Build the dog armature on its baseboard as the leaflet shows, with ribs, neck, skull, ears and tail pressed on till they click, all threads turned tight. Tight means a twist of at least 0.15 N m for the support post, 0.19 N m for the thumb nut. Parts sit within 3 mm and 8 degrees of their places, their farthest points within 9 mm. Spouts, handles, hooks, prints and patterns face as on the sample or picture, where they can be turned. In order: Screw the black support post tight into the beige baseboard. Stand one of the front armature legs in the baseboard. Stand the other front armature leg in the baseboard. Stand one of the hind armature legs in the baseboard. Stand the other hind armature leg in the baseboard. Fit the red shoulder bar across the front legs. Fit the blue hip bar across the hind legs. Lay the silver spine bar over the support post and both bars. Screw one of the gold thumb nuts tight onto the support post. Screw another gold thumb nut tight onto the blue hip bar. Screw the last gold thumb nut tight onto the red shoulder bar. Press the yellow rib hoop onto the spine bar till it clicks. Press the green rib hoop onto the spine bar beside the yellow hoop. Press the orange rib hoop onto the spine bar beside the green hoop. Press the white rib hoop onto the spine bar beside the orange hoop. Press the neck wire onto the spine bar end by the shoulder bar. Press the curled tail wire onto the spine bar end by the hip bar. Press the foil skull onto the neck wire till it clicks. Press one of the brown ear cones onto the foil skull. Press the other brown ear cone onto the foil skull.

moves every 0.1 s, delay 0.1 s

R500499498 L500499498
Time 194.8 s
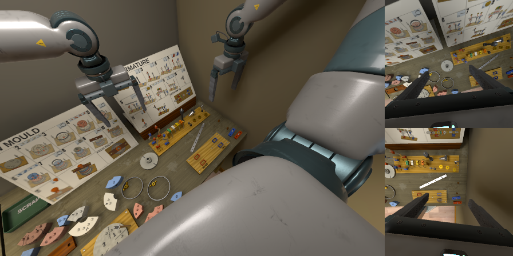C555 R537600366500600500581500558128e586473330 L439596328500600500581500558128e378517269 E465555

L494499493
L484499485
L471499474
L460499464
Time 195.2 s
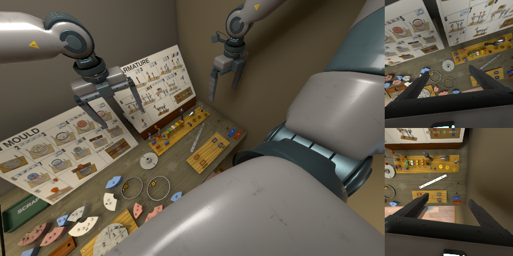C555 R536601366500600500581500558128e586473330 L436596325500600500581500558128e376517267 E465555

L454499458e464502454
L452499456e464502449
L452499456e467503447
L452500457e469507446
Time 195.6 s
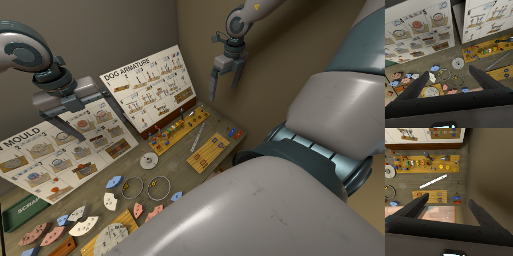C555 R537600366500600500581500558128e587473331 L420596312500600501581499558128e364518252 E465555

L452499457e472508444
L452499457e474510442
L452499456e477510440
L452500456e481512441
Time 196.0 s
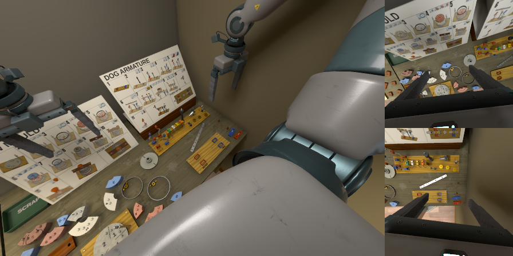C555 R537600367500600500581500558128e587473331 L403596297500600500581499558128e353520231 E465555

L452500456e484512439
R500499499 L453500457e488514441
L453499457e491514440
L454499458e494515441
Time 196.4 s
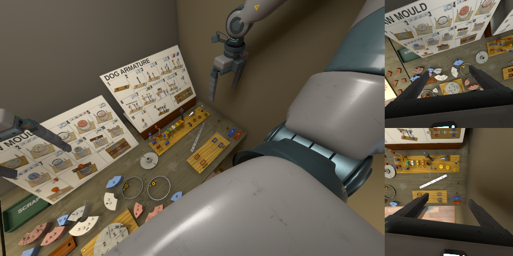C555 R537600367500600500581500558128e587473331 L386596282501600500581499558128e347524209 E465555

L458499462
L467499470
L479499480
hold
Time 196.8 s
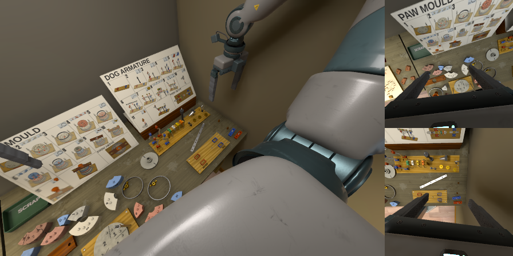C555 R537600367500600500581500558128e587473332 L372596269501600500581499558128e346530189 E465555

hold
hold
hold
hold
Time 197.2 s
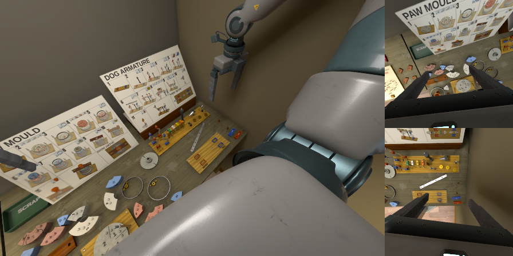C555 R537600367500600500581500558128e587473331 L370596268500600500581500558128e346531186 E465555

hold
hold
L501499498
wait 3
B499501500
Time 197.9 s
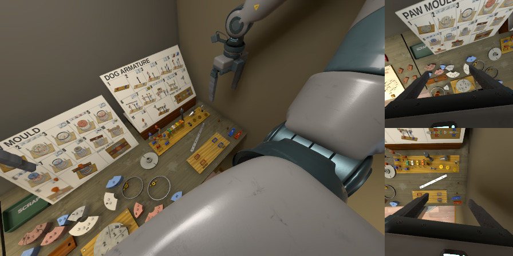C555 R537600367500600500581500558128e587473331 L370596268500600500581500558128e346531186 E465555

L501499499 B493506503
B484515507
B473526511
B464534514
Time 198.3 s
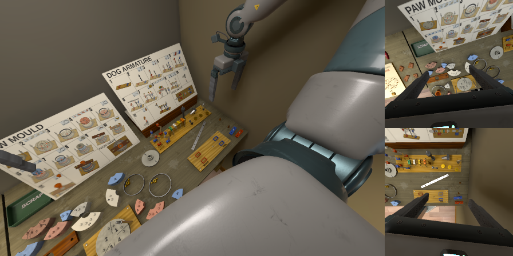C555 R537601366500600499581501558128e587473330 L370596267500600499581501558128e346530186 E465555

B458539517
B456541519
B458539518
B463534515
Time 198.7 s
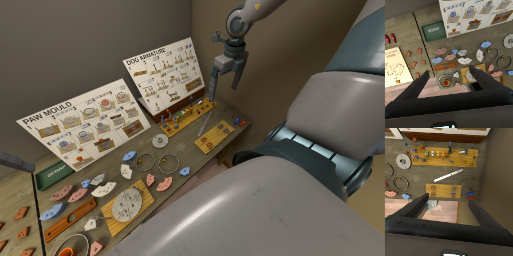C555 R537600367500600500581500558128e588473335 L371596268500600500581500558128e347531191 E465555

B470527512
B480519509
B491508504
hold
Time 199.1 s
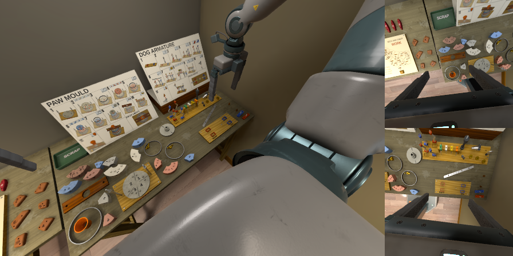C555 R537600368500600500581500558128e587474334 L370596269500600500581500558128e346531190 E465555

hold
hold
hold
hold
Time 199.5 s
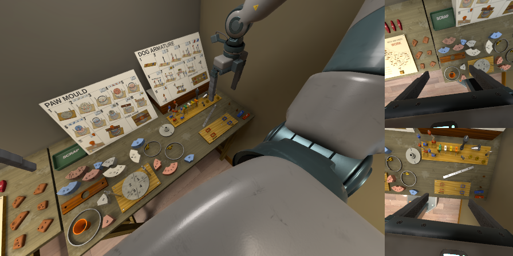C555 R536601367500600499581500558128e586474330 L370596268500600499581500558128e346530185 E465555

hold
hold
hold
hold
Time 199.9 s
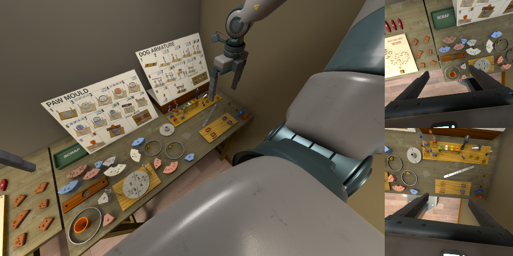C555 R537600367500600500581500558128e587473332 L370596268500600500581500558128e346531187 E465555

hold
hold
E500499
E496485
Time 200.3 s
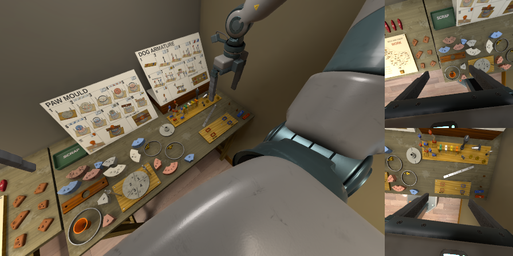C555 R537600367500600500581500558128e587473331 L370596268500600500581500558128e346531186 E465555

E489464
E484447
E484449
hold
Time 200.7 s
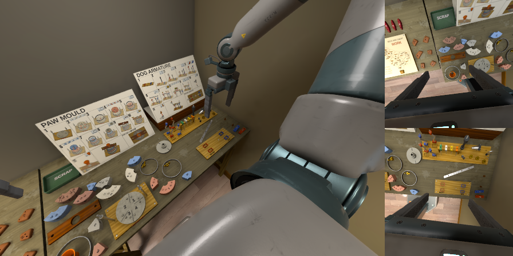C547 R530603366500600500579500562128e582476333 L369599260500600500579500562128e348534178 E462546

hold
hold
hold
hold
hold
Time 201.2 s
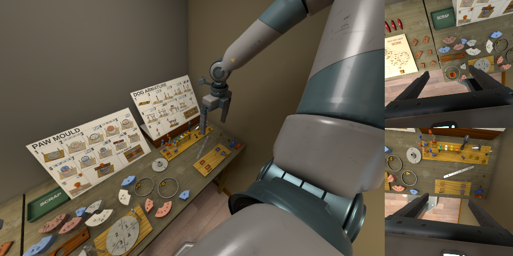C542 R527605366500600500577500564128e579478335 L368601256500600500577500564128e350536173 E461541

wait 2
R502499500
R505498502500501500500
R508496504501502501500e511505500
R512495507501503501500e519507498
R516494509501504501500e525510497
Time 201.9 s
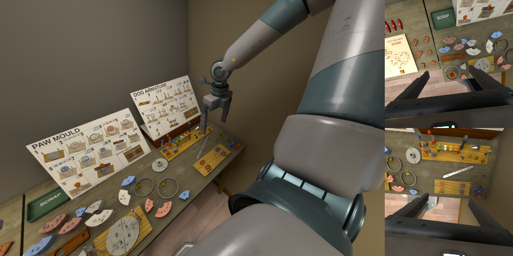C542 R528605367500600500578500563128e581479334 L368601256500600500577500564128e350536173 E461541

R520494511501505501500e528513497
R522494511502506502500e533516496
R525495512502506502500e537519495
R527496513502507502500e539524495
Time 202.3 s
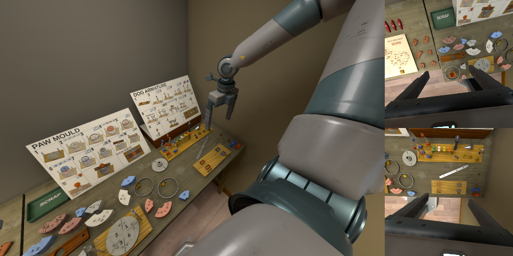C542 R534603371498600501581501559128e591483333 L368601256500600500577500564128e350536173 E461541

R528498513501507502500e540529495
R528500512500508502500e541534496
R528503512500508502500e541539497
R527506512500508502500e539544499
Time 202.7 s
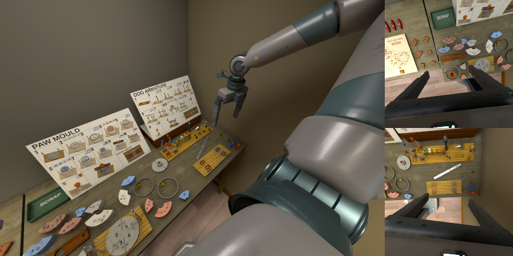C542 R543602376495600503586503551128e607493330 L368601256500600500577500564128e350536173 E461541

R525510511499507502500e536549501
R521514510499507501500e532553504
R517517509499506501500e527557507
R512518510498505501500e522559509
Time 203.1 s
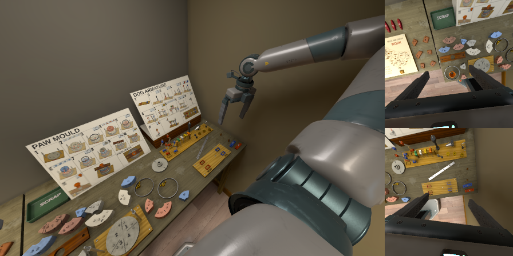C542 R552606380492600502590506543128e621510329 L368601256500600500577500564128e349536173 E461541

R507520510498504501500e516561512
R501521510498504500500e509562516
R495521509498503500500e502560519
R490519509498502499500e497561521
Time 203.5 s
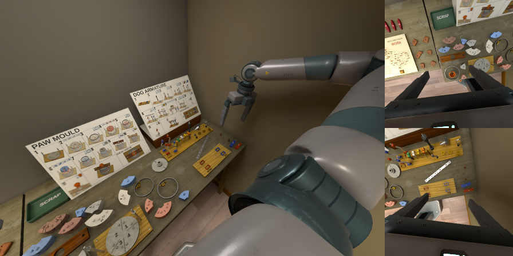C542 R555613384490600500592509538128e627530333 L368601256500600500577500564128e349536173 E461541

R485517510498501499500e490556523
R481515511499500498500e484553525
R478513510e479548525
R476510510500499498500e477544526
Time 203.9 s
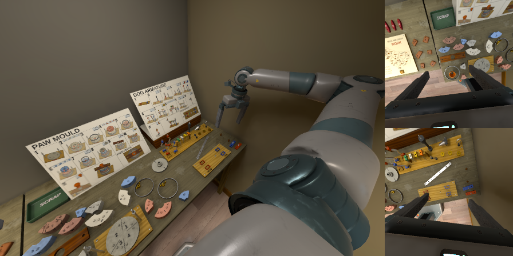C542 R550619388491600498593509536128e625550340 L368601256500600500577500564128e349536173 E461541

R475506509500499497500e473536526
R474503509500498497500
R474500509501498497500
R475499508502498497500
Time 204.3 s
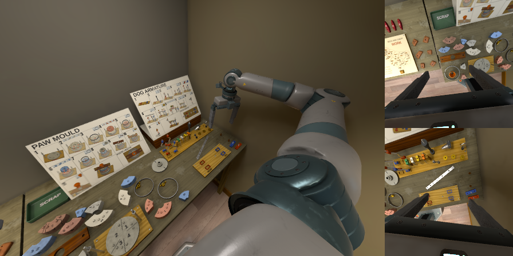C542 R541623392494600497593506537128e617563348 L368601256500600500577500564128e349536172 E461541

R478497507502499497500e473516519
R480496506502499497500e477510516
R484495505e479507514
R486496503501499499500
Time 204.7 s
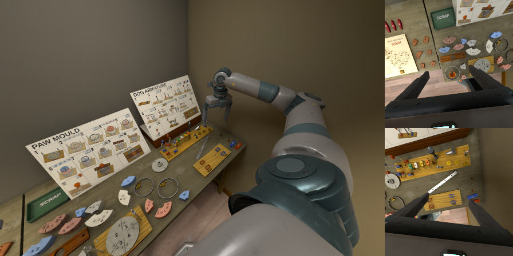C542 R533622395498600499592502539128e608569355 L368601255500600500577500564128e350535172 E461541

R491496502501499499500
R494497501
hold
hold
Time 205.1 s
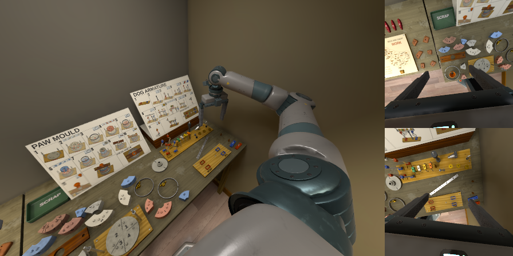C542 R529621397500600500592500540128e603571358 L368601255500600500577500564128e350535172 E461541

hold
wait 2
R500499497
hold
hold
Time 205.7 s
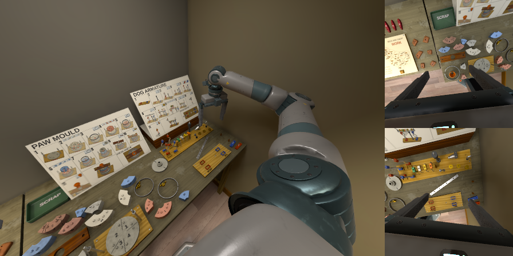C542 R529621396500600500592500540128e603571358 L368601255500600500577500564128e350535172 E461541

hold
R497489501
R492482506
R480481515500499500500e471501517
R469488524500497499460e461498522
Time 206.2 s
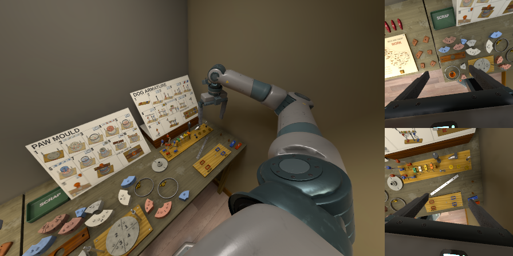C542 R528618397500600500592500540128e601571359 L368601255500600500577500564128e349535172 E461541

R460499530500497499460e453499524
R458508533501497500460e453498522
R459517532501497500460e453502519
R461523531501497500470
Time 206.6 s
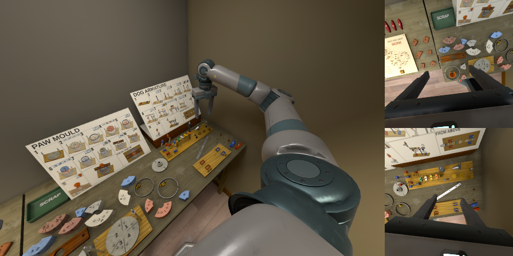C542 R515617407500600499590500543073e587571366 L368601256500600500577500564128e350535172 E461541

R463529529501497500500
R466534527501497500500
R472537522
R480536516
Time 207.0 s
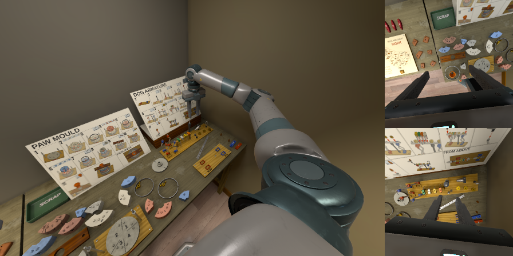C542 R502626418501600499589500546043e571574371 L368601255500600500577500564128e350535172 E461541

R489529509502499501500
R496519504
R500509501
hold
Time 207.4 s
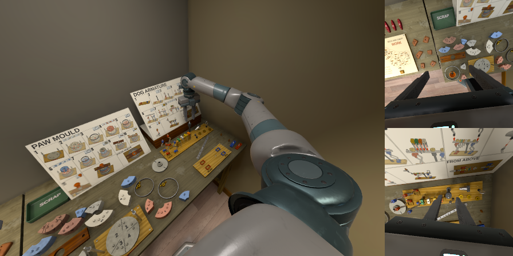C542 R496637422501600500588500547043e565578371 L368601255500600500577500564128e350535172 E461541

R500501499500500500500
hold
hold
hold
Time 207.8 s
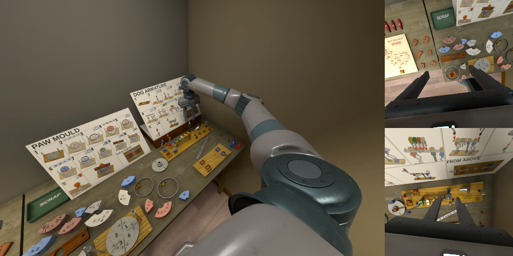C542 R496638422500600500588500547043e564578372 L368601255500600500577500564128e350535172 E461541

hold
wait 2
R501511499
R501522498
R500529498
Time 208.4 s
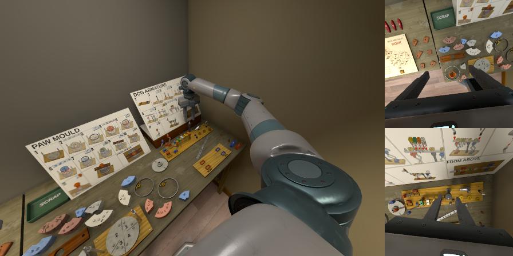C542 R496639422500600500588500547043e564579372 L368601255500600500577500564128e350535172 E461541

R500526498
R500517498
hold
hold
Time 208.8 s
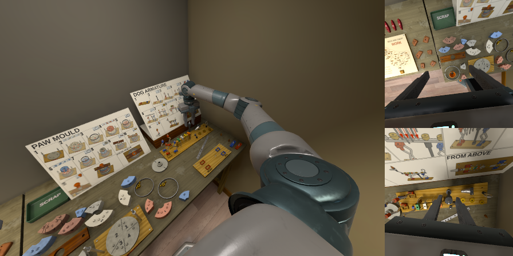C542 R496649422500600500588500547043e564583370 L368601255500600500577500564128e350535172 E461541

R501499499
R501499499500500500460
R501499499500500500460
R501499499500500500469
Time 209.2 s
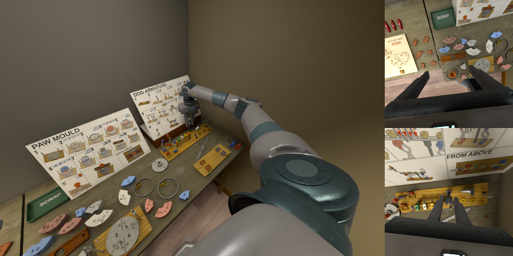C542 R496649422500600500588500547023e564583371 L368601255500600500577500564128e350535172 E461541

hold
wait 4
R500487499
R501473498
R503455495500498500500
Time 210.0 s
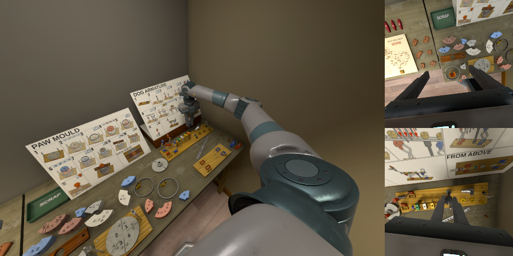C542 R496647422500600500588500547023e564583370 L368601255500600500577500564128e350535172 E461541

R508446489500496500500
R520451477500492500500
R531464464500487500500
R540479455500484500500
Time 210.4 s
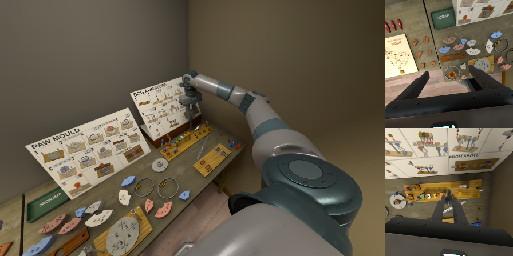C542 R500631417500600501585499553023e569576371 L368601255500600500577500564128e350535172 E461541

R543489450499482500500
R544496449499482500500
R543502449498481500500
R542507449498482500500
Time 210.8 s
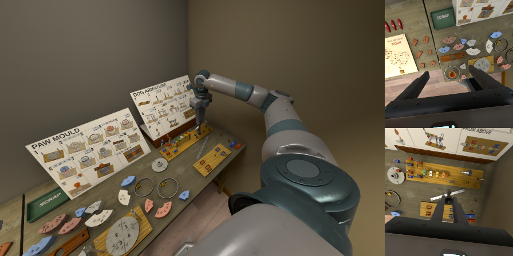C542 R515627400500600501572499570023e589572365 L368601255500600500577500564128e350535172 E461541

R542511449499482500500
R541516450499482500500
R540522452499483500500
R535528459499485500500
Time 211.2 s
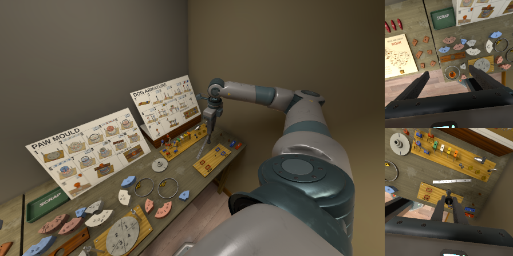C542 R529631383500600501554499584023e608567355 L368601255500600500577500564128e350535172 E461541

R528531467499488500500
R517526480
R508518489
R502509496500499500500
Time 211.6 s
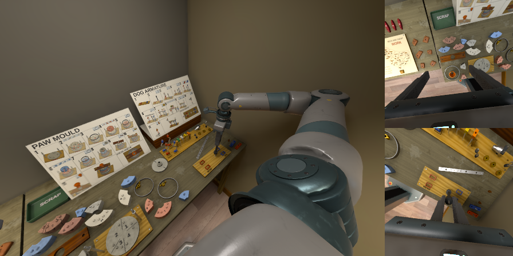C542 R538642373500600500543500590023e618562347 L368601256500600500577500564128e349536173 E461541

hold
R500500499
hold
hold
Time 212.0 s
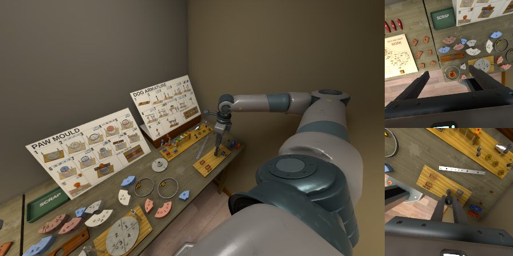C542 R539644373500600500542500591023e619562347 L368601256500600500577500564128e350535173 E461541

hold
R500499499
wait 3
R500501499
R500503499
R500504499
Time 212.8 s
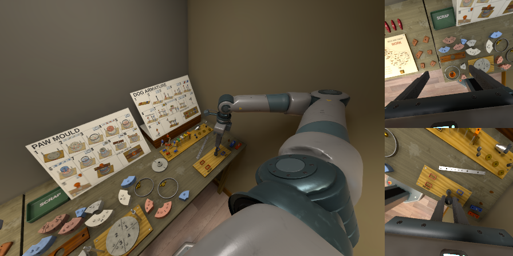C542 R538644373500600500542500591023e618562347 L368601256500600500577500564128e349535173 E461541

R500504499
R500504499
R500504499
R500504499
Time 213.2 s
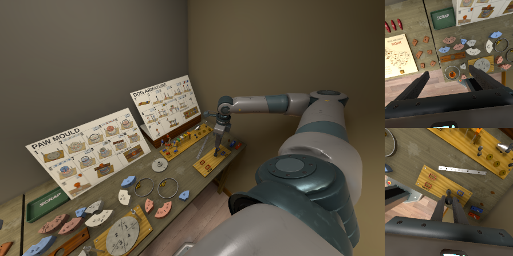C542 R538646373500600500542500591023e618563347 L368601256500600500577500564128e350535173 E461541

R501503499
hold
hold
hold
R501500499500523500500
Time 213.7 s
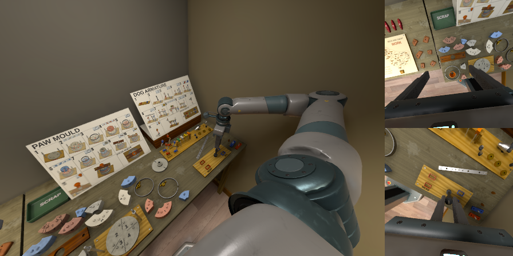C542 R538647373500600500542500591023e618563347 L368601256500600500577500564128e350536173 E461541

R501500499500546500500
R501500499500563500500
R501500499500567500500
R501500499500568500500
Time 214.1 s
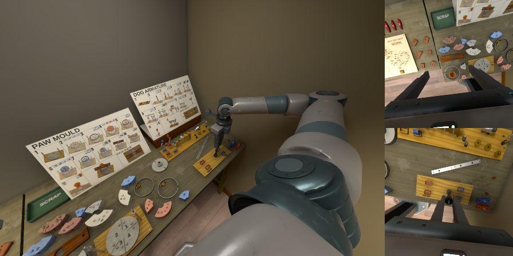C542 R538647373500600500577500564023e618563347 L368601256500600500577500564128e350536173 E461541

R501500499500568500500
R501500499500568500500
R501500499500568500500
R501500499500568500500
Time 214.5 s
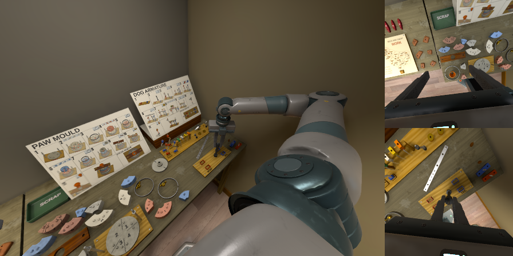C542 R538647373500600500599500486023e618564347 L368601256500600500577500564128e350535173 E461541

R501500499500568500500
R501500499500567500500
R501500499500567500500
R501500499500568500500
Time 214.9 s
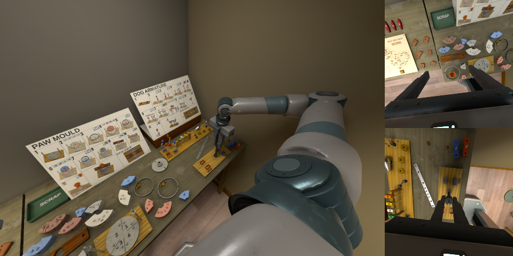C542 R538647373500600500556500417023e618564347 L368601256500600500577500564128e350535173 E461541

R501500499500568500500
R501500499500568500500e498500502
R501500499500568500500
R501500499500568500500
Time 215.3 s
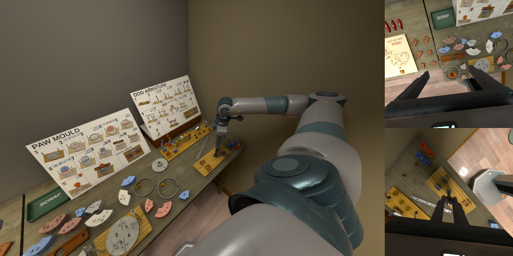C542 R538647373500600500477500403023e618564347 L368601256500600500577500564128e350535173 E461541

R501500499500568500500
R501500499500567500500
R501499499500567500500
R501499499500568500500
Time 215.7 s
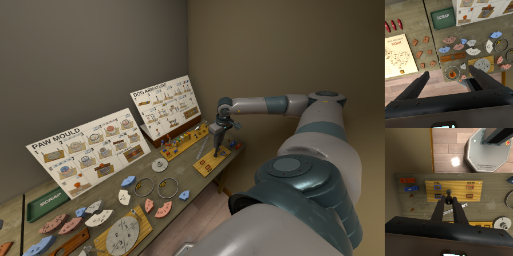C542 R538647373500600500412500452023e618564347 L368601256500600500577500564128e350536173 E461541

R501499499500568500500
R501499499500568500500
R501499499500568500500
R501499499500568500500
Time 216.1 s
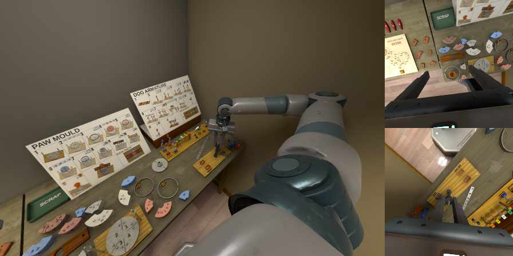C542 R538647373500600500405500532023e618564347 L368601256500600500577500564128e350536173 E461541

R501499499500568500500
R501499499500567500500
R501499499500564500500
R501499499500544500500
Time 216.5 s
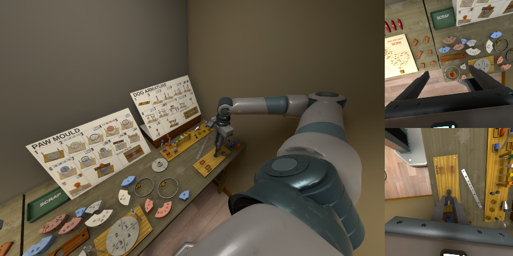C542 R538647373500600500460500592023e618564347 L368601256500600500577500564128e350536173 E461541

R501499499500519500510
R501499499500484500507e499498502
R500499499500456500500
R500499499500439500500
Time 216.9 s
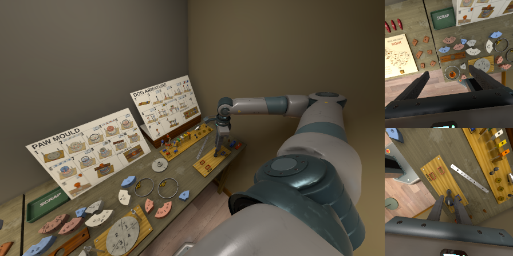C542 R538647373500600500491500600030e618564347 L368601256500600500577500564128e350536173 E461541

R500499499500433500500
R500499499500433500500
R500499499501432500500
R500499499501432500500
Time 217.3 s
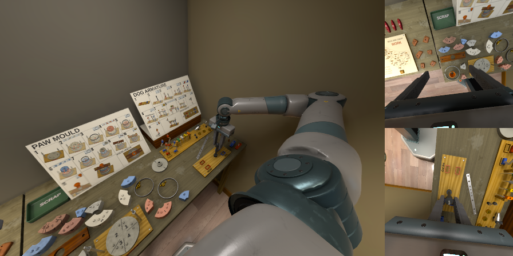C542 R538647373500600500424500565030e618564347 L368601256500600500577500564128e350536173 E461541

R501499499500432500500
R500499499500433500500
R500499499500433500500
R500499499500432500500
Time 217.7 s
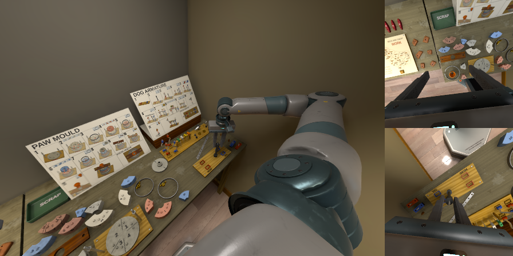C542 R538647373500600500401500487030e618564347 L368601256500600500577500564128e349536173 E461541

R501499499500432500500
R501499499500432500500
R500499499500433500500
R500499499500433500500
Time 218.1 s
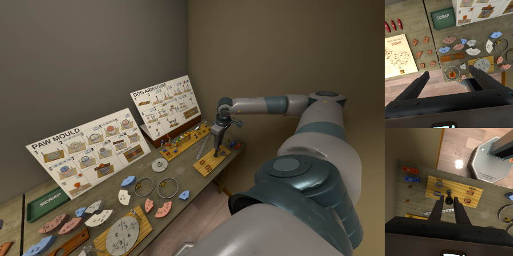C542 R538647373500600500443500418030e618564347 L368601256500600500577500564128e350536173 E461541

R500499499500432500500
R501499499500432500500
R501499499500432500500
R500499499500433500500
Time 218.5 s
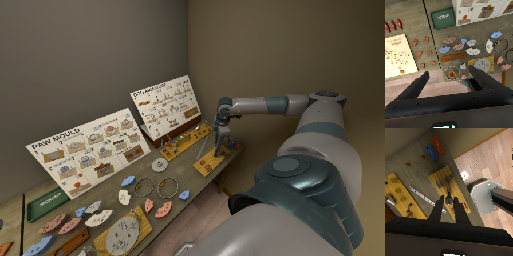C542 R538647373500600500522500403030e618564347 L368601256500600500577500564128e350536173 E461541

R500499499500433500500
R500499499500433500500e497499503
R500499499500432499500
R500498499500432500500
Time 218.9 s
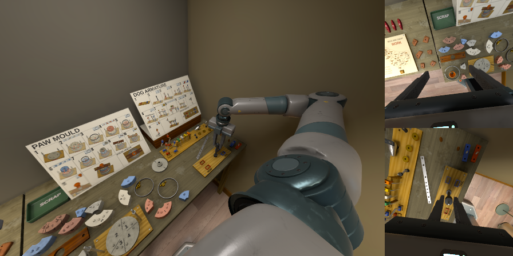C542 R538647373500600500587500450030e618564347 L368601256500600500577500564128e349536173 E461541

R500499498500432500500
R501499499500432500500
R501499499500432500500
R501499499500433500500
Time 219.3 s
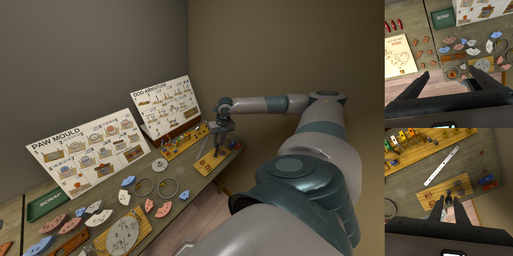C542 R538647373500600500595500531030e618563347 L368601256500600500577500564128e350535173 E461541

R500499499500437500500
R500499499500456500500
R500499499501477500500
hold
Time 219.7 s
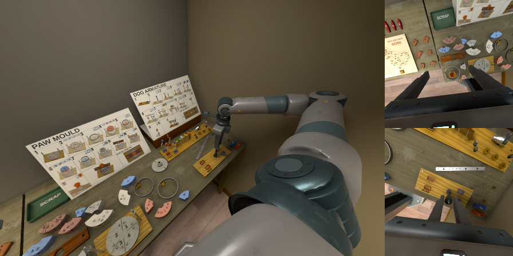C542 R538647373500600500548500588030e618564347 L368601256500600500577500564128e349535173 E461541

hold
hold
R500499499500501500500
R500499499500502500470
hold
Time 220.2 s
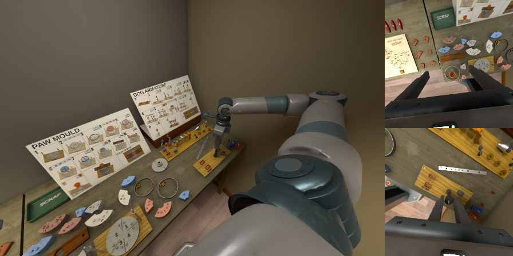C542 R538647373500600500543500590030e618563347 L368601256500600500577500564128e349535173 E461541

R500499499500505500500
R500499499500524500500
R500499499500546500500
R500499499500561500500
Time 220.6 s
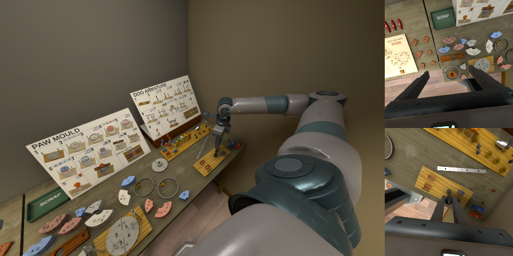C542 R538647373500600500551500586023e618564347 L368601256500600500577500564128e349535173 E461541

R500499499500566500500
R501499499500567500500
R501499499500567500500
R501499499500567500500
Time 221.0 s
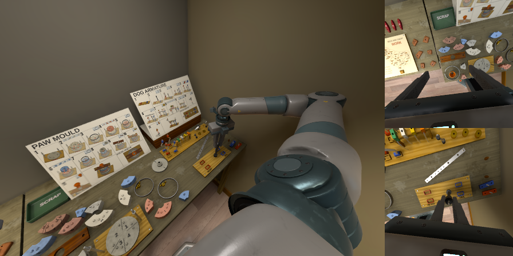C542 R538647373500600500597500526023e618564347 L368601256500600500577500564128e349535173 E461541

R501499500500568500500
R501499500500568500500
R501499499500568500500
R501499499500567500500e497498503
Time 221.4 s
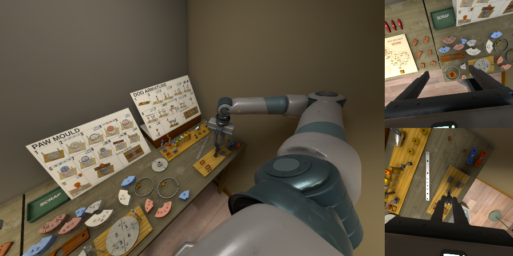C542 R538647373500600500584500446023e618564347 L368601256500600500577500564128e350535173 E461541

R501499499500567500500
R501499499500567500500
R501499499501568500500
R501499499501568500500
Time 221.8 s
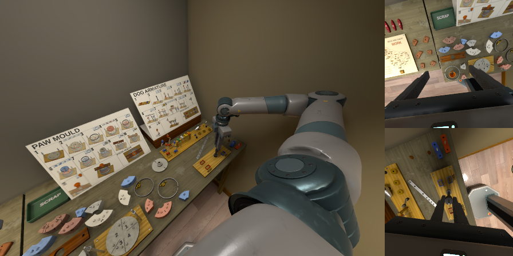C542 R538647373500600500517500401023e618564347 L368601256500600500577500564128e350536173 E461541

R501499499501567500500
R501499499501567500500
R501499499501567500500
R501499499501568500500
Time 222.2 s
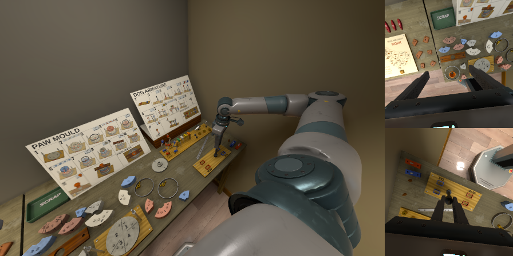C542 R538647373500600500439500421023e618564347 L368601256500600500577500564128e350535172 E461541

R501499499500568500500
R501499499500567500500
R501499499500567500500
R501499499500567499500
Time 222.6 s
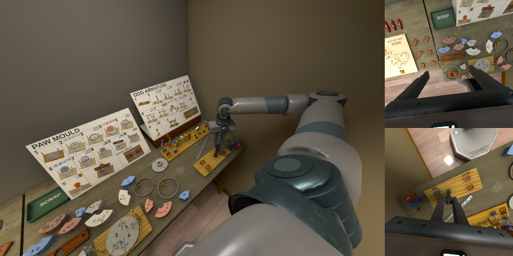C542 R538647373500600500400500492023e618564347 L368601256500600500577500564128e350535172 E461541

R501499499500568499500
R501499499500568499500
R501499499500568500500
R501499499500567499500
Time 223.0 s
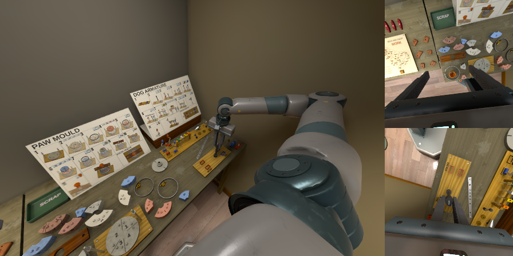C542 R538647373500600500427500568023e618564347 L368601256500600500577500564128e350536173 E461541

R500499499500563499500
R500499499500544500500
R500499499500519500510
R500499499500484500507
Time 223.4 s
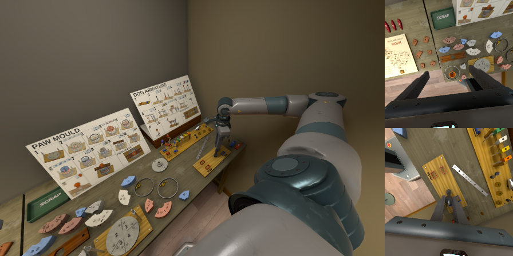C542 R538647373500600500493500600023e618564347 L368601256500600500577500564128e350536173 E461541

R500499499500456499500
R501499499500439499500
R501499499500433500500
R500499499500433500500
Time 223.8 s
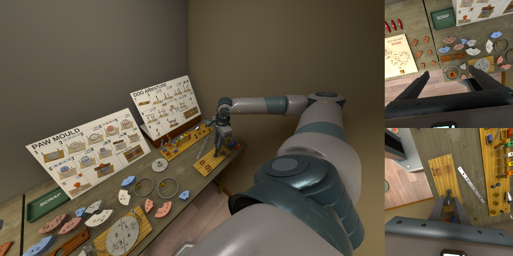C542 R538647373501600500456500590030e618565347 L368601256500600500577500564128e350536173 E461541

R500499499500432500500e499498502
R500499499500432500500
R500498499500432500500
R501499498500433500500
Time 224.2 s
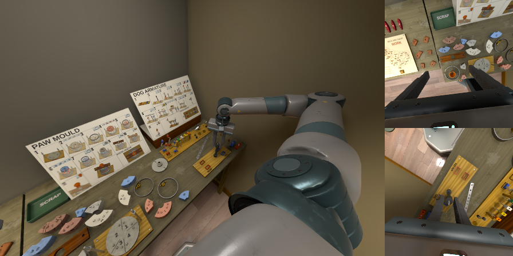C542 R538647373500600500404500528030e618564347 L368601256500600500577500564128e349536173 E461541

R501499499500433500500
R501499499500433500500
R500499499500432500500
R500499499500432500500
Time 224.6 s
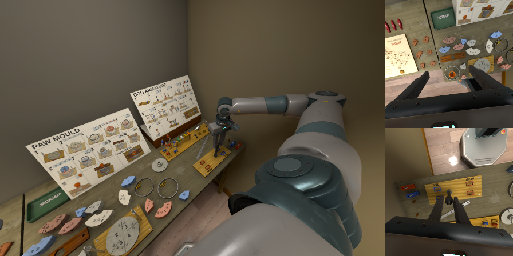C542 R538647373500600500414500448030e618564347 L368601256500600500577500564128e350536173 E461541

R500499499500432500500
R500499499500432500500
R501499499500433500500
R501499499500433500500
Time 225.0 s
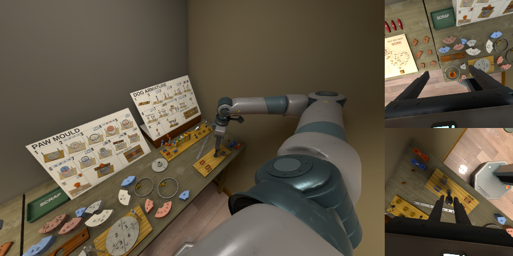C542 R538647373500600500481500402030e618564347 L368601256500600500577500564128e350536173 E461541

R500499499500433500500
R500499499500432500500
R500499499500432500500
R500499499500432499500
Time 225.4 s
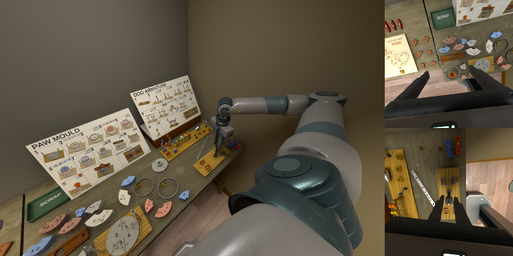C542 R538647373500600500560500420030e618564347 L368601256500600500577500564128e349536173 E461541

R500499499500432499500
R500499499500432500500
R501499499500433500500
R501499499500433500500
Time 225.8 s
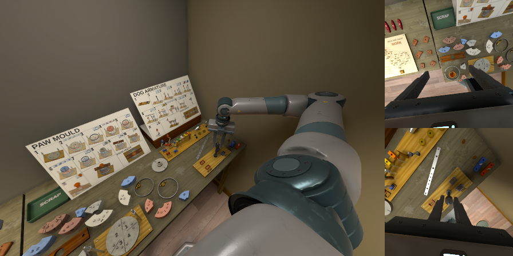C542 R538647373500600500600500491030e618564347 L368601256500600500577500564128e350536173 E461541

R501499498500433500500e498499502
R500499499500432499500
R500499499500436500500
R500499499500455500500
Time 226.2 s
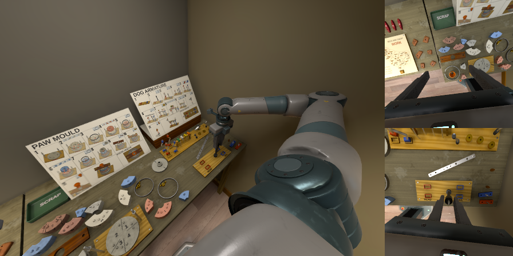C542 R538647373500600500574500567030e618564347 L368601256500600500577500564128e349536173 E461541

hold
hold
hold
hold
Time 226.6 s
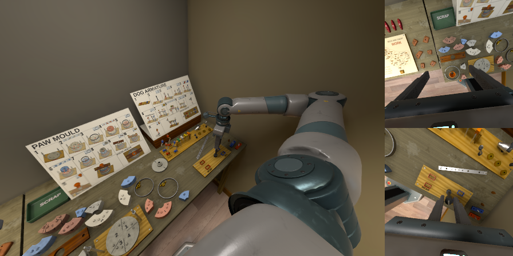C542 R538647373500600500543500590030e618564347 L368601256500600500577500564128e350536173 E461541

R500500499
R500500499500501500470
hold
R501500499500505500500
R501500499500524500500
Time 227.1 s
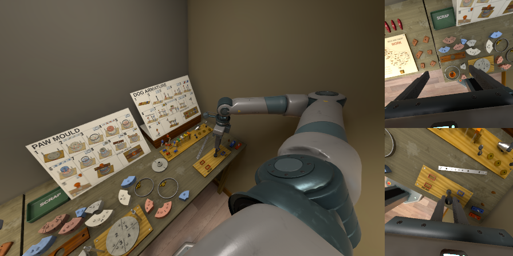C542 R538647373500600500543500590023e618564347 L368601256500600500577500564128e350536173 E461541

R501500499500546500500
R501500499500561500500
R501500499500564500500
R501500499500552500500
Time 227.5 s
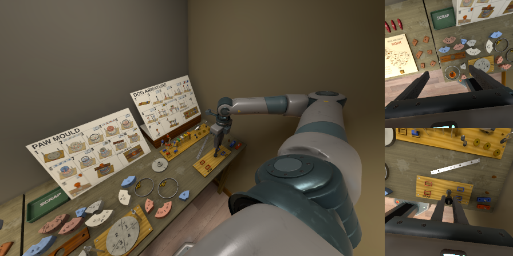C542 R538647373500600500578500563023e618564347 L368601256500600500577500564128e350536173 E461541

R500500499500538500500
R500500499500527500500
R501500499500523500500
R501500499500522500500
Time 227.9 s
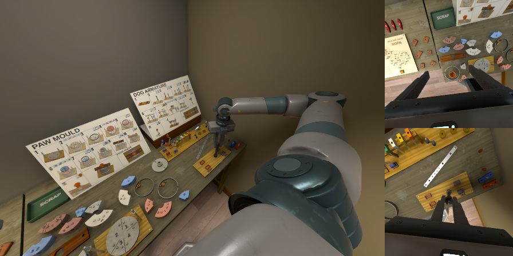C542 R538647373500600500599500513023e618564347 L368601256500600500577500564128e350536173 E461541

R501500499500525500500
R501500499500537500500
R501500499500552500500
R501500499500563500500
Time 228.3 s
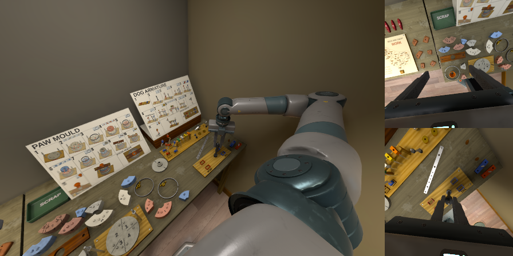C542 R538647373500600500598500481023e618564347 L368601256500600500577500564128e350536173 E461541

R501500499500567500500
R501500499500567500500
R500500499500567500500e498498503
R500500499500567500500
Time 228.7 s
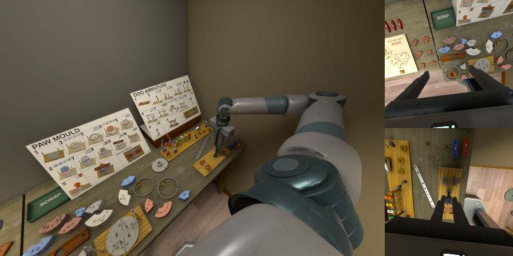C542 R538647373500600500555500417023e618564347 L368601256500600500577500564128e350536173 E461541

R501500499500567500500
R501500499500567500500
R501500499500565500500
R501500499500553500500
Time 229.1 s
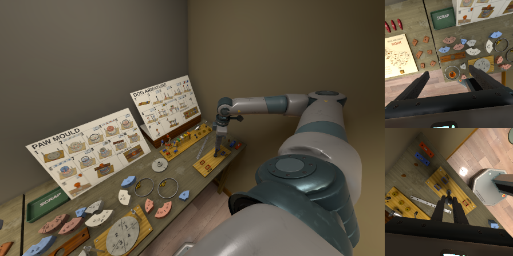C542 R538647373500600500476500403023e618563347 L368601256500600500577500564128e350536173 E461541

R501499499500538500500
R501499499500527500500
R500499499500523500500
R500499499500522500500
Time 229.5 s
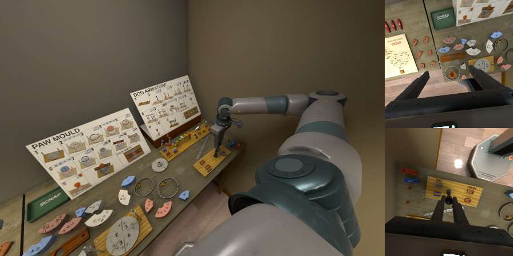C542 R538647373500600500429500429023e618564347 L368601256500600500577500564128e350536173 E461541

R500499499500525500500
R501499499500537500500
R501499499500552500500
R501499499500563500500
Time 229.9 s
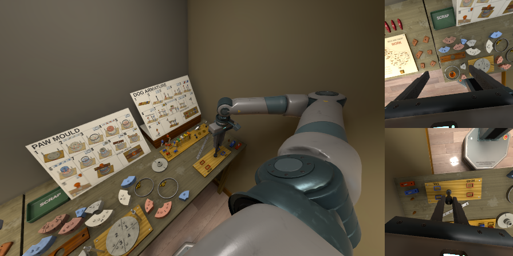C542 R538647373500600500410500456023e618564347 L368601256500600500577500564128e349536173 E461541

R501499499500567500500
R501499499500567500500
R501499499500567500500
R500499499500567500500
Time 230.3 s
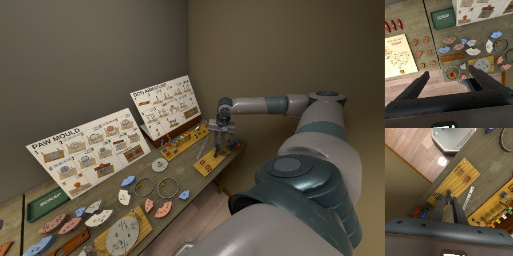C542 R538647373500600500405500533023e618564347 L368601256500600500577500564128e350536173 E461541

R500499499500567500500
R500499499500568500500
R501499499500564500500
R501499499500545500500
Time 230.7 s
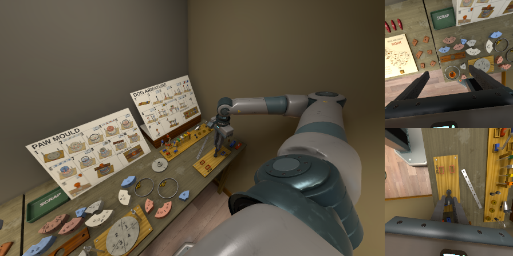C542 R538648373500600500460500592023e618564347 L368601256500600500577500564128e350536173 E461541

hold
hold
hold
hold
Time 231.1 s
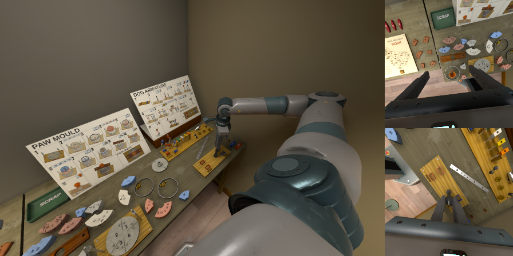C542 R538648373500600500498500600023e618564347 L368601256500600500577500564128e350536173 E461541

R501499499500496500510
R500499499500477500507
R500499499500455500500
R500499499500439500500
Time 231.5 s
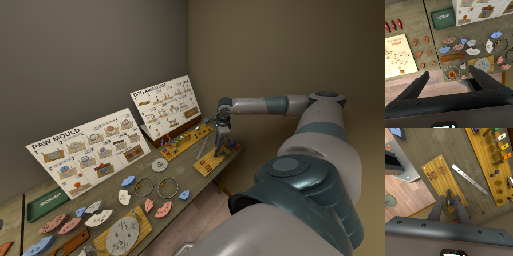C542 R538647373500600500483500599033e618564347 L368601256500600500577500564128e349536173 E461541

R500499499500434500500
R500499499500433500500
R500499499500433500500
R501499499500432500500
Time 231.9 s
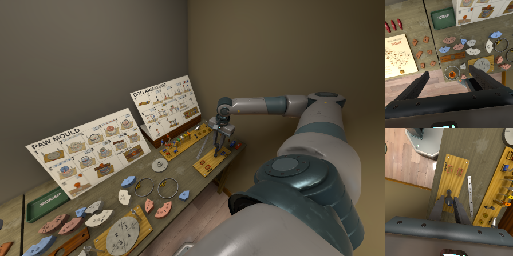C542 R538647373500600500417500556030e618565347 L368601256500600500577500564128e350536173 E461541

R501499499500432500500
R500499499500432500500
R500499499500432500500e500497502
R500499499500433500500
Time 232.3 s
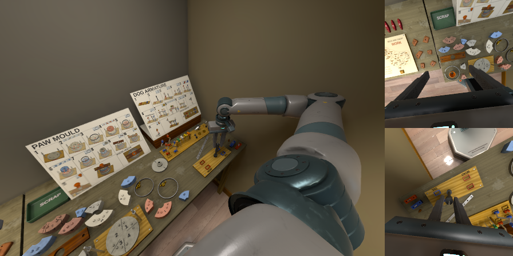C542 R538647373501600500403501476030e618565347 L368601256500600500577500564128e349536173 E461541

R500499499500433501500
R501499499500433500500
R501499499500432500500
R500499499500432500500
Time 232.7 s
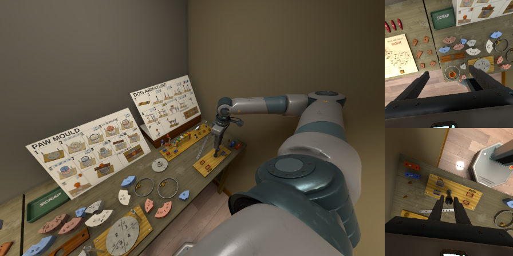C542 R538647373500600500452500412030e618564347 L368601256500600500577500564128e350535173 E461541

R500499499500432500500
R500499499500432500500
R501499499500433500500
R501499499500433500500
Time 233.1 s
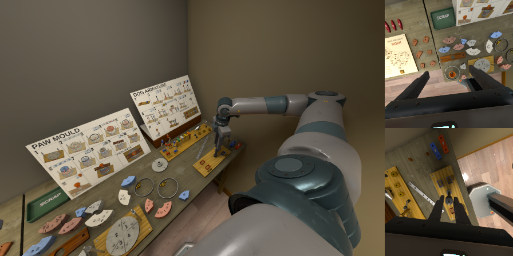C542 R538647373500600500533500406030e618564347 L368601256500600500577500564128e350535173 E461541

R500499499500433500500
R500499499500432500500
R500499499500432500500
R500499499500432500500
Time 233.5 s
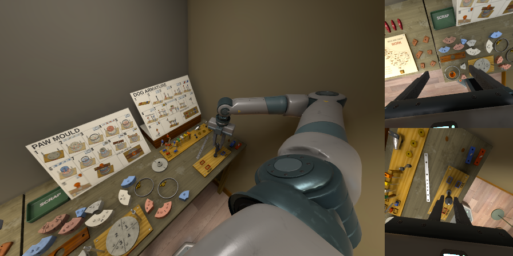C542 R538647373500600500592500460030e618564347 L368601256500600500577500564128e349535173 E461541

R500499499500432499500
R500499499500433499500
R501500499500433500500
R501500499500433500500
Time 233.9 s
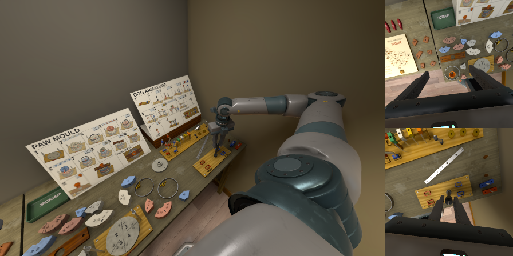C542 R538647373500600500591500541030e618564347 L368601256500600500577500564128e350535173 E461541

R501499499500436500500
R500499499500455500500
R500499499500477500500
hold
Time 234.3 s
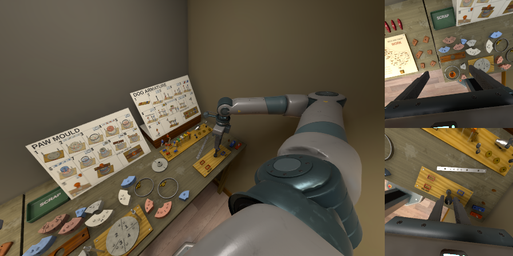C542 R538647373500600500545500590030e618564347 L368601256500600500577500564128e349535173 E461541

hold
hold
R501499498500501500500
R501499498500501500470
R500499498500502500500
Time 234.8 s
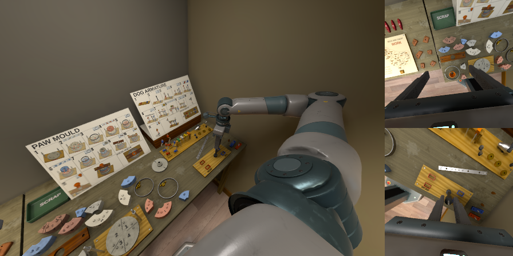C542 R538647373500600500542500591029e618564347 L368601256500600500577500564128e350535173 E461541

R500500499500506500500
R500500499500524500500
R500500499500546500500
R500500499500561500500
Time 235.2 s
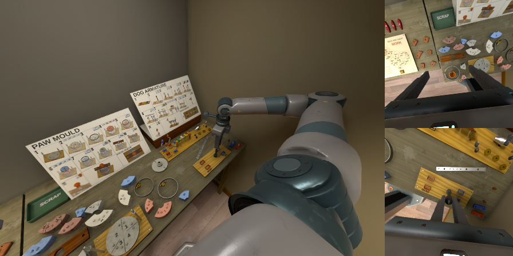C542 R538648373500600500557500582023e618564347 L368601256500600500577500564128e349536173 E461541

R501499499500567500500
R501499499500567500500e498499502
R501499499500565500500
R501499499500552500500
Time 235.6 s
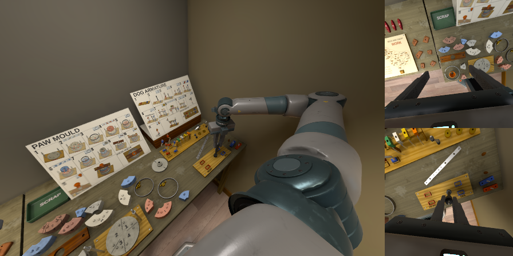C542 R538648373500600500599500516023e618564347 L368601256500600500577500564128e350536173 E461541

R501499499500538500500
R501499499500527500500
R501499499500523500500
R501499499500522500500
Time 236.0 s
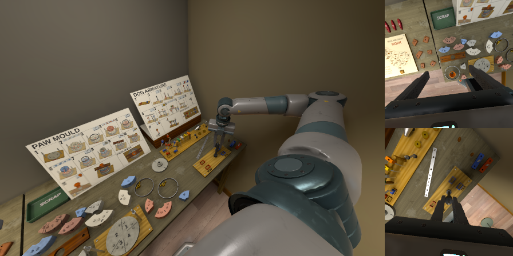C542 R538648373500600500595500469023e618564347 L368601256500600500577500564128e350535173 E461541

R501499499500523500500
R501499499500523500500
R501499499500522500500
R501499499500522500500
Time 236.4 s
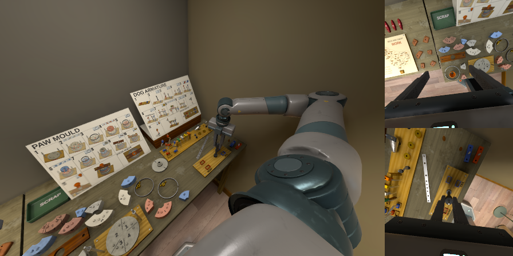C542 R538648373500600500582500443023e618564347 L368601256500600500577500564128e350535173 E461541

R501499499500522500500
R501499499500522500500
R501499499500525500500
R501499499500538500500
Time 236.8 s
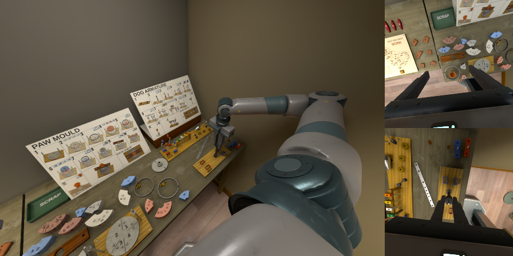C542 R538648373500600500564500423023e618564347 L368601256500600500577500564128e350535173 E461541

R501499499500551500500
R501499499500554500500
R501499499500549500500
R501499499500544500500
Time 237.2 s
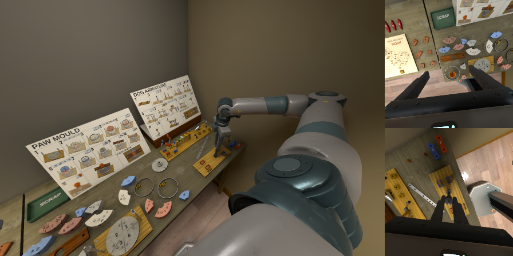C542 R538648373500600500512500401023e618564347 L368601256500600500577500564128e350535173 E461541

R501499499500542500500
R501499499500541500500
R501499499500541500500
R501499499500541500500
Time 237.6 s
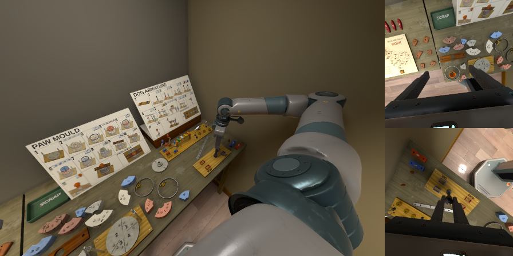C542 R538648373500600500461500408023e618564347 L368601256500600500577500564128e350535172 E461541

R501499499500542500500
R501499499500542500500
R501499499500540500500
R501499499500531500500
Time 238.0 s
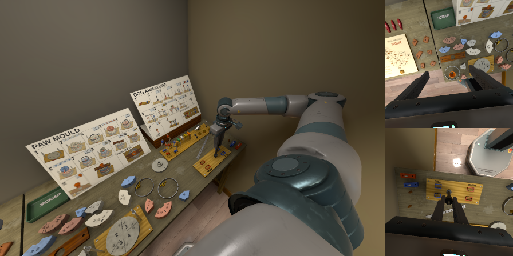C542 R538648373500600500421500439023e618564347 L368601256500600500577500564128e350535172 E461541

R501499499500522500500
R501499499500516500500
R501499499500514500500
R501499499500514500500
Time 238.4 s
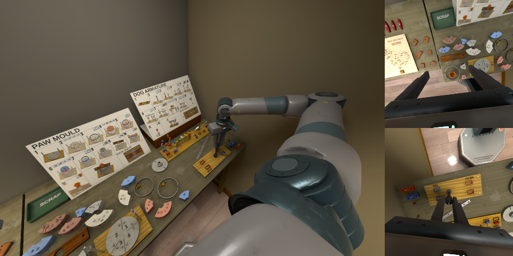C542 R538648373500600500407500464023e618565347 L368601256500600500577500564128e350535173 E461541

R501499499500515500500
R501499499500523500500
R501499499500531500500e497498503
R501499499500530500500
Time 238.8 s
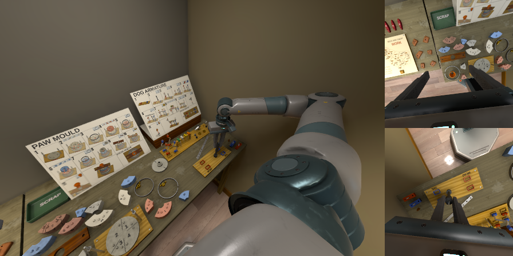C542 R538648373500600500401500486023e618565347 L368601256500600500577500564128e350535173 E461541

R501499499500490500500e499503500
hold
hold
hold
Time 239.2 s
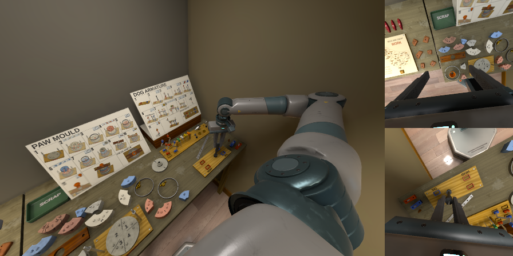C542 R538647373500600500401500485023e618564347 L368601256500600500577500564128e350535173 E461541

hold
R501499499500508500500
R501499499500517500500
R501499499500524500500
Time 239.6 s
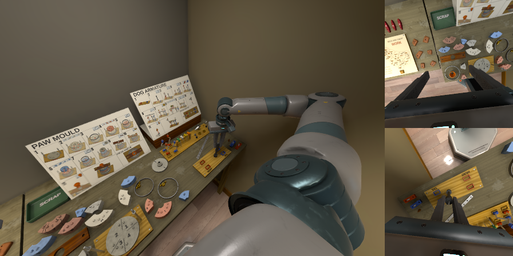C542 R538647373500600500401500488023e618565347 L368601256500600500577500564128e350535173 E461541

R501499499500524500500
R500499499500517500500
R500499499500509500500
hold
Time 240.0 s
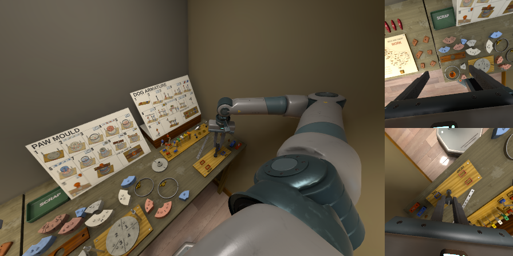C542 R538647373500600500401500513023e618565347 L368601256500600500577500564128e350535173 E461541

hold
hold
R501499499500501500510
R501499499500501500507
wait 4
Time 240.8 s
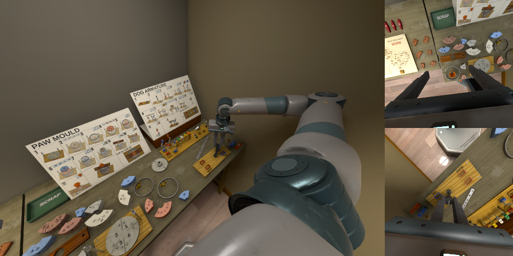C542 R538647373500600500401500514024e618565347 L368601256500600500577500564128e350535173 E461541

hold
R500499499
R500492499
R500481499
R494467499500499500500
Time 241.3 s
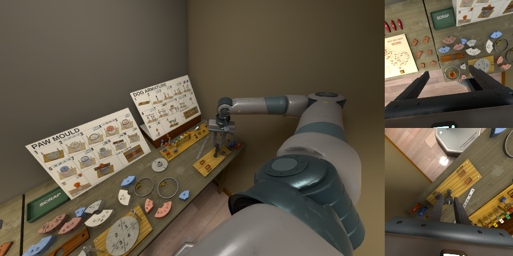C542 R538647373500600500401500514030e618565347 L368601256500600500577500564128e350535173 E461541

R483458500500496500500
R467458500500493500500
R453467501500491500500
R443478502500489500500
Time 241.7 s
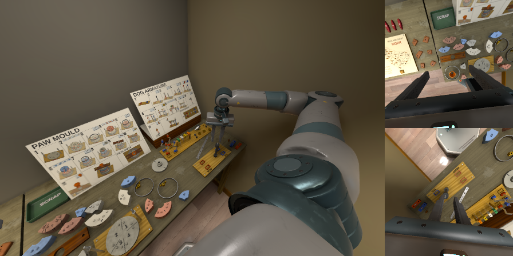C542 R533634373500600500401500510030e615566350 L368601256500600500577500564128e349535173 E461541

R438486502500488500500e439531535
R436492502500487500503e434527533
R436496502501487500500e433521529
R436500502501487500500e434512526
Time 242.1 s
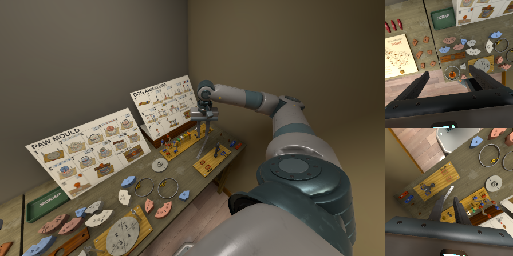C542 R512628374500600500400500496033e595576361 L368601256500600500577500564128e350535172 E461541

R436502502500488500500e437501523
R437506502500488500500e440498519
R437509502501488501500e438500515
R439514502501488501500e440507510
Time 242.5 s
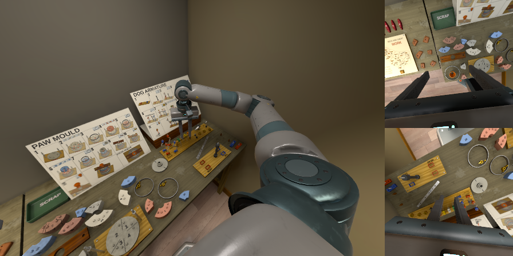C542 R489629375501600499402501481033e572579370 L368601255500600500577500564128e350535172 E461541

R441519502501488501500e441513505
R450524502500490501500
R462528501500492501500
R478525500
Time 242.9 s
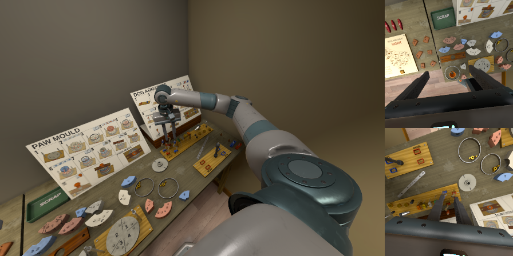C542 R468636376501600500406501467033e552582372 L368601255500600500577500564128e350535172 E461541

R491517500501498501500
R498507500
hold
hold
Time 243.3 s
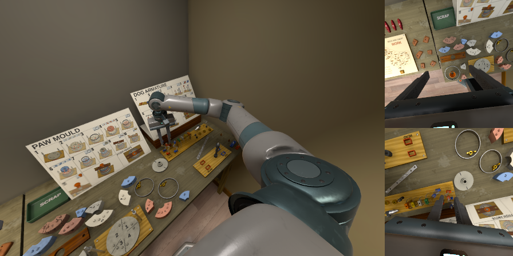C542 R462643376500600500407500463033e547586371 L368601255500600500577500564128e350536172 E461541

hold
hold
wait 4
R502499500
hold
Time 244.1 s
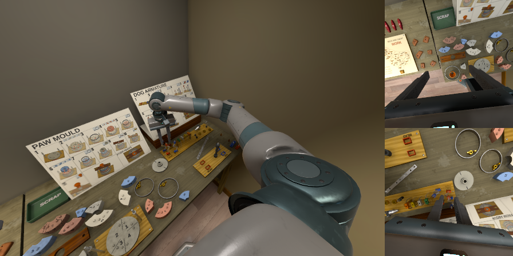C542 R462643376500600500407500463033e547586371 L368601255500600500577500564128e350536172 E461541

hold
hold
R501500500500497500500
R501501500500494500500
R501502500500492500500
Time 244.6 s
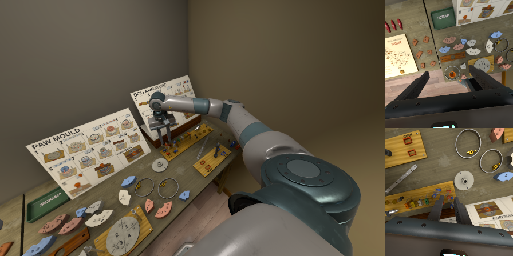C542 R462643376500600500407500462033e547586371 L368601255500600500577500564128e350536172 E461541

R501503500500492500500
R501503500500492500500
R501504500500491500500
R501505500500492500500
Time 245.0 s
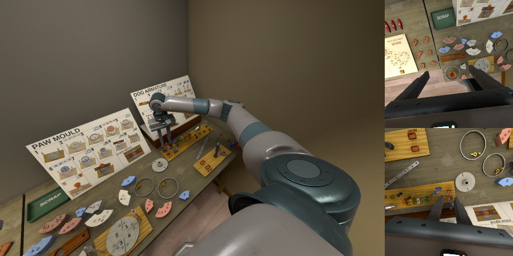C542 R462644377500600500412500453033e547586371 L368601255500600500577500564128e350536172 E461541

R501508500500493500500
R501514500500495500500
R501518499
R501515499
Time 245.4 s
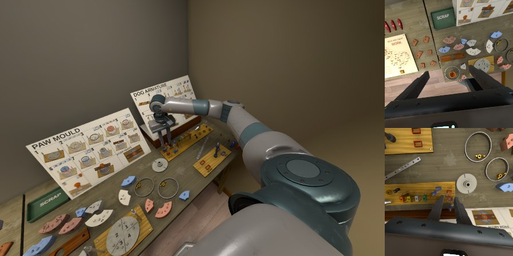C542 R462647377500600500416500446033e547587371 L368601255500600500577500564128e350536172 E461541

hold
hold
hold
R501499500500500500467
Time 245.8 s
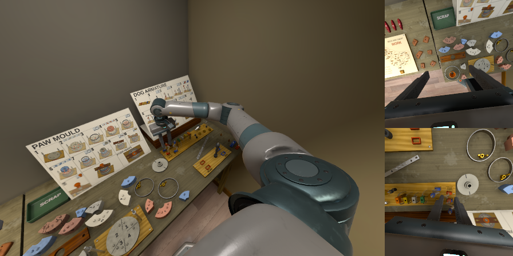C542 R462651377500600500417500445033e547589371 L368601255500600500577500564128e350536172 E461541

hold
hold
hold
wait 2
R501486499
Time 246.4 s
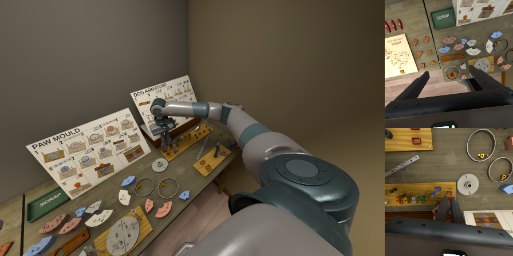C542 R462651377501600500417500445011e547589371 L368601255500600500577500564128e350536172 E461541

R501472499
R501453499
R502443499
R507438497e501463509
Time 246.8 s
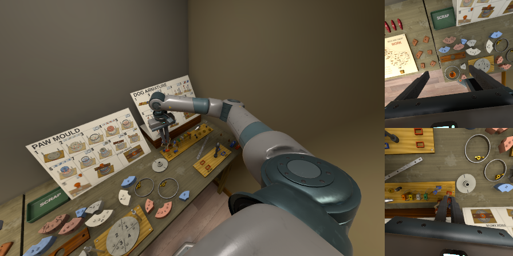C542 R462641377500600500417500445011e547585372 L368601255500600500577500564128e350536172 E461541

R516441494500499500500e510456509
R533456488500497500500e530456506
R549473482499496500500e545472500
R560490478499495500500e556485495
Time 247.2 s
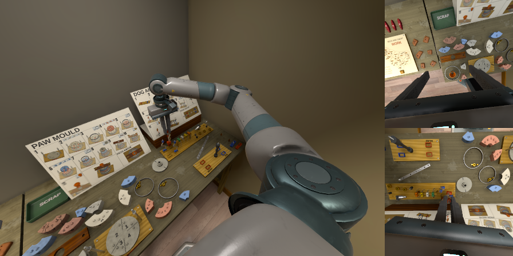C542 R469622374500600501418501443011e551571375 L368601255500600500577500564128e351535172 E461541

R563501477499495500500
R563510477499494499500
R562514477499494499500
R561519477499494499500
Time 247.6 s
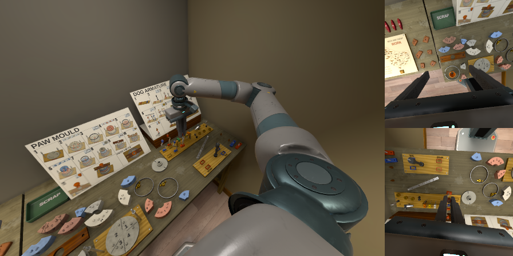C542 R490621367500600501422500438011e572566372 L368600255500600500577500564128e350535172 E461541

R559523477499495499500
R556528478499495499500
R552533480499496499500
R543538484499496500500
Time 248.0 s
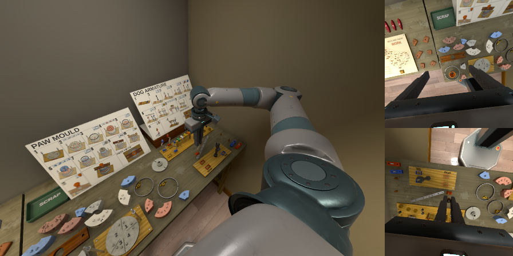C542 R511630359501600500426500433011e593567364 L368600255500600500577500564128e350535172 E461541

R531540488
R517532493500498500500
R507521496
R501510499
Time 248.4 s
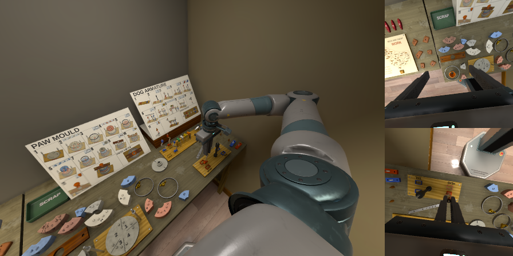C542 R521643356501600499428500431011e605568357 L368600256500600500577500564128e349535173 E461541

hold
hold
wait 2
R501499499
hold
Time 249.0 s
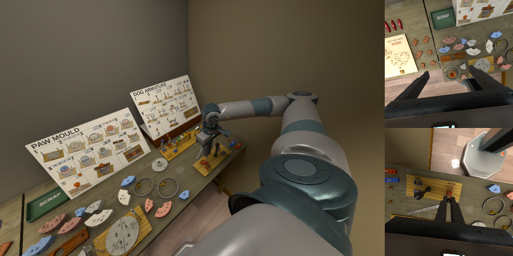C542 R521645356501600500428500430011e605569357 L368600256500600500577500564128e350535173 E461541

hold
hold
hold
R500499498
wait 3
R503500496
R506501492500501500500
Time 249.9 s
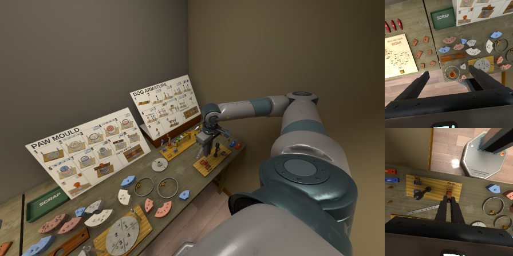C542 R521645356501600500428500430011e605569357 L368600256500600500577500564128e350535173 E461541

R509501490
R509501489
R507501492
R504501495
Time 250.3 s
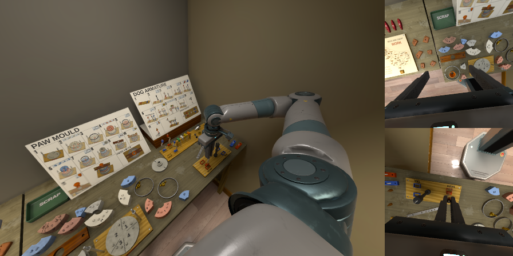C542 R523646353501600500428500431011e607568355 L368600256500600500577500564128e350535173 E461541

R502502498
R501503498
R501504499
R500505499
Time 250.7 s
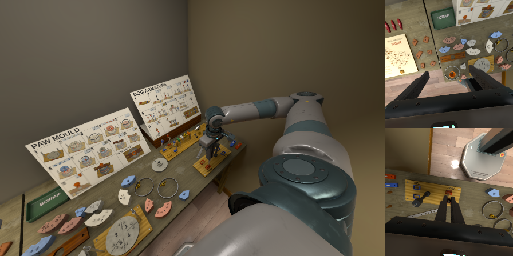C542 R524647352501600499428500431011e608568355 L368600256500600500577500564128e350535173 E461541

R501506499
R501505499
R501503499
hold
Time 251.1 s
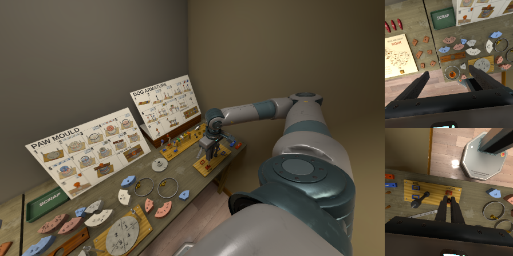C542 R524649352501600500428500431011e608569355 L368600256500600500577500564128e350535173 E461541

hold
R501500499500501500511
hold
hold
hold
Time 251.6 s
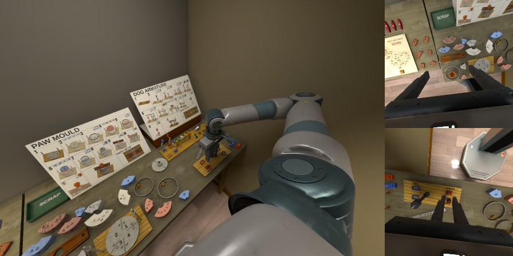C542 R525649352501600500427500432022e608569355 L368600256500600500577500564128e350535173 E461541

R500492499
R500481499
R494469504501495500500
R483461511500488500500
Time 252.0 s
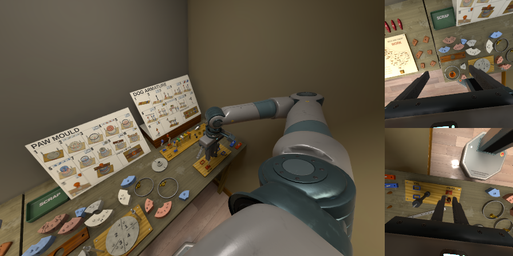C542 R524646352500600500427500432022e608568354 L368600256500600500577500564128e350535173 E461541

R469462520500480500500
R459469528500474500500
R453478532500470500500e451505527
R451485534500468500500
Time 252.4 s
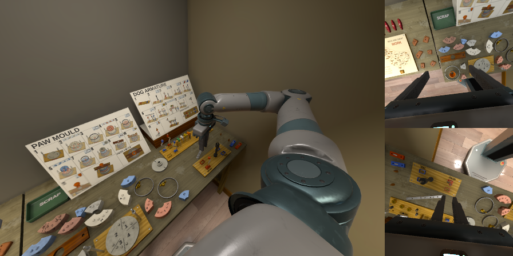C542 R513634360500600500446500416022e600568360 L368600256500600500577500564128e350535173 E461541

R450489534500468500511
R450493534500467500500
R449496534501467500500
R449499535501467501500
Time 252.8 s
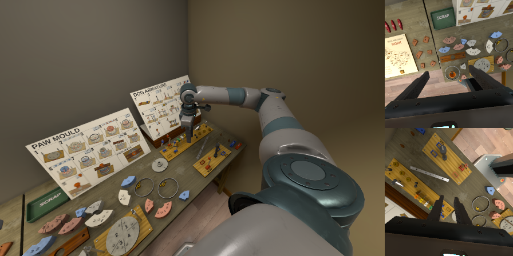C542 R495631372501600499484499401033e582571368 L368601255500600500577500564128e350535172 E461541

R449503535501467501500
R450506536501467501500
R451511534501468501500e447502508
R452516534501469501500
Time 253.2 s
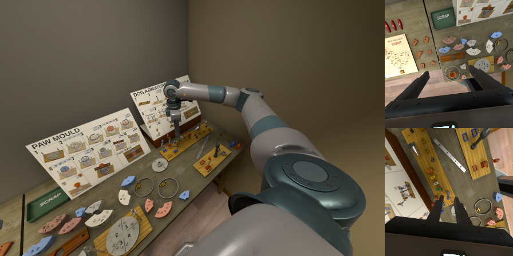C542 R477632385501600499524499403033e563573373 L368601255500600500577500564128e350535172 E461541

R459521529501473501500
R469526522501479501500
R482524513502487501500
R493517506
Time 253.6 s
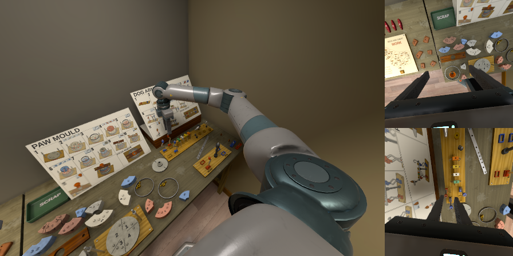C542 R463639394501600499553499415033e547574374 L368601255500600500577500564128e350535172 E461541

R499508502
hold
hold
R501500500
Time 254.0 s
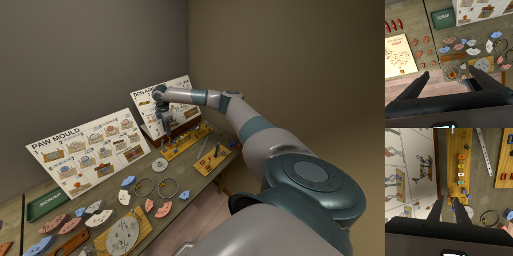C542 R462643395500600500556500417033e544576374 L368601255500600500577500564128e350535172 E461541

hold
hold
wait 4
R502499500
hold
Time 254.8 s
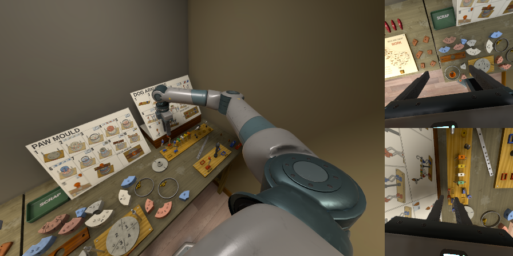C542 R462643395500600500556500417033e545576374 L368601255500600500577500564128e350535172 E461541

hold
R501499499
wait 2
R501500499500497500500
R500501499499494500500
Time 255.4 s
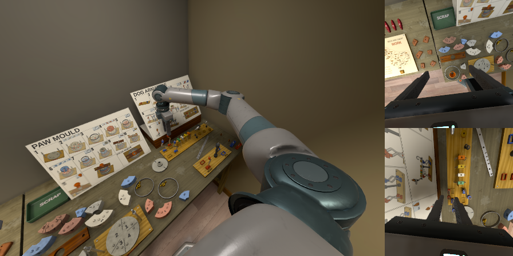C542 R462643395500600500556500417033e545576374 L368601255500600500577500564128e350535172 E461541

R500503499499492500500
R500504499500492500500
R501506498500492500500
R501508498500492500500
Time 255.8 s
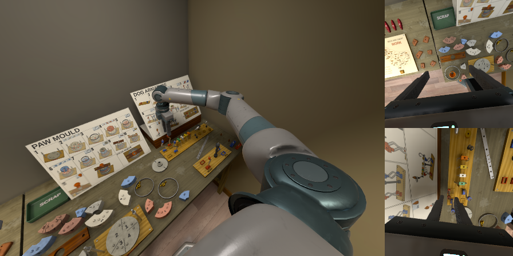C542 R462644395500600500562500422033e544576374 L368601255500600500577500564128e350535172 E461541

R501514499
R501519499
R501516499
hold
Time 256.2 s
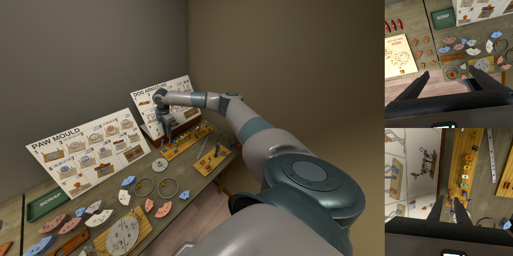C542 R462649395500600499568500426033e544578373 L368601255500600500577500564128e350535172 E461541

hold
hold
R501499499500500500467
hold
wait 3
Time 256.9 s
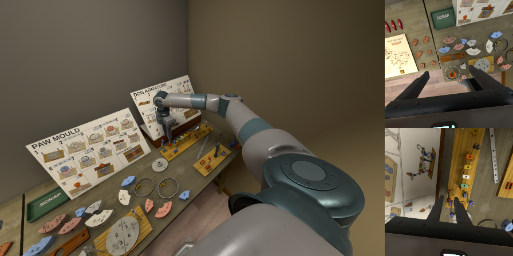C542 R462651395500600499568499426033e544579373 L368601255500600500577500564128e350535172 E461541

hold
hold
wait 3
R501487500
R501474500
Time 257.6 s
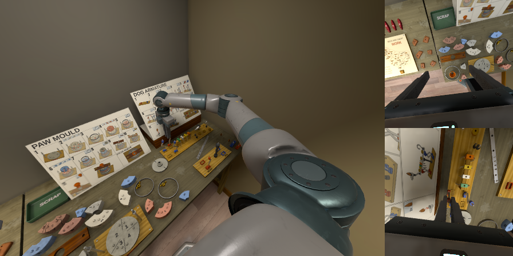C542 R462651395500600499568499426011e544579373 L368601255500600500577500564128e350535172 E461541

R501457500
R501447499
R501439499
R503439498
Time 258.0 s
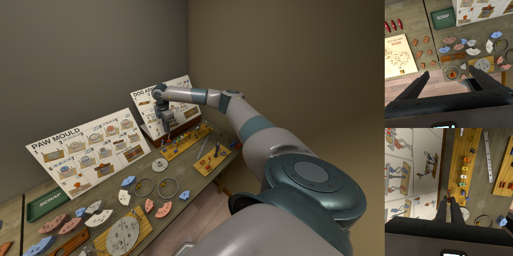C542 R462639395500600500568500426011e545574374 L368601255500600500577500564128e350535172 E461541

R513446492
R525456484
R539473476
R549489471
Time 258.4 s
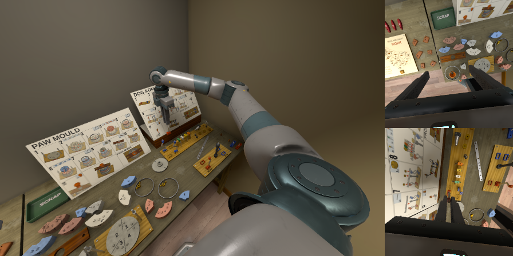C542 R465619393500600500568500426011e548565375 L368601255500600500577500564128e350535172 E461541

R553503468
R553511467499499500500
R552517467
R551521468
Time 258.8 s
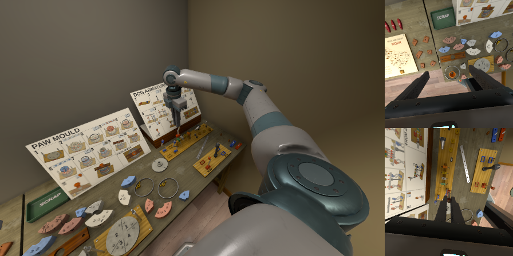C542 R482618383500600500568501426011e566565373 L368601255500600500577500564128e350535172 E461541

R549525468
R548528469
R545532471e545504481
R542536473e540502481
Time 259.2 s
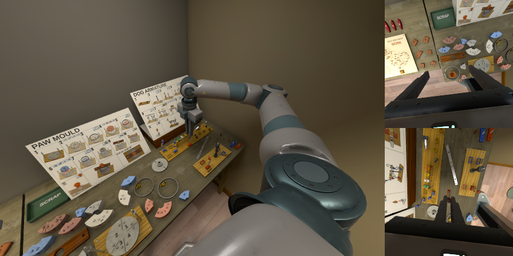C542 R500626372500600500568500427011e584567368 L368601255500600500577500564128e350535172 E461541

R533539479
R524539484
R513531491
R506520496
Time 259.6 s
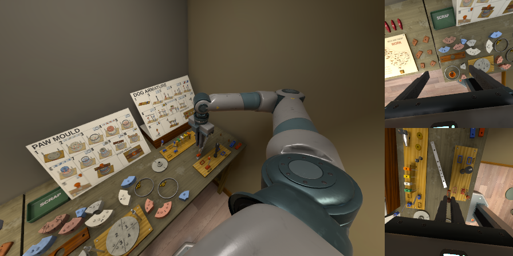C542 R512640365500600500568500427011e597569362 L368601256500600500577500564128e349536173 E461541

R501509499500499500500
R500503499
hold
hold
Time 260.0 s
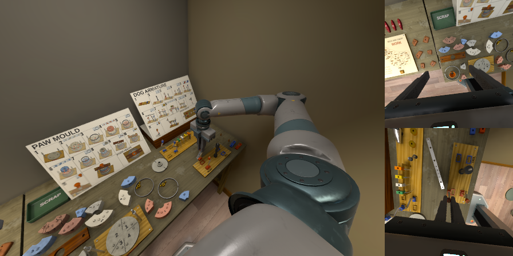C542 R513646364500600499569499427011e598571361 L368601256500600500577500564128e350536172 E461541

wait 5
R500500499
hold
hold
R500499499
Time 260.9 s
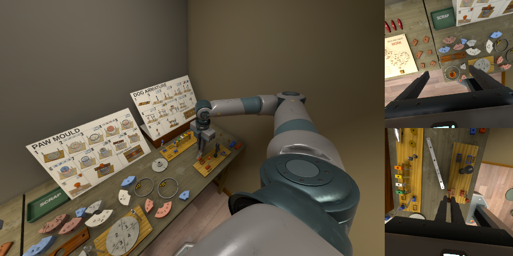C542 R513646364500600499569499428011e598571361 L368601256500600500577500564128e350536172 E461541

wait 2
R504499496500499500500
R507500493500498500500
R509501491500497500500
R509501490500497500500
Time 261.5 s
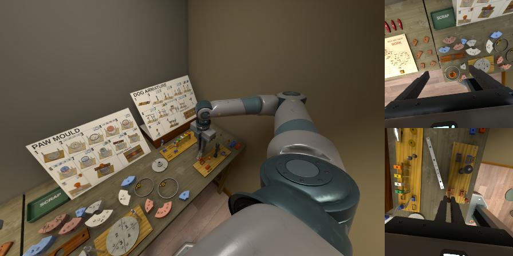C542 R514646363500600499570499428011e599571360 L368601255500600500577500564128e350536172 E461541

R507501492
R505501495
R502502497500499500500
R501503498
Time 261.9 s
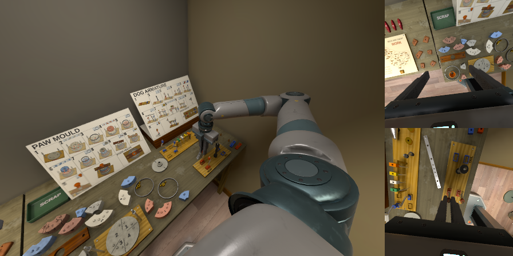C542 R516647360500600499572499430011e601570359 L368601256500600500577500564128e350536173 E461541

R501505499
R501505499
R500505499
R500504499
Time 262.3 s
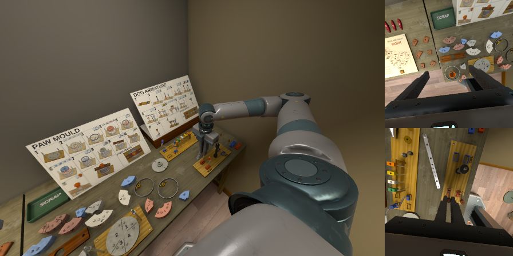C542 R517648360500600499572499431011e601571359 L368601256500600500577500564128e350536172 E461541

R500503499
hold
hold
hold
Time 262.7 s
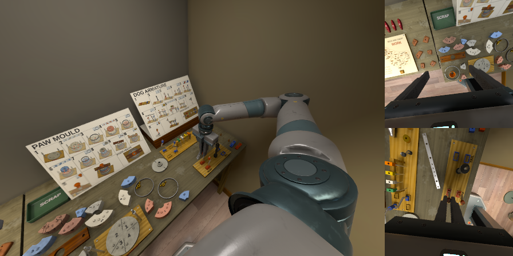C542 R517650360500600499572499431011e601571359 L368601256500600500577500564128e350536172 E461541

R500499499500500500511
hold
R500497499
R501488499
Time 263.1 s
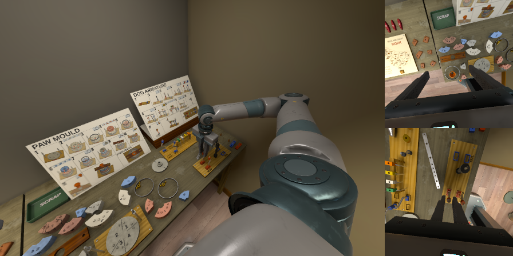C542 R516650360500600499572499431022e601571359 L368601256500600500577500564128e350536172 E461541

R499476500
R491464504
R481458509
R468462515
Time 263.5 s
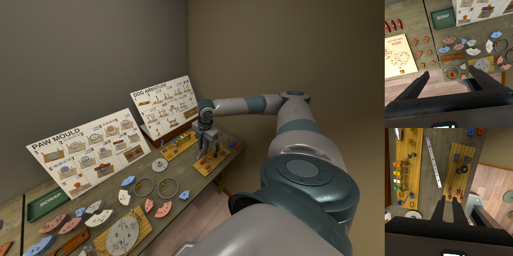C542 R515641361500600499572500431022e600570360 L368601256500600500577500564128e349536173 E461541

R458470521500500500511e455497523
R452481524e450501523
R449488526
R449497526
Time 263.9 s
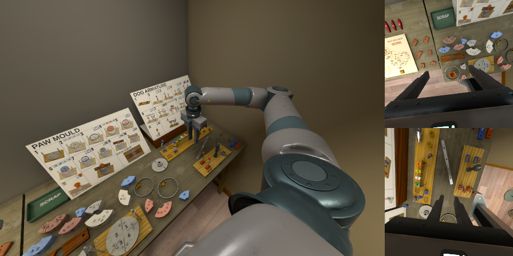C542 R500631368500600499572499431033e587568367 L368601256500600500577500564128e350536172 E461541

R449504526501499500500
R451513525
R455520523
R466527517
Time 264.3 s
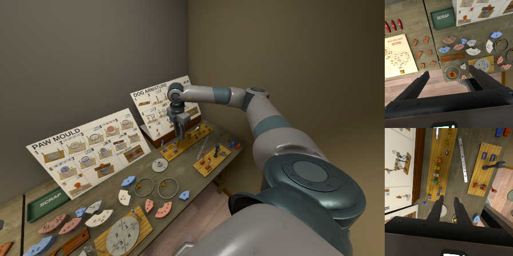C542 R482634378501600499573499431033e568572372 L368601255500600500577500564128e350536172 E461541

R479528511
R491521505
R497512502
hold
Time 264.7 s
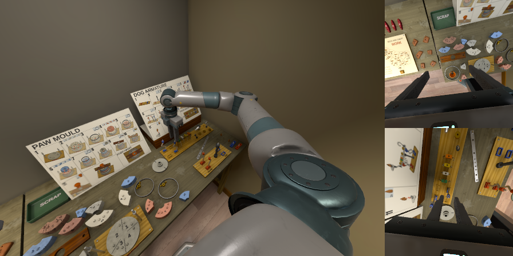C542 R474642382501600499573499431033e559576373 L368601255500600500577500564128e350536172 E461541

hold
R501500499
hold
hold
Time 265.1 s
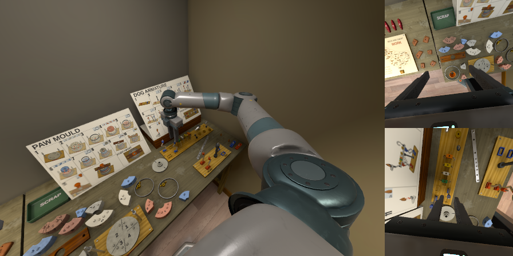C542 R474643382500600500573499431033e559577373 L368601255500600500577500564128e350536172 E461541

hold
hold
hold
R502499499
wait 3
R501508500500501500500
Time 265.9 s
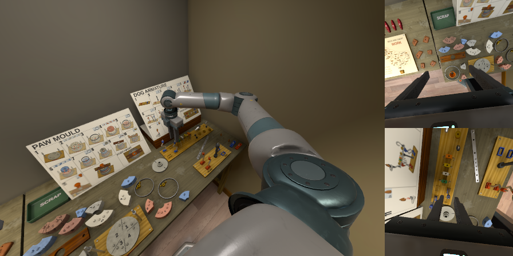C542 R474643382500600500573500431033e559577373 L368601255500600500577500564128e350536172 E461541

R500517500500502500500
R500522499500503500500
R501519500
R501512499
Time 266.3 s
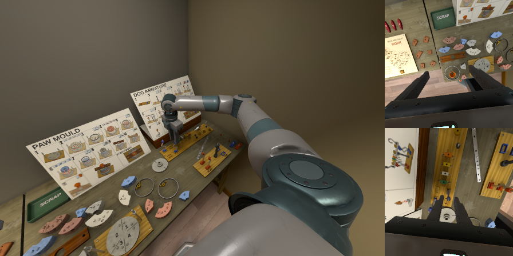C542 R474649382501600500571499430033e559579372 L368601255500600500577500564128e350536172 E461541

R501506499501501501500
hold
hold
R501499500500500500500
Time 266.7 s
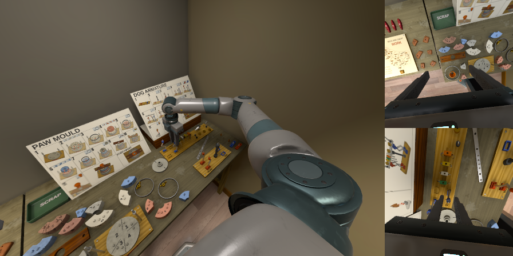C542 R474652382500600500570500429033e559581372 L368601255500600500577500564128e350536172 E461541

R501499500500500500467
hold
hold
hold
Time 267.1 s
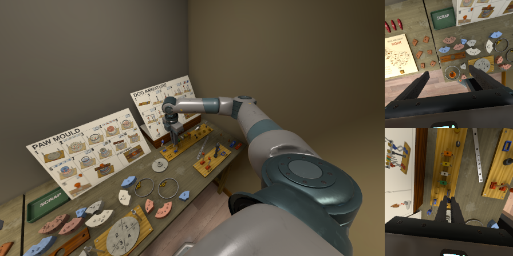C542 R474652382500600500570500429011e559581372 L368601255500600500577500564128e350536172 E461541

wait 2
R501487499
R503474499
R512460499
R524454498e519475502
R538455498
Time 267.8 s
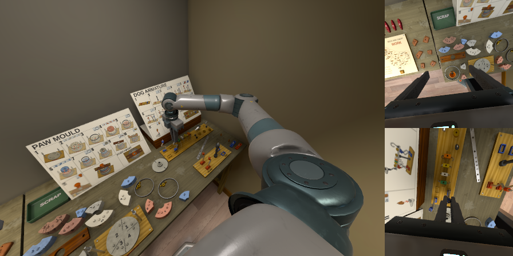C542 R475644382500600501570501429011e561578372 L368602255500600500577500564128e350536172 E461541

R547459498
R553465498
R555469499499501500500
R558473499499501499500
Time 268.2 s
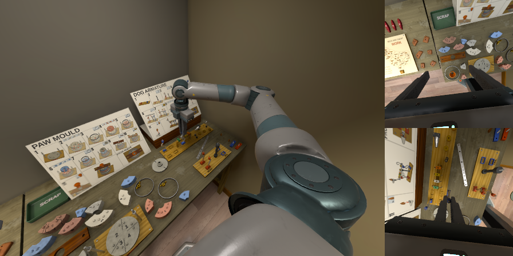C542 R490629382499600501570501429011e575569371 L368601255500600500577500564128e350535172 E461541

R559476498
R559478498
R560480498
R561483498500501500500
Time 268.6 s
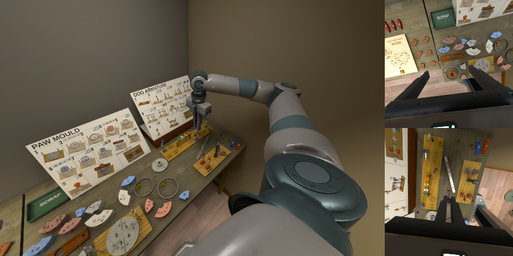C542 R511620381500600500570500428011e594563364 L368601255500600500577500564128e350535172 E461541

R562487498
R562492497
R561499498500501499500
R552515498
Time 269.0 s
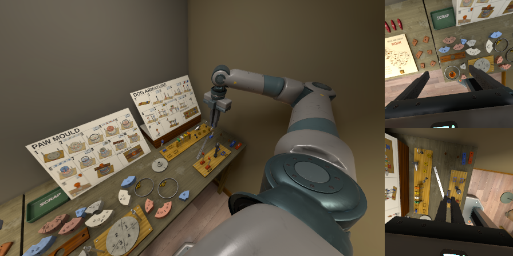C542 R532616381499600500569501428011e612558352 L368601255500600500577500564128e350536172 E461541

R539532498
R522547499
R510555499
R502556499
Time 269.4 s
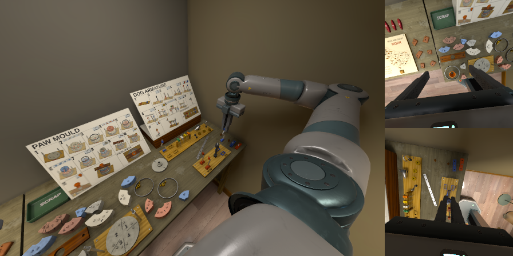C542 R547625381500600500568500427011e623556343 L368601256500600500577500564128e349536173 E461541

R500550499
R500536498
R500521498
R500509499
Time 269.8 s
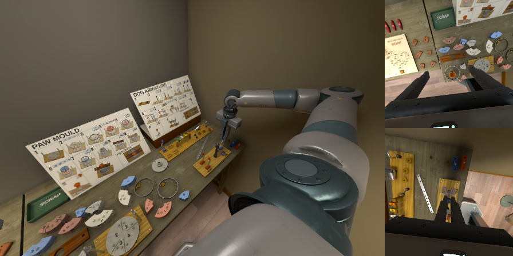C542 R548643381501600500569499427011e622558343 L368601256500600500577500564128e350535172 E461541

hold
hold
hold
hold
hold
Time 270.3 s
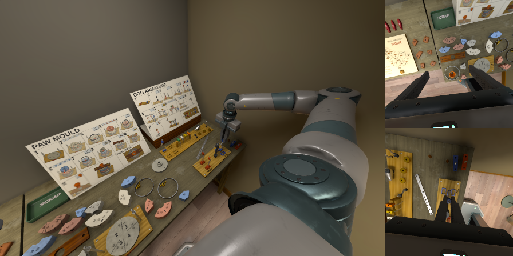C542 R548646381500600500569500427011e622559344 L368601256500600500577500564128e349535173 E461541

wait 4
R500499498
hold
hold
hold
R503499496
R506500493500499500500
R509501490500498500500
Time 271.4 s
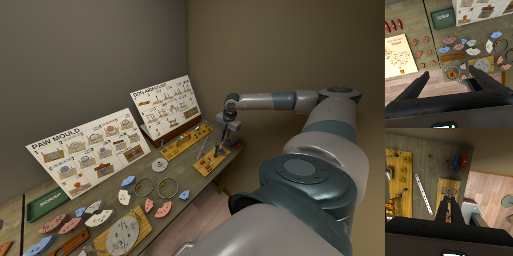C542 R548646381500600500569500427011e622559344 L368601256500600500577500564128e350535172 E461541

R509501490
R507500492500498500500
R504500495
R502502497
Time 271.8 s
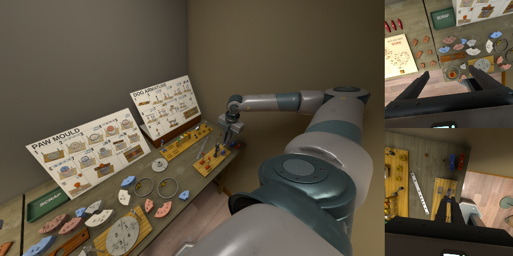C542 R551647378500600500570500429011e624557341 L368601256500600500577500564128e349536173 E461541

R500503498
R500504499
R500505499
R501505499
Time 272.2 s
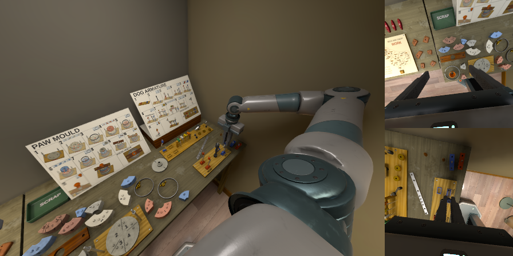C542 R551648378501600500570500429011e624557341 L368601256500600500577500564128e349536173 E461541

R501505499
hold
hold
hold
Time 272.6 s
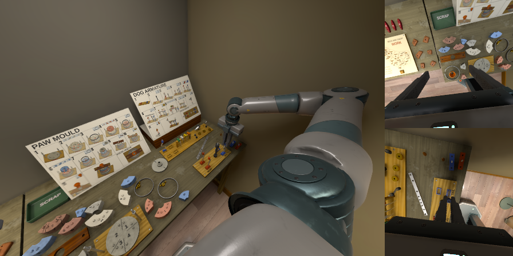C542 R551650378500600500570500429011e624557341 L368601256500600500577500564128e349536173 E461541

R500499499500500500511
hold
hold
hold
R500492499
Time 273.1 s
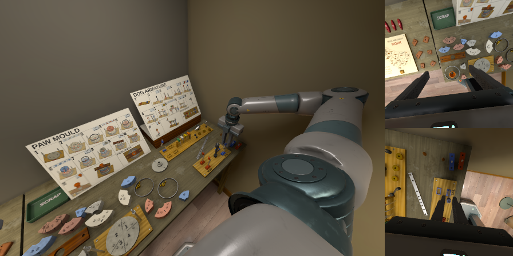C542 R551650378500600500570500429022e624557341 L368601256500600500577500564128e349536173 E461541

R500481499
R494469499
R484460500
R469460501500499500500
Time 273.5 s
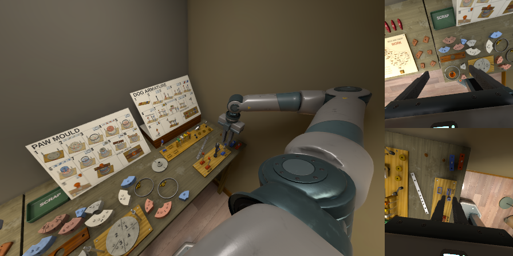C542 R551645378500600500570500429022e625556341 L368601256500600500577500564128e349535173 E461541

R455467502
R445477503e461515537
R441484503500498500500e453515539
R439488503500498500500e448512539
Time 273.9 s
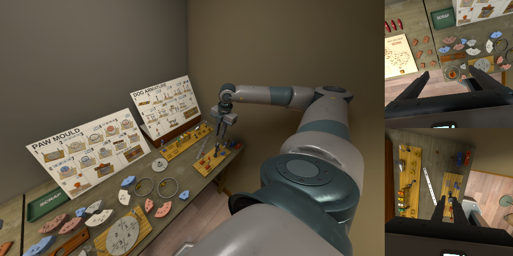C542 R537633379500600500571500430022e616560349 L368601256500600500577500564128e349536173 E461541

R439492502500498500500
R439494502500499500511
R438496503
R438498503500498501500
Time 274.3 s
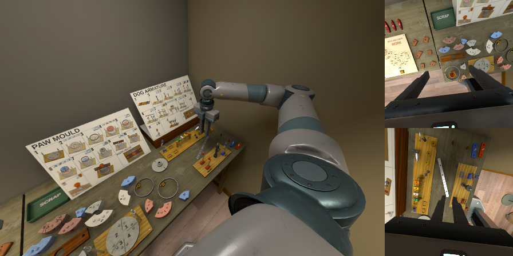C542 R515630380501600500573499431033e598565362 L368601256500600500577500564128e350536172 E461541

R438500503
R438502503501498501500
R438504503
R439506503501499500500
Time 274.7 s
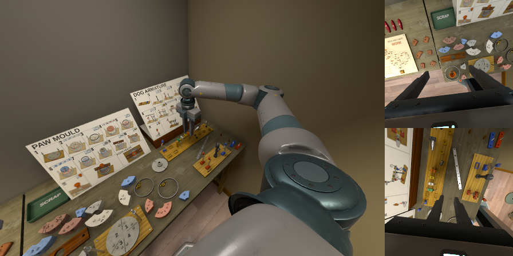C542 R493630381500600499574499433033e577569370 L368601255500600500577500564128e350535172 E461541

R440508503500498500500e438505511
R440512503e440506507
R442516503501498501500
R450521502
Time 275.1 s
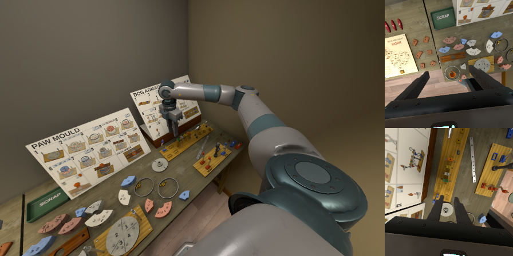C542 R471632382501600499575499434033e555571374 L368601255500600500577500564128e350535172 E461541

R462525501501499501500
R477522501
R490514501
R498506500
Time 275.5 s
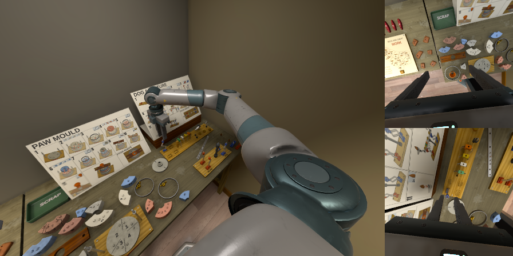C542 R456641383501600499576499435033e541575374 L368601255500600500577500564128e350535172 E461541

hold
hold
R501500500
hold
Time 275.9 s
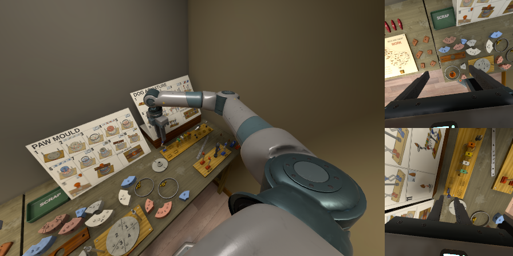C542 R455643383500600500576500435033e540576374 L368601255500600500577500564128e350535172 E461541

hold
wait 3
R502499500
hold
hold
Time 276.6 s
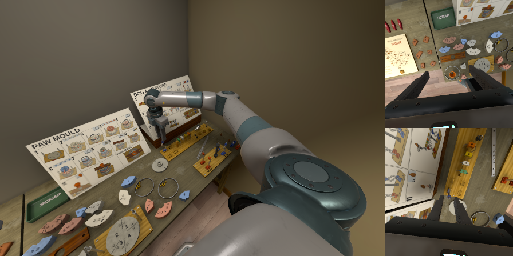C542 R455643383500600500576500435033e540576374 L368601255500600500577500564128e350535172 E461541

hold
R502500499500503500500
R502502499500505500500
R502504499500507500500
R501505500500507500500
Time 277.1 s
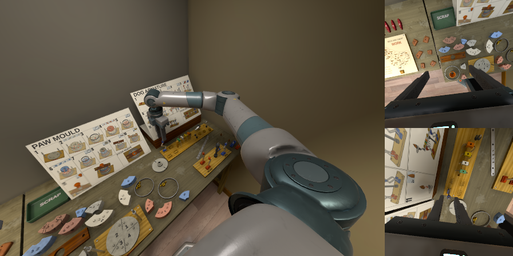C542 R455643383500600500574500433033e540576374 L368601255500600500577500564128e350535172 E461541

R501507500500507500500
R501510500500506500500
R501515499
R501517499
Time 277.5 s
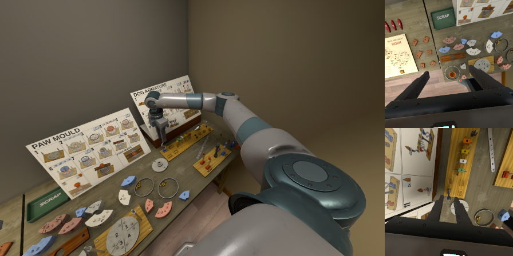C542 R455646383500600500568500427033e540578373 L368601255500600500577500564128e350535172 E461541

R501513499
R501506499
hold
hold
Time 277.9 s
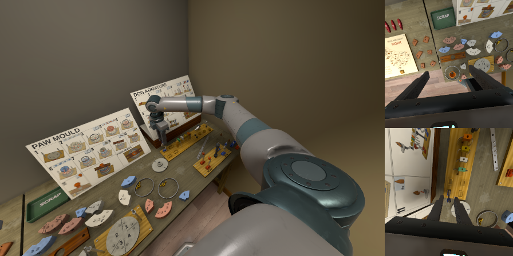C542 R455651383500600500567500426033e540580373 L368601255500600500577500564128e350535172 E461541

R501499499500500500467
hold
hold
hold
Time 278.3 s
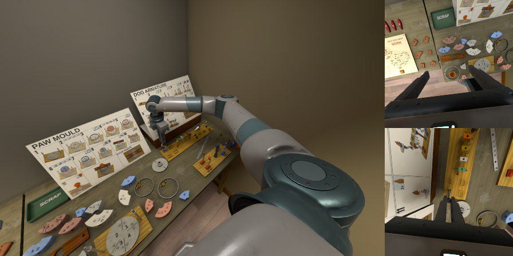C542 R455651383500600500567500426011e540580373 L368601255500600500577500564128e350535172 E461541

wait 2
R501487500
R502474500
R504456500
R510449499
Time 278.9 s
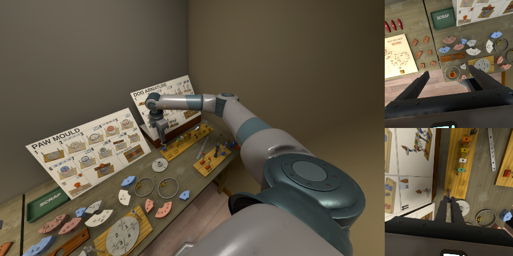C542 R456646383500600500567500426011e540579373 L368601255500600500577500564128e350535172 E461541

R526452501
R544464502
R557477503
R563486503
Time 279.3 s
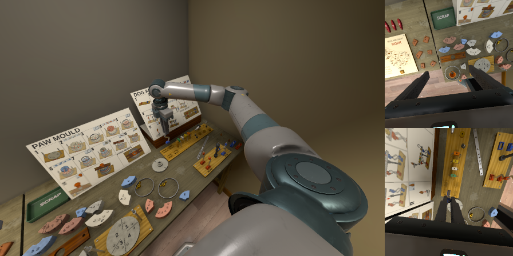C542 R466630384500600500567500426011e548571375 L368601255500600500577500564128e350535172 E461541

R565493503
R565497503
R564501503500499500500
R564503503
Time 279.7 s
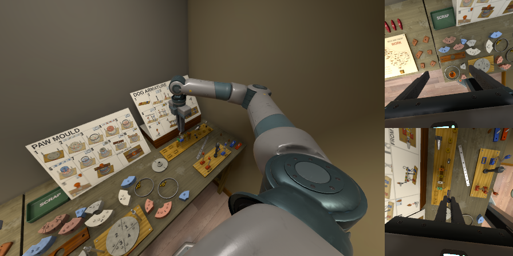C542 R488628386500600500567500426011e569569372 L368601255500600500577500564128e350535172 E461541

R563505503
R564508503499499499500
R563510503
R562513503
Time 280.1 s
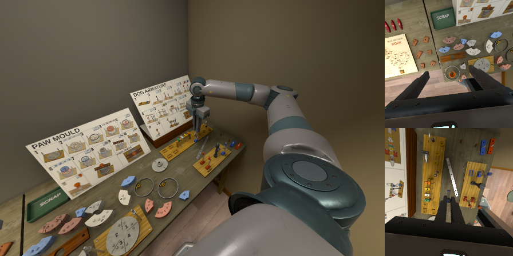C542 R510630387500600500568500427011e590567365 L368601255500600500577500564128e350536172 E461541

R561516503
R559520502
R552525502
R542528501
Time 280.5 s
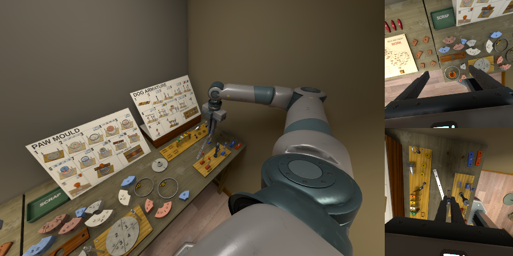C542 R531637389500600499569499427011e607564356 L368601255500600500577500564128e350536172 E461541

R527524500
R513517500
R504508500
hold
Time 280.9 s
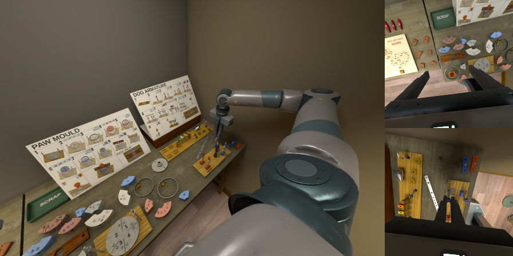C542 R540645389500600499569499427011e614563350 L368601256500600500577500564128e349536173 E461541

hold
R500499498
hold
hold
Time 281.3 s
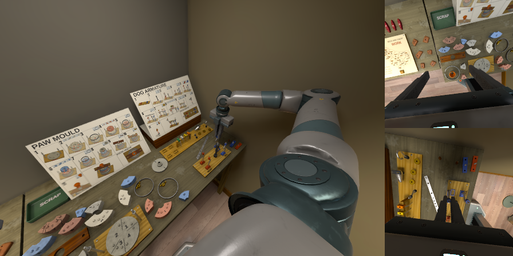C542 R541646389500600499569499427011e615563350 L368601256500600500577500564128e350536172 E461541

hold
hold
hold
R499499498
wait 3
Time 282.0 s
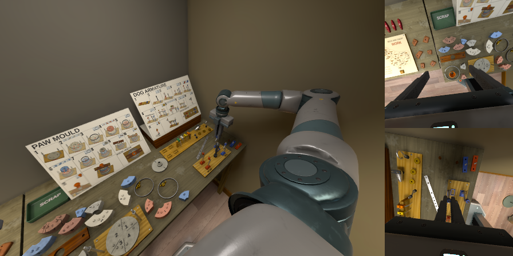C542 R540646389500600499569499427011e614563350 L368601256500600500577500564128e349536172 E461541

R503499496
R506500493
R509500490
R509500490
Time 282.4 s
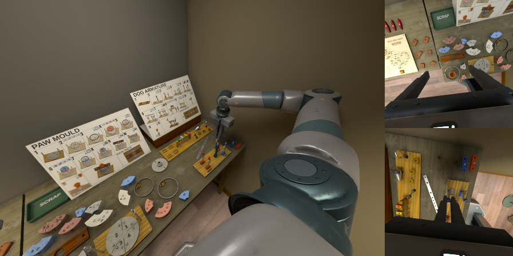C542 R541646388500600499569499427011e615563350 L368601256500600500577500564128e350535172 E461541

R507500492500501500500
R504500495
R502502497
R501504498
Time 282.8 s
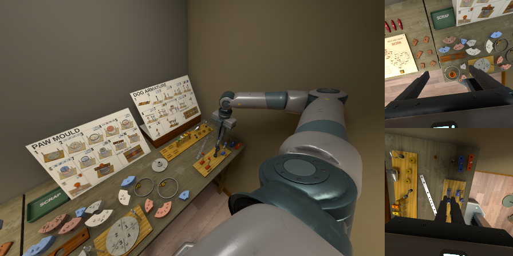C542 R543646386500600500568499427011e617561348 L368601256500600500577500564128e349536173 E461541

R500505498
R500505499
R500505498
R500504498
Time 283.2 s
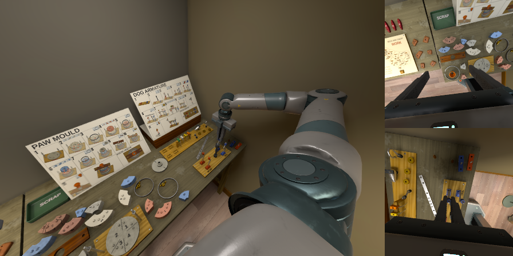C542 R544648385501600500568499427011e617562348 L368601256500600500577500564128e349536172 E461541

hold
R500501499
hold
hold
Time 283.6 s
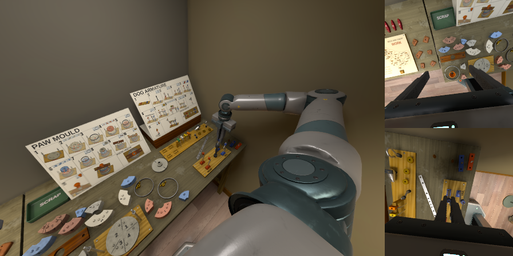C542 R544650386500600500568499427011e617562348 L368601256500600500577500564128e349536173 E461541

R500500498500500500511
R500499498
R500496499
R500484499
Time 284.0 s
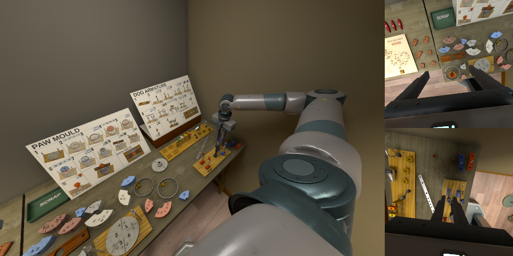C542 R543650385501600499568499427022e617562348 L368601256500600500577500564128e349536172 E461541

R504473500
R520469504
R538474509500500500506
R553490513500499500500
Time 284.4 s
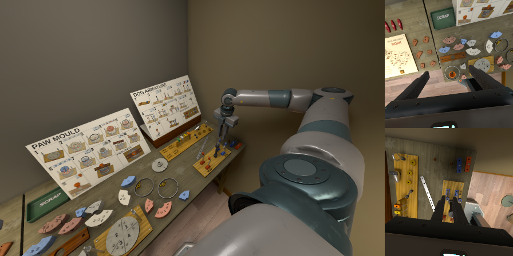C542 R547641386500600500568500427022e619560346 L368601256500600500577500564128e350535172 E461541

R559507515
R560522515
R557531515
R550540514501500500500e508499491
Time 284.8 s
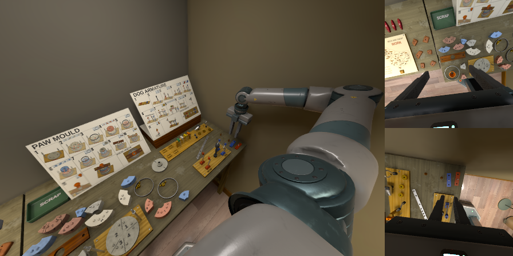C542 R567645392500600499569499427028e627554338 L368601256500600500577500564128e349536173 E461541

R542545511e502504498
R528546506e497508505
R515541502e494508509
R505528500e494507509
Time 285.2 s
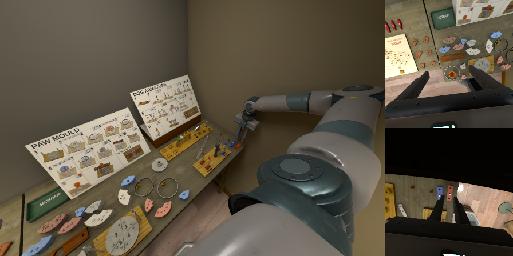C542 R581660396500600499569500427028e629554336 L368600256500600500577500564128e349535173 E461541

R500514499e495505505
Re498502502
hold
R500499499
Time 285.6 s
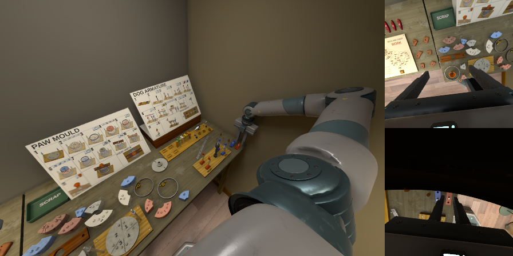C542 R581666396500600500569500427028e627556338 L368601256500600500577500564128e349535173 E461541

hold
hold
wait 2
R500509499500499500500
R500519498500498500500
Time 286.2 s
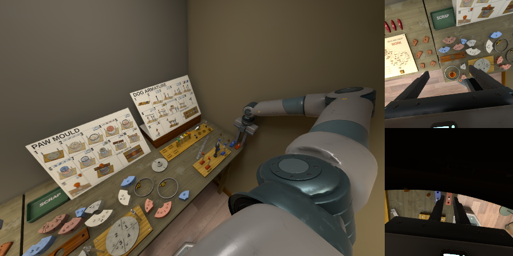C542 R582666396500600500569500427028e627556338 L368601256500600500577500564128e349535173 E461541

R500525498500497500500
R500523499
R501516499
hold
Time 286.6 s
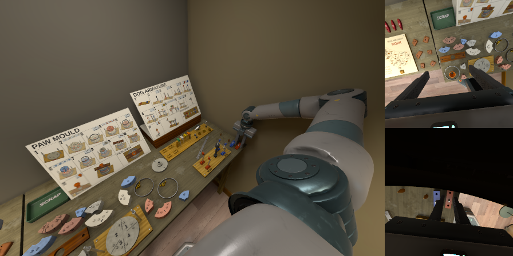C542 R582674396500600500571500429028e625559340 L368601256500600500577500564128e349535173 E461541

hold
hold
hold
R501500499500500500472
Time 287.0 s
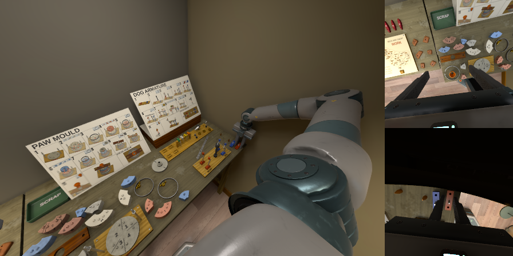C542 R582676396500600500571500429028e624560341 L368601256500600500577500564128e349535173 E461541

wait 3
R500500499
hold
hold
R500488499
R500474499
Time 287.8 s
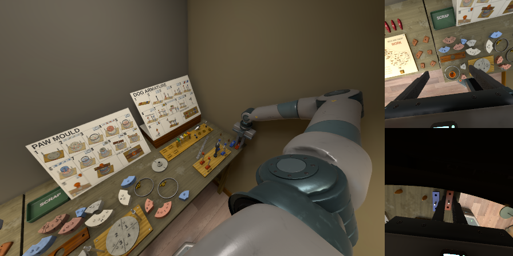C542 R581676396500600500571500429019e624560341 L368601256500600500577500564128e349535173 E461541

R501456499
R500444498
R498438497500501500500e514486484
R493438494500505500500e512490485
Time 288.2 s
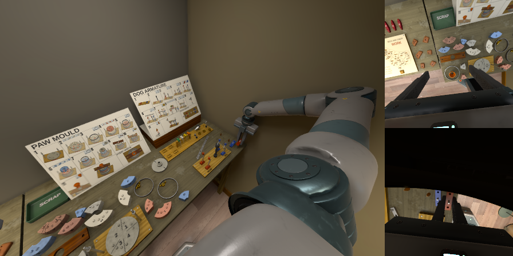C542 R582664396500600500571500429019e628555337 L368601256500600500577500564128e349535172 E461541

R480446486500514500500
R468455478499524500500
R458466471499531500500
R453472468499535501500
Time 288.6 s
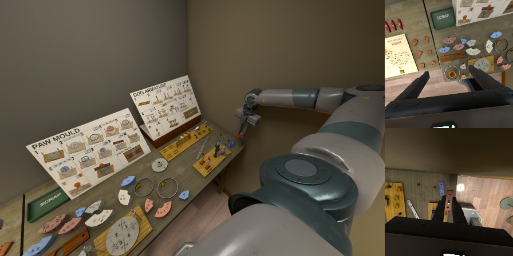C542 R576644393500600501560500420019e631552332 L368601256500600500577500564128e349536173 E461541

R450479466500537501500
R449483465500538501500
R448487465500539500500
R448489465499540500500
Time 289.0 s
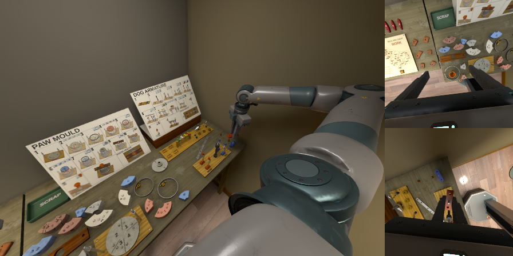C542 R559636381500600501520501402019e629553335 L368601256500600500577500564128e349536173 E461541

R447493465499540501500
R447496465499540501500
R447501464500540501500
R449506465500539500500
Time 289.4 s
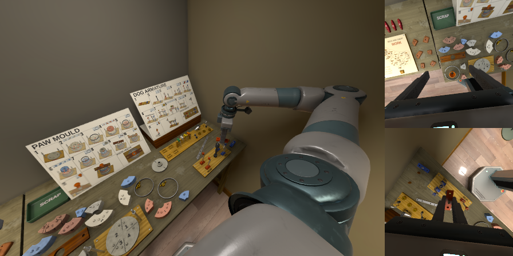C542 R540633369500600500471500404019e621558344 L368601256500600500577500564128e349536173 E461541

R455515469500535500500e462520531
R462521475500529500500
R476520483500519501500
R489515491
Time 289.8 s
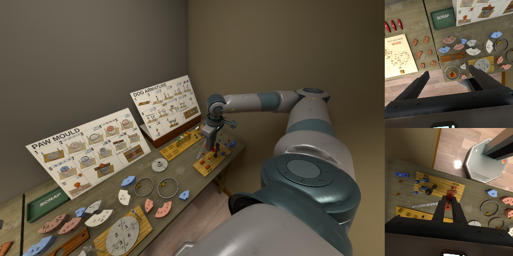C542 R524637358501600500434501425019e608565355 L368601256500600500577500564128e350535173 E461541

R498508496
hold
hold
hold
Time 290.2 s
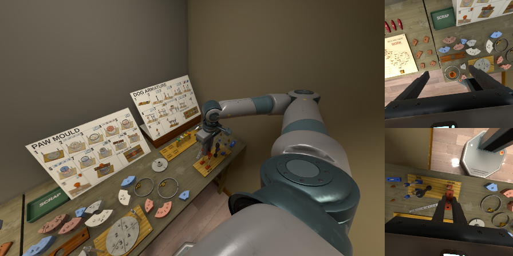C542 R520642356500600500428500431019e605567357 L368601255500600500577500564128e350535172 E461541

hold
hold
hold
R501500499
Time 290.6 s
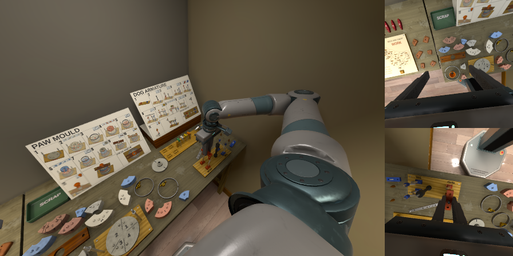C542 R521642356500600500428500431019e606567357 L368601256500600500577500564128e350535173 E461541

R500501500
R500503500
R500505500
R501506499
R501506499500499500500
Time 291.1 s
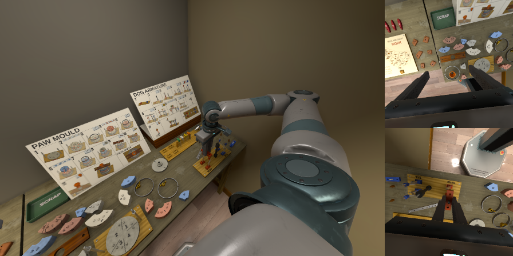C542 R520643356500600500428500431019e605567357 L368601256500600500577500564128e350535173 E461541

R501506499
R500506499
R500506499
R500504499
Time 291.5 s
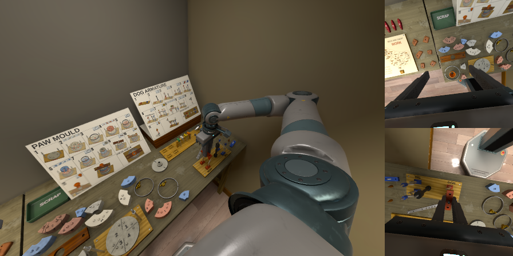C542 R520645356500600500428500430019e605568357 L368601256500600500577500564128e350535173 E461541

hold
hold
R501500499500500500511
hold
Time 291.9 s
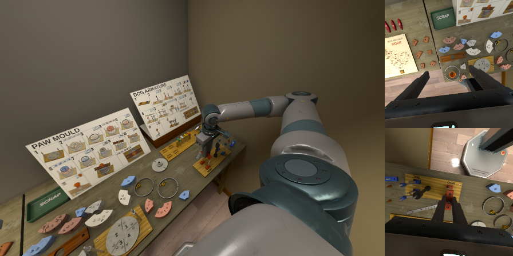C542 R520646356500600500428500430019e605569357 L368601256500600500577500564128e350535173 E461541

R501499499
R501489499
R501476499
R508464505500493500500
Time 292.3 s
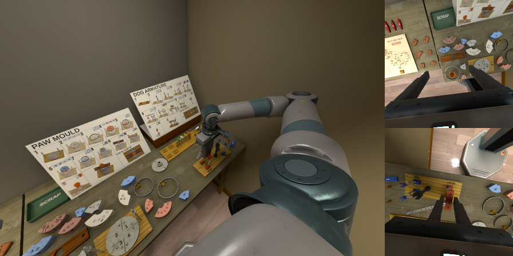C542 R521646356500600500428500430030e605568357 L368601256500600500577500564128e350535172 E461541

R518459514500483500500
R531466525500472500500
R540480533500463500503
R546494537500457499500
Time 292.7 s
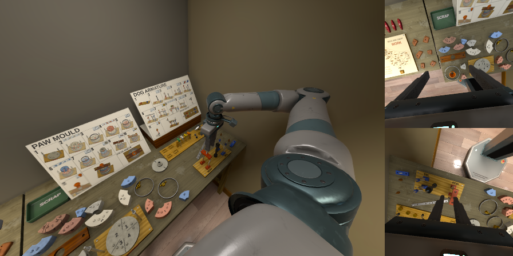C542 R526633361500600500441500419030e611563353 L368601256500600500577500564128e350535173 E461541

R548503538500455499500
R548509538500455500500
R547513538500455500500
R547517538501455500500
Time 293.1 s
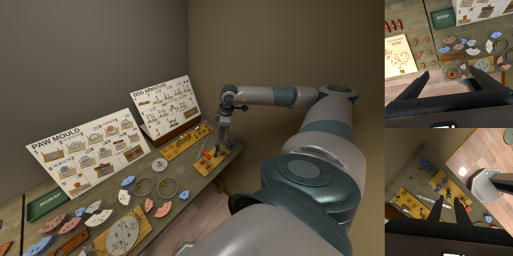C542 R542633374500600499490499400033e621558344 L368601256500600500577500564128e349535173 E461541

R547520538501454500500
R547525538501455500500
R545530537501457500500
R541537532501462500500
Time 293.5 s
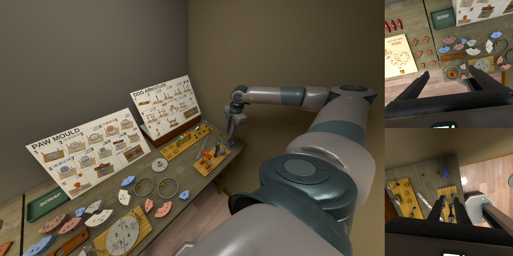C542 R558640388499600499544499410033e626555340 L368601256500600500577500564128e349535173 E461541

R532545525501469499500
R521549517501478499500
R510547508
R504537502
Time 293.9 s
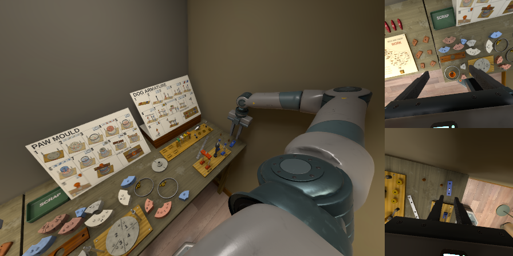C542 R570655399500600499576499435033e624557341 L368601256500600500577500564128e349535173 E461541

R501522499501499500500
R500510498
R499502498
hold
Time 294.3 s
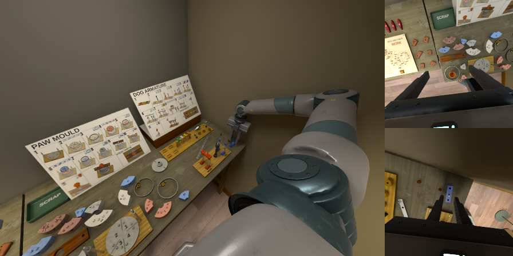C542 R572666399500600499578500438033e623560343 L368601256500600500577500564128e349535172 E461541

hold
hold
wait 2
R500509499
R500518499
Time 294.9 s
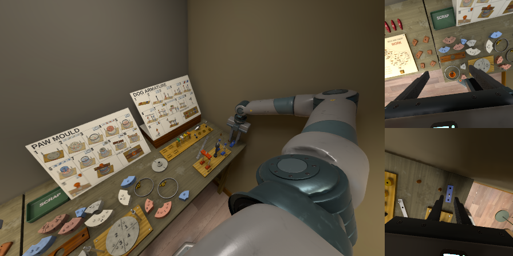C542 R571666399500600500578500438033e622560343 L368601256500600500577500564128e349535173 E461541

R500524498500501500500
R500522499
R500514498
R500506499
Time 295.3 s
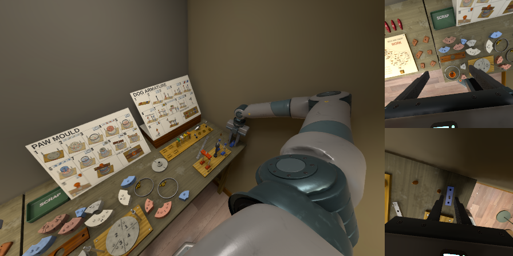C542 R571673399500600499578500437033e621563345 L368601256500600500577500564128e349535172 E461541

hold
hold
R500499499500500500467
hold
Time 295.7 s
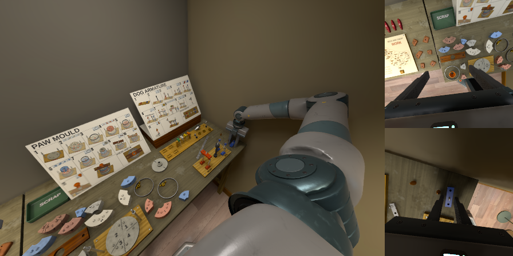C542 R571675399500600500578500437033e620564345 L368601256500600500577500564128e349535173 E461541

hold
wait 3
R500486499
R500472499
R500453499501501500500
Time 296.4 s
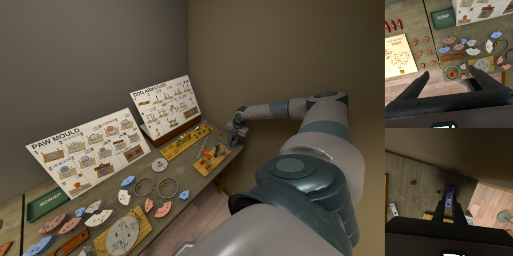C542 R571675399500600499578500437019e620563345 L368601256500600500577500564128e349535172 E461541

R498443497500504500500
R492442493500516500500
R483448488500530500500
R478459485500541500500
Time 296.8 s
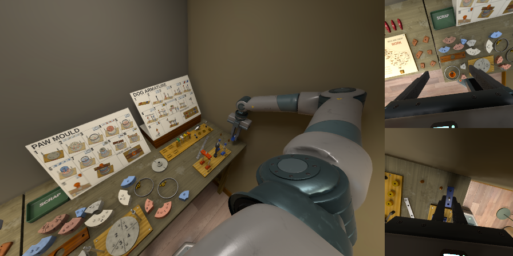C542 R570657399500600500574500432019e624557341 L368601256500600500577500564128e349535173 E461541

R475467484499546500500
R476475484499547501500
R475478484500547501500
R476482484500547500500
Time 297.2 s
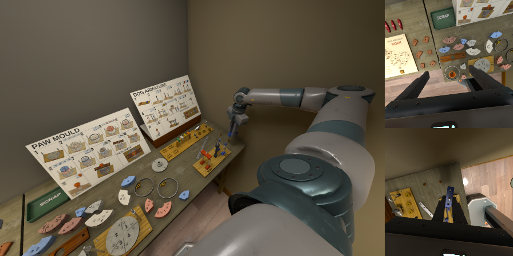C542 R562644394500600500529500404019e625556340 L368601256500600500577500564128e349535173 E461541

R475484483500547500500
R475488483500547500500
R475492484500546500500
R477498485500544501500
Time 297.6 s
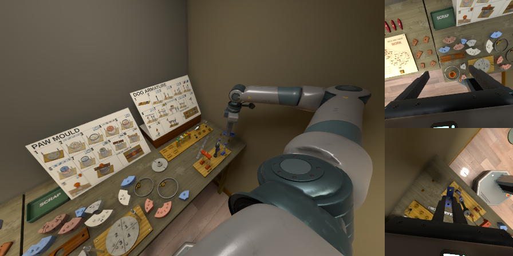C542 R553638388500600500472500404019e624556342 L368601256500600500577500564128e349535173 E461541

R480504487500539501500
R487509490500527501500
R493510494500515500500
hold
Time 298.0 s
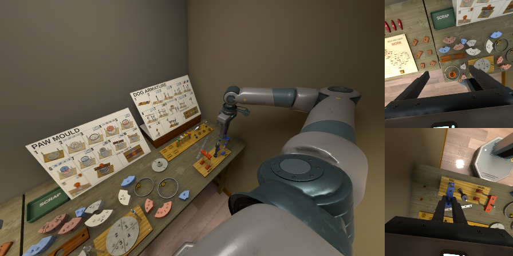C542 R546639384500600500431500428019e621559344 L368601256500600500577500564128e350535173 E461541

R499503498500502500500
hold
hold
hold
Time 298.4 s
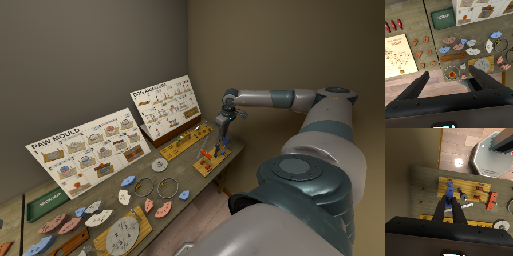C542 R545641383500600500427500431019e621559345 L368601256500600500577500564128e349535172 E461541

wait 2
R501500499
R501501499500499500500
R501503499
R500504499500499500500
R500506498
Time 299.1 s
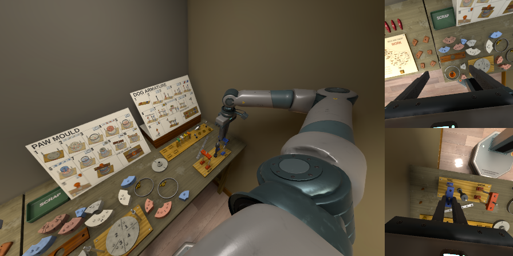C542 R546642383500600500428500431019e621560345 L368601256500600500577500564128e349535173 E461541

R500506499
R500506499
R500506499
R500505498
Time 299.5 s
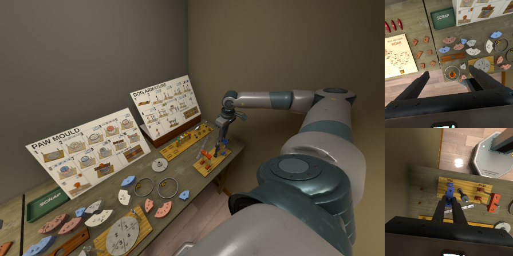C542 R546645383500600500428500431019e620560345 L368601256500600500577500564128e349535173 E461541

hold
R501500499
hold
hold
hold
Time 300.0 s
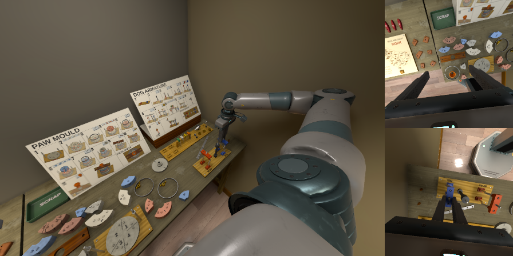C542 R546646383500600500428500431019e620560345 L368601256500600500577500564128e350535173 E461541

R500500499500500500511
hold
R500499499
hold
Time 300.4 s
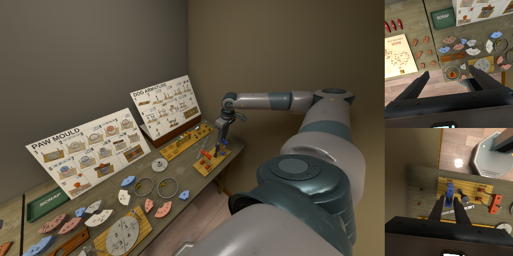C542 R546646383500600500428500431030e620561345 L368601256500600500577500564128e349535173 E461541

R500495499
R500485499
R498476500500495500500
R493473502500483500500
R487478505500470500500
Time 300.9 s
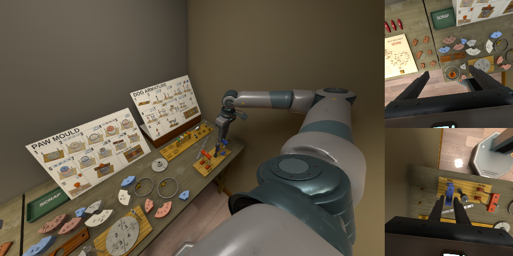C542 R545642383500600500429500430030e620560345 L368601256500600500577500564128e349535173 E461541

R482488507500461500500
R481496508500458500500
R480503508500456500500
R481506508501456500500
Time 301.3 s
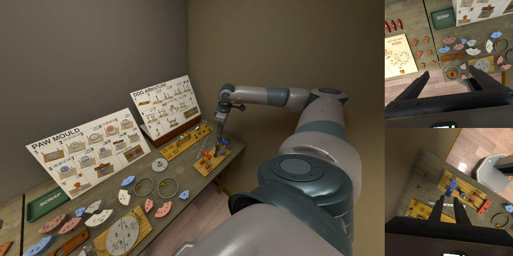C542 R540637386500600500464500407030e616562349 L368601256500600500577500564128e350535173 E461541

R481508508501456500500
R481510507500457500500
R481512508500457500500
R481514508500456500500e480512513
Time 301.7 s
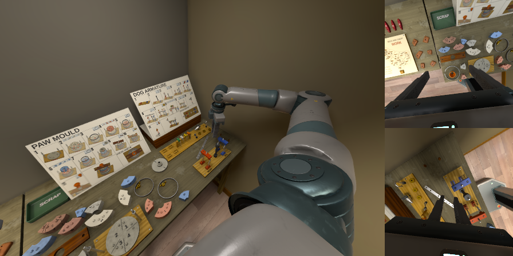C542 R533640389500600500517500401030e610567353 L368601256500600500577500564128e350535173 E461541

R481516508500456500500e479511513
R481517508501456500500
R481521508501457500500
R482528507500459500500
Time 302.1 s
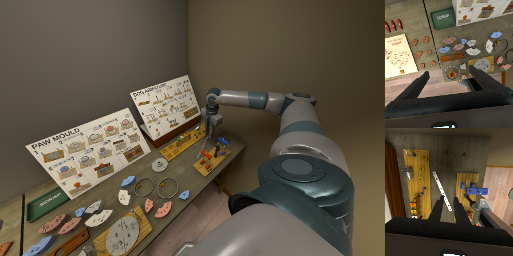C542 R526646392500600500565499424030e604571357 L368601256500600500577500564128e350535172 E461541

R486539506500468500500
R490546503500478501500
R496545501
R499537500501496500500
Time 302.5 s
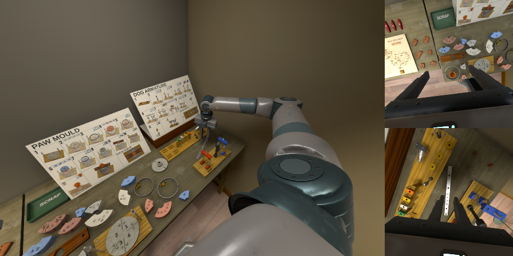C542 R521659395500600499591499458030e597577360 L368601255500600500577500564128e350535172 E461541

R501522499501499500500
R500510499
R501503499
R500500499
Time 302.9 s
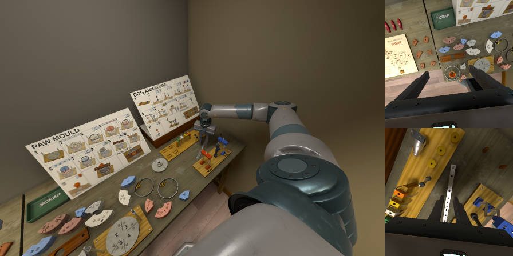C542 R520669395500600500592500461030e595581360 L368601255500600500577500564128e350535172 E461541

hold
hold
hold
R500506499
R500512499
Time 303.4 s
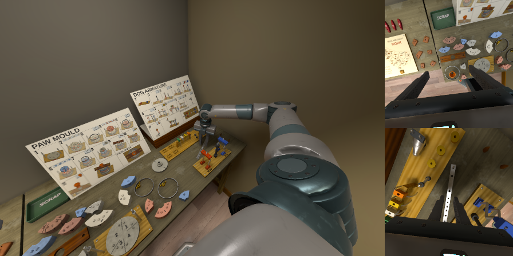C542 R520669395500600500592500461030e595581360 L368601255500600500577500564128e350535172 E461541

R499517499
R499515499500501500500
hold
R500503499
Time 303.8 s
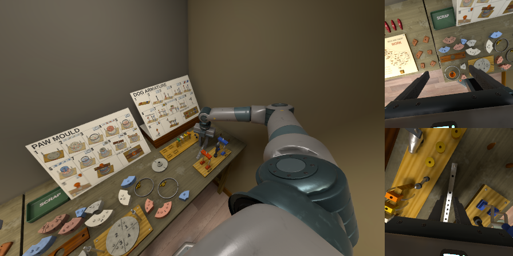C542 R520675395500600500592500461030e594583360 L368601255500600500577500564128e350535172 E461541

hold
R501499499501500500470
hold
hold
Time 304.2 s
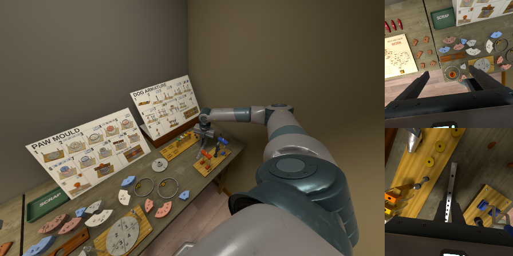C542 R520675395500600500592500460014e594584360 L368601255500600500577500564128e350535172 E461541

R501500500500500500500
hold
hold
R500499499
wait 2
R500489499
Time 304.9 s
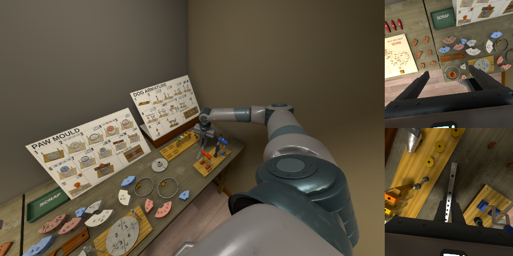C542 R520675395500600500592500460014e594584360 L368601255500600500577500564128e350535172 E461541

R500476499
R500459499
R501449498
R501443497500501500500
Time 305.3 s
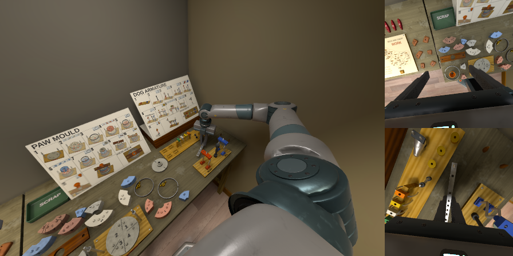C542 R520666395500600500592500460014e595581360 L368601255500600500577500564128e350535172 E461541

R503442494500503500500
R507445484499508500500
R512450473499513500500
R517457463499518500500
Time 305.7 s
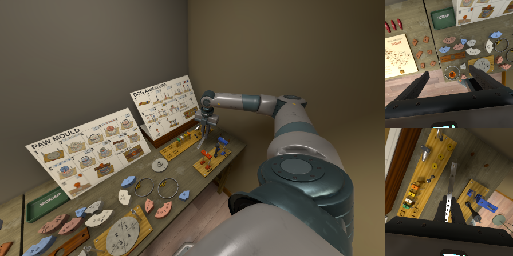C542 R521646392500600500589500455014e599574359 L368601255500600500577500564128e350535172 E461541

R520464458500521500500
R521477457499522500500
R519489460499520500500
R513501471499514500500
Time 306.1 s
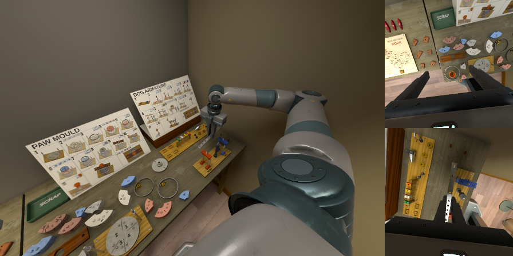C542 R528635378500600501575501434014e609567354 L368601255500600500577500564128e350535173 E461541

R507506484499508500500
R502506494
hold
R500501499
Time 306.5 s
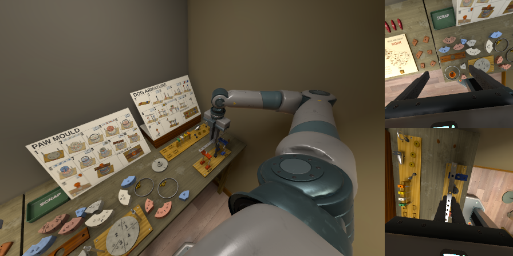C542 R530637372500600500568500427014e613565351 L368601256500600500577500564128e350535173 E461541

hold
hold
hold
hold
R501499498
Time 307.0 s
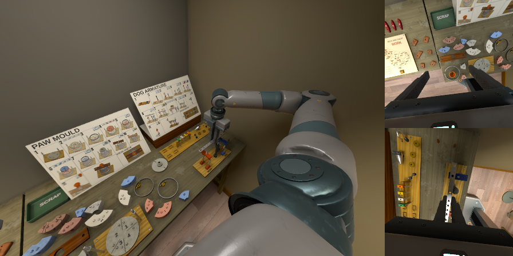C542 R530637372500600500569500427014e613565351 L368601256500600500577500564128e350535173 E461541

R503500496
R504500495
R505500494
R505500494
R505500494
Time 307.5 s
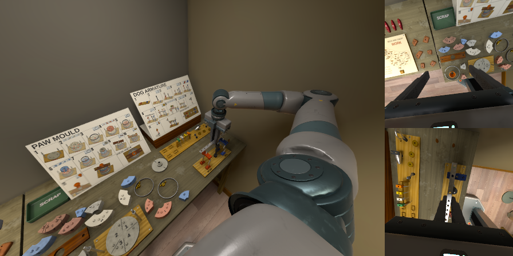C542 R531637371500600500569500427014e614564351 L368601256500600500577500564128e350535172 E461541

R505500494
R505500494
R504500494501500499500
R503500496
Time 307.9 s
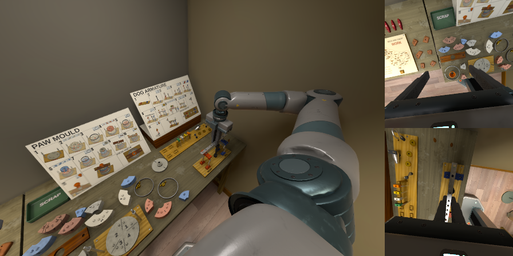C542 R533638370500600500569500427014e616563349 L368601256500600500577500564128e350535173 E461541

R501501497
R501503498
R500505499
R500505499
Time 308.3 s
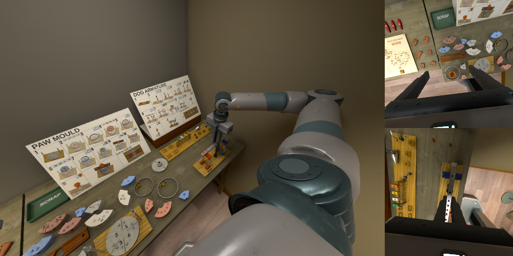C542 R534639369501600500569500427014e616563349 L368601256500600500577500564128e350535173 E461541

R500505499
R501505499
R501505499
R501505499
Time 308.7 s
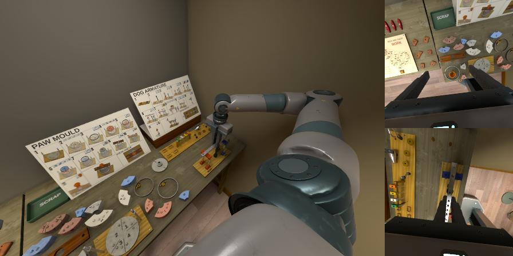C542 R534641369501600500569500427014e616564349 L368601256500600500577500564128e350535173 E461541

R500505499
R500505499
hold
hold
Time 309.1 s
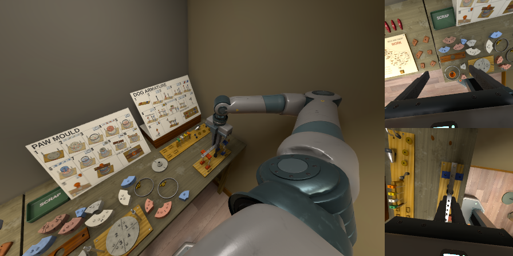C542 R534643369501600500569500427014e616564349 L368601256500600500577500564128e350535173 E461541

hold
hold
R501500499500500500511
R501498499
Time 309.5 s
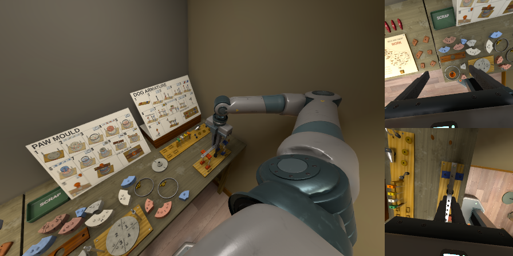C542 R534643369500600500569500427014e616564349 L368601256500600500577500564128e350535173 E461541

R501488499
R500477502
R501470515500497500500
R501472531500493500500
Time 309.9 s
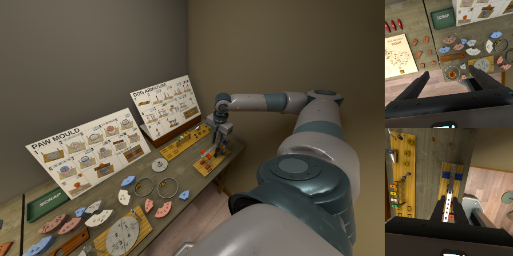C542 R534639369500600500569500427025e616563349 L368601256500600500577500564128e349535173 E461541

R501484545500489500500e489501510
R501497554500487500514
R501509557500487500500
R502516558501487500500
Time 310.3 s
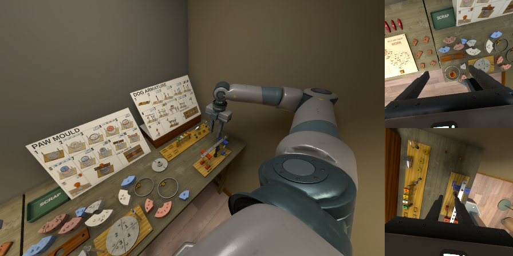C542 R534634386500600499578500437039e613563352 L368601256500600500577500564128e350535173 E461541

R502520556501487500500
R502523555501487500500
R502526553501488500500
R502528553502488500500
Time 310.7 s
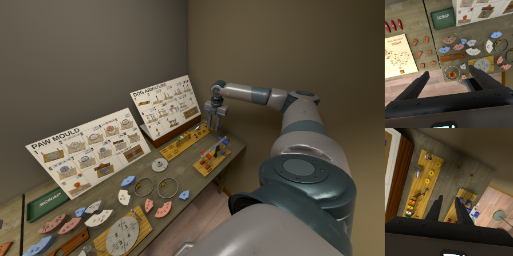C542 R534641406500600499587500450039e605568357 L368601255500600500577500564128e350535172 E461541

R502531552502488500500
R501534550502489500500
R501538546501490499500
R501540542501490499500
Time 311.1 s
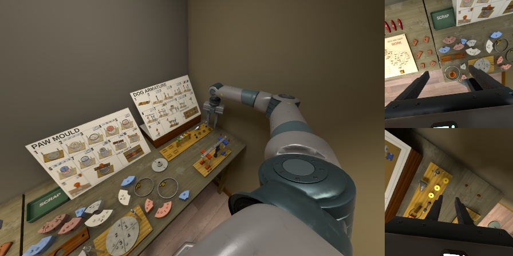C542 R535652424499600499593500463039e595574362 L368601255500600500577500564128e350535172 E461541

R501538531501492499500
R502534521502495500500
R502523510
R501512504
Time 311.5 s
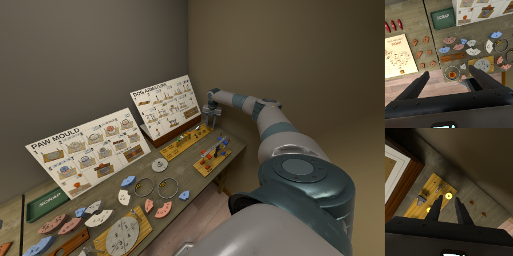C542 R535666435500600499596500471039e583581366 L368601255500600500577500564128e350535172 E461541

R500503500
hold
hold
R500500499
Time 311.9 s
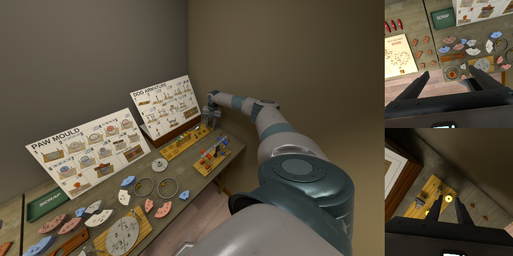C542 R535668436500600500596500471039e581583366 L368601255500600500577500564128e350535172 E461541

hold
hold
hold
R500504498
R500510497
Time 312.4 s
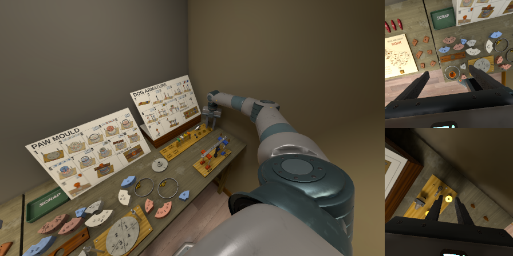C542 R535668436500600500596500471039e581583366 L368601255500600500577500564128e350535172 E461541

R500510497
hold
hold
hold
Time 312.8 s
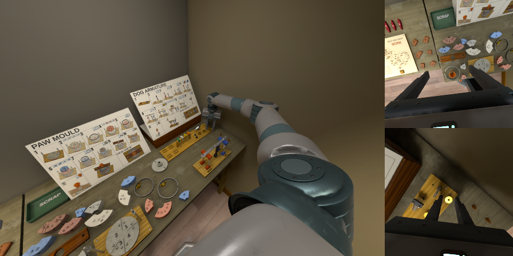C542 R535671435500600500596500471039e581584365 L368601255500600500577500564128e350535172 E461541

R500498499500499500461
hold
hold
hold
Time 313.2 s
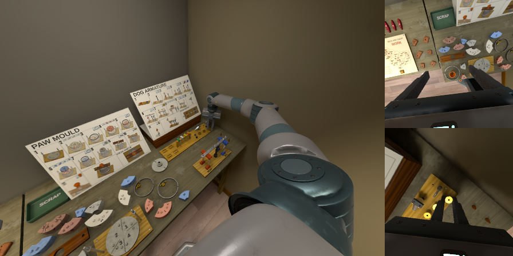C542 R535671435500600500596500472023e581584366 L368601255500600500577500564128e350535172 E461541

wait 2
R500487499
R501473497
R501458489500494500500
R502451478500487500500
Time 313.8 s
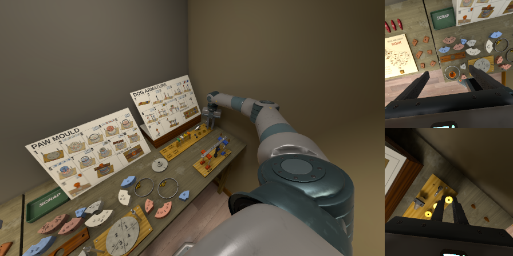C542 R535668435500600500596500472022e582583366 L368601255500600500577500564128e350535172 E461541

R502450466500479500500
R502453456499473500500
R503459450499469500500
R503462446499466500500
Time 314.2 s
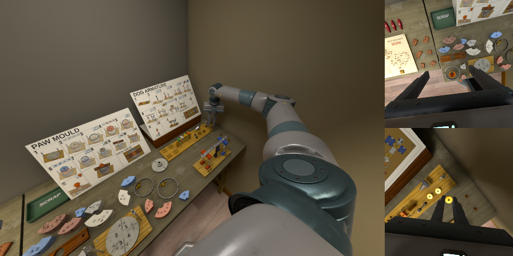C542 R535651426500600501600500493022e593575363 L368601255500600500577500564128e350535172 E461541

R503466444499464500500
R502468442499463500500
R502472441499463500500
R503475439498462499500
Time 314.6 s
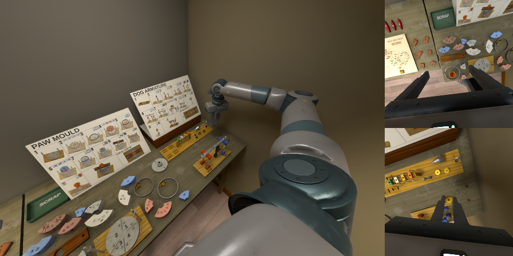C542 R536639407500600501594500535022e606567356 L368601255500600500577500564128e350535172 E461541

R503480438498461499500
R503485438499460500500
R503496443499463500500
R503506450499468500500
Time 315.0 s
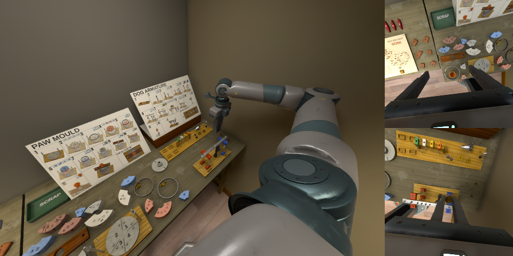C542 R537631386500600501567499574022e615562350 L368601256500600500577500564128e350535172 E461541

R501512467498479500500
R501512483499489500500
R500508494
hold
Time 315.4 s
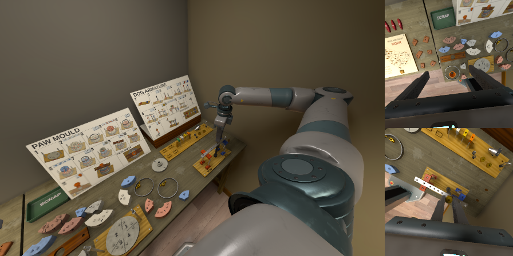C542 R538634373500600500543500590022e619560347 L368601256500600500577500564128e349535173 E461541

R500501498
hold
hold
hold
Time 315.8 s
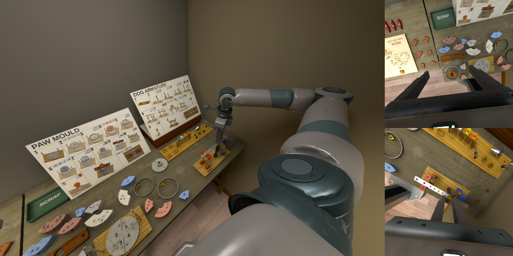C542 R538635373500600500542500591022e619560347 L368601256500600500577500564128e350535173 E461541

hold
R501500500
R501501500
R501503500
R500504499
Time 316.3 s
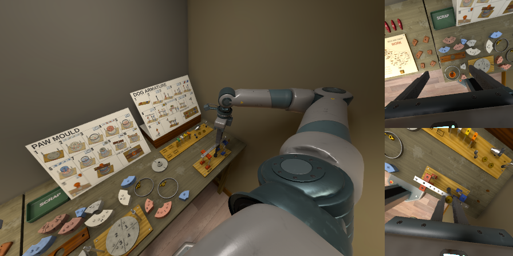C542 R538636373500600500542500591022e619560347 L368601256500600500577500564128e350535173 E461541

R500504499
R500504499
R500504499
R501505499
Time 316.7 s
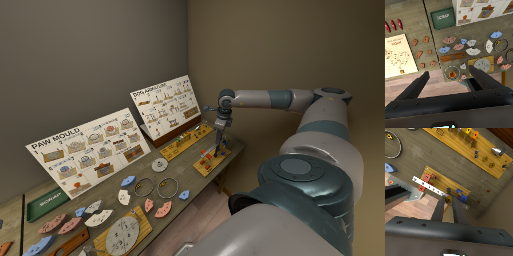C542 R538638373500600500542500591022e619561347 L368601256500600500577500564128e350535173 E461541

R501504499
hold
hold
hold
R500500499500523500500
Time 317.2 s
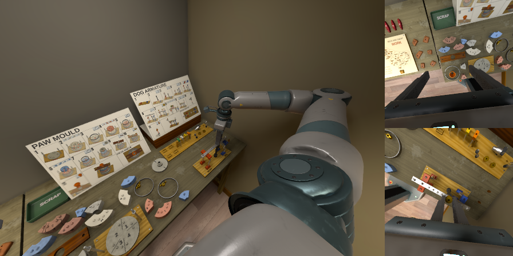C542 R538639373500600500542500591022e619561347 L368601256500600500577500564128e350535173 E461541

R500500499500547500500
R501500499500564500500
R501500499500567500500
R501500499500568500500
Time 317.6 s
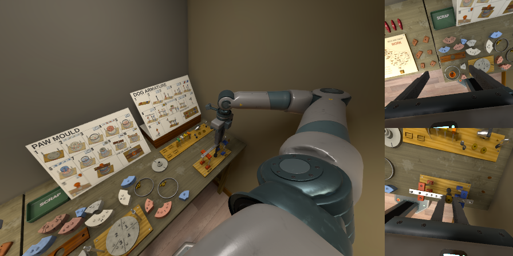C542 R538639373500600500576500564022e618561347 L368601256500600500577500564128e350535173 E461541

R500500499500568500500
R500500499500568500500
R500500499500568500500
R501500499500568500500
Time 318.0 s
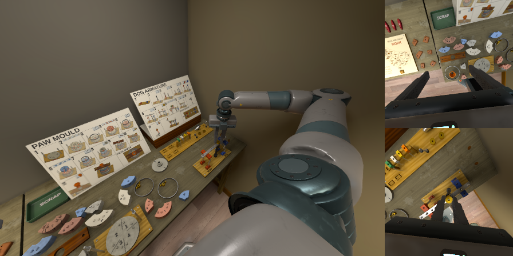C542 R538639373500600500599500486022e618561347 L368601256500600500577500564128e350535173 E461541

R501500499500568500500
R501500499501568500500
R500500499501568500500e498499503
R500500499500567500500
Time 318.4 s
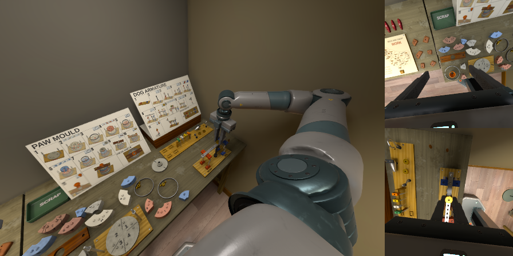C542 R538639373500600500556500417022e619561347 L368601256500600500577500564128e350535173 E461541

R500500499500567500500
R500500499500568500500
R501500499501568500500
R501500499500568500500
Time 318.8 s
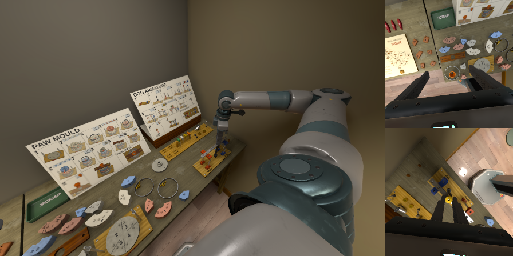C542 R538639373500600500477500403022e618561347 L368601256500600500577500564128e349535173 E461541

R501500499500567500500
R500500499500568500500
R500500499500568500500
R500500499500568500500
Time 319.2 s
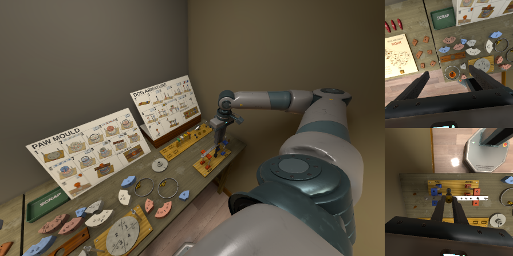C542 R538639373500600500412500452022e619561347 L368601256500600500577500564128e350536173 E461541

R500500499500568500500
R501500499500567500500
R501500499500567500500
R501500499500568500500
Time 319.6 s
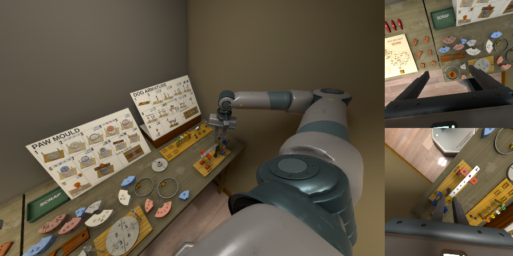C542 R538639373500600500405500533022e619561347 L368601256500600500577500564128e349536173 E461541

R500500499500568499500
R500500499500568499500
R501500499500564500500
R501500499500545500500
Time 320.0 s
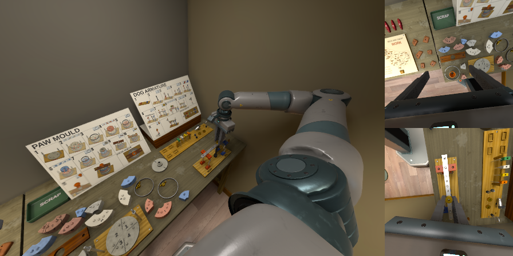C542 R538639373500600500460500592022e618562347 L368601256500600500577500564128e350535173 E461541

R501499499500519500510
R500499499500484500507
R500498499500456500500e499498502
R500498499500440500500
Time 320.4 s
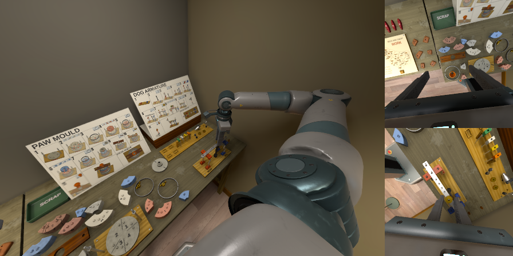C542 R538639373500600500491500600029e619562347 L368601256500600500577500564128e350535173 E461541

R500498499500434500500
R500499499500433500500
R500499499500433500500
R501499499500433500500
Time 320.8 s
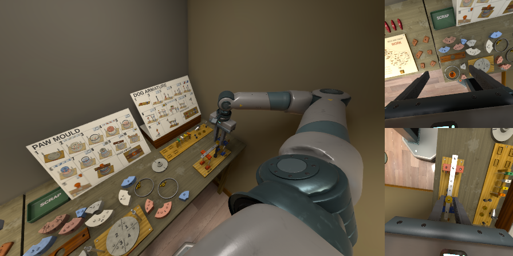C542 R538640373500600500425500566029e618562347 L368602256500600500577500564128e349536173 E461541

R501499499500433500500
R501499499500433500500
R500499499500434500500
R500499499500434500500
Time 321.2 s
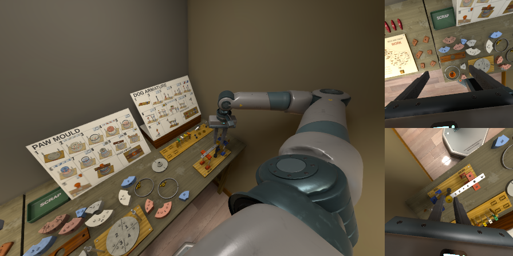C542 R538639373500600500401500489029e618562347 L368602256500600500577500564128e349536173 E461541

R500499499500433500500
R501499499500433500500
R500499499500433500500
R500499499500433500500
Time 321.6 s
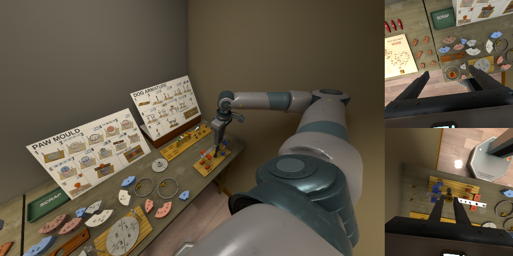C542 R538640373500600500440500420029e618562347 L368602256500600500577500564128e349536173 E461541

R500499499500433500500
R501499499500433500500
R501499499500434500500
R501499498500434500500
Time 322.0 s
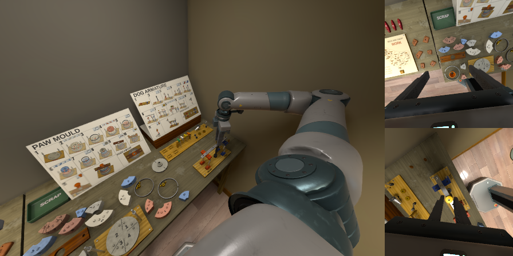C542 R538639373500600500518500402029e618562347 L368602256500600500577500564128e349536173 E461541

R500499498500433500500
R500499499500433500500
R500499499500433500500
R500499499500433500500e498499503
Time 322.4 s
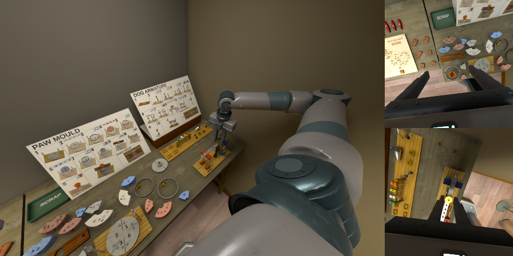C542 R538639373500600500584500446029e619562347 L368602256500600500577500564128e349536173 E461541

R500499499500433500500
R500499499500433500500
R501500499500434500500
R501500499500434500500
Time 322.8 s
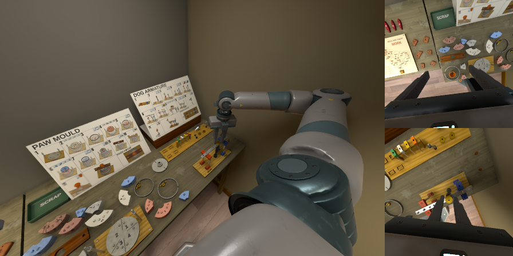C542 R538639373500600500597500525029e619561347 L368602256500600500577500564128e349536173 E461541

R501500499500437500500
R500500499500456500500
R500500499500477500500
hold
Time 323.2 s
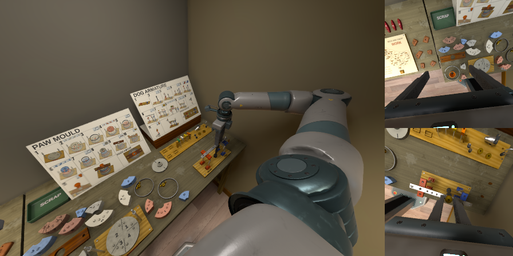C542 R538640373500600500554500584029e619561347 L368602256500600500577500564128e349536173 E461541

hold
hold
R500499498501502500470
R500498498500506500500
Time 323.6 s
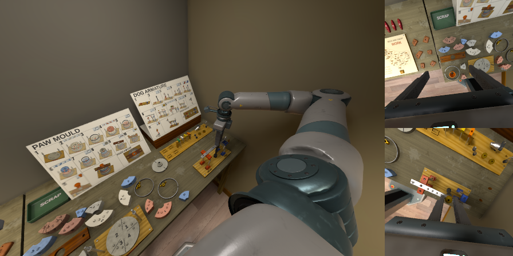C542 R538640373500600500549500587029e619561347 L368602256500600500577500564128e349536173 E461541

R500498499500525500500
R500498499500546500500
R500498499500561500500
R500498499500565500500
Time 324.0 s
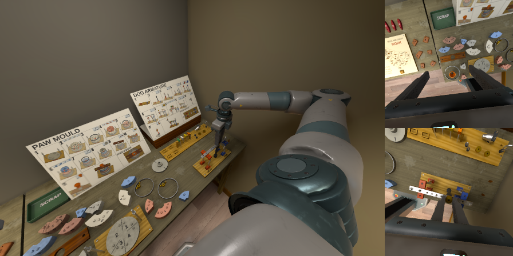C542 R538640373500600500570500572022e619562347 L368602256500600500577500564128e349536172 E461541

R500498499500566500500
R500498499500567500500
R500498499500567500500
R500498499500567500500
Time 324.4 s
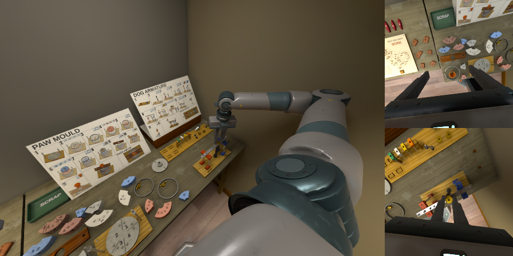C542 R538640373500600500600500499022e619562347 L368602256500600500577500564128e349536172 E461541

R500498498500567500500
R500498498500567500500
R500498498500566500500
R500498499500566500500
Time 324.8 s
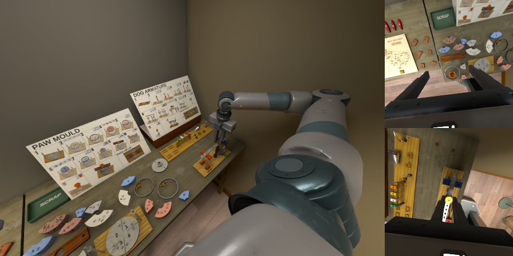C542 R538640373500600500567500426022e618562347 L368601256500600500577500564128e349536172 E461541

R500498498500567500500
R500498498500567500500
R500498498500567500500
R500498499500566500500
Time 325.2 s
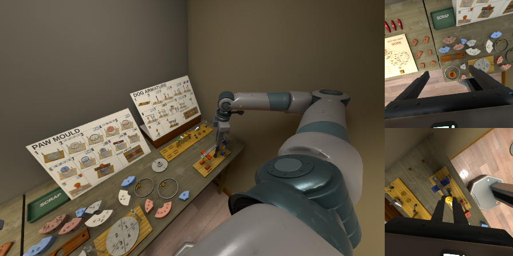C542 R538640373500600500492500400022e618562347 L368601256500600500577500564128e349536172 E461541

R500498499500567500500
R500498498500567500500
R500498498500567500500
R500498498500566500500
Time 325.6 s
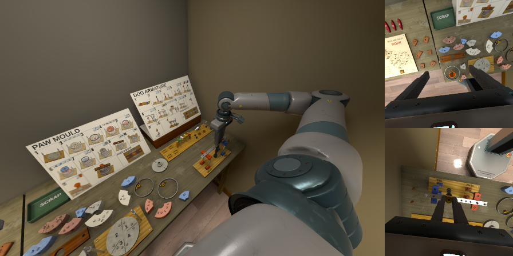C542 R538640373500600500421500438022e618563347 L368601256500600500577500564128e349536172 E461541

R500498499500566500500
R500498499500567500500
R500498499500567500500e500497502
R500498499500567500500
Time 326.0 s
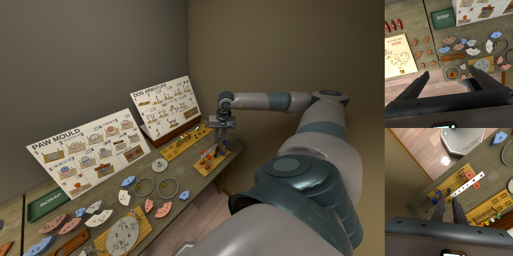C542 R538640373500600500401500515022e618563347 L368602256500600500577500564128e349536172 E461541

R500498499500567500500
R500498499500567500500
R500498499501567500500
R500498499500563500500
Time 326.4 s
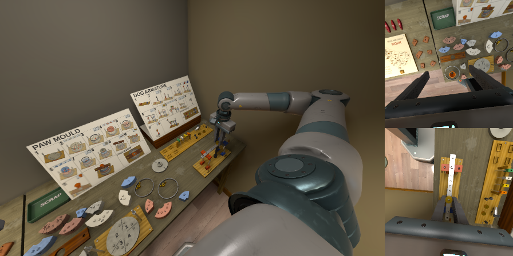C542 R538641373500600500444500583022e618562347 L368602256500600500577500564128e349536173 E461541

R500498499500544500500
R500498499500518500510
R500497499500484500508
R500497498500456500500
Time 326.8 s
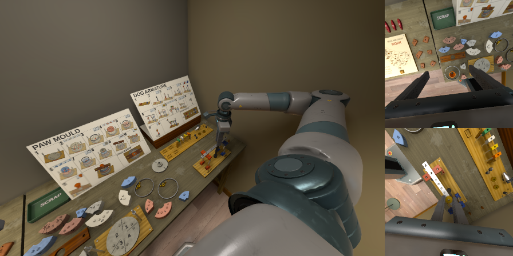C542 R538640373500600500498500600030e618562347 L368602256500600500577500564128e349536173 E461541

R501498498500440500500
R501499498500434500500
R501499499500433500500
R500499499500433500500
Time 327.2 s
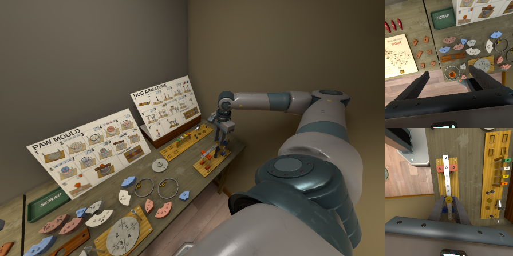C542 R538640373500600500440500580030e618562347 L368602256500600500577500564128e349536173 E461541

R500499499500433500500
R500499499500433500500
R501499499500433501500
R501499499500434501500
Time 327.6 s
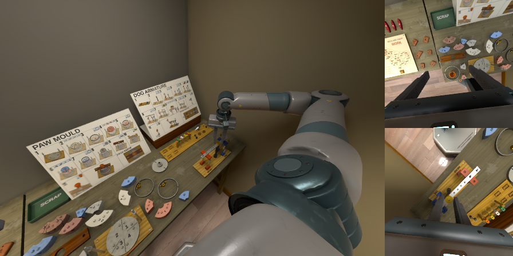C542 R538640373501600500401501511030e618563347 L368602256500600500577500564128e349536173 E461541

R501499499500434501500
R500499498500433500500
R500499499500433500500
R500499499500433500500
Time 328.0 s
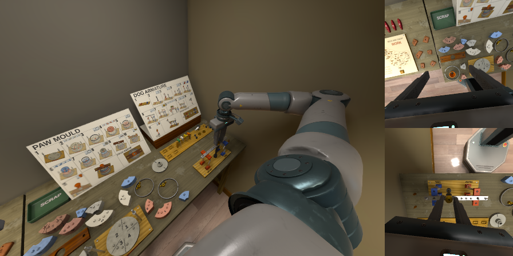C542 R538640373500600500424500435030e619562347 L368602256500600500577500564128e349536173 E461541

R500499499500433500500
R500499499500433500500
R500499499500433501500
R501499499500434501500
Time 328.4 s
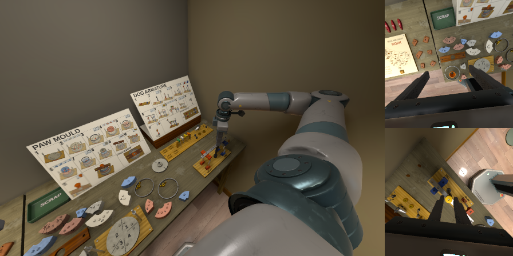C542 R538640373500600500497500400030e618563347 L368602256500600500577500564128e349536173 E461541

R501499499500434500500
R501499499500433500500
R500499499500433500500
R500499499500433500500
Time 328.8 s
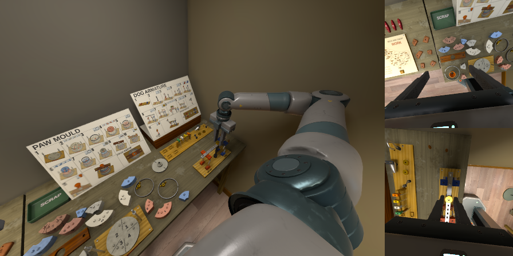C542 R538640373500600500571500429030e618563347 L368602256500600500577500564128e349536173 E461541

R500499498500433500500
R500499498500433500500
R501499499500433500500e499498502
R501499499500433500500
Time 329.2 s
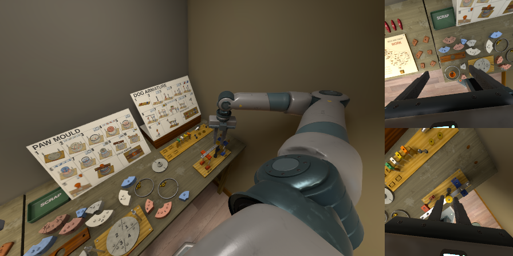C542 R538640373500600500600500504030e618563347 L368602256500600500577500564128e349536173 E461541

R501499499500434500500
R500500499500437500500
R500501499500456500500
R500500499
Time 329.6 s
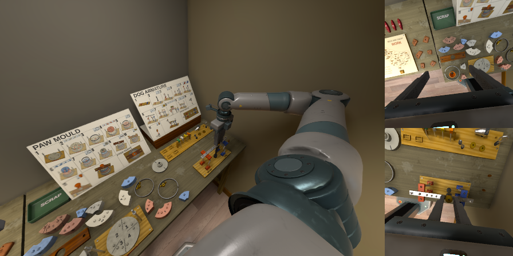C542 R538640373500600500566500575030e618562347 L368602256500600500577500564128e349536173 E461541

hold
hold
hold
R501499499500501500470
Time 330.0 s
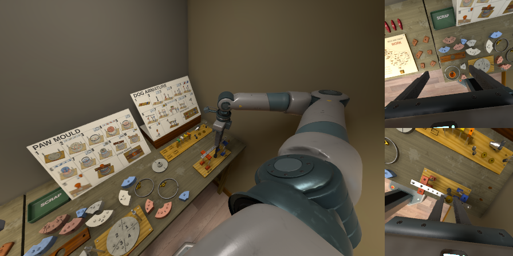C542 R538640373500600500550500587030e618563347 L368602256500600500577500564128e349536173 E461541

R501499499500505500500
R500499499500524500500
R500499499501546500500
R500499499501561500500
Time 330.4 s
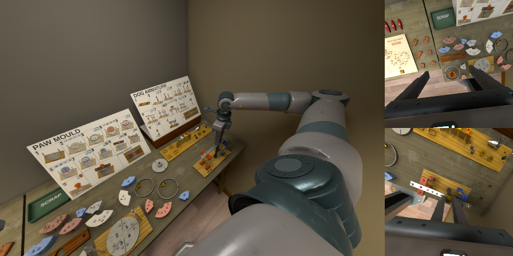C542 R538640373500600500558500582022e618562347 L368602256500600500577500564128e349536173 E461541

R501499499500565500500
R501499499500566500500
R501499499500566500500
R500499499500567500500
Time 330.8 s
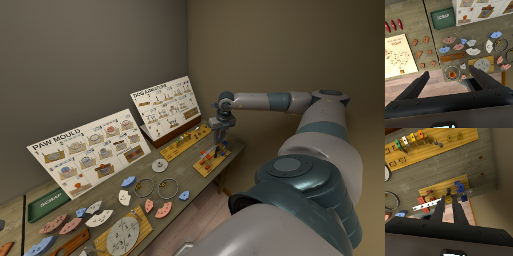C542 R538640373500600500598500519022e619563347 L368602256500600500577500564128e349536173 E461541

R500499499500566500500
R500499499500566500500
R500499499500566500500
R500499499500567500500
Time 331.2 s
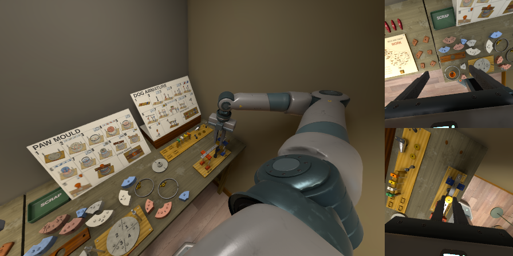C542 R538640373500600500581500442022e619563347 L368602256500600500577500564128e349536173 E461541

R501499499500567500500
R501499498500567500500
R501499499500566500500
R500499499500566500500
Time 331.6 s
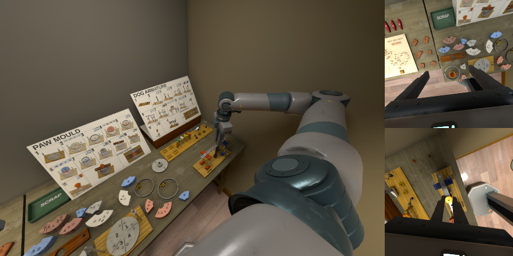C542 R538641373500600500512500401022e619563347 L368602256500600500577500564128e349536173 E461541

R500499499500566500500
R500499499500567500500
R500499499500567500500
R500499499500567500500e499499503
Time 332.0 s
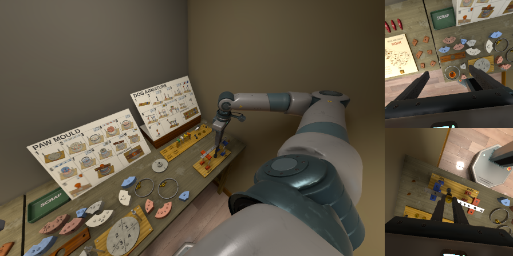C542 R538641373500600500436500423022e619563347 L368602256500600500577500564128e349536173 E461541

R500499499500566500500
R501499499500567500500
R501499499500568500500
R500499499500567500500
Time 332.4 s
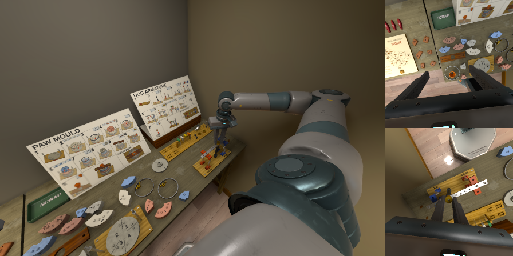C542 R538640373500600500400500494022e619562347 L368602256500600500577500564128e349536173 E461541

R500499499500567500500
R500499499500566500500
R500499499500566500500
R500499499500566500500
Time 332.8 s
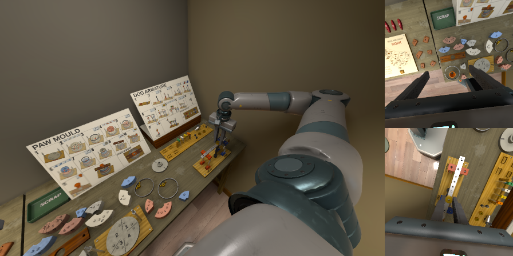C542 R538640373500600500428500569022e618562347 L368602256500600500577500564128e349536173 E461541

R500499499500563500500
R501499499500544500500
R501499499500519500510
R501498499500486500507
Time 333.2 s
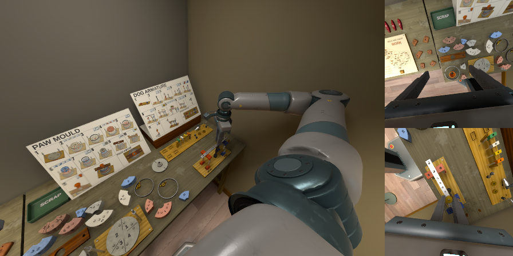C542 R538640373500600500493500600022e618562347 L368602256500600500577500564128e349536173 E461541

R500498498500461500500
R500498498500445500500
R500499498500440500500
R501499499500439500500
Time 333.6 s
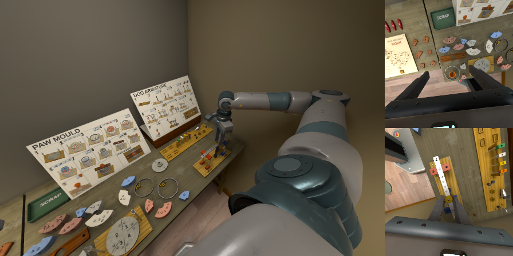C542 R538640373500600500460500592029e618562347 L368602256500600500577500564128e349536173 E461541

R501499499500439500500
R500499499500439500500
R500499499500440501500
R500499499500440501500
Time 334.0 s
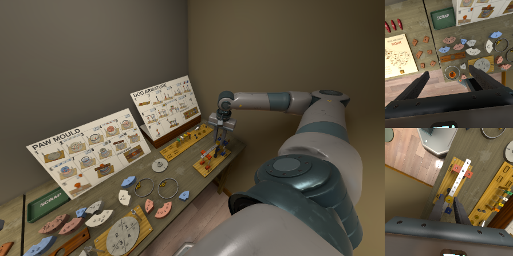C542 R538640373501600500408501540029e618563347 L368602256500600500577500564128e349536173 E461541

R501498499500440500500
R500499499501439500500
R500499499500439500500
R500500499500439500500
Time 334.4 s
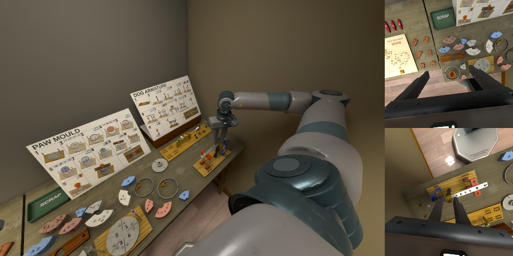C542 R538640373500600500405500468029e618563347 L368602256500600500577500564128e349536173 E461541

R501500499500443500500
R501500499500460500500
R501500499500480500500
R500499499
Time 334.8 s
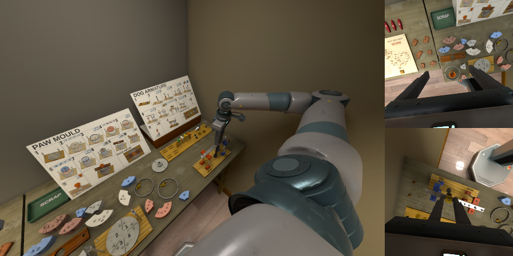C542 R538640373500600500447500415029e619563347 L368602256500600500577500564128e349536173 E461541

hold
hold
R500499499500501500470
R500500499500506500500
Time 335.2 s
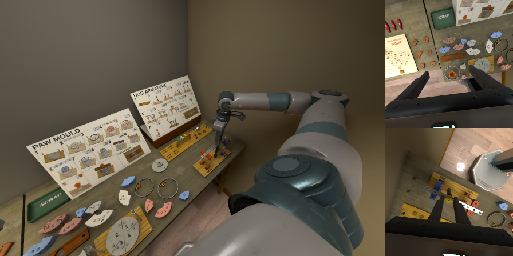C542 R538640373500600500451500413029e618563347 L368602256500600500577500564128e349536173 E461541

R500500499500523500500
R500500499500541500500
R500500499500554500500
R500500499501559500500
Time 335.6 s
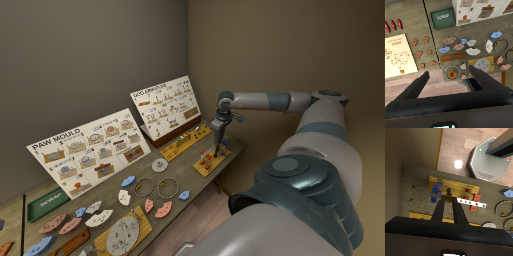C542 R538640373500600500426500432022e618563347 L368602256500600500577500564128e349536173 E461541

R500500499501561500500
R501500499501561500500
R500499499500561500500
R500499499500558500500
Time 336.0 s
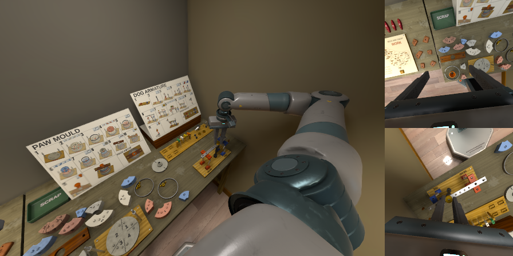C542 R538640373500600500400500500022e618563347 L368602256500600500577500564128e349536173 E461541

R500499499500546500500
R500499498500533500500
R500499499500524500500
R500499499500521500500
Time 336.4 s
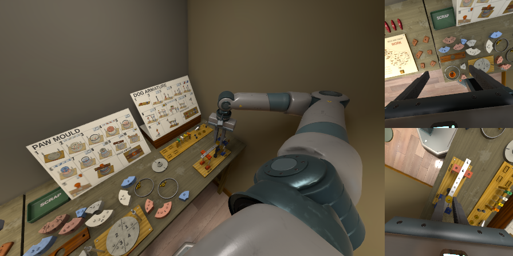C542 R538640373500600500414500552022e618563347 L368602256500600500577500564128e349536173 E461541

R500499499500520500500
R500499499500522500500
R500499499500533500500
R500499499500547500500
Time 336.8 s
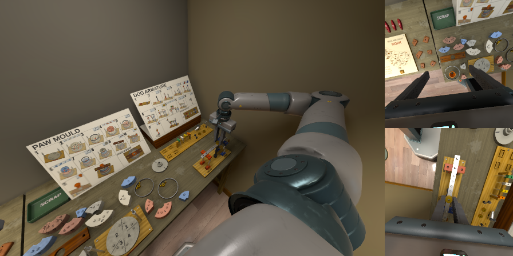C542 R538640373500600500431500573022e618563347 L368602256500600500577500564128e349536173 E461541

R500499499500556500500
R500499499500556500500
R500499499500540500500
R500499499500517500510
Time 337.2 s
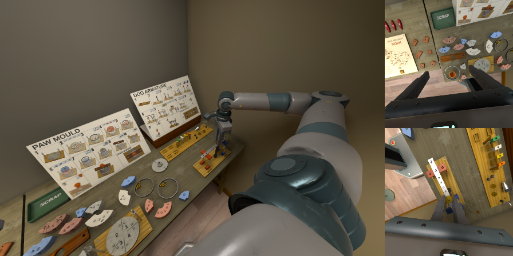C542 R538640373500600500489500599022e619563347 L368602256500600500577500564128e349536173 E461541

R500499499500485500507
R500498499500459500500
R501498498500444500500
R501498498500439500500
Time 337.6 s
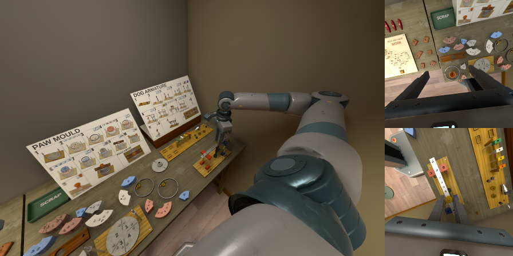C542 R538640373500600500469500595029e619564347 L368602256500600500577500564128e349536173 E461541

R501499498500439500500
R500499499500438500500
R500499499500438500500
R500499499500438500500
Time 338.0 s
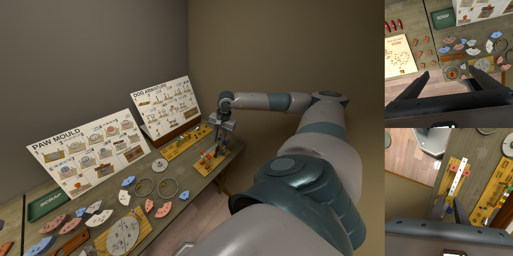C542 R538640373500600500412500547029e618564347 L368602256500600500577500564128e349536173 E461541

R501499499500438500500
R501499499500438501500
R501499499500438501500
R500499499500439500500
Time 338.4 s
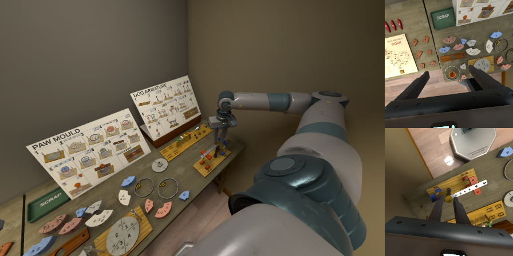C542 R538640373500600500404500473029e619564347 L368602256500600500577500564128e349536173 E461541

R500499499500439500500
R500500499500438500500e498498503
R500499499500438500500
R500499499500438501500
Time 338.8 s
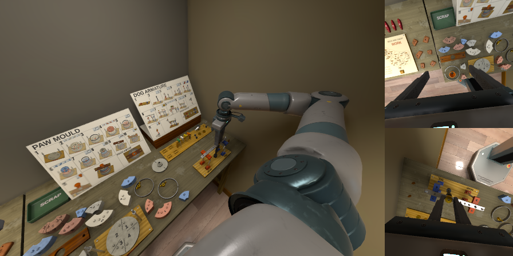C542 R538640373500600500448500414029e618564347 L368602256500600500577500564128e349536173 E461541

R501499498500438500500
R501499499500438500500
R500499499500438500500
R500499499500439500500
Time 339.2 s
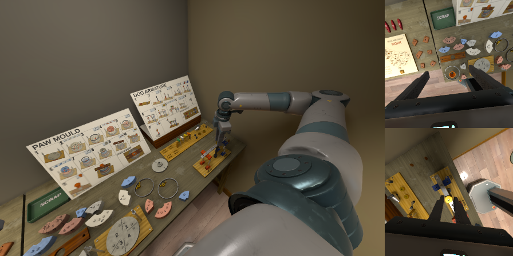C542 R538640373500600500522500402029e618563347 L368602256500600500577500564128e349536173 E461541

R500500499500439500500
R501500499500442500500
R501500499500459500500
R501500499500479500500
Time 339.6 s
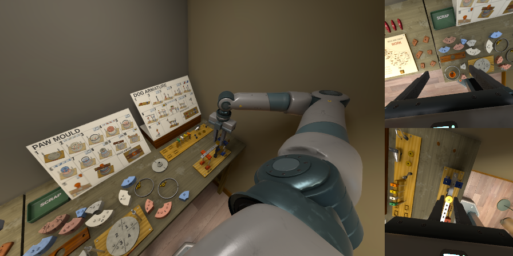C542 R538640373500600500581500442029e618563347 L368602256500600500577500564128e349536173 E461541

hold
hold
hold
R500499499500502500470
R500499499500506500500
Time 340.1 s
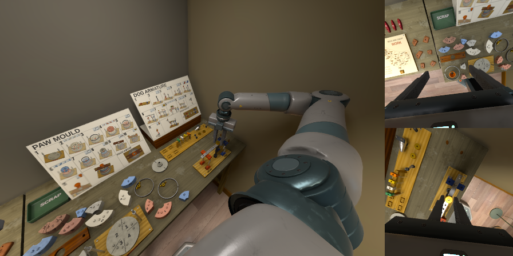C542 R538640373500600500587500451029e619563347 L368602256500600500577500564128e349536173 E461541

R500499499500525500500
R500499499500546500500
R500499499500561500500
R500499499500565500500
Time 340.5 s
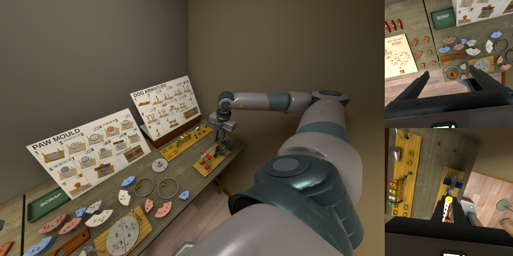C542 R538640373500600500572500430022e618563347 L368602256500600500577500564128e349536173 E461541

R500499499500559500500
R500499499500551500500
R500499499500544500500
R500499499500542500500
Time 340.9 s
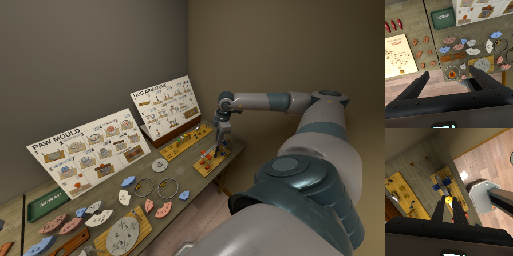C542 R538640373500600500507500400022e618563347 L368602256500600500577500564128e349536173 E461541

R500499499500542500500
R500499499500542500500
R500499499500541500500
R500499499500500500500
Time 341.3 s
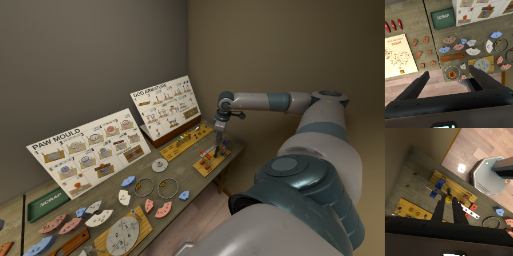C542 R538640373500600500456500410022e618563347 L368602256500600500577500564128e349536173 E461541

hold
hold
hold
hold
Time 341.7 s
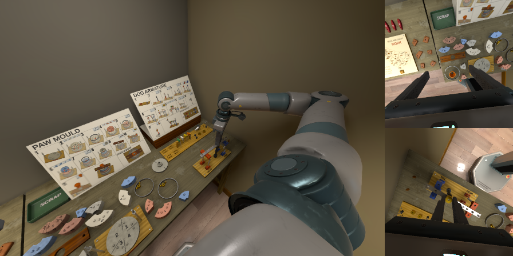C542 R538640373500600500456500410022e618563347 L368602256500600500577500564128e349536173 E461541

R500499499500501500500
R500499499500507500500
R500499499500514500500
R500499499500519500500
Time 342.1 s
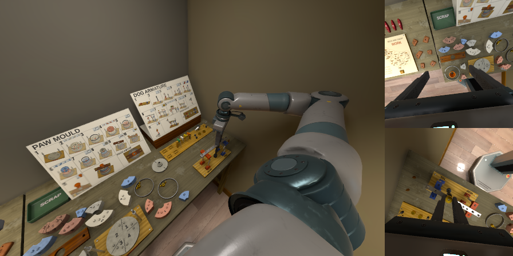C542 R538640373500600500452500412022e618563347 L368602256500600500577500564128e349536173 E461541

R500499499500520500500
R500499499500515500500
hold
hold
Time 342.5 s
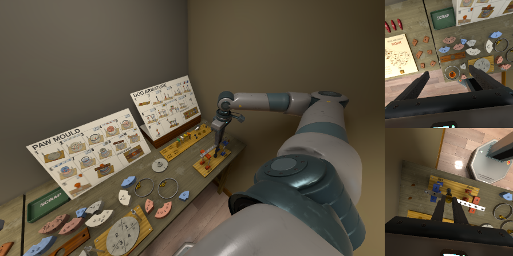C542 R538640373500600499435500424022e618564347 L368602256500600500577500564128e349536173 E461541

hold
R500499499500504501500
R500499499500507501500
R500499499500507500500
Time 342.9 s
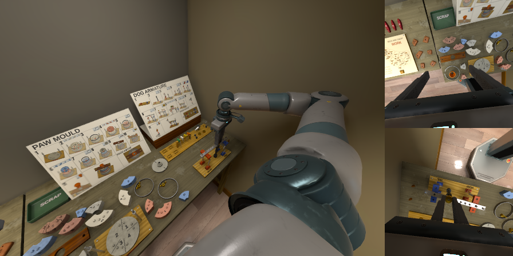C542 R538640373500600499433500426022e618564347 L368602256500600500577500564128e349536173 E461541

hold
R500499499500502500500
hold
hold
R500499498500500500510
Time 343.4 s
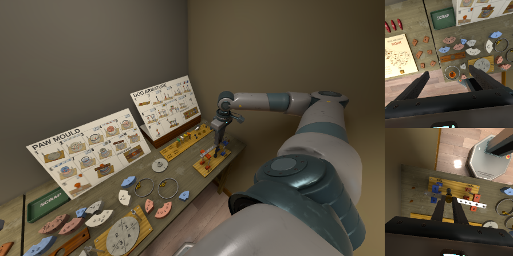C542 R538640373500600499430500429022e618564347 L368602256500600500577500564128e349536173 E461541

R500498498500504500507
R500498498500522501500
R499498497500543501500
R500499498500558500500
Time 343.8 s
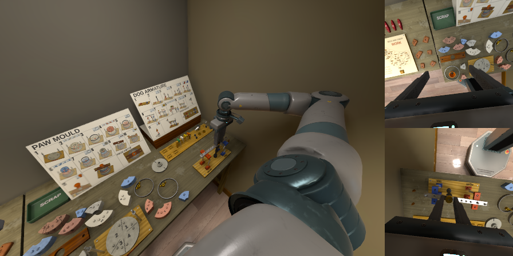C542 R538640373500600500420500440029e618563347 L368602256500600500577500564128e349536172 E461541

R500499499500563500500
R500499499500563500500
R500499500500563500500
R501499499500564500500
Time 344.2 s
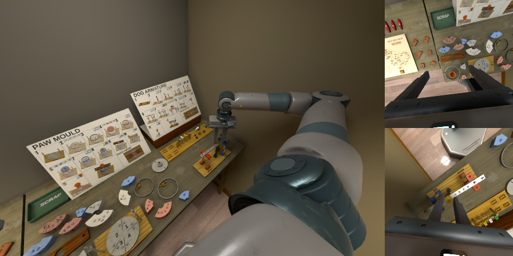C542 R538640373499600500401499511029e619563346 L368602256500600500577500564128e349536173 E461541

R501500499500560500500
R501501499500542500500
R500503499500521500500
R500503499
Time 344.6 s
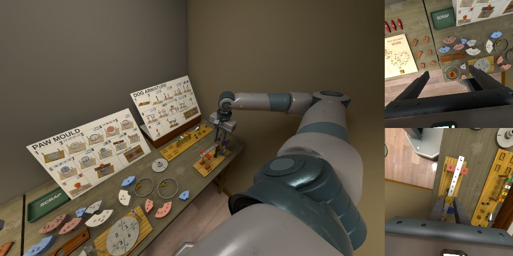C542 R538640373499600500427500569029e619563346 L368602256500600500577500564128e349536173 E461541

hold
hold
hold
R500499499500500500471
hold
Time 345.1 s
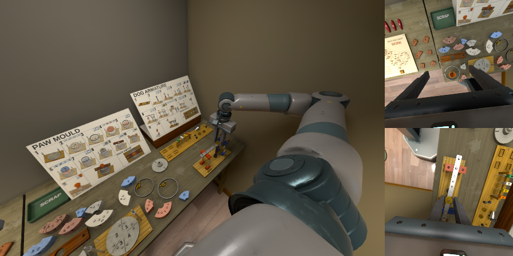C542 R538641373499600500429500570029e619564346 L368602256500600500577500564128e349536173 E461541

hold
hold
R500499499500501500500
R500499499500507500500
R500499499500514500500
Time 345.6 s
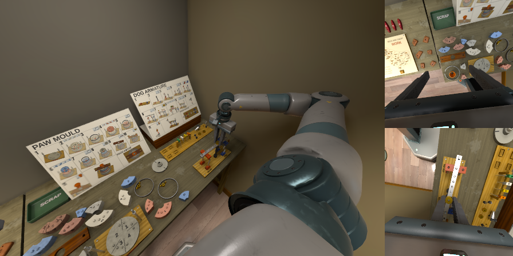C542 R538641373499600500429500570022e619564346 L368602256500600500577500564128e349536173 E461541

R500499499500513500500
hold
hold
hold
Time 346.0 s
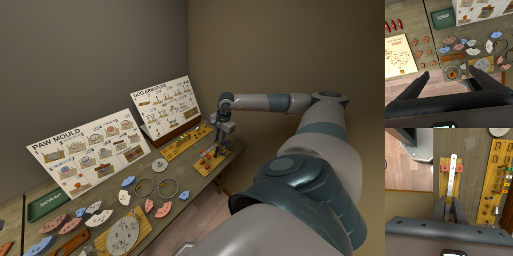C542 R538641373500600500438500578022e619564347 L368602256500600500577500564128e349536173 E461541

R500499499501501500510
R500499499501501500507
hold
R501499499500501500500
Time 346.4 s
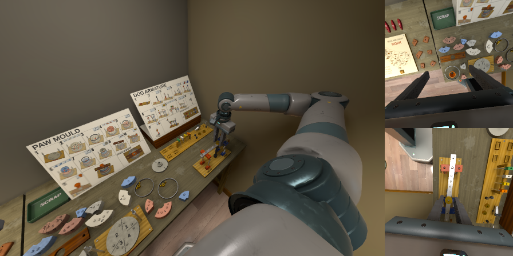C542 R538641373500600500438500579030e619564346 L368602256500600500577500564128e349536173 E461541

R501497499
R501487499
R500475500500497500500
R498470507500485500500
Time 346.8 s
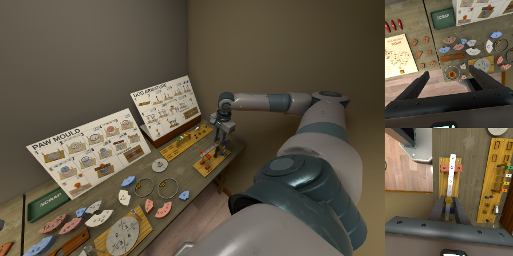C542 R538640373500600500439500579029e619563346 L368602256500600500577500564128e349536173 E461541

R496474515500471500500
R494484522500460500500
R494494525500456500500e487511511
R494501525500455500500
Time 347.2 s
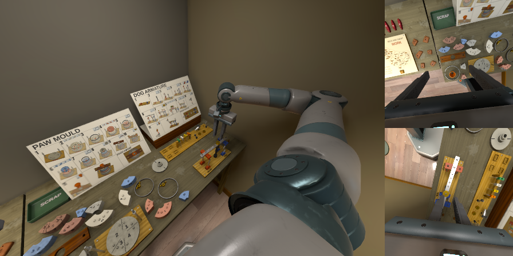C542 R537631378500600500419500559029e617564348 L368602256500600500577500564128e349536173 E461541

R495504525500454500500
R494506525501454500500
R494508525501454500500
R494509525501454500500
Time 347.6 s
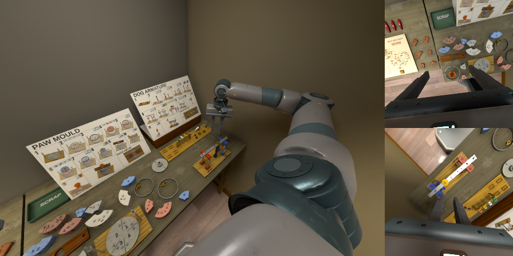C542 R535632387500600499400500507029e612568351 L368602256500600500577500564128e350536172 E461541

R494510525501454500510
R494511525501454501500
R494512525501455501500
R494513525501455500500
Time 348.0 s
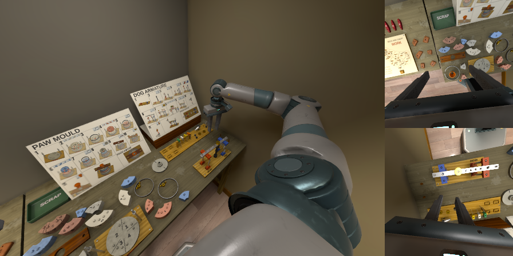C542 R532636396500600499412499452039e607573355 L368602256500600500577500564128e350536172 E461541

R494513525501454500500
R494514525501454500500
R494515525501454500500
R494517525501454500500
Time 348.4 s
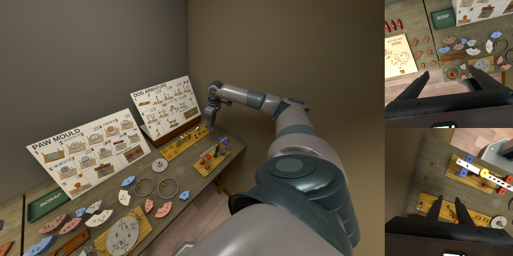C542 R530641405500600499451499413039e601577358 L368602255500600500577500564128e350536172 E461541

R494517525501454500500
R494518525501454500500
R494519525501454500500
R494521525501455500500
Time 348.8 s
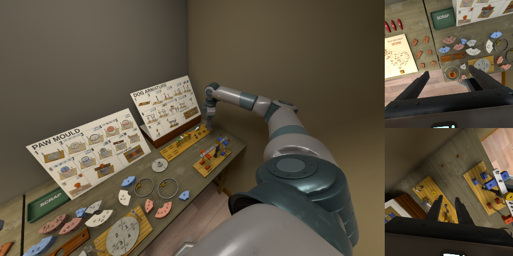C542 R528648415500600499506499400039e594581361 L368602255500600500577500564128e350536172 E461541

R494524525501455500500
R494527525501455500500
R494529524501455500500
R495532520501462500500
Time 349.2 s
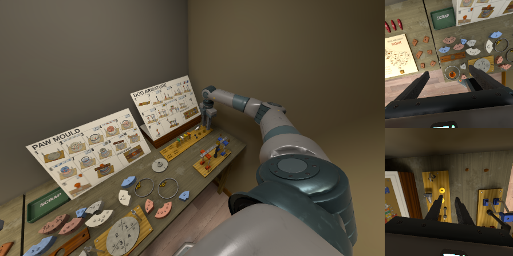C542 R525656424500600499558499418039e585585364 L368602255500600500577500564128e350536172 E461541

R496530515501471500500
R498522508501484500500
R500511503501493500500
R501503500
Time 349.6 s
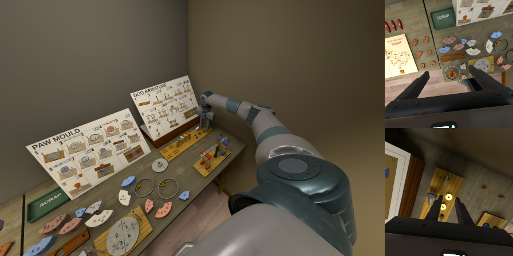C542 R524667430500600499584500446039e578589365 L368602255500600500577500564128e350536172 E461541

hold
hold
hold
hold
R500506498
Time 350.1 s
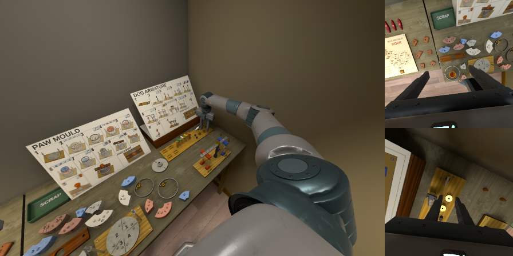C542 R524668431500600500585500448039e578589365 L368602255500600500577500564128e350536172 E461541

R500512498
R500511498
R500505499
hold
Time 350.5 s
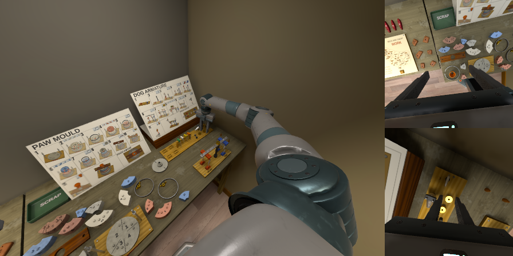C542 R524672430500600500585500447039e577591365 L368602255500600500577500564128e350536172 E461541

hold
R501499499500500500460
hold
hold
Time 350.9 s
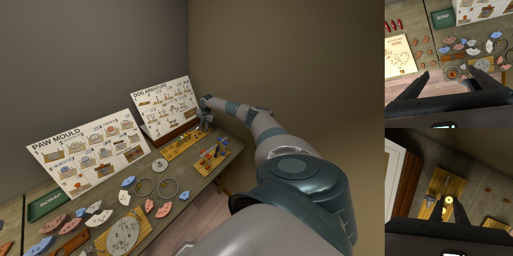C542 R524672430500600500585500447022e577591365 L368602255500600500577500564128e350536172 E461541

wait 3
R500488499
R501476498500499500500
R503460492500494500500
R507452484500487500500
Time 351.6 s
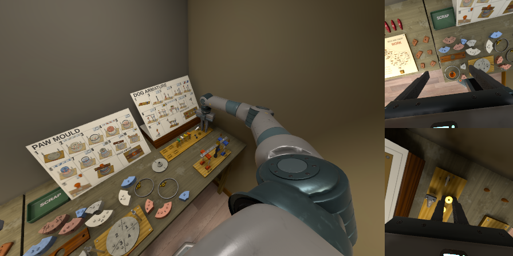C542 R524669430500600500585500448022e578589365 L368602255500600500577500564128e350536172 E461541

R512450475500478500500
R516452467500472501500
R518457460499466500500
R520461457499463500500
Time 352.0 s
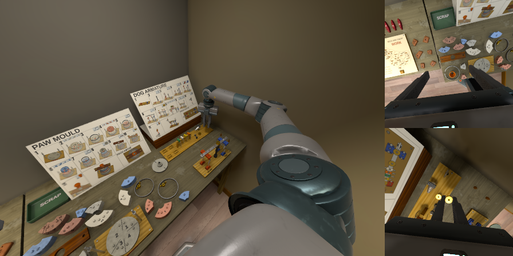C542 R527653423500600501595500468022e589581363 L368602255500600500577500564128e350536172 E461541

R521465455499461500500
R522468453499460500500
R522471451499458500500
R523474450499457500500
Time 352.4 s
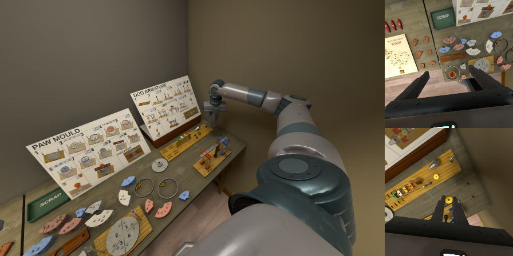C542 R534640408500600501599500514022e604572357 L368602255500600500577500564128e350536172 E461541

R523479451499457500500
R522485451499458500500
R520497456499461499500
R517507462499467500500
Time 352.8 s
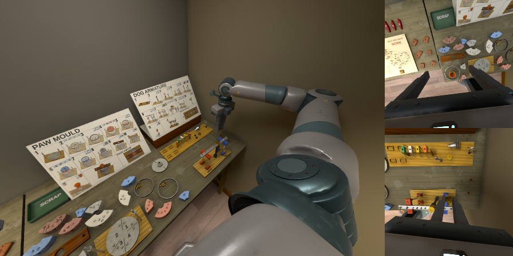C542 R542632392500600501579500561022e617562348 L368602256500600500577500564128e349536172 E461541

R511512475499478500500
R506511487499489500500
R502507495
hold
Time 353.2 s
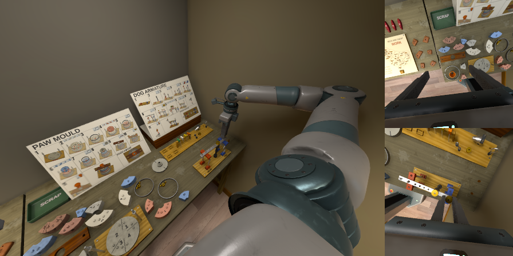C542 R547635382500600500556500583022e622557343 L368602256500600500577500564128e349536173 E461541

R500501499
hold
hold
hold
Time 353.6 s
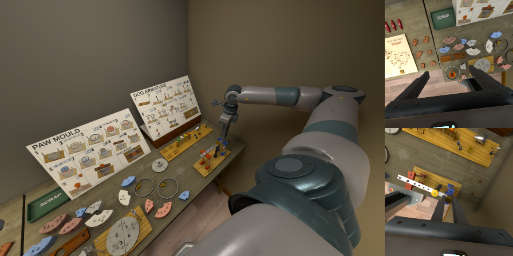C542 R547636381500600500556500583022e622557343 L368602256500600500577500564128e349536173 E461541

hold
R501500499
R501501498
R502502497
R501503497
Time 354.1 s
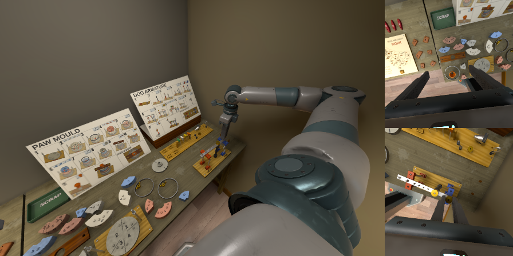C542 R547637381500600500556500583022e622557343 L368602256500600500577500564128e349536173 E461541

R501504498
R500505499
R500505499
R500504499
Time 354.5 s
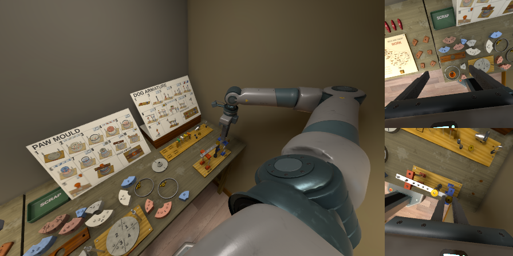C542 R548639381500600500556500583022e623557343 L368602256500600500577500564128e349536173 E461541

R500503499
hold
hold
hold
R501500499500523500500
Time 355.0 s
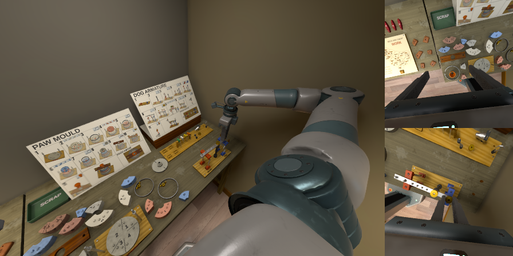C542 R547640381500600500556500583022e622558343 L368602256500600500577500564128e349536173 E461541

R501500499500547500500
R500500499500564500500
R500500499500567500500
R500500499500568500500
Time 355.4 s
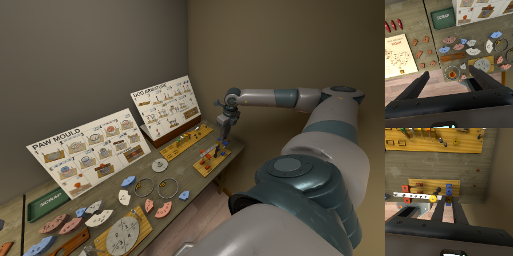C542 R548640381500600500586500551022e622558343 L368602256500600500577500564128e349536173 E461541

R500500499500568500500
R500500499500568500500
R500500499500568500500
R500500499500568500500
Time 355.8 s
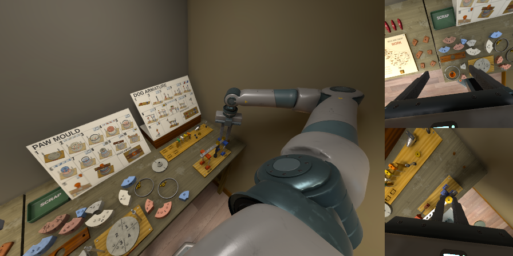C542 R547640381500600500596500471022e622558343 L368602256500600500577500564128e349536173 E461541

R500500499500568500500
R500500499500567500500
R501500499500567500500
R501500499500568500500
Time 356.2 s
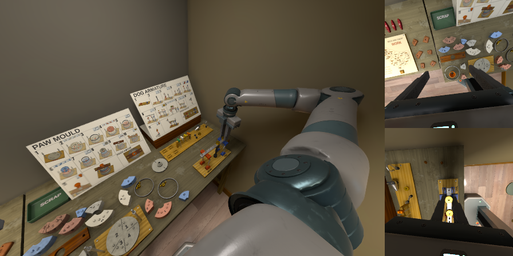C542 R547640381500600500543500410022e622558343 L368602256500600500577500564128e349536173 E461541

R500500499500568500500
R500500499500568500500
R500500499500568500500
R500500499500568500500
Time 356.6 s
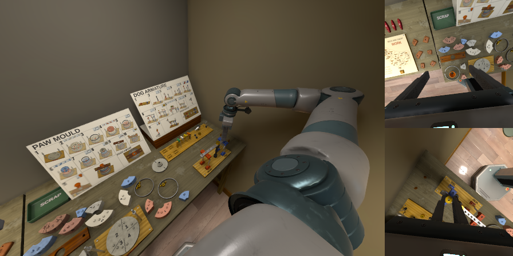C542 R547640381500600500462500408022e622558343 L368602256500600500577500564128e349536173 E461541

R500500499500568500500
R500500499500567500500
R500500499500567500500
R500500499500568500500
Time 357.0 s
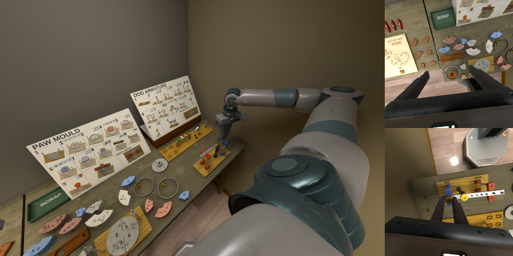C542 R547640381500600500406500466022e622558343 L368602256500600500577500564128e349536173 E461541

R500500499500568500500
R500500499500568500500
R500500499500568500500
R500500499500568500500
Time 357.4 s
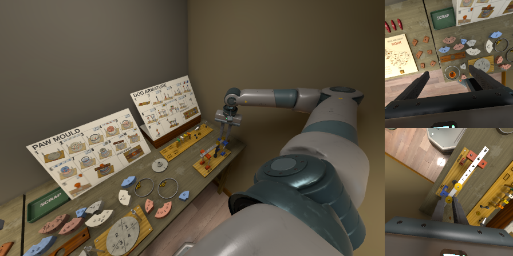C542 R547640381500600500412500547022e622558343 L368602256500600500577500564128e349536173 E461541

R500500500500568500500
R500500500500567500500
R500500500500564500500
R500500500501545500500
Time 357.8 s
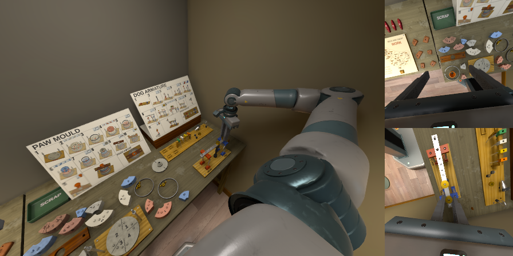C542 R547640381500600500475500597022e622558344 L368602256500600500577500564128e349536173 E461541

R500500500501519500510
R500499500500484500507
R500498499500456500500
R500497499500439500500
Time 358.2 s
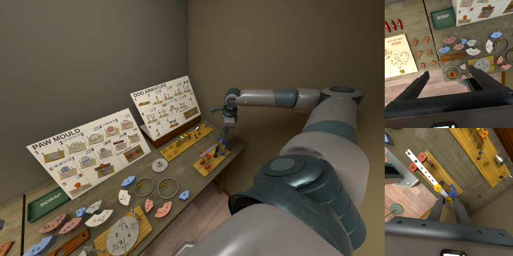C542 R547640382500600500507500600032e622558343 L368602256500600500577500564128e349536173 E461541

R500498498500434500500
R500498498500434500500
R500499499500433500500
R500499499500433501500
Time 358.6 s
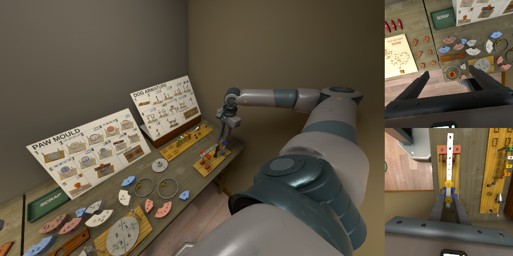C542 R547640381500600500436500577029e622558344 L368602256500600500577500564128e349536173 E461541

R500499499500433501500
R501498499501434500500
R501498499501433500500
R501499499500433500500
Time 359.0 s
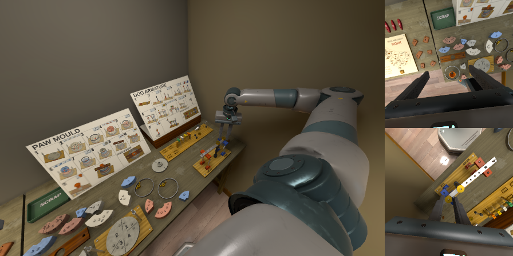C542 R547640381500600500400500505029e622558343 L368602256500600500577500564128e349536173 E461541

R500499499500433500500
R500499499500433500500
R500499499500433500500
R500499499500433500500
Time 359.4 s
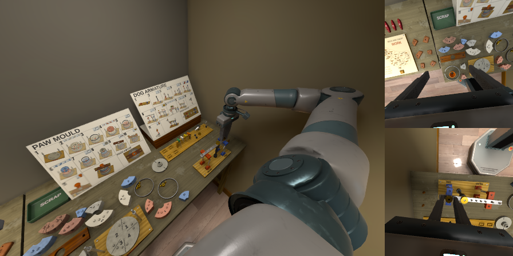C542 R547640382500600500428500430029e622558343 L368602256500600500577500564128e349536173 E461541

R500499499500434500500
R500498499500434500500
R500498499500433500500
R500499498500433500500
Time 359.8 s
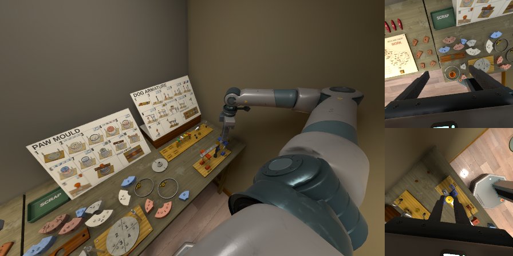C542 R547639382500600500502500400029e622558343 L368602256500600500577500564128e349536173 E461541

R501499498500433500500
R501499499500433500500
R501498499500433500500
R500499499500433500500
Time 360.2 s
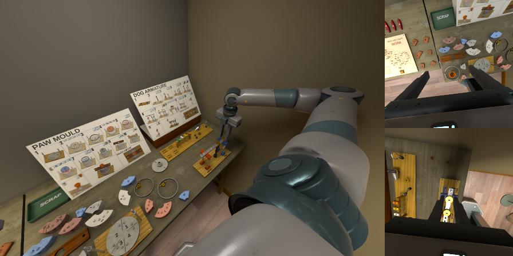C542 R547639381500600500575500434029e622558343 L368602256500600500577500564128e349536173 E461541

R500499499500434500500
R500499499500434500500
R500499499500433500500
R500499499500433500500
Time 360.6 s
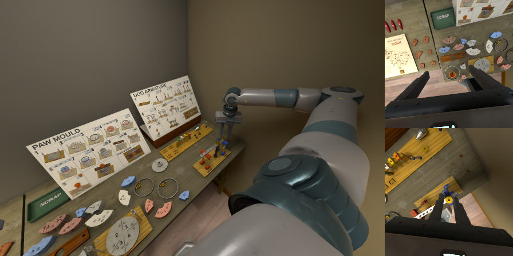C542 R547639382500600500600500510029e622558343 L368602256500600500577500564128e349536173 E461541

R500500499500437500500
R501500499501456500500
hold
hold
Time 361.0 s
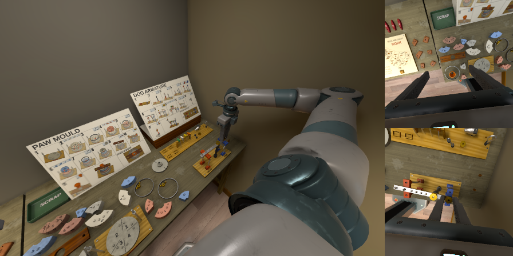C542 R547640382500600500566500575029e622558343 L368602256500600500577500564128e349536173 E461541

R500499498500499500500
hold
hold
R500499499500501500471
R500499499500506500500
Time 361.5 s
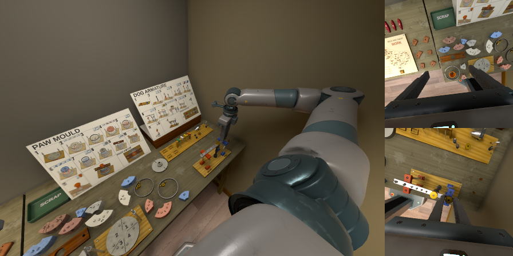C542 R547640381500600500562500578029e622558343 L368602256500600500577500564128e349536173 E461541

R500499499500525500500
R500499499500546500500
R500499499500560500500
R500499499500565500500
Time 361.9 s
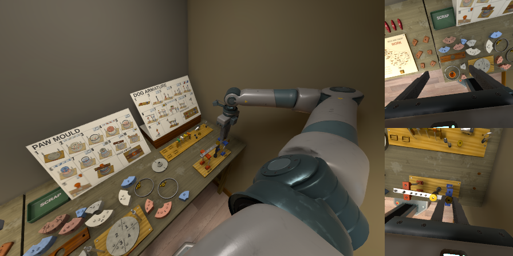C542 R547640382500600500580500560022e622558343 L368602256500600500577500564128e349536173 E461541

R500499499500566500500
R500499499500567500500
R499499499500567501500
R499499499500567501500
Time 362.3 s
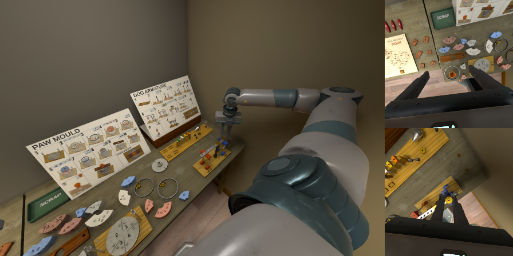C542 R547640382501600500599499484022e622559343 L368602256500600500577500564128e349536173 E461541

R499499499500566501500
R499499499500566500500
R499499499501567500500
R499499499501567500500
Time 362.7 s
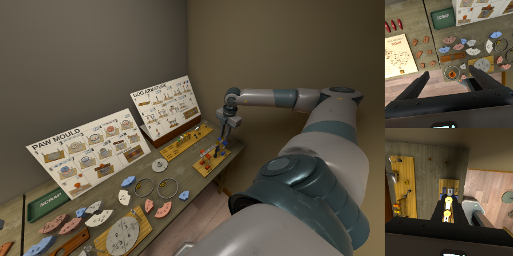C542 R547640382500600500556499417022e622559344 L368602256500600500577500564128e349536173 E461541

R498499499501567501500
R498498500500566501500
R498498500500567501500
R499498500501567501500
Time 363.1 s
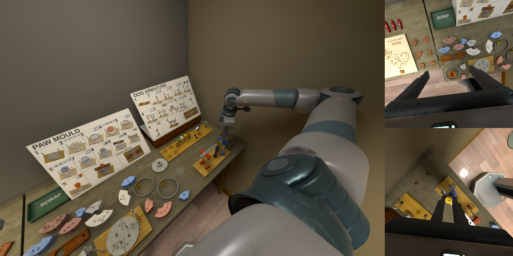C542 R547640381501600500477500403022e622559344 L368602256500600500577500564128e349536173 E461541

R499498500501567500500
R499498500501566500500
R499498501501566500500
R499498501501567500500
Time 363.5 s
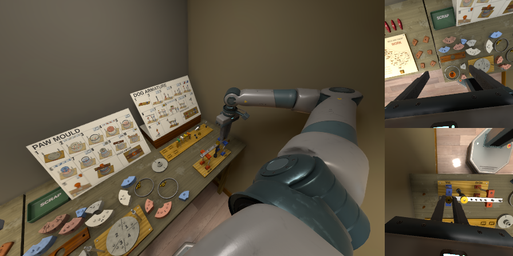C542 R547640381500600499413500451022e622559344 L368602256500600500577500564128e349536173 E461541

R500498501501567500500
R500498501501567500500
R500498501501567500500
R500498501501567500500
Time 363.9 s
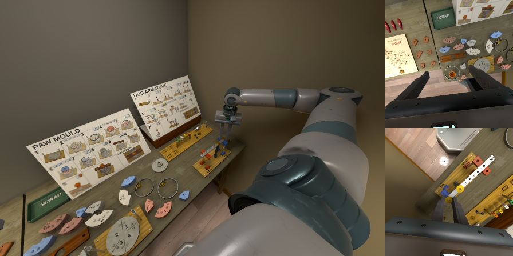C542 R547640381500600499405500530022e622559344 L368602256500600500577500564128e349536173 E461541

R501498501501567500500
R501498501501566500500
R501498500501566500500
R501498500501563500500
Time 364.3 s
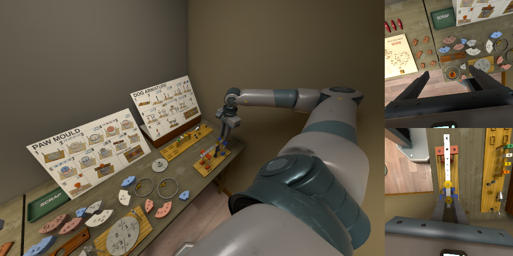C542 R547640381500600499457500590022e622558343 L368602256500600500577500564128e349536173 E461541

R501498500500544500500
R501498500500519500510
R501497499500484500507
R501497499501456500500
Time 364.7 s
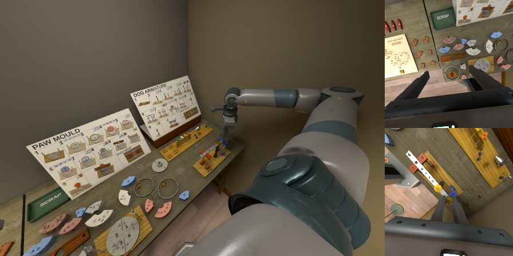C542 R547640381500600500513500599025e622558343 L368602256500600500577500564128e349536173 E461541

R500498498501439500500
R500499499501434500500
R500499499500434499500
R500499499500434499500
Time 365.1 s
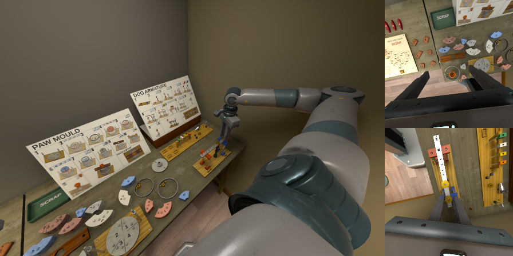C542 R547639382500600500453500588029e622558343 L368602256500600500577500564128e349536173 E461541

R500499499500433500500
R501499499500433500500
R501499499500433500500
R500499499500433500500
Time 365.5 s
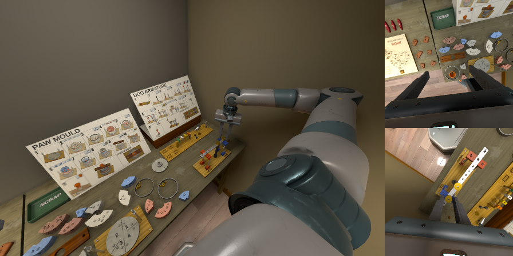C542 R547639382500600500403500525029e622559343 L368602256500600500577500564128e349536173 E461541

R500499499500433500500
R500499499500433500500
R501499498500433500500
R501499498500434500500
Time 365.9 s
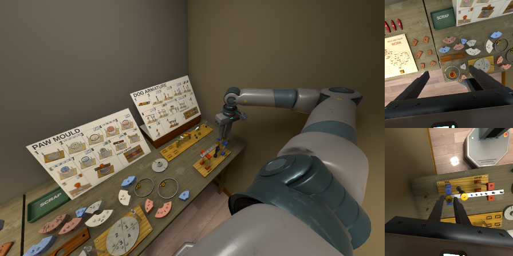C542 R547639382500600500416500446029e622559344 L368602256500600500577500564128e349536173 E461541

R501499498500434500500
R500499499500433501500
R500499499500433500500
R500499499500433500500
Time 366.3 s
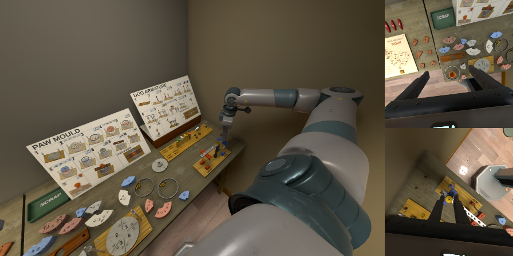C542 R547639381500600500482500402029e622558343 L368602256500600500577500564128e349536173 E461541

R500499499500433500500
R500499499500433500500
R500499499500433500500
R501499499500434500500
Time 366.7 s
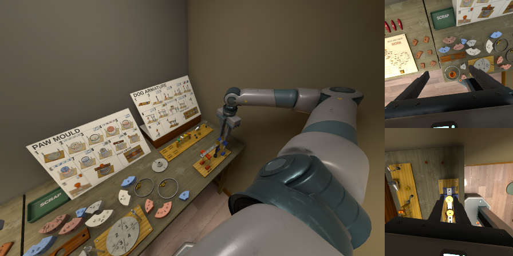C542 R547639382500600500560500420029e622558343 L368602256500600500577500564128e349536173 E461541

R501499499500434500500
R501499499500433500500
R500499499500433500500
R500499498500433500500
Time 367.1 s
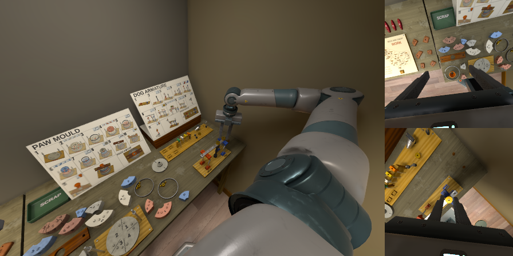C542 R547639382500600500599500489029e622558343 L368602256500600500577500564128e349536173 E461541

R500499498500433500500
R500500499501437500500
R500500499501456500500
hold
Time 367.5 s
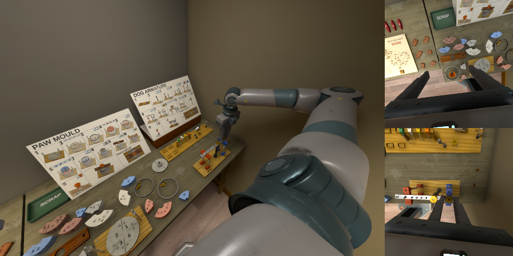C542 R547639381500600500576500565029e622558343 L368602256500600500577500564128e349536173 E461541

hold
R501499499500499500500
hold
hold
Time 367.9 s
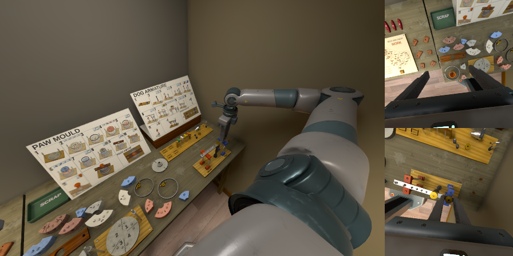C542 R547640382500600500562500578029e622558343 L368602256500600500577500564128e349536173 E461541

R500499498500501500470
R500499498500506500500
R500499499500525500500
R500499499500546500500
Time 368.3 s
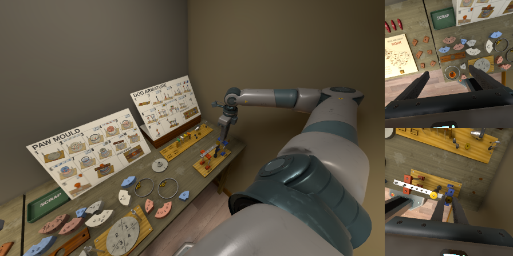C542 R547640381500600500564500577022e622558343 L368602256500600500577500564128e349536173 E461541

R500499499500560500500
R500499499500565500500
R500499498500566500500
R500499498500567501500
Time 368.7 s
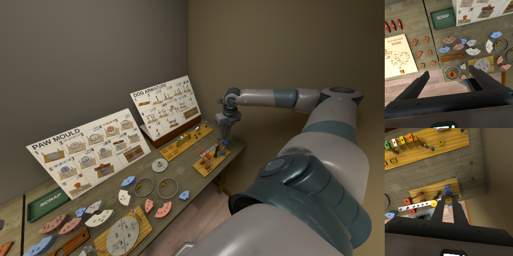C542 R547640382500600500597500524022e622559343 L368602256500600500577500564128e349536173 E461541

R500499498500567501500
R500499499500567501500
R500499499500566501500
R499499499500566501500
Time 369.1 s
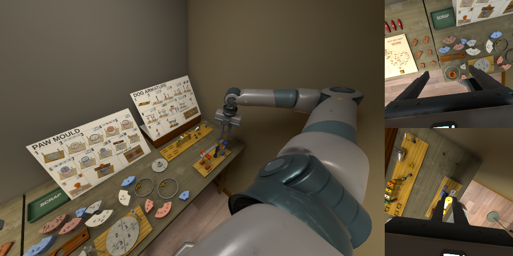C542 R547640381500600500584500445022e622558343 L368602256500600500577500564128e349536173 E461541

R499499499500567501500
R499499499500567500500
R499499499501567500500
R499499499501566500500
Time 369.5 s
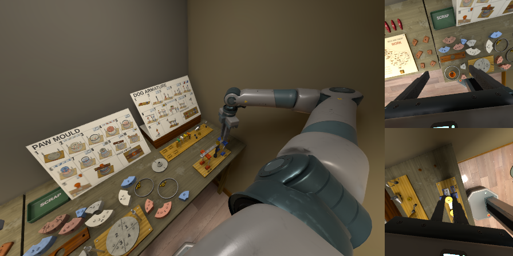C542 R547640381500600500517500402022e622559343 L368602256500600500577500564128e349536173 E461541

R499499499501567501500
R499499500500567501500
R499499500500567501500
R499499500500566500500
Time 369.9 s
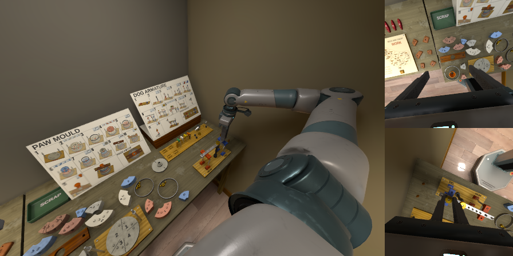C542 R547640381500600500440500420022e622559343 L368602256500600500577500564128e349536173 E461541

R499499500501566500500
R500499500501567500500
R500499500501567500500
R500499500501567500500
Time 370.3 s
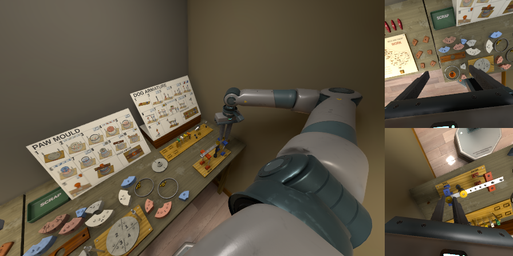C542 R547640381500600500401500489022e622559344 L368602256500600500577500564128e349536173 E461541

R500499500501566500500
R500499500501566500500
R500499500501567500500
R501499500501567500500
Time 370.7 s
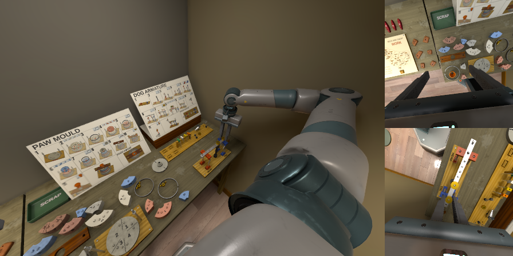C542 R547640381500600500424500565022e622559344 L368602256500600500577500564128e349536173 E461541

R501499500500567500500
R501499500500563501500
R501499500500544500500
R501498499501518500510
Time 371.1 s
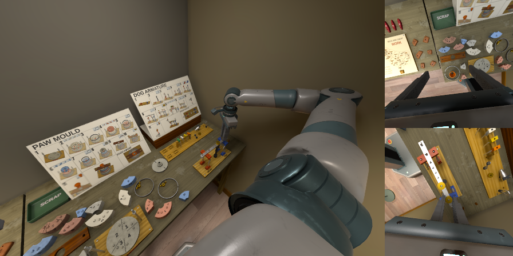C542 R547640381500600499495501600022e622559343 L368602256500600500577500564128e349536173 E461541

R501498499501484500507
R501498499500456500500
R500498498500440500500
R500499499500434500500
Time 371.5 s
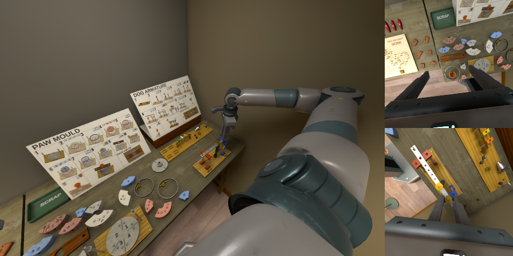C542 R547639382500600500491500600029e622558343 L368602256500600500577500564128e349536173 E461541

R500499499500433500500
R500499499500433500500
R500499498500433500500
R500499499501433500500
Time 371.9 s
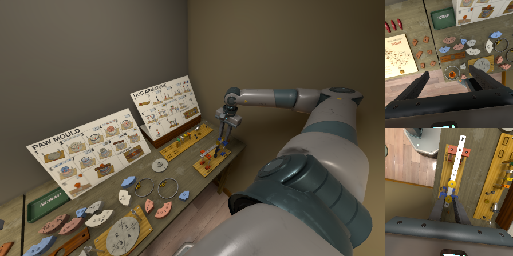C542 R547639382500600500421500562029e622559343 L368602256500600500577500564128e349536173 E461541

R501499499501433500500
R501499499500434500500
R501499498500434500500
R500499498500433500500
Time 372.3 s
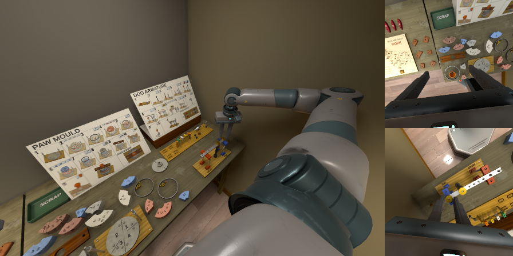C542 R547639382500600500401500484029e622558343 L368602256500600500577500564128e349536173 E461541

R500499499500433500500
R500499499500433500500
R500499499500433500500
R500499499500433500500
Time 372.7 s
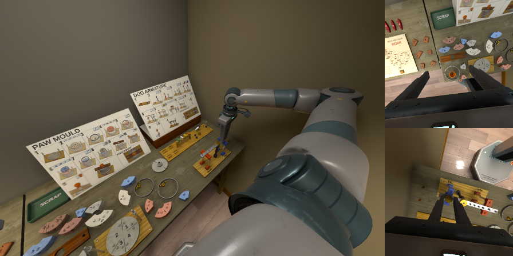C542 R547639382500600500444500417029e622559343 L368602256500600500577500564128e349536173 E461541

R500499499500433500500
R501499499500434500500
R501499499500434500500
R501499499500433500500
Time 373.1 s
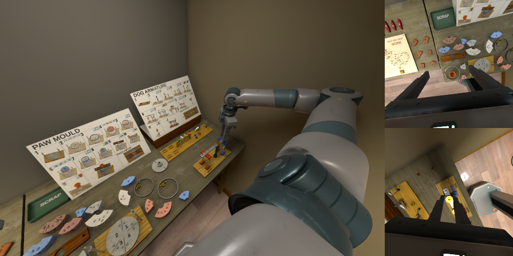C542 R547639382500600500523500403029e622559343 L368602256500600500577500564128e349536173 E461541

R500499498500433500500
R500499498500433500500
R500499499500433500500
R500499499500433500500
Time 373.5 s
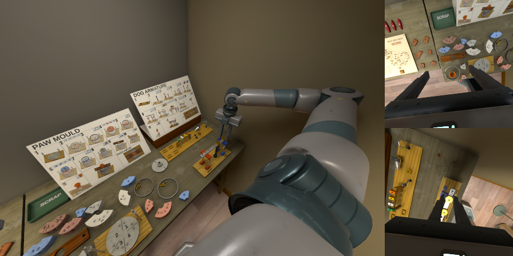C542 R547639381500600500587500450029e622558343 L368602256500600500577500564128e349536173 E461541

R501499499500433500500
R501499499500434500500
R501499499500434500500
R500500499501437500500
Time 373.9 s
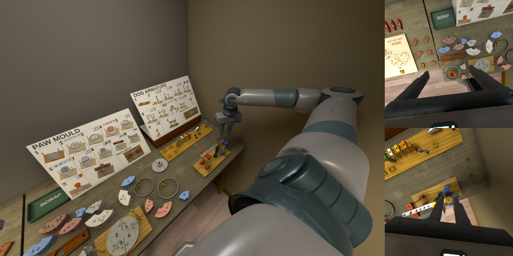C542 R547639382500600500595500530029e622558343 L368602256500600500577500564128e349536173 E461541

R500500499501456500500
R500500498500478500500
R501499498500493500500
hold
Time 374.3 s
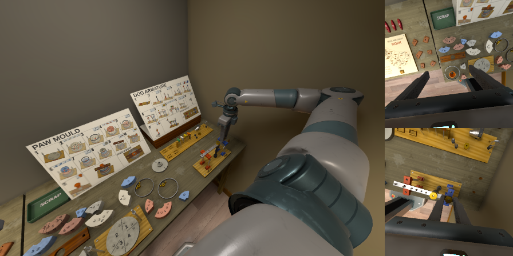C542 R547640382500600500563500578029e622558343 L368602256500600500577500564128e349536173 E461541

hold
R500499499500502500470
hold
R500500499500495500500
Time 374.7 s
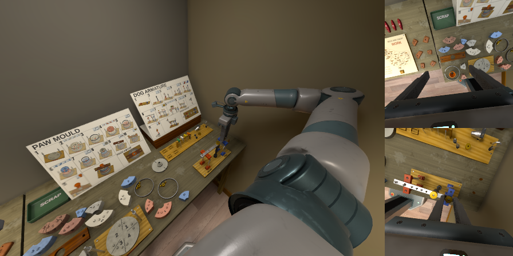C542 R547640381500600500562500578029e622558343 L368602256500600500577500564128e349536173 E461541

R500501499500487500500
R500502499500487500500
R500504499500496500500
R500504499500521500500
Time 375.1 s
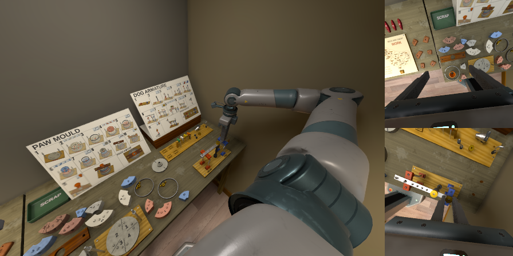C542 R547640382500600500554500584022e622559344 L368602256500600500577500564128e349536173 E461541

R500504499500545500500
R500504499500561500500
R500504499500567500500
R500504499500568501500
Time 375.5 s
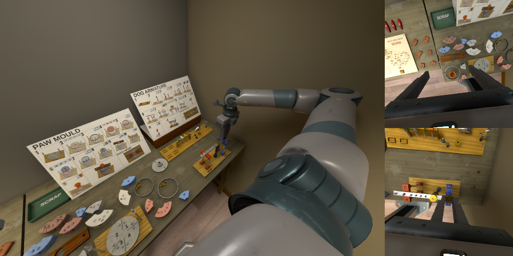C542 R547640382500600500583500555022e622559344 L368602256500600500577500564128e349536173 E461541

R500504499500569501500
R500504499500569501500
R500504499500569500500
R500504499500568501500
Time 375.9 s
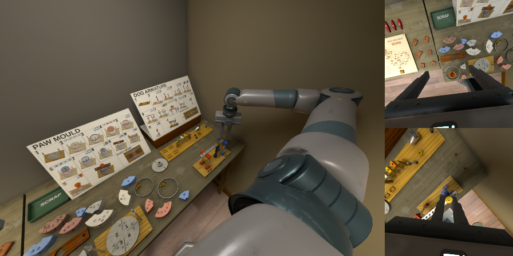C542 R547640382500600500597500476022e622559344 L368602256500600500577500564128e349536173 E461541

R500504499500568501500
R500504499500568501500
R500504499500569501500
R500504499500569501500
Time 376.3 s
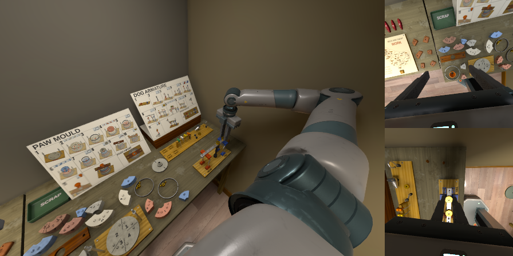C542 R547640382500600500548500412022e622559344 L368602256500600500577500564128e349536173 E461541

R500504499500567501500
R500504499500560500500
R500504499500553500500
R499504500500547500500
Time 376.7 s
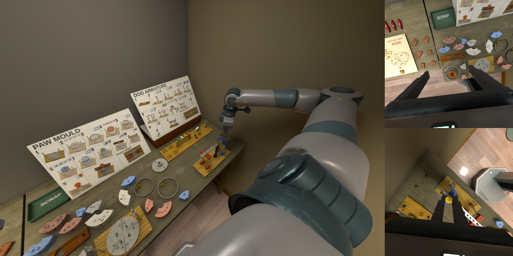C542 R547640382500600500469500405022e622559344 L368602256500600500577500564128e349536173 E461541

R499504500500545501500
R500504500500545501500
R500504500500545501500
R500504500500544501500
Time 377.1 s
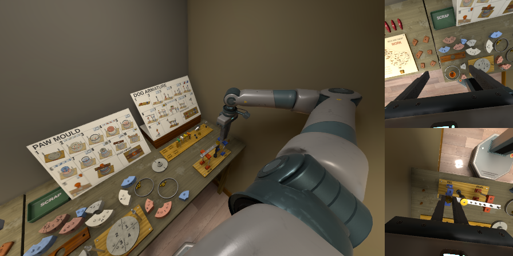C542 R547640382500600500423500436022e622559344 L368602256500600500577500564128e349536173 E461541

R500504500500544500500
R500504500500544500500
R500504500500545500500
R500504500501545500500
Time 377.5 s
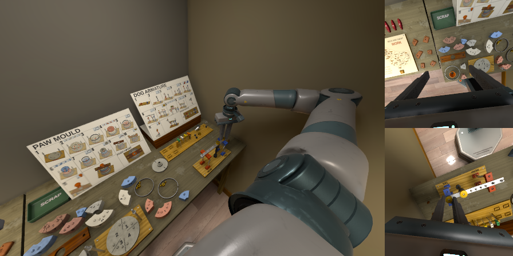C542 R547640382500600500401500484022e622559344 L368602256500600500577500564128e349536173 E461541

R500504500501545500500
R500504500500544500500
R500504500500543501500
R500504500500535501500
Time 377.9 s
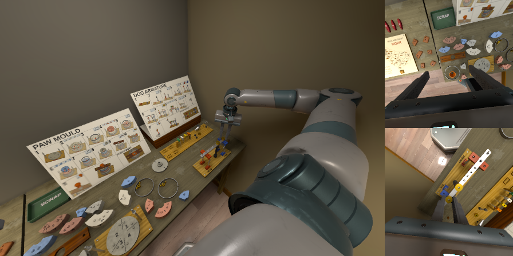C542 R547640382500600500407500537022e622559344 L368602256500600500577500564128e349536173 E461541

R501500500500499500500
hold
hold
hold
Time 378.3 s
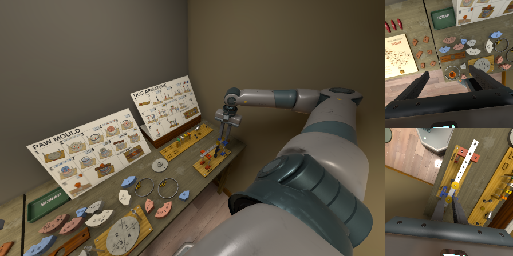C542 R547640382500600500414500550022e622559344 L368602256500600500577500564128e349536173 E461541

hold
R501500499500506500500
R501501500500514500500
R501501500500520500500
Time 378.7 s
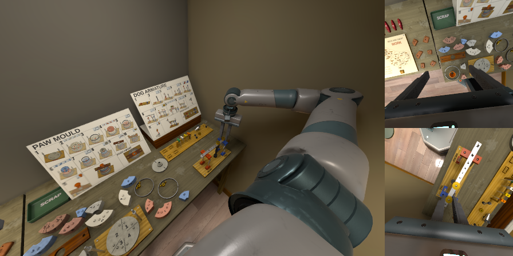C542 R547640381500600500413500549022e622559343 L368602256500600500577500564128e349536173 E461541

R501502500500521500500
R501502500501515499500
hold
hold
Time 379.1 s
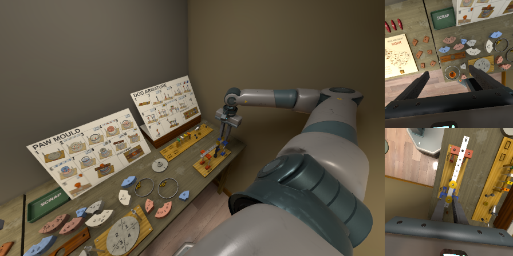C542 R547640382500600500426500567022e622559344 L368602256500600500577500564128e349536173 E461541

hold
R501502499500504500500
R501502499500507500500
R501502499500507500500
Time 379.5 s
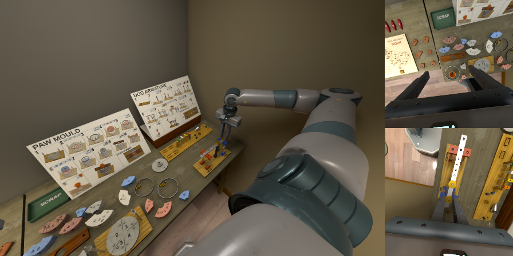C542 R547640382501600500427500569022e622559344 L368602256500600500577500564128e349536173 E461541

hold
hold
hold
R500500499500501500510
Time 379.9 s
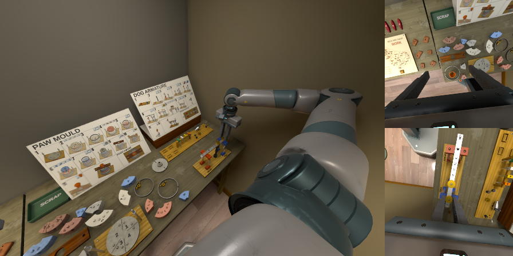C542 R547640382500600500431500573022e622559344 L368602256500600500577500564128e349536173 E461541

R500499499500498500507
R501498500500486500500
R501497499500472500500
R501498499500462500500
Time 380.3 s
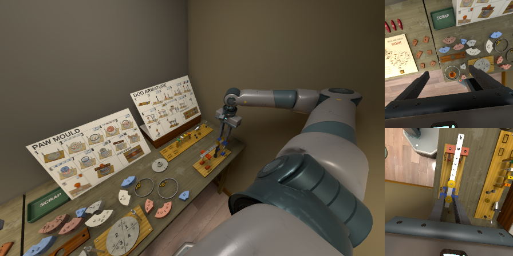C542 R547640382500600500428500569029e622559343 L368602256500600500577500564128e349536172 E461541

R500499498500461500500
R500502499500472500500
R500505499
hold
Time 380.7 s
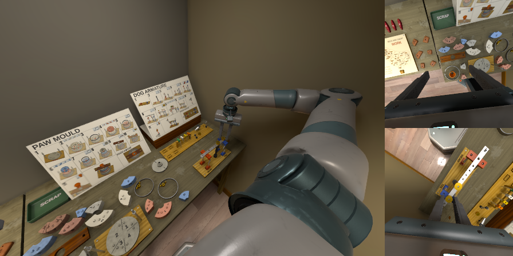C542 R547640382501600500405501532029e622559344 L368602256500600500577500564128e349536173 E461541

hold
hold
hold
R501499498500500500471
hold
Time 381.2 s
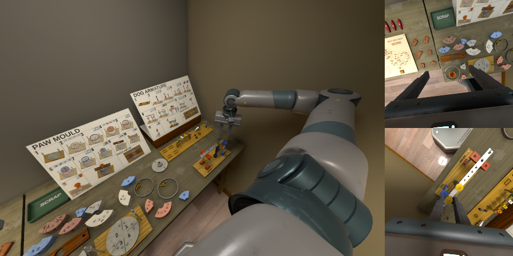C542 R547641382501600500404501529029e622560344 L368602256500600500577500564128e349536173 E461541

hold
hold
R500499498500502500500
R500499498500505500500
R500499498500506500500
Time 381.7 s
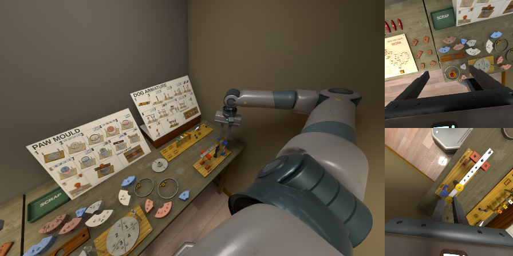C542 R547641381501600500404501529023e622560343 L368602256500600500577500564128e349536173 E461541

R500499499500505500500
hold
hold
R500499499500501500510
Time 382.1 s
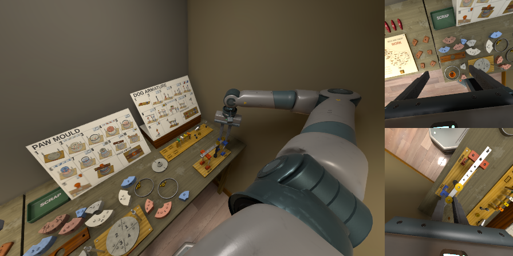C542 R547641381501600500406501534023e622560344 L368602256500600500577500564128e349536173 E461541

R500499499500501500506
R500497499
R501486499
R500474500500497500500
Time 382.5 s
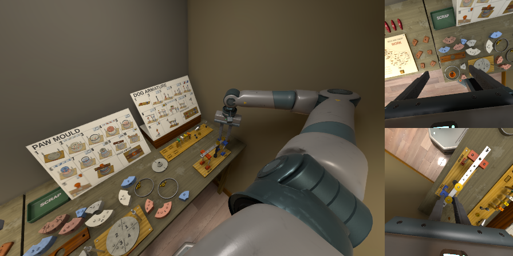C542 R547641382501600500406501534029e622560344 L368602256500600500577500564128e349536173 E461541

R496470505500483500500
R490474511500467500500
R487485516500457500500
R486495518500453500500
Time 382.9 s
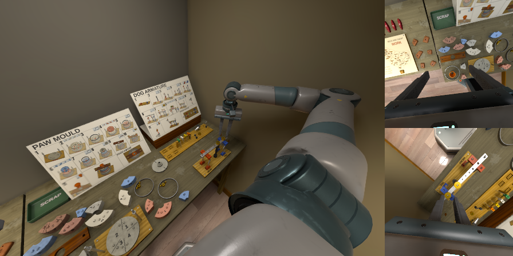C542 R546632384501600500402501517029e621561345 L368602256500600500577500564128e349536173 E461541

R486502519500452500500
R486504518500451500500
R486506517500452500500
R486507517500452500510
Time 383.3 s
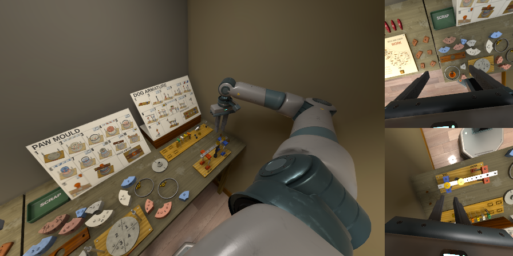C542 R541632390500600499408500460029e614573349 L368602256500600500577500564128e349536172 E461541

R486509517500452500500
R486510518500451500500
R486511518501451500500
R486513518501452500500
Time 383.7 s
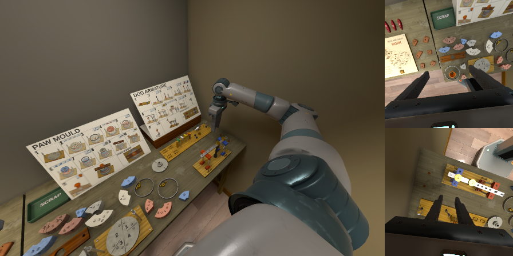C542 R535635397501600499447500416039e607581353 L368602256500600500577500564128e350536172 E461541

R486513518501452500500
R486514518500452500500
R486514518500452500500
R486515518500452501500
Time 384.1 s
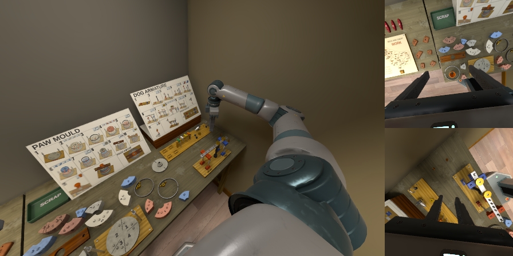C542 R530640404501600500503499400039e599585356 L368602255500600500577500564128e350536172 E461541

R486516518500452501500
R486517517500451500500
R486518518501451500500
R486520518501451500500
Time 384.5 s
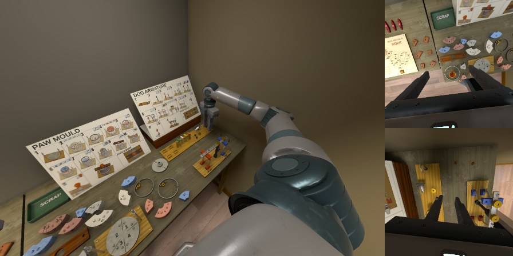C542 R525646410501600499559499419039e592588359 L368602255500600500577500564128e350536172 E461541

R486521518501452500500
R486523518501452501500
R486526518500452501500
R487529518500453500500
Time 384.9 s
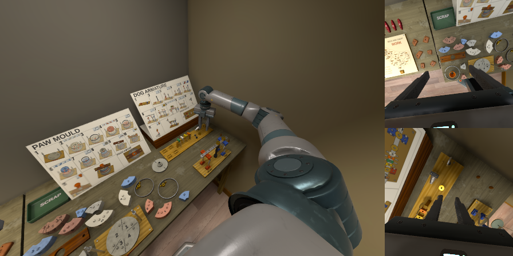C542 R520654417501600500594499466039e585591362 L368602255500600500577500564128e350536172 E461541

R488532515501460500500
R492531511501469500500
R495522506501481500500
R498512502
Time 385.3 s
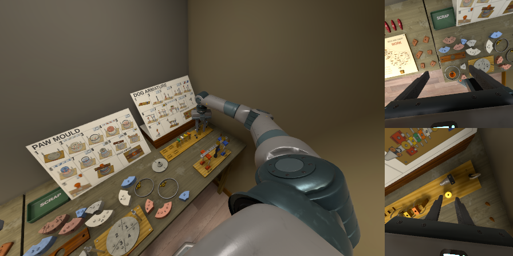C542 R516665423500600499599500516039e577594364 L368602255500600500577500564128e350536172 E461541

hold
hold
hold
R501499499
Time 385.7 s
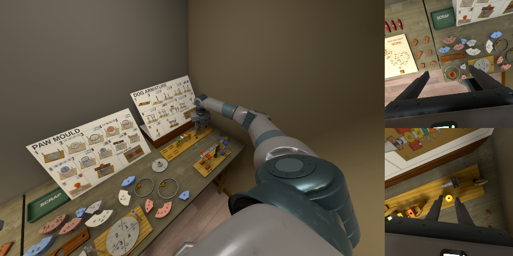C542 R515669424501600500597499524039e575595364 L368602255500600500577500564128e350536172 E461541

hold
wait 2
R500505500
R500510500
R500510500500500501500
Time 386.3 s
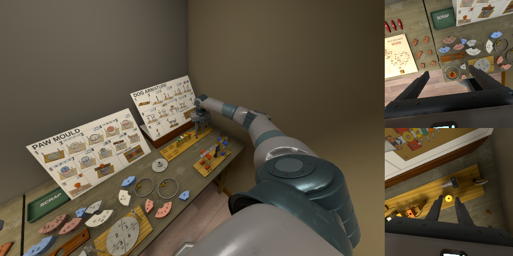C542 R515670424501600500597499524039e575595364 L368602255500600500577500564128e350536172 E461541

hold
hold
hold
R501499498500500500461
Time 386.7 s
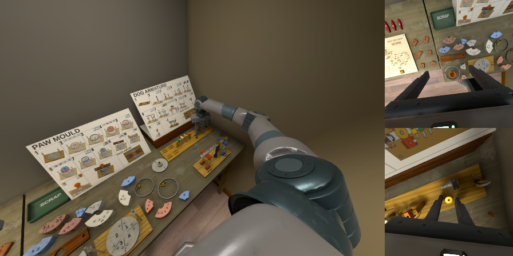C542 R515672424500600500597500524039e575596363 L368602255500600500577500564128e350536172 E461541

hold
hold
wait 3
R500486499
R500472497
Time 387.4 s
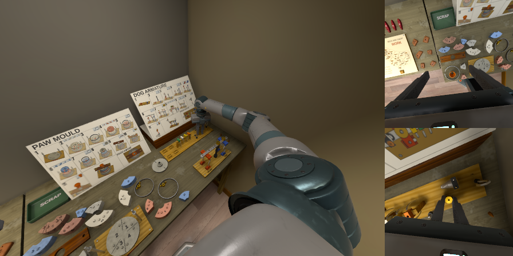C542 R515672424500600500597500524023e575596363 L368602255500600500577500564128e350536172 E461541

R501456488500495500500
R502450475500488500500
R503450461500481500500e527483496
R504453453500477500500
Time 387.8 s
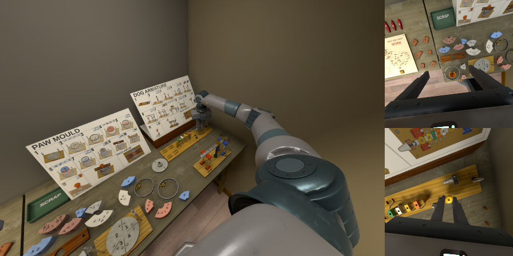C542 R515660420500600500596500529023e580591364 L368602255500600500577500564128e350536172 E461541

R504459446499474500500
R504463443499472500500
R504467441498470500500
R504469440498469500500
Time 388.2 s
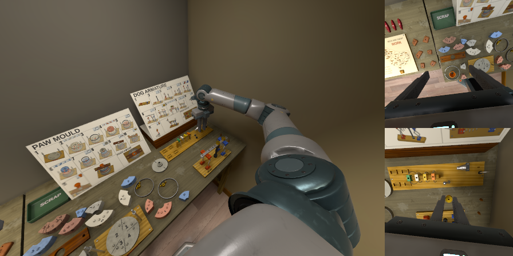C542 R517645403500600502583499556015e591585361 L368601255500600500577500564128e350536172 E461541

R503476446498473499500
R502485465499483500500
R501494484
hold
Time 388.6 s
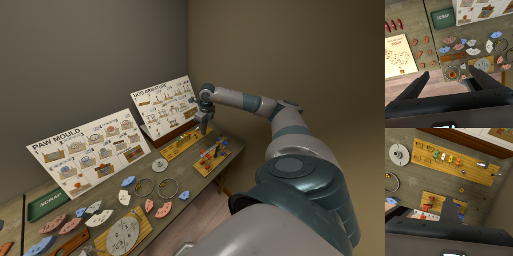C542 R518636385500600501561499580000e598579359 L368602256500600500577500564128e350536173 E461541

hold
R502503502502507498537
R503506504504514496500
R505511506507523495500
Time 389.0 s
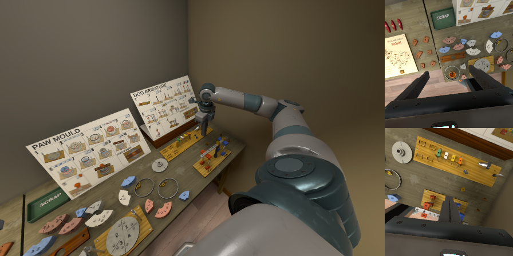C542 R518636385500600501561499579016e599579359 L368602255500600500577500564128e350536172 E461541

R506514508508529494500
R507516509510532494500
R507517510511533494500
R507517510512533495500
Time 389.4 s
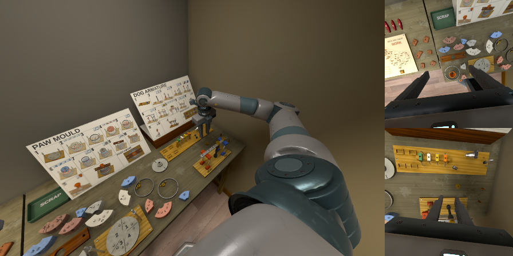C542 R520641388509599509582488555037e596582360 L368602256500600500577500564128e350536172 E461541

R507516510513533496500
R507516510514533497500
R507516509515533497500e487508504
R507516510515532498500
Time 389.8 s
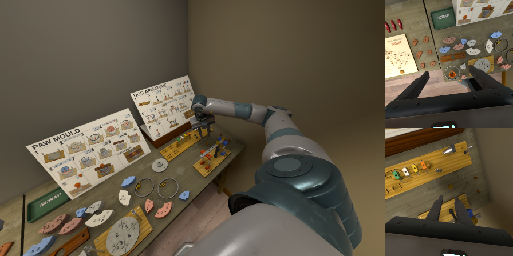C542 R522647392520596518596478515037e592588360 L368602255500600500577500564128e350536172 E461541

R507515510516531499500e487505504
R507516510517531500500e487508503
R506515509518531500500e486504505
R506513508519530501500e485502506
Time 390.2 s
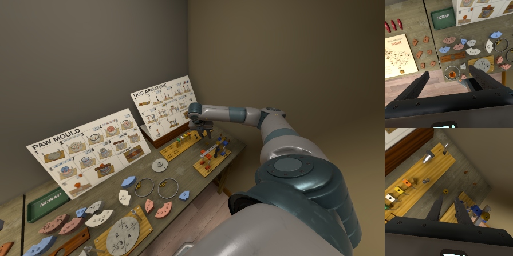C542 R524653395530592526593477473037e588590361 L368602255500600500577500564128e350536172 E461541

R506510507520529501500e485498507
R505508505520528502500e485495508
R504507505519526503500e484495508
R504514505514519503500e487497506
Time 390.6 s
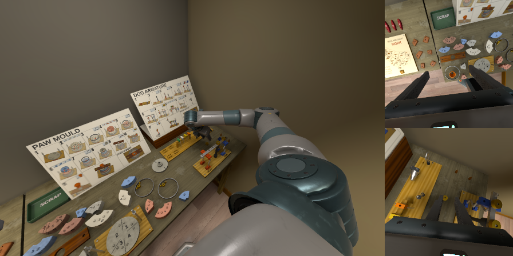C542 R526658398540585534577489437037e583589363 L368602255500600500577500564128e350536172 E461541

R504522506508510502500e491503502
R504527505
R503526502501501500500
R502518500
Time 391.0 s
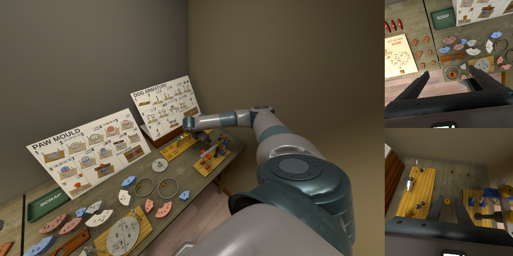C542 R528664401545581538565500424037e580590364 L368602255500600500577500564128e350536172 E461541

R500508499
hold
hold
hold
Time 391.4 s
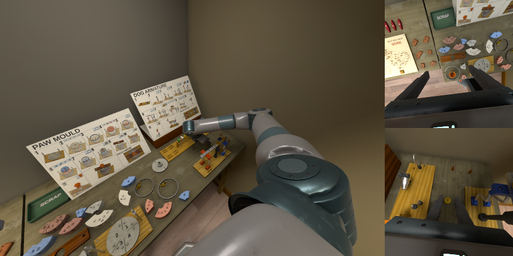C542 R528669401545581538565500424037e579592364 L368602255500600500577500564128e350536172 E461541

hold
hold
hold
hold
R501499500
hold
hold
R501499499
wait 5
R501505501
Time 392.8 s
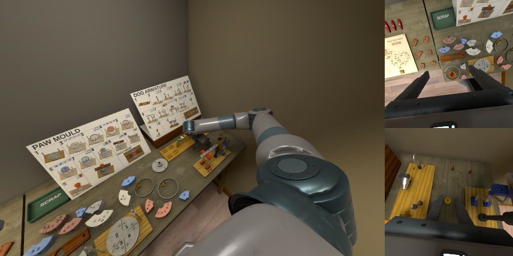C542 R528669401545581538565500424037e579592364 L368602255500600500577500564128e350536172 E461541

R501510503
R501514503
R500513501
R500509500
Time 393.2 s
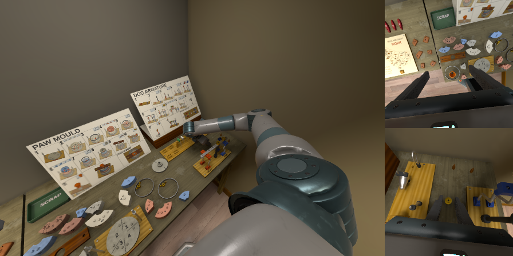C542 R528673402545581538565500424037e578593364 L368602255500600500577500564128e350536172 E461541

R500504499
hold
hold
R501499499500500500463
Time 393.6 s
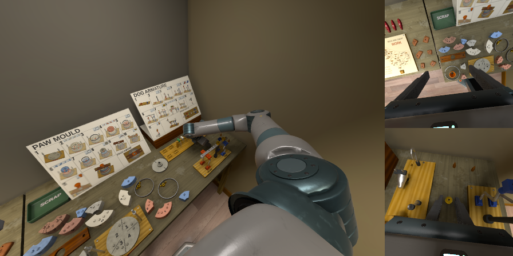C542 R528675402545581538565500424037e578594364 L368602255500600500577500564128e350536172 E461541

hold
hold
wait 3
R497490496499500502500
R494482494497499504500
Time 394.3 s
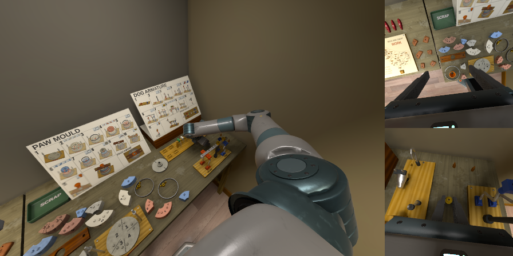C542 R528675402545581538565500424022e578594363 L368602255500600500577500564128e350536172 E461541

R491484492490499511500
R490493491483499518500
R490500490478498523500
R489502489476498526500
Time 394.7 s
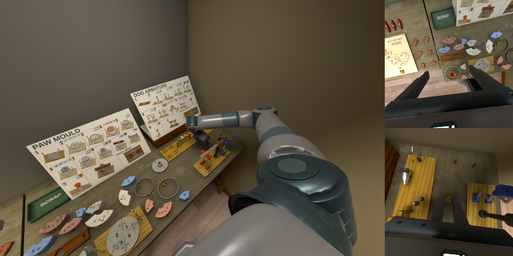C542 R525671399532591526566498425022e583590363 L368602255500600500577500564128e350536172 E461541

R487502488475498527500
R486501487475498527500
R484500486476498526500
R484498486476498526500
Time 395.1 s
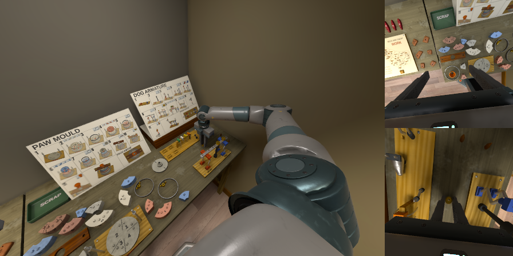C542 R520672395501600497569497427022e593585360 L368602255500600500577500564128e350536172 E461541

R485498485476498526500
R486496487476498526500
R487495488476498526500
R488494489476498526500
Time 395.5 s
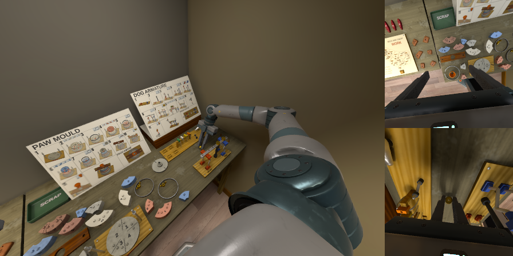C542 R515671390471590467571497430022e596586358 L368602255500600500577500564128e350536172 E461541

R489494489477498525500
R490494490479498523500
R491498491484499517500
R492504491490499511500
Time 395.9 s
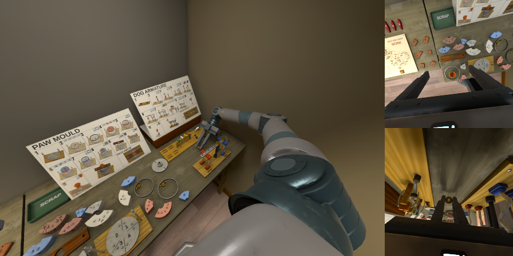C542 R511670387449566444573500432022e591595358 L368602255500600500577500564128e350536172 E461541

R494510493
R497513495
R499511497
R500506498
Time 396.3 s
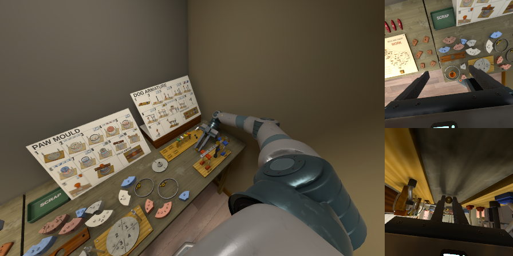C542 R509673385445558440574500433022e586601357 L368602255500600500577500564128e350536172 E461541

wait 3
R500501499
hold
R500501499500500500514
hold
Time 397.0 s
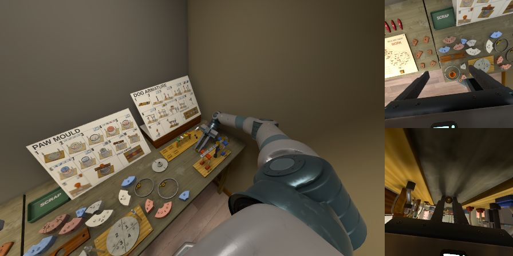C542 R509674385445558440574500433022e585602357 L368602256500600500577500564128e350536173 E461541

hold
hold
R501499498
R500488497
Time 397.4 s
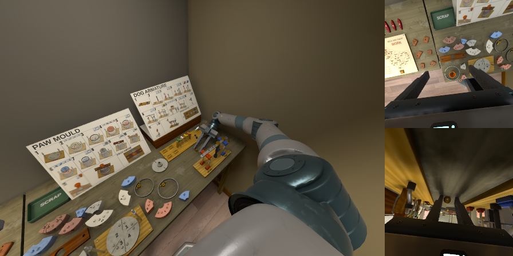C542 R509674386445558440574500432036e584602357 L368602255500600500577500564128e350536172 E461541

R499477496502500498500
R498476497509500493500
R499486497516500485500
R500496498522500480500
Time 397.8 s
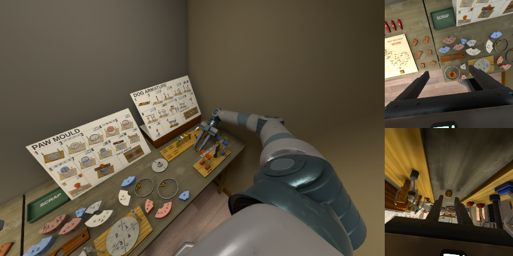C542 R508668385448564443574500433036e589597357 L368602255500600500577500564128e350536172 E461541

R500501499524500478500
R500502499525500478500
R500502499525500477500
R500501499525500477500
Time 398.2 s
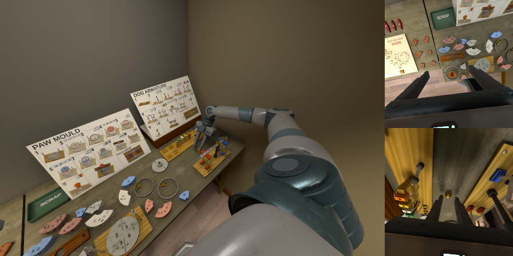C542 R508669384470589466574500433036e595588358 L368602255500600500577500564128e350536172 E461541

R501500499525500477500
R501499500525500477500
R500498500525500477500
R500497501526501477500
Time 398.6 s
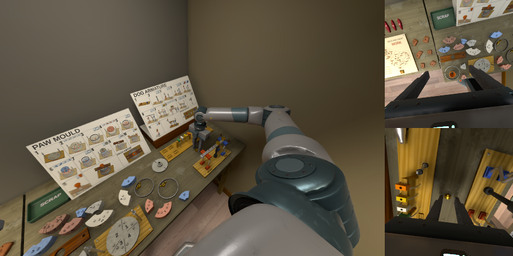C542 R508669384497600496574500433036e592586361 L368602255500600500577500564128e350536172 E461541

R500496500526501477500e457514513
R501495500525500477500
R500494500524500478500
R500497499519500483500
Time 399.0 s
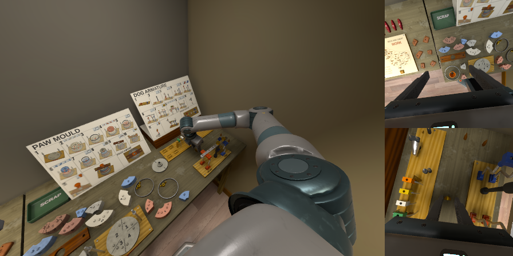C542 R509668384524593526574500432036e579590365 L368602255500600500577500564128e350536172 E461541

R500499499513500488500e468509505
R501500499e481499505
R501500499503500497500e489494505
R501500499
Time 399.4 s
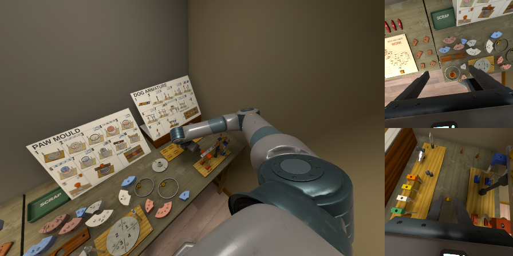C542 R508668384536584540574500433036e567594367 L368602255500600500577500564128e350536172 E461541

hold
hold
hold
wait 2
R500506501e496497502
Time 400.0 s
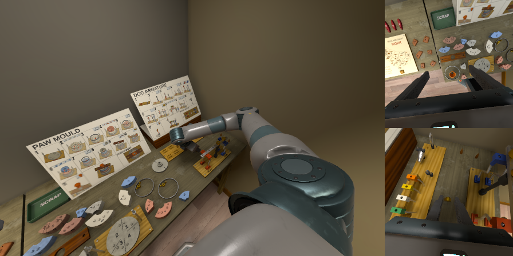C542 R508668384537584541574500432036e566593367 L368602255500600500577500564128e350536172 E461541

R499512502499500500500e492496503
R499516502e492499502
R500515501e494503500
R501511499e496503500
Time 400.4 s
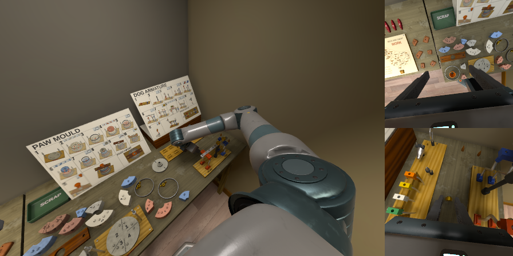C542 R508672385537584540574499432036e564592368 L368602255500600500577500564128e350536172 E461541

hold
hold
hold
R500499500500500500463
hold
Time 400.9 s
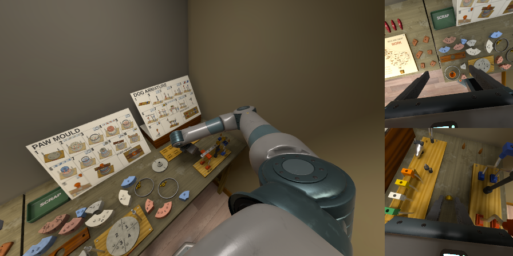C542 R508674385537584540574500432036e564592368 L368601255500600500577500564128e350536172 E461541

hold
R501499499
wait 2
R503491501499500502500
R504484502496500504500
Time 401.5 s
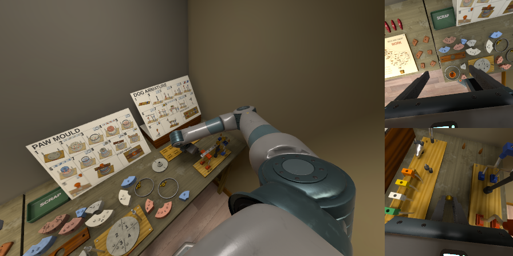C542 R508674385537584540574500432022e564592368 L368601255500600500577500564128e350536172 E461541

R503485501489500511500
R501493498481500517500
R499499496476500522500
R497501496475500523500
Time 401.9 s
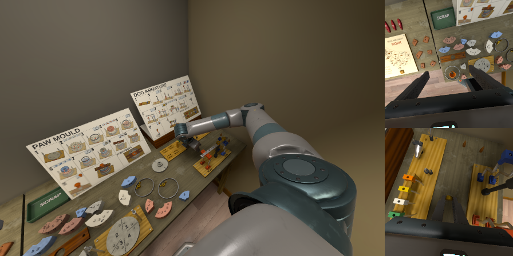C542 R509670385528591530574499433022e573587368 L368601255500600500577500564128e350536172 E461541

R497501496474500524500
R496500495474500524500
R497499496474500524500
R497498496475500524500
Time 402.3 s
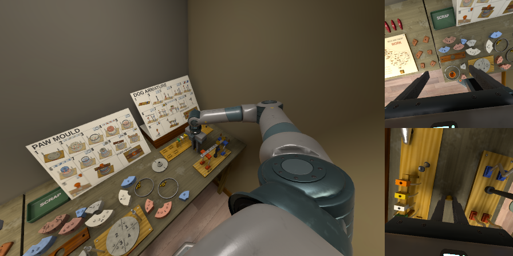C542 R507671384501600498574498433022e587582364 L368601255500600500577500564128e350536172 E461541

R498497497475500524500
R498496497475500524500
R497496497475500524500
R497495496475500524500
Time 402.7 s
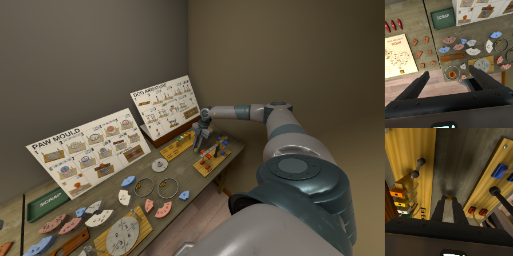C542 R506671383473591468575499433022e593583361 L368601255500600500577500564128e350536172 E461541

R497495496475500523500
R498495496477500522500
R499498498483500517500
R501503500489500511500
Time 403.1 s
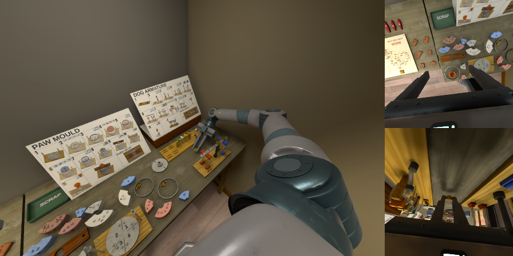C542 R505669382450565443575499434022e589592360 L368601255500600500577500564128e350536172 E461541

R502509501
R502513500
R501510499500500500500
R501505499
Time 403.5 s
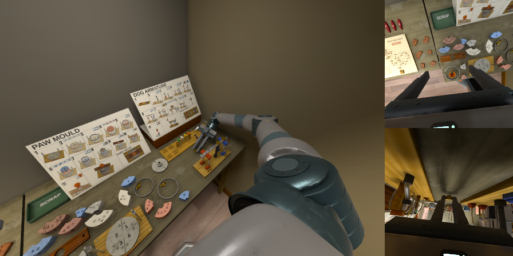C542 R506672383444554437575500434022e584598359 L368601255500600500577500564128e350536172 E461541

R501501499
hold
hold
hold
R500499499500500500517
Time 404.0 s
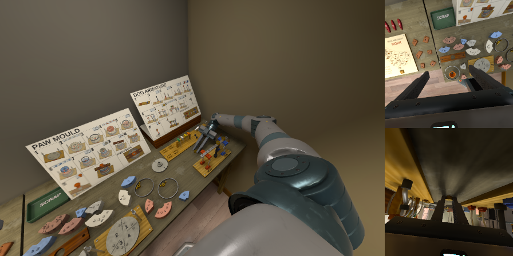C542 R506674383444554437575500434022e583599359 L368601255500600500577500564128e350536172 E461541

hold
hold
hold
R500493498
R499482497501499500500
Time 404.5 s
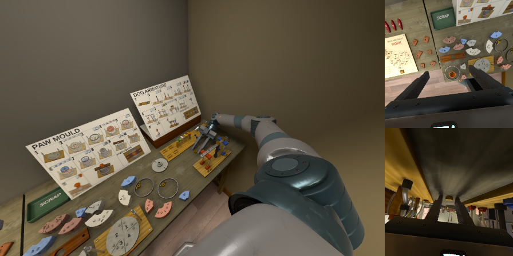C542 R506674383444554437575500434039e583599359 L368601255500600500577500564128e350536172 E461541

R500477497506494501500
R501483497514485503500
R501493497521478504500
R501499497524474504500
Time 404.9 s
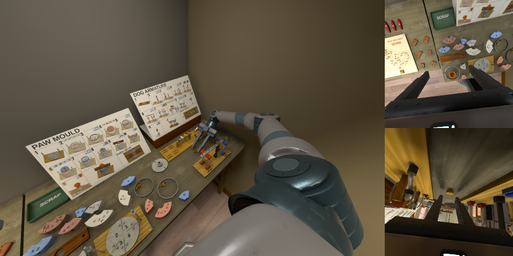C542 R506668382448558437579505439039e586595360 L368601255500600500577500564128e350536172 E461541

R501501498526474502500e500484506
R502502498526475500500
R502501499527476498500
R502501500528476496500
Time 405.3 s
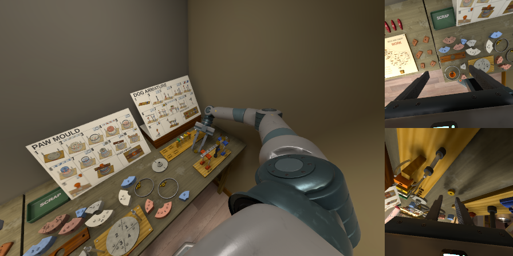C542 R506669381465575444593522471039e587590361 L368601255500600500577500564128e350536172 E461541

R501501501529477494500
R501501502529478492500
R501501503529480491500
R501500503529482490500
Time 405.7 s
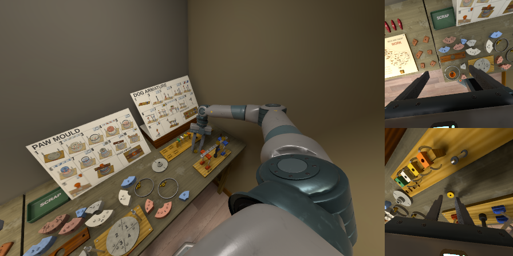C542 R507669382484593466598520507039e589585362 L368601255500600500577500564128e350536172 E461541

R501500503525486491500
R500502502519490493500
R500503501511494496500
hold
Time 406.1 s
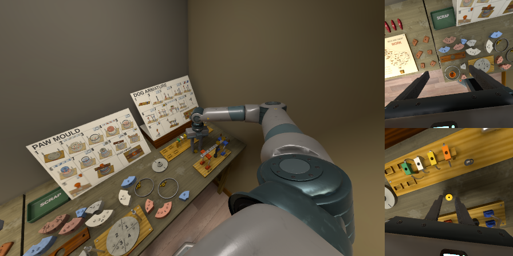C542 R507670383498600495596503529039e588583363 L368602255500600500577500564128e350536172 E461541

R501501500
hold
hold
hold
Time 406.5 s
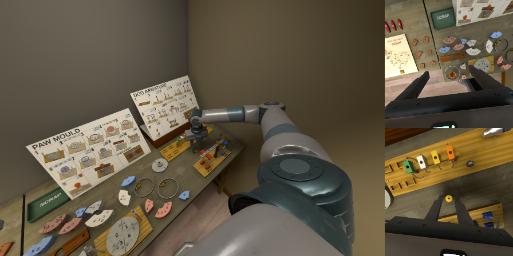C542 R507671384500600499595500532039e588584363 L368602255500600500577500564128e350536172 E461541

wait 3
R501505499501500500500
R500510499
R500510499
hold
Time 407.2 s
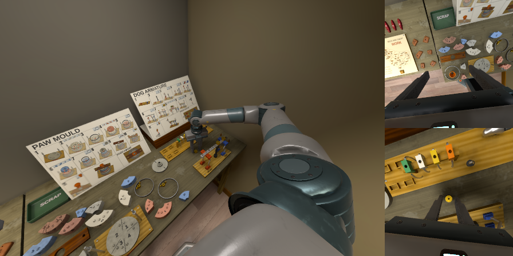C542 R507673383500600500595500532039e587584363 L368602255500600500577500564128e350536172 E461541

R501501499
hold
R501499499500500500461
hold
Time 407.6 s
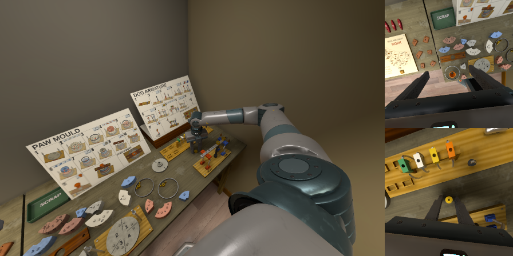C542 R507674383500600500595500532039e587585363 L368602255500600500577500564128e350536172 E461541

hold
hold
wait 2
R500488499
R500475499
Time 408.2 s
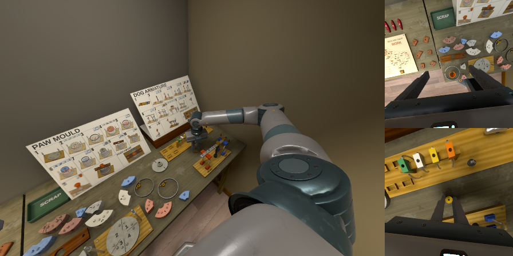C542 R507674384500600500595500532023e587585363 L368602255500600500577500564128e350536172 E461541

R500457499
R501447498
R502440495500495500500
R505441489500489499500
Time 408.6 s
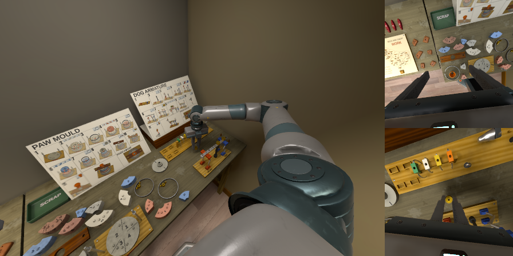C542 R507662383500600500595500532023e589580363 L368602255500600500577500564128e350536172 E461541

R509446480500477499500
R514453471500467499500
R517462465499459500500
R518469463499457500500
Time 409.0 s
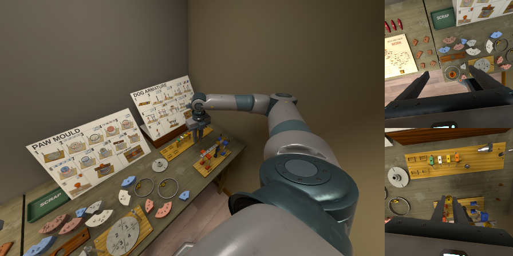C542 R510643378500600501585499553023e594573363 L368602255500600500577500564128e350536172 E461541

R517477462499456500500
R517483463500457499500e515486493
R516493465499459499500e514490493
R514501470499465499500
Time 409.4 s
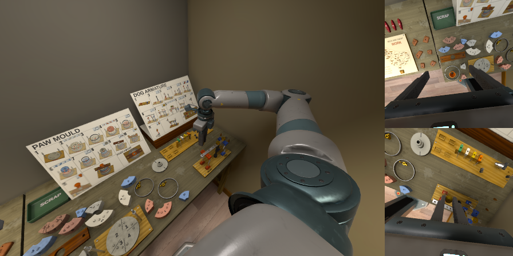C542 R516633365500600501546499589023e601568360 L368601255500600500577500564128e350536172 E461541

R510508479499476500500
R505509488500487500500
R502507495
hold
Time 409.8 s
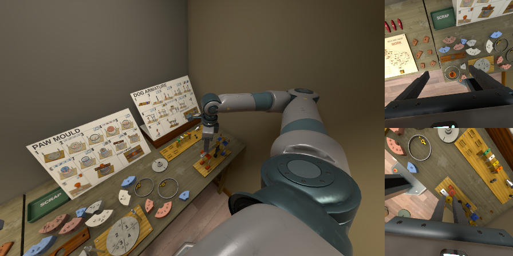C542 R519635357500600500513500599023e604566358 L368602256500600500577500564128e350536173 E461541

hold
hold
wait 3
R501501499
R502502499
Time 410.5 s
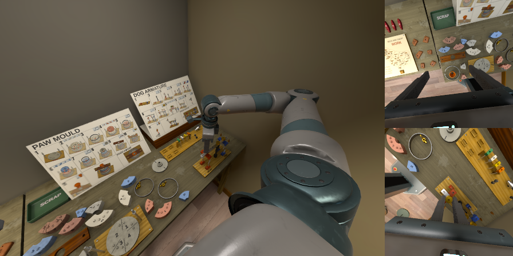C542 R519636357500600500512500599023e604567358 L368602256500600500577500564128e350536173 E461541

R503503498
R502504498
R501505499
R500505499
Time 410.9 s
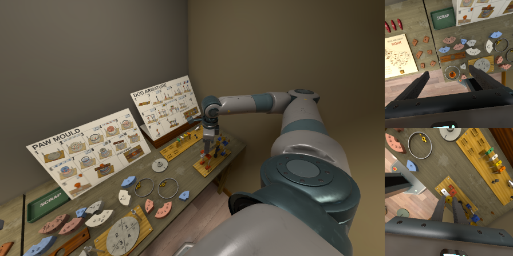C542 R520637356500600500513500599023e605567357 L368602256500600500577500564128e350536173 E461541

R500504499
R501504499
R501503499
hold
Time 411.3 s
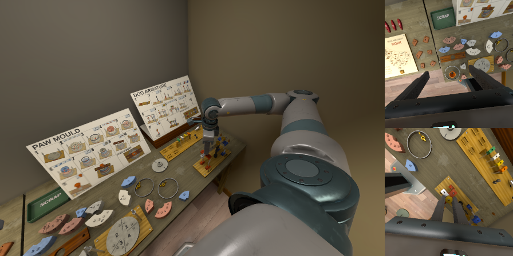C542 R520639356500600500513500599023e605567357 L368602256500600500577500564128e350536172 E461541

hold
R501501499500523500500
R501501499500546500500
R501501499500563500500
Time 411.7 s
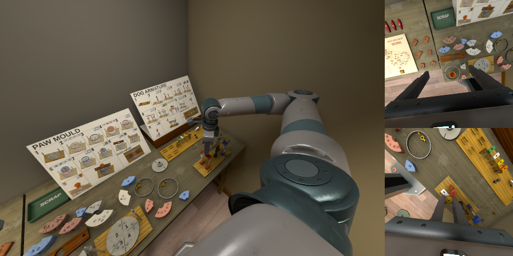C542 R520640357500600500518500598022e605568357 L368602256500600500577500564128e350536173 E461541

R501501499500567500500
R501501499500568500500
R501501499500568500500
R501501499500568500500e499500501
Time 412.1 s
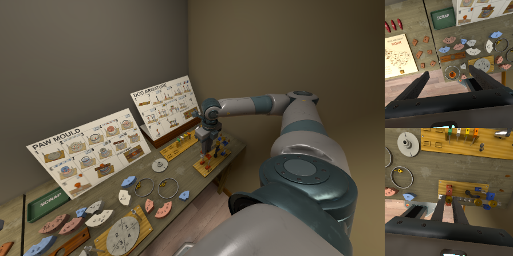C542 R520640357500600500583500556022e605568357 L368602256500600500577500564128e350536173 E461541

R501501499500568500500
R501501499500568500500
R501501499500568500500
R502501499500568500500
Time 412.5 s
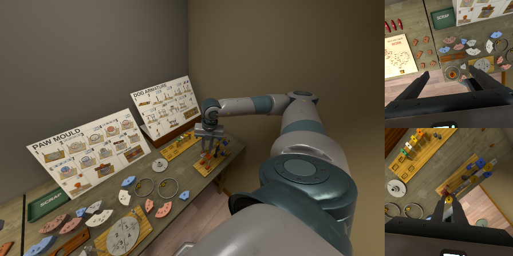C542 R520640357500600500597500477022e605569357 L368602256500600500577500564128e350536173 E461541

R502501498500569501500
R502501498500569500500
R502501498500568500500e499500501
R501500499500568500500
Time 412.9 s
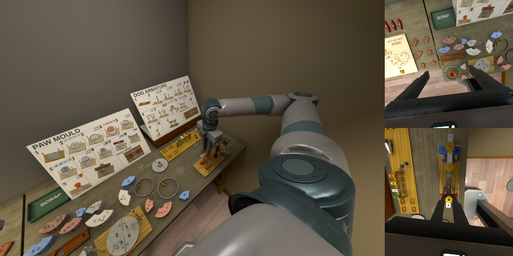C542 R520640356500600500548500412022e605569357 L368602256500600500577500564128e350536173 E461541

R501500498500568500500
R501500498500568500500
R501500498500568500500
R501500498500568500500
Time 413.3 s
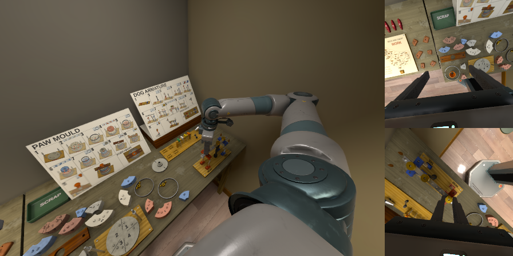C542 R520639356500600500468500405022e605569357 L368601256500600500577500564128e350536172 E461541

R501500498500568500500
R501500498500568500500
R501500498500567500500e499499501
R501500498500567500500
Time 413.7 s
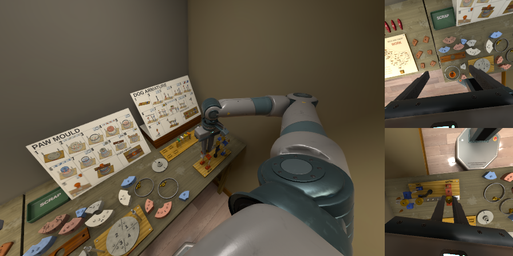C542 R520639356500600500408500460022e605570356 L368601256500600500577500564128e350536172 E461541

R501500498500567500500
R501500498500568500500
R501500498500568500500
R501500498500568500500
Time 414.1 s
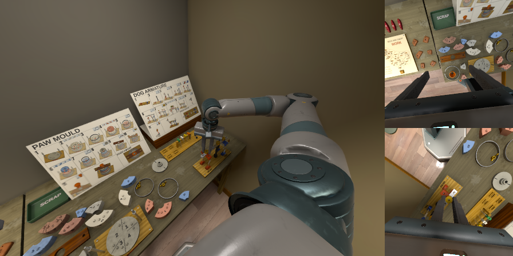C542 R520640356500600500409500541022e605570356 L368602256500600500577500564128e350536172 E461541

R501500498500564501500
R501500498500544501500
R501500498500519500510
R501500498500484500508
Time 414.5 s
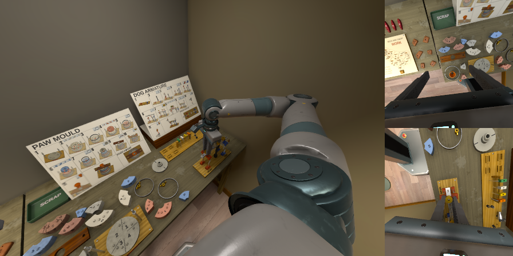C542 R520640356500600500462500592022e606571356 L368602256500600500577500564128e350536172 E461541

R501499498500456500500e499497501
R500498499500439500500
R500498500500434500500
R500499499500434500500
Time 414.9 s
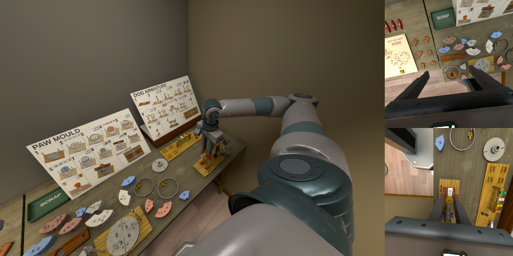C542 R520640356500600500430500572030e606570356 L368602256500600500577500564128e350536173 E461541

R501499499500434500500
R501499499500433500500
R501499499500433500500
R501499499500433500500e500497501
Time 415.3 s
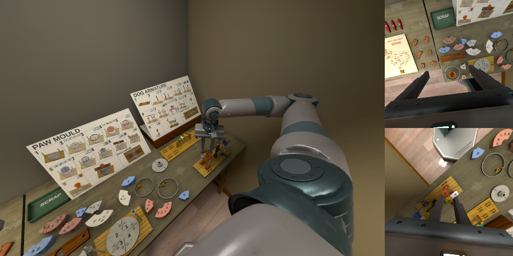C542 R520640356500600500400500498030e606570356 L368602256500600500577500564128e350536173 E461541

R500499499500433500500
R500499500500433500500
R500499499500433500500
R501499499500434500500
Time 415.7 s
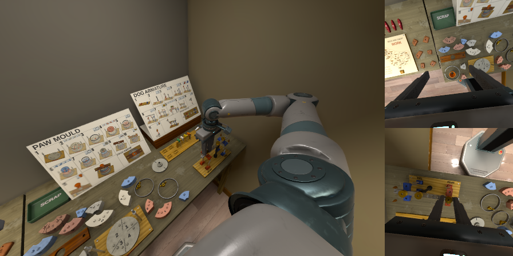C542 R520640356500600500434500425030e605570357 L368602256500600500577500564128e350536173 E461541

R501499499500434500500
R501499499500433500500
R500499499500433500500e499496502
R500499499500433500500
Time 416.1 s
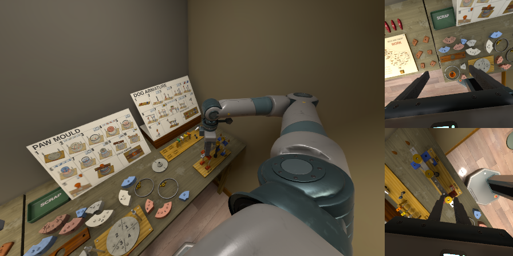C542 R521640356500600500509500400030e605570356 L368602256500600500577500564128e350536173 E461541

R500499499500433500500
R501499499500433500500
R501499499500433500500
R501499499500434500500
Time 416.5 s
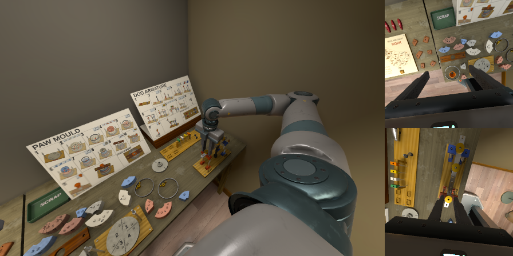C542 R521640356500600500580500439030e605568357 L368602256500600500577500564128e350536173 E461541

R500499499500434500500
R500499499500433500500
R500499499500433500500
R500499499500433500500
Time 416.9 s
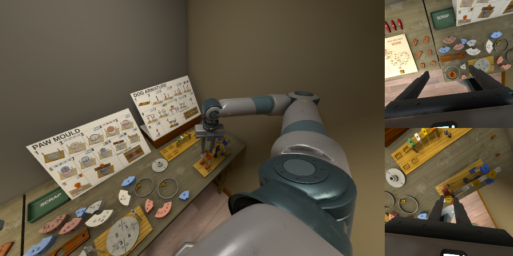C542 R520640356500600500599500517030e606568357 L368602256500600500577500564128e350536173 E461541

R501499499500433500500e497496502
R501500500500433500500
R501500500500437500500
R501500499500456500500
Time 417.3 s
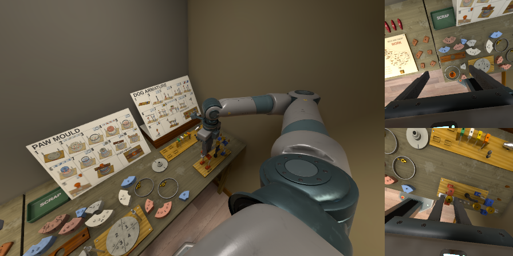C542 R520639356500600500554500584030e606567357 L368601256500600500577500564128e350536173 E461541

hold
hold
R500499499
hold
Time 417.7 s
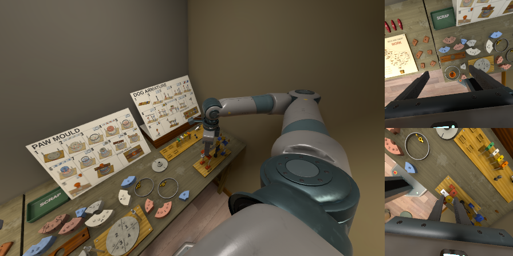C542 R521639356500600500519500598030e606567357 L368601256500600500577500564128e350536173 E461541

hold
hold
R501499499500501500469
R500499499500505500500
R500499499500524500500
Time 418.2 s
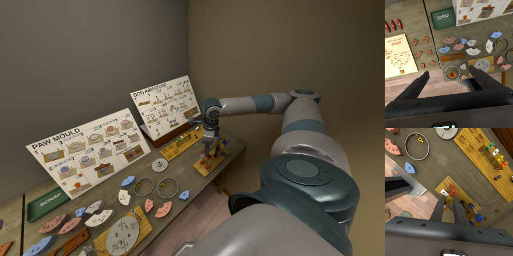C542 R520639356500600500520500598022e606567357 L368601256500600500577500564128e350536173 E461541

R500499499500545500500
R501499499500561500500
R501499499500566500500
R501499499500567500500
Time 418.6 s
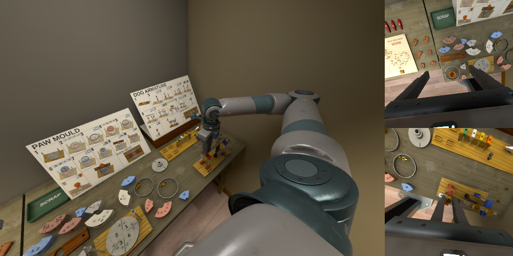C542 R520639356500600500568500574022e605567357 L368601256500600500577500564128e350536173 E461541

R501499499500566500500
R501499499500566499500
R501499499500567499500e498500502
R501499499500567499500
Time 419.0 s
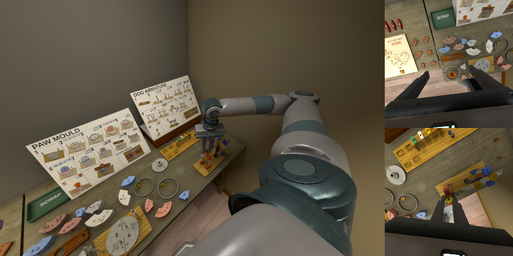C542 R520639356500600500600500501022e606568356 L368601256500600500577500564128e350536173 E461541

R501499499500567500500
R501499499500566500500
R501499499500566500500
R501499499500567500500
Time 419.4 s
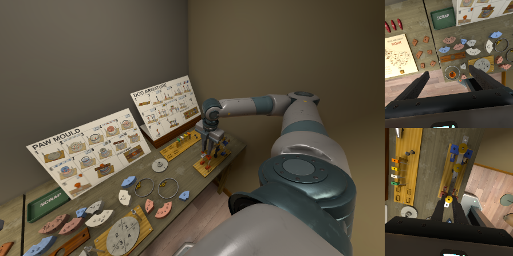C542 R520640356500600500569500428022e606569356 L368602256500600500577500564128e350536172 E461541

R502499499500567500500
R502499499500567500500e499499501
R502499498499567500500
R501499498500567500500
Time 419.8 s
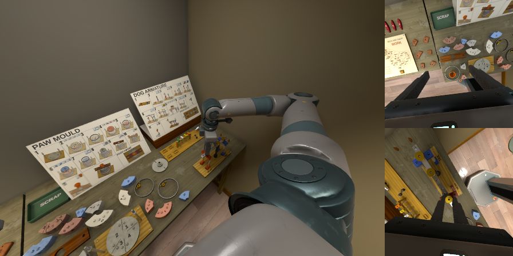C542 R520640356500600500494500400022e606569356 L368602255500600500577500564128e350536172 E461541

R501499498500567500500
R501499498500566500500
R501499498499566500500
R501499498499566500500
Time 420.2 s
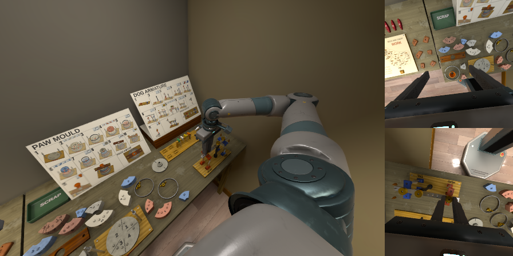C542 R520640356500600501423500436022e605570356 L368602255500600500577500564128e350536172 E461541

R501499498500567500500
R501499498500567500500e499499501
R501499498500567500500
R500499498500567501500
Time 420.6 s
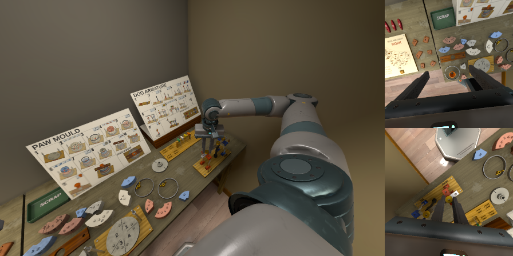C542 R521640356500600500401500513022e605571356 L368602255500600500577500564128e350536172 E461541

R500499498500567501500
R500499498500566501500
R500498498500562501500
R500498498500544500500
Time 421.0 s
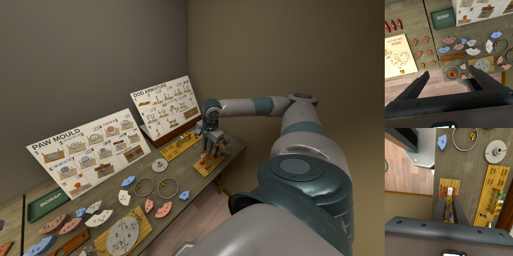C542 R521640356500600500442500581022e605571356 L368602255500600500577500564128e350536172 E461541

R500498498500519500510
R500498498500484500508
R500498499500456500500
R500498499500440500500e499497502
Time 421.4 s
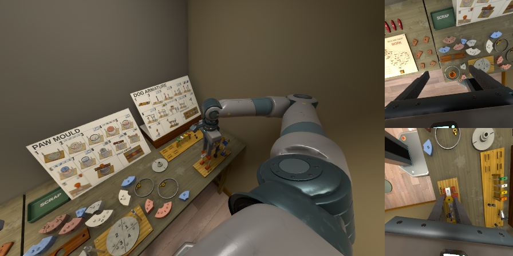C542 R521640356500600500454500589030e606571356 L368602256500600500577500564128e350536173 E461541

R500499500500434500500
R500499500500433500500
R501499499500433500500
R501499499500433501500
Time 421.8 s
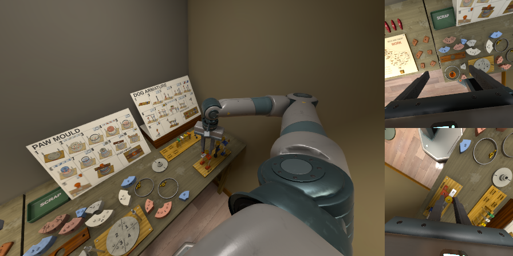C542 R520639356501600500404501528030e605570356 L368602256500600500577500564128e350536172 E461541

R501499499500433501500
R500499499500433500500
R500499499500434500500e499497502
R500499499500434500500
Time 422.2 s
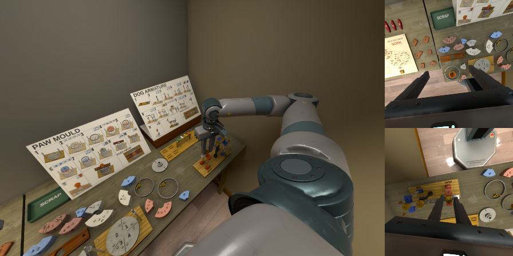C542 R520639356500600500414500449030e605570356 L368601256500600500577500564128e349536173 E461541

R501499499500434500500
R501499499500433500500
R501499499500433500500
R501499499500433500500
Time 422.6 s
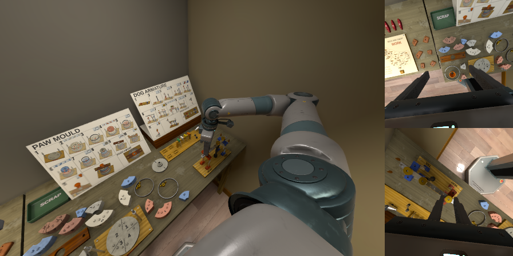C542 R520639356500600500478500402030e605569357 L368602256500600500577500564128e350536173 E461541

R500500499500433500500
R500500499500433500500
R500499499500433500500
R501499499500433500500e500496501
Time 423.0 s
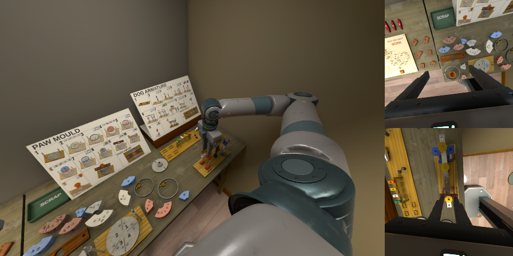C542 R520639356500600500557500418030e605569357 L368602256500600500577500564128e350536173 E461541

R501499499500433500500
R501499499500433500500
R500499499500434500500
R500499499500434500500
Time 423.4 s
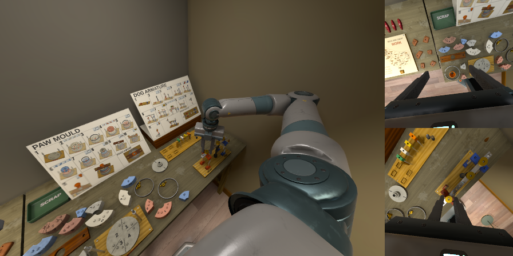C542 R521639356500600500599500486030e605568357 L368602256500600500577500564128e350536173 E461541

R500499499500433500500
R500499499500433500500
R501499499500433500500
R501500499500433500500e499497501
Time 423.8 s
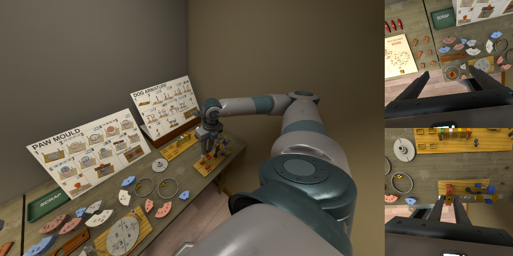C542 R520639356500600500578500563030e605568357 L368602256500600500577500564128e350536173 E461541

R501500499500437500500
R500500500500456500500
hold
hold
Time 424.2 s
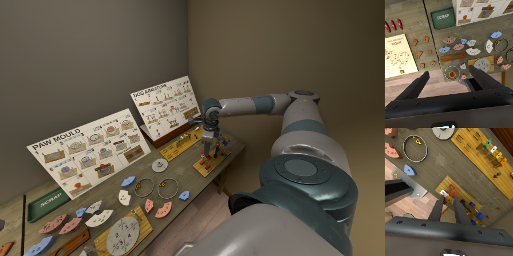C542 R520640356500600500521500598030e606568357 L368602256500600500577500564128e350536173 E461541

hold
hold
R501499498501501500469
R501499498500506500500
R501500498500524500500
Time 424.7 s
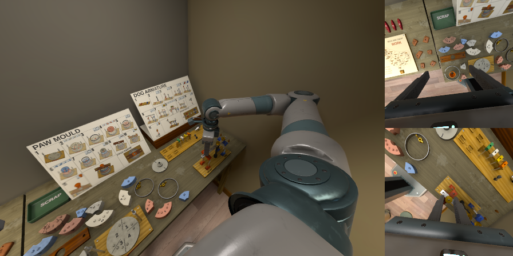C542 R520640356500600500519500598023e605568357 L368602256500600500577500564128e350536173 E461541

R501500498500545500500
R501500498500560500500
R501500498500566500500
R501500498500567500500
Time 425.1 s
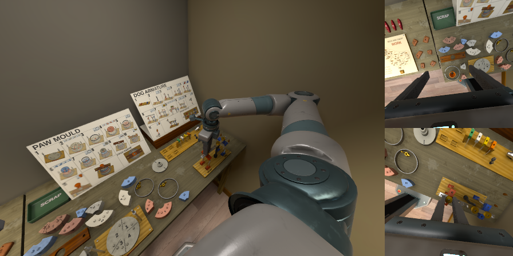C542 R520640356500600500560500580022e606568356 L368602256500600500577500564128e350536172 E461541

R501499498500567500500
R501499498499566500500e499500501
R501499498499566500500
R501499498499566500500
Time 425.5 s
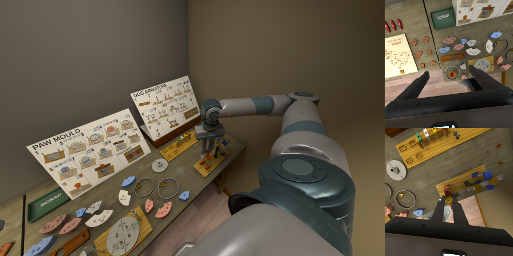C542 R521640356500600500599500511022e606569356 L368602255500600500577500564128e350536172 E461541

R501499498500567500500
R500499498500567500500
R500499498500567500500
R500499498499567500500e497500502
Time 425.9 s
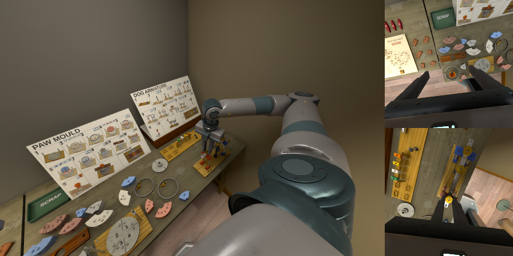C542 R521640356500600500576500435022e606569356 L368602255500600500577500564128e350536172 E461541

R500499498499566500500
R500499498500566500500
R500499498500567500500
R500499498500567500500
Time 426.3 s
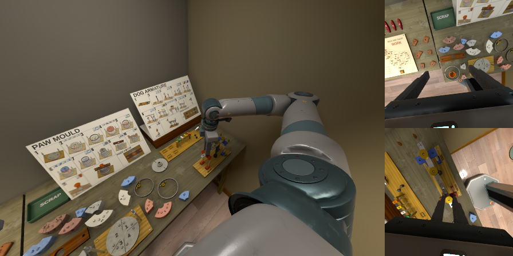C542 R521640356500600500504500400022e605569356 L368601255500600500577500564128e350536172 E461541

R500499498500567501500
R500499498500566501500
R500499499500567501500e499500500
R500499499500567500500
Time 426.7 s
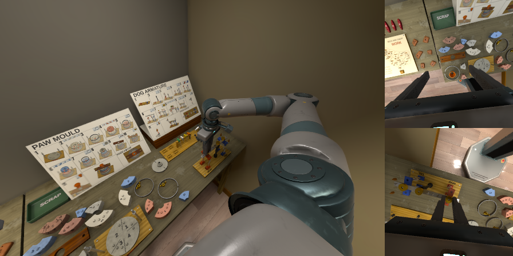C542 R521640356500600500430500429022e606570356 L368601255500600500577500564128e350536172 E461541

R500499499500567500500
R500499499500566500500
R500499499500566500500
R500499499500567500500
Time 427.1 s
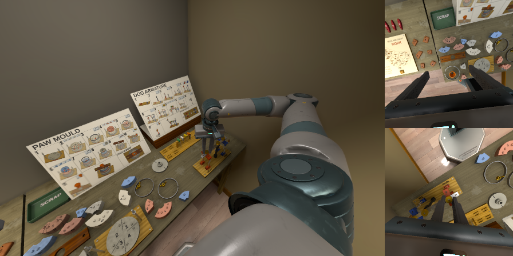C542 R521640356500600500400500503022e605570356 L368602256500600500577500564128e350536173 E461541

R500499499500567500500e500500501
R501499499500567500500
R501499499500563500500
R501499499500544500500
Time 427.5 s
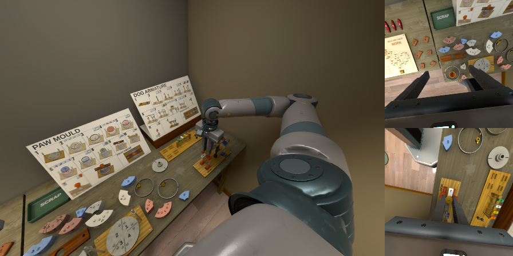C542 R520640356500600500434500575022e605571356 L368602256500600500577500564128e350536173 E461541

R501499499500518500510
R501498499500484500508
R501498499501456500500
R500498499501440500500
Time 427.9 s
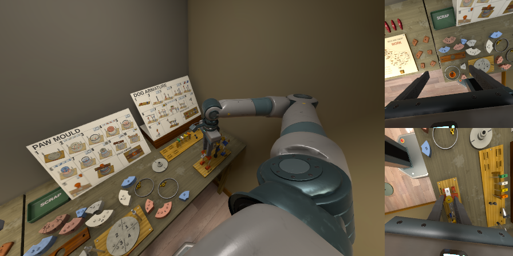C542 R521640356500600500460501592030e606571356 L368602256500600500577500564128e350536173 E461541

R500499499500434500500
R500499499500433500500e500498501
R500499499500433500500
R500499499500433500500
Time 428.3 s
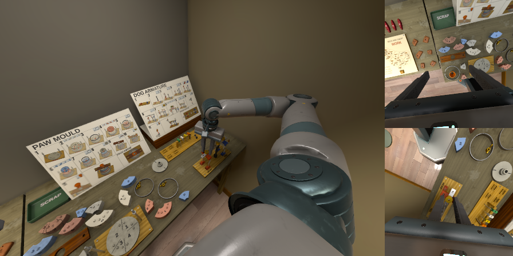C542 R521640356500600500408500538030e605571356 L368602256500600500577500564128e350536173 E461541

R501499499500434500500
R501499499500434500500
R501499499500433500500e500496501
R500499499500433500500
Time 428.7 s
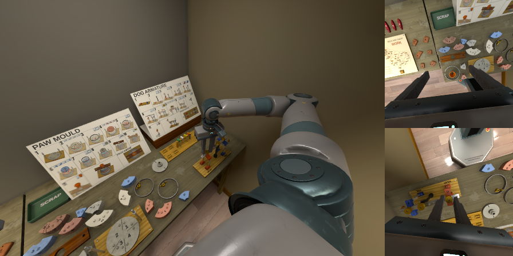C542 R521639356500600500409500459030e605570356 L368602256500600500577500564128e350536173 E461541

R500499499500433500500
R501499499500433500500
R501499499500433500500
R501499499500433500500
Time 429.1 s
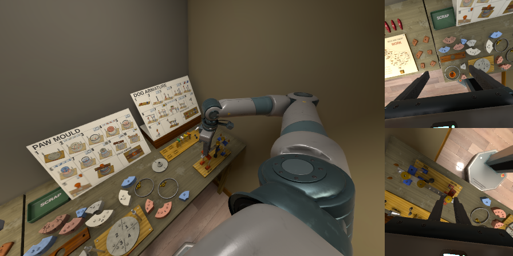C542 R520640356500600500468500405030e605569357 L368602256500600500577500564128e350536173 E461541

R500499499500434500500
R500499499500434500500
R500499499500433500500
R501500499500433500500e499497501
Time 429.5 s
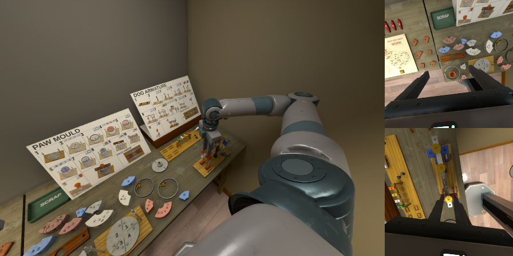C542 R520639356500600500548500412030e606569356 L368602256500600500577500564128e350536173 E461541

R501500499500433500500
R501499499500433500500
R500499499500433500500
R500499499500433500500
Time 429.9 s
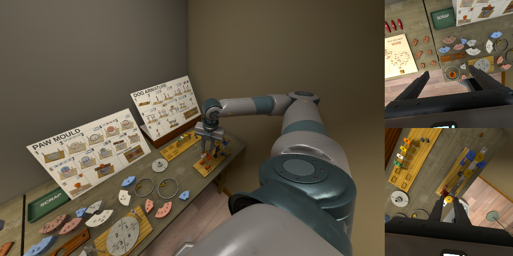C542 R521640356500600500597500476030e606568356 L368602256500600500577500564128e350536173 E461541

R500499499500433500500
R501499499500434500500
R501499499500434500500
R501500499501433500500e497496502
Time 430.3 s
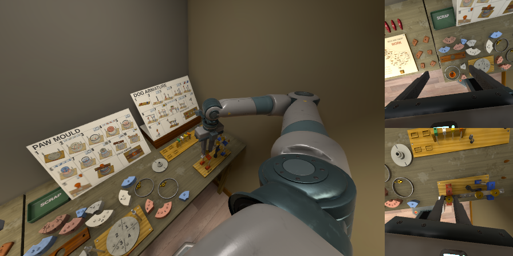C542 R520639356500600500584500555030e606569356 L368602256500600500577500564128e350536173 E461541

R500501499501437500500
R500500500501456500500
R500499499500478500500
R501499499
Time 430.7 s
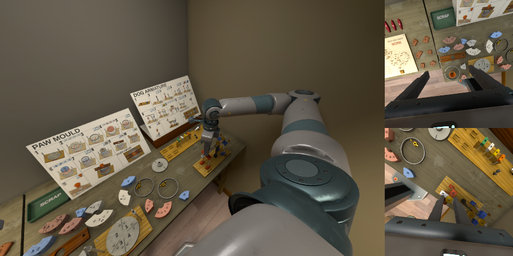C542 R520639356500600500525500597030e606567357 L368602256500600500577500564128e350536173 E461541

hold
hold
hold
R500500500500501500470
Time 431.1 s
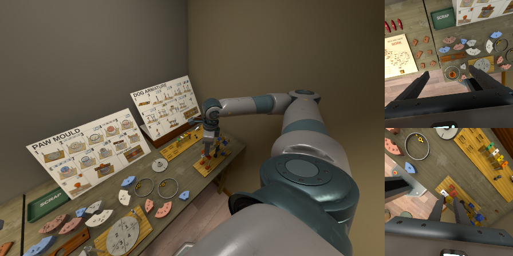C542 R521639356500600500519500598030e606567357 L368601256500600500577500564128e350536173 E461541

R500500500500502500500
R500500499500501500500
R500501499500493500500
R500502499500486500500
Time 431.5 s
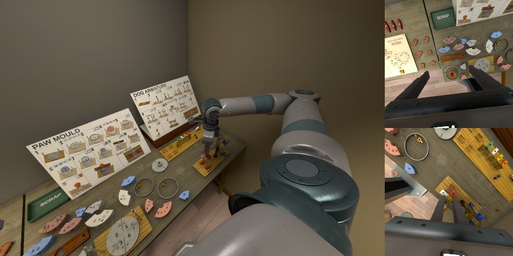C542 R520639356500600500520500598022e605567357 L368601256500600500577500564128e349536173 E461541

R500503499500487500500
R500505499500497500500
R500505499500521500500
R500505499500545500500
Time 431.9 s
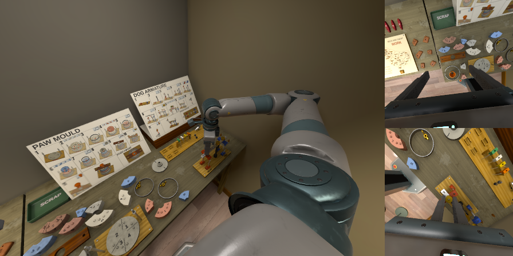C542 R520640356500600500510500599022e605567357 L368602256500600500577500564128e349536173 E461541

R500505499500561500500
R500505499500567500500
R500505499500568500500
R500505499500568500500
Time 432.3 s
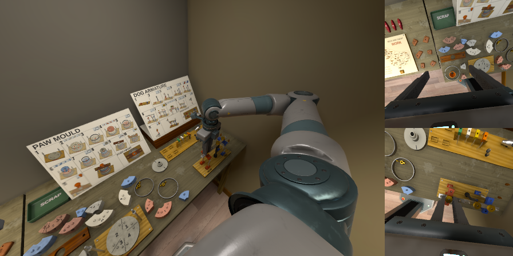C542 R520640356500600500573500568022e605568357 L368602256500600500577500564128e349536173 E461541

R500505499500568501500
R501505500500566501500e499499500
R501505500500553501500
R501505499500539500500
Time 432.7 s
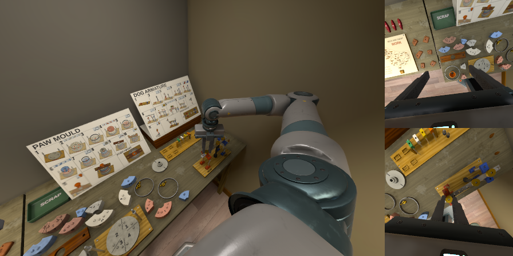C542 R520640356500600500600500494022e605569357 L368602256500600500577500564128e349536173 E461541

R501505499500528500500
R501505499500524500500
R501505499499523501500
R501505499499525501500
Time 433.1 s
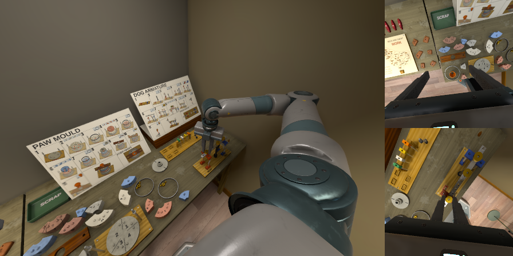C542 R520639356500600501591500460022e605568357 L368601256500600500577500564128e350536173 E461541

R501505499500538500500
R501505499500551500500
R501505499500549500500
R501504499500537501500
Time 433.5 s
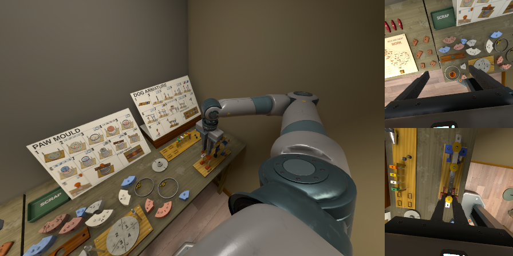C542 R520639356500600500562500422022e605569357 L368601256500600500577500564128e350536173 E461541

R501504499500527500500
R501504499500524500500
R501504499500524500500
R501504499500524500500
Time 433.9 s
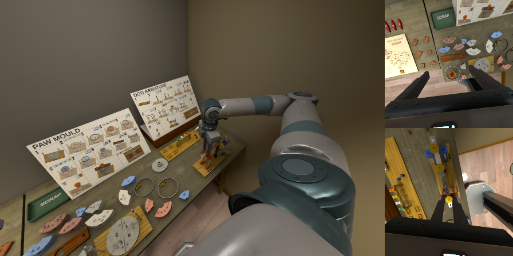C542 R520640356500600500531500405022e605569357 L368601256500600500577500564128e350536173 E461541

R502504499500530500500
R502504499499537500500
R502504499499542501500
R501504499500544500500
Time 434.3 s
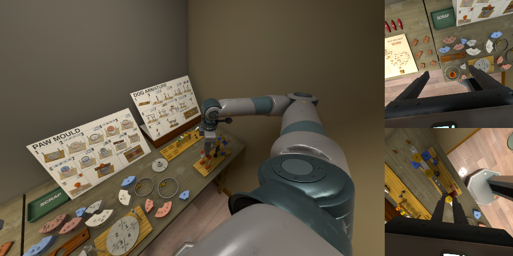C542 R520640356500600500494500400022e605570357 L368601256500600500577500564128e350536173 E461541

R501504499500544500500
R501504499500542500500e498500501
R501504499500534500500
R501504499500525500500
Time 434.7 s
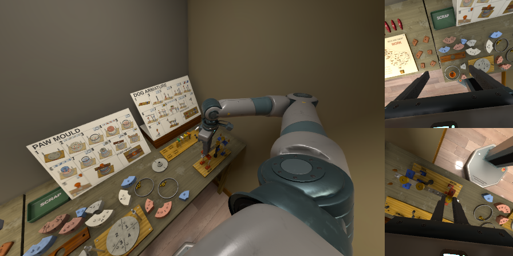C542 R520640356500600500445500416022e605570357 L368601256500600500577500564128e350536173 E461541

R501504499499518500500
R501504499499516500500
R501504499499515500500
R501504498500517500500
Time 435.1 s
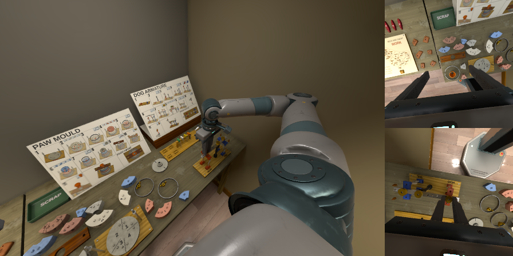C542 R520640356500600500427500431022e605570357 L368602256500600500577500564128e350536173 E461541

R501504498500525500500
R501504499500534501500
R501504499500541501500
R501504499500542501500
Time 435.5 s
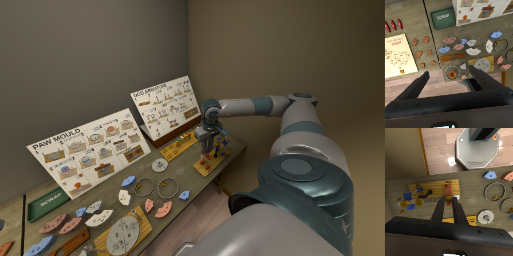C542 R520640356500600500409500458022e605570357 L368602256500600500577500564128e350536173 E461541

R501504499499534500500
R501504499499525500500
R501504498499518500500
R501504498500516500500
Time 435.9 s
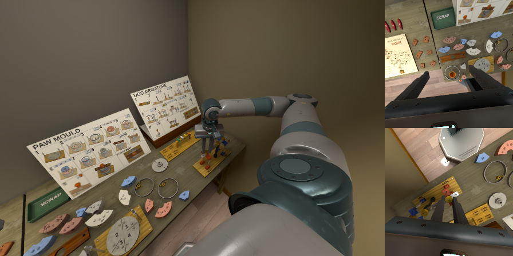C542 R520640356500600500400500496022e605571357 L368602256500600500577500564128e350536173 E461541

R501504499500515500500
R501499499500499500500
hold
R501499499500494500500
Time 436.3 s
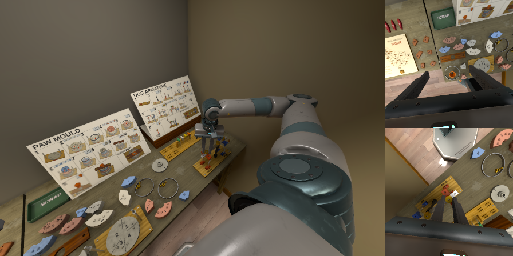C542 R520640356500600500400500505022e605571356 L368602256500600500577500564128e350536173 E461541

hold
hold
R501500500500507500500
R500501500500515500500
R500501500500520500500
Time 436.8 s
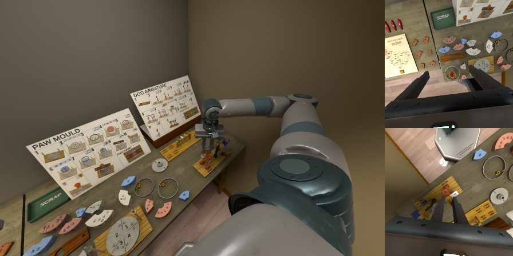C542 R520640356500600500400500504022e606571356 L368602256500600500577500564128e350536173 E461541

R501502499500520500500
R501502499500514500500
R501502499500508500500
hold
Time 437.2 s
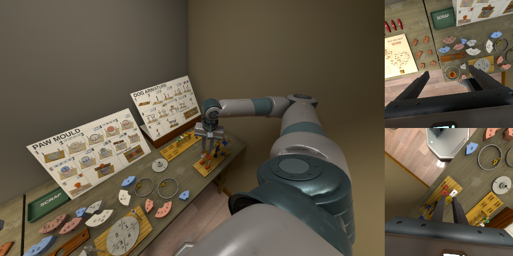C542 R520640356500600500403500526022e605571356 L368602256500600500577500564128e350536173 E461541

hold
hold
R501502499500505500500
R501502499500509500500
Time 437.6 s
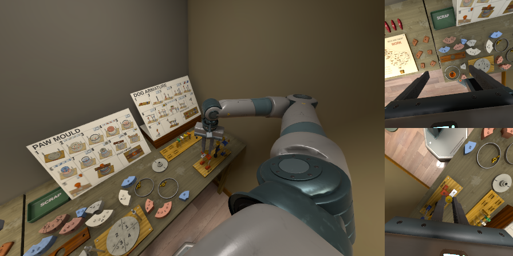C542 R520640356500600500404500528022e605571356 L368602256500600500577500564128e350536173 E461541

hold
R501502499500505500500
hold
hold
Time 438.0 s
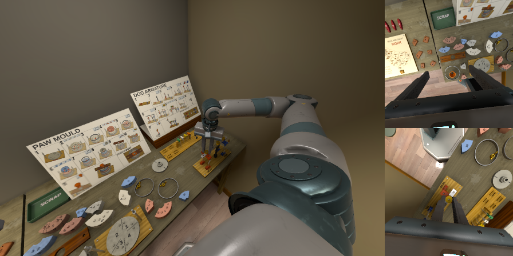C542 R520640356500600500406500535022e605571356 L368602256500600500577500564128e350536173 E461541

hold
R501501499500501500510
R501498499500501500507
R501487499
R499475501500498500500
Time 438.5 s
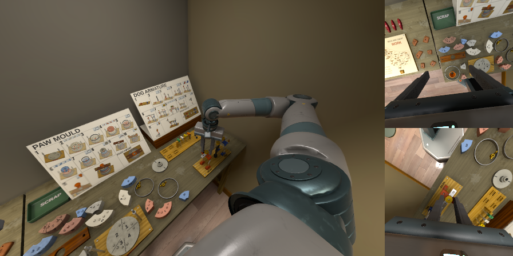C542 R520640356500600500407500536030e605571356 L368602256500600500577500564128e350536173 E461541

R494468508500486500500
R489469517500473500500
R485478525500462500500
R483488528500457500500
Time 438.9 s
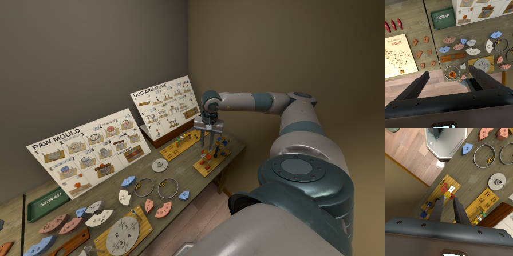C542 R519631359500600500402500522029e603570358 L368602256500600500577500564128e349536173 E461541

R482497529500455500500e479504512
R482501529500455500506
R482504529501455500500
R482506529501455500500
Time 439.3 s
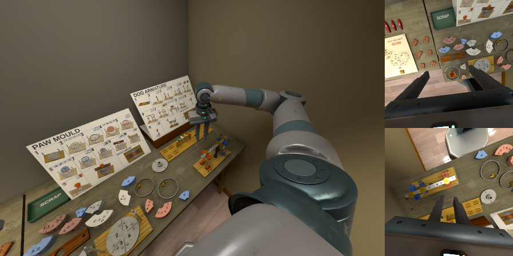C542 R512628369500600499405500469031e596571362 L368602256500600500577500564128e350536172 E461541

R482508529501455501500
R482510529501455501500
R483511529501455500500
R482513529501454500500
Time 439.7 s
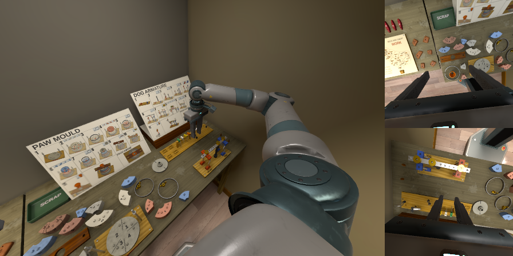C542 R506631380500600500436500424035e589574365 L368602255500600500577500564128e350536172 E461541

R482514529501454500500
R482516529500455500500
R482518529500455500500
R483521529501455501500e475505507
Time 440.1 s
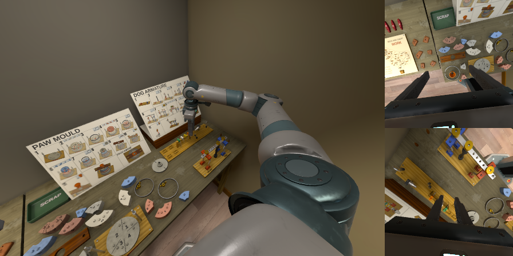C542 R499636390500600499486500401035e581577368 L368602255500600500577500564128e350536172 E461541

R483525529501455501500
R483529528501456501500
R486532523501464500500
R490531516501474500500
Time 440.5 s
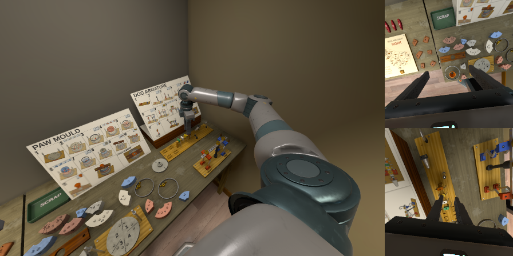C542 R493645401500600499540499408035e572579370 L368602255500600500577500564128e350536172 E461541

R495523508501485500500
R498512504
hold
R501500499
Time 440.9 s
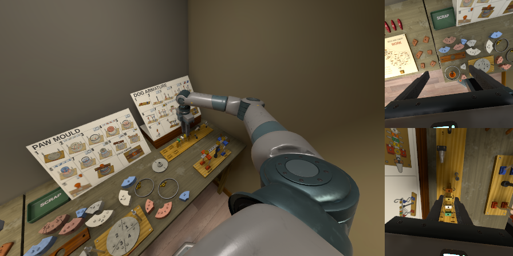C542 R490654406500600500561499421035e567582370 L368602255500600500577500564128e350536172 E461541

hold
hold
hold
R500502499500497500500
R500504498500495500500
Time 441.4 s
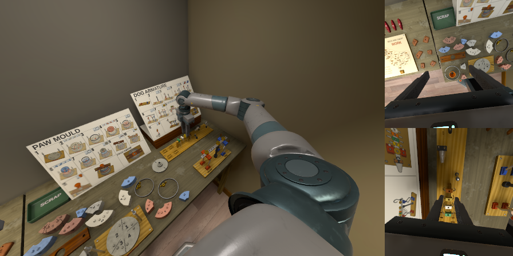C542 R490655406500600500561500421035e567583370 L368602255500600500577500564128e350536172 E461541

R500508498500494500500
R501510498500495500500
R501508498
R501504499
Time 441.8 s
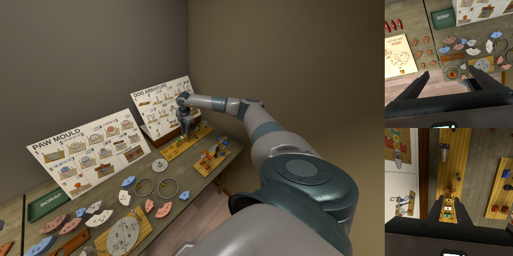C542 R490657405500600500566500425035e567584370 L368602255500600500577500564128e350536172 E461541

hold
hold
R500499499500500501465
hold
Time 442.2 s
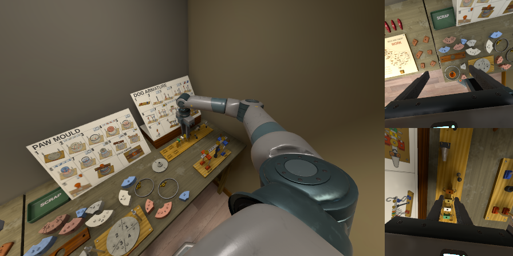C542 R490659405500600500567500425035e567584370 L368602255500600500577500564128e350536172 E461541

hold
hold
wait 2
R501488499
R501475499
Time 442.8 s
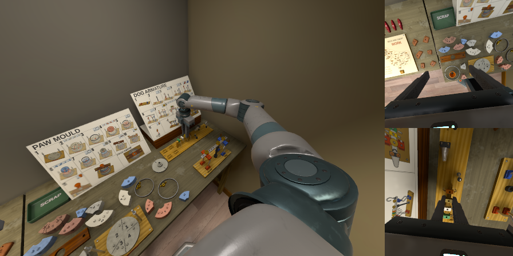C542 R490659405500600500567500425021e567584370 L368602255500600500577500564128e350536172 E461541

R501457499
R502448497
R507444491
R514447482
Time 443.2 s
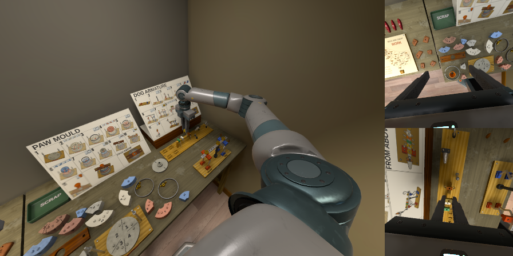C542 R490644405499600500567501426021e568579370 L368602255500600500577500564128e350536172 E461541

R523454471
R529462462
R534471457
R536477454
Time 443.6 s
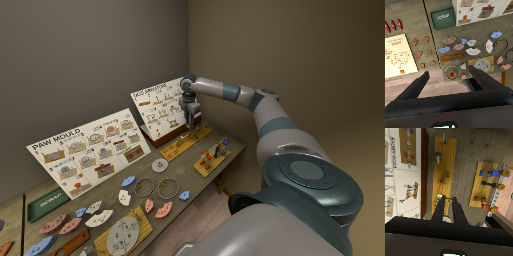C542 R498628395499600501567501425021e577572369 L368602255500600500577500564128e350536172 E461541

R536482453
R537486451
R538492450
R538498450
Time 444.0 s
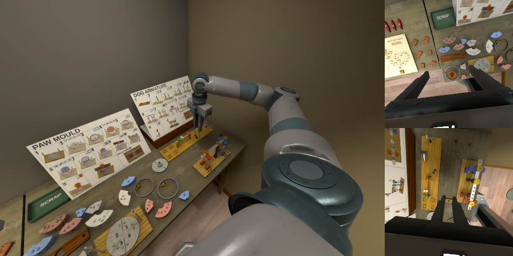C542 R510622379499600501567501426021e592568364 L368602255500600500577500564128e350536172 E461541

R536509452
R533520457
R523533469
R513539483
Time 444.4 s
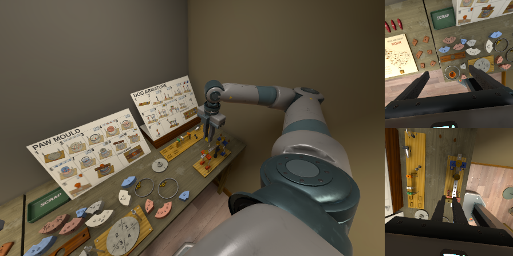C542 R523626363499600501567501425021e606565357 L368602256500600500577500564128e349536173 E461541

R504533493
R501521498
R500509500
R501503499
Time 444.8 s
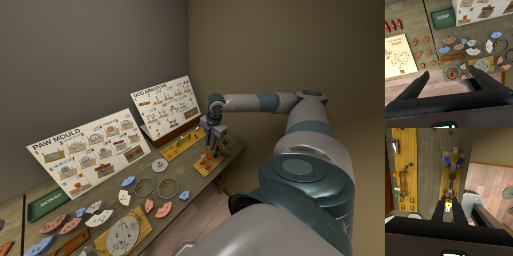C542 R525637361500600500567500425021e610567354 L368602256500600500577500564128e350536172 E461541

hold
hold
hold
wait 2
R501501499500499500500
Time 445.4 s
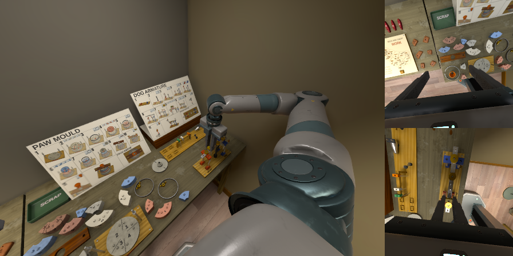C542 R525638361500600500567500425021e610567354 L368602256500600500577500564128e350536173 E461541

R502503499500498500500
R502504499
R501504499
R500505499
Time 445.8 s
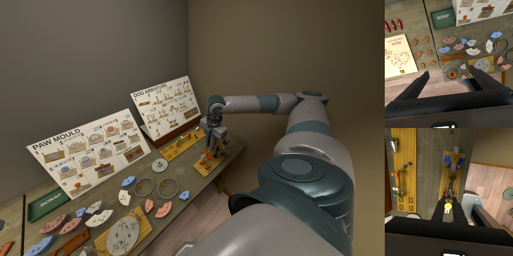C542 R525639361500600500568500427021e610567354 L368602256500600500577500564128e350536173 E461541

R500505498
hold
hold
hold
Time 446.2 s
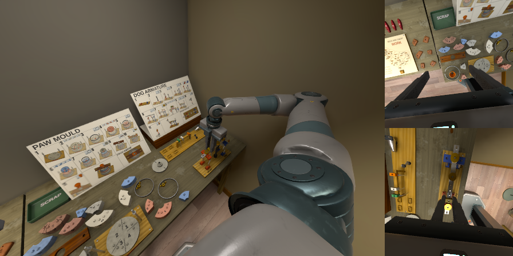C542 R525641361500600500568500427021e610567354 L368602256500600500577500564128e350536172 E461541

R500501499
R500504499
R500506499
R500506499
R501508499
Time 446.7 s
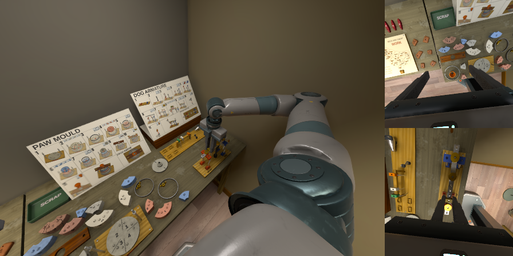C542 R525641361500600500568500427021e610568354 L368602256500600500577500564128e349536173 E461541

R501510499
hold
R500510499
hold
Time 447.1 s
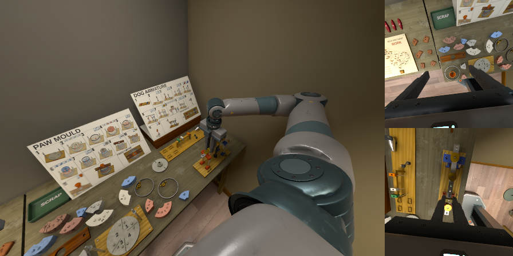C542 R525642361500600500568500427021e610568354 L368602256500600500577500564128e349536174 E461541

hold
R500507499
R500504499
R500501499
R500498499
hold
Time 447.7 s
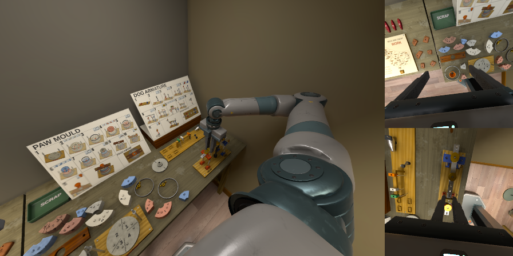C542 R525642361500600500568500426021e609568354 L368602256500600500577500564128e349536173 E461541

hold
hold
R500499499500499500511
R500497499
R500488499
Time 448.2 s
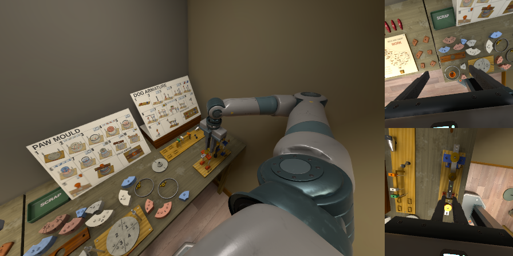C542 R525642361500600500568500427030e610568354 L368602256500600500577500564128e349536173 E461541

R499478500e497492503
R490469508
R478467516
R465477526
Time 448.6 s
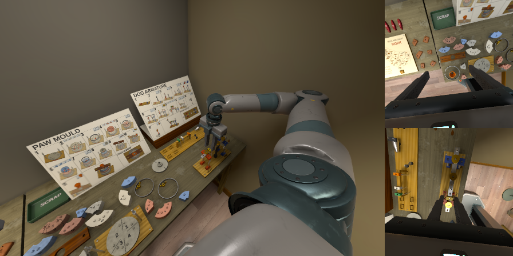C542 R524635362500600500568500427032e609566354 L368602256500600500577500564128e349536173 E461541

R457490532500500500503
R454502535
R454509535
R455515534
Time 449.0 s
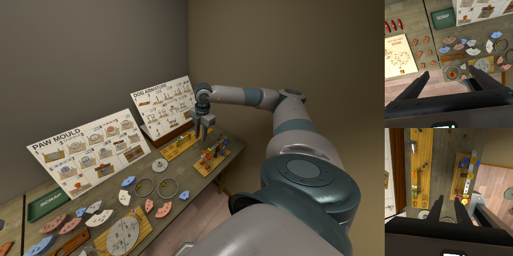C542 R510630372500600499568500427035e595570363 L368602256500600500577500564128e350536173 E461541

R456519533
R457523532
R458527532e452514512
R461532530
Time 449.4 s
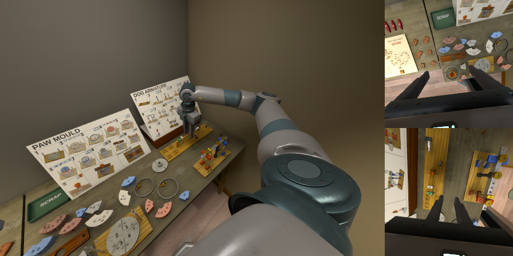C542 R494636384500600499568499427035e577576369 L368602255500600500577500564128e350536172 E461541

R465536527
R474536520
R484533513
R493523506
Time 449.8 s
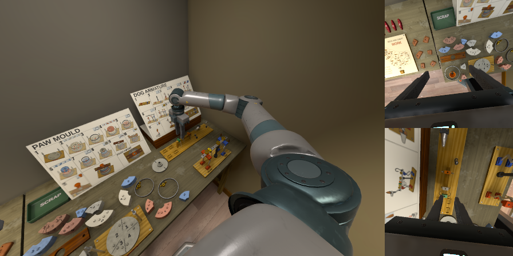C542 R481648394500600499568499427035e563581371 L368602255500600500577500564128e350536172 E461541

R498513502
R500504500501500500500
hold
hold
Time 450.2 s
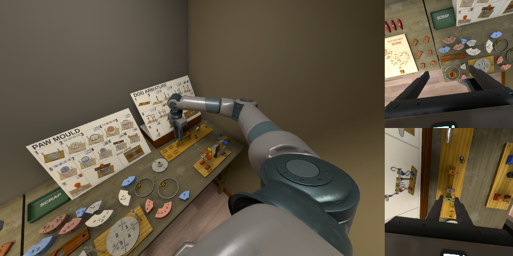C542 R479654395500600500568500427035e561584371 L368602255500600500577500564128e350536172 E461541

hold
R501500499
hold
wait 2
R500506499
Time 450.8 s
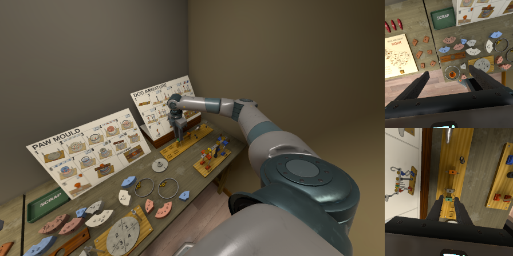C542 R479655395500600500568500427035e561584371 L368602255500600500577500564128e350536172 E461541

R500512499
R500512498
hold
R501501499
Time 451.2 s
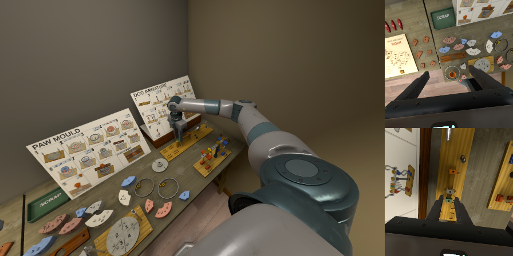C542 R479658395500600500568500427035e560585370 L368602255500600500577500564128e350536172 E461541

hold
R501499499500500500465
hold
hold
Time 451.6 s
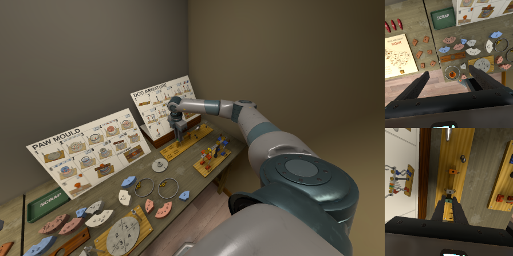C542 R479658395500600500568500427021e560586370 L368602255500600500577500564128e350536172 E461541

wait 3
R501486499
R501471499
R501453500
R503442498
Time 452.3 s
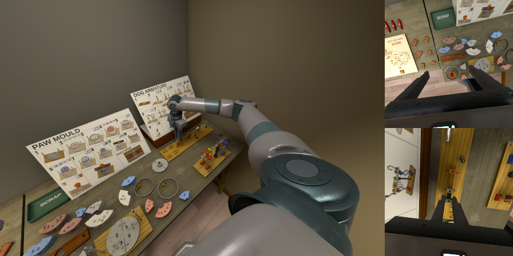C542 R479654395500600500568500427021e561584371 L368602255500600500577500564128e350536172 E461541

R512439492
R523443484
R536452477
R544459471
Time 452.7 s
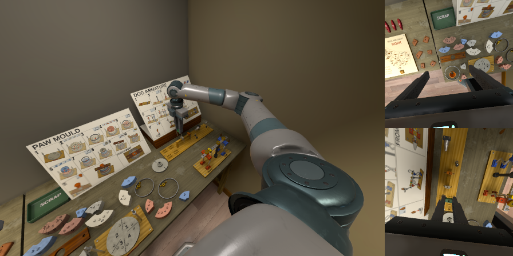C542 R482634393500600501568500427021e565576372 L368602255500600500577500564128e350536172 E461541

R550467467
R552473466
R553479464
R554484464
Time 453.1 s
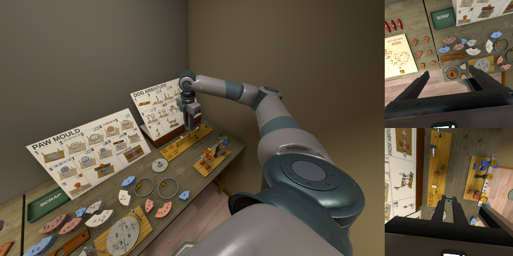C542 R498622383500600501568501427021e581569369 L368602255500600500577500564128e350536172 E461541

R556491462
R555498463
R550514466
R540530472
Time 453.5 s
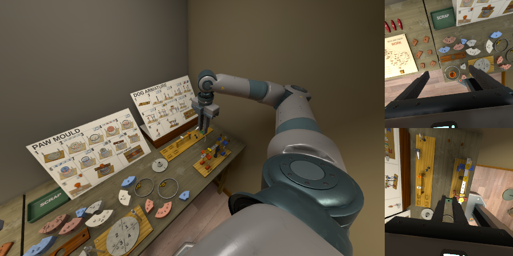C542 R517618370500600501568501427021e601564360 L368602255500600500577500564128e350536172 E461541

R525544483
R511547492
R503537498
R501523499
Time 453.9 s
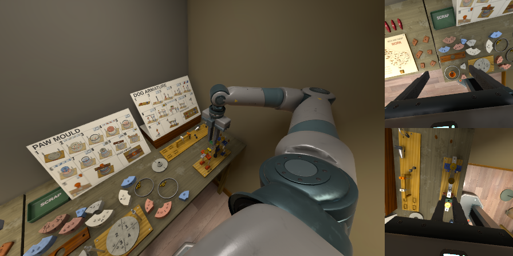C542 R528631364500600500568500427021e611564353 L368601256500600500577500564128e349536173 E461541

R501510499
hold
R501500498
hold
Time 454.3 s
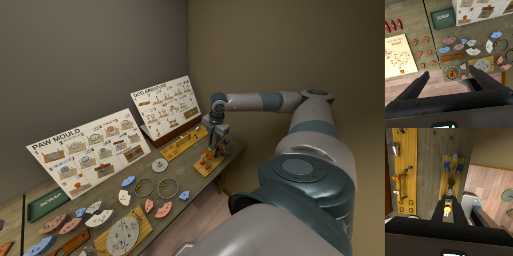C542 R528637363500600500568500427021e612565352 L368602256500600500577500564128e350536172 E461541

hold
hold
hold
R500499499
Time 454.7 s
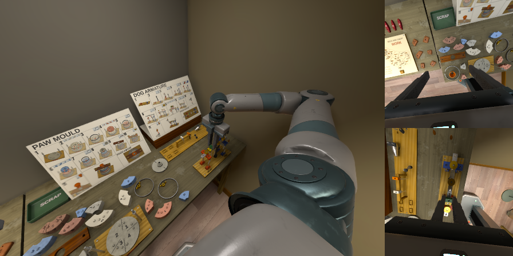C542 R528637363500600500568500427021e612565352 L368602256500600500577500564128e350536173 E461541

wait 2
R501501499
R501503499
R501504499
R500504499
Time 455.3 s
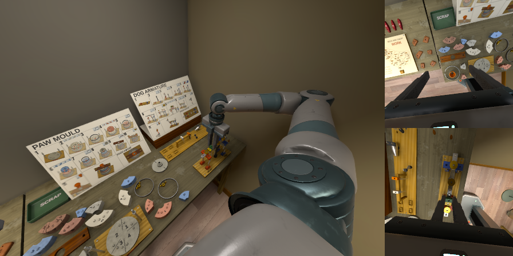C542 R528638363500600500568500427021e612565352 L368602256500600500577500564128e350536173 E461541

R500505499
R501505500
hold
R501501499
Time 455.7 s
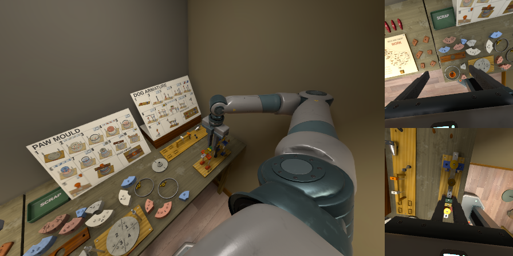C542 R528640363500600500568500427021e612566352 L368602256500600500577500564128e350536173 E461541

hold
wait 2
R501501500
R500504500
R501506500
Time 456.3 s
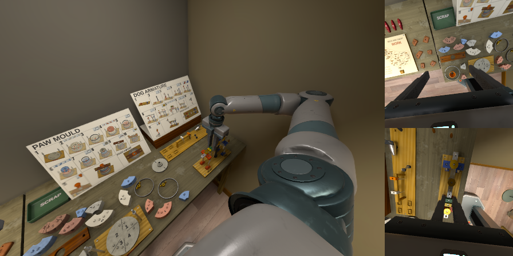C542 R528640363500600500568500427021e612566352 L368602256500600500577500564128e350536173 E461541

R501508499
R501510499
R501512500
hold
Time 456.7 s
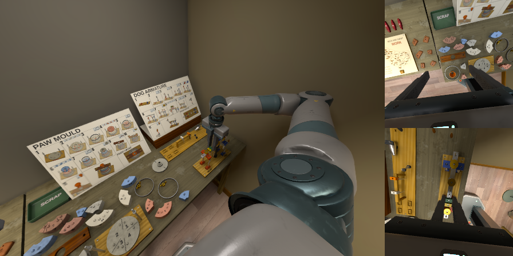C542 R528641364500600500568500427021e612566353 L368602256500600500577500564128e350536173 E461541

hold
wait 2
R501507500
R501504500
R501501500
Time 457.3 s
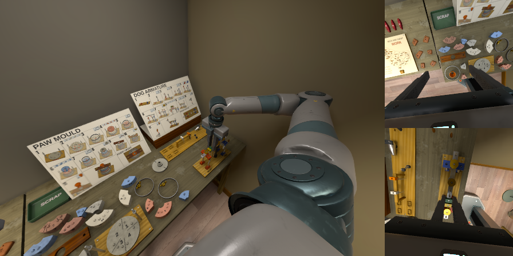C542 R528641364500600500568500427021e612566353 L368602256500600500577500564128e349536174 E461541

R501498499
hold
hold
hold
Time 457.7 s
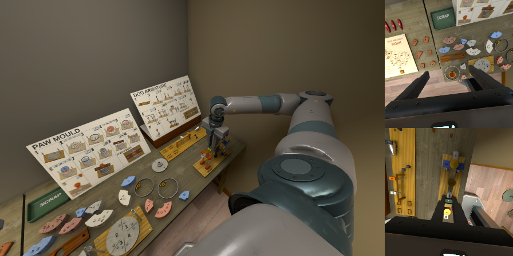C542 R528641363500600500568500427021e612566352 L368601256500600500577500564128e350536173 E461541

hold
R501498500500500500511
R501497500
R501488499
R499478500
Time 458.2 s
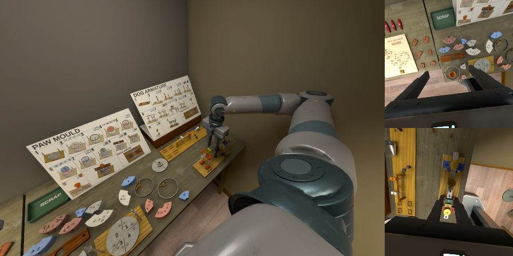C542 R528640364500600500568500427032e612566352 L368601256500600500577500564128e350536173 E461541

R492469510e488495509
R484468522500499500500
R475477535500498500500
R469490543500497500503
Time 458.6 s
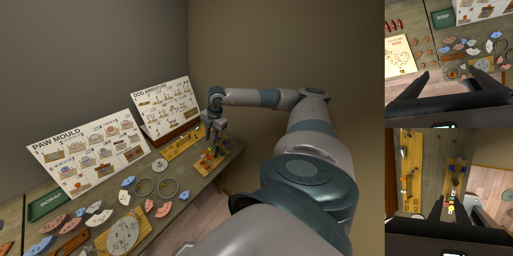C542 R524631369500600500569500427032e610564354 L368602256500600500577500564128e349536173 E461541

R467502547500497500500
R467510547501497500500
R468515547501497500500
R468519545501497500500
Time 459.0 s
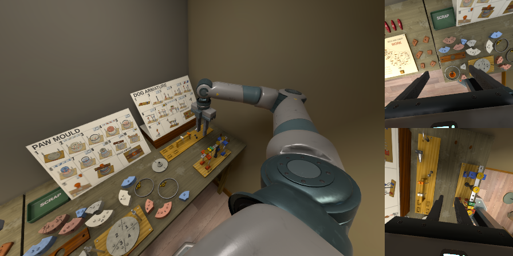C542 R513631385500600499571499430035e597569362 L368602256500600500577500564128e350536172 E461541

R469524544501497500500
R470528543502497500500e458515514
R472533541502497500500e459514512
R475536537
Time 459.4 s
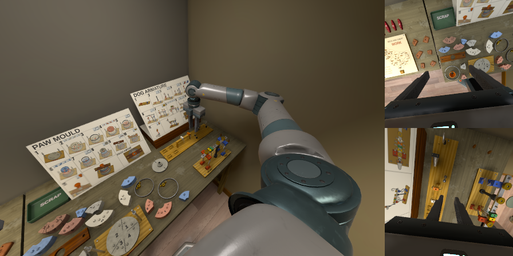C542 R502640401500600499574499433035e582574368 L368602255500600500577500564128e350536172 E461541

R482536527501498500500
R488533517
R495523508
R499513503
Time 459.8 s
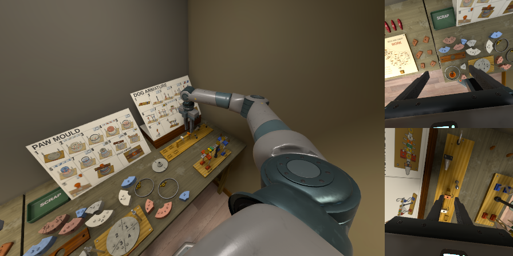C542 R495652410501600499575499434035e571579370 L368602255500600500577500564128e350536172 E461541

hold
hold
hold
hold
hold
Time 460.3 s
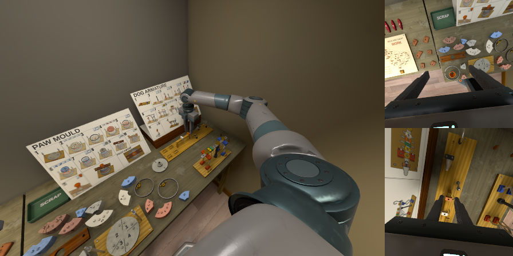C542 R495654411500600500575499434035e570581370 L368602255500600500577500564128e350536172 E461541

R500501499501503500500
R500502499501505500500
R500503499500507500500
R500504499500508501500
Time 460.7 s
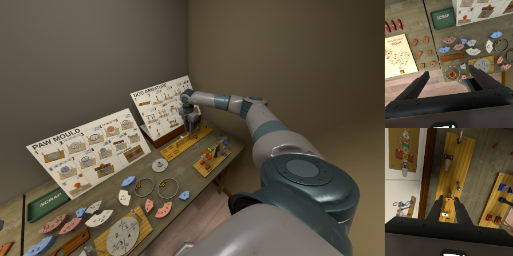C542 R495655411500600500573500432035e570581370 L368602255500600500577500564128e350536172 E461541

R501506499500507501500
R501509499
R501507499500502500500
hold
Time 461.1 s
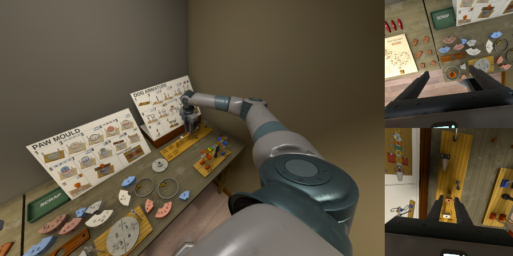C542 R495658411500600500568500426035e570582369 L368602255500600500577500564128e350536172 E461541

hold
hold
R501499499500500500465
hold
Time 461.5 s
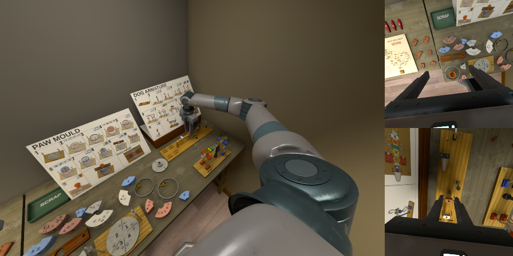C542 R495658411500600500567500426033e570583369 L368602255500600500577500564128e350536172 E461541

hold
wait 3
R500487499
R500474499
R500456499
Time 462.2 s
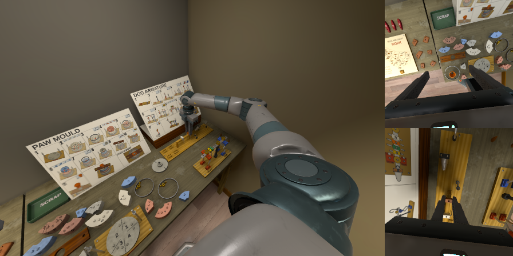C542 R495656411500600500567500426021e570582369 L368602255500600500577500564128e350536172 E461541

R502446496
R509442488
R517446478
R526455468
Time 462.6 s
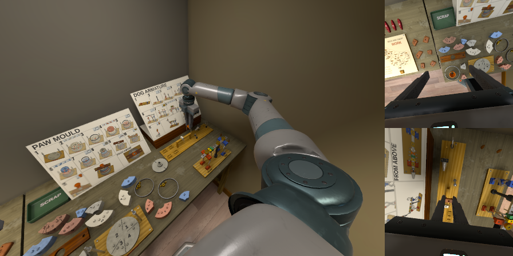C542 R496638409500600500567501426021e572576370 L368602255500600500577500564128e350536172 E461541

R531463461
R535469456
R537474454
R538480452499499500500
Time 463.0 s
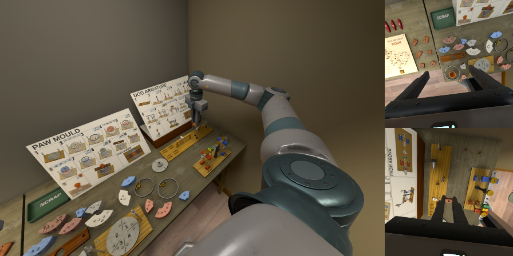C542 R507625395500600501567501426021e585569367 L368602255500600500577500564128e350536172 E461541

R539484451
R540490450
R539497450
R536511453
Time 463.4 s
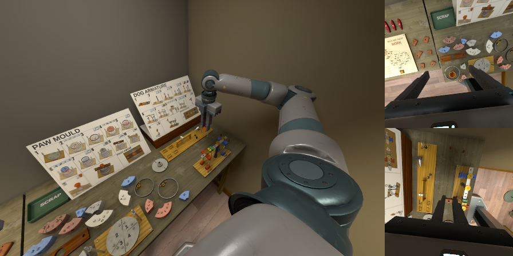C542 R521620379499600501568501427021e601565360 L368602255500600500577500564128e350536172 E461541

R531524459
R521537473
R510542487
R503535496
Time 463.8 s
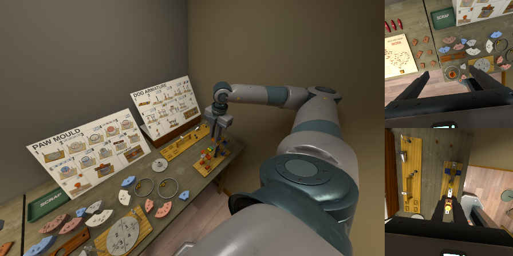C542 R531629367500600501568501427021e614561351 L368602256500600500577500564128e349536173 E461541

R500523499
R500510499
hold
R501500498
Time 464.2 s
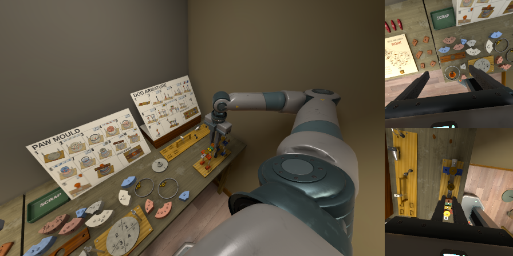C542 R531637366500600500568500427021e615563350 L368602256500600500577500564128e350536172 E461541

hold
hold
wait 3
R500500499500499500500
R500502499
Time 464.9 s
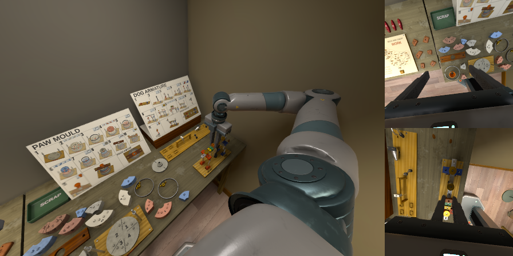C542 R531638366500600500568500427021e615563350 L368602256500600500577500564128e350536173 E461541

R500503499
R500504499
R500505499
R501505499
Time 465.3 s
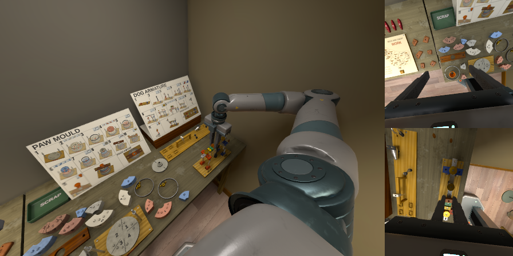C542 R531639366500600500569500427021e614564350 L368602256500600500577500564128e349536173 E461541

hold
hold
hold
R500501499
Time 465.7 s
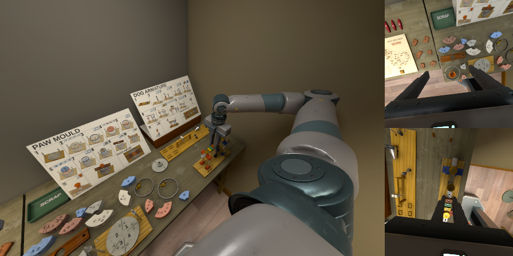C542 R531640366500600500569500427021e614564350 L368602256500600500577500564128e349536173 E461541

R500504499
R500506499
R500506499
R501508499
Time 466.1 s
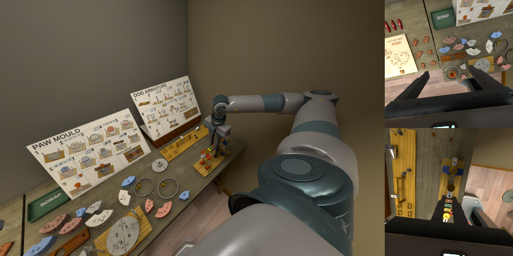C542 R531641366500600500569500427021e614564351 L368602256500600500577500564128e349536173 E461541

R501510499
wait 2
R501507499
R501504499
R501501499
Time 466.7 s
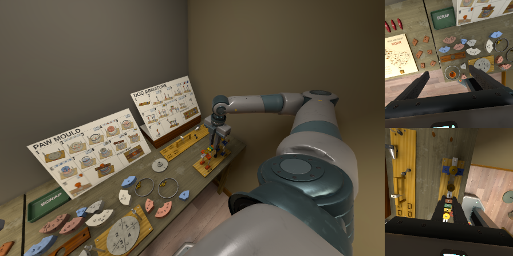C542 R531641367500600500569501427021e614565351 L368602256500600500577500564128e349536174 E461541

R501498499
hold
hold
hold
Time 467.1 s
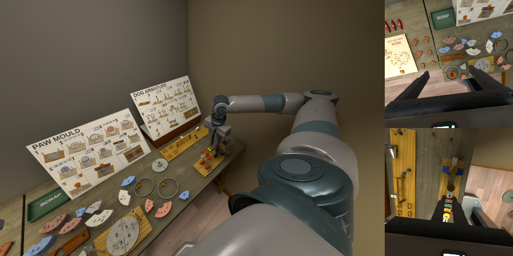C542 R531641366500600500569500427021e614564350 L368602256500600500577500564128e349536173 E461541

hold
R500498499500500500511
R500497499
R500488499
R499478500
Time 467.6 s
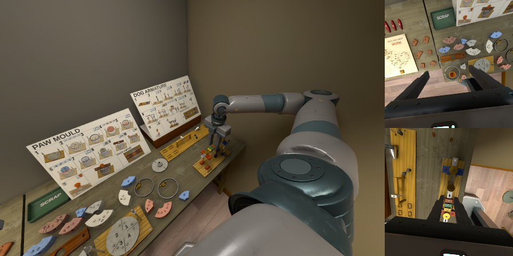C542 R531641366499600500569501427032e614564350 L368602256500600500577500564128e350536173 E461541

R489469507e488497510
R477467516
R464477526
R457490531500500499503
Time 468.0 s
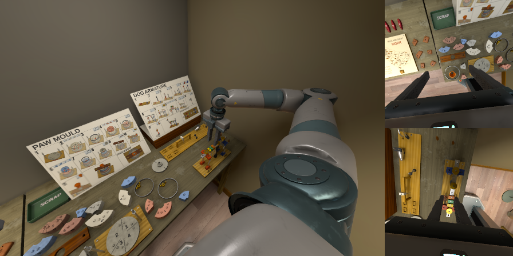C542 R527632369499600500569501427032e611563353 L368602256500600500577500564128e349536173 E461541

R453502534
R453509534
R454514534
R456519532
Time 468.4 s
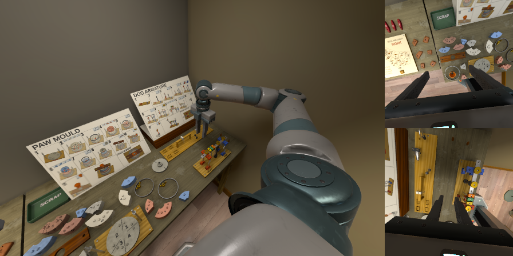C542 R511631380500600499569499427035e594569363 L368602256500600500577500564128e350536172 E461541

R457523532e451514517
R458527531e452515514
R460532530
R464536526
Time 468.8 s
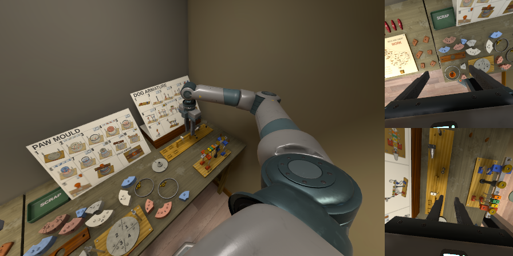C542 R496638392501600499569499427035e577575369 L368602255500600500577500564128e350536172 E461541

R474537520
R484533513
R493523506
R498512502
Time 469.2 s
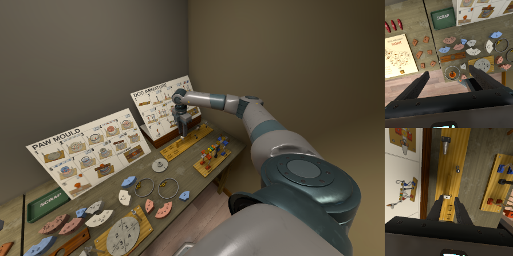C542 R485651400501600499569499427035e565581371 L368602255500600500577500564128e350536172 E461541

hold
R501501499
hold
hold
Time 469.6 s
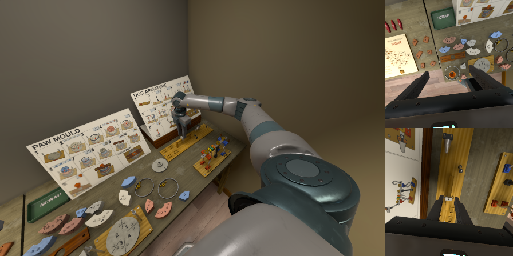C542 R484654400500600500569500427035e564583371 L368602255500600500577500564128e350536172 E461541

hold
R500507499
R500513499
R500512499
hold
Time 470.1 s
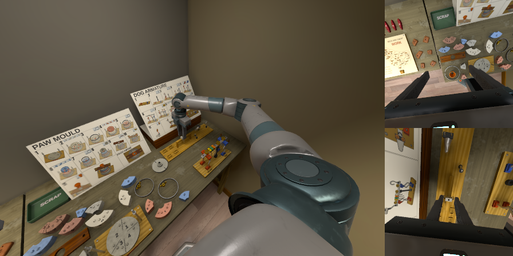C542 R484657400500600500569500427035e564584370 L368602255500600500577500564128e350536172 E461541

R501501499
R501500499
R501500499500500500465
hold
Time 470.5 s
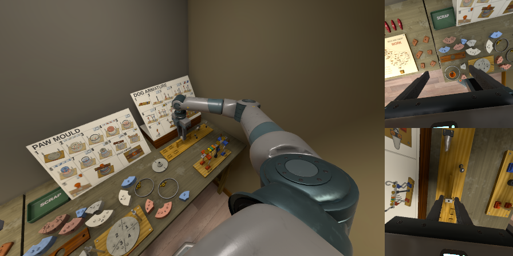C542 R484658400500600500569500427035e564584370 L368602255500600500577500564128e350536172 E461541

hold
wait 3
R501488499
R501475499
R501457499
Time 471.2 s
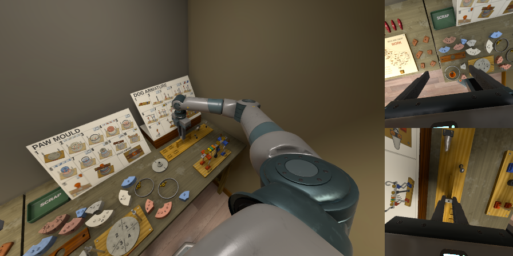C542 R484658400500600500569500427021e564584370 L368602255500600500577500564128e350536172 E461541

R503447497
R513445491
R524449484
R536457477
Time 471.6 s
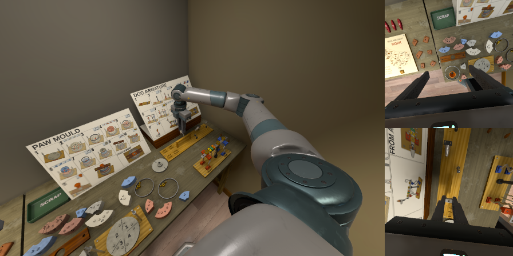C542 R485641399500600501569500427021e566577371 L368602255500600500577500564128e350536172 E461541

R543464473
R547472470
R549477468
R550482467
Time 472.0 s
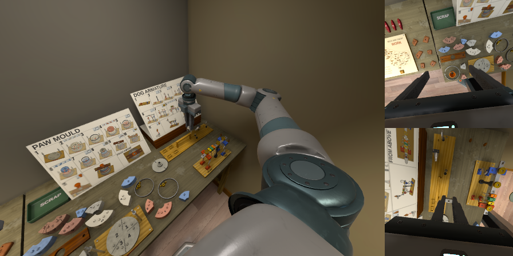C542 R499628391500600501569501427021e581571369 L368602255500600500577500564128e350536172 E461541

R551486467
R551491466
R552496466
R550507467
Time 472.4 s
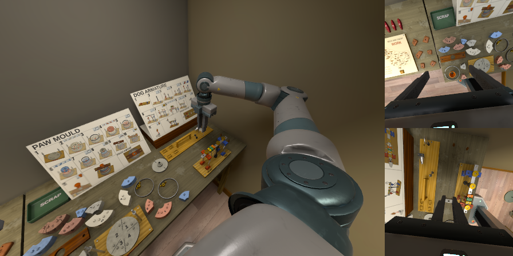C542 R516622380500600501569501427021e599566361 L368602255500600500577500564128e350536172 E461541

R546517470
R532531478
R517537488
R506533496
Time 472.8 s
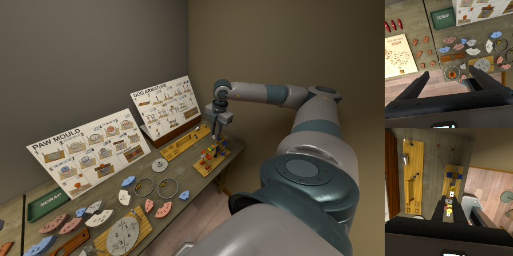C542 R532628370500600501569500427021e615561350 L368602256500600500577500564128e349536173 E461541

R501521499
R500510499
hold
hold
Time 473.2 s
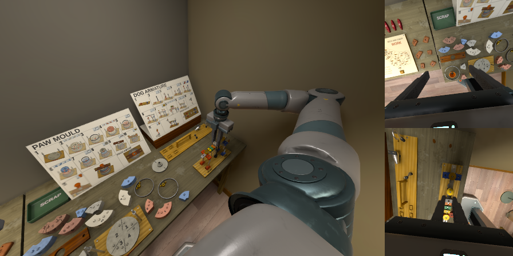C542 R534637369500600500569500427021e616562349 L368602256500600500577500564128e350536172 E461541

hold
hold
R500500499
hold
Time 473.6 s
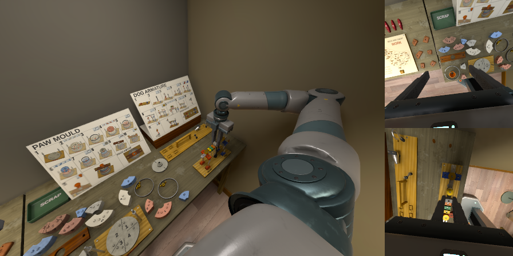C542 R534637369500600500569500427021e616562349 L368602256500600500577500564128e349536173 E461541

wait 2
R500500499
R500501498
R500503498
R500504499
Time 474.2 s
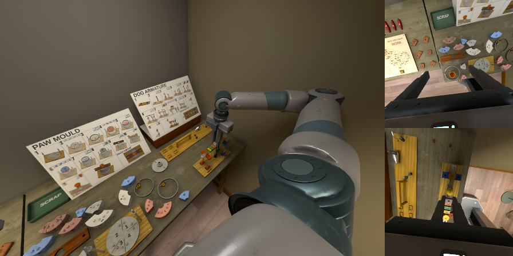C542 R534638369500600500569500427021e616562349 L368602256500600500577500564128e349536173 E461541

R500505499
R500505499
hold
hold
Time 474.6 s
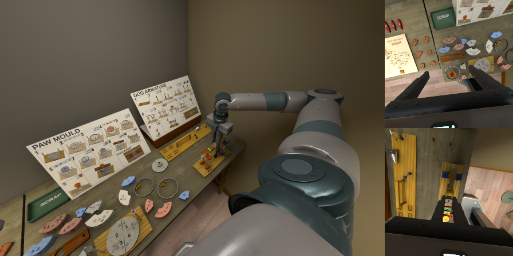C542 R534640369500600500569500427021e616563349 L368602256500600500577500564128e349536173 E461541

hold
R501501499
R501504499
R501506499
R500506499
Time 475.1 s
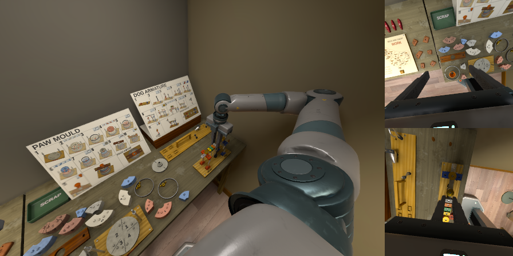C542 R534641369500600500569500427021e616563349 L368602256500600500577500564128e349536173 E461541

R501508499
R501510499
hold
hold
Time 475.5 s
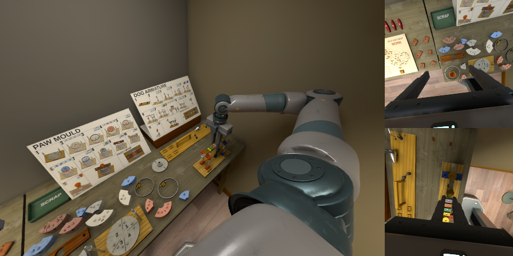C542 R534641369500600500569500427021e616563350 L368602256500600500577500564128e349536173 E461541

hold
R501507499
R501504499
R501501499
R501498499
hold
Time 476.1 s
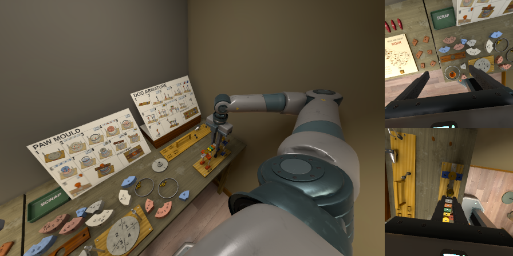C542 R534641369500600500569500427021e616563350 L368602256500600500577500564128e349536173 E461541

hold
hold
R501498499500500500511
R500497499
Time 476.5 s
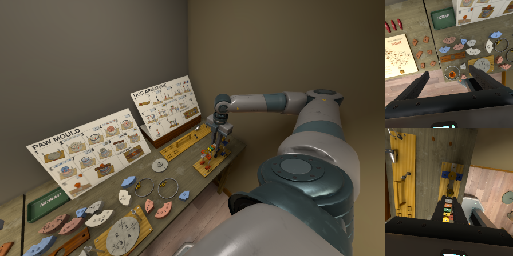C542 R534641369500600500569500427021e616563349 L368602256500600500577500564128e350536173 E461541

R500486499
R499475502
R492468515
R483470529e478503518
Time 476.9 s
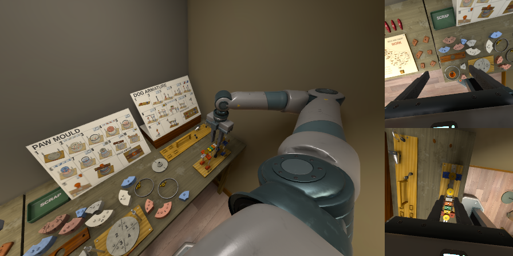C542 R533636369500600500569500427032e616562349 L368602256500600500577500564128e349536173 E461541

R474484543e466509526
R471499551500500500497
R470513553
R471521552
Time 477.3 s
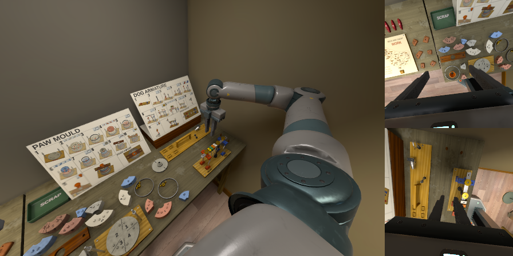C542 R525631385500600499569500427029e607564356 L368602256500600500577500564128e350536173 E461541

R472527550
R473533548
R475538545
R478543540
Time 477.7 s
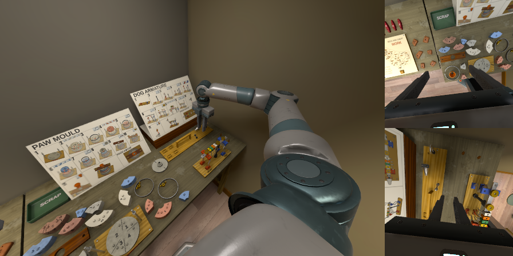C542 R514641403500600499569499427029e592571364 L368601255500600500577500564128e350536172 E461541

R483542530
R489538520
R495526510
R499515503
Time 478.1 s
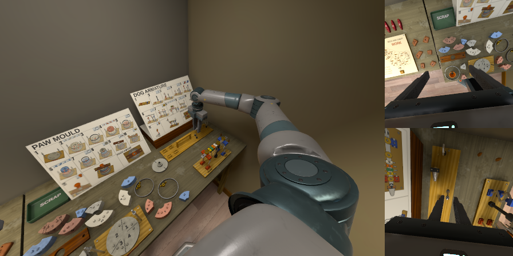C542 R508655413500600499569499427029e581578367 L368602255500600500577500564128e350536172 E461541

hold
R501501499
hold
hold
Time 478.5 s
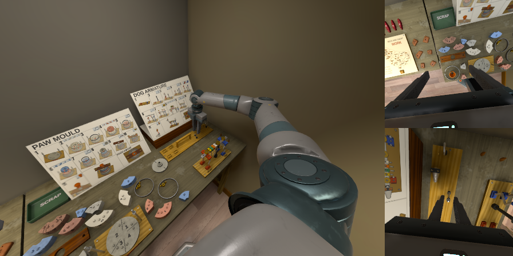C542 R508658414500600500569500427029e579580367 L368601255500600500577500564128e350536172 E461541

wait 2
R501509499
R501519499501500499500
R501529499502500498500
R500532499502500498500
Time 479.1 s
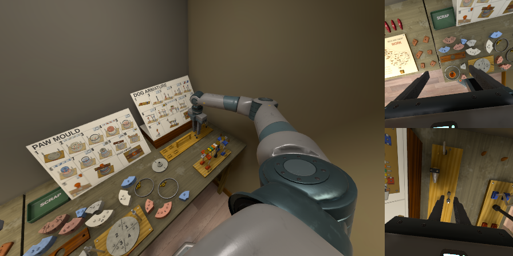C542 R508661414500600500569500427029e579581367 L368602255500600500577500564128e350536172 E461541

R500530500502500498500
R500525499
R501515499502500499500
hold
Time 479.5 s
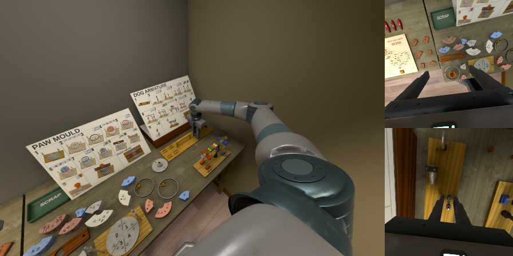C542 R508671414503600502569500427029e577586367 L368602255500600500577500564128e350536172 E461541

hold
hold
R500499500
R500499500500500500471
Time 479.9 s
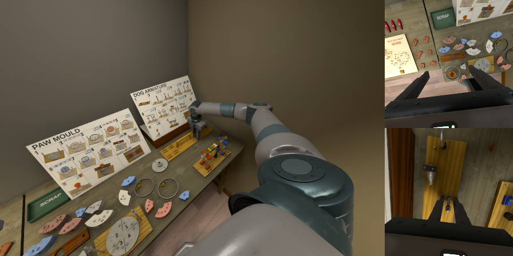C542 R508673414503600503569500427029e576587366 L368602255500600500577500564128e350536172 E461541

hold
hold
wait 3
R501488499
R501475498
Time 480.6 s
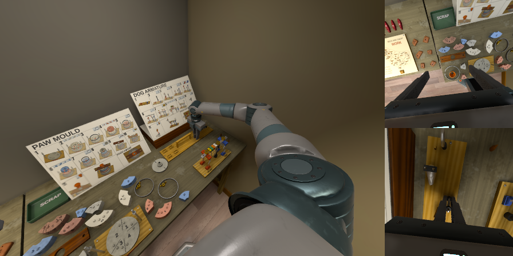C542 R508673414503600503569500427013e576587366 L368602255500600500577500564128e350536172 E461541

R501460492
R501453483499500500500
R501451472
R501453462
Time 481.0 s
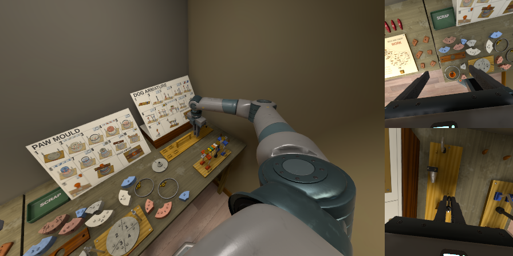C542 R509662412503600504569501427013e580582367 L368602255500600500577500564128e350536172 E461541

R501457456499500501500
R502462451e518483496
R502466448498500501500
R501469447
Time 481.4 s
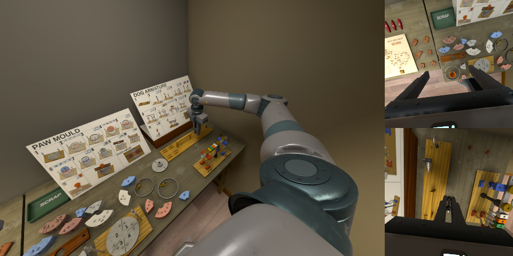C542 R509647398502600503569501427013e587576365 L368602255500600500577500564128e350536172 E461541

R501472445498500501500
R501475444498500501500
R502479441
R502485441498500501500
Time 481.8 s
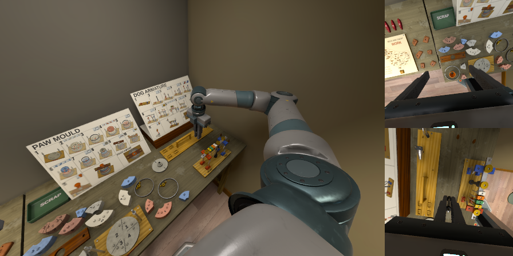C542 R509637379501600503569501427013e593572364 L368602255500600500577500564128e350536172 E461541

R502497446
R501508454498500501500
R501513469
R500512484
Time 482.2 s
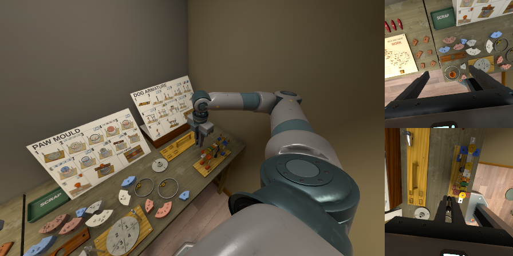C542 R510634360500600502569501427013e595571363 L368602256500600500577500564128e350536173 E461541

R500508494
R500504498499500500500
hold
hold
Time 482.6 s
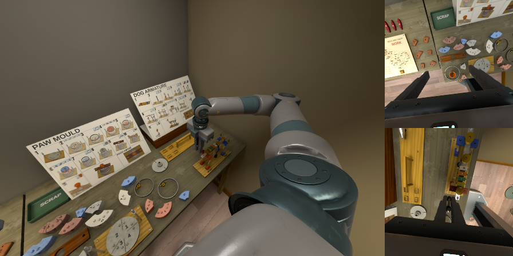C542 R510638356500600500569500427013e595573362 L368602256500600500577500564128e350536172 E461541

hold
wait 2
R505500494
R510501490
R513501486501500500500
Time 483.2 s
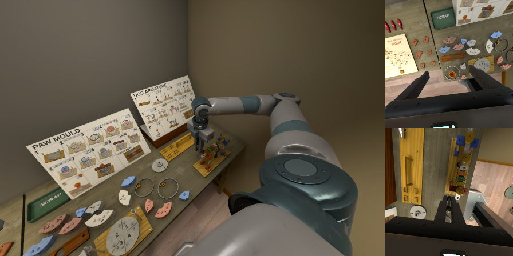C542 R510638356500600500569500427013e595573362 L368602255500600500577500564128e350536172 E461541

R513501486
R510501489
R507501492500500499500
R503502496
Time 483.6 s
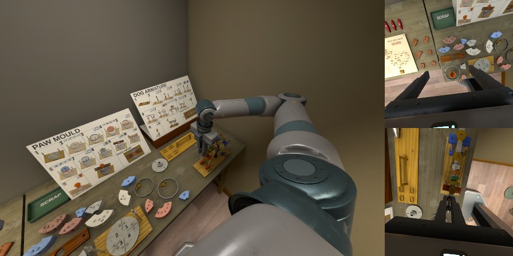C542 R514639352500600501569501427013e599572360 L368602256500600500577500564128e350536173 E461541

R502503498
R501504499
R501504499
R501503499
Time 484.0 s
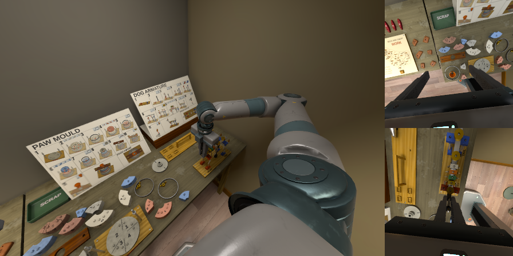C542 R515640351501600501569500427013e599572360 L368602256500600500577500564128e350536172 E461541

hold
hold
hold
R501502499
R501504499
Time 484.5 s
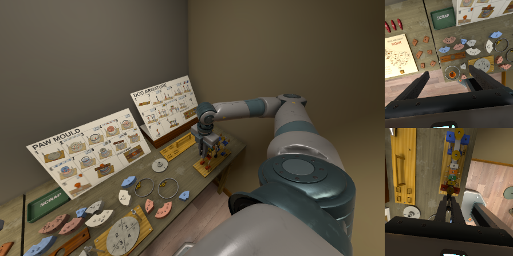C542 R515641351501600501569500427013e599573360 L368602256500600500577500564128e350536173 E461541

R501506499
R501506499
R501507499
R501509499
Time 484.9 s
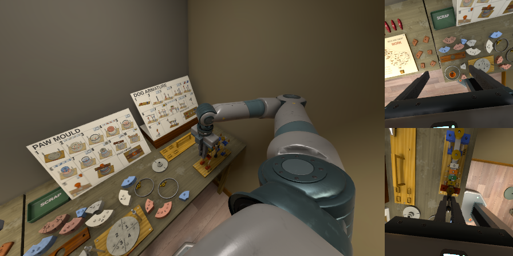C542 R515642351501600501569500427013e599573360 L368602256500600500577500564128e350536173 E461541

hold
R501509499
hold
hold
R501506499
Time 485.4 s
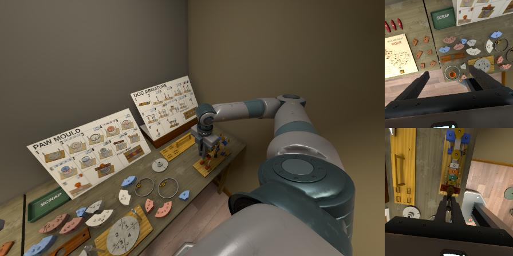C542 R515642352501600501569500427013e599574361 L368602256500600500577500564128e350536173 E461541

R501504499
R501501499
R501498499
hold
hold
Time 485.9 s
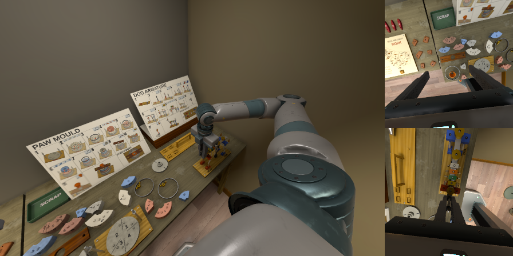C542 R515642351500600500569500427013e599573360 L368602256500600500577500564128e350536173 E461541

hold
hold
R501498499500500500511
R501497499
R501486499
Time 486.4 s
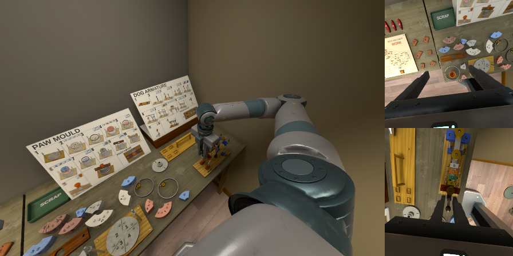C542 R515642351500600500569500427024e599573360 L368602256500600500577500564128e350536172 E461541

R501473501e497489503
R501458506501501500500e497482504
R503451514501503500500
R506460531500506500500
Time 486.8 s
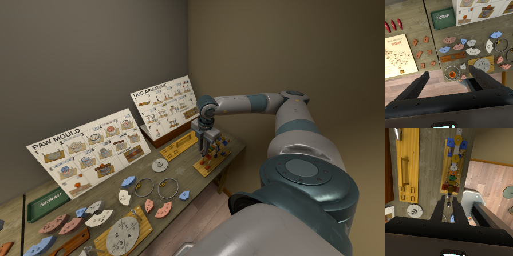C542 R515632352500600501568501427024e599570360 L368602256500600500577500564128e350536172 E461541

R508476548499508500500
R510493560500509500500
R511502564500510500500
R511508565501510500500
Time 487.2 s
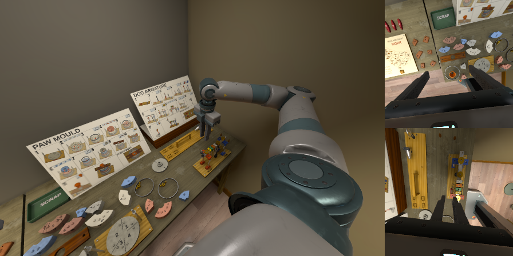C542 R517624369500600500561500421024e601565360 L368601256500600500577500564128e350536173 E461541

R511511564501511500500
R511514563501510500500
R511515563501510500500
R510518563501510500500
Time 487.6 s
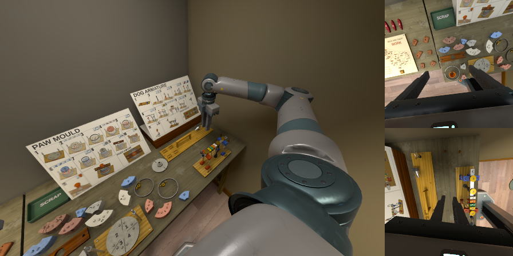C542 R521627392500600499550499413024e600566360 L368601256500600500577500564128e350536172 E461541

R510520563502510499500
R510522562502510499500
R510523561502510500500
R510525560501510500500e468510513
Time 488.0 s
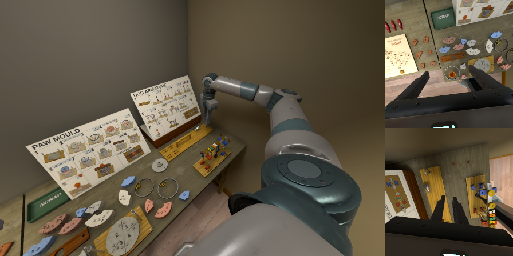C542 R524635414500600499539499408024e594570363 L368601255500600500577500564128e350536172 E461541

R510527559501510500500e463510514
R509531558502509499500
R508535554502508499500
R506536542502506499500
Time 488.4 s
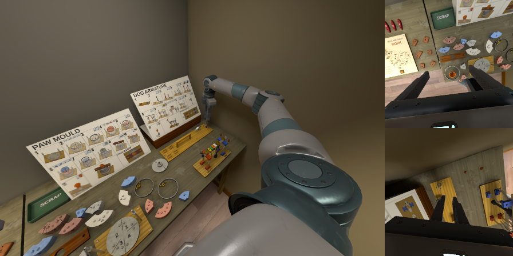C542 R527645435500600499528499404024e582573368 L368602255500600500577500564128e350536172 E461541

R505533530502505499500
R504523515
R502513506
hold
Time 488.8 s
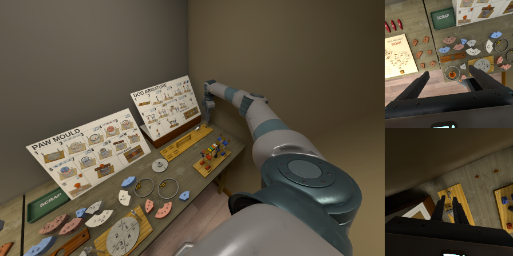C542 R529655445500600499522499403024e569578370 L368602255500600500577500564128e350536172 E461541

R500501499501500500500
R500500499
hold
hold
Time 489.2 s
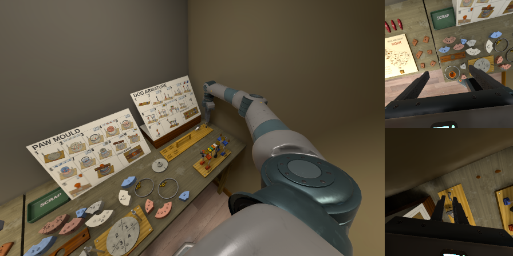C542 R529656446500600500522500403024e568579371 L368602255500600500577500564128e350536172 E461541

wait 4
R501498498
hold
hold
hold
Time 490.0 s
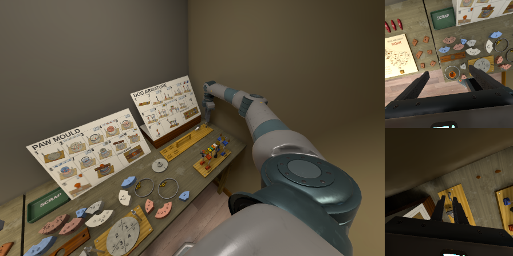C542 R529656446500600500522500403024e569578370 L368602255500600500577500564128e350536172 E461541

R500499498500497500500
R500499498500494500500
R500500498500491500500
R500500498500491500500
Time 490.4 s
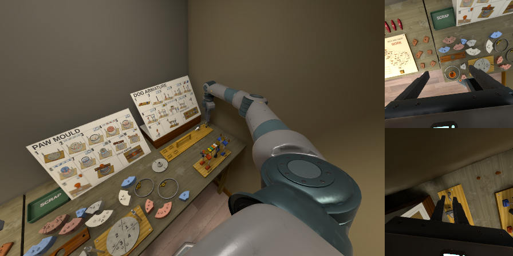C542 R529656446500600500527500404024e569579371 L368602255500600500577500564128e350536172 E461541

R501500498500491500500
R500499498500491500500
R501500499500490500500
R500500499500490500500
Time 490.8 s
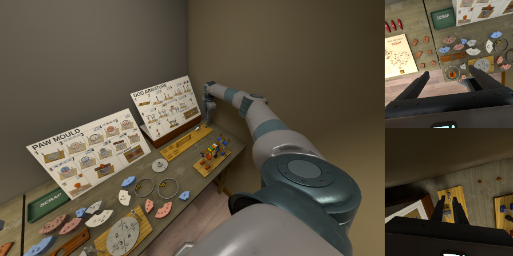C542 R529657446500600500537500407024e569579370 L368602255500600500577500564128e350536172 E461541

R501500498500491500500
R500500498500491500500
R501500498501491500500
R501501498501491500500
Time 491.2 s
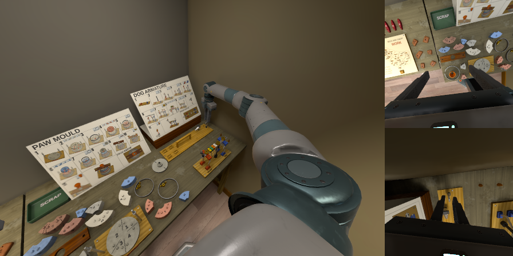C542 R529657445500600500548500412024e569579370 L368602255500600500577500564128e350536172 E461541

R501501498500491500500
R500500498500491500500
R500500499500491501500
R500500499500491500500
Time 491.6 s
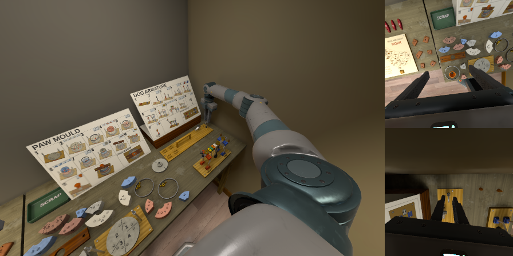C542 R529658445500600500558500418024e569579370 L368602255500600500577500564128e350536172 E461541

R501501498500490500500
R500500498500490500500
R500500498500491500500
R500502499500492500500
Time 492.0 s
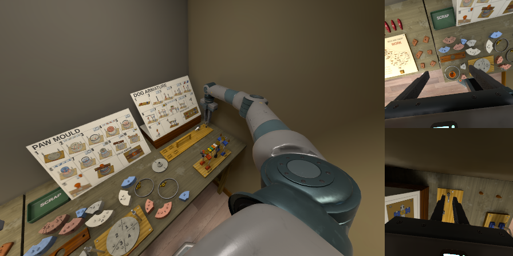C542 R530659445500600500567500426024e569579370 L368602255500600500577500564128e350536172 E461541

R500512499500494500500
R501523499
R501530498
R500529498
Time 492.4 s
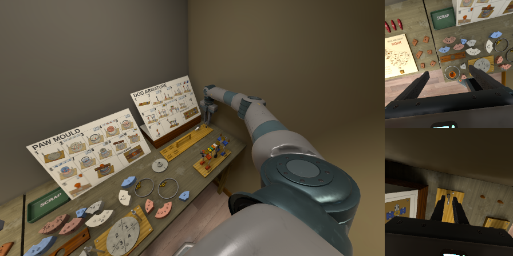C542 R530664445500600500572500431024e568581370 L368602255500600500577500564128e350536172 E461541

R500519498
hold
hold
hold
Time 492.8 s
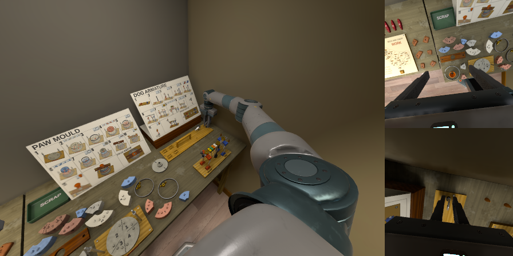C542 R530671445500600500572500430024e565584370 L368602255500600500577500564128e350536172 E461541

hold
R500499499500499500476
hold
hold
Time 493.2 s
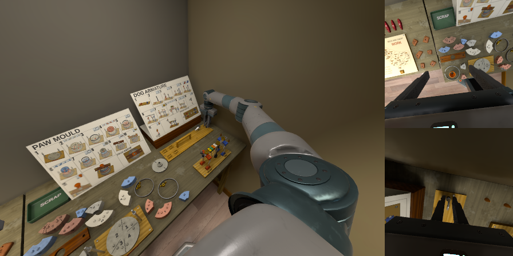C542 R530671445500600500572500431007e565585370 L368602255500600500577500564128e350536172 E461541

hold
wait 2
R500487498
R501475496
R504461489
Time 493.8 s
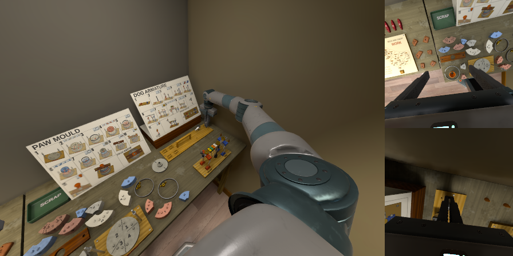C542 R529669445500600500573500431005e566584370 L368602255500600500577500564128e350536172 E461541

R508454479500501500500
R511452468
R513454461500502501500
R514459456
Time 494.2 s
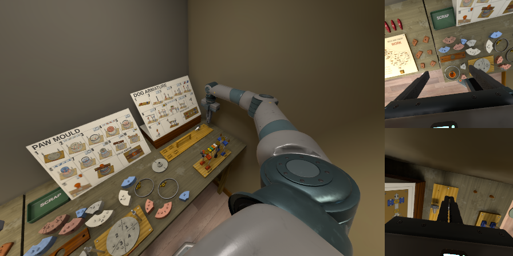C542 R532654438501600501572500431005e578577368 L368602255500600500577500564128e350536172 E461541

R515463453
R516466451498501500500
R517468449498502500500
R517470448
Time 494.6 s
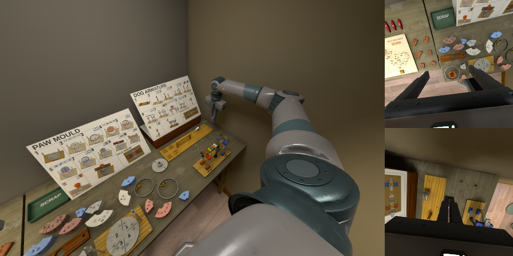C542 R537641422500600501571501429005e596570362 L368602255500600500577500564128e350536172 E461541

R517473447499502500500
R518478445
R518484445499502500500
R517495448
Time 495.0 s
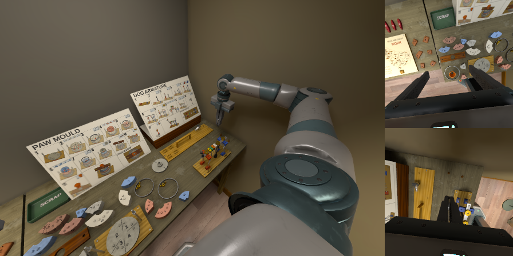C542 R543632404500600501569501428005e610564353 L368602255500600500577500564128e349536172 E461541

R514505456
R509511471
R504511485
R501507495
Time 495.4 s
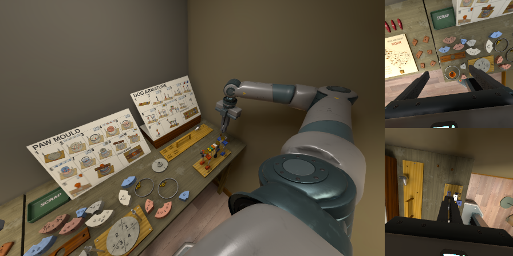C542 R548633390500600501569500427005e620559346 L368602256500600500577500564128e349536173 E461541

R500504498
hold
hold
hold
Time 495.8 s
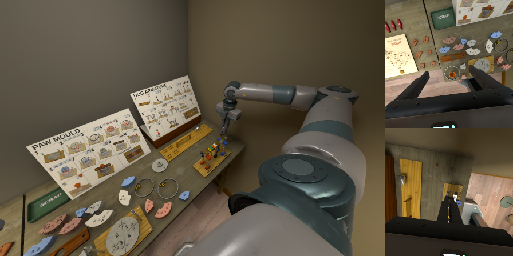C542 R548635390500600500569500427005e620559345 L368602256500600500577500564128e349536172 E461541

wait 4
R500499499
hold
hold
R503500496
R507501493
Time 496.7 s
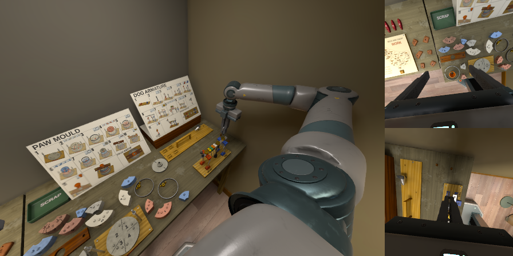C542 R548635390500600500569500427005e620559345 L368602256500600500577500564128e349536173 E461541

R510501490
R510500489500501501500
R507500491
R504500494
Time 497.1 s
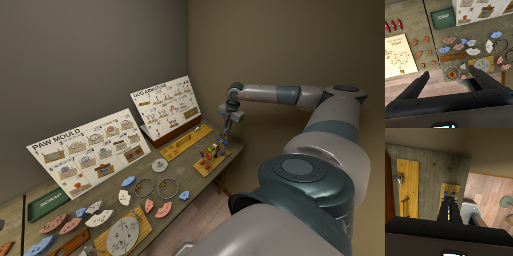C542 R551636387500600500568500427005e623557343 L368602256500600500577500564128e349536173 E461541

R502502497
R501503499
R501504499
R500504499
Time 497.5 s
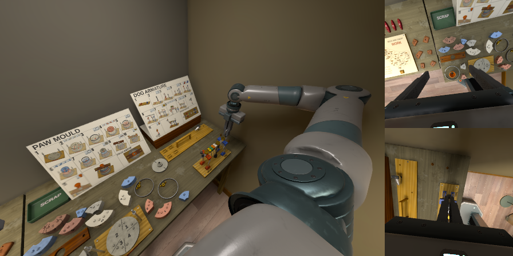C542 R552637386500600500568500427005e624556342 L368602256500600500577500564128e349536173 E461541

hold
R500501499
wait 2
R500501499
R500504499
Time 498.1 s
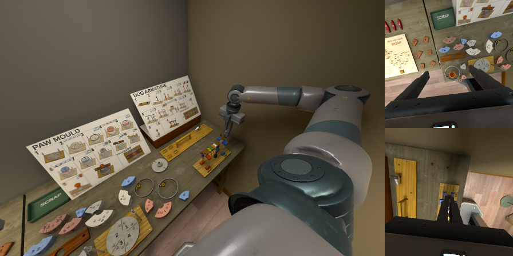C542 R552638386500600500568500427005e624556342 L368602256500600500577500564128e349536173 E461541

R500506499
R500506499
R500508499
R500510499
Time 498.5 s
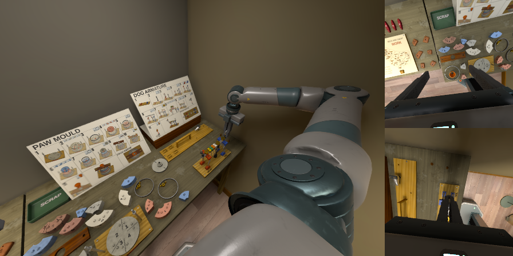C542 R552639386500600500568500427005e624557342 L368602256500600500577500564128e349536173 E461541

hold
hold
hold
R500512499
R500514499
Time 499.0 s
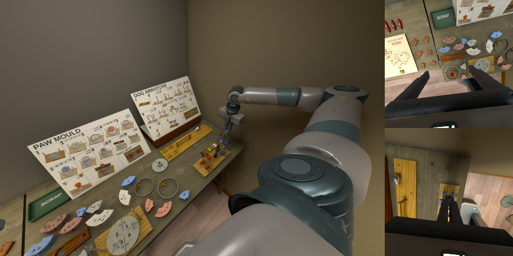C542 R552639387500600501568501427005e623557343 L368602256500600500577500564128e349536174 E461541

hold
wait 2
R500510499
R500506499
R500502499
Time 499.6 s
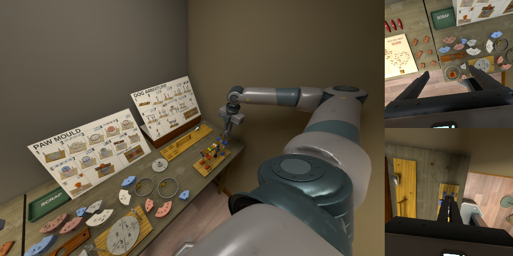C542 R552639387500600500568500427005e623557343 L368602256500600500577500564128e349536174 E461541

R500498499
hold
hold
hold
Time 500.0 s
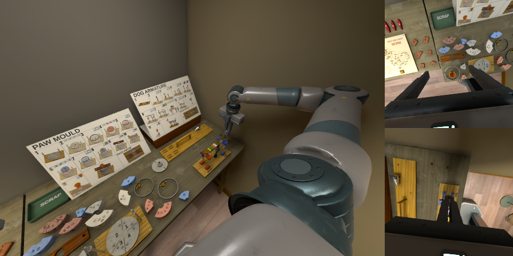C542 R552639386500600500568500427005e623557342 L368602256500600500577500564128e349536173 E461541

hold
hold
R500498499500499500511
R500497499
R500486498
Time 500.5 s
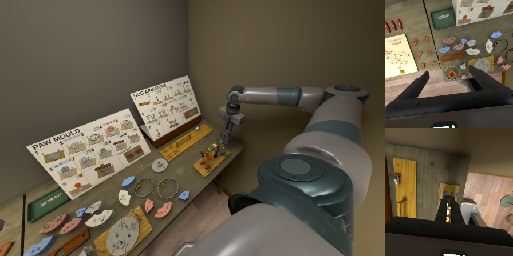C542 R552639386500600500568500427016e623557342 L368602256500600500577500564128e349536173 E461541

R500472499
R499454500
R496446505
R485458519
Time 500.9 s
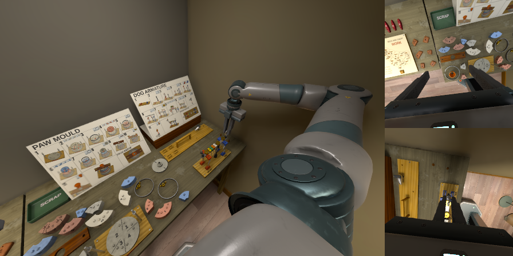C542 R552631386500600500568500427016e624555341 L368602256500600500577500564128e349536172 E461541

R473479536
R464502547e455523541
R461516551500500500532
R462524550
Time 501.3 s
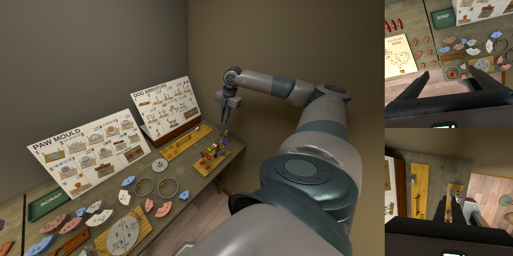C542 R544621397499600499569500427016e615560350 L368602256500600500577500564128e349536173 E461541

R464528547
R466531545
R467535545
R467538544
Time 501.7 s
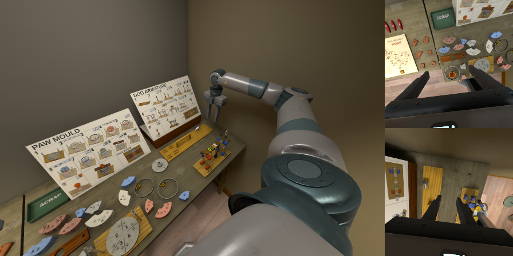C542 R531630414499600499569499427048e598568361 L368602255500600500577500564128e350536172 E461541

R468542543
R470545541
R473547537
R479545528
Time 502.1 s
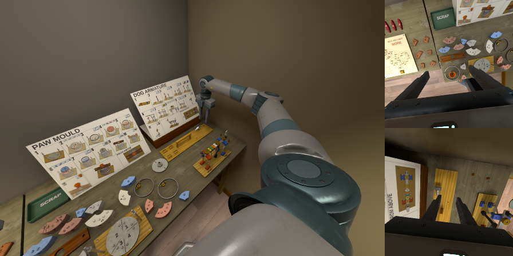C542 R519644429499600498568499427048e579575368 L368602255500600500577500564128e350536172 E461541

R486539519
R494527510
R498515504
hold
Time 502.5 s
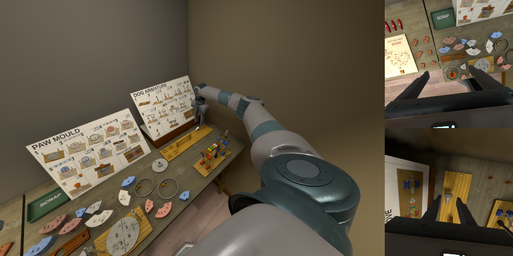C542 R513658437499600499569500427048e566582370 L368602255500600500577500564128e350536172 E461541

hold
hold
hold
hold
R501507499501500499500
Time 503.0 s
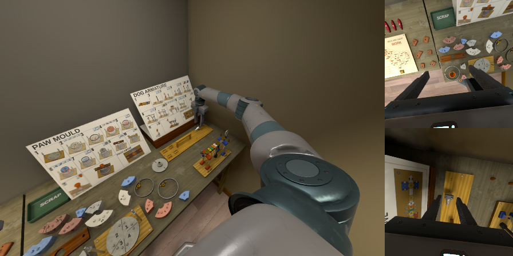C542 R513660438500600500569500427048e565582370 L368602255500600500577500564128e350536172 E461541

R501514499502500498500
R500519499502500497500
R500517499502500497500
R500511499
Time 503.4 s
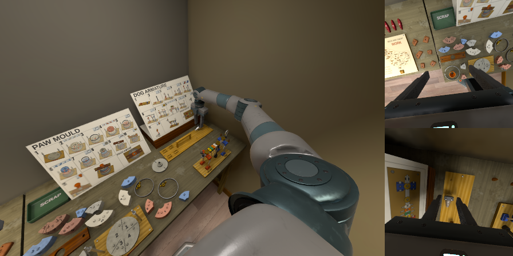C542 R513664438502600501568500427048e564584370 L368602255500600500577500564128e350536172 E461541

hold
R501500499501500500500
hold
R501499499501500500497
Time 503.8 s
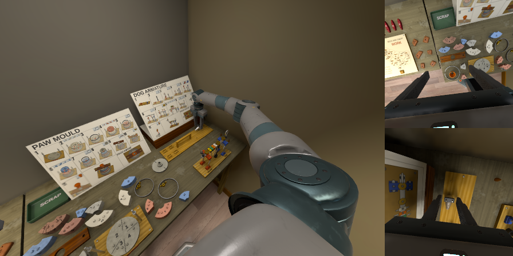C542 R513667438503600503569500427048e563585370 L368602255500600500577500564128e350536172 E461541

R500499499500500500496
hold
R500498499500500500497
hold
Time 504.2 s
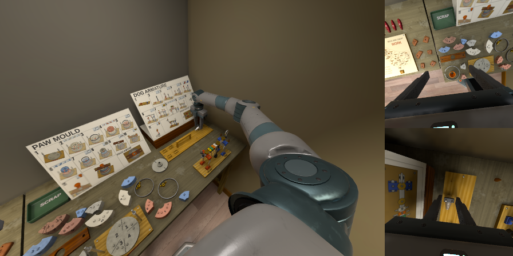C542 R513667438503600503569500427044e563585370 L368602255500600500577500564128e350536172 E461541

R501498499500500500497
hold
R500499499500500500497
hold
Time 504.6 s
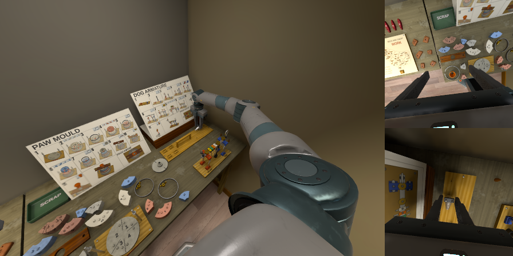C542 R513667438504600503569500427038e563585370 L368602255500600500577500564128e350536172 E461541

R500499499500500500497
hold
R501499499500500500497
hold
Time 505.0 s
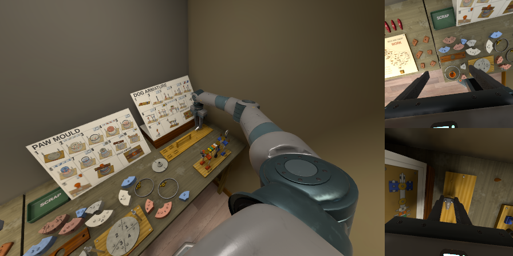C542 R513667438504600503569500427031e563585370 L368602255500600500577500564128e350536172 E461541

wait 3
R501487498
R500475495
R499461486
R498455474
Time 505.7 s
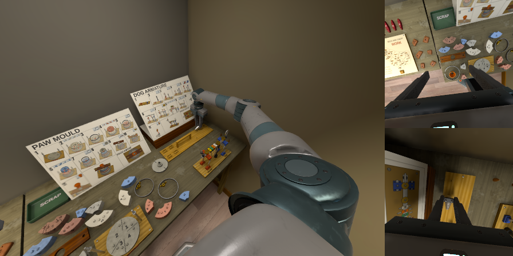C542 R513664438504600503569500427030e564584370 L368602255500600500577500564128e350536172 E461541

R498453463
R497455455499500501500
R497459451
R496462449
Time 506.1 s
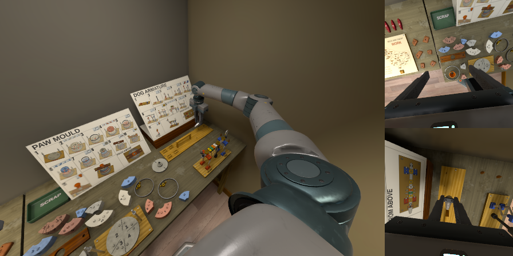C542 R512648427503600504569500427030e575578369 L368602255500600500577500564128e350536172 E461541

R496464448
R496466446498500501500
R496467445
R496468444e514488496
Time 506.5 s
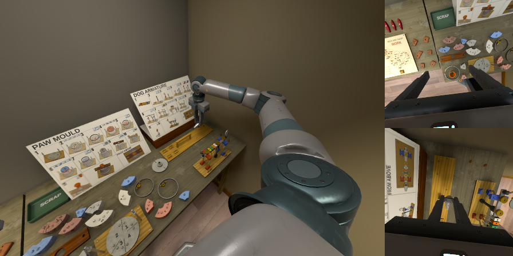C542 R511635409503600503569501427030e584573367 L368602255500600500577500564128e350536172 E461541

R496470443e511489497
R496472442498500500500e508490498
R495474442498500501500e504492499
R495476441
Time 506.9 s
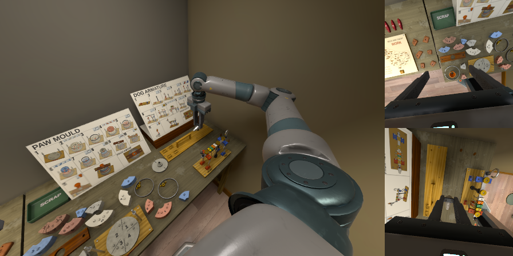C542 R509625390502600503569501427030e590569365 L368602255500600500577500564128e350536172 E461541

R496479440498500501500
R496483440
R496492444
R496501450498500500500
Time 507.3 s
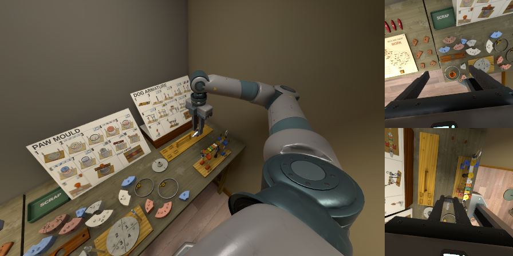C542 R508617369501600502569501427030e591567365 L368602255500600500577500564128e350536172 E461541

R497508466
R499510482
R500507493
hold
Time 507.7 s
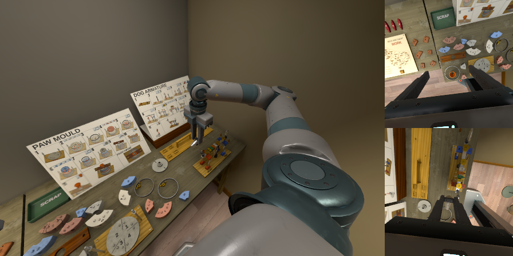C542 R507619357501600501569500427030e589568366 L368602256500600500577500564128e350536173 E461541

R500500499499500501500
R500500499
hold
hold
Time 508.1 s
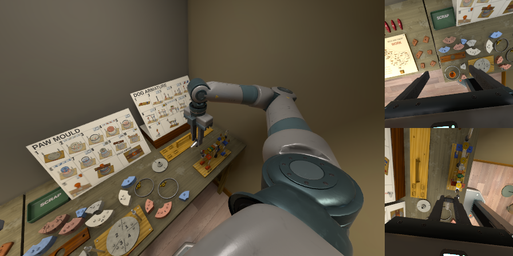C542 R507620356500600499569499427030e590568366 L368602255500600500577500564128e350536172 E461541

hold
R502499498
R504499496
R505499495
R505500494
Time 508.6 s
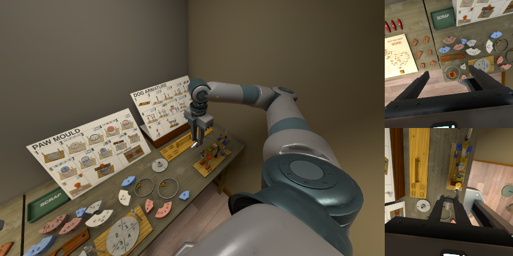C542 R507620355500600499569499427030e590568365 L368602255500600500577500564128e350536172 E461541

R505500494
R505500494
R506500494
R506500494
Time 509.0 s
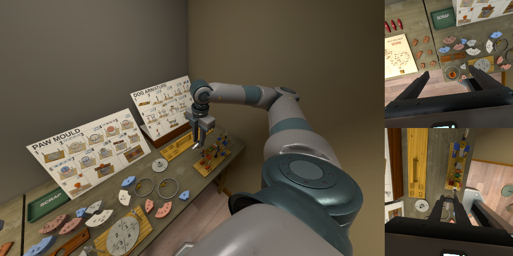C542 R509620354500600499569500427030e592568365 L368602255500600500577500564128e350536172 E461541

R506500494
R505500494
R505500494
R505499494
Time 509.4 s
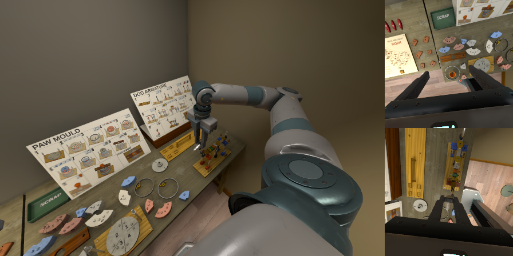C542 R511621352500600499569499427030e593568364 L368602256500600500577500564128e350536172 E461541

R505499494
R505499494
R505500495
R504500496
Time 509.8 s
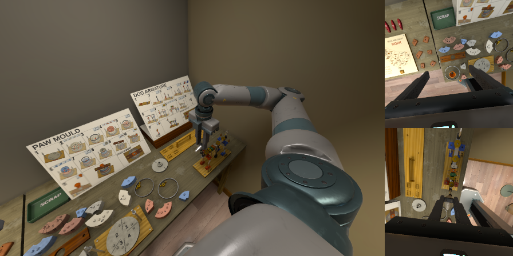C542 R512621350500600499568499427030e595568363 L368602256500600500577500564128e350536172 E461541

R503502497
R502504498
R501505499
R501505499
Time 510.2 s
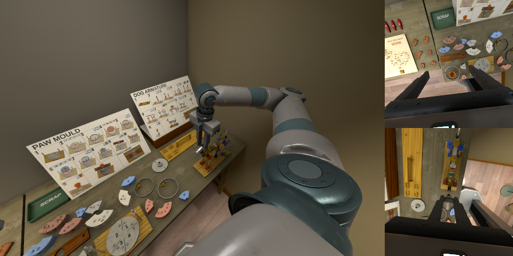C542 R513622349500600499569500427030e596568362 L368602256500600500577500564128e350536173 E461541

R501505499
R501504499
hold
hold
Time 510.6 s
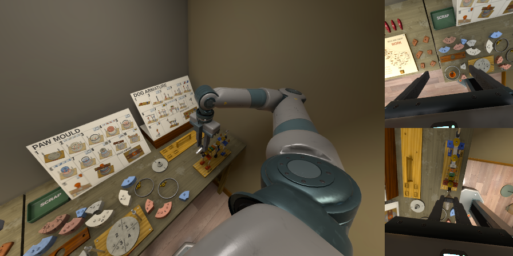C542 R513624349500600499569499427030e596568362 L368602256500600500577500564128e350536172 E461541

hold
R501500499501500499512
hold
R500499499
hold
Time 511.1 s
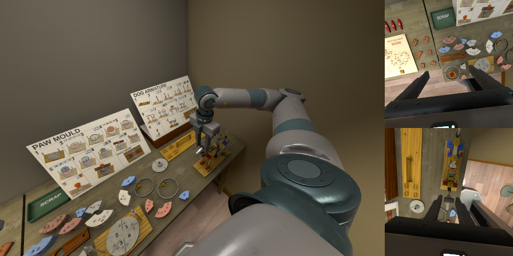C542 R513624349501600500569500427042e596569362 L368602256500600500577500564128e350536173 E461541

R500496499
R501490499
R501485499
R501484500
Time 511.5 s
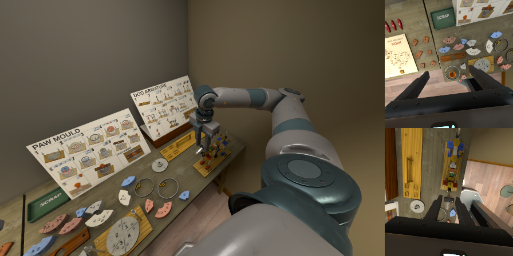C542 R513623349501600500569500427042e595568363 L368602256500600500577500564128e350536172 E461541

R501487500
R501493500
hold
hold
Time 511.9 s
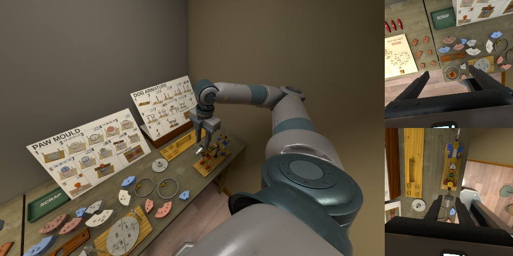C542 R513618350501600500569500427042e595567363 L368602256500600500577500564128e350536173 E461541

R501500499500500500497
R501500499500500500496
hold
R500499499500500501497
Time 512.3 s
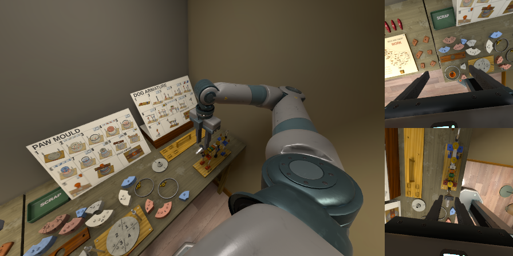C542 R513618350501600500569499427038e595567363 L368602256500600500577500564128e350536172 E461541

hold
R501499499500500500497
hold
R501499499500500500497
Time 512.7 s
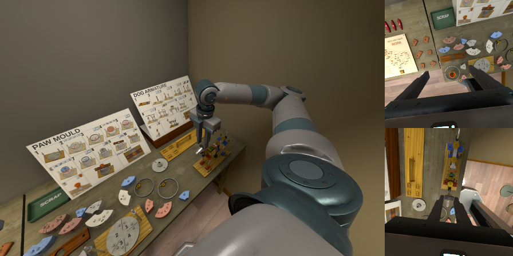C542 R513618350500600500569500427032e596567363 L368602256500600500577500564128e350536173 E461541

hold
R500499499500500500497
hold
R501499499500500500497
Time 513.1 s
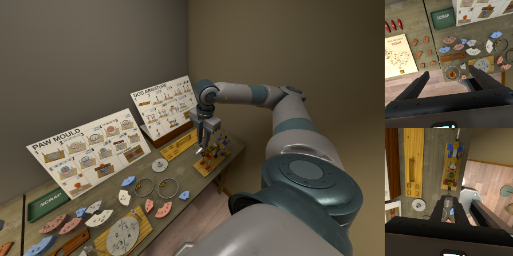C542 R513618350501600500569500427026e595567363 L368602256500600500577500564128e350536173 E461541

hold
R501499499500500500497
hold
R500500499500500500497
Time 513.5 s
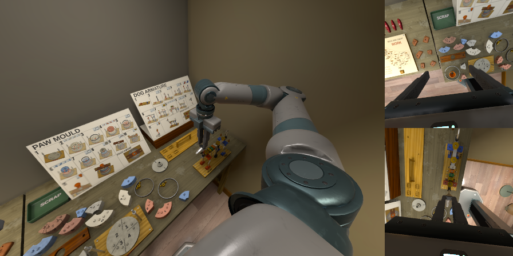C542 R514618350501600500569499427020e596567363 L368602256500600500577500564128e350536172 E461541

hold
R500499499500500500497
R501499499
R501499499500500500497
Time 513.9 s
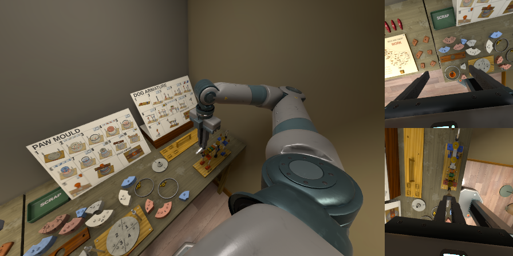C542 R513618350501600500569499427014e595567363 L368602256500600500577500564128e350536172 E461541

R501500499
R501502499
R501504499
R501505499
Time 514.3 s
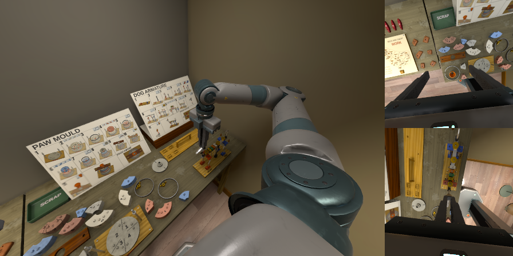C542 R513619350501600500569499427011e595567363 L368602256500600500577500564128e350536173 E461541

R501507499
R501509499
R501511499
hold
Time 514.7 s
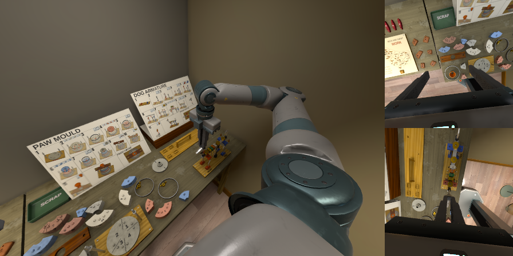C542 R513619350500600500568500427011e596567363 L368602256500600500577500564128e350536173 E461541

hold
hold
R502503500e501499500
R502496500e499495501
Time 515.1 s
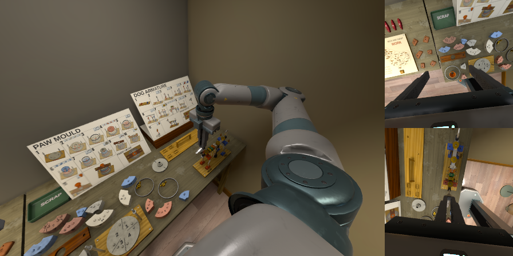C542 R513619350501600500568500427011e595567364 L368602256500600500577500564128e350536174 E461541

R501484500
R503473501500501500500
R513467511501502501500
R525471523501504500500
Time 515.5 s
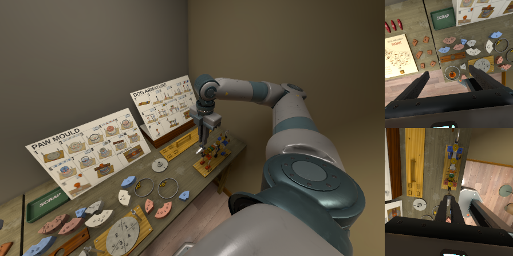C542 R514613350501600500568499427011e595564363 L368601255500600500577500564128e350536172 E461541

R536482536500506500500
R541495542500507500500
R544506546500507500500
R543512545501507500516
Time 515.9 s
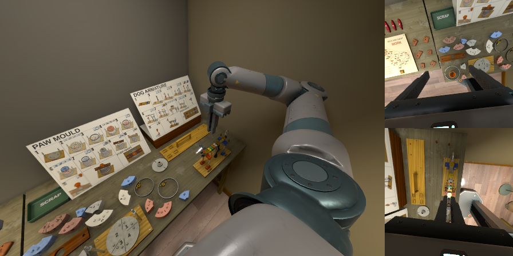C542 R526608363500600500563500422011e606560357 L368601256500600500577500564128e350536173 E461541

R543515544501507500500
R542517543501507500500
R541520543501506500500
R541522543501506500500
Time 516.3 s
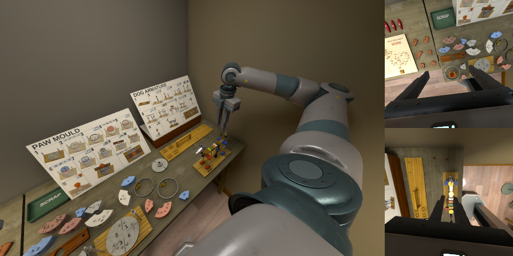C542 R541613379500600499556499417027e618557348 L368601256500600500577500564128e349536173 E461541

R540525542501506499500
R539527541501507499500
R538529540501506500500
R536532539501506500500
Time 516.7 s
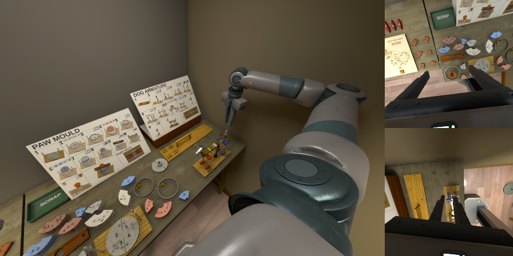C542 R554623395500600499549499413027e622556344 L368601256500600500577500564128e349536172 E461541

R533538535501505500500
R528545529501505500500
R518553519
R509558509
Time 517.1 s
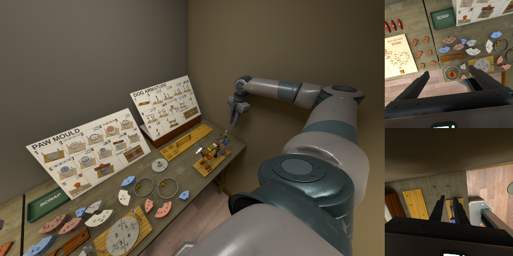C542 R566637407500600499543499410027e622557343 L368601256500600500577500564128e349536172 E461541

R501561502
R499560499
R499552498
R500541499e490510509
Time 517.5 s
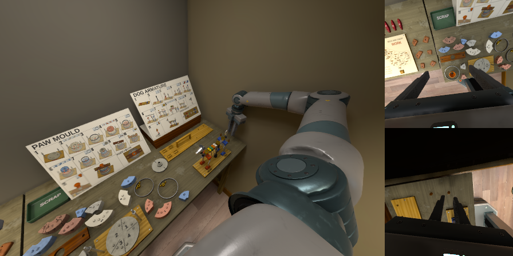C542 R567658409500600499543499410027e619562346 L368601256500600500577500564128e349536172 E461541

R500525499e493506505
R499512499
hold
hold
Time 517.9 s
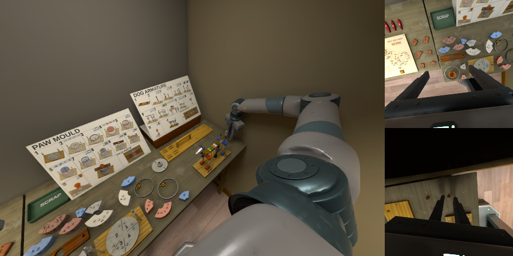C542 R567668408500600500543500410027e617566348 L368602256500600500577500564128e349536172 E461541

hold
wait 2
R500507499
R500515499
R499520499
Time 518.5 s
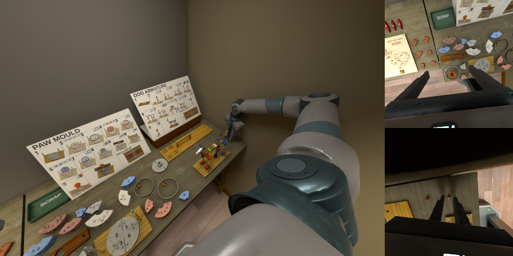C542 R567670409500600500543500410027e616566348 L368602256500600500577500564128e349536173 E461541

R499518499
R499512499
hold
hold
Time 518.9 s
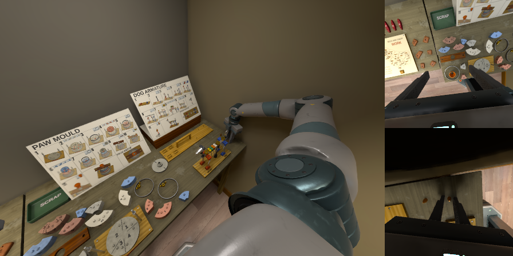C542 R567676409500600500543500410027e614569349 L368602256500600500577500564128e349536172 E461541

hold
R501499498501500499473
hold
R500499499500500500500
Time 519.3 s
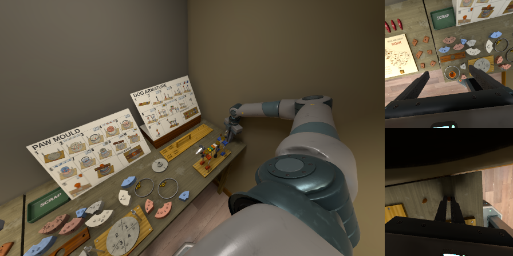C542 R567676409500600500543500410012e614569350 L368602256500600500577500564128e349536172 E461541

hold
R500499499
hold
hold
R500485499
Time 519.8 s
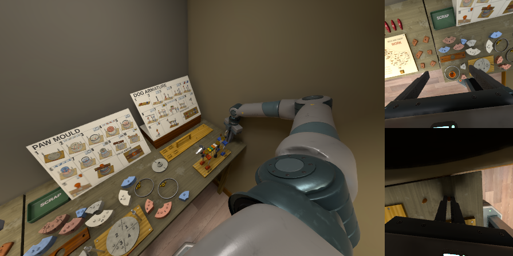C542 R567676409500600500543500410012e614569350 L368602256500600500577500564128e349536172 E461541

R500470499
R500451499
R500440498
R500433498
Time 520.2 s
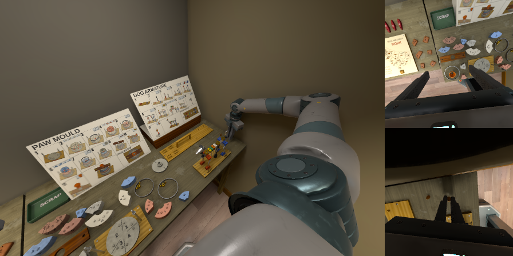C542 R567665409500600500543500410012e617566348 L368602255500600500577500564128e349536172 E461541

R499431498500501500500
R495432495500503500500
R491435490500506500500
R480443479499512500500
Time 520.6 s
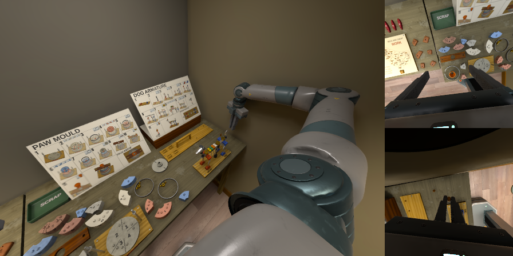C542 R566641408500600501541501409012e621559344 L368602256500600500577500564128e349536173 E461541

R471452469499519500500
R462461460499524500500
R458467457500527500500
R456472454500528500500
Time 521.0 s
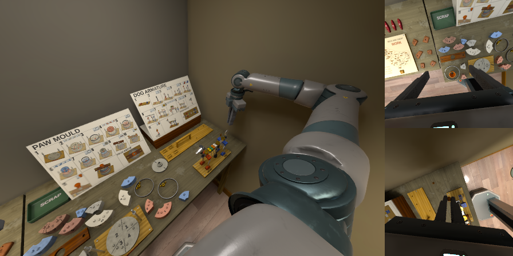C542 R556624397500600501519501402012e622556343 L368602256500600500577500564128e349536173 E461541

R455475454499529500500
R454478453499529501500
R453481452499529501500e477507522
R452484452499530501500e473507524
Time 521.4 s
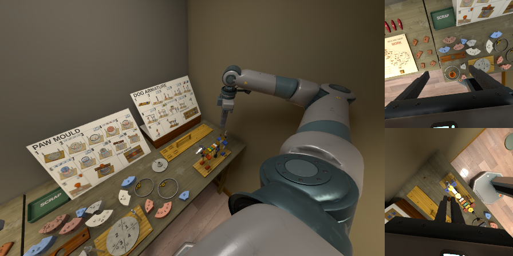C542 R540616381500600501483501401012e618558347 L368602256500600500577500564128e349536173 E461541

R452486451499530500500
R452491451499531500500
R453496451499530500500
R457506455499528501500
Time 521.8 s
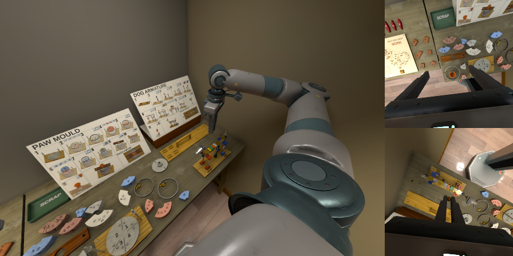C542 R523611364501600501449501414012e608560356 L368602256500600500577500564128e349536173 E461541

R464513462500524501500
R477516474500516501500
R489513487
R497508495499503501500
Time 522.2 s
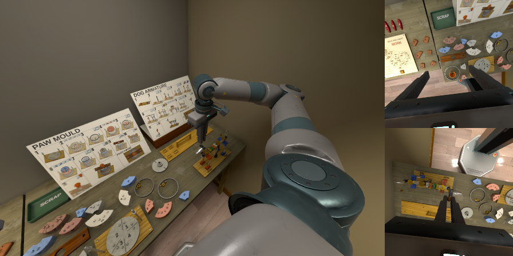C542 R512616352501600501428501430012e594565364 L368602255500600500577500564128e350536172 E461541

hold
hold
hold
hold
hold
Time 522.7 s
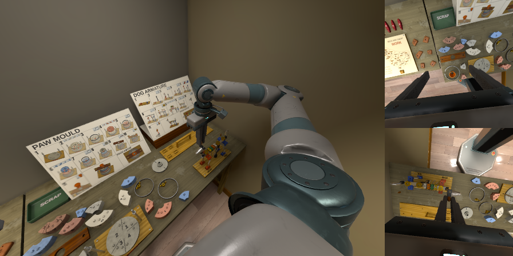C542 R511617352500600500427500431012e594566364 L368602256500600500577500564128e350536172 E461541

hold
R501501499
R502502498
R502504498
R501504498
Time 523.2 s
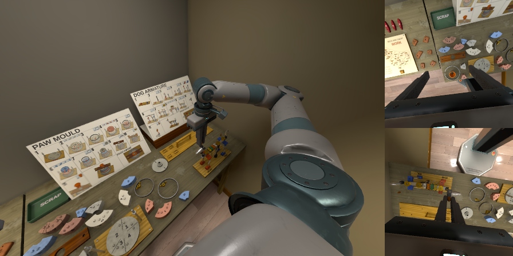C542 R511618352500600500427500431012e594566364 L368602256500600500577500564128e350536172 E461541

R501505499
R501505499
hold
hold
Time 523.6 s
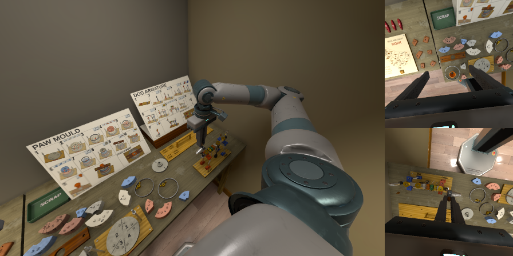C542 R511620352500600500427500431012e594567363 L368602256500600500577500564128e350536172 E461541

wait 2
R500503499
R500506499
R500508499
R501510499
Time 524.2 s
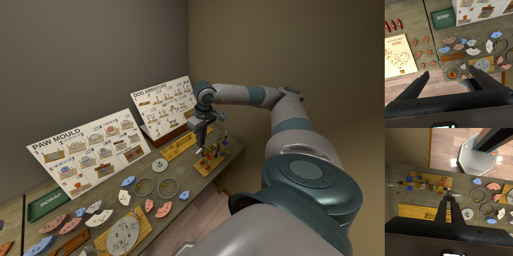C542 R511620352500600500427500431012e594567363 L368602256500600500577500564128e350536173 E461541

hold
hold
hold
R501509499
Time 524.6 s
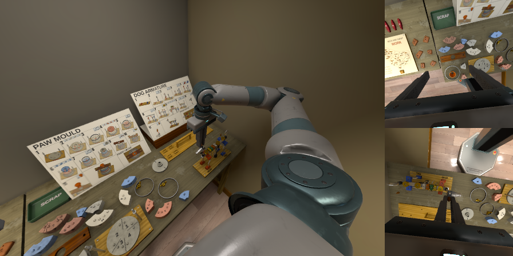C542 R511621352500600501427500431012e594568364 L368602256500600500577500564128e350536173 E461541

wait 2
R501507499
R501504499
R501501499
R501498499
hold
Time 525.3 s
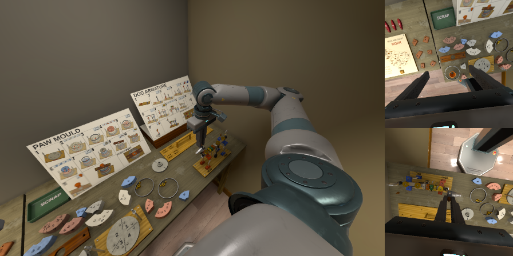C542 R511621352500600500427500431012e594568364 L368602256500600500577500564128e350536173 E461541

hold
hold
R501499499500500499511
R501497499
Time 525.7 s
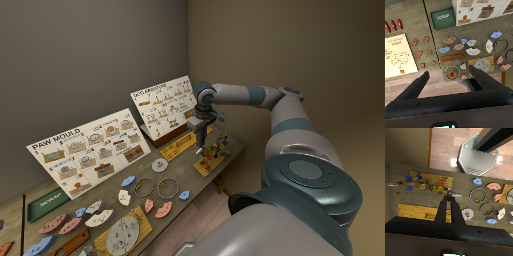C542 R511621352500600500427500431012e594568363 L368602256500600500577500564128e350536172 E461541

R500487499e497493503
R501476501500499500500
R508471511500492500500
R517474524500484500500
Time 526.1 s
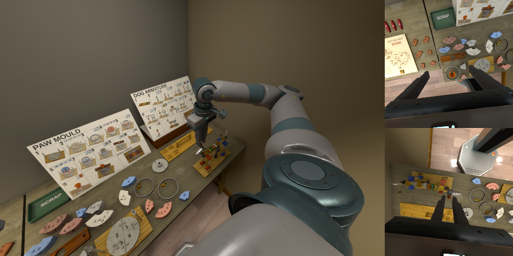C542 R511616352500600500428500431023e594566364 L368602256500600500577500564128e350536172 E461541

R526489537500476500500
R531506545500471500500
R532520548500469500500
R532526549501469500504
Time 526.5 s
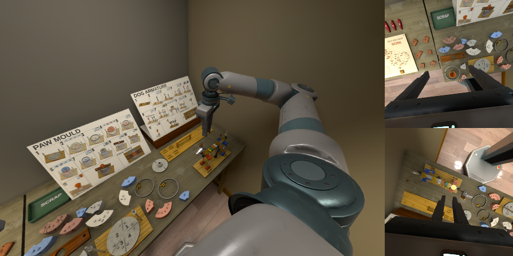C542 R520614366500600499451500413023e601563360 L368602256500600500577500564128e350536173 E461541

R531529548501470500500
R530532547501470500500
R530533546501470500500
R529534545501471500500
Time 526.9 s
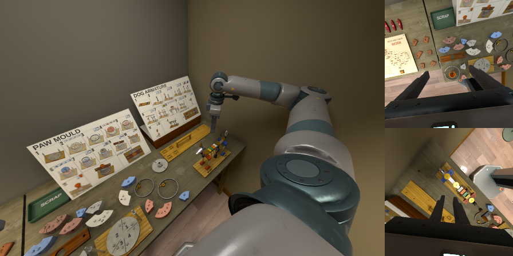C542 R530624383500600499486499401027e609563354 L368602256500600500577500564128e349536172 E461541

R529535544501472500500
R528537544501472500500
R528538543501472500500
R527539542501472500500
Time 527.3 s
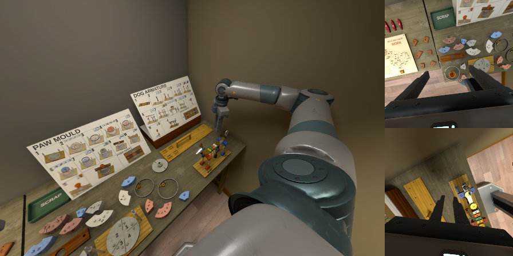C542 R541637399500600499521499402027e611564353 L368602256500600500577500564128e349536172 E461541

R526540541501473500500
R525542539501474500500
R523544538501476500500
R521546534501478500500
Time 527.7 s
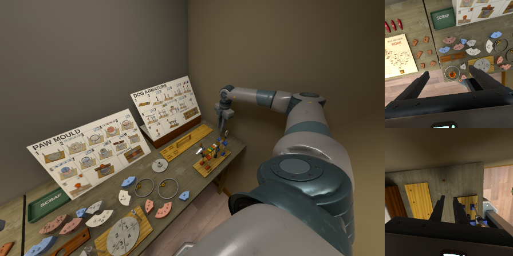C542 R550652414500600499551499414027e609568354 L368602256500600500577500564128e349536172 E461541

R517543527502482500500e483516510
R512537518502487500500
R505524510
R502512503
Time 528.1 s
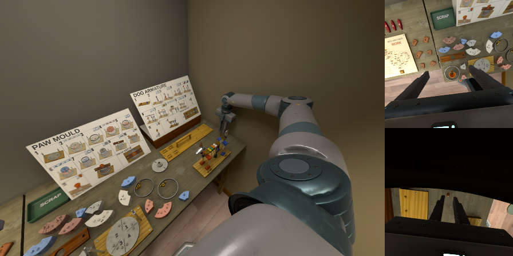C542 R556666423500600500568500426027e604573356 L368602255500600500577500564128e349536172 E461541

R500504500
hold
hold
hold
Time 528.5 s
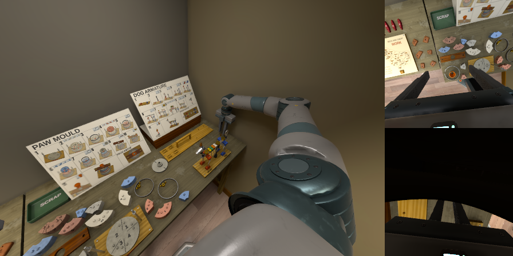C542 R556668424500600500568500427027e603575357 L368602255500600500577500564128e349536172 E461541

hold
R500507498
R499515498
R499520499500499500500
R499518499
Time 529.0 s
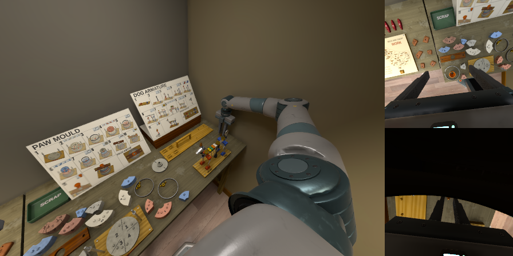C542 R556672424500600500568500427027e602576357 L368602255500600500577500564128e349536172 E461541

R500512499
R500505499500500500500
R500500499
hold
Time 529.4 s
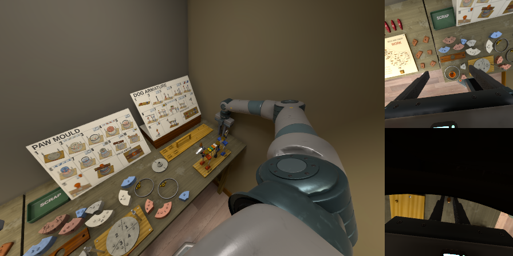C542 R556676424500600500569500428027e601578358 L368602255500600500577500564128e350536172 E461541

hold
R500499499500500500473
hold
hold
hold
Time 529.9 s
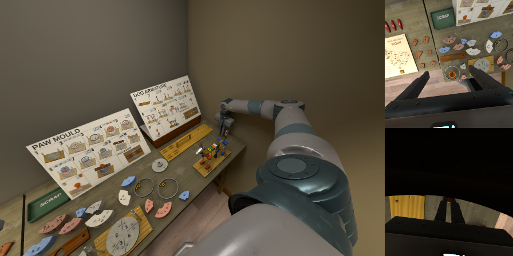C542 R556676424500600500569500428012e600578358 L368602255500600500577500564128e349536172 E461541

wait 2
R499486498
R498473496500502500500
R494458487500507500500
R489451476500513500500
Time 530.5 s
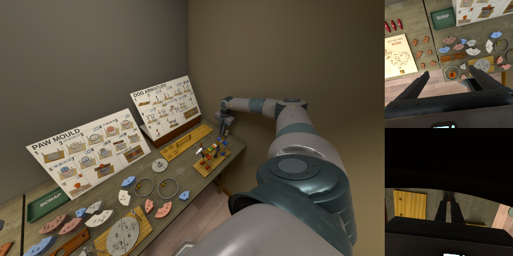C542 R555671423500600500568500427012e601577357 L368602255500600500577500564128e350536172 E461541

R483448467500518500500
R480450462500522500500
R478453459499524500500
R477455457499525501500
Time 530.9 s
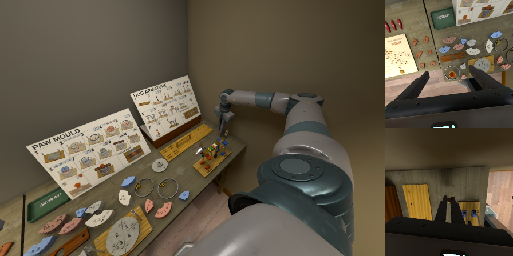C542 R549653413501600501550501413012e608569354 L368602255500600500577500564128e349536172 E461541

R477457456499525501500
R477458454499526500500
R476459453499527500500
R475460453499528500500
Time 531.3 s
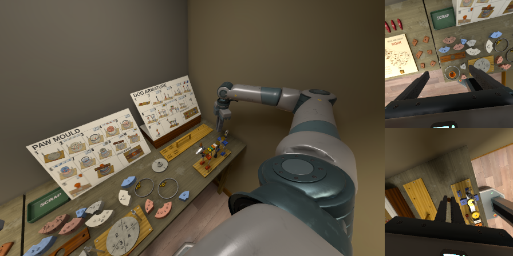C542 R541638397500600501521501402012e613564351 L368602256500600500577500564128e349536172 E461541

R474462452499528501500
R474463451499528500500
R474464451499528500500
R474465450499529500500e485499512
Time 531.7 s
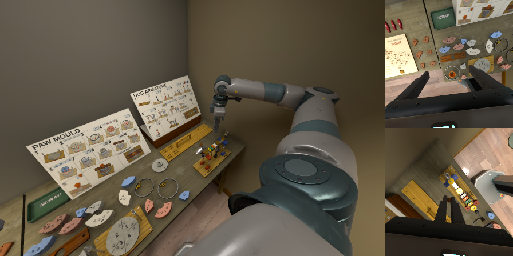C542 R532625381500600501487501401012e613562352 L368602256500600500577500564128e349536173 E461541

R473467449499529501500e481499514
R472469448499530501500e477500517
R471473447499531500500e471500521
R472480447499531500500
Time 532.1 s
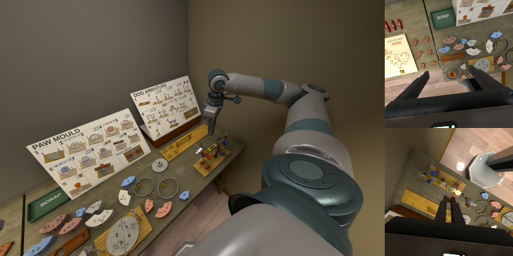C542 R523613363500600501452501412012e608562356 L368602256500600500577500564128e349536173 E461541

R477497456499525500500
R483514467499518500500
R491521481499511500500
R496517491
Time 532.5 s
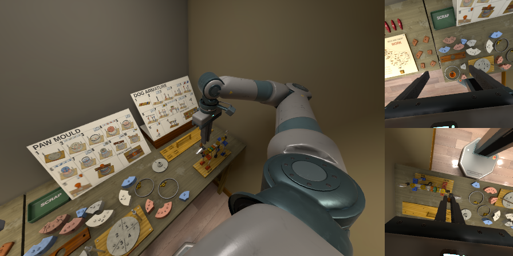C542 R516614349501600501429501429012e598563362 L368602256500600500577500564128e350536173 E461541

R499509497
hold
hold
R501500499
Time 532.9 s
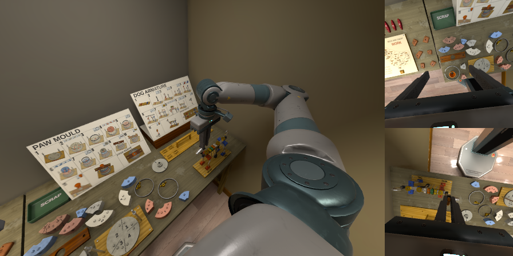C542 R515617348500600500427500431012e597565362 L368602256500600500577500564128e350536173 E461541

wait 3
R500499499
hold
R500500499
R501501499
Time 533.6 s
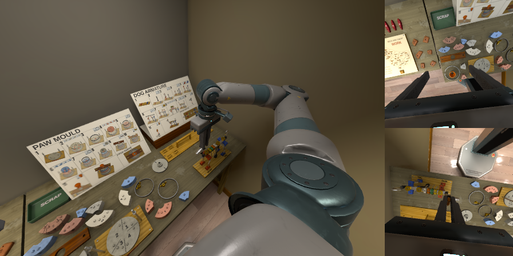C542 R515618348500600500427500431012e597565362 L368602256500600500577500564128e350536173 E461541

R501503499
R501504499
R501505499
R501505499
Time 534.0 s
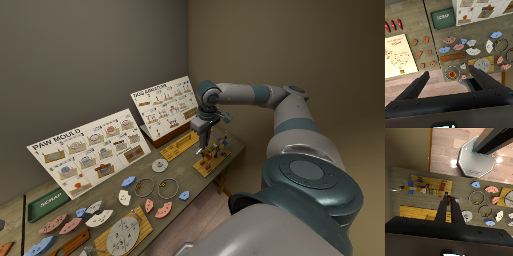C542 R515619348500600500427500431012e597566362 L368602256500600500577500564128e350536173 E461541

R501504499
R500502499499500501500
hold
hold
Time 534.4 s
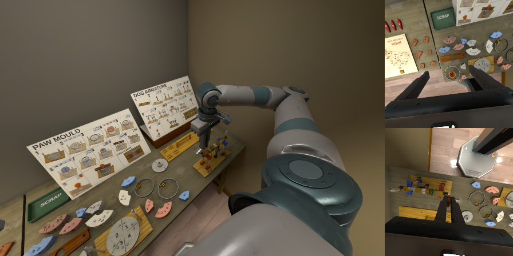C542 R515620348500600500427500431012e598566362 L368602256500600500577500564128e350536173 E461541

R501499499
hold
R501501499
R501504499
R501507499
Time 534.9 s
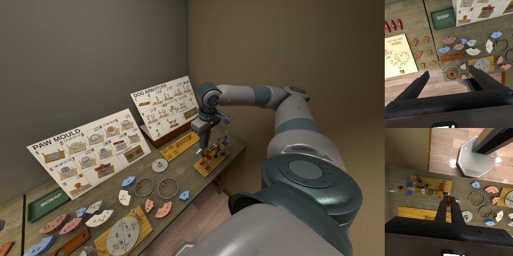C542 R515620348500600499427499431012e598566361 L368602256500600500577500564128e350536173 E461541

R501508499
R500509499
hold
hold
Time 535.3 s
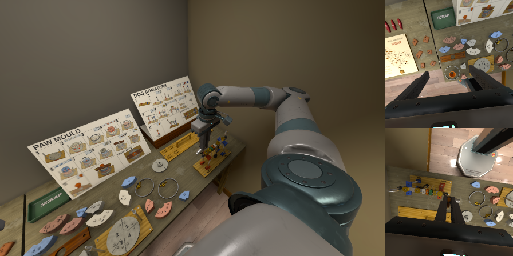C542 R515621348499600500427499431012e598567362 L368602256500600500577500564128e349536173 E461541

hold
R501506499
R501503499
R501500499
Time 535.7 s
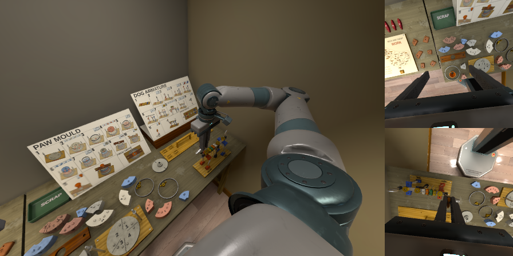C542 R515621348500600500427500431012e598567362 L368602256500600500577500564128e349536173 E461541

R501498499
R501497499
hold
hold
R500498499501500500511
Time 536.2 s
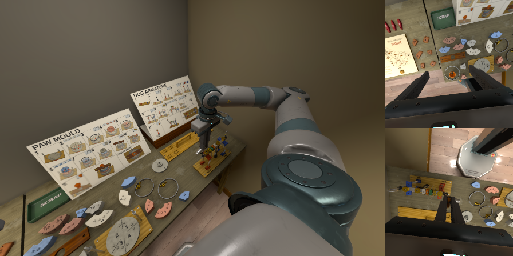C542 R515621348500600499427499431012e598567361 L368602256500600500577500564128e350536172 E461541

R500496499
R500486499
R500472499500500500540
R501455501500500500540
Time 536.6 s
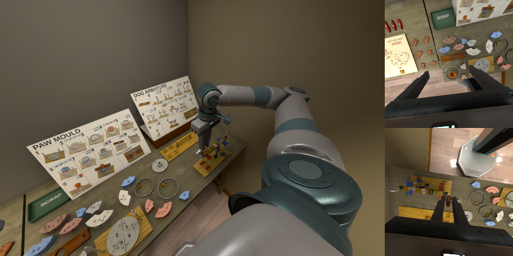C542 R515620348500600500427500431023e598566362 L368602256500600500577500564128e350536173 E461541

R502443505500500500537
R503440514
R505443521e494477505
R505454523e497476502 Le500501503
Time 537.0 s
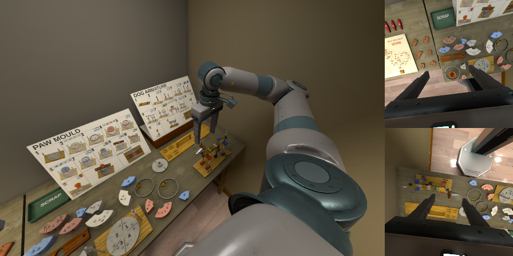C542 R515602350499600500427500431090e595561363 L368602256500600500577500564128e350536173 E461541

R505465519e498477500
R503480512e499485500
Re499491500
hold
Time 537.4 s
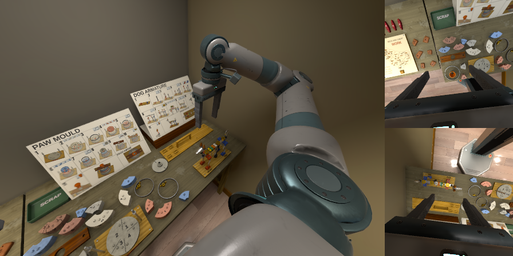C542 R517588357500600500427499431090e595552363 L368602256500600500577500564128e350536172 E461541

hold
hold
R501499499
hold
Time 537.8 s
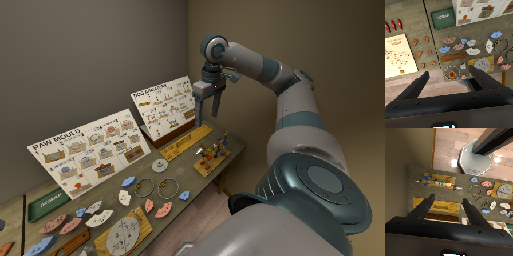C542 R517588358500600500427500431090e595552363 L368602256500600500577500564128e350536173 E461541

hold
hold
hold
hold
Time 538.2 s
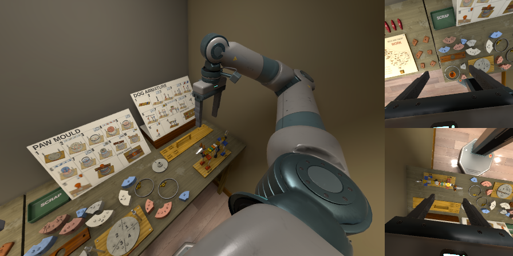C542 R517588358500600500427500431090e596552363 L368602256500600500577500564128e350536172 E461541

hold
hold
hold
hold
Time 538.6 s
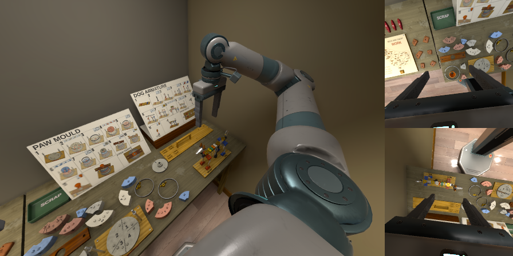C542 R517588358500600500427500431090e596552363 L368602256500600500577500564128e350536172 E461541

done
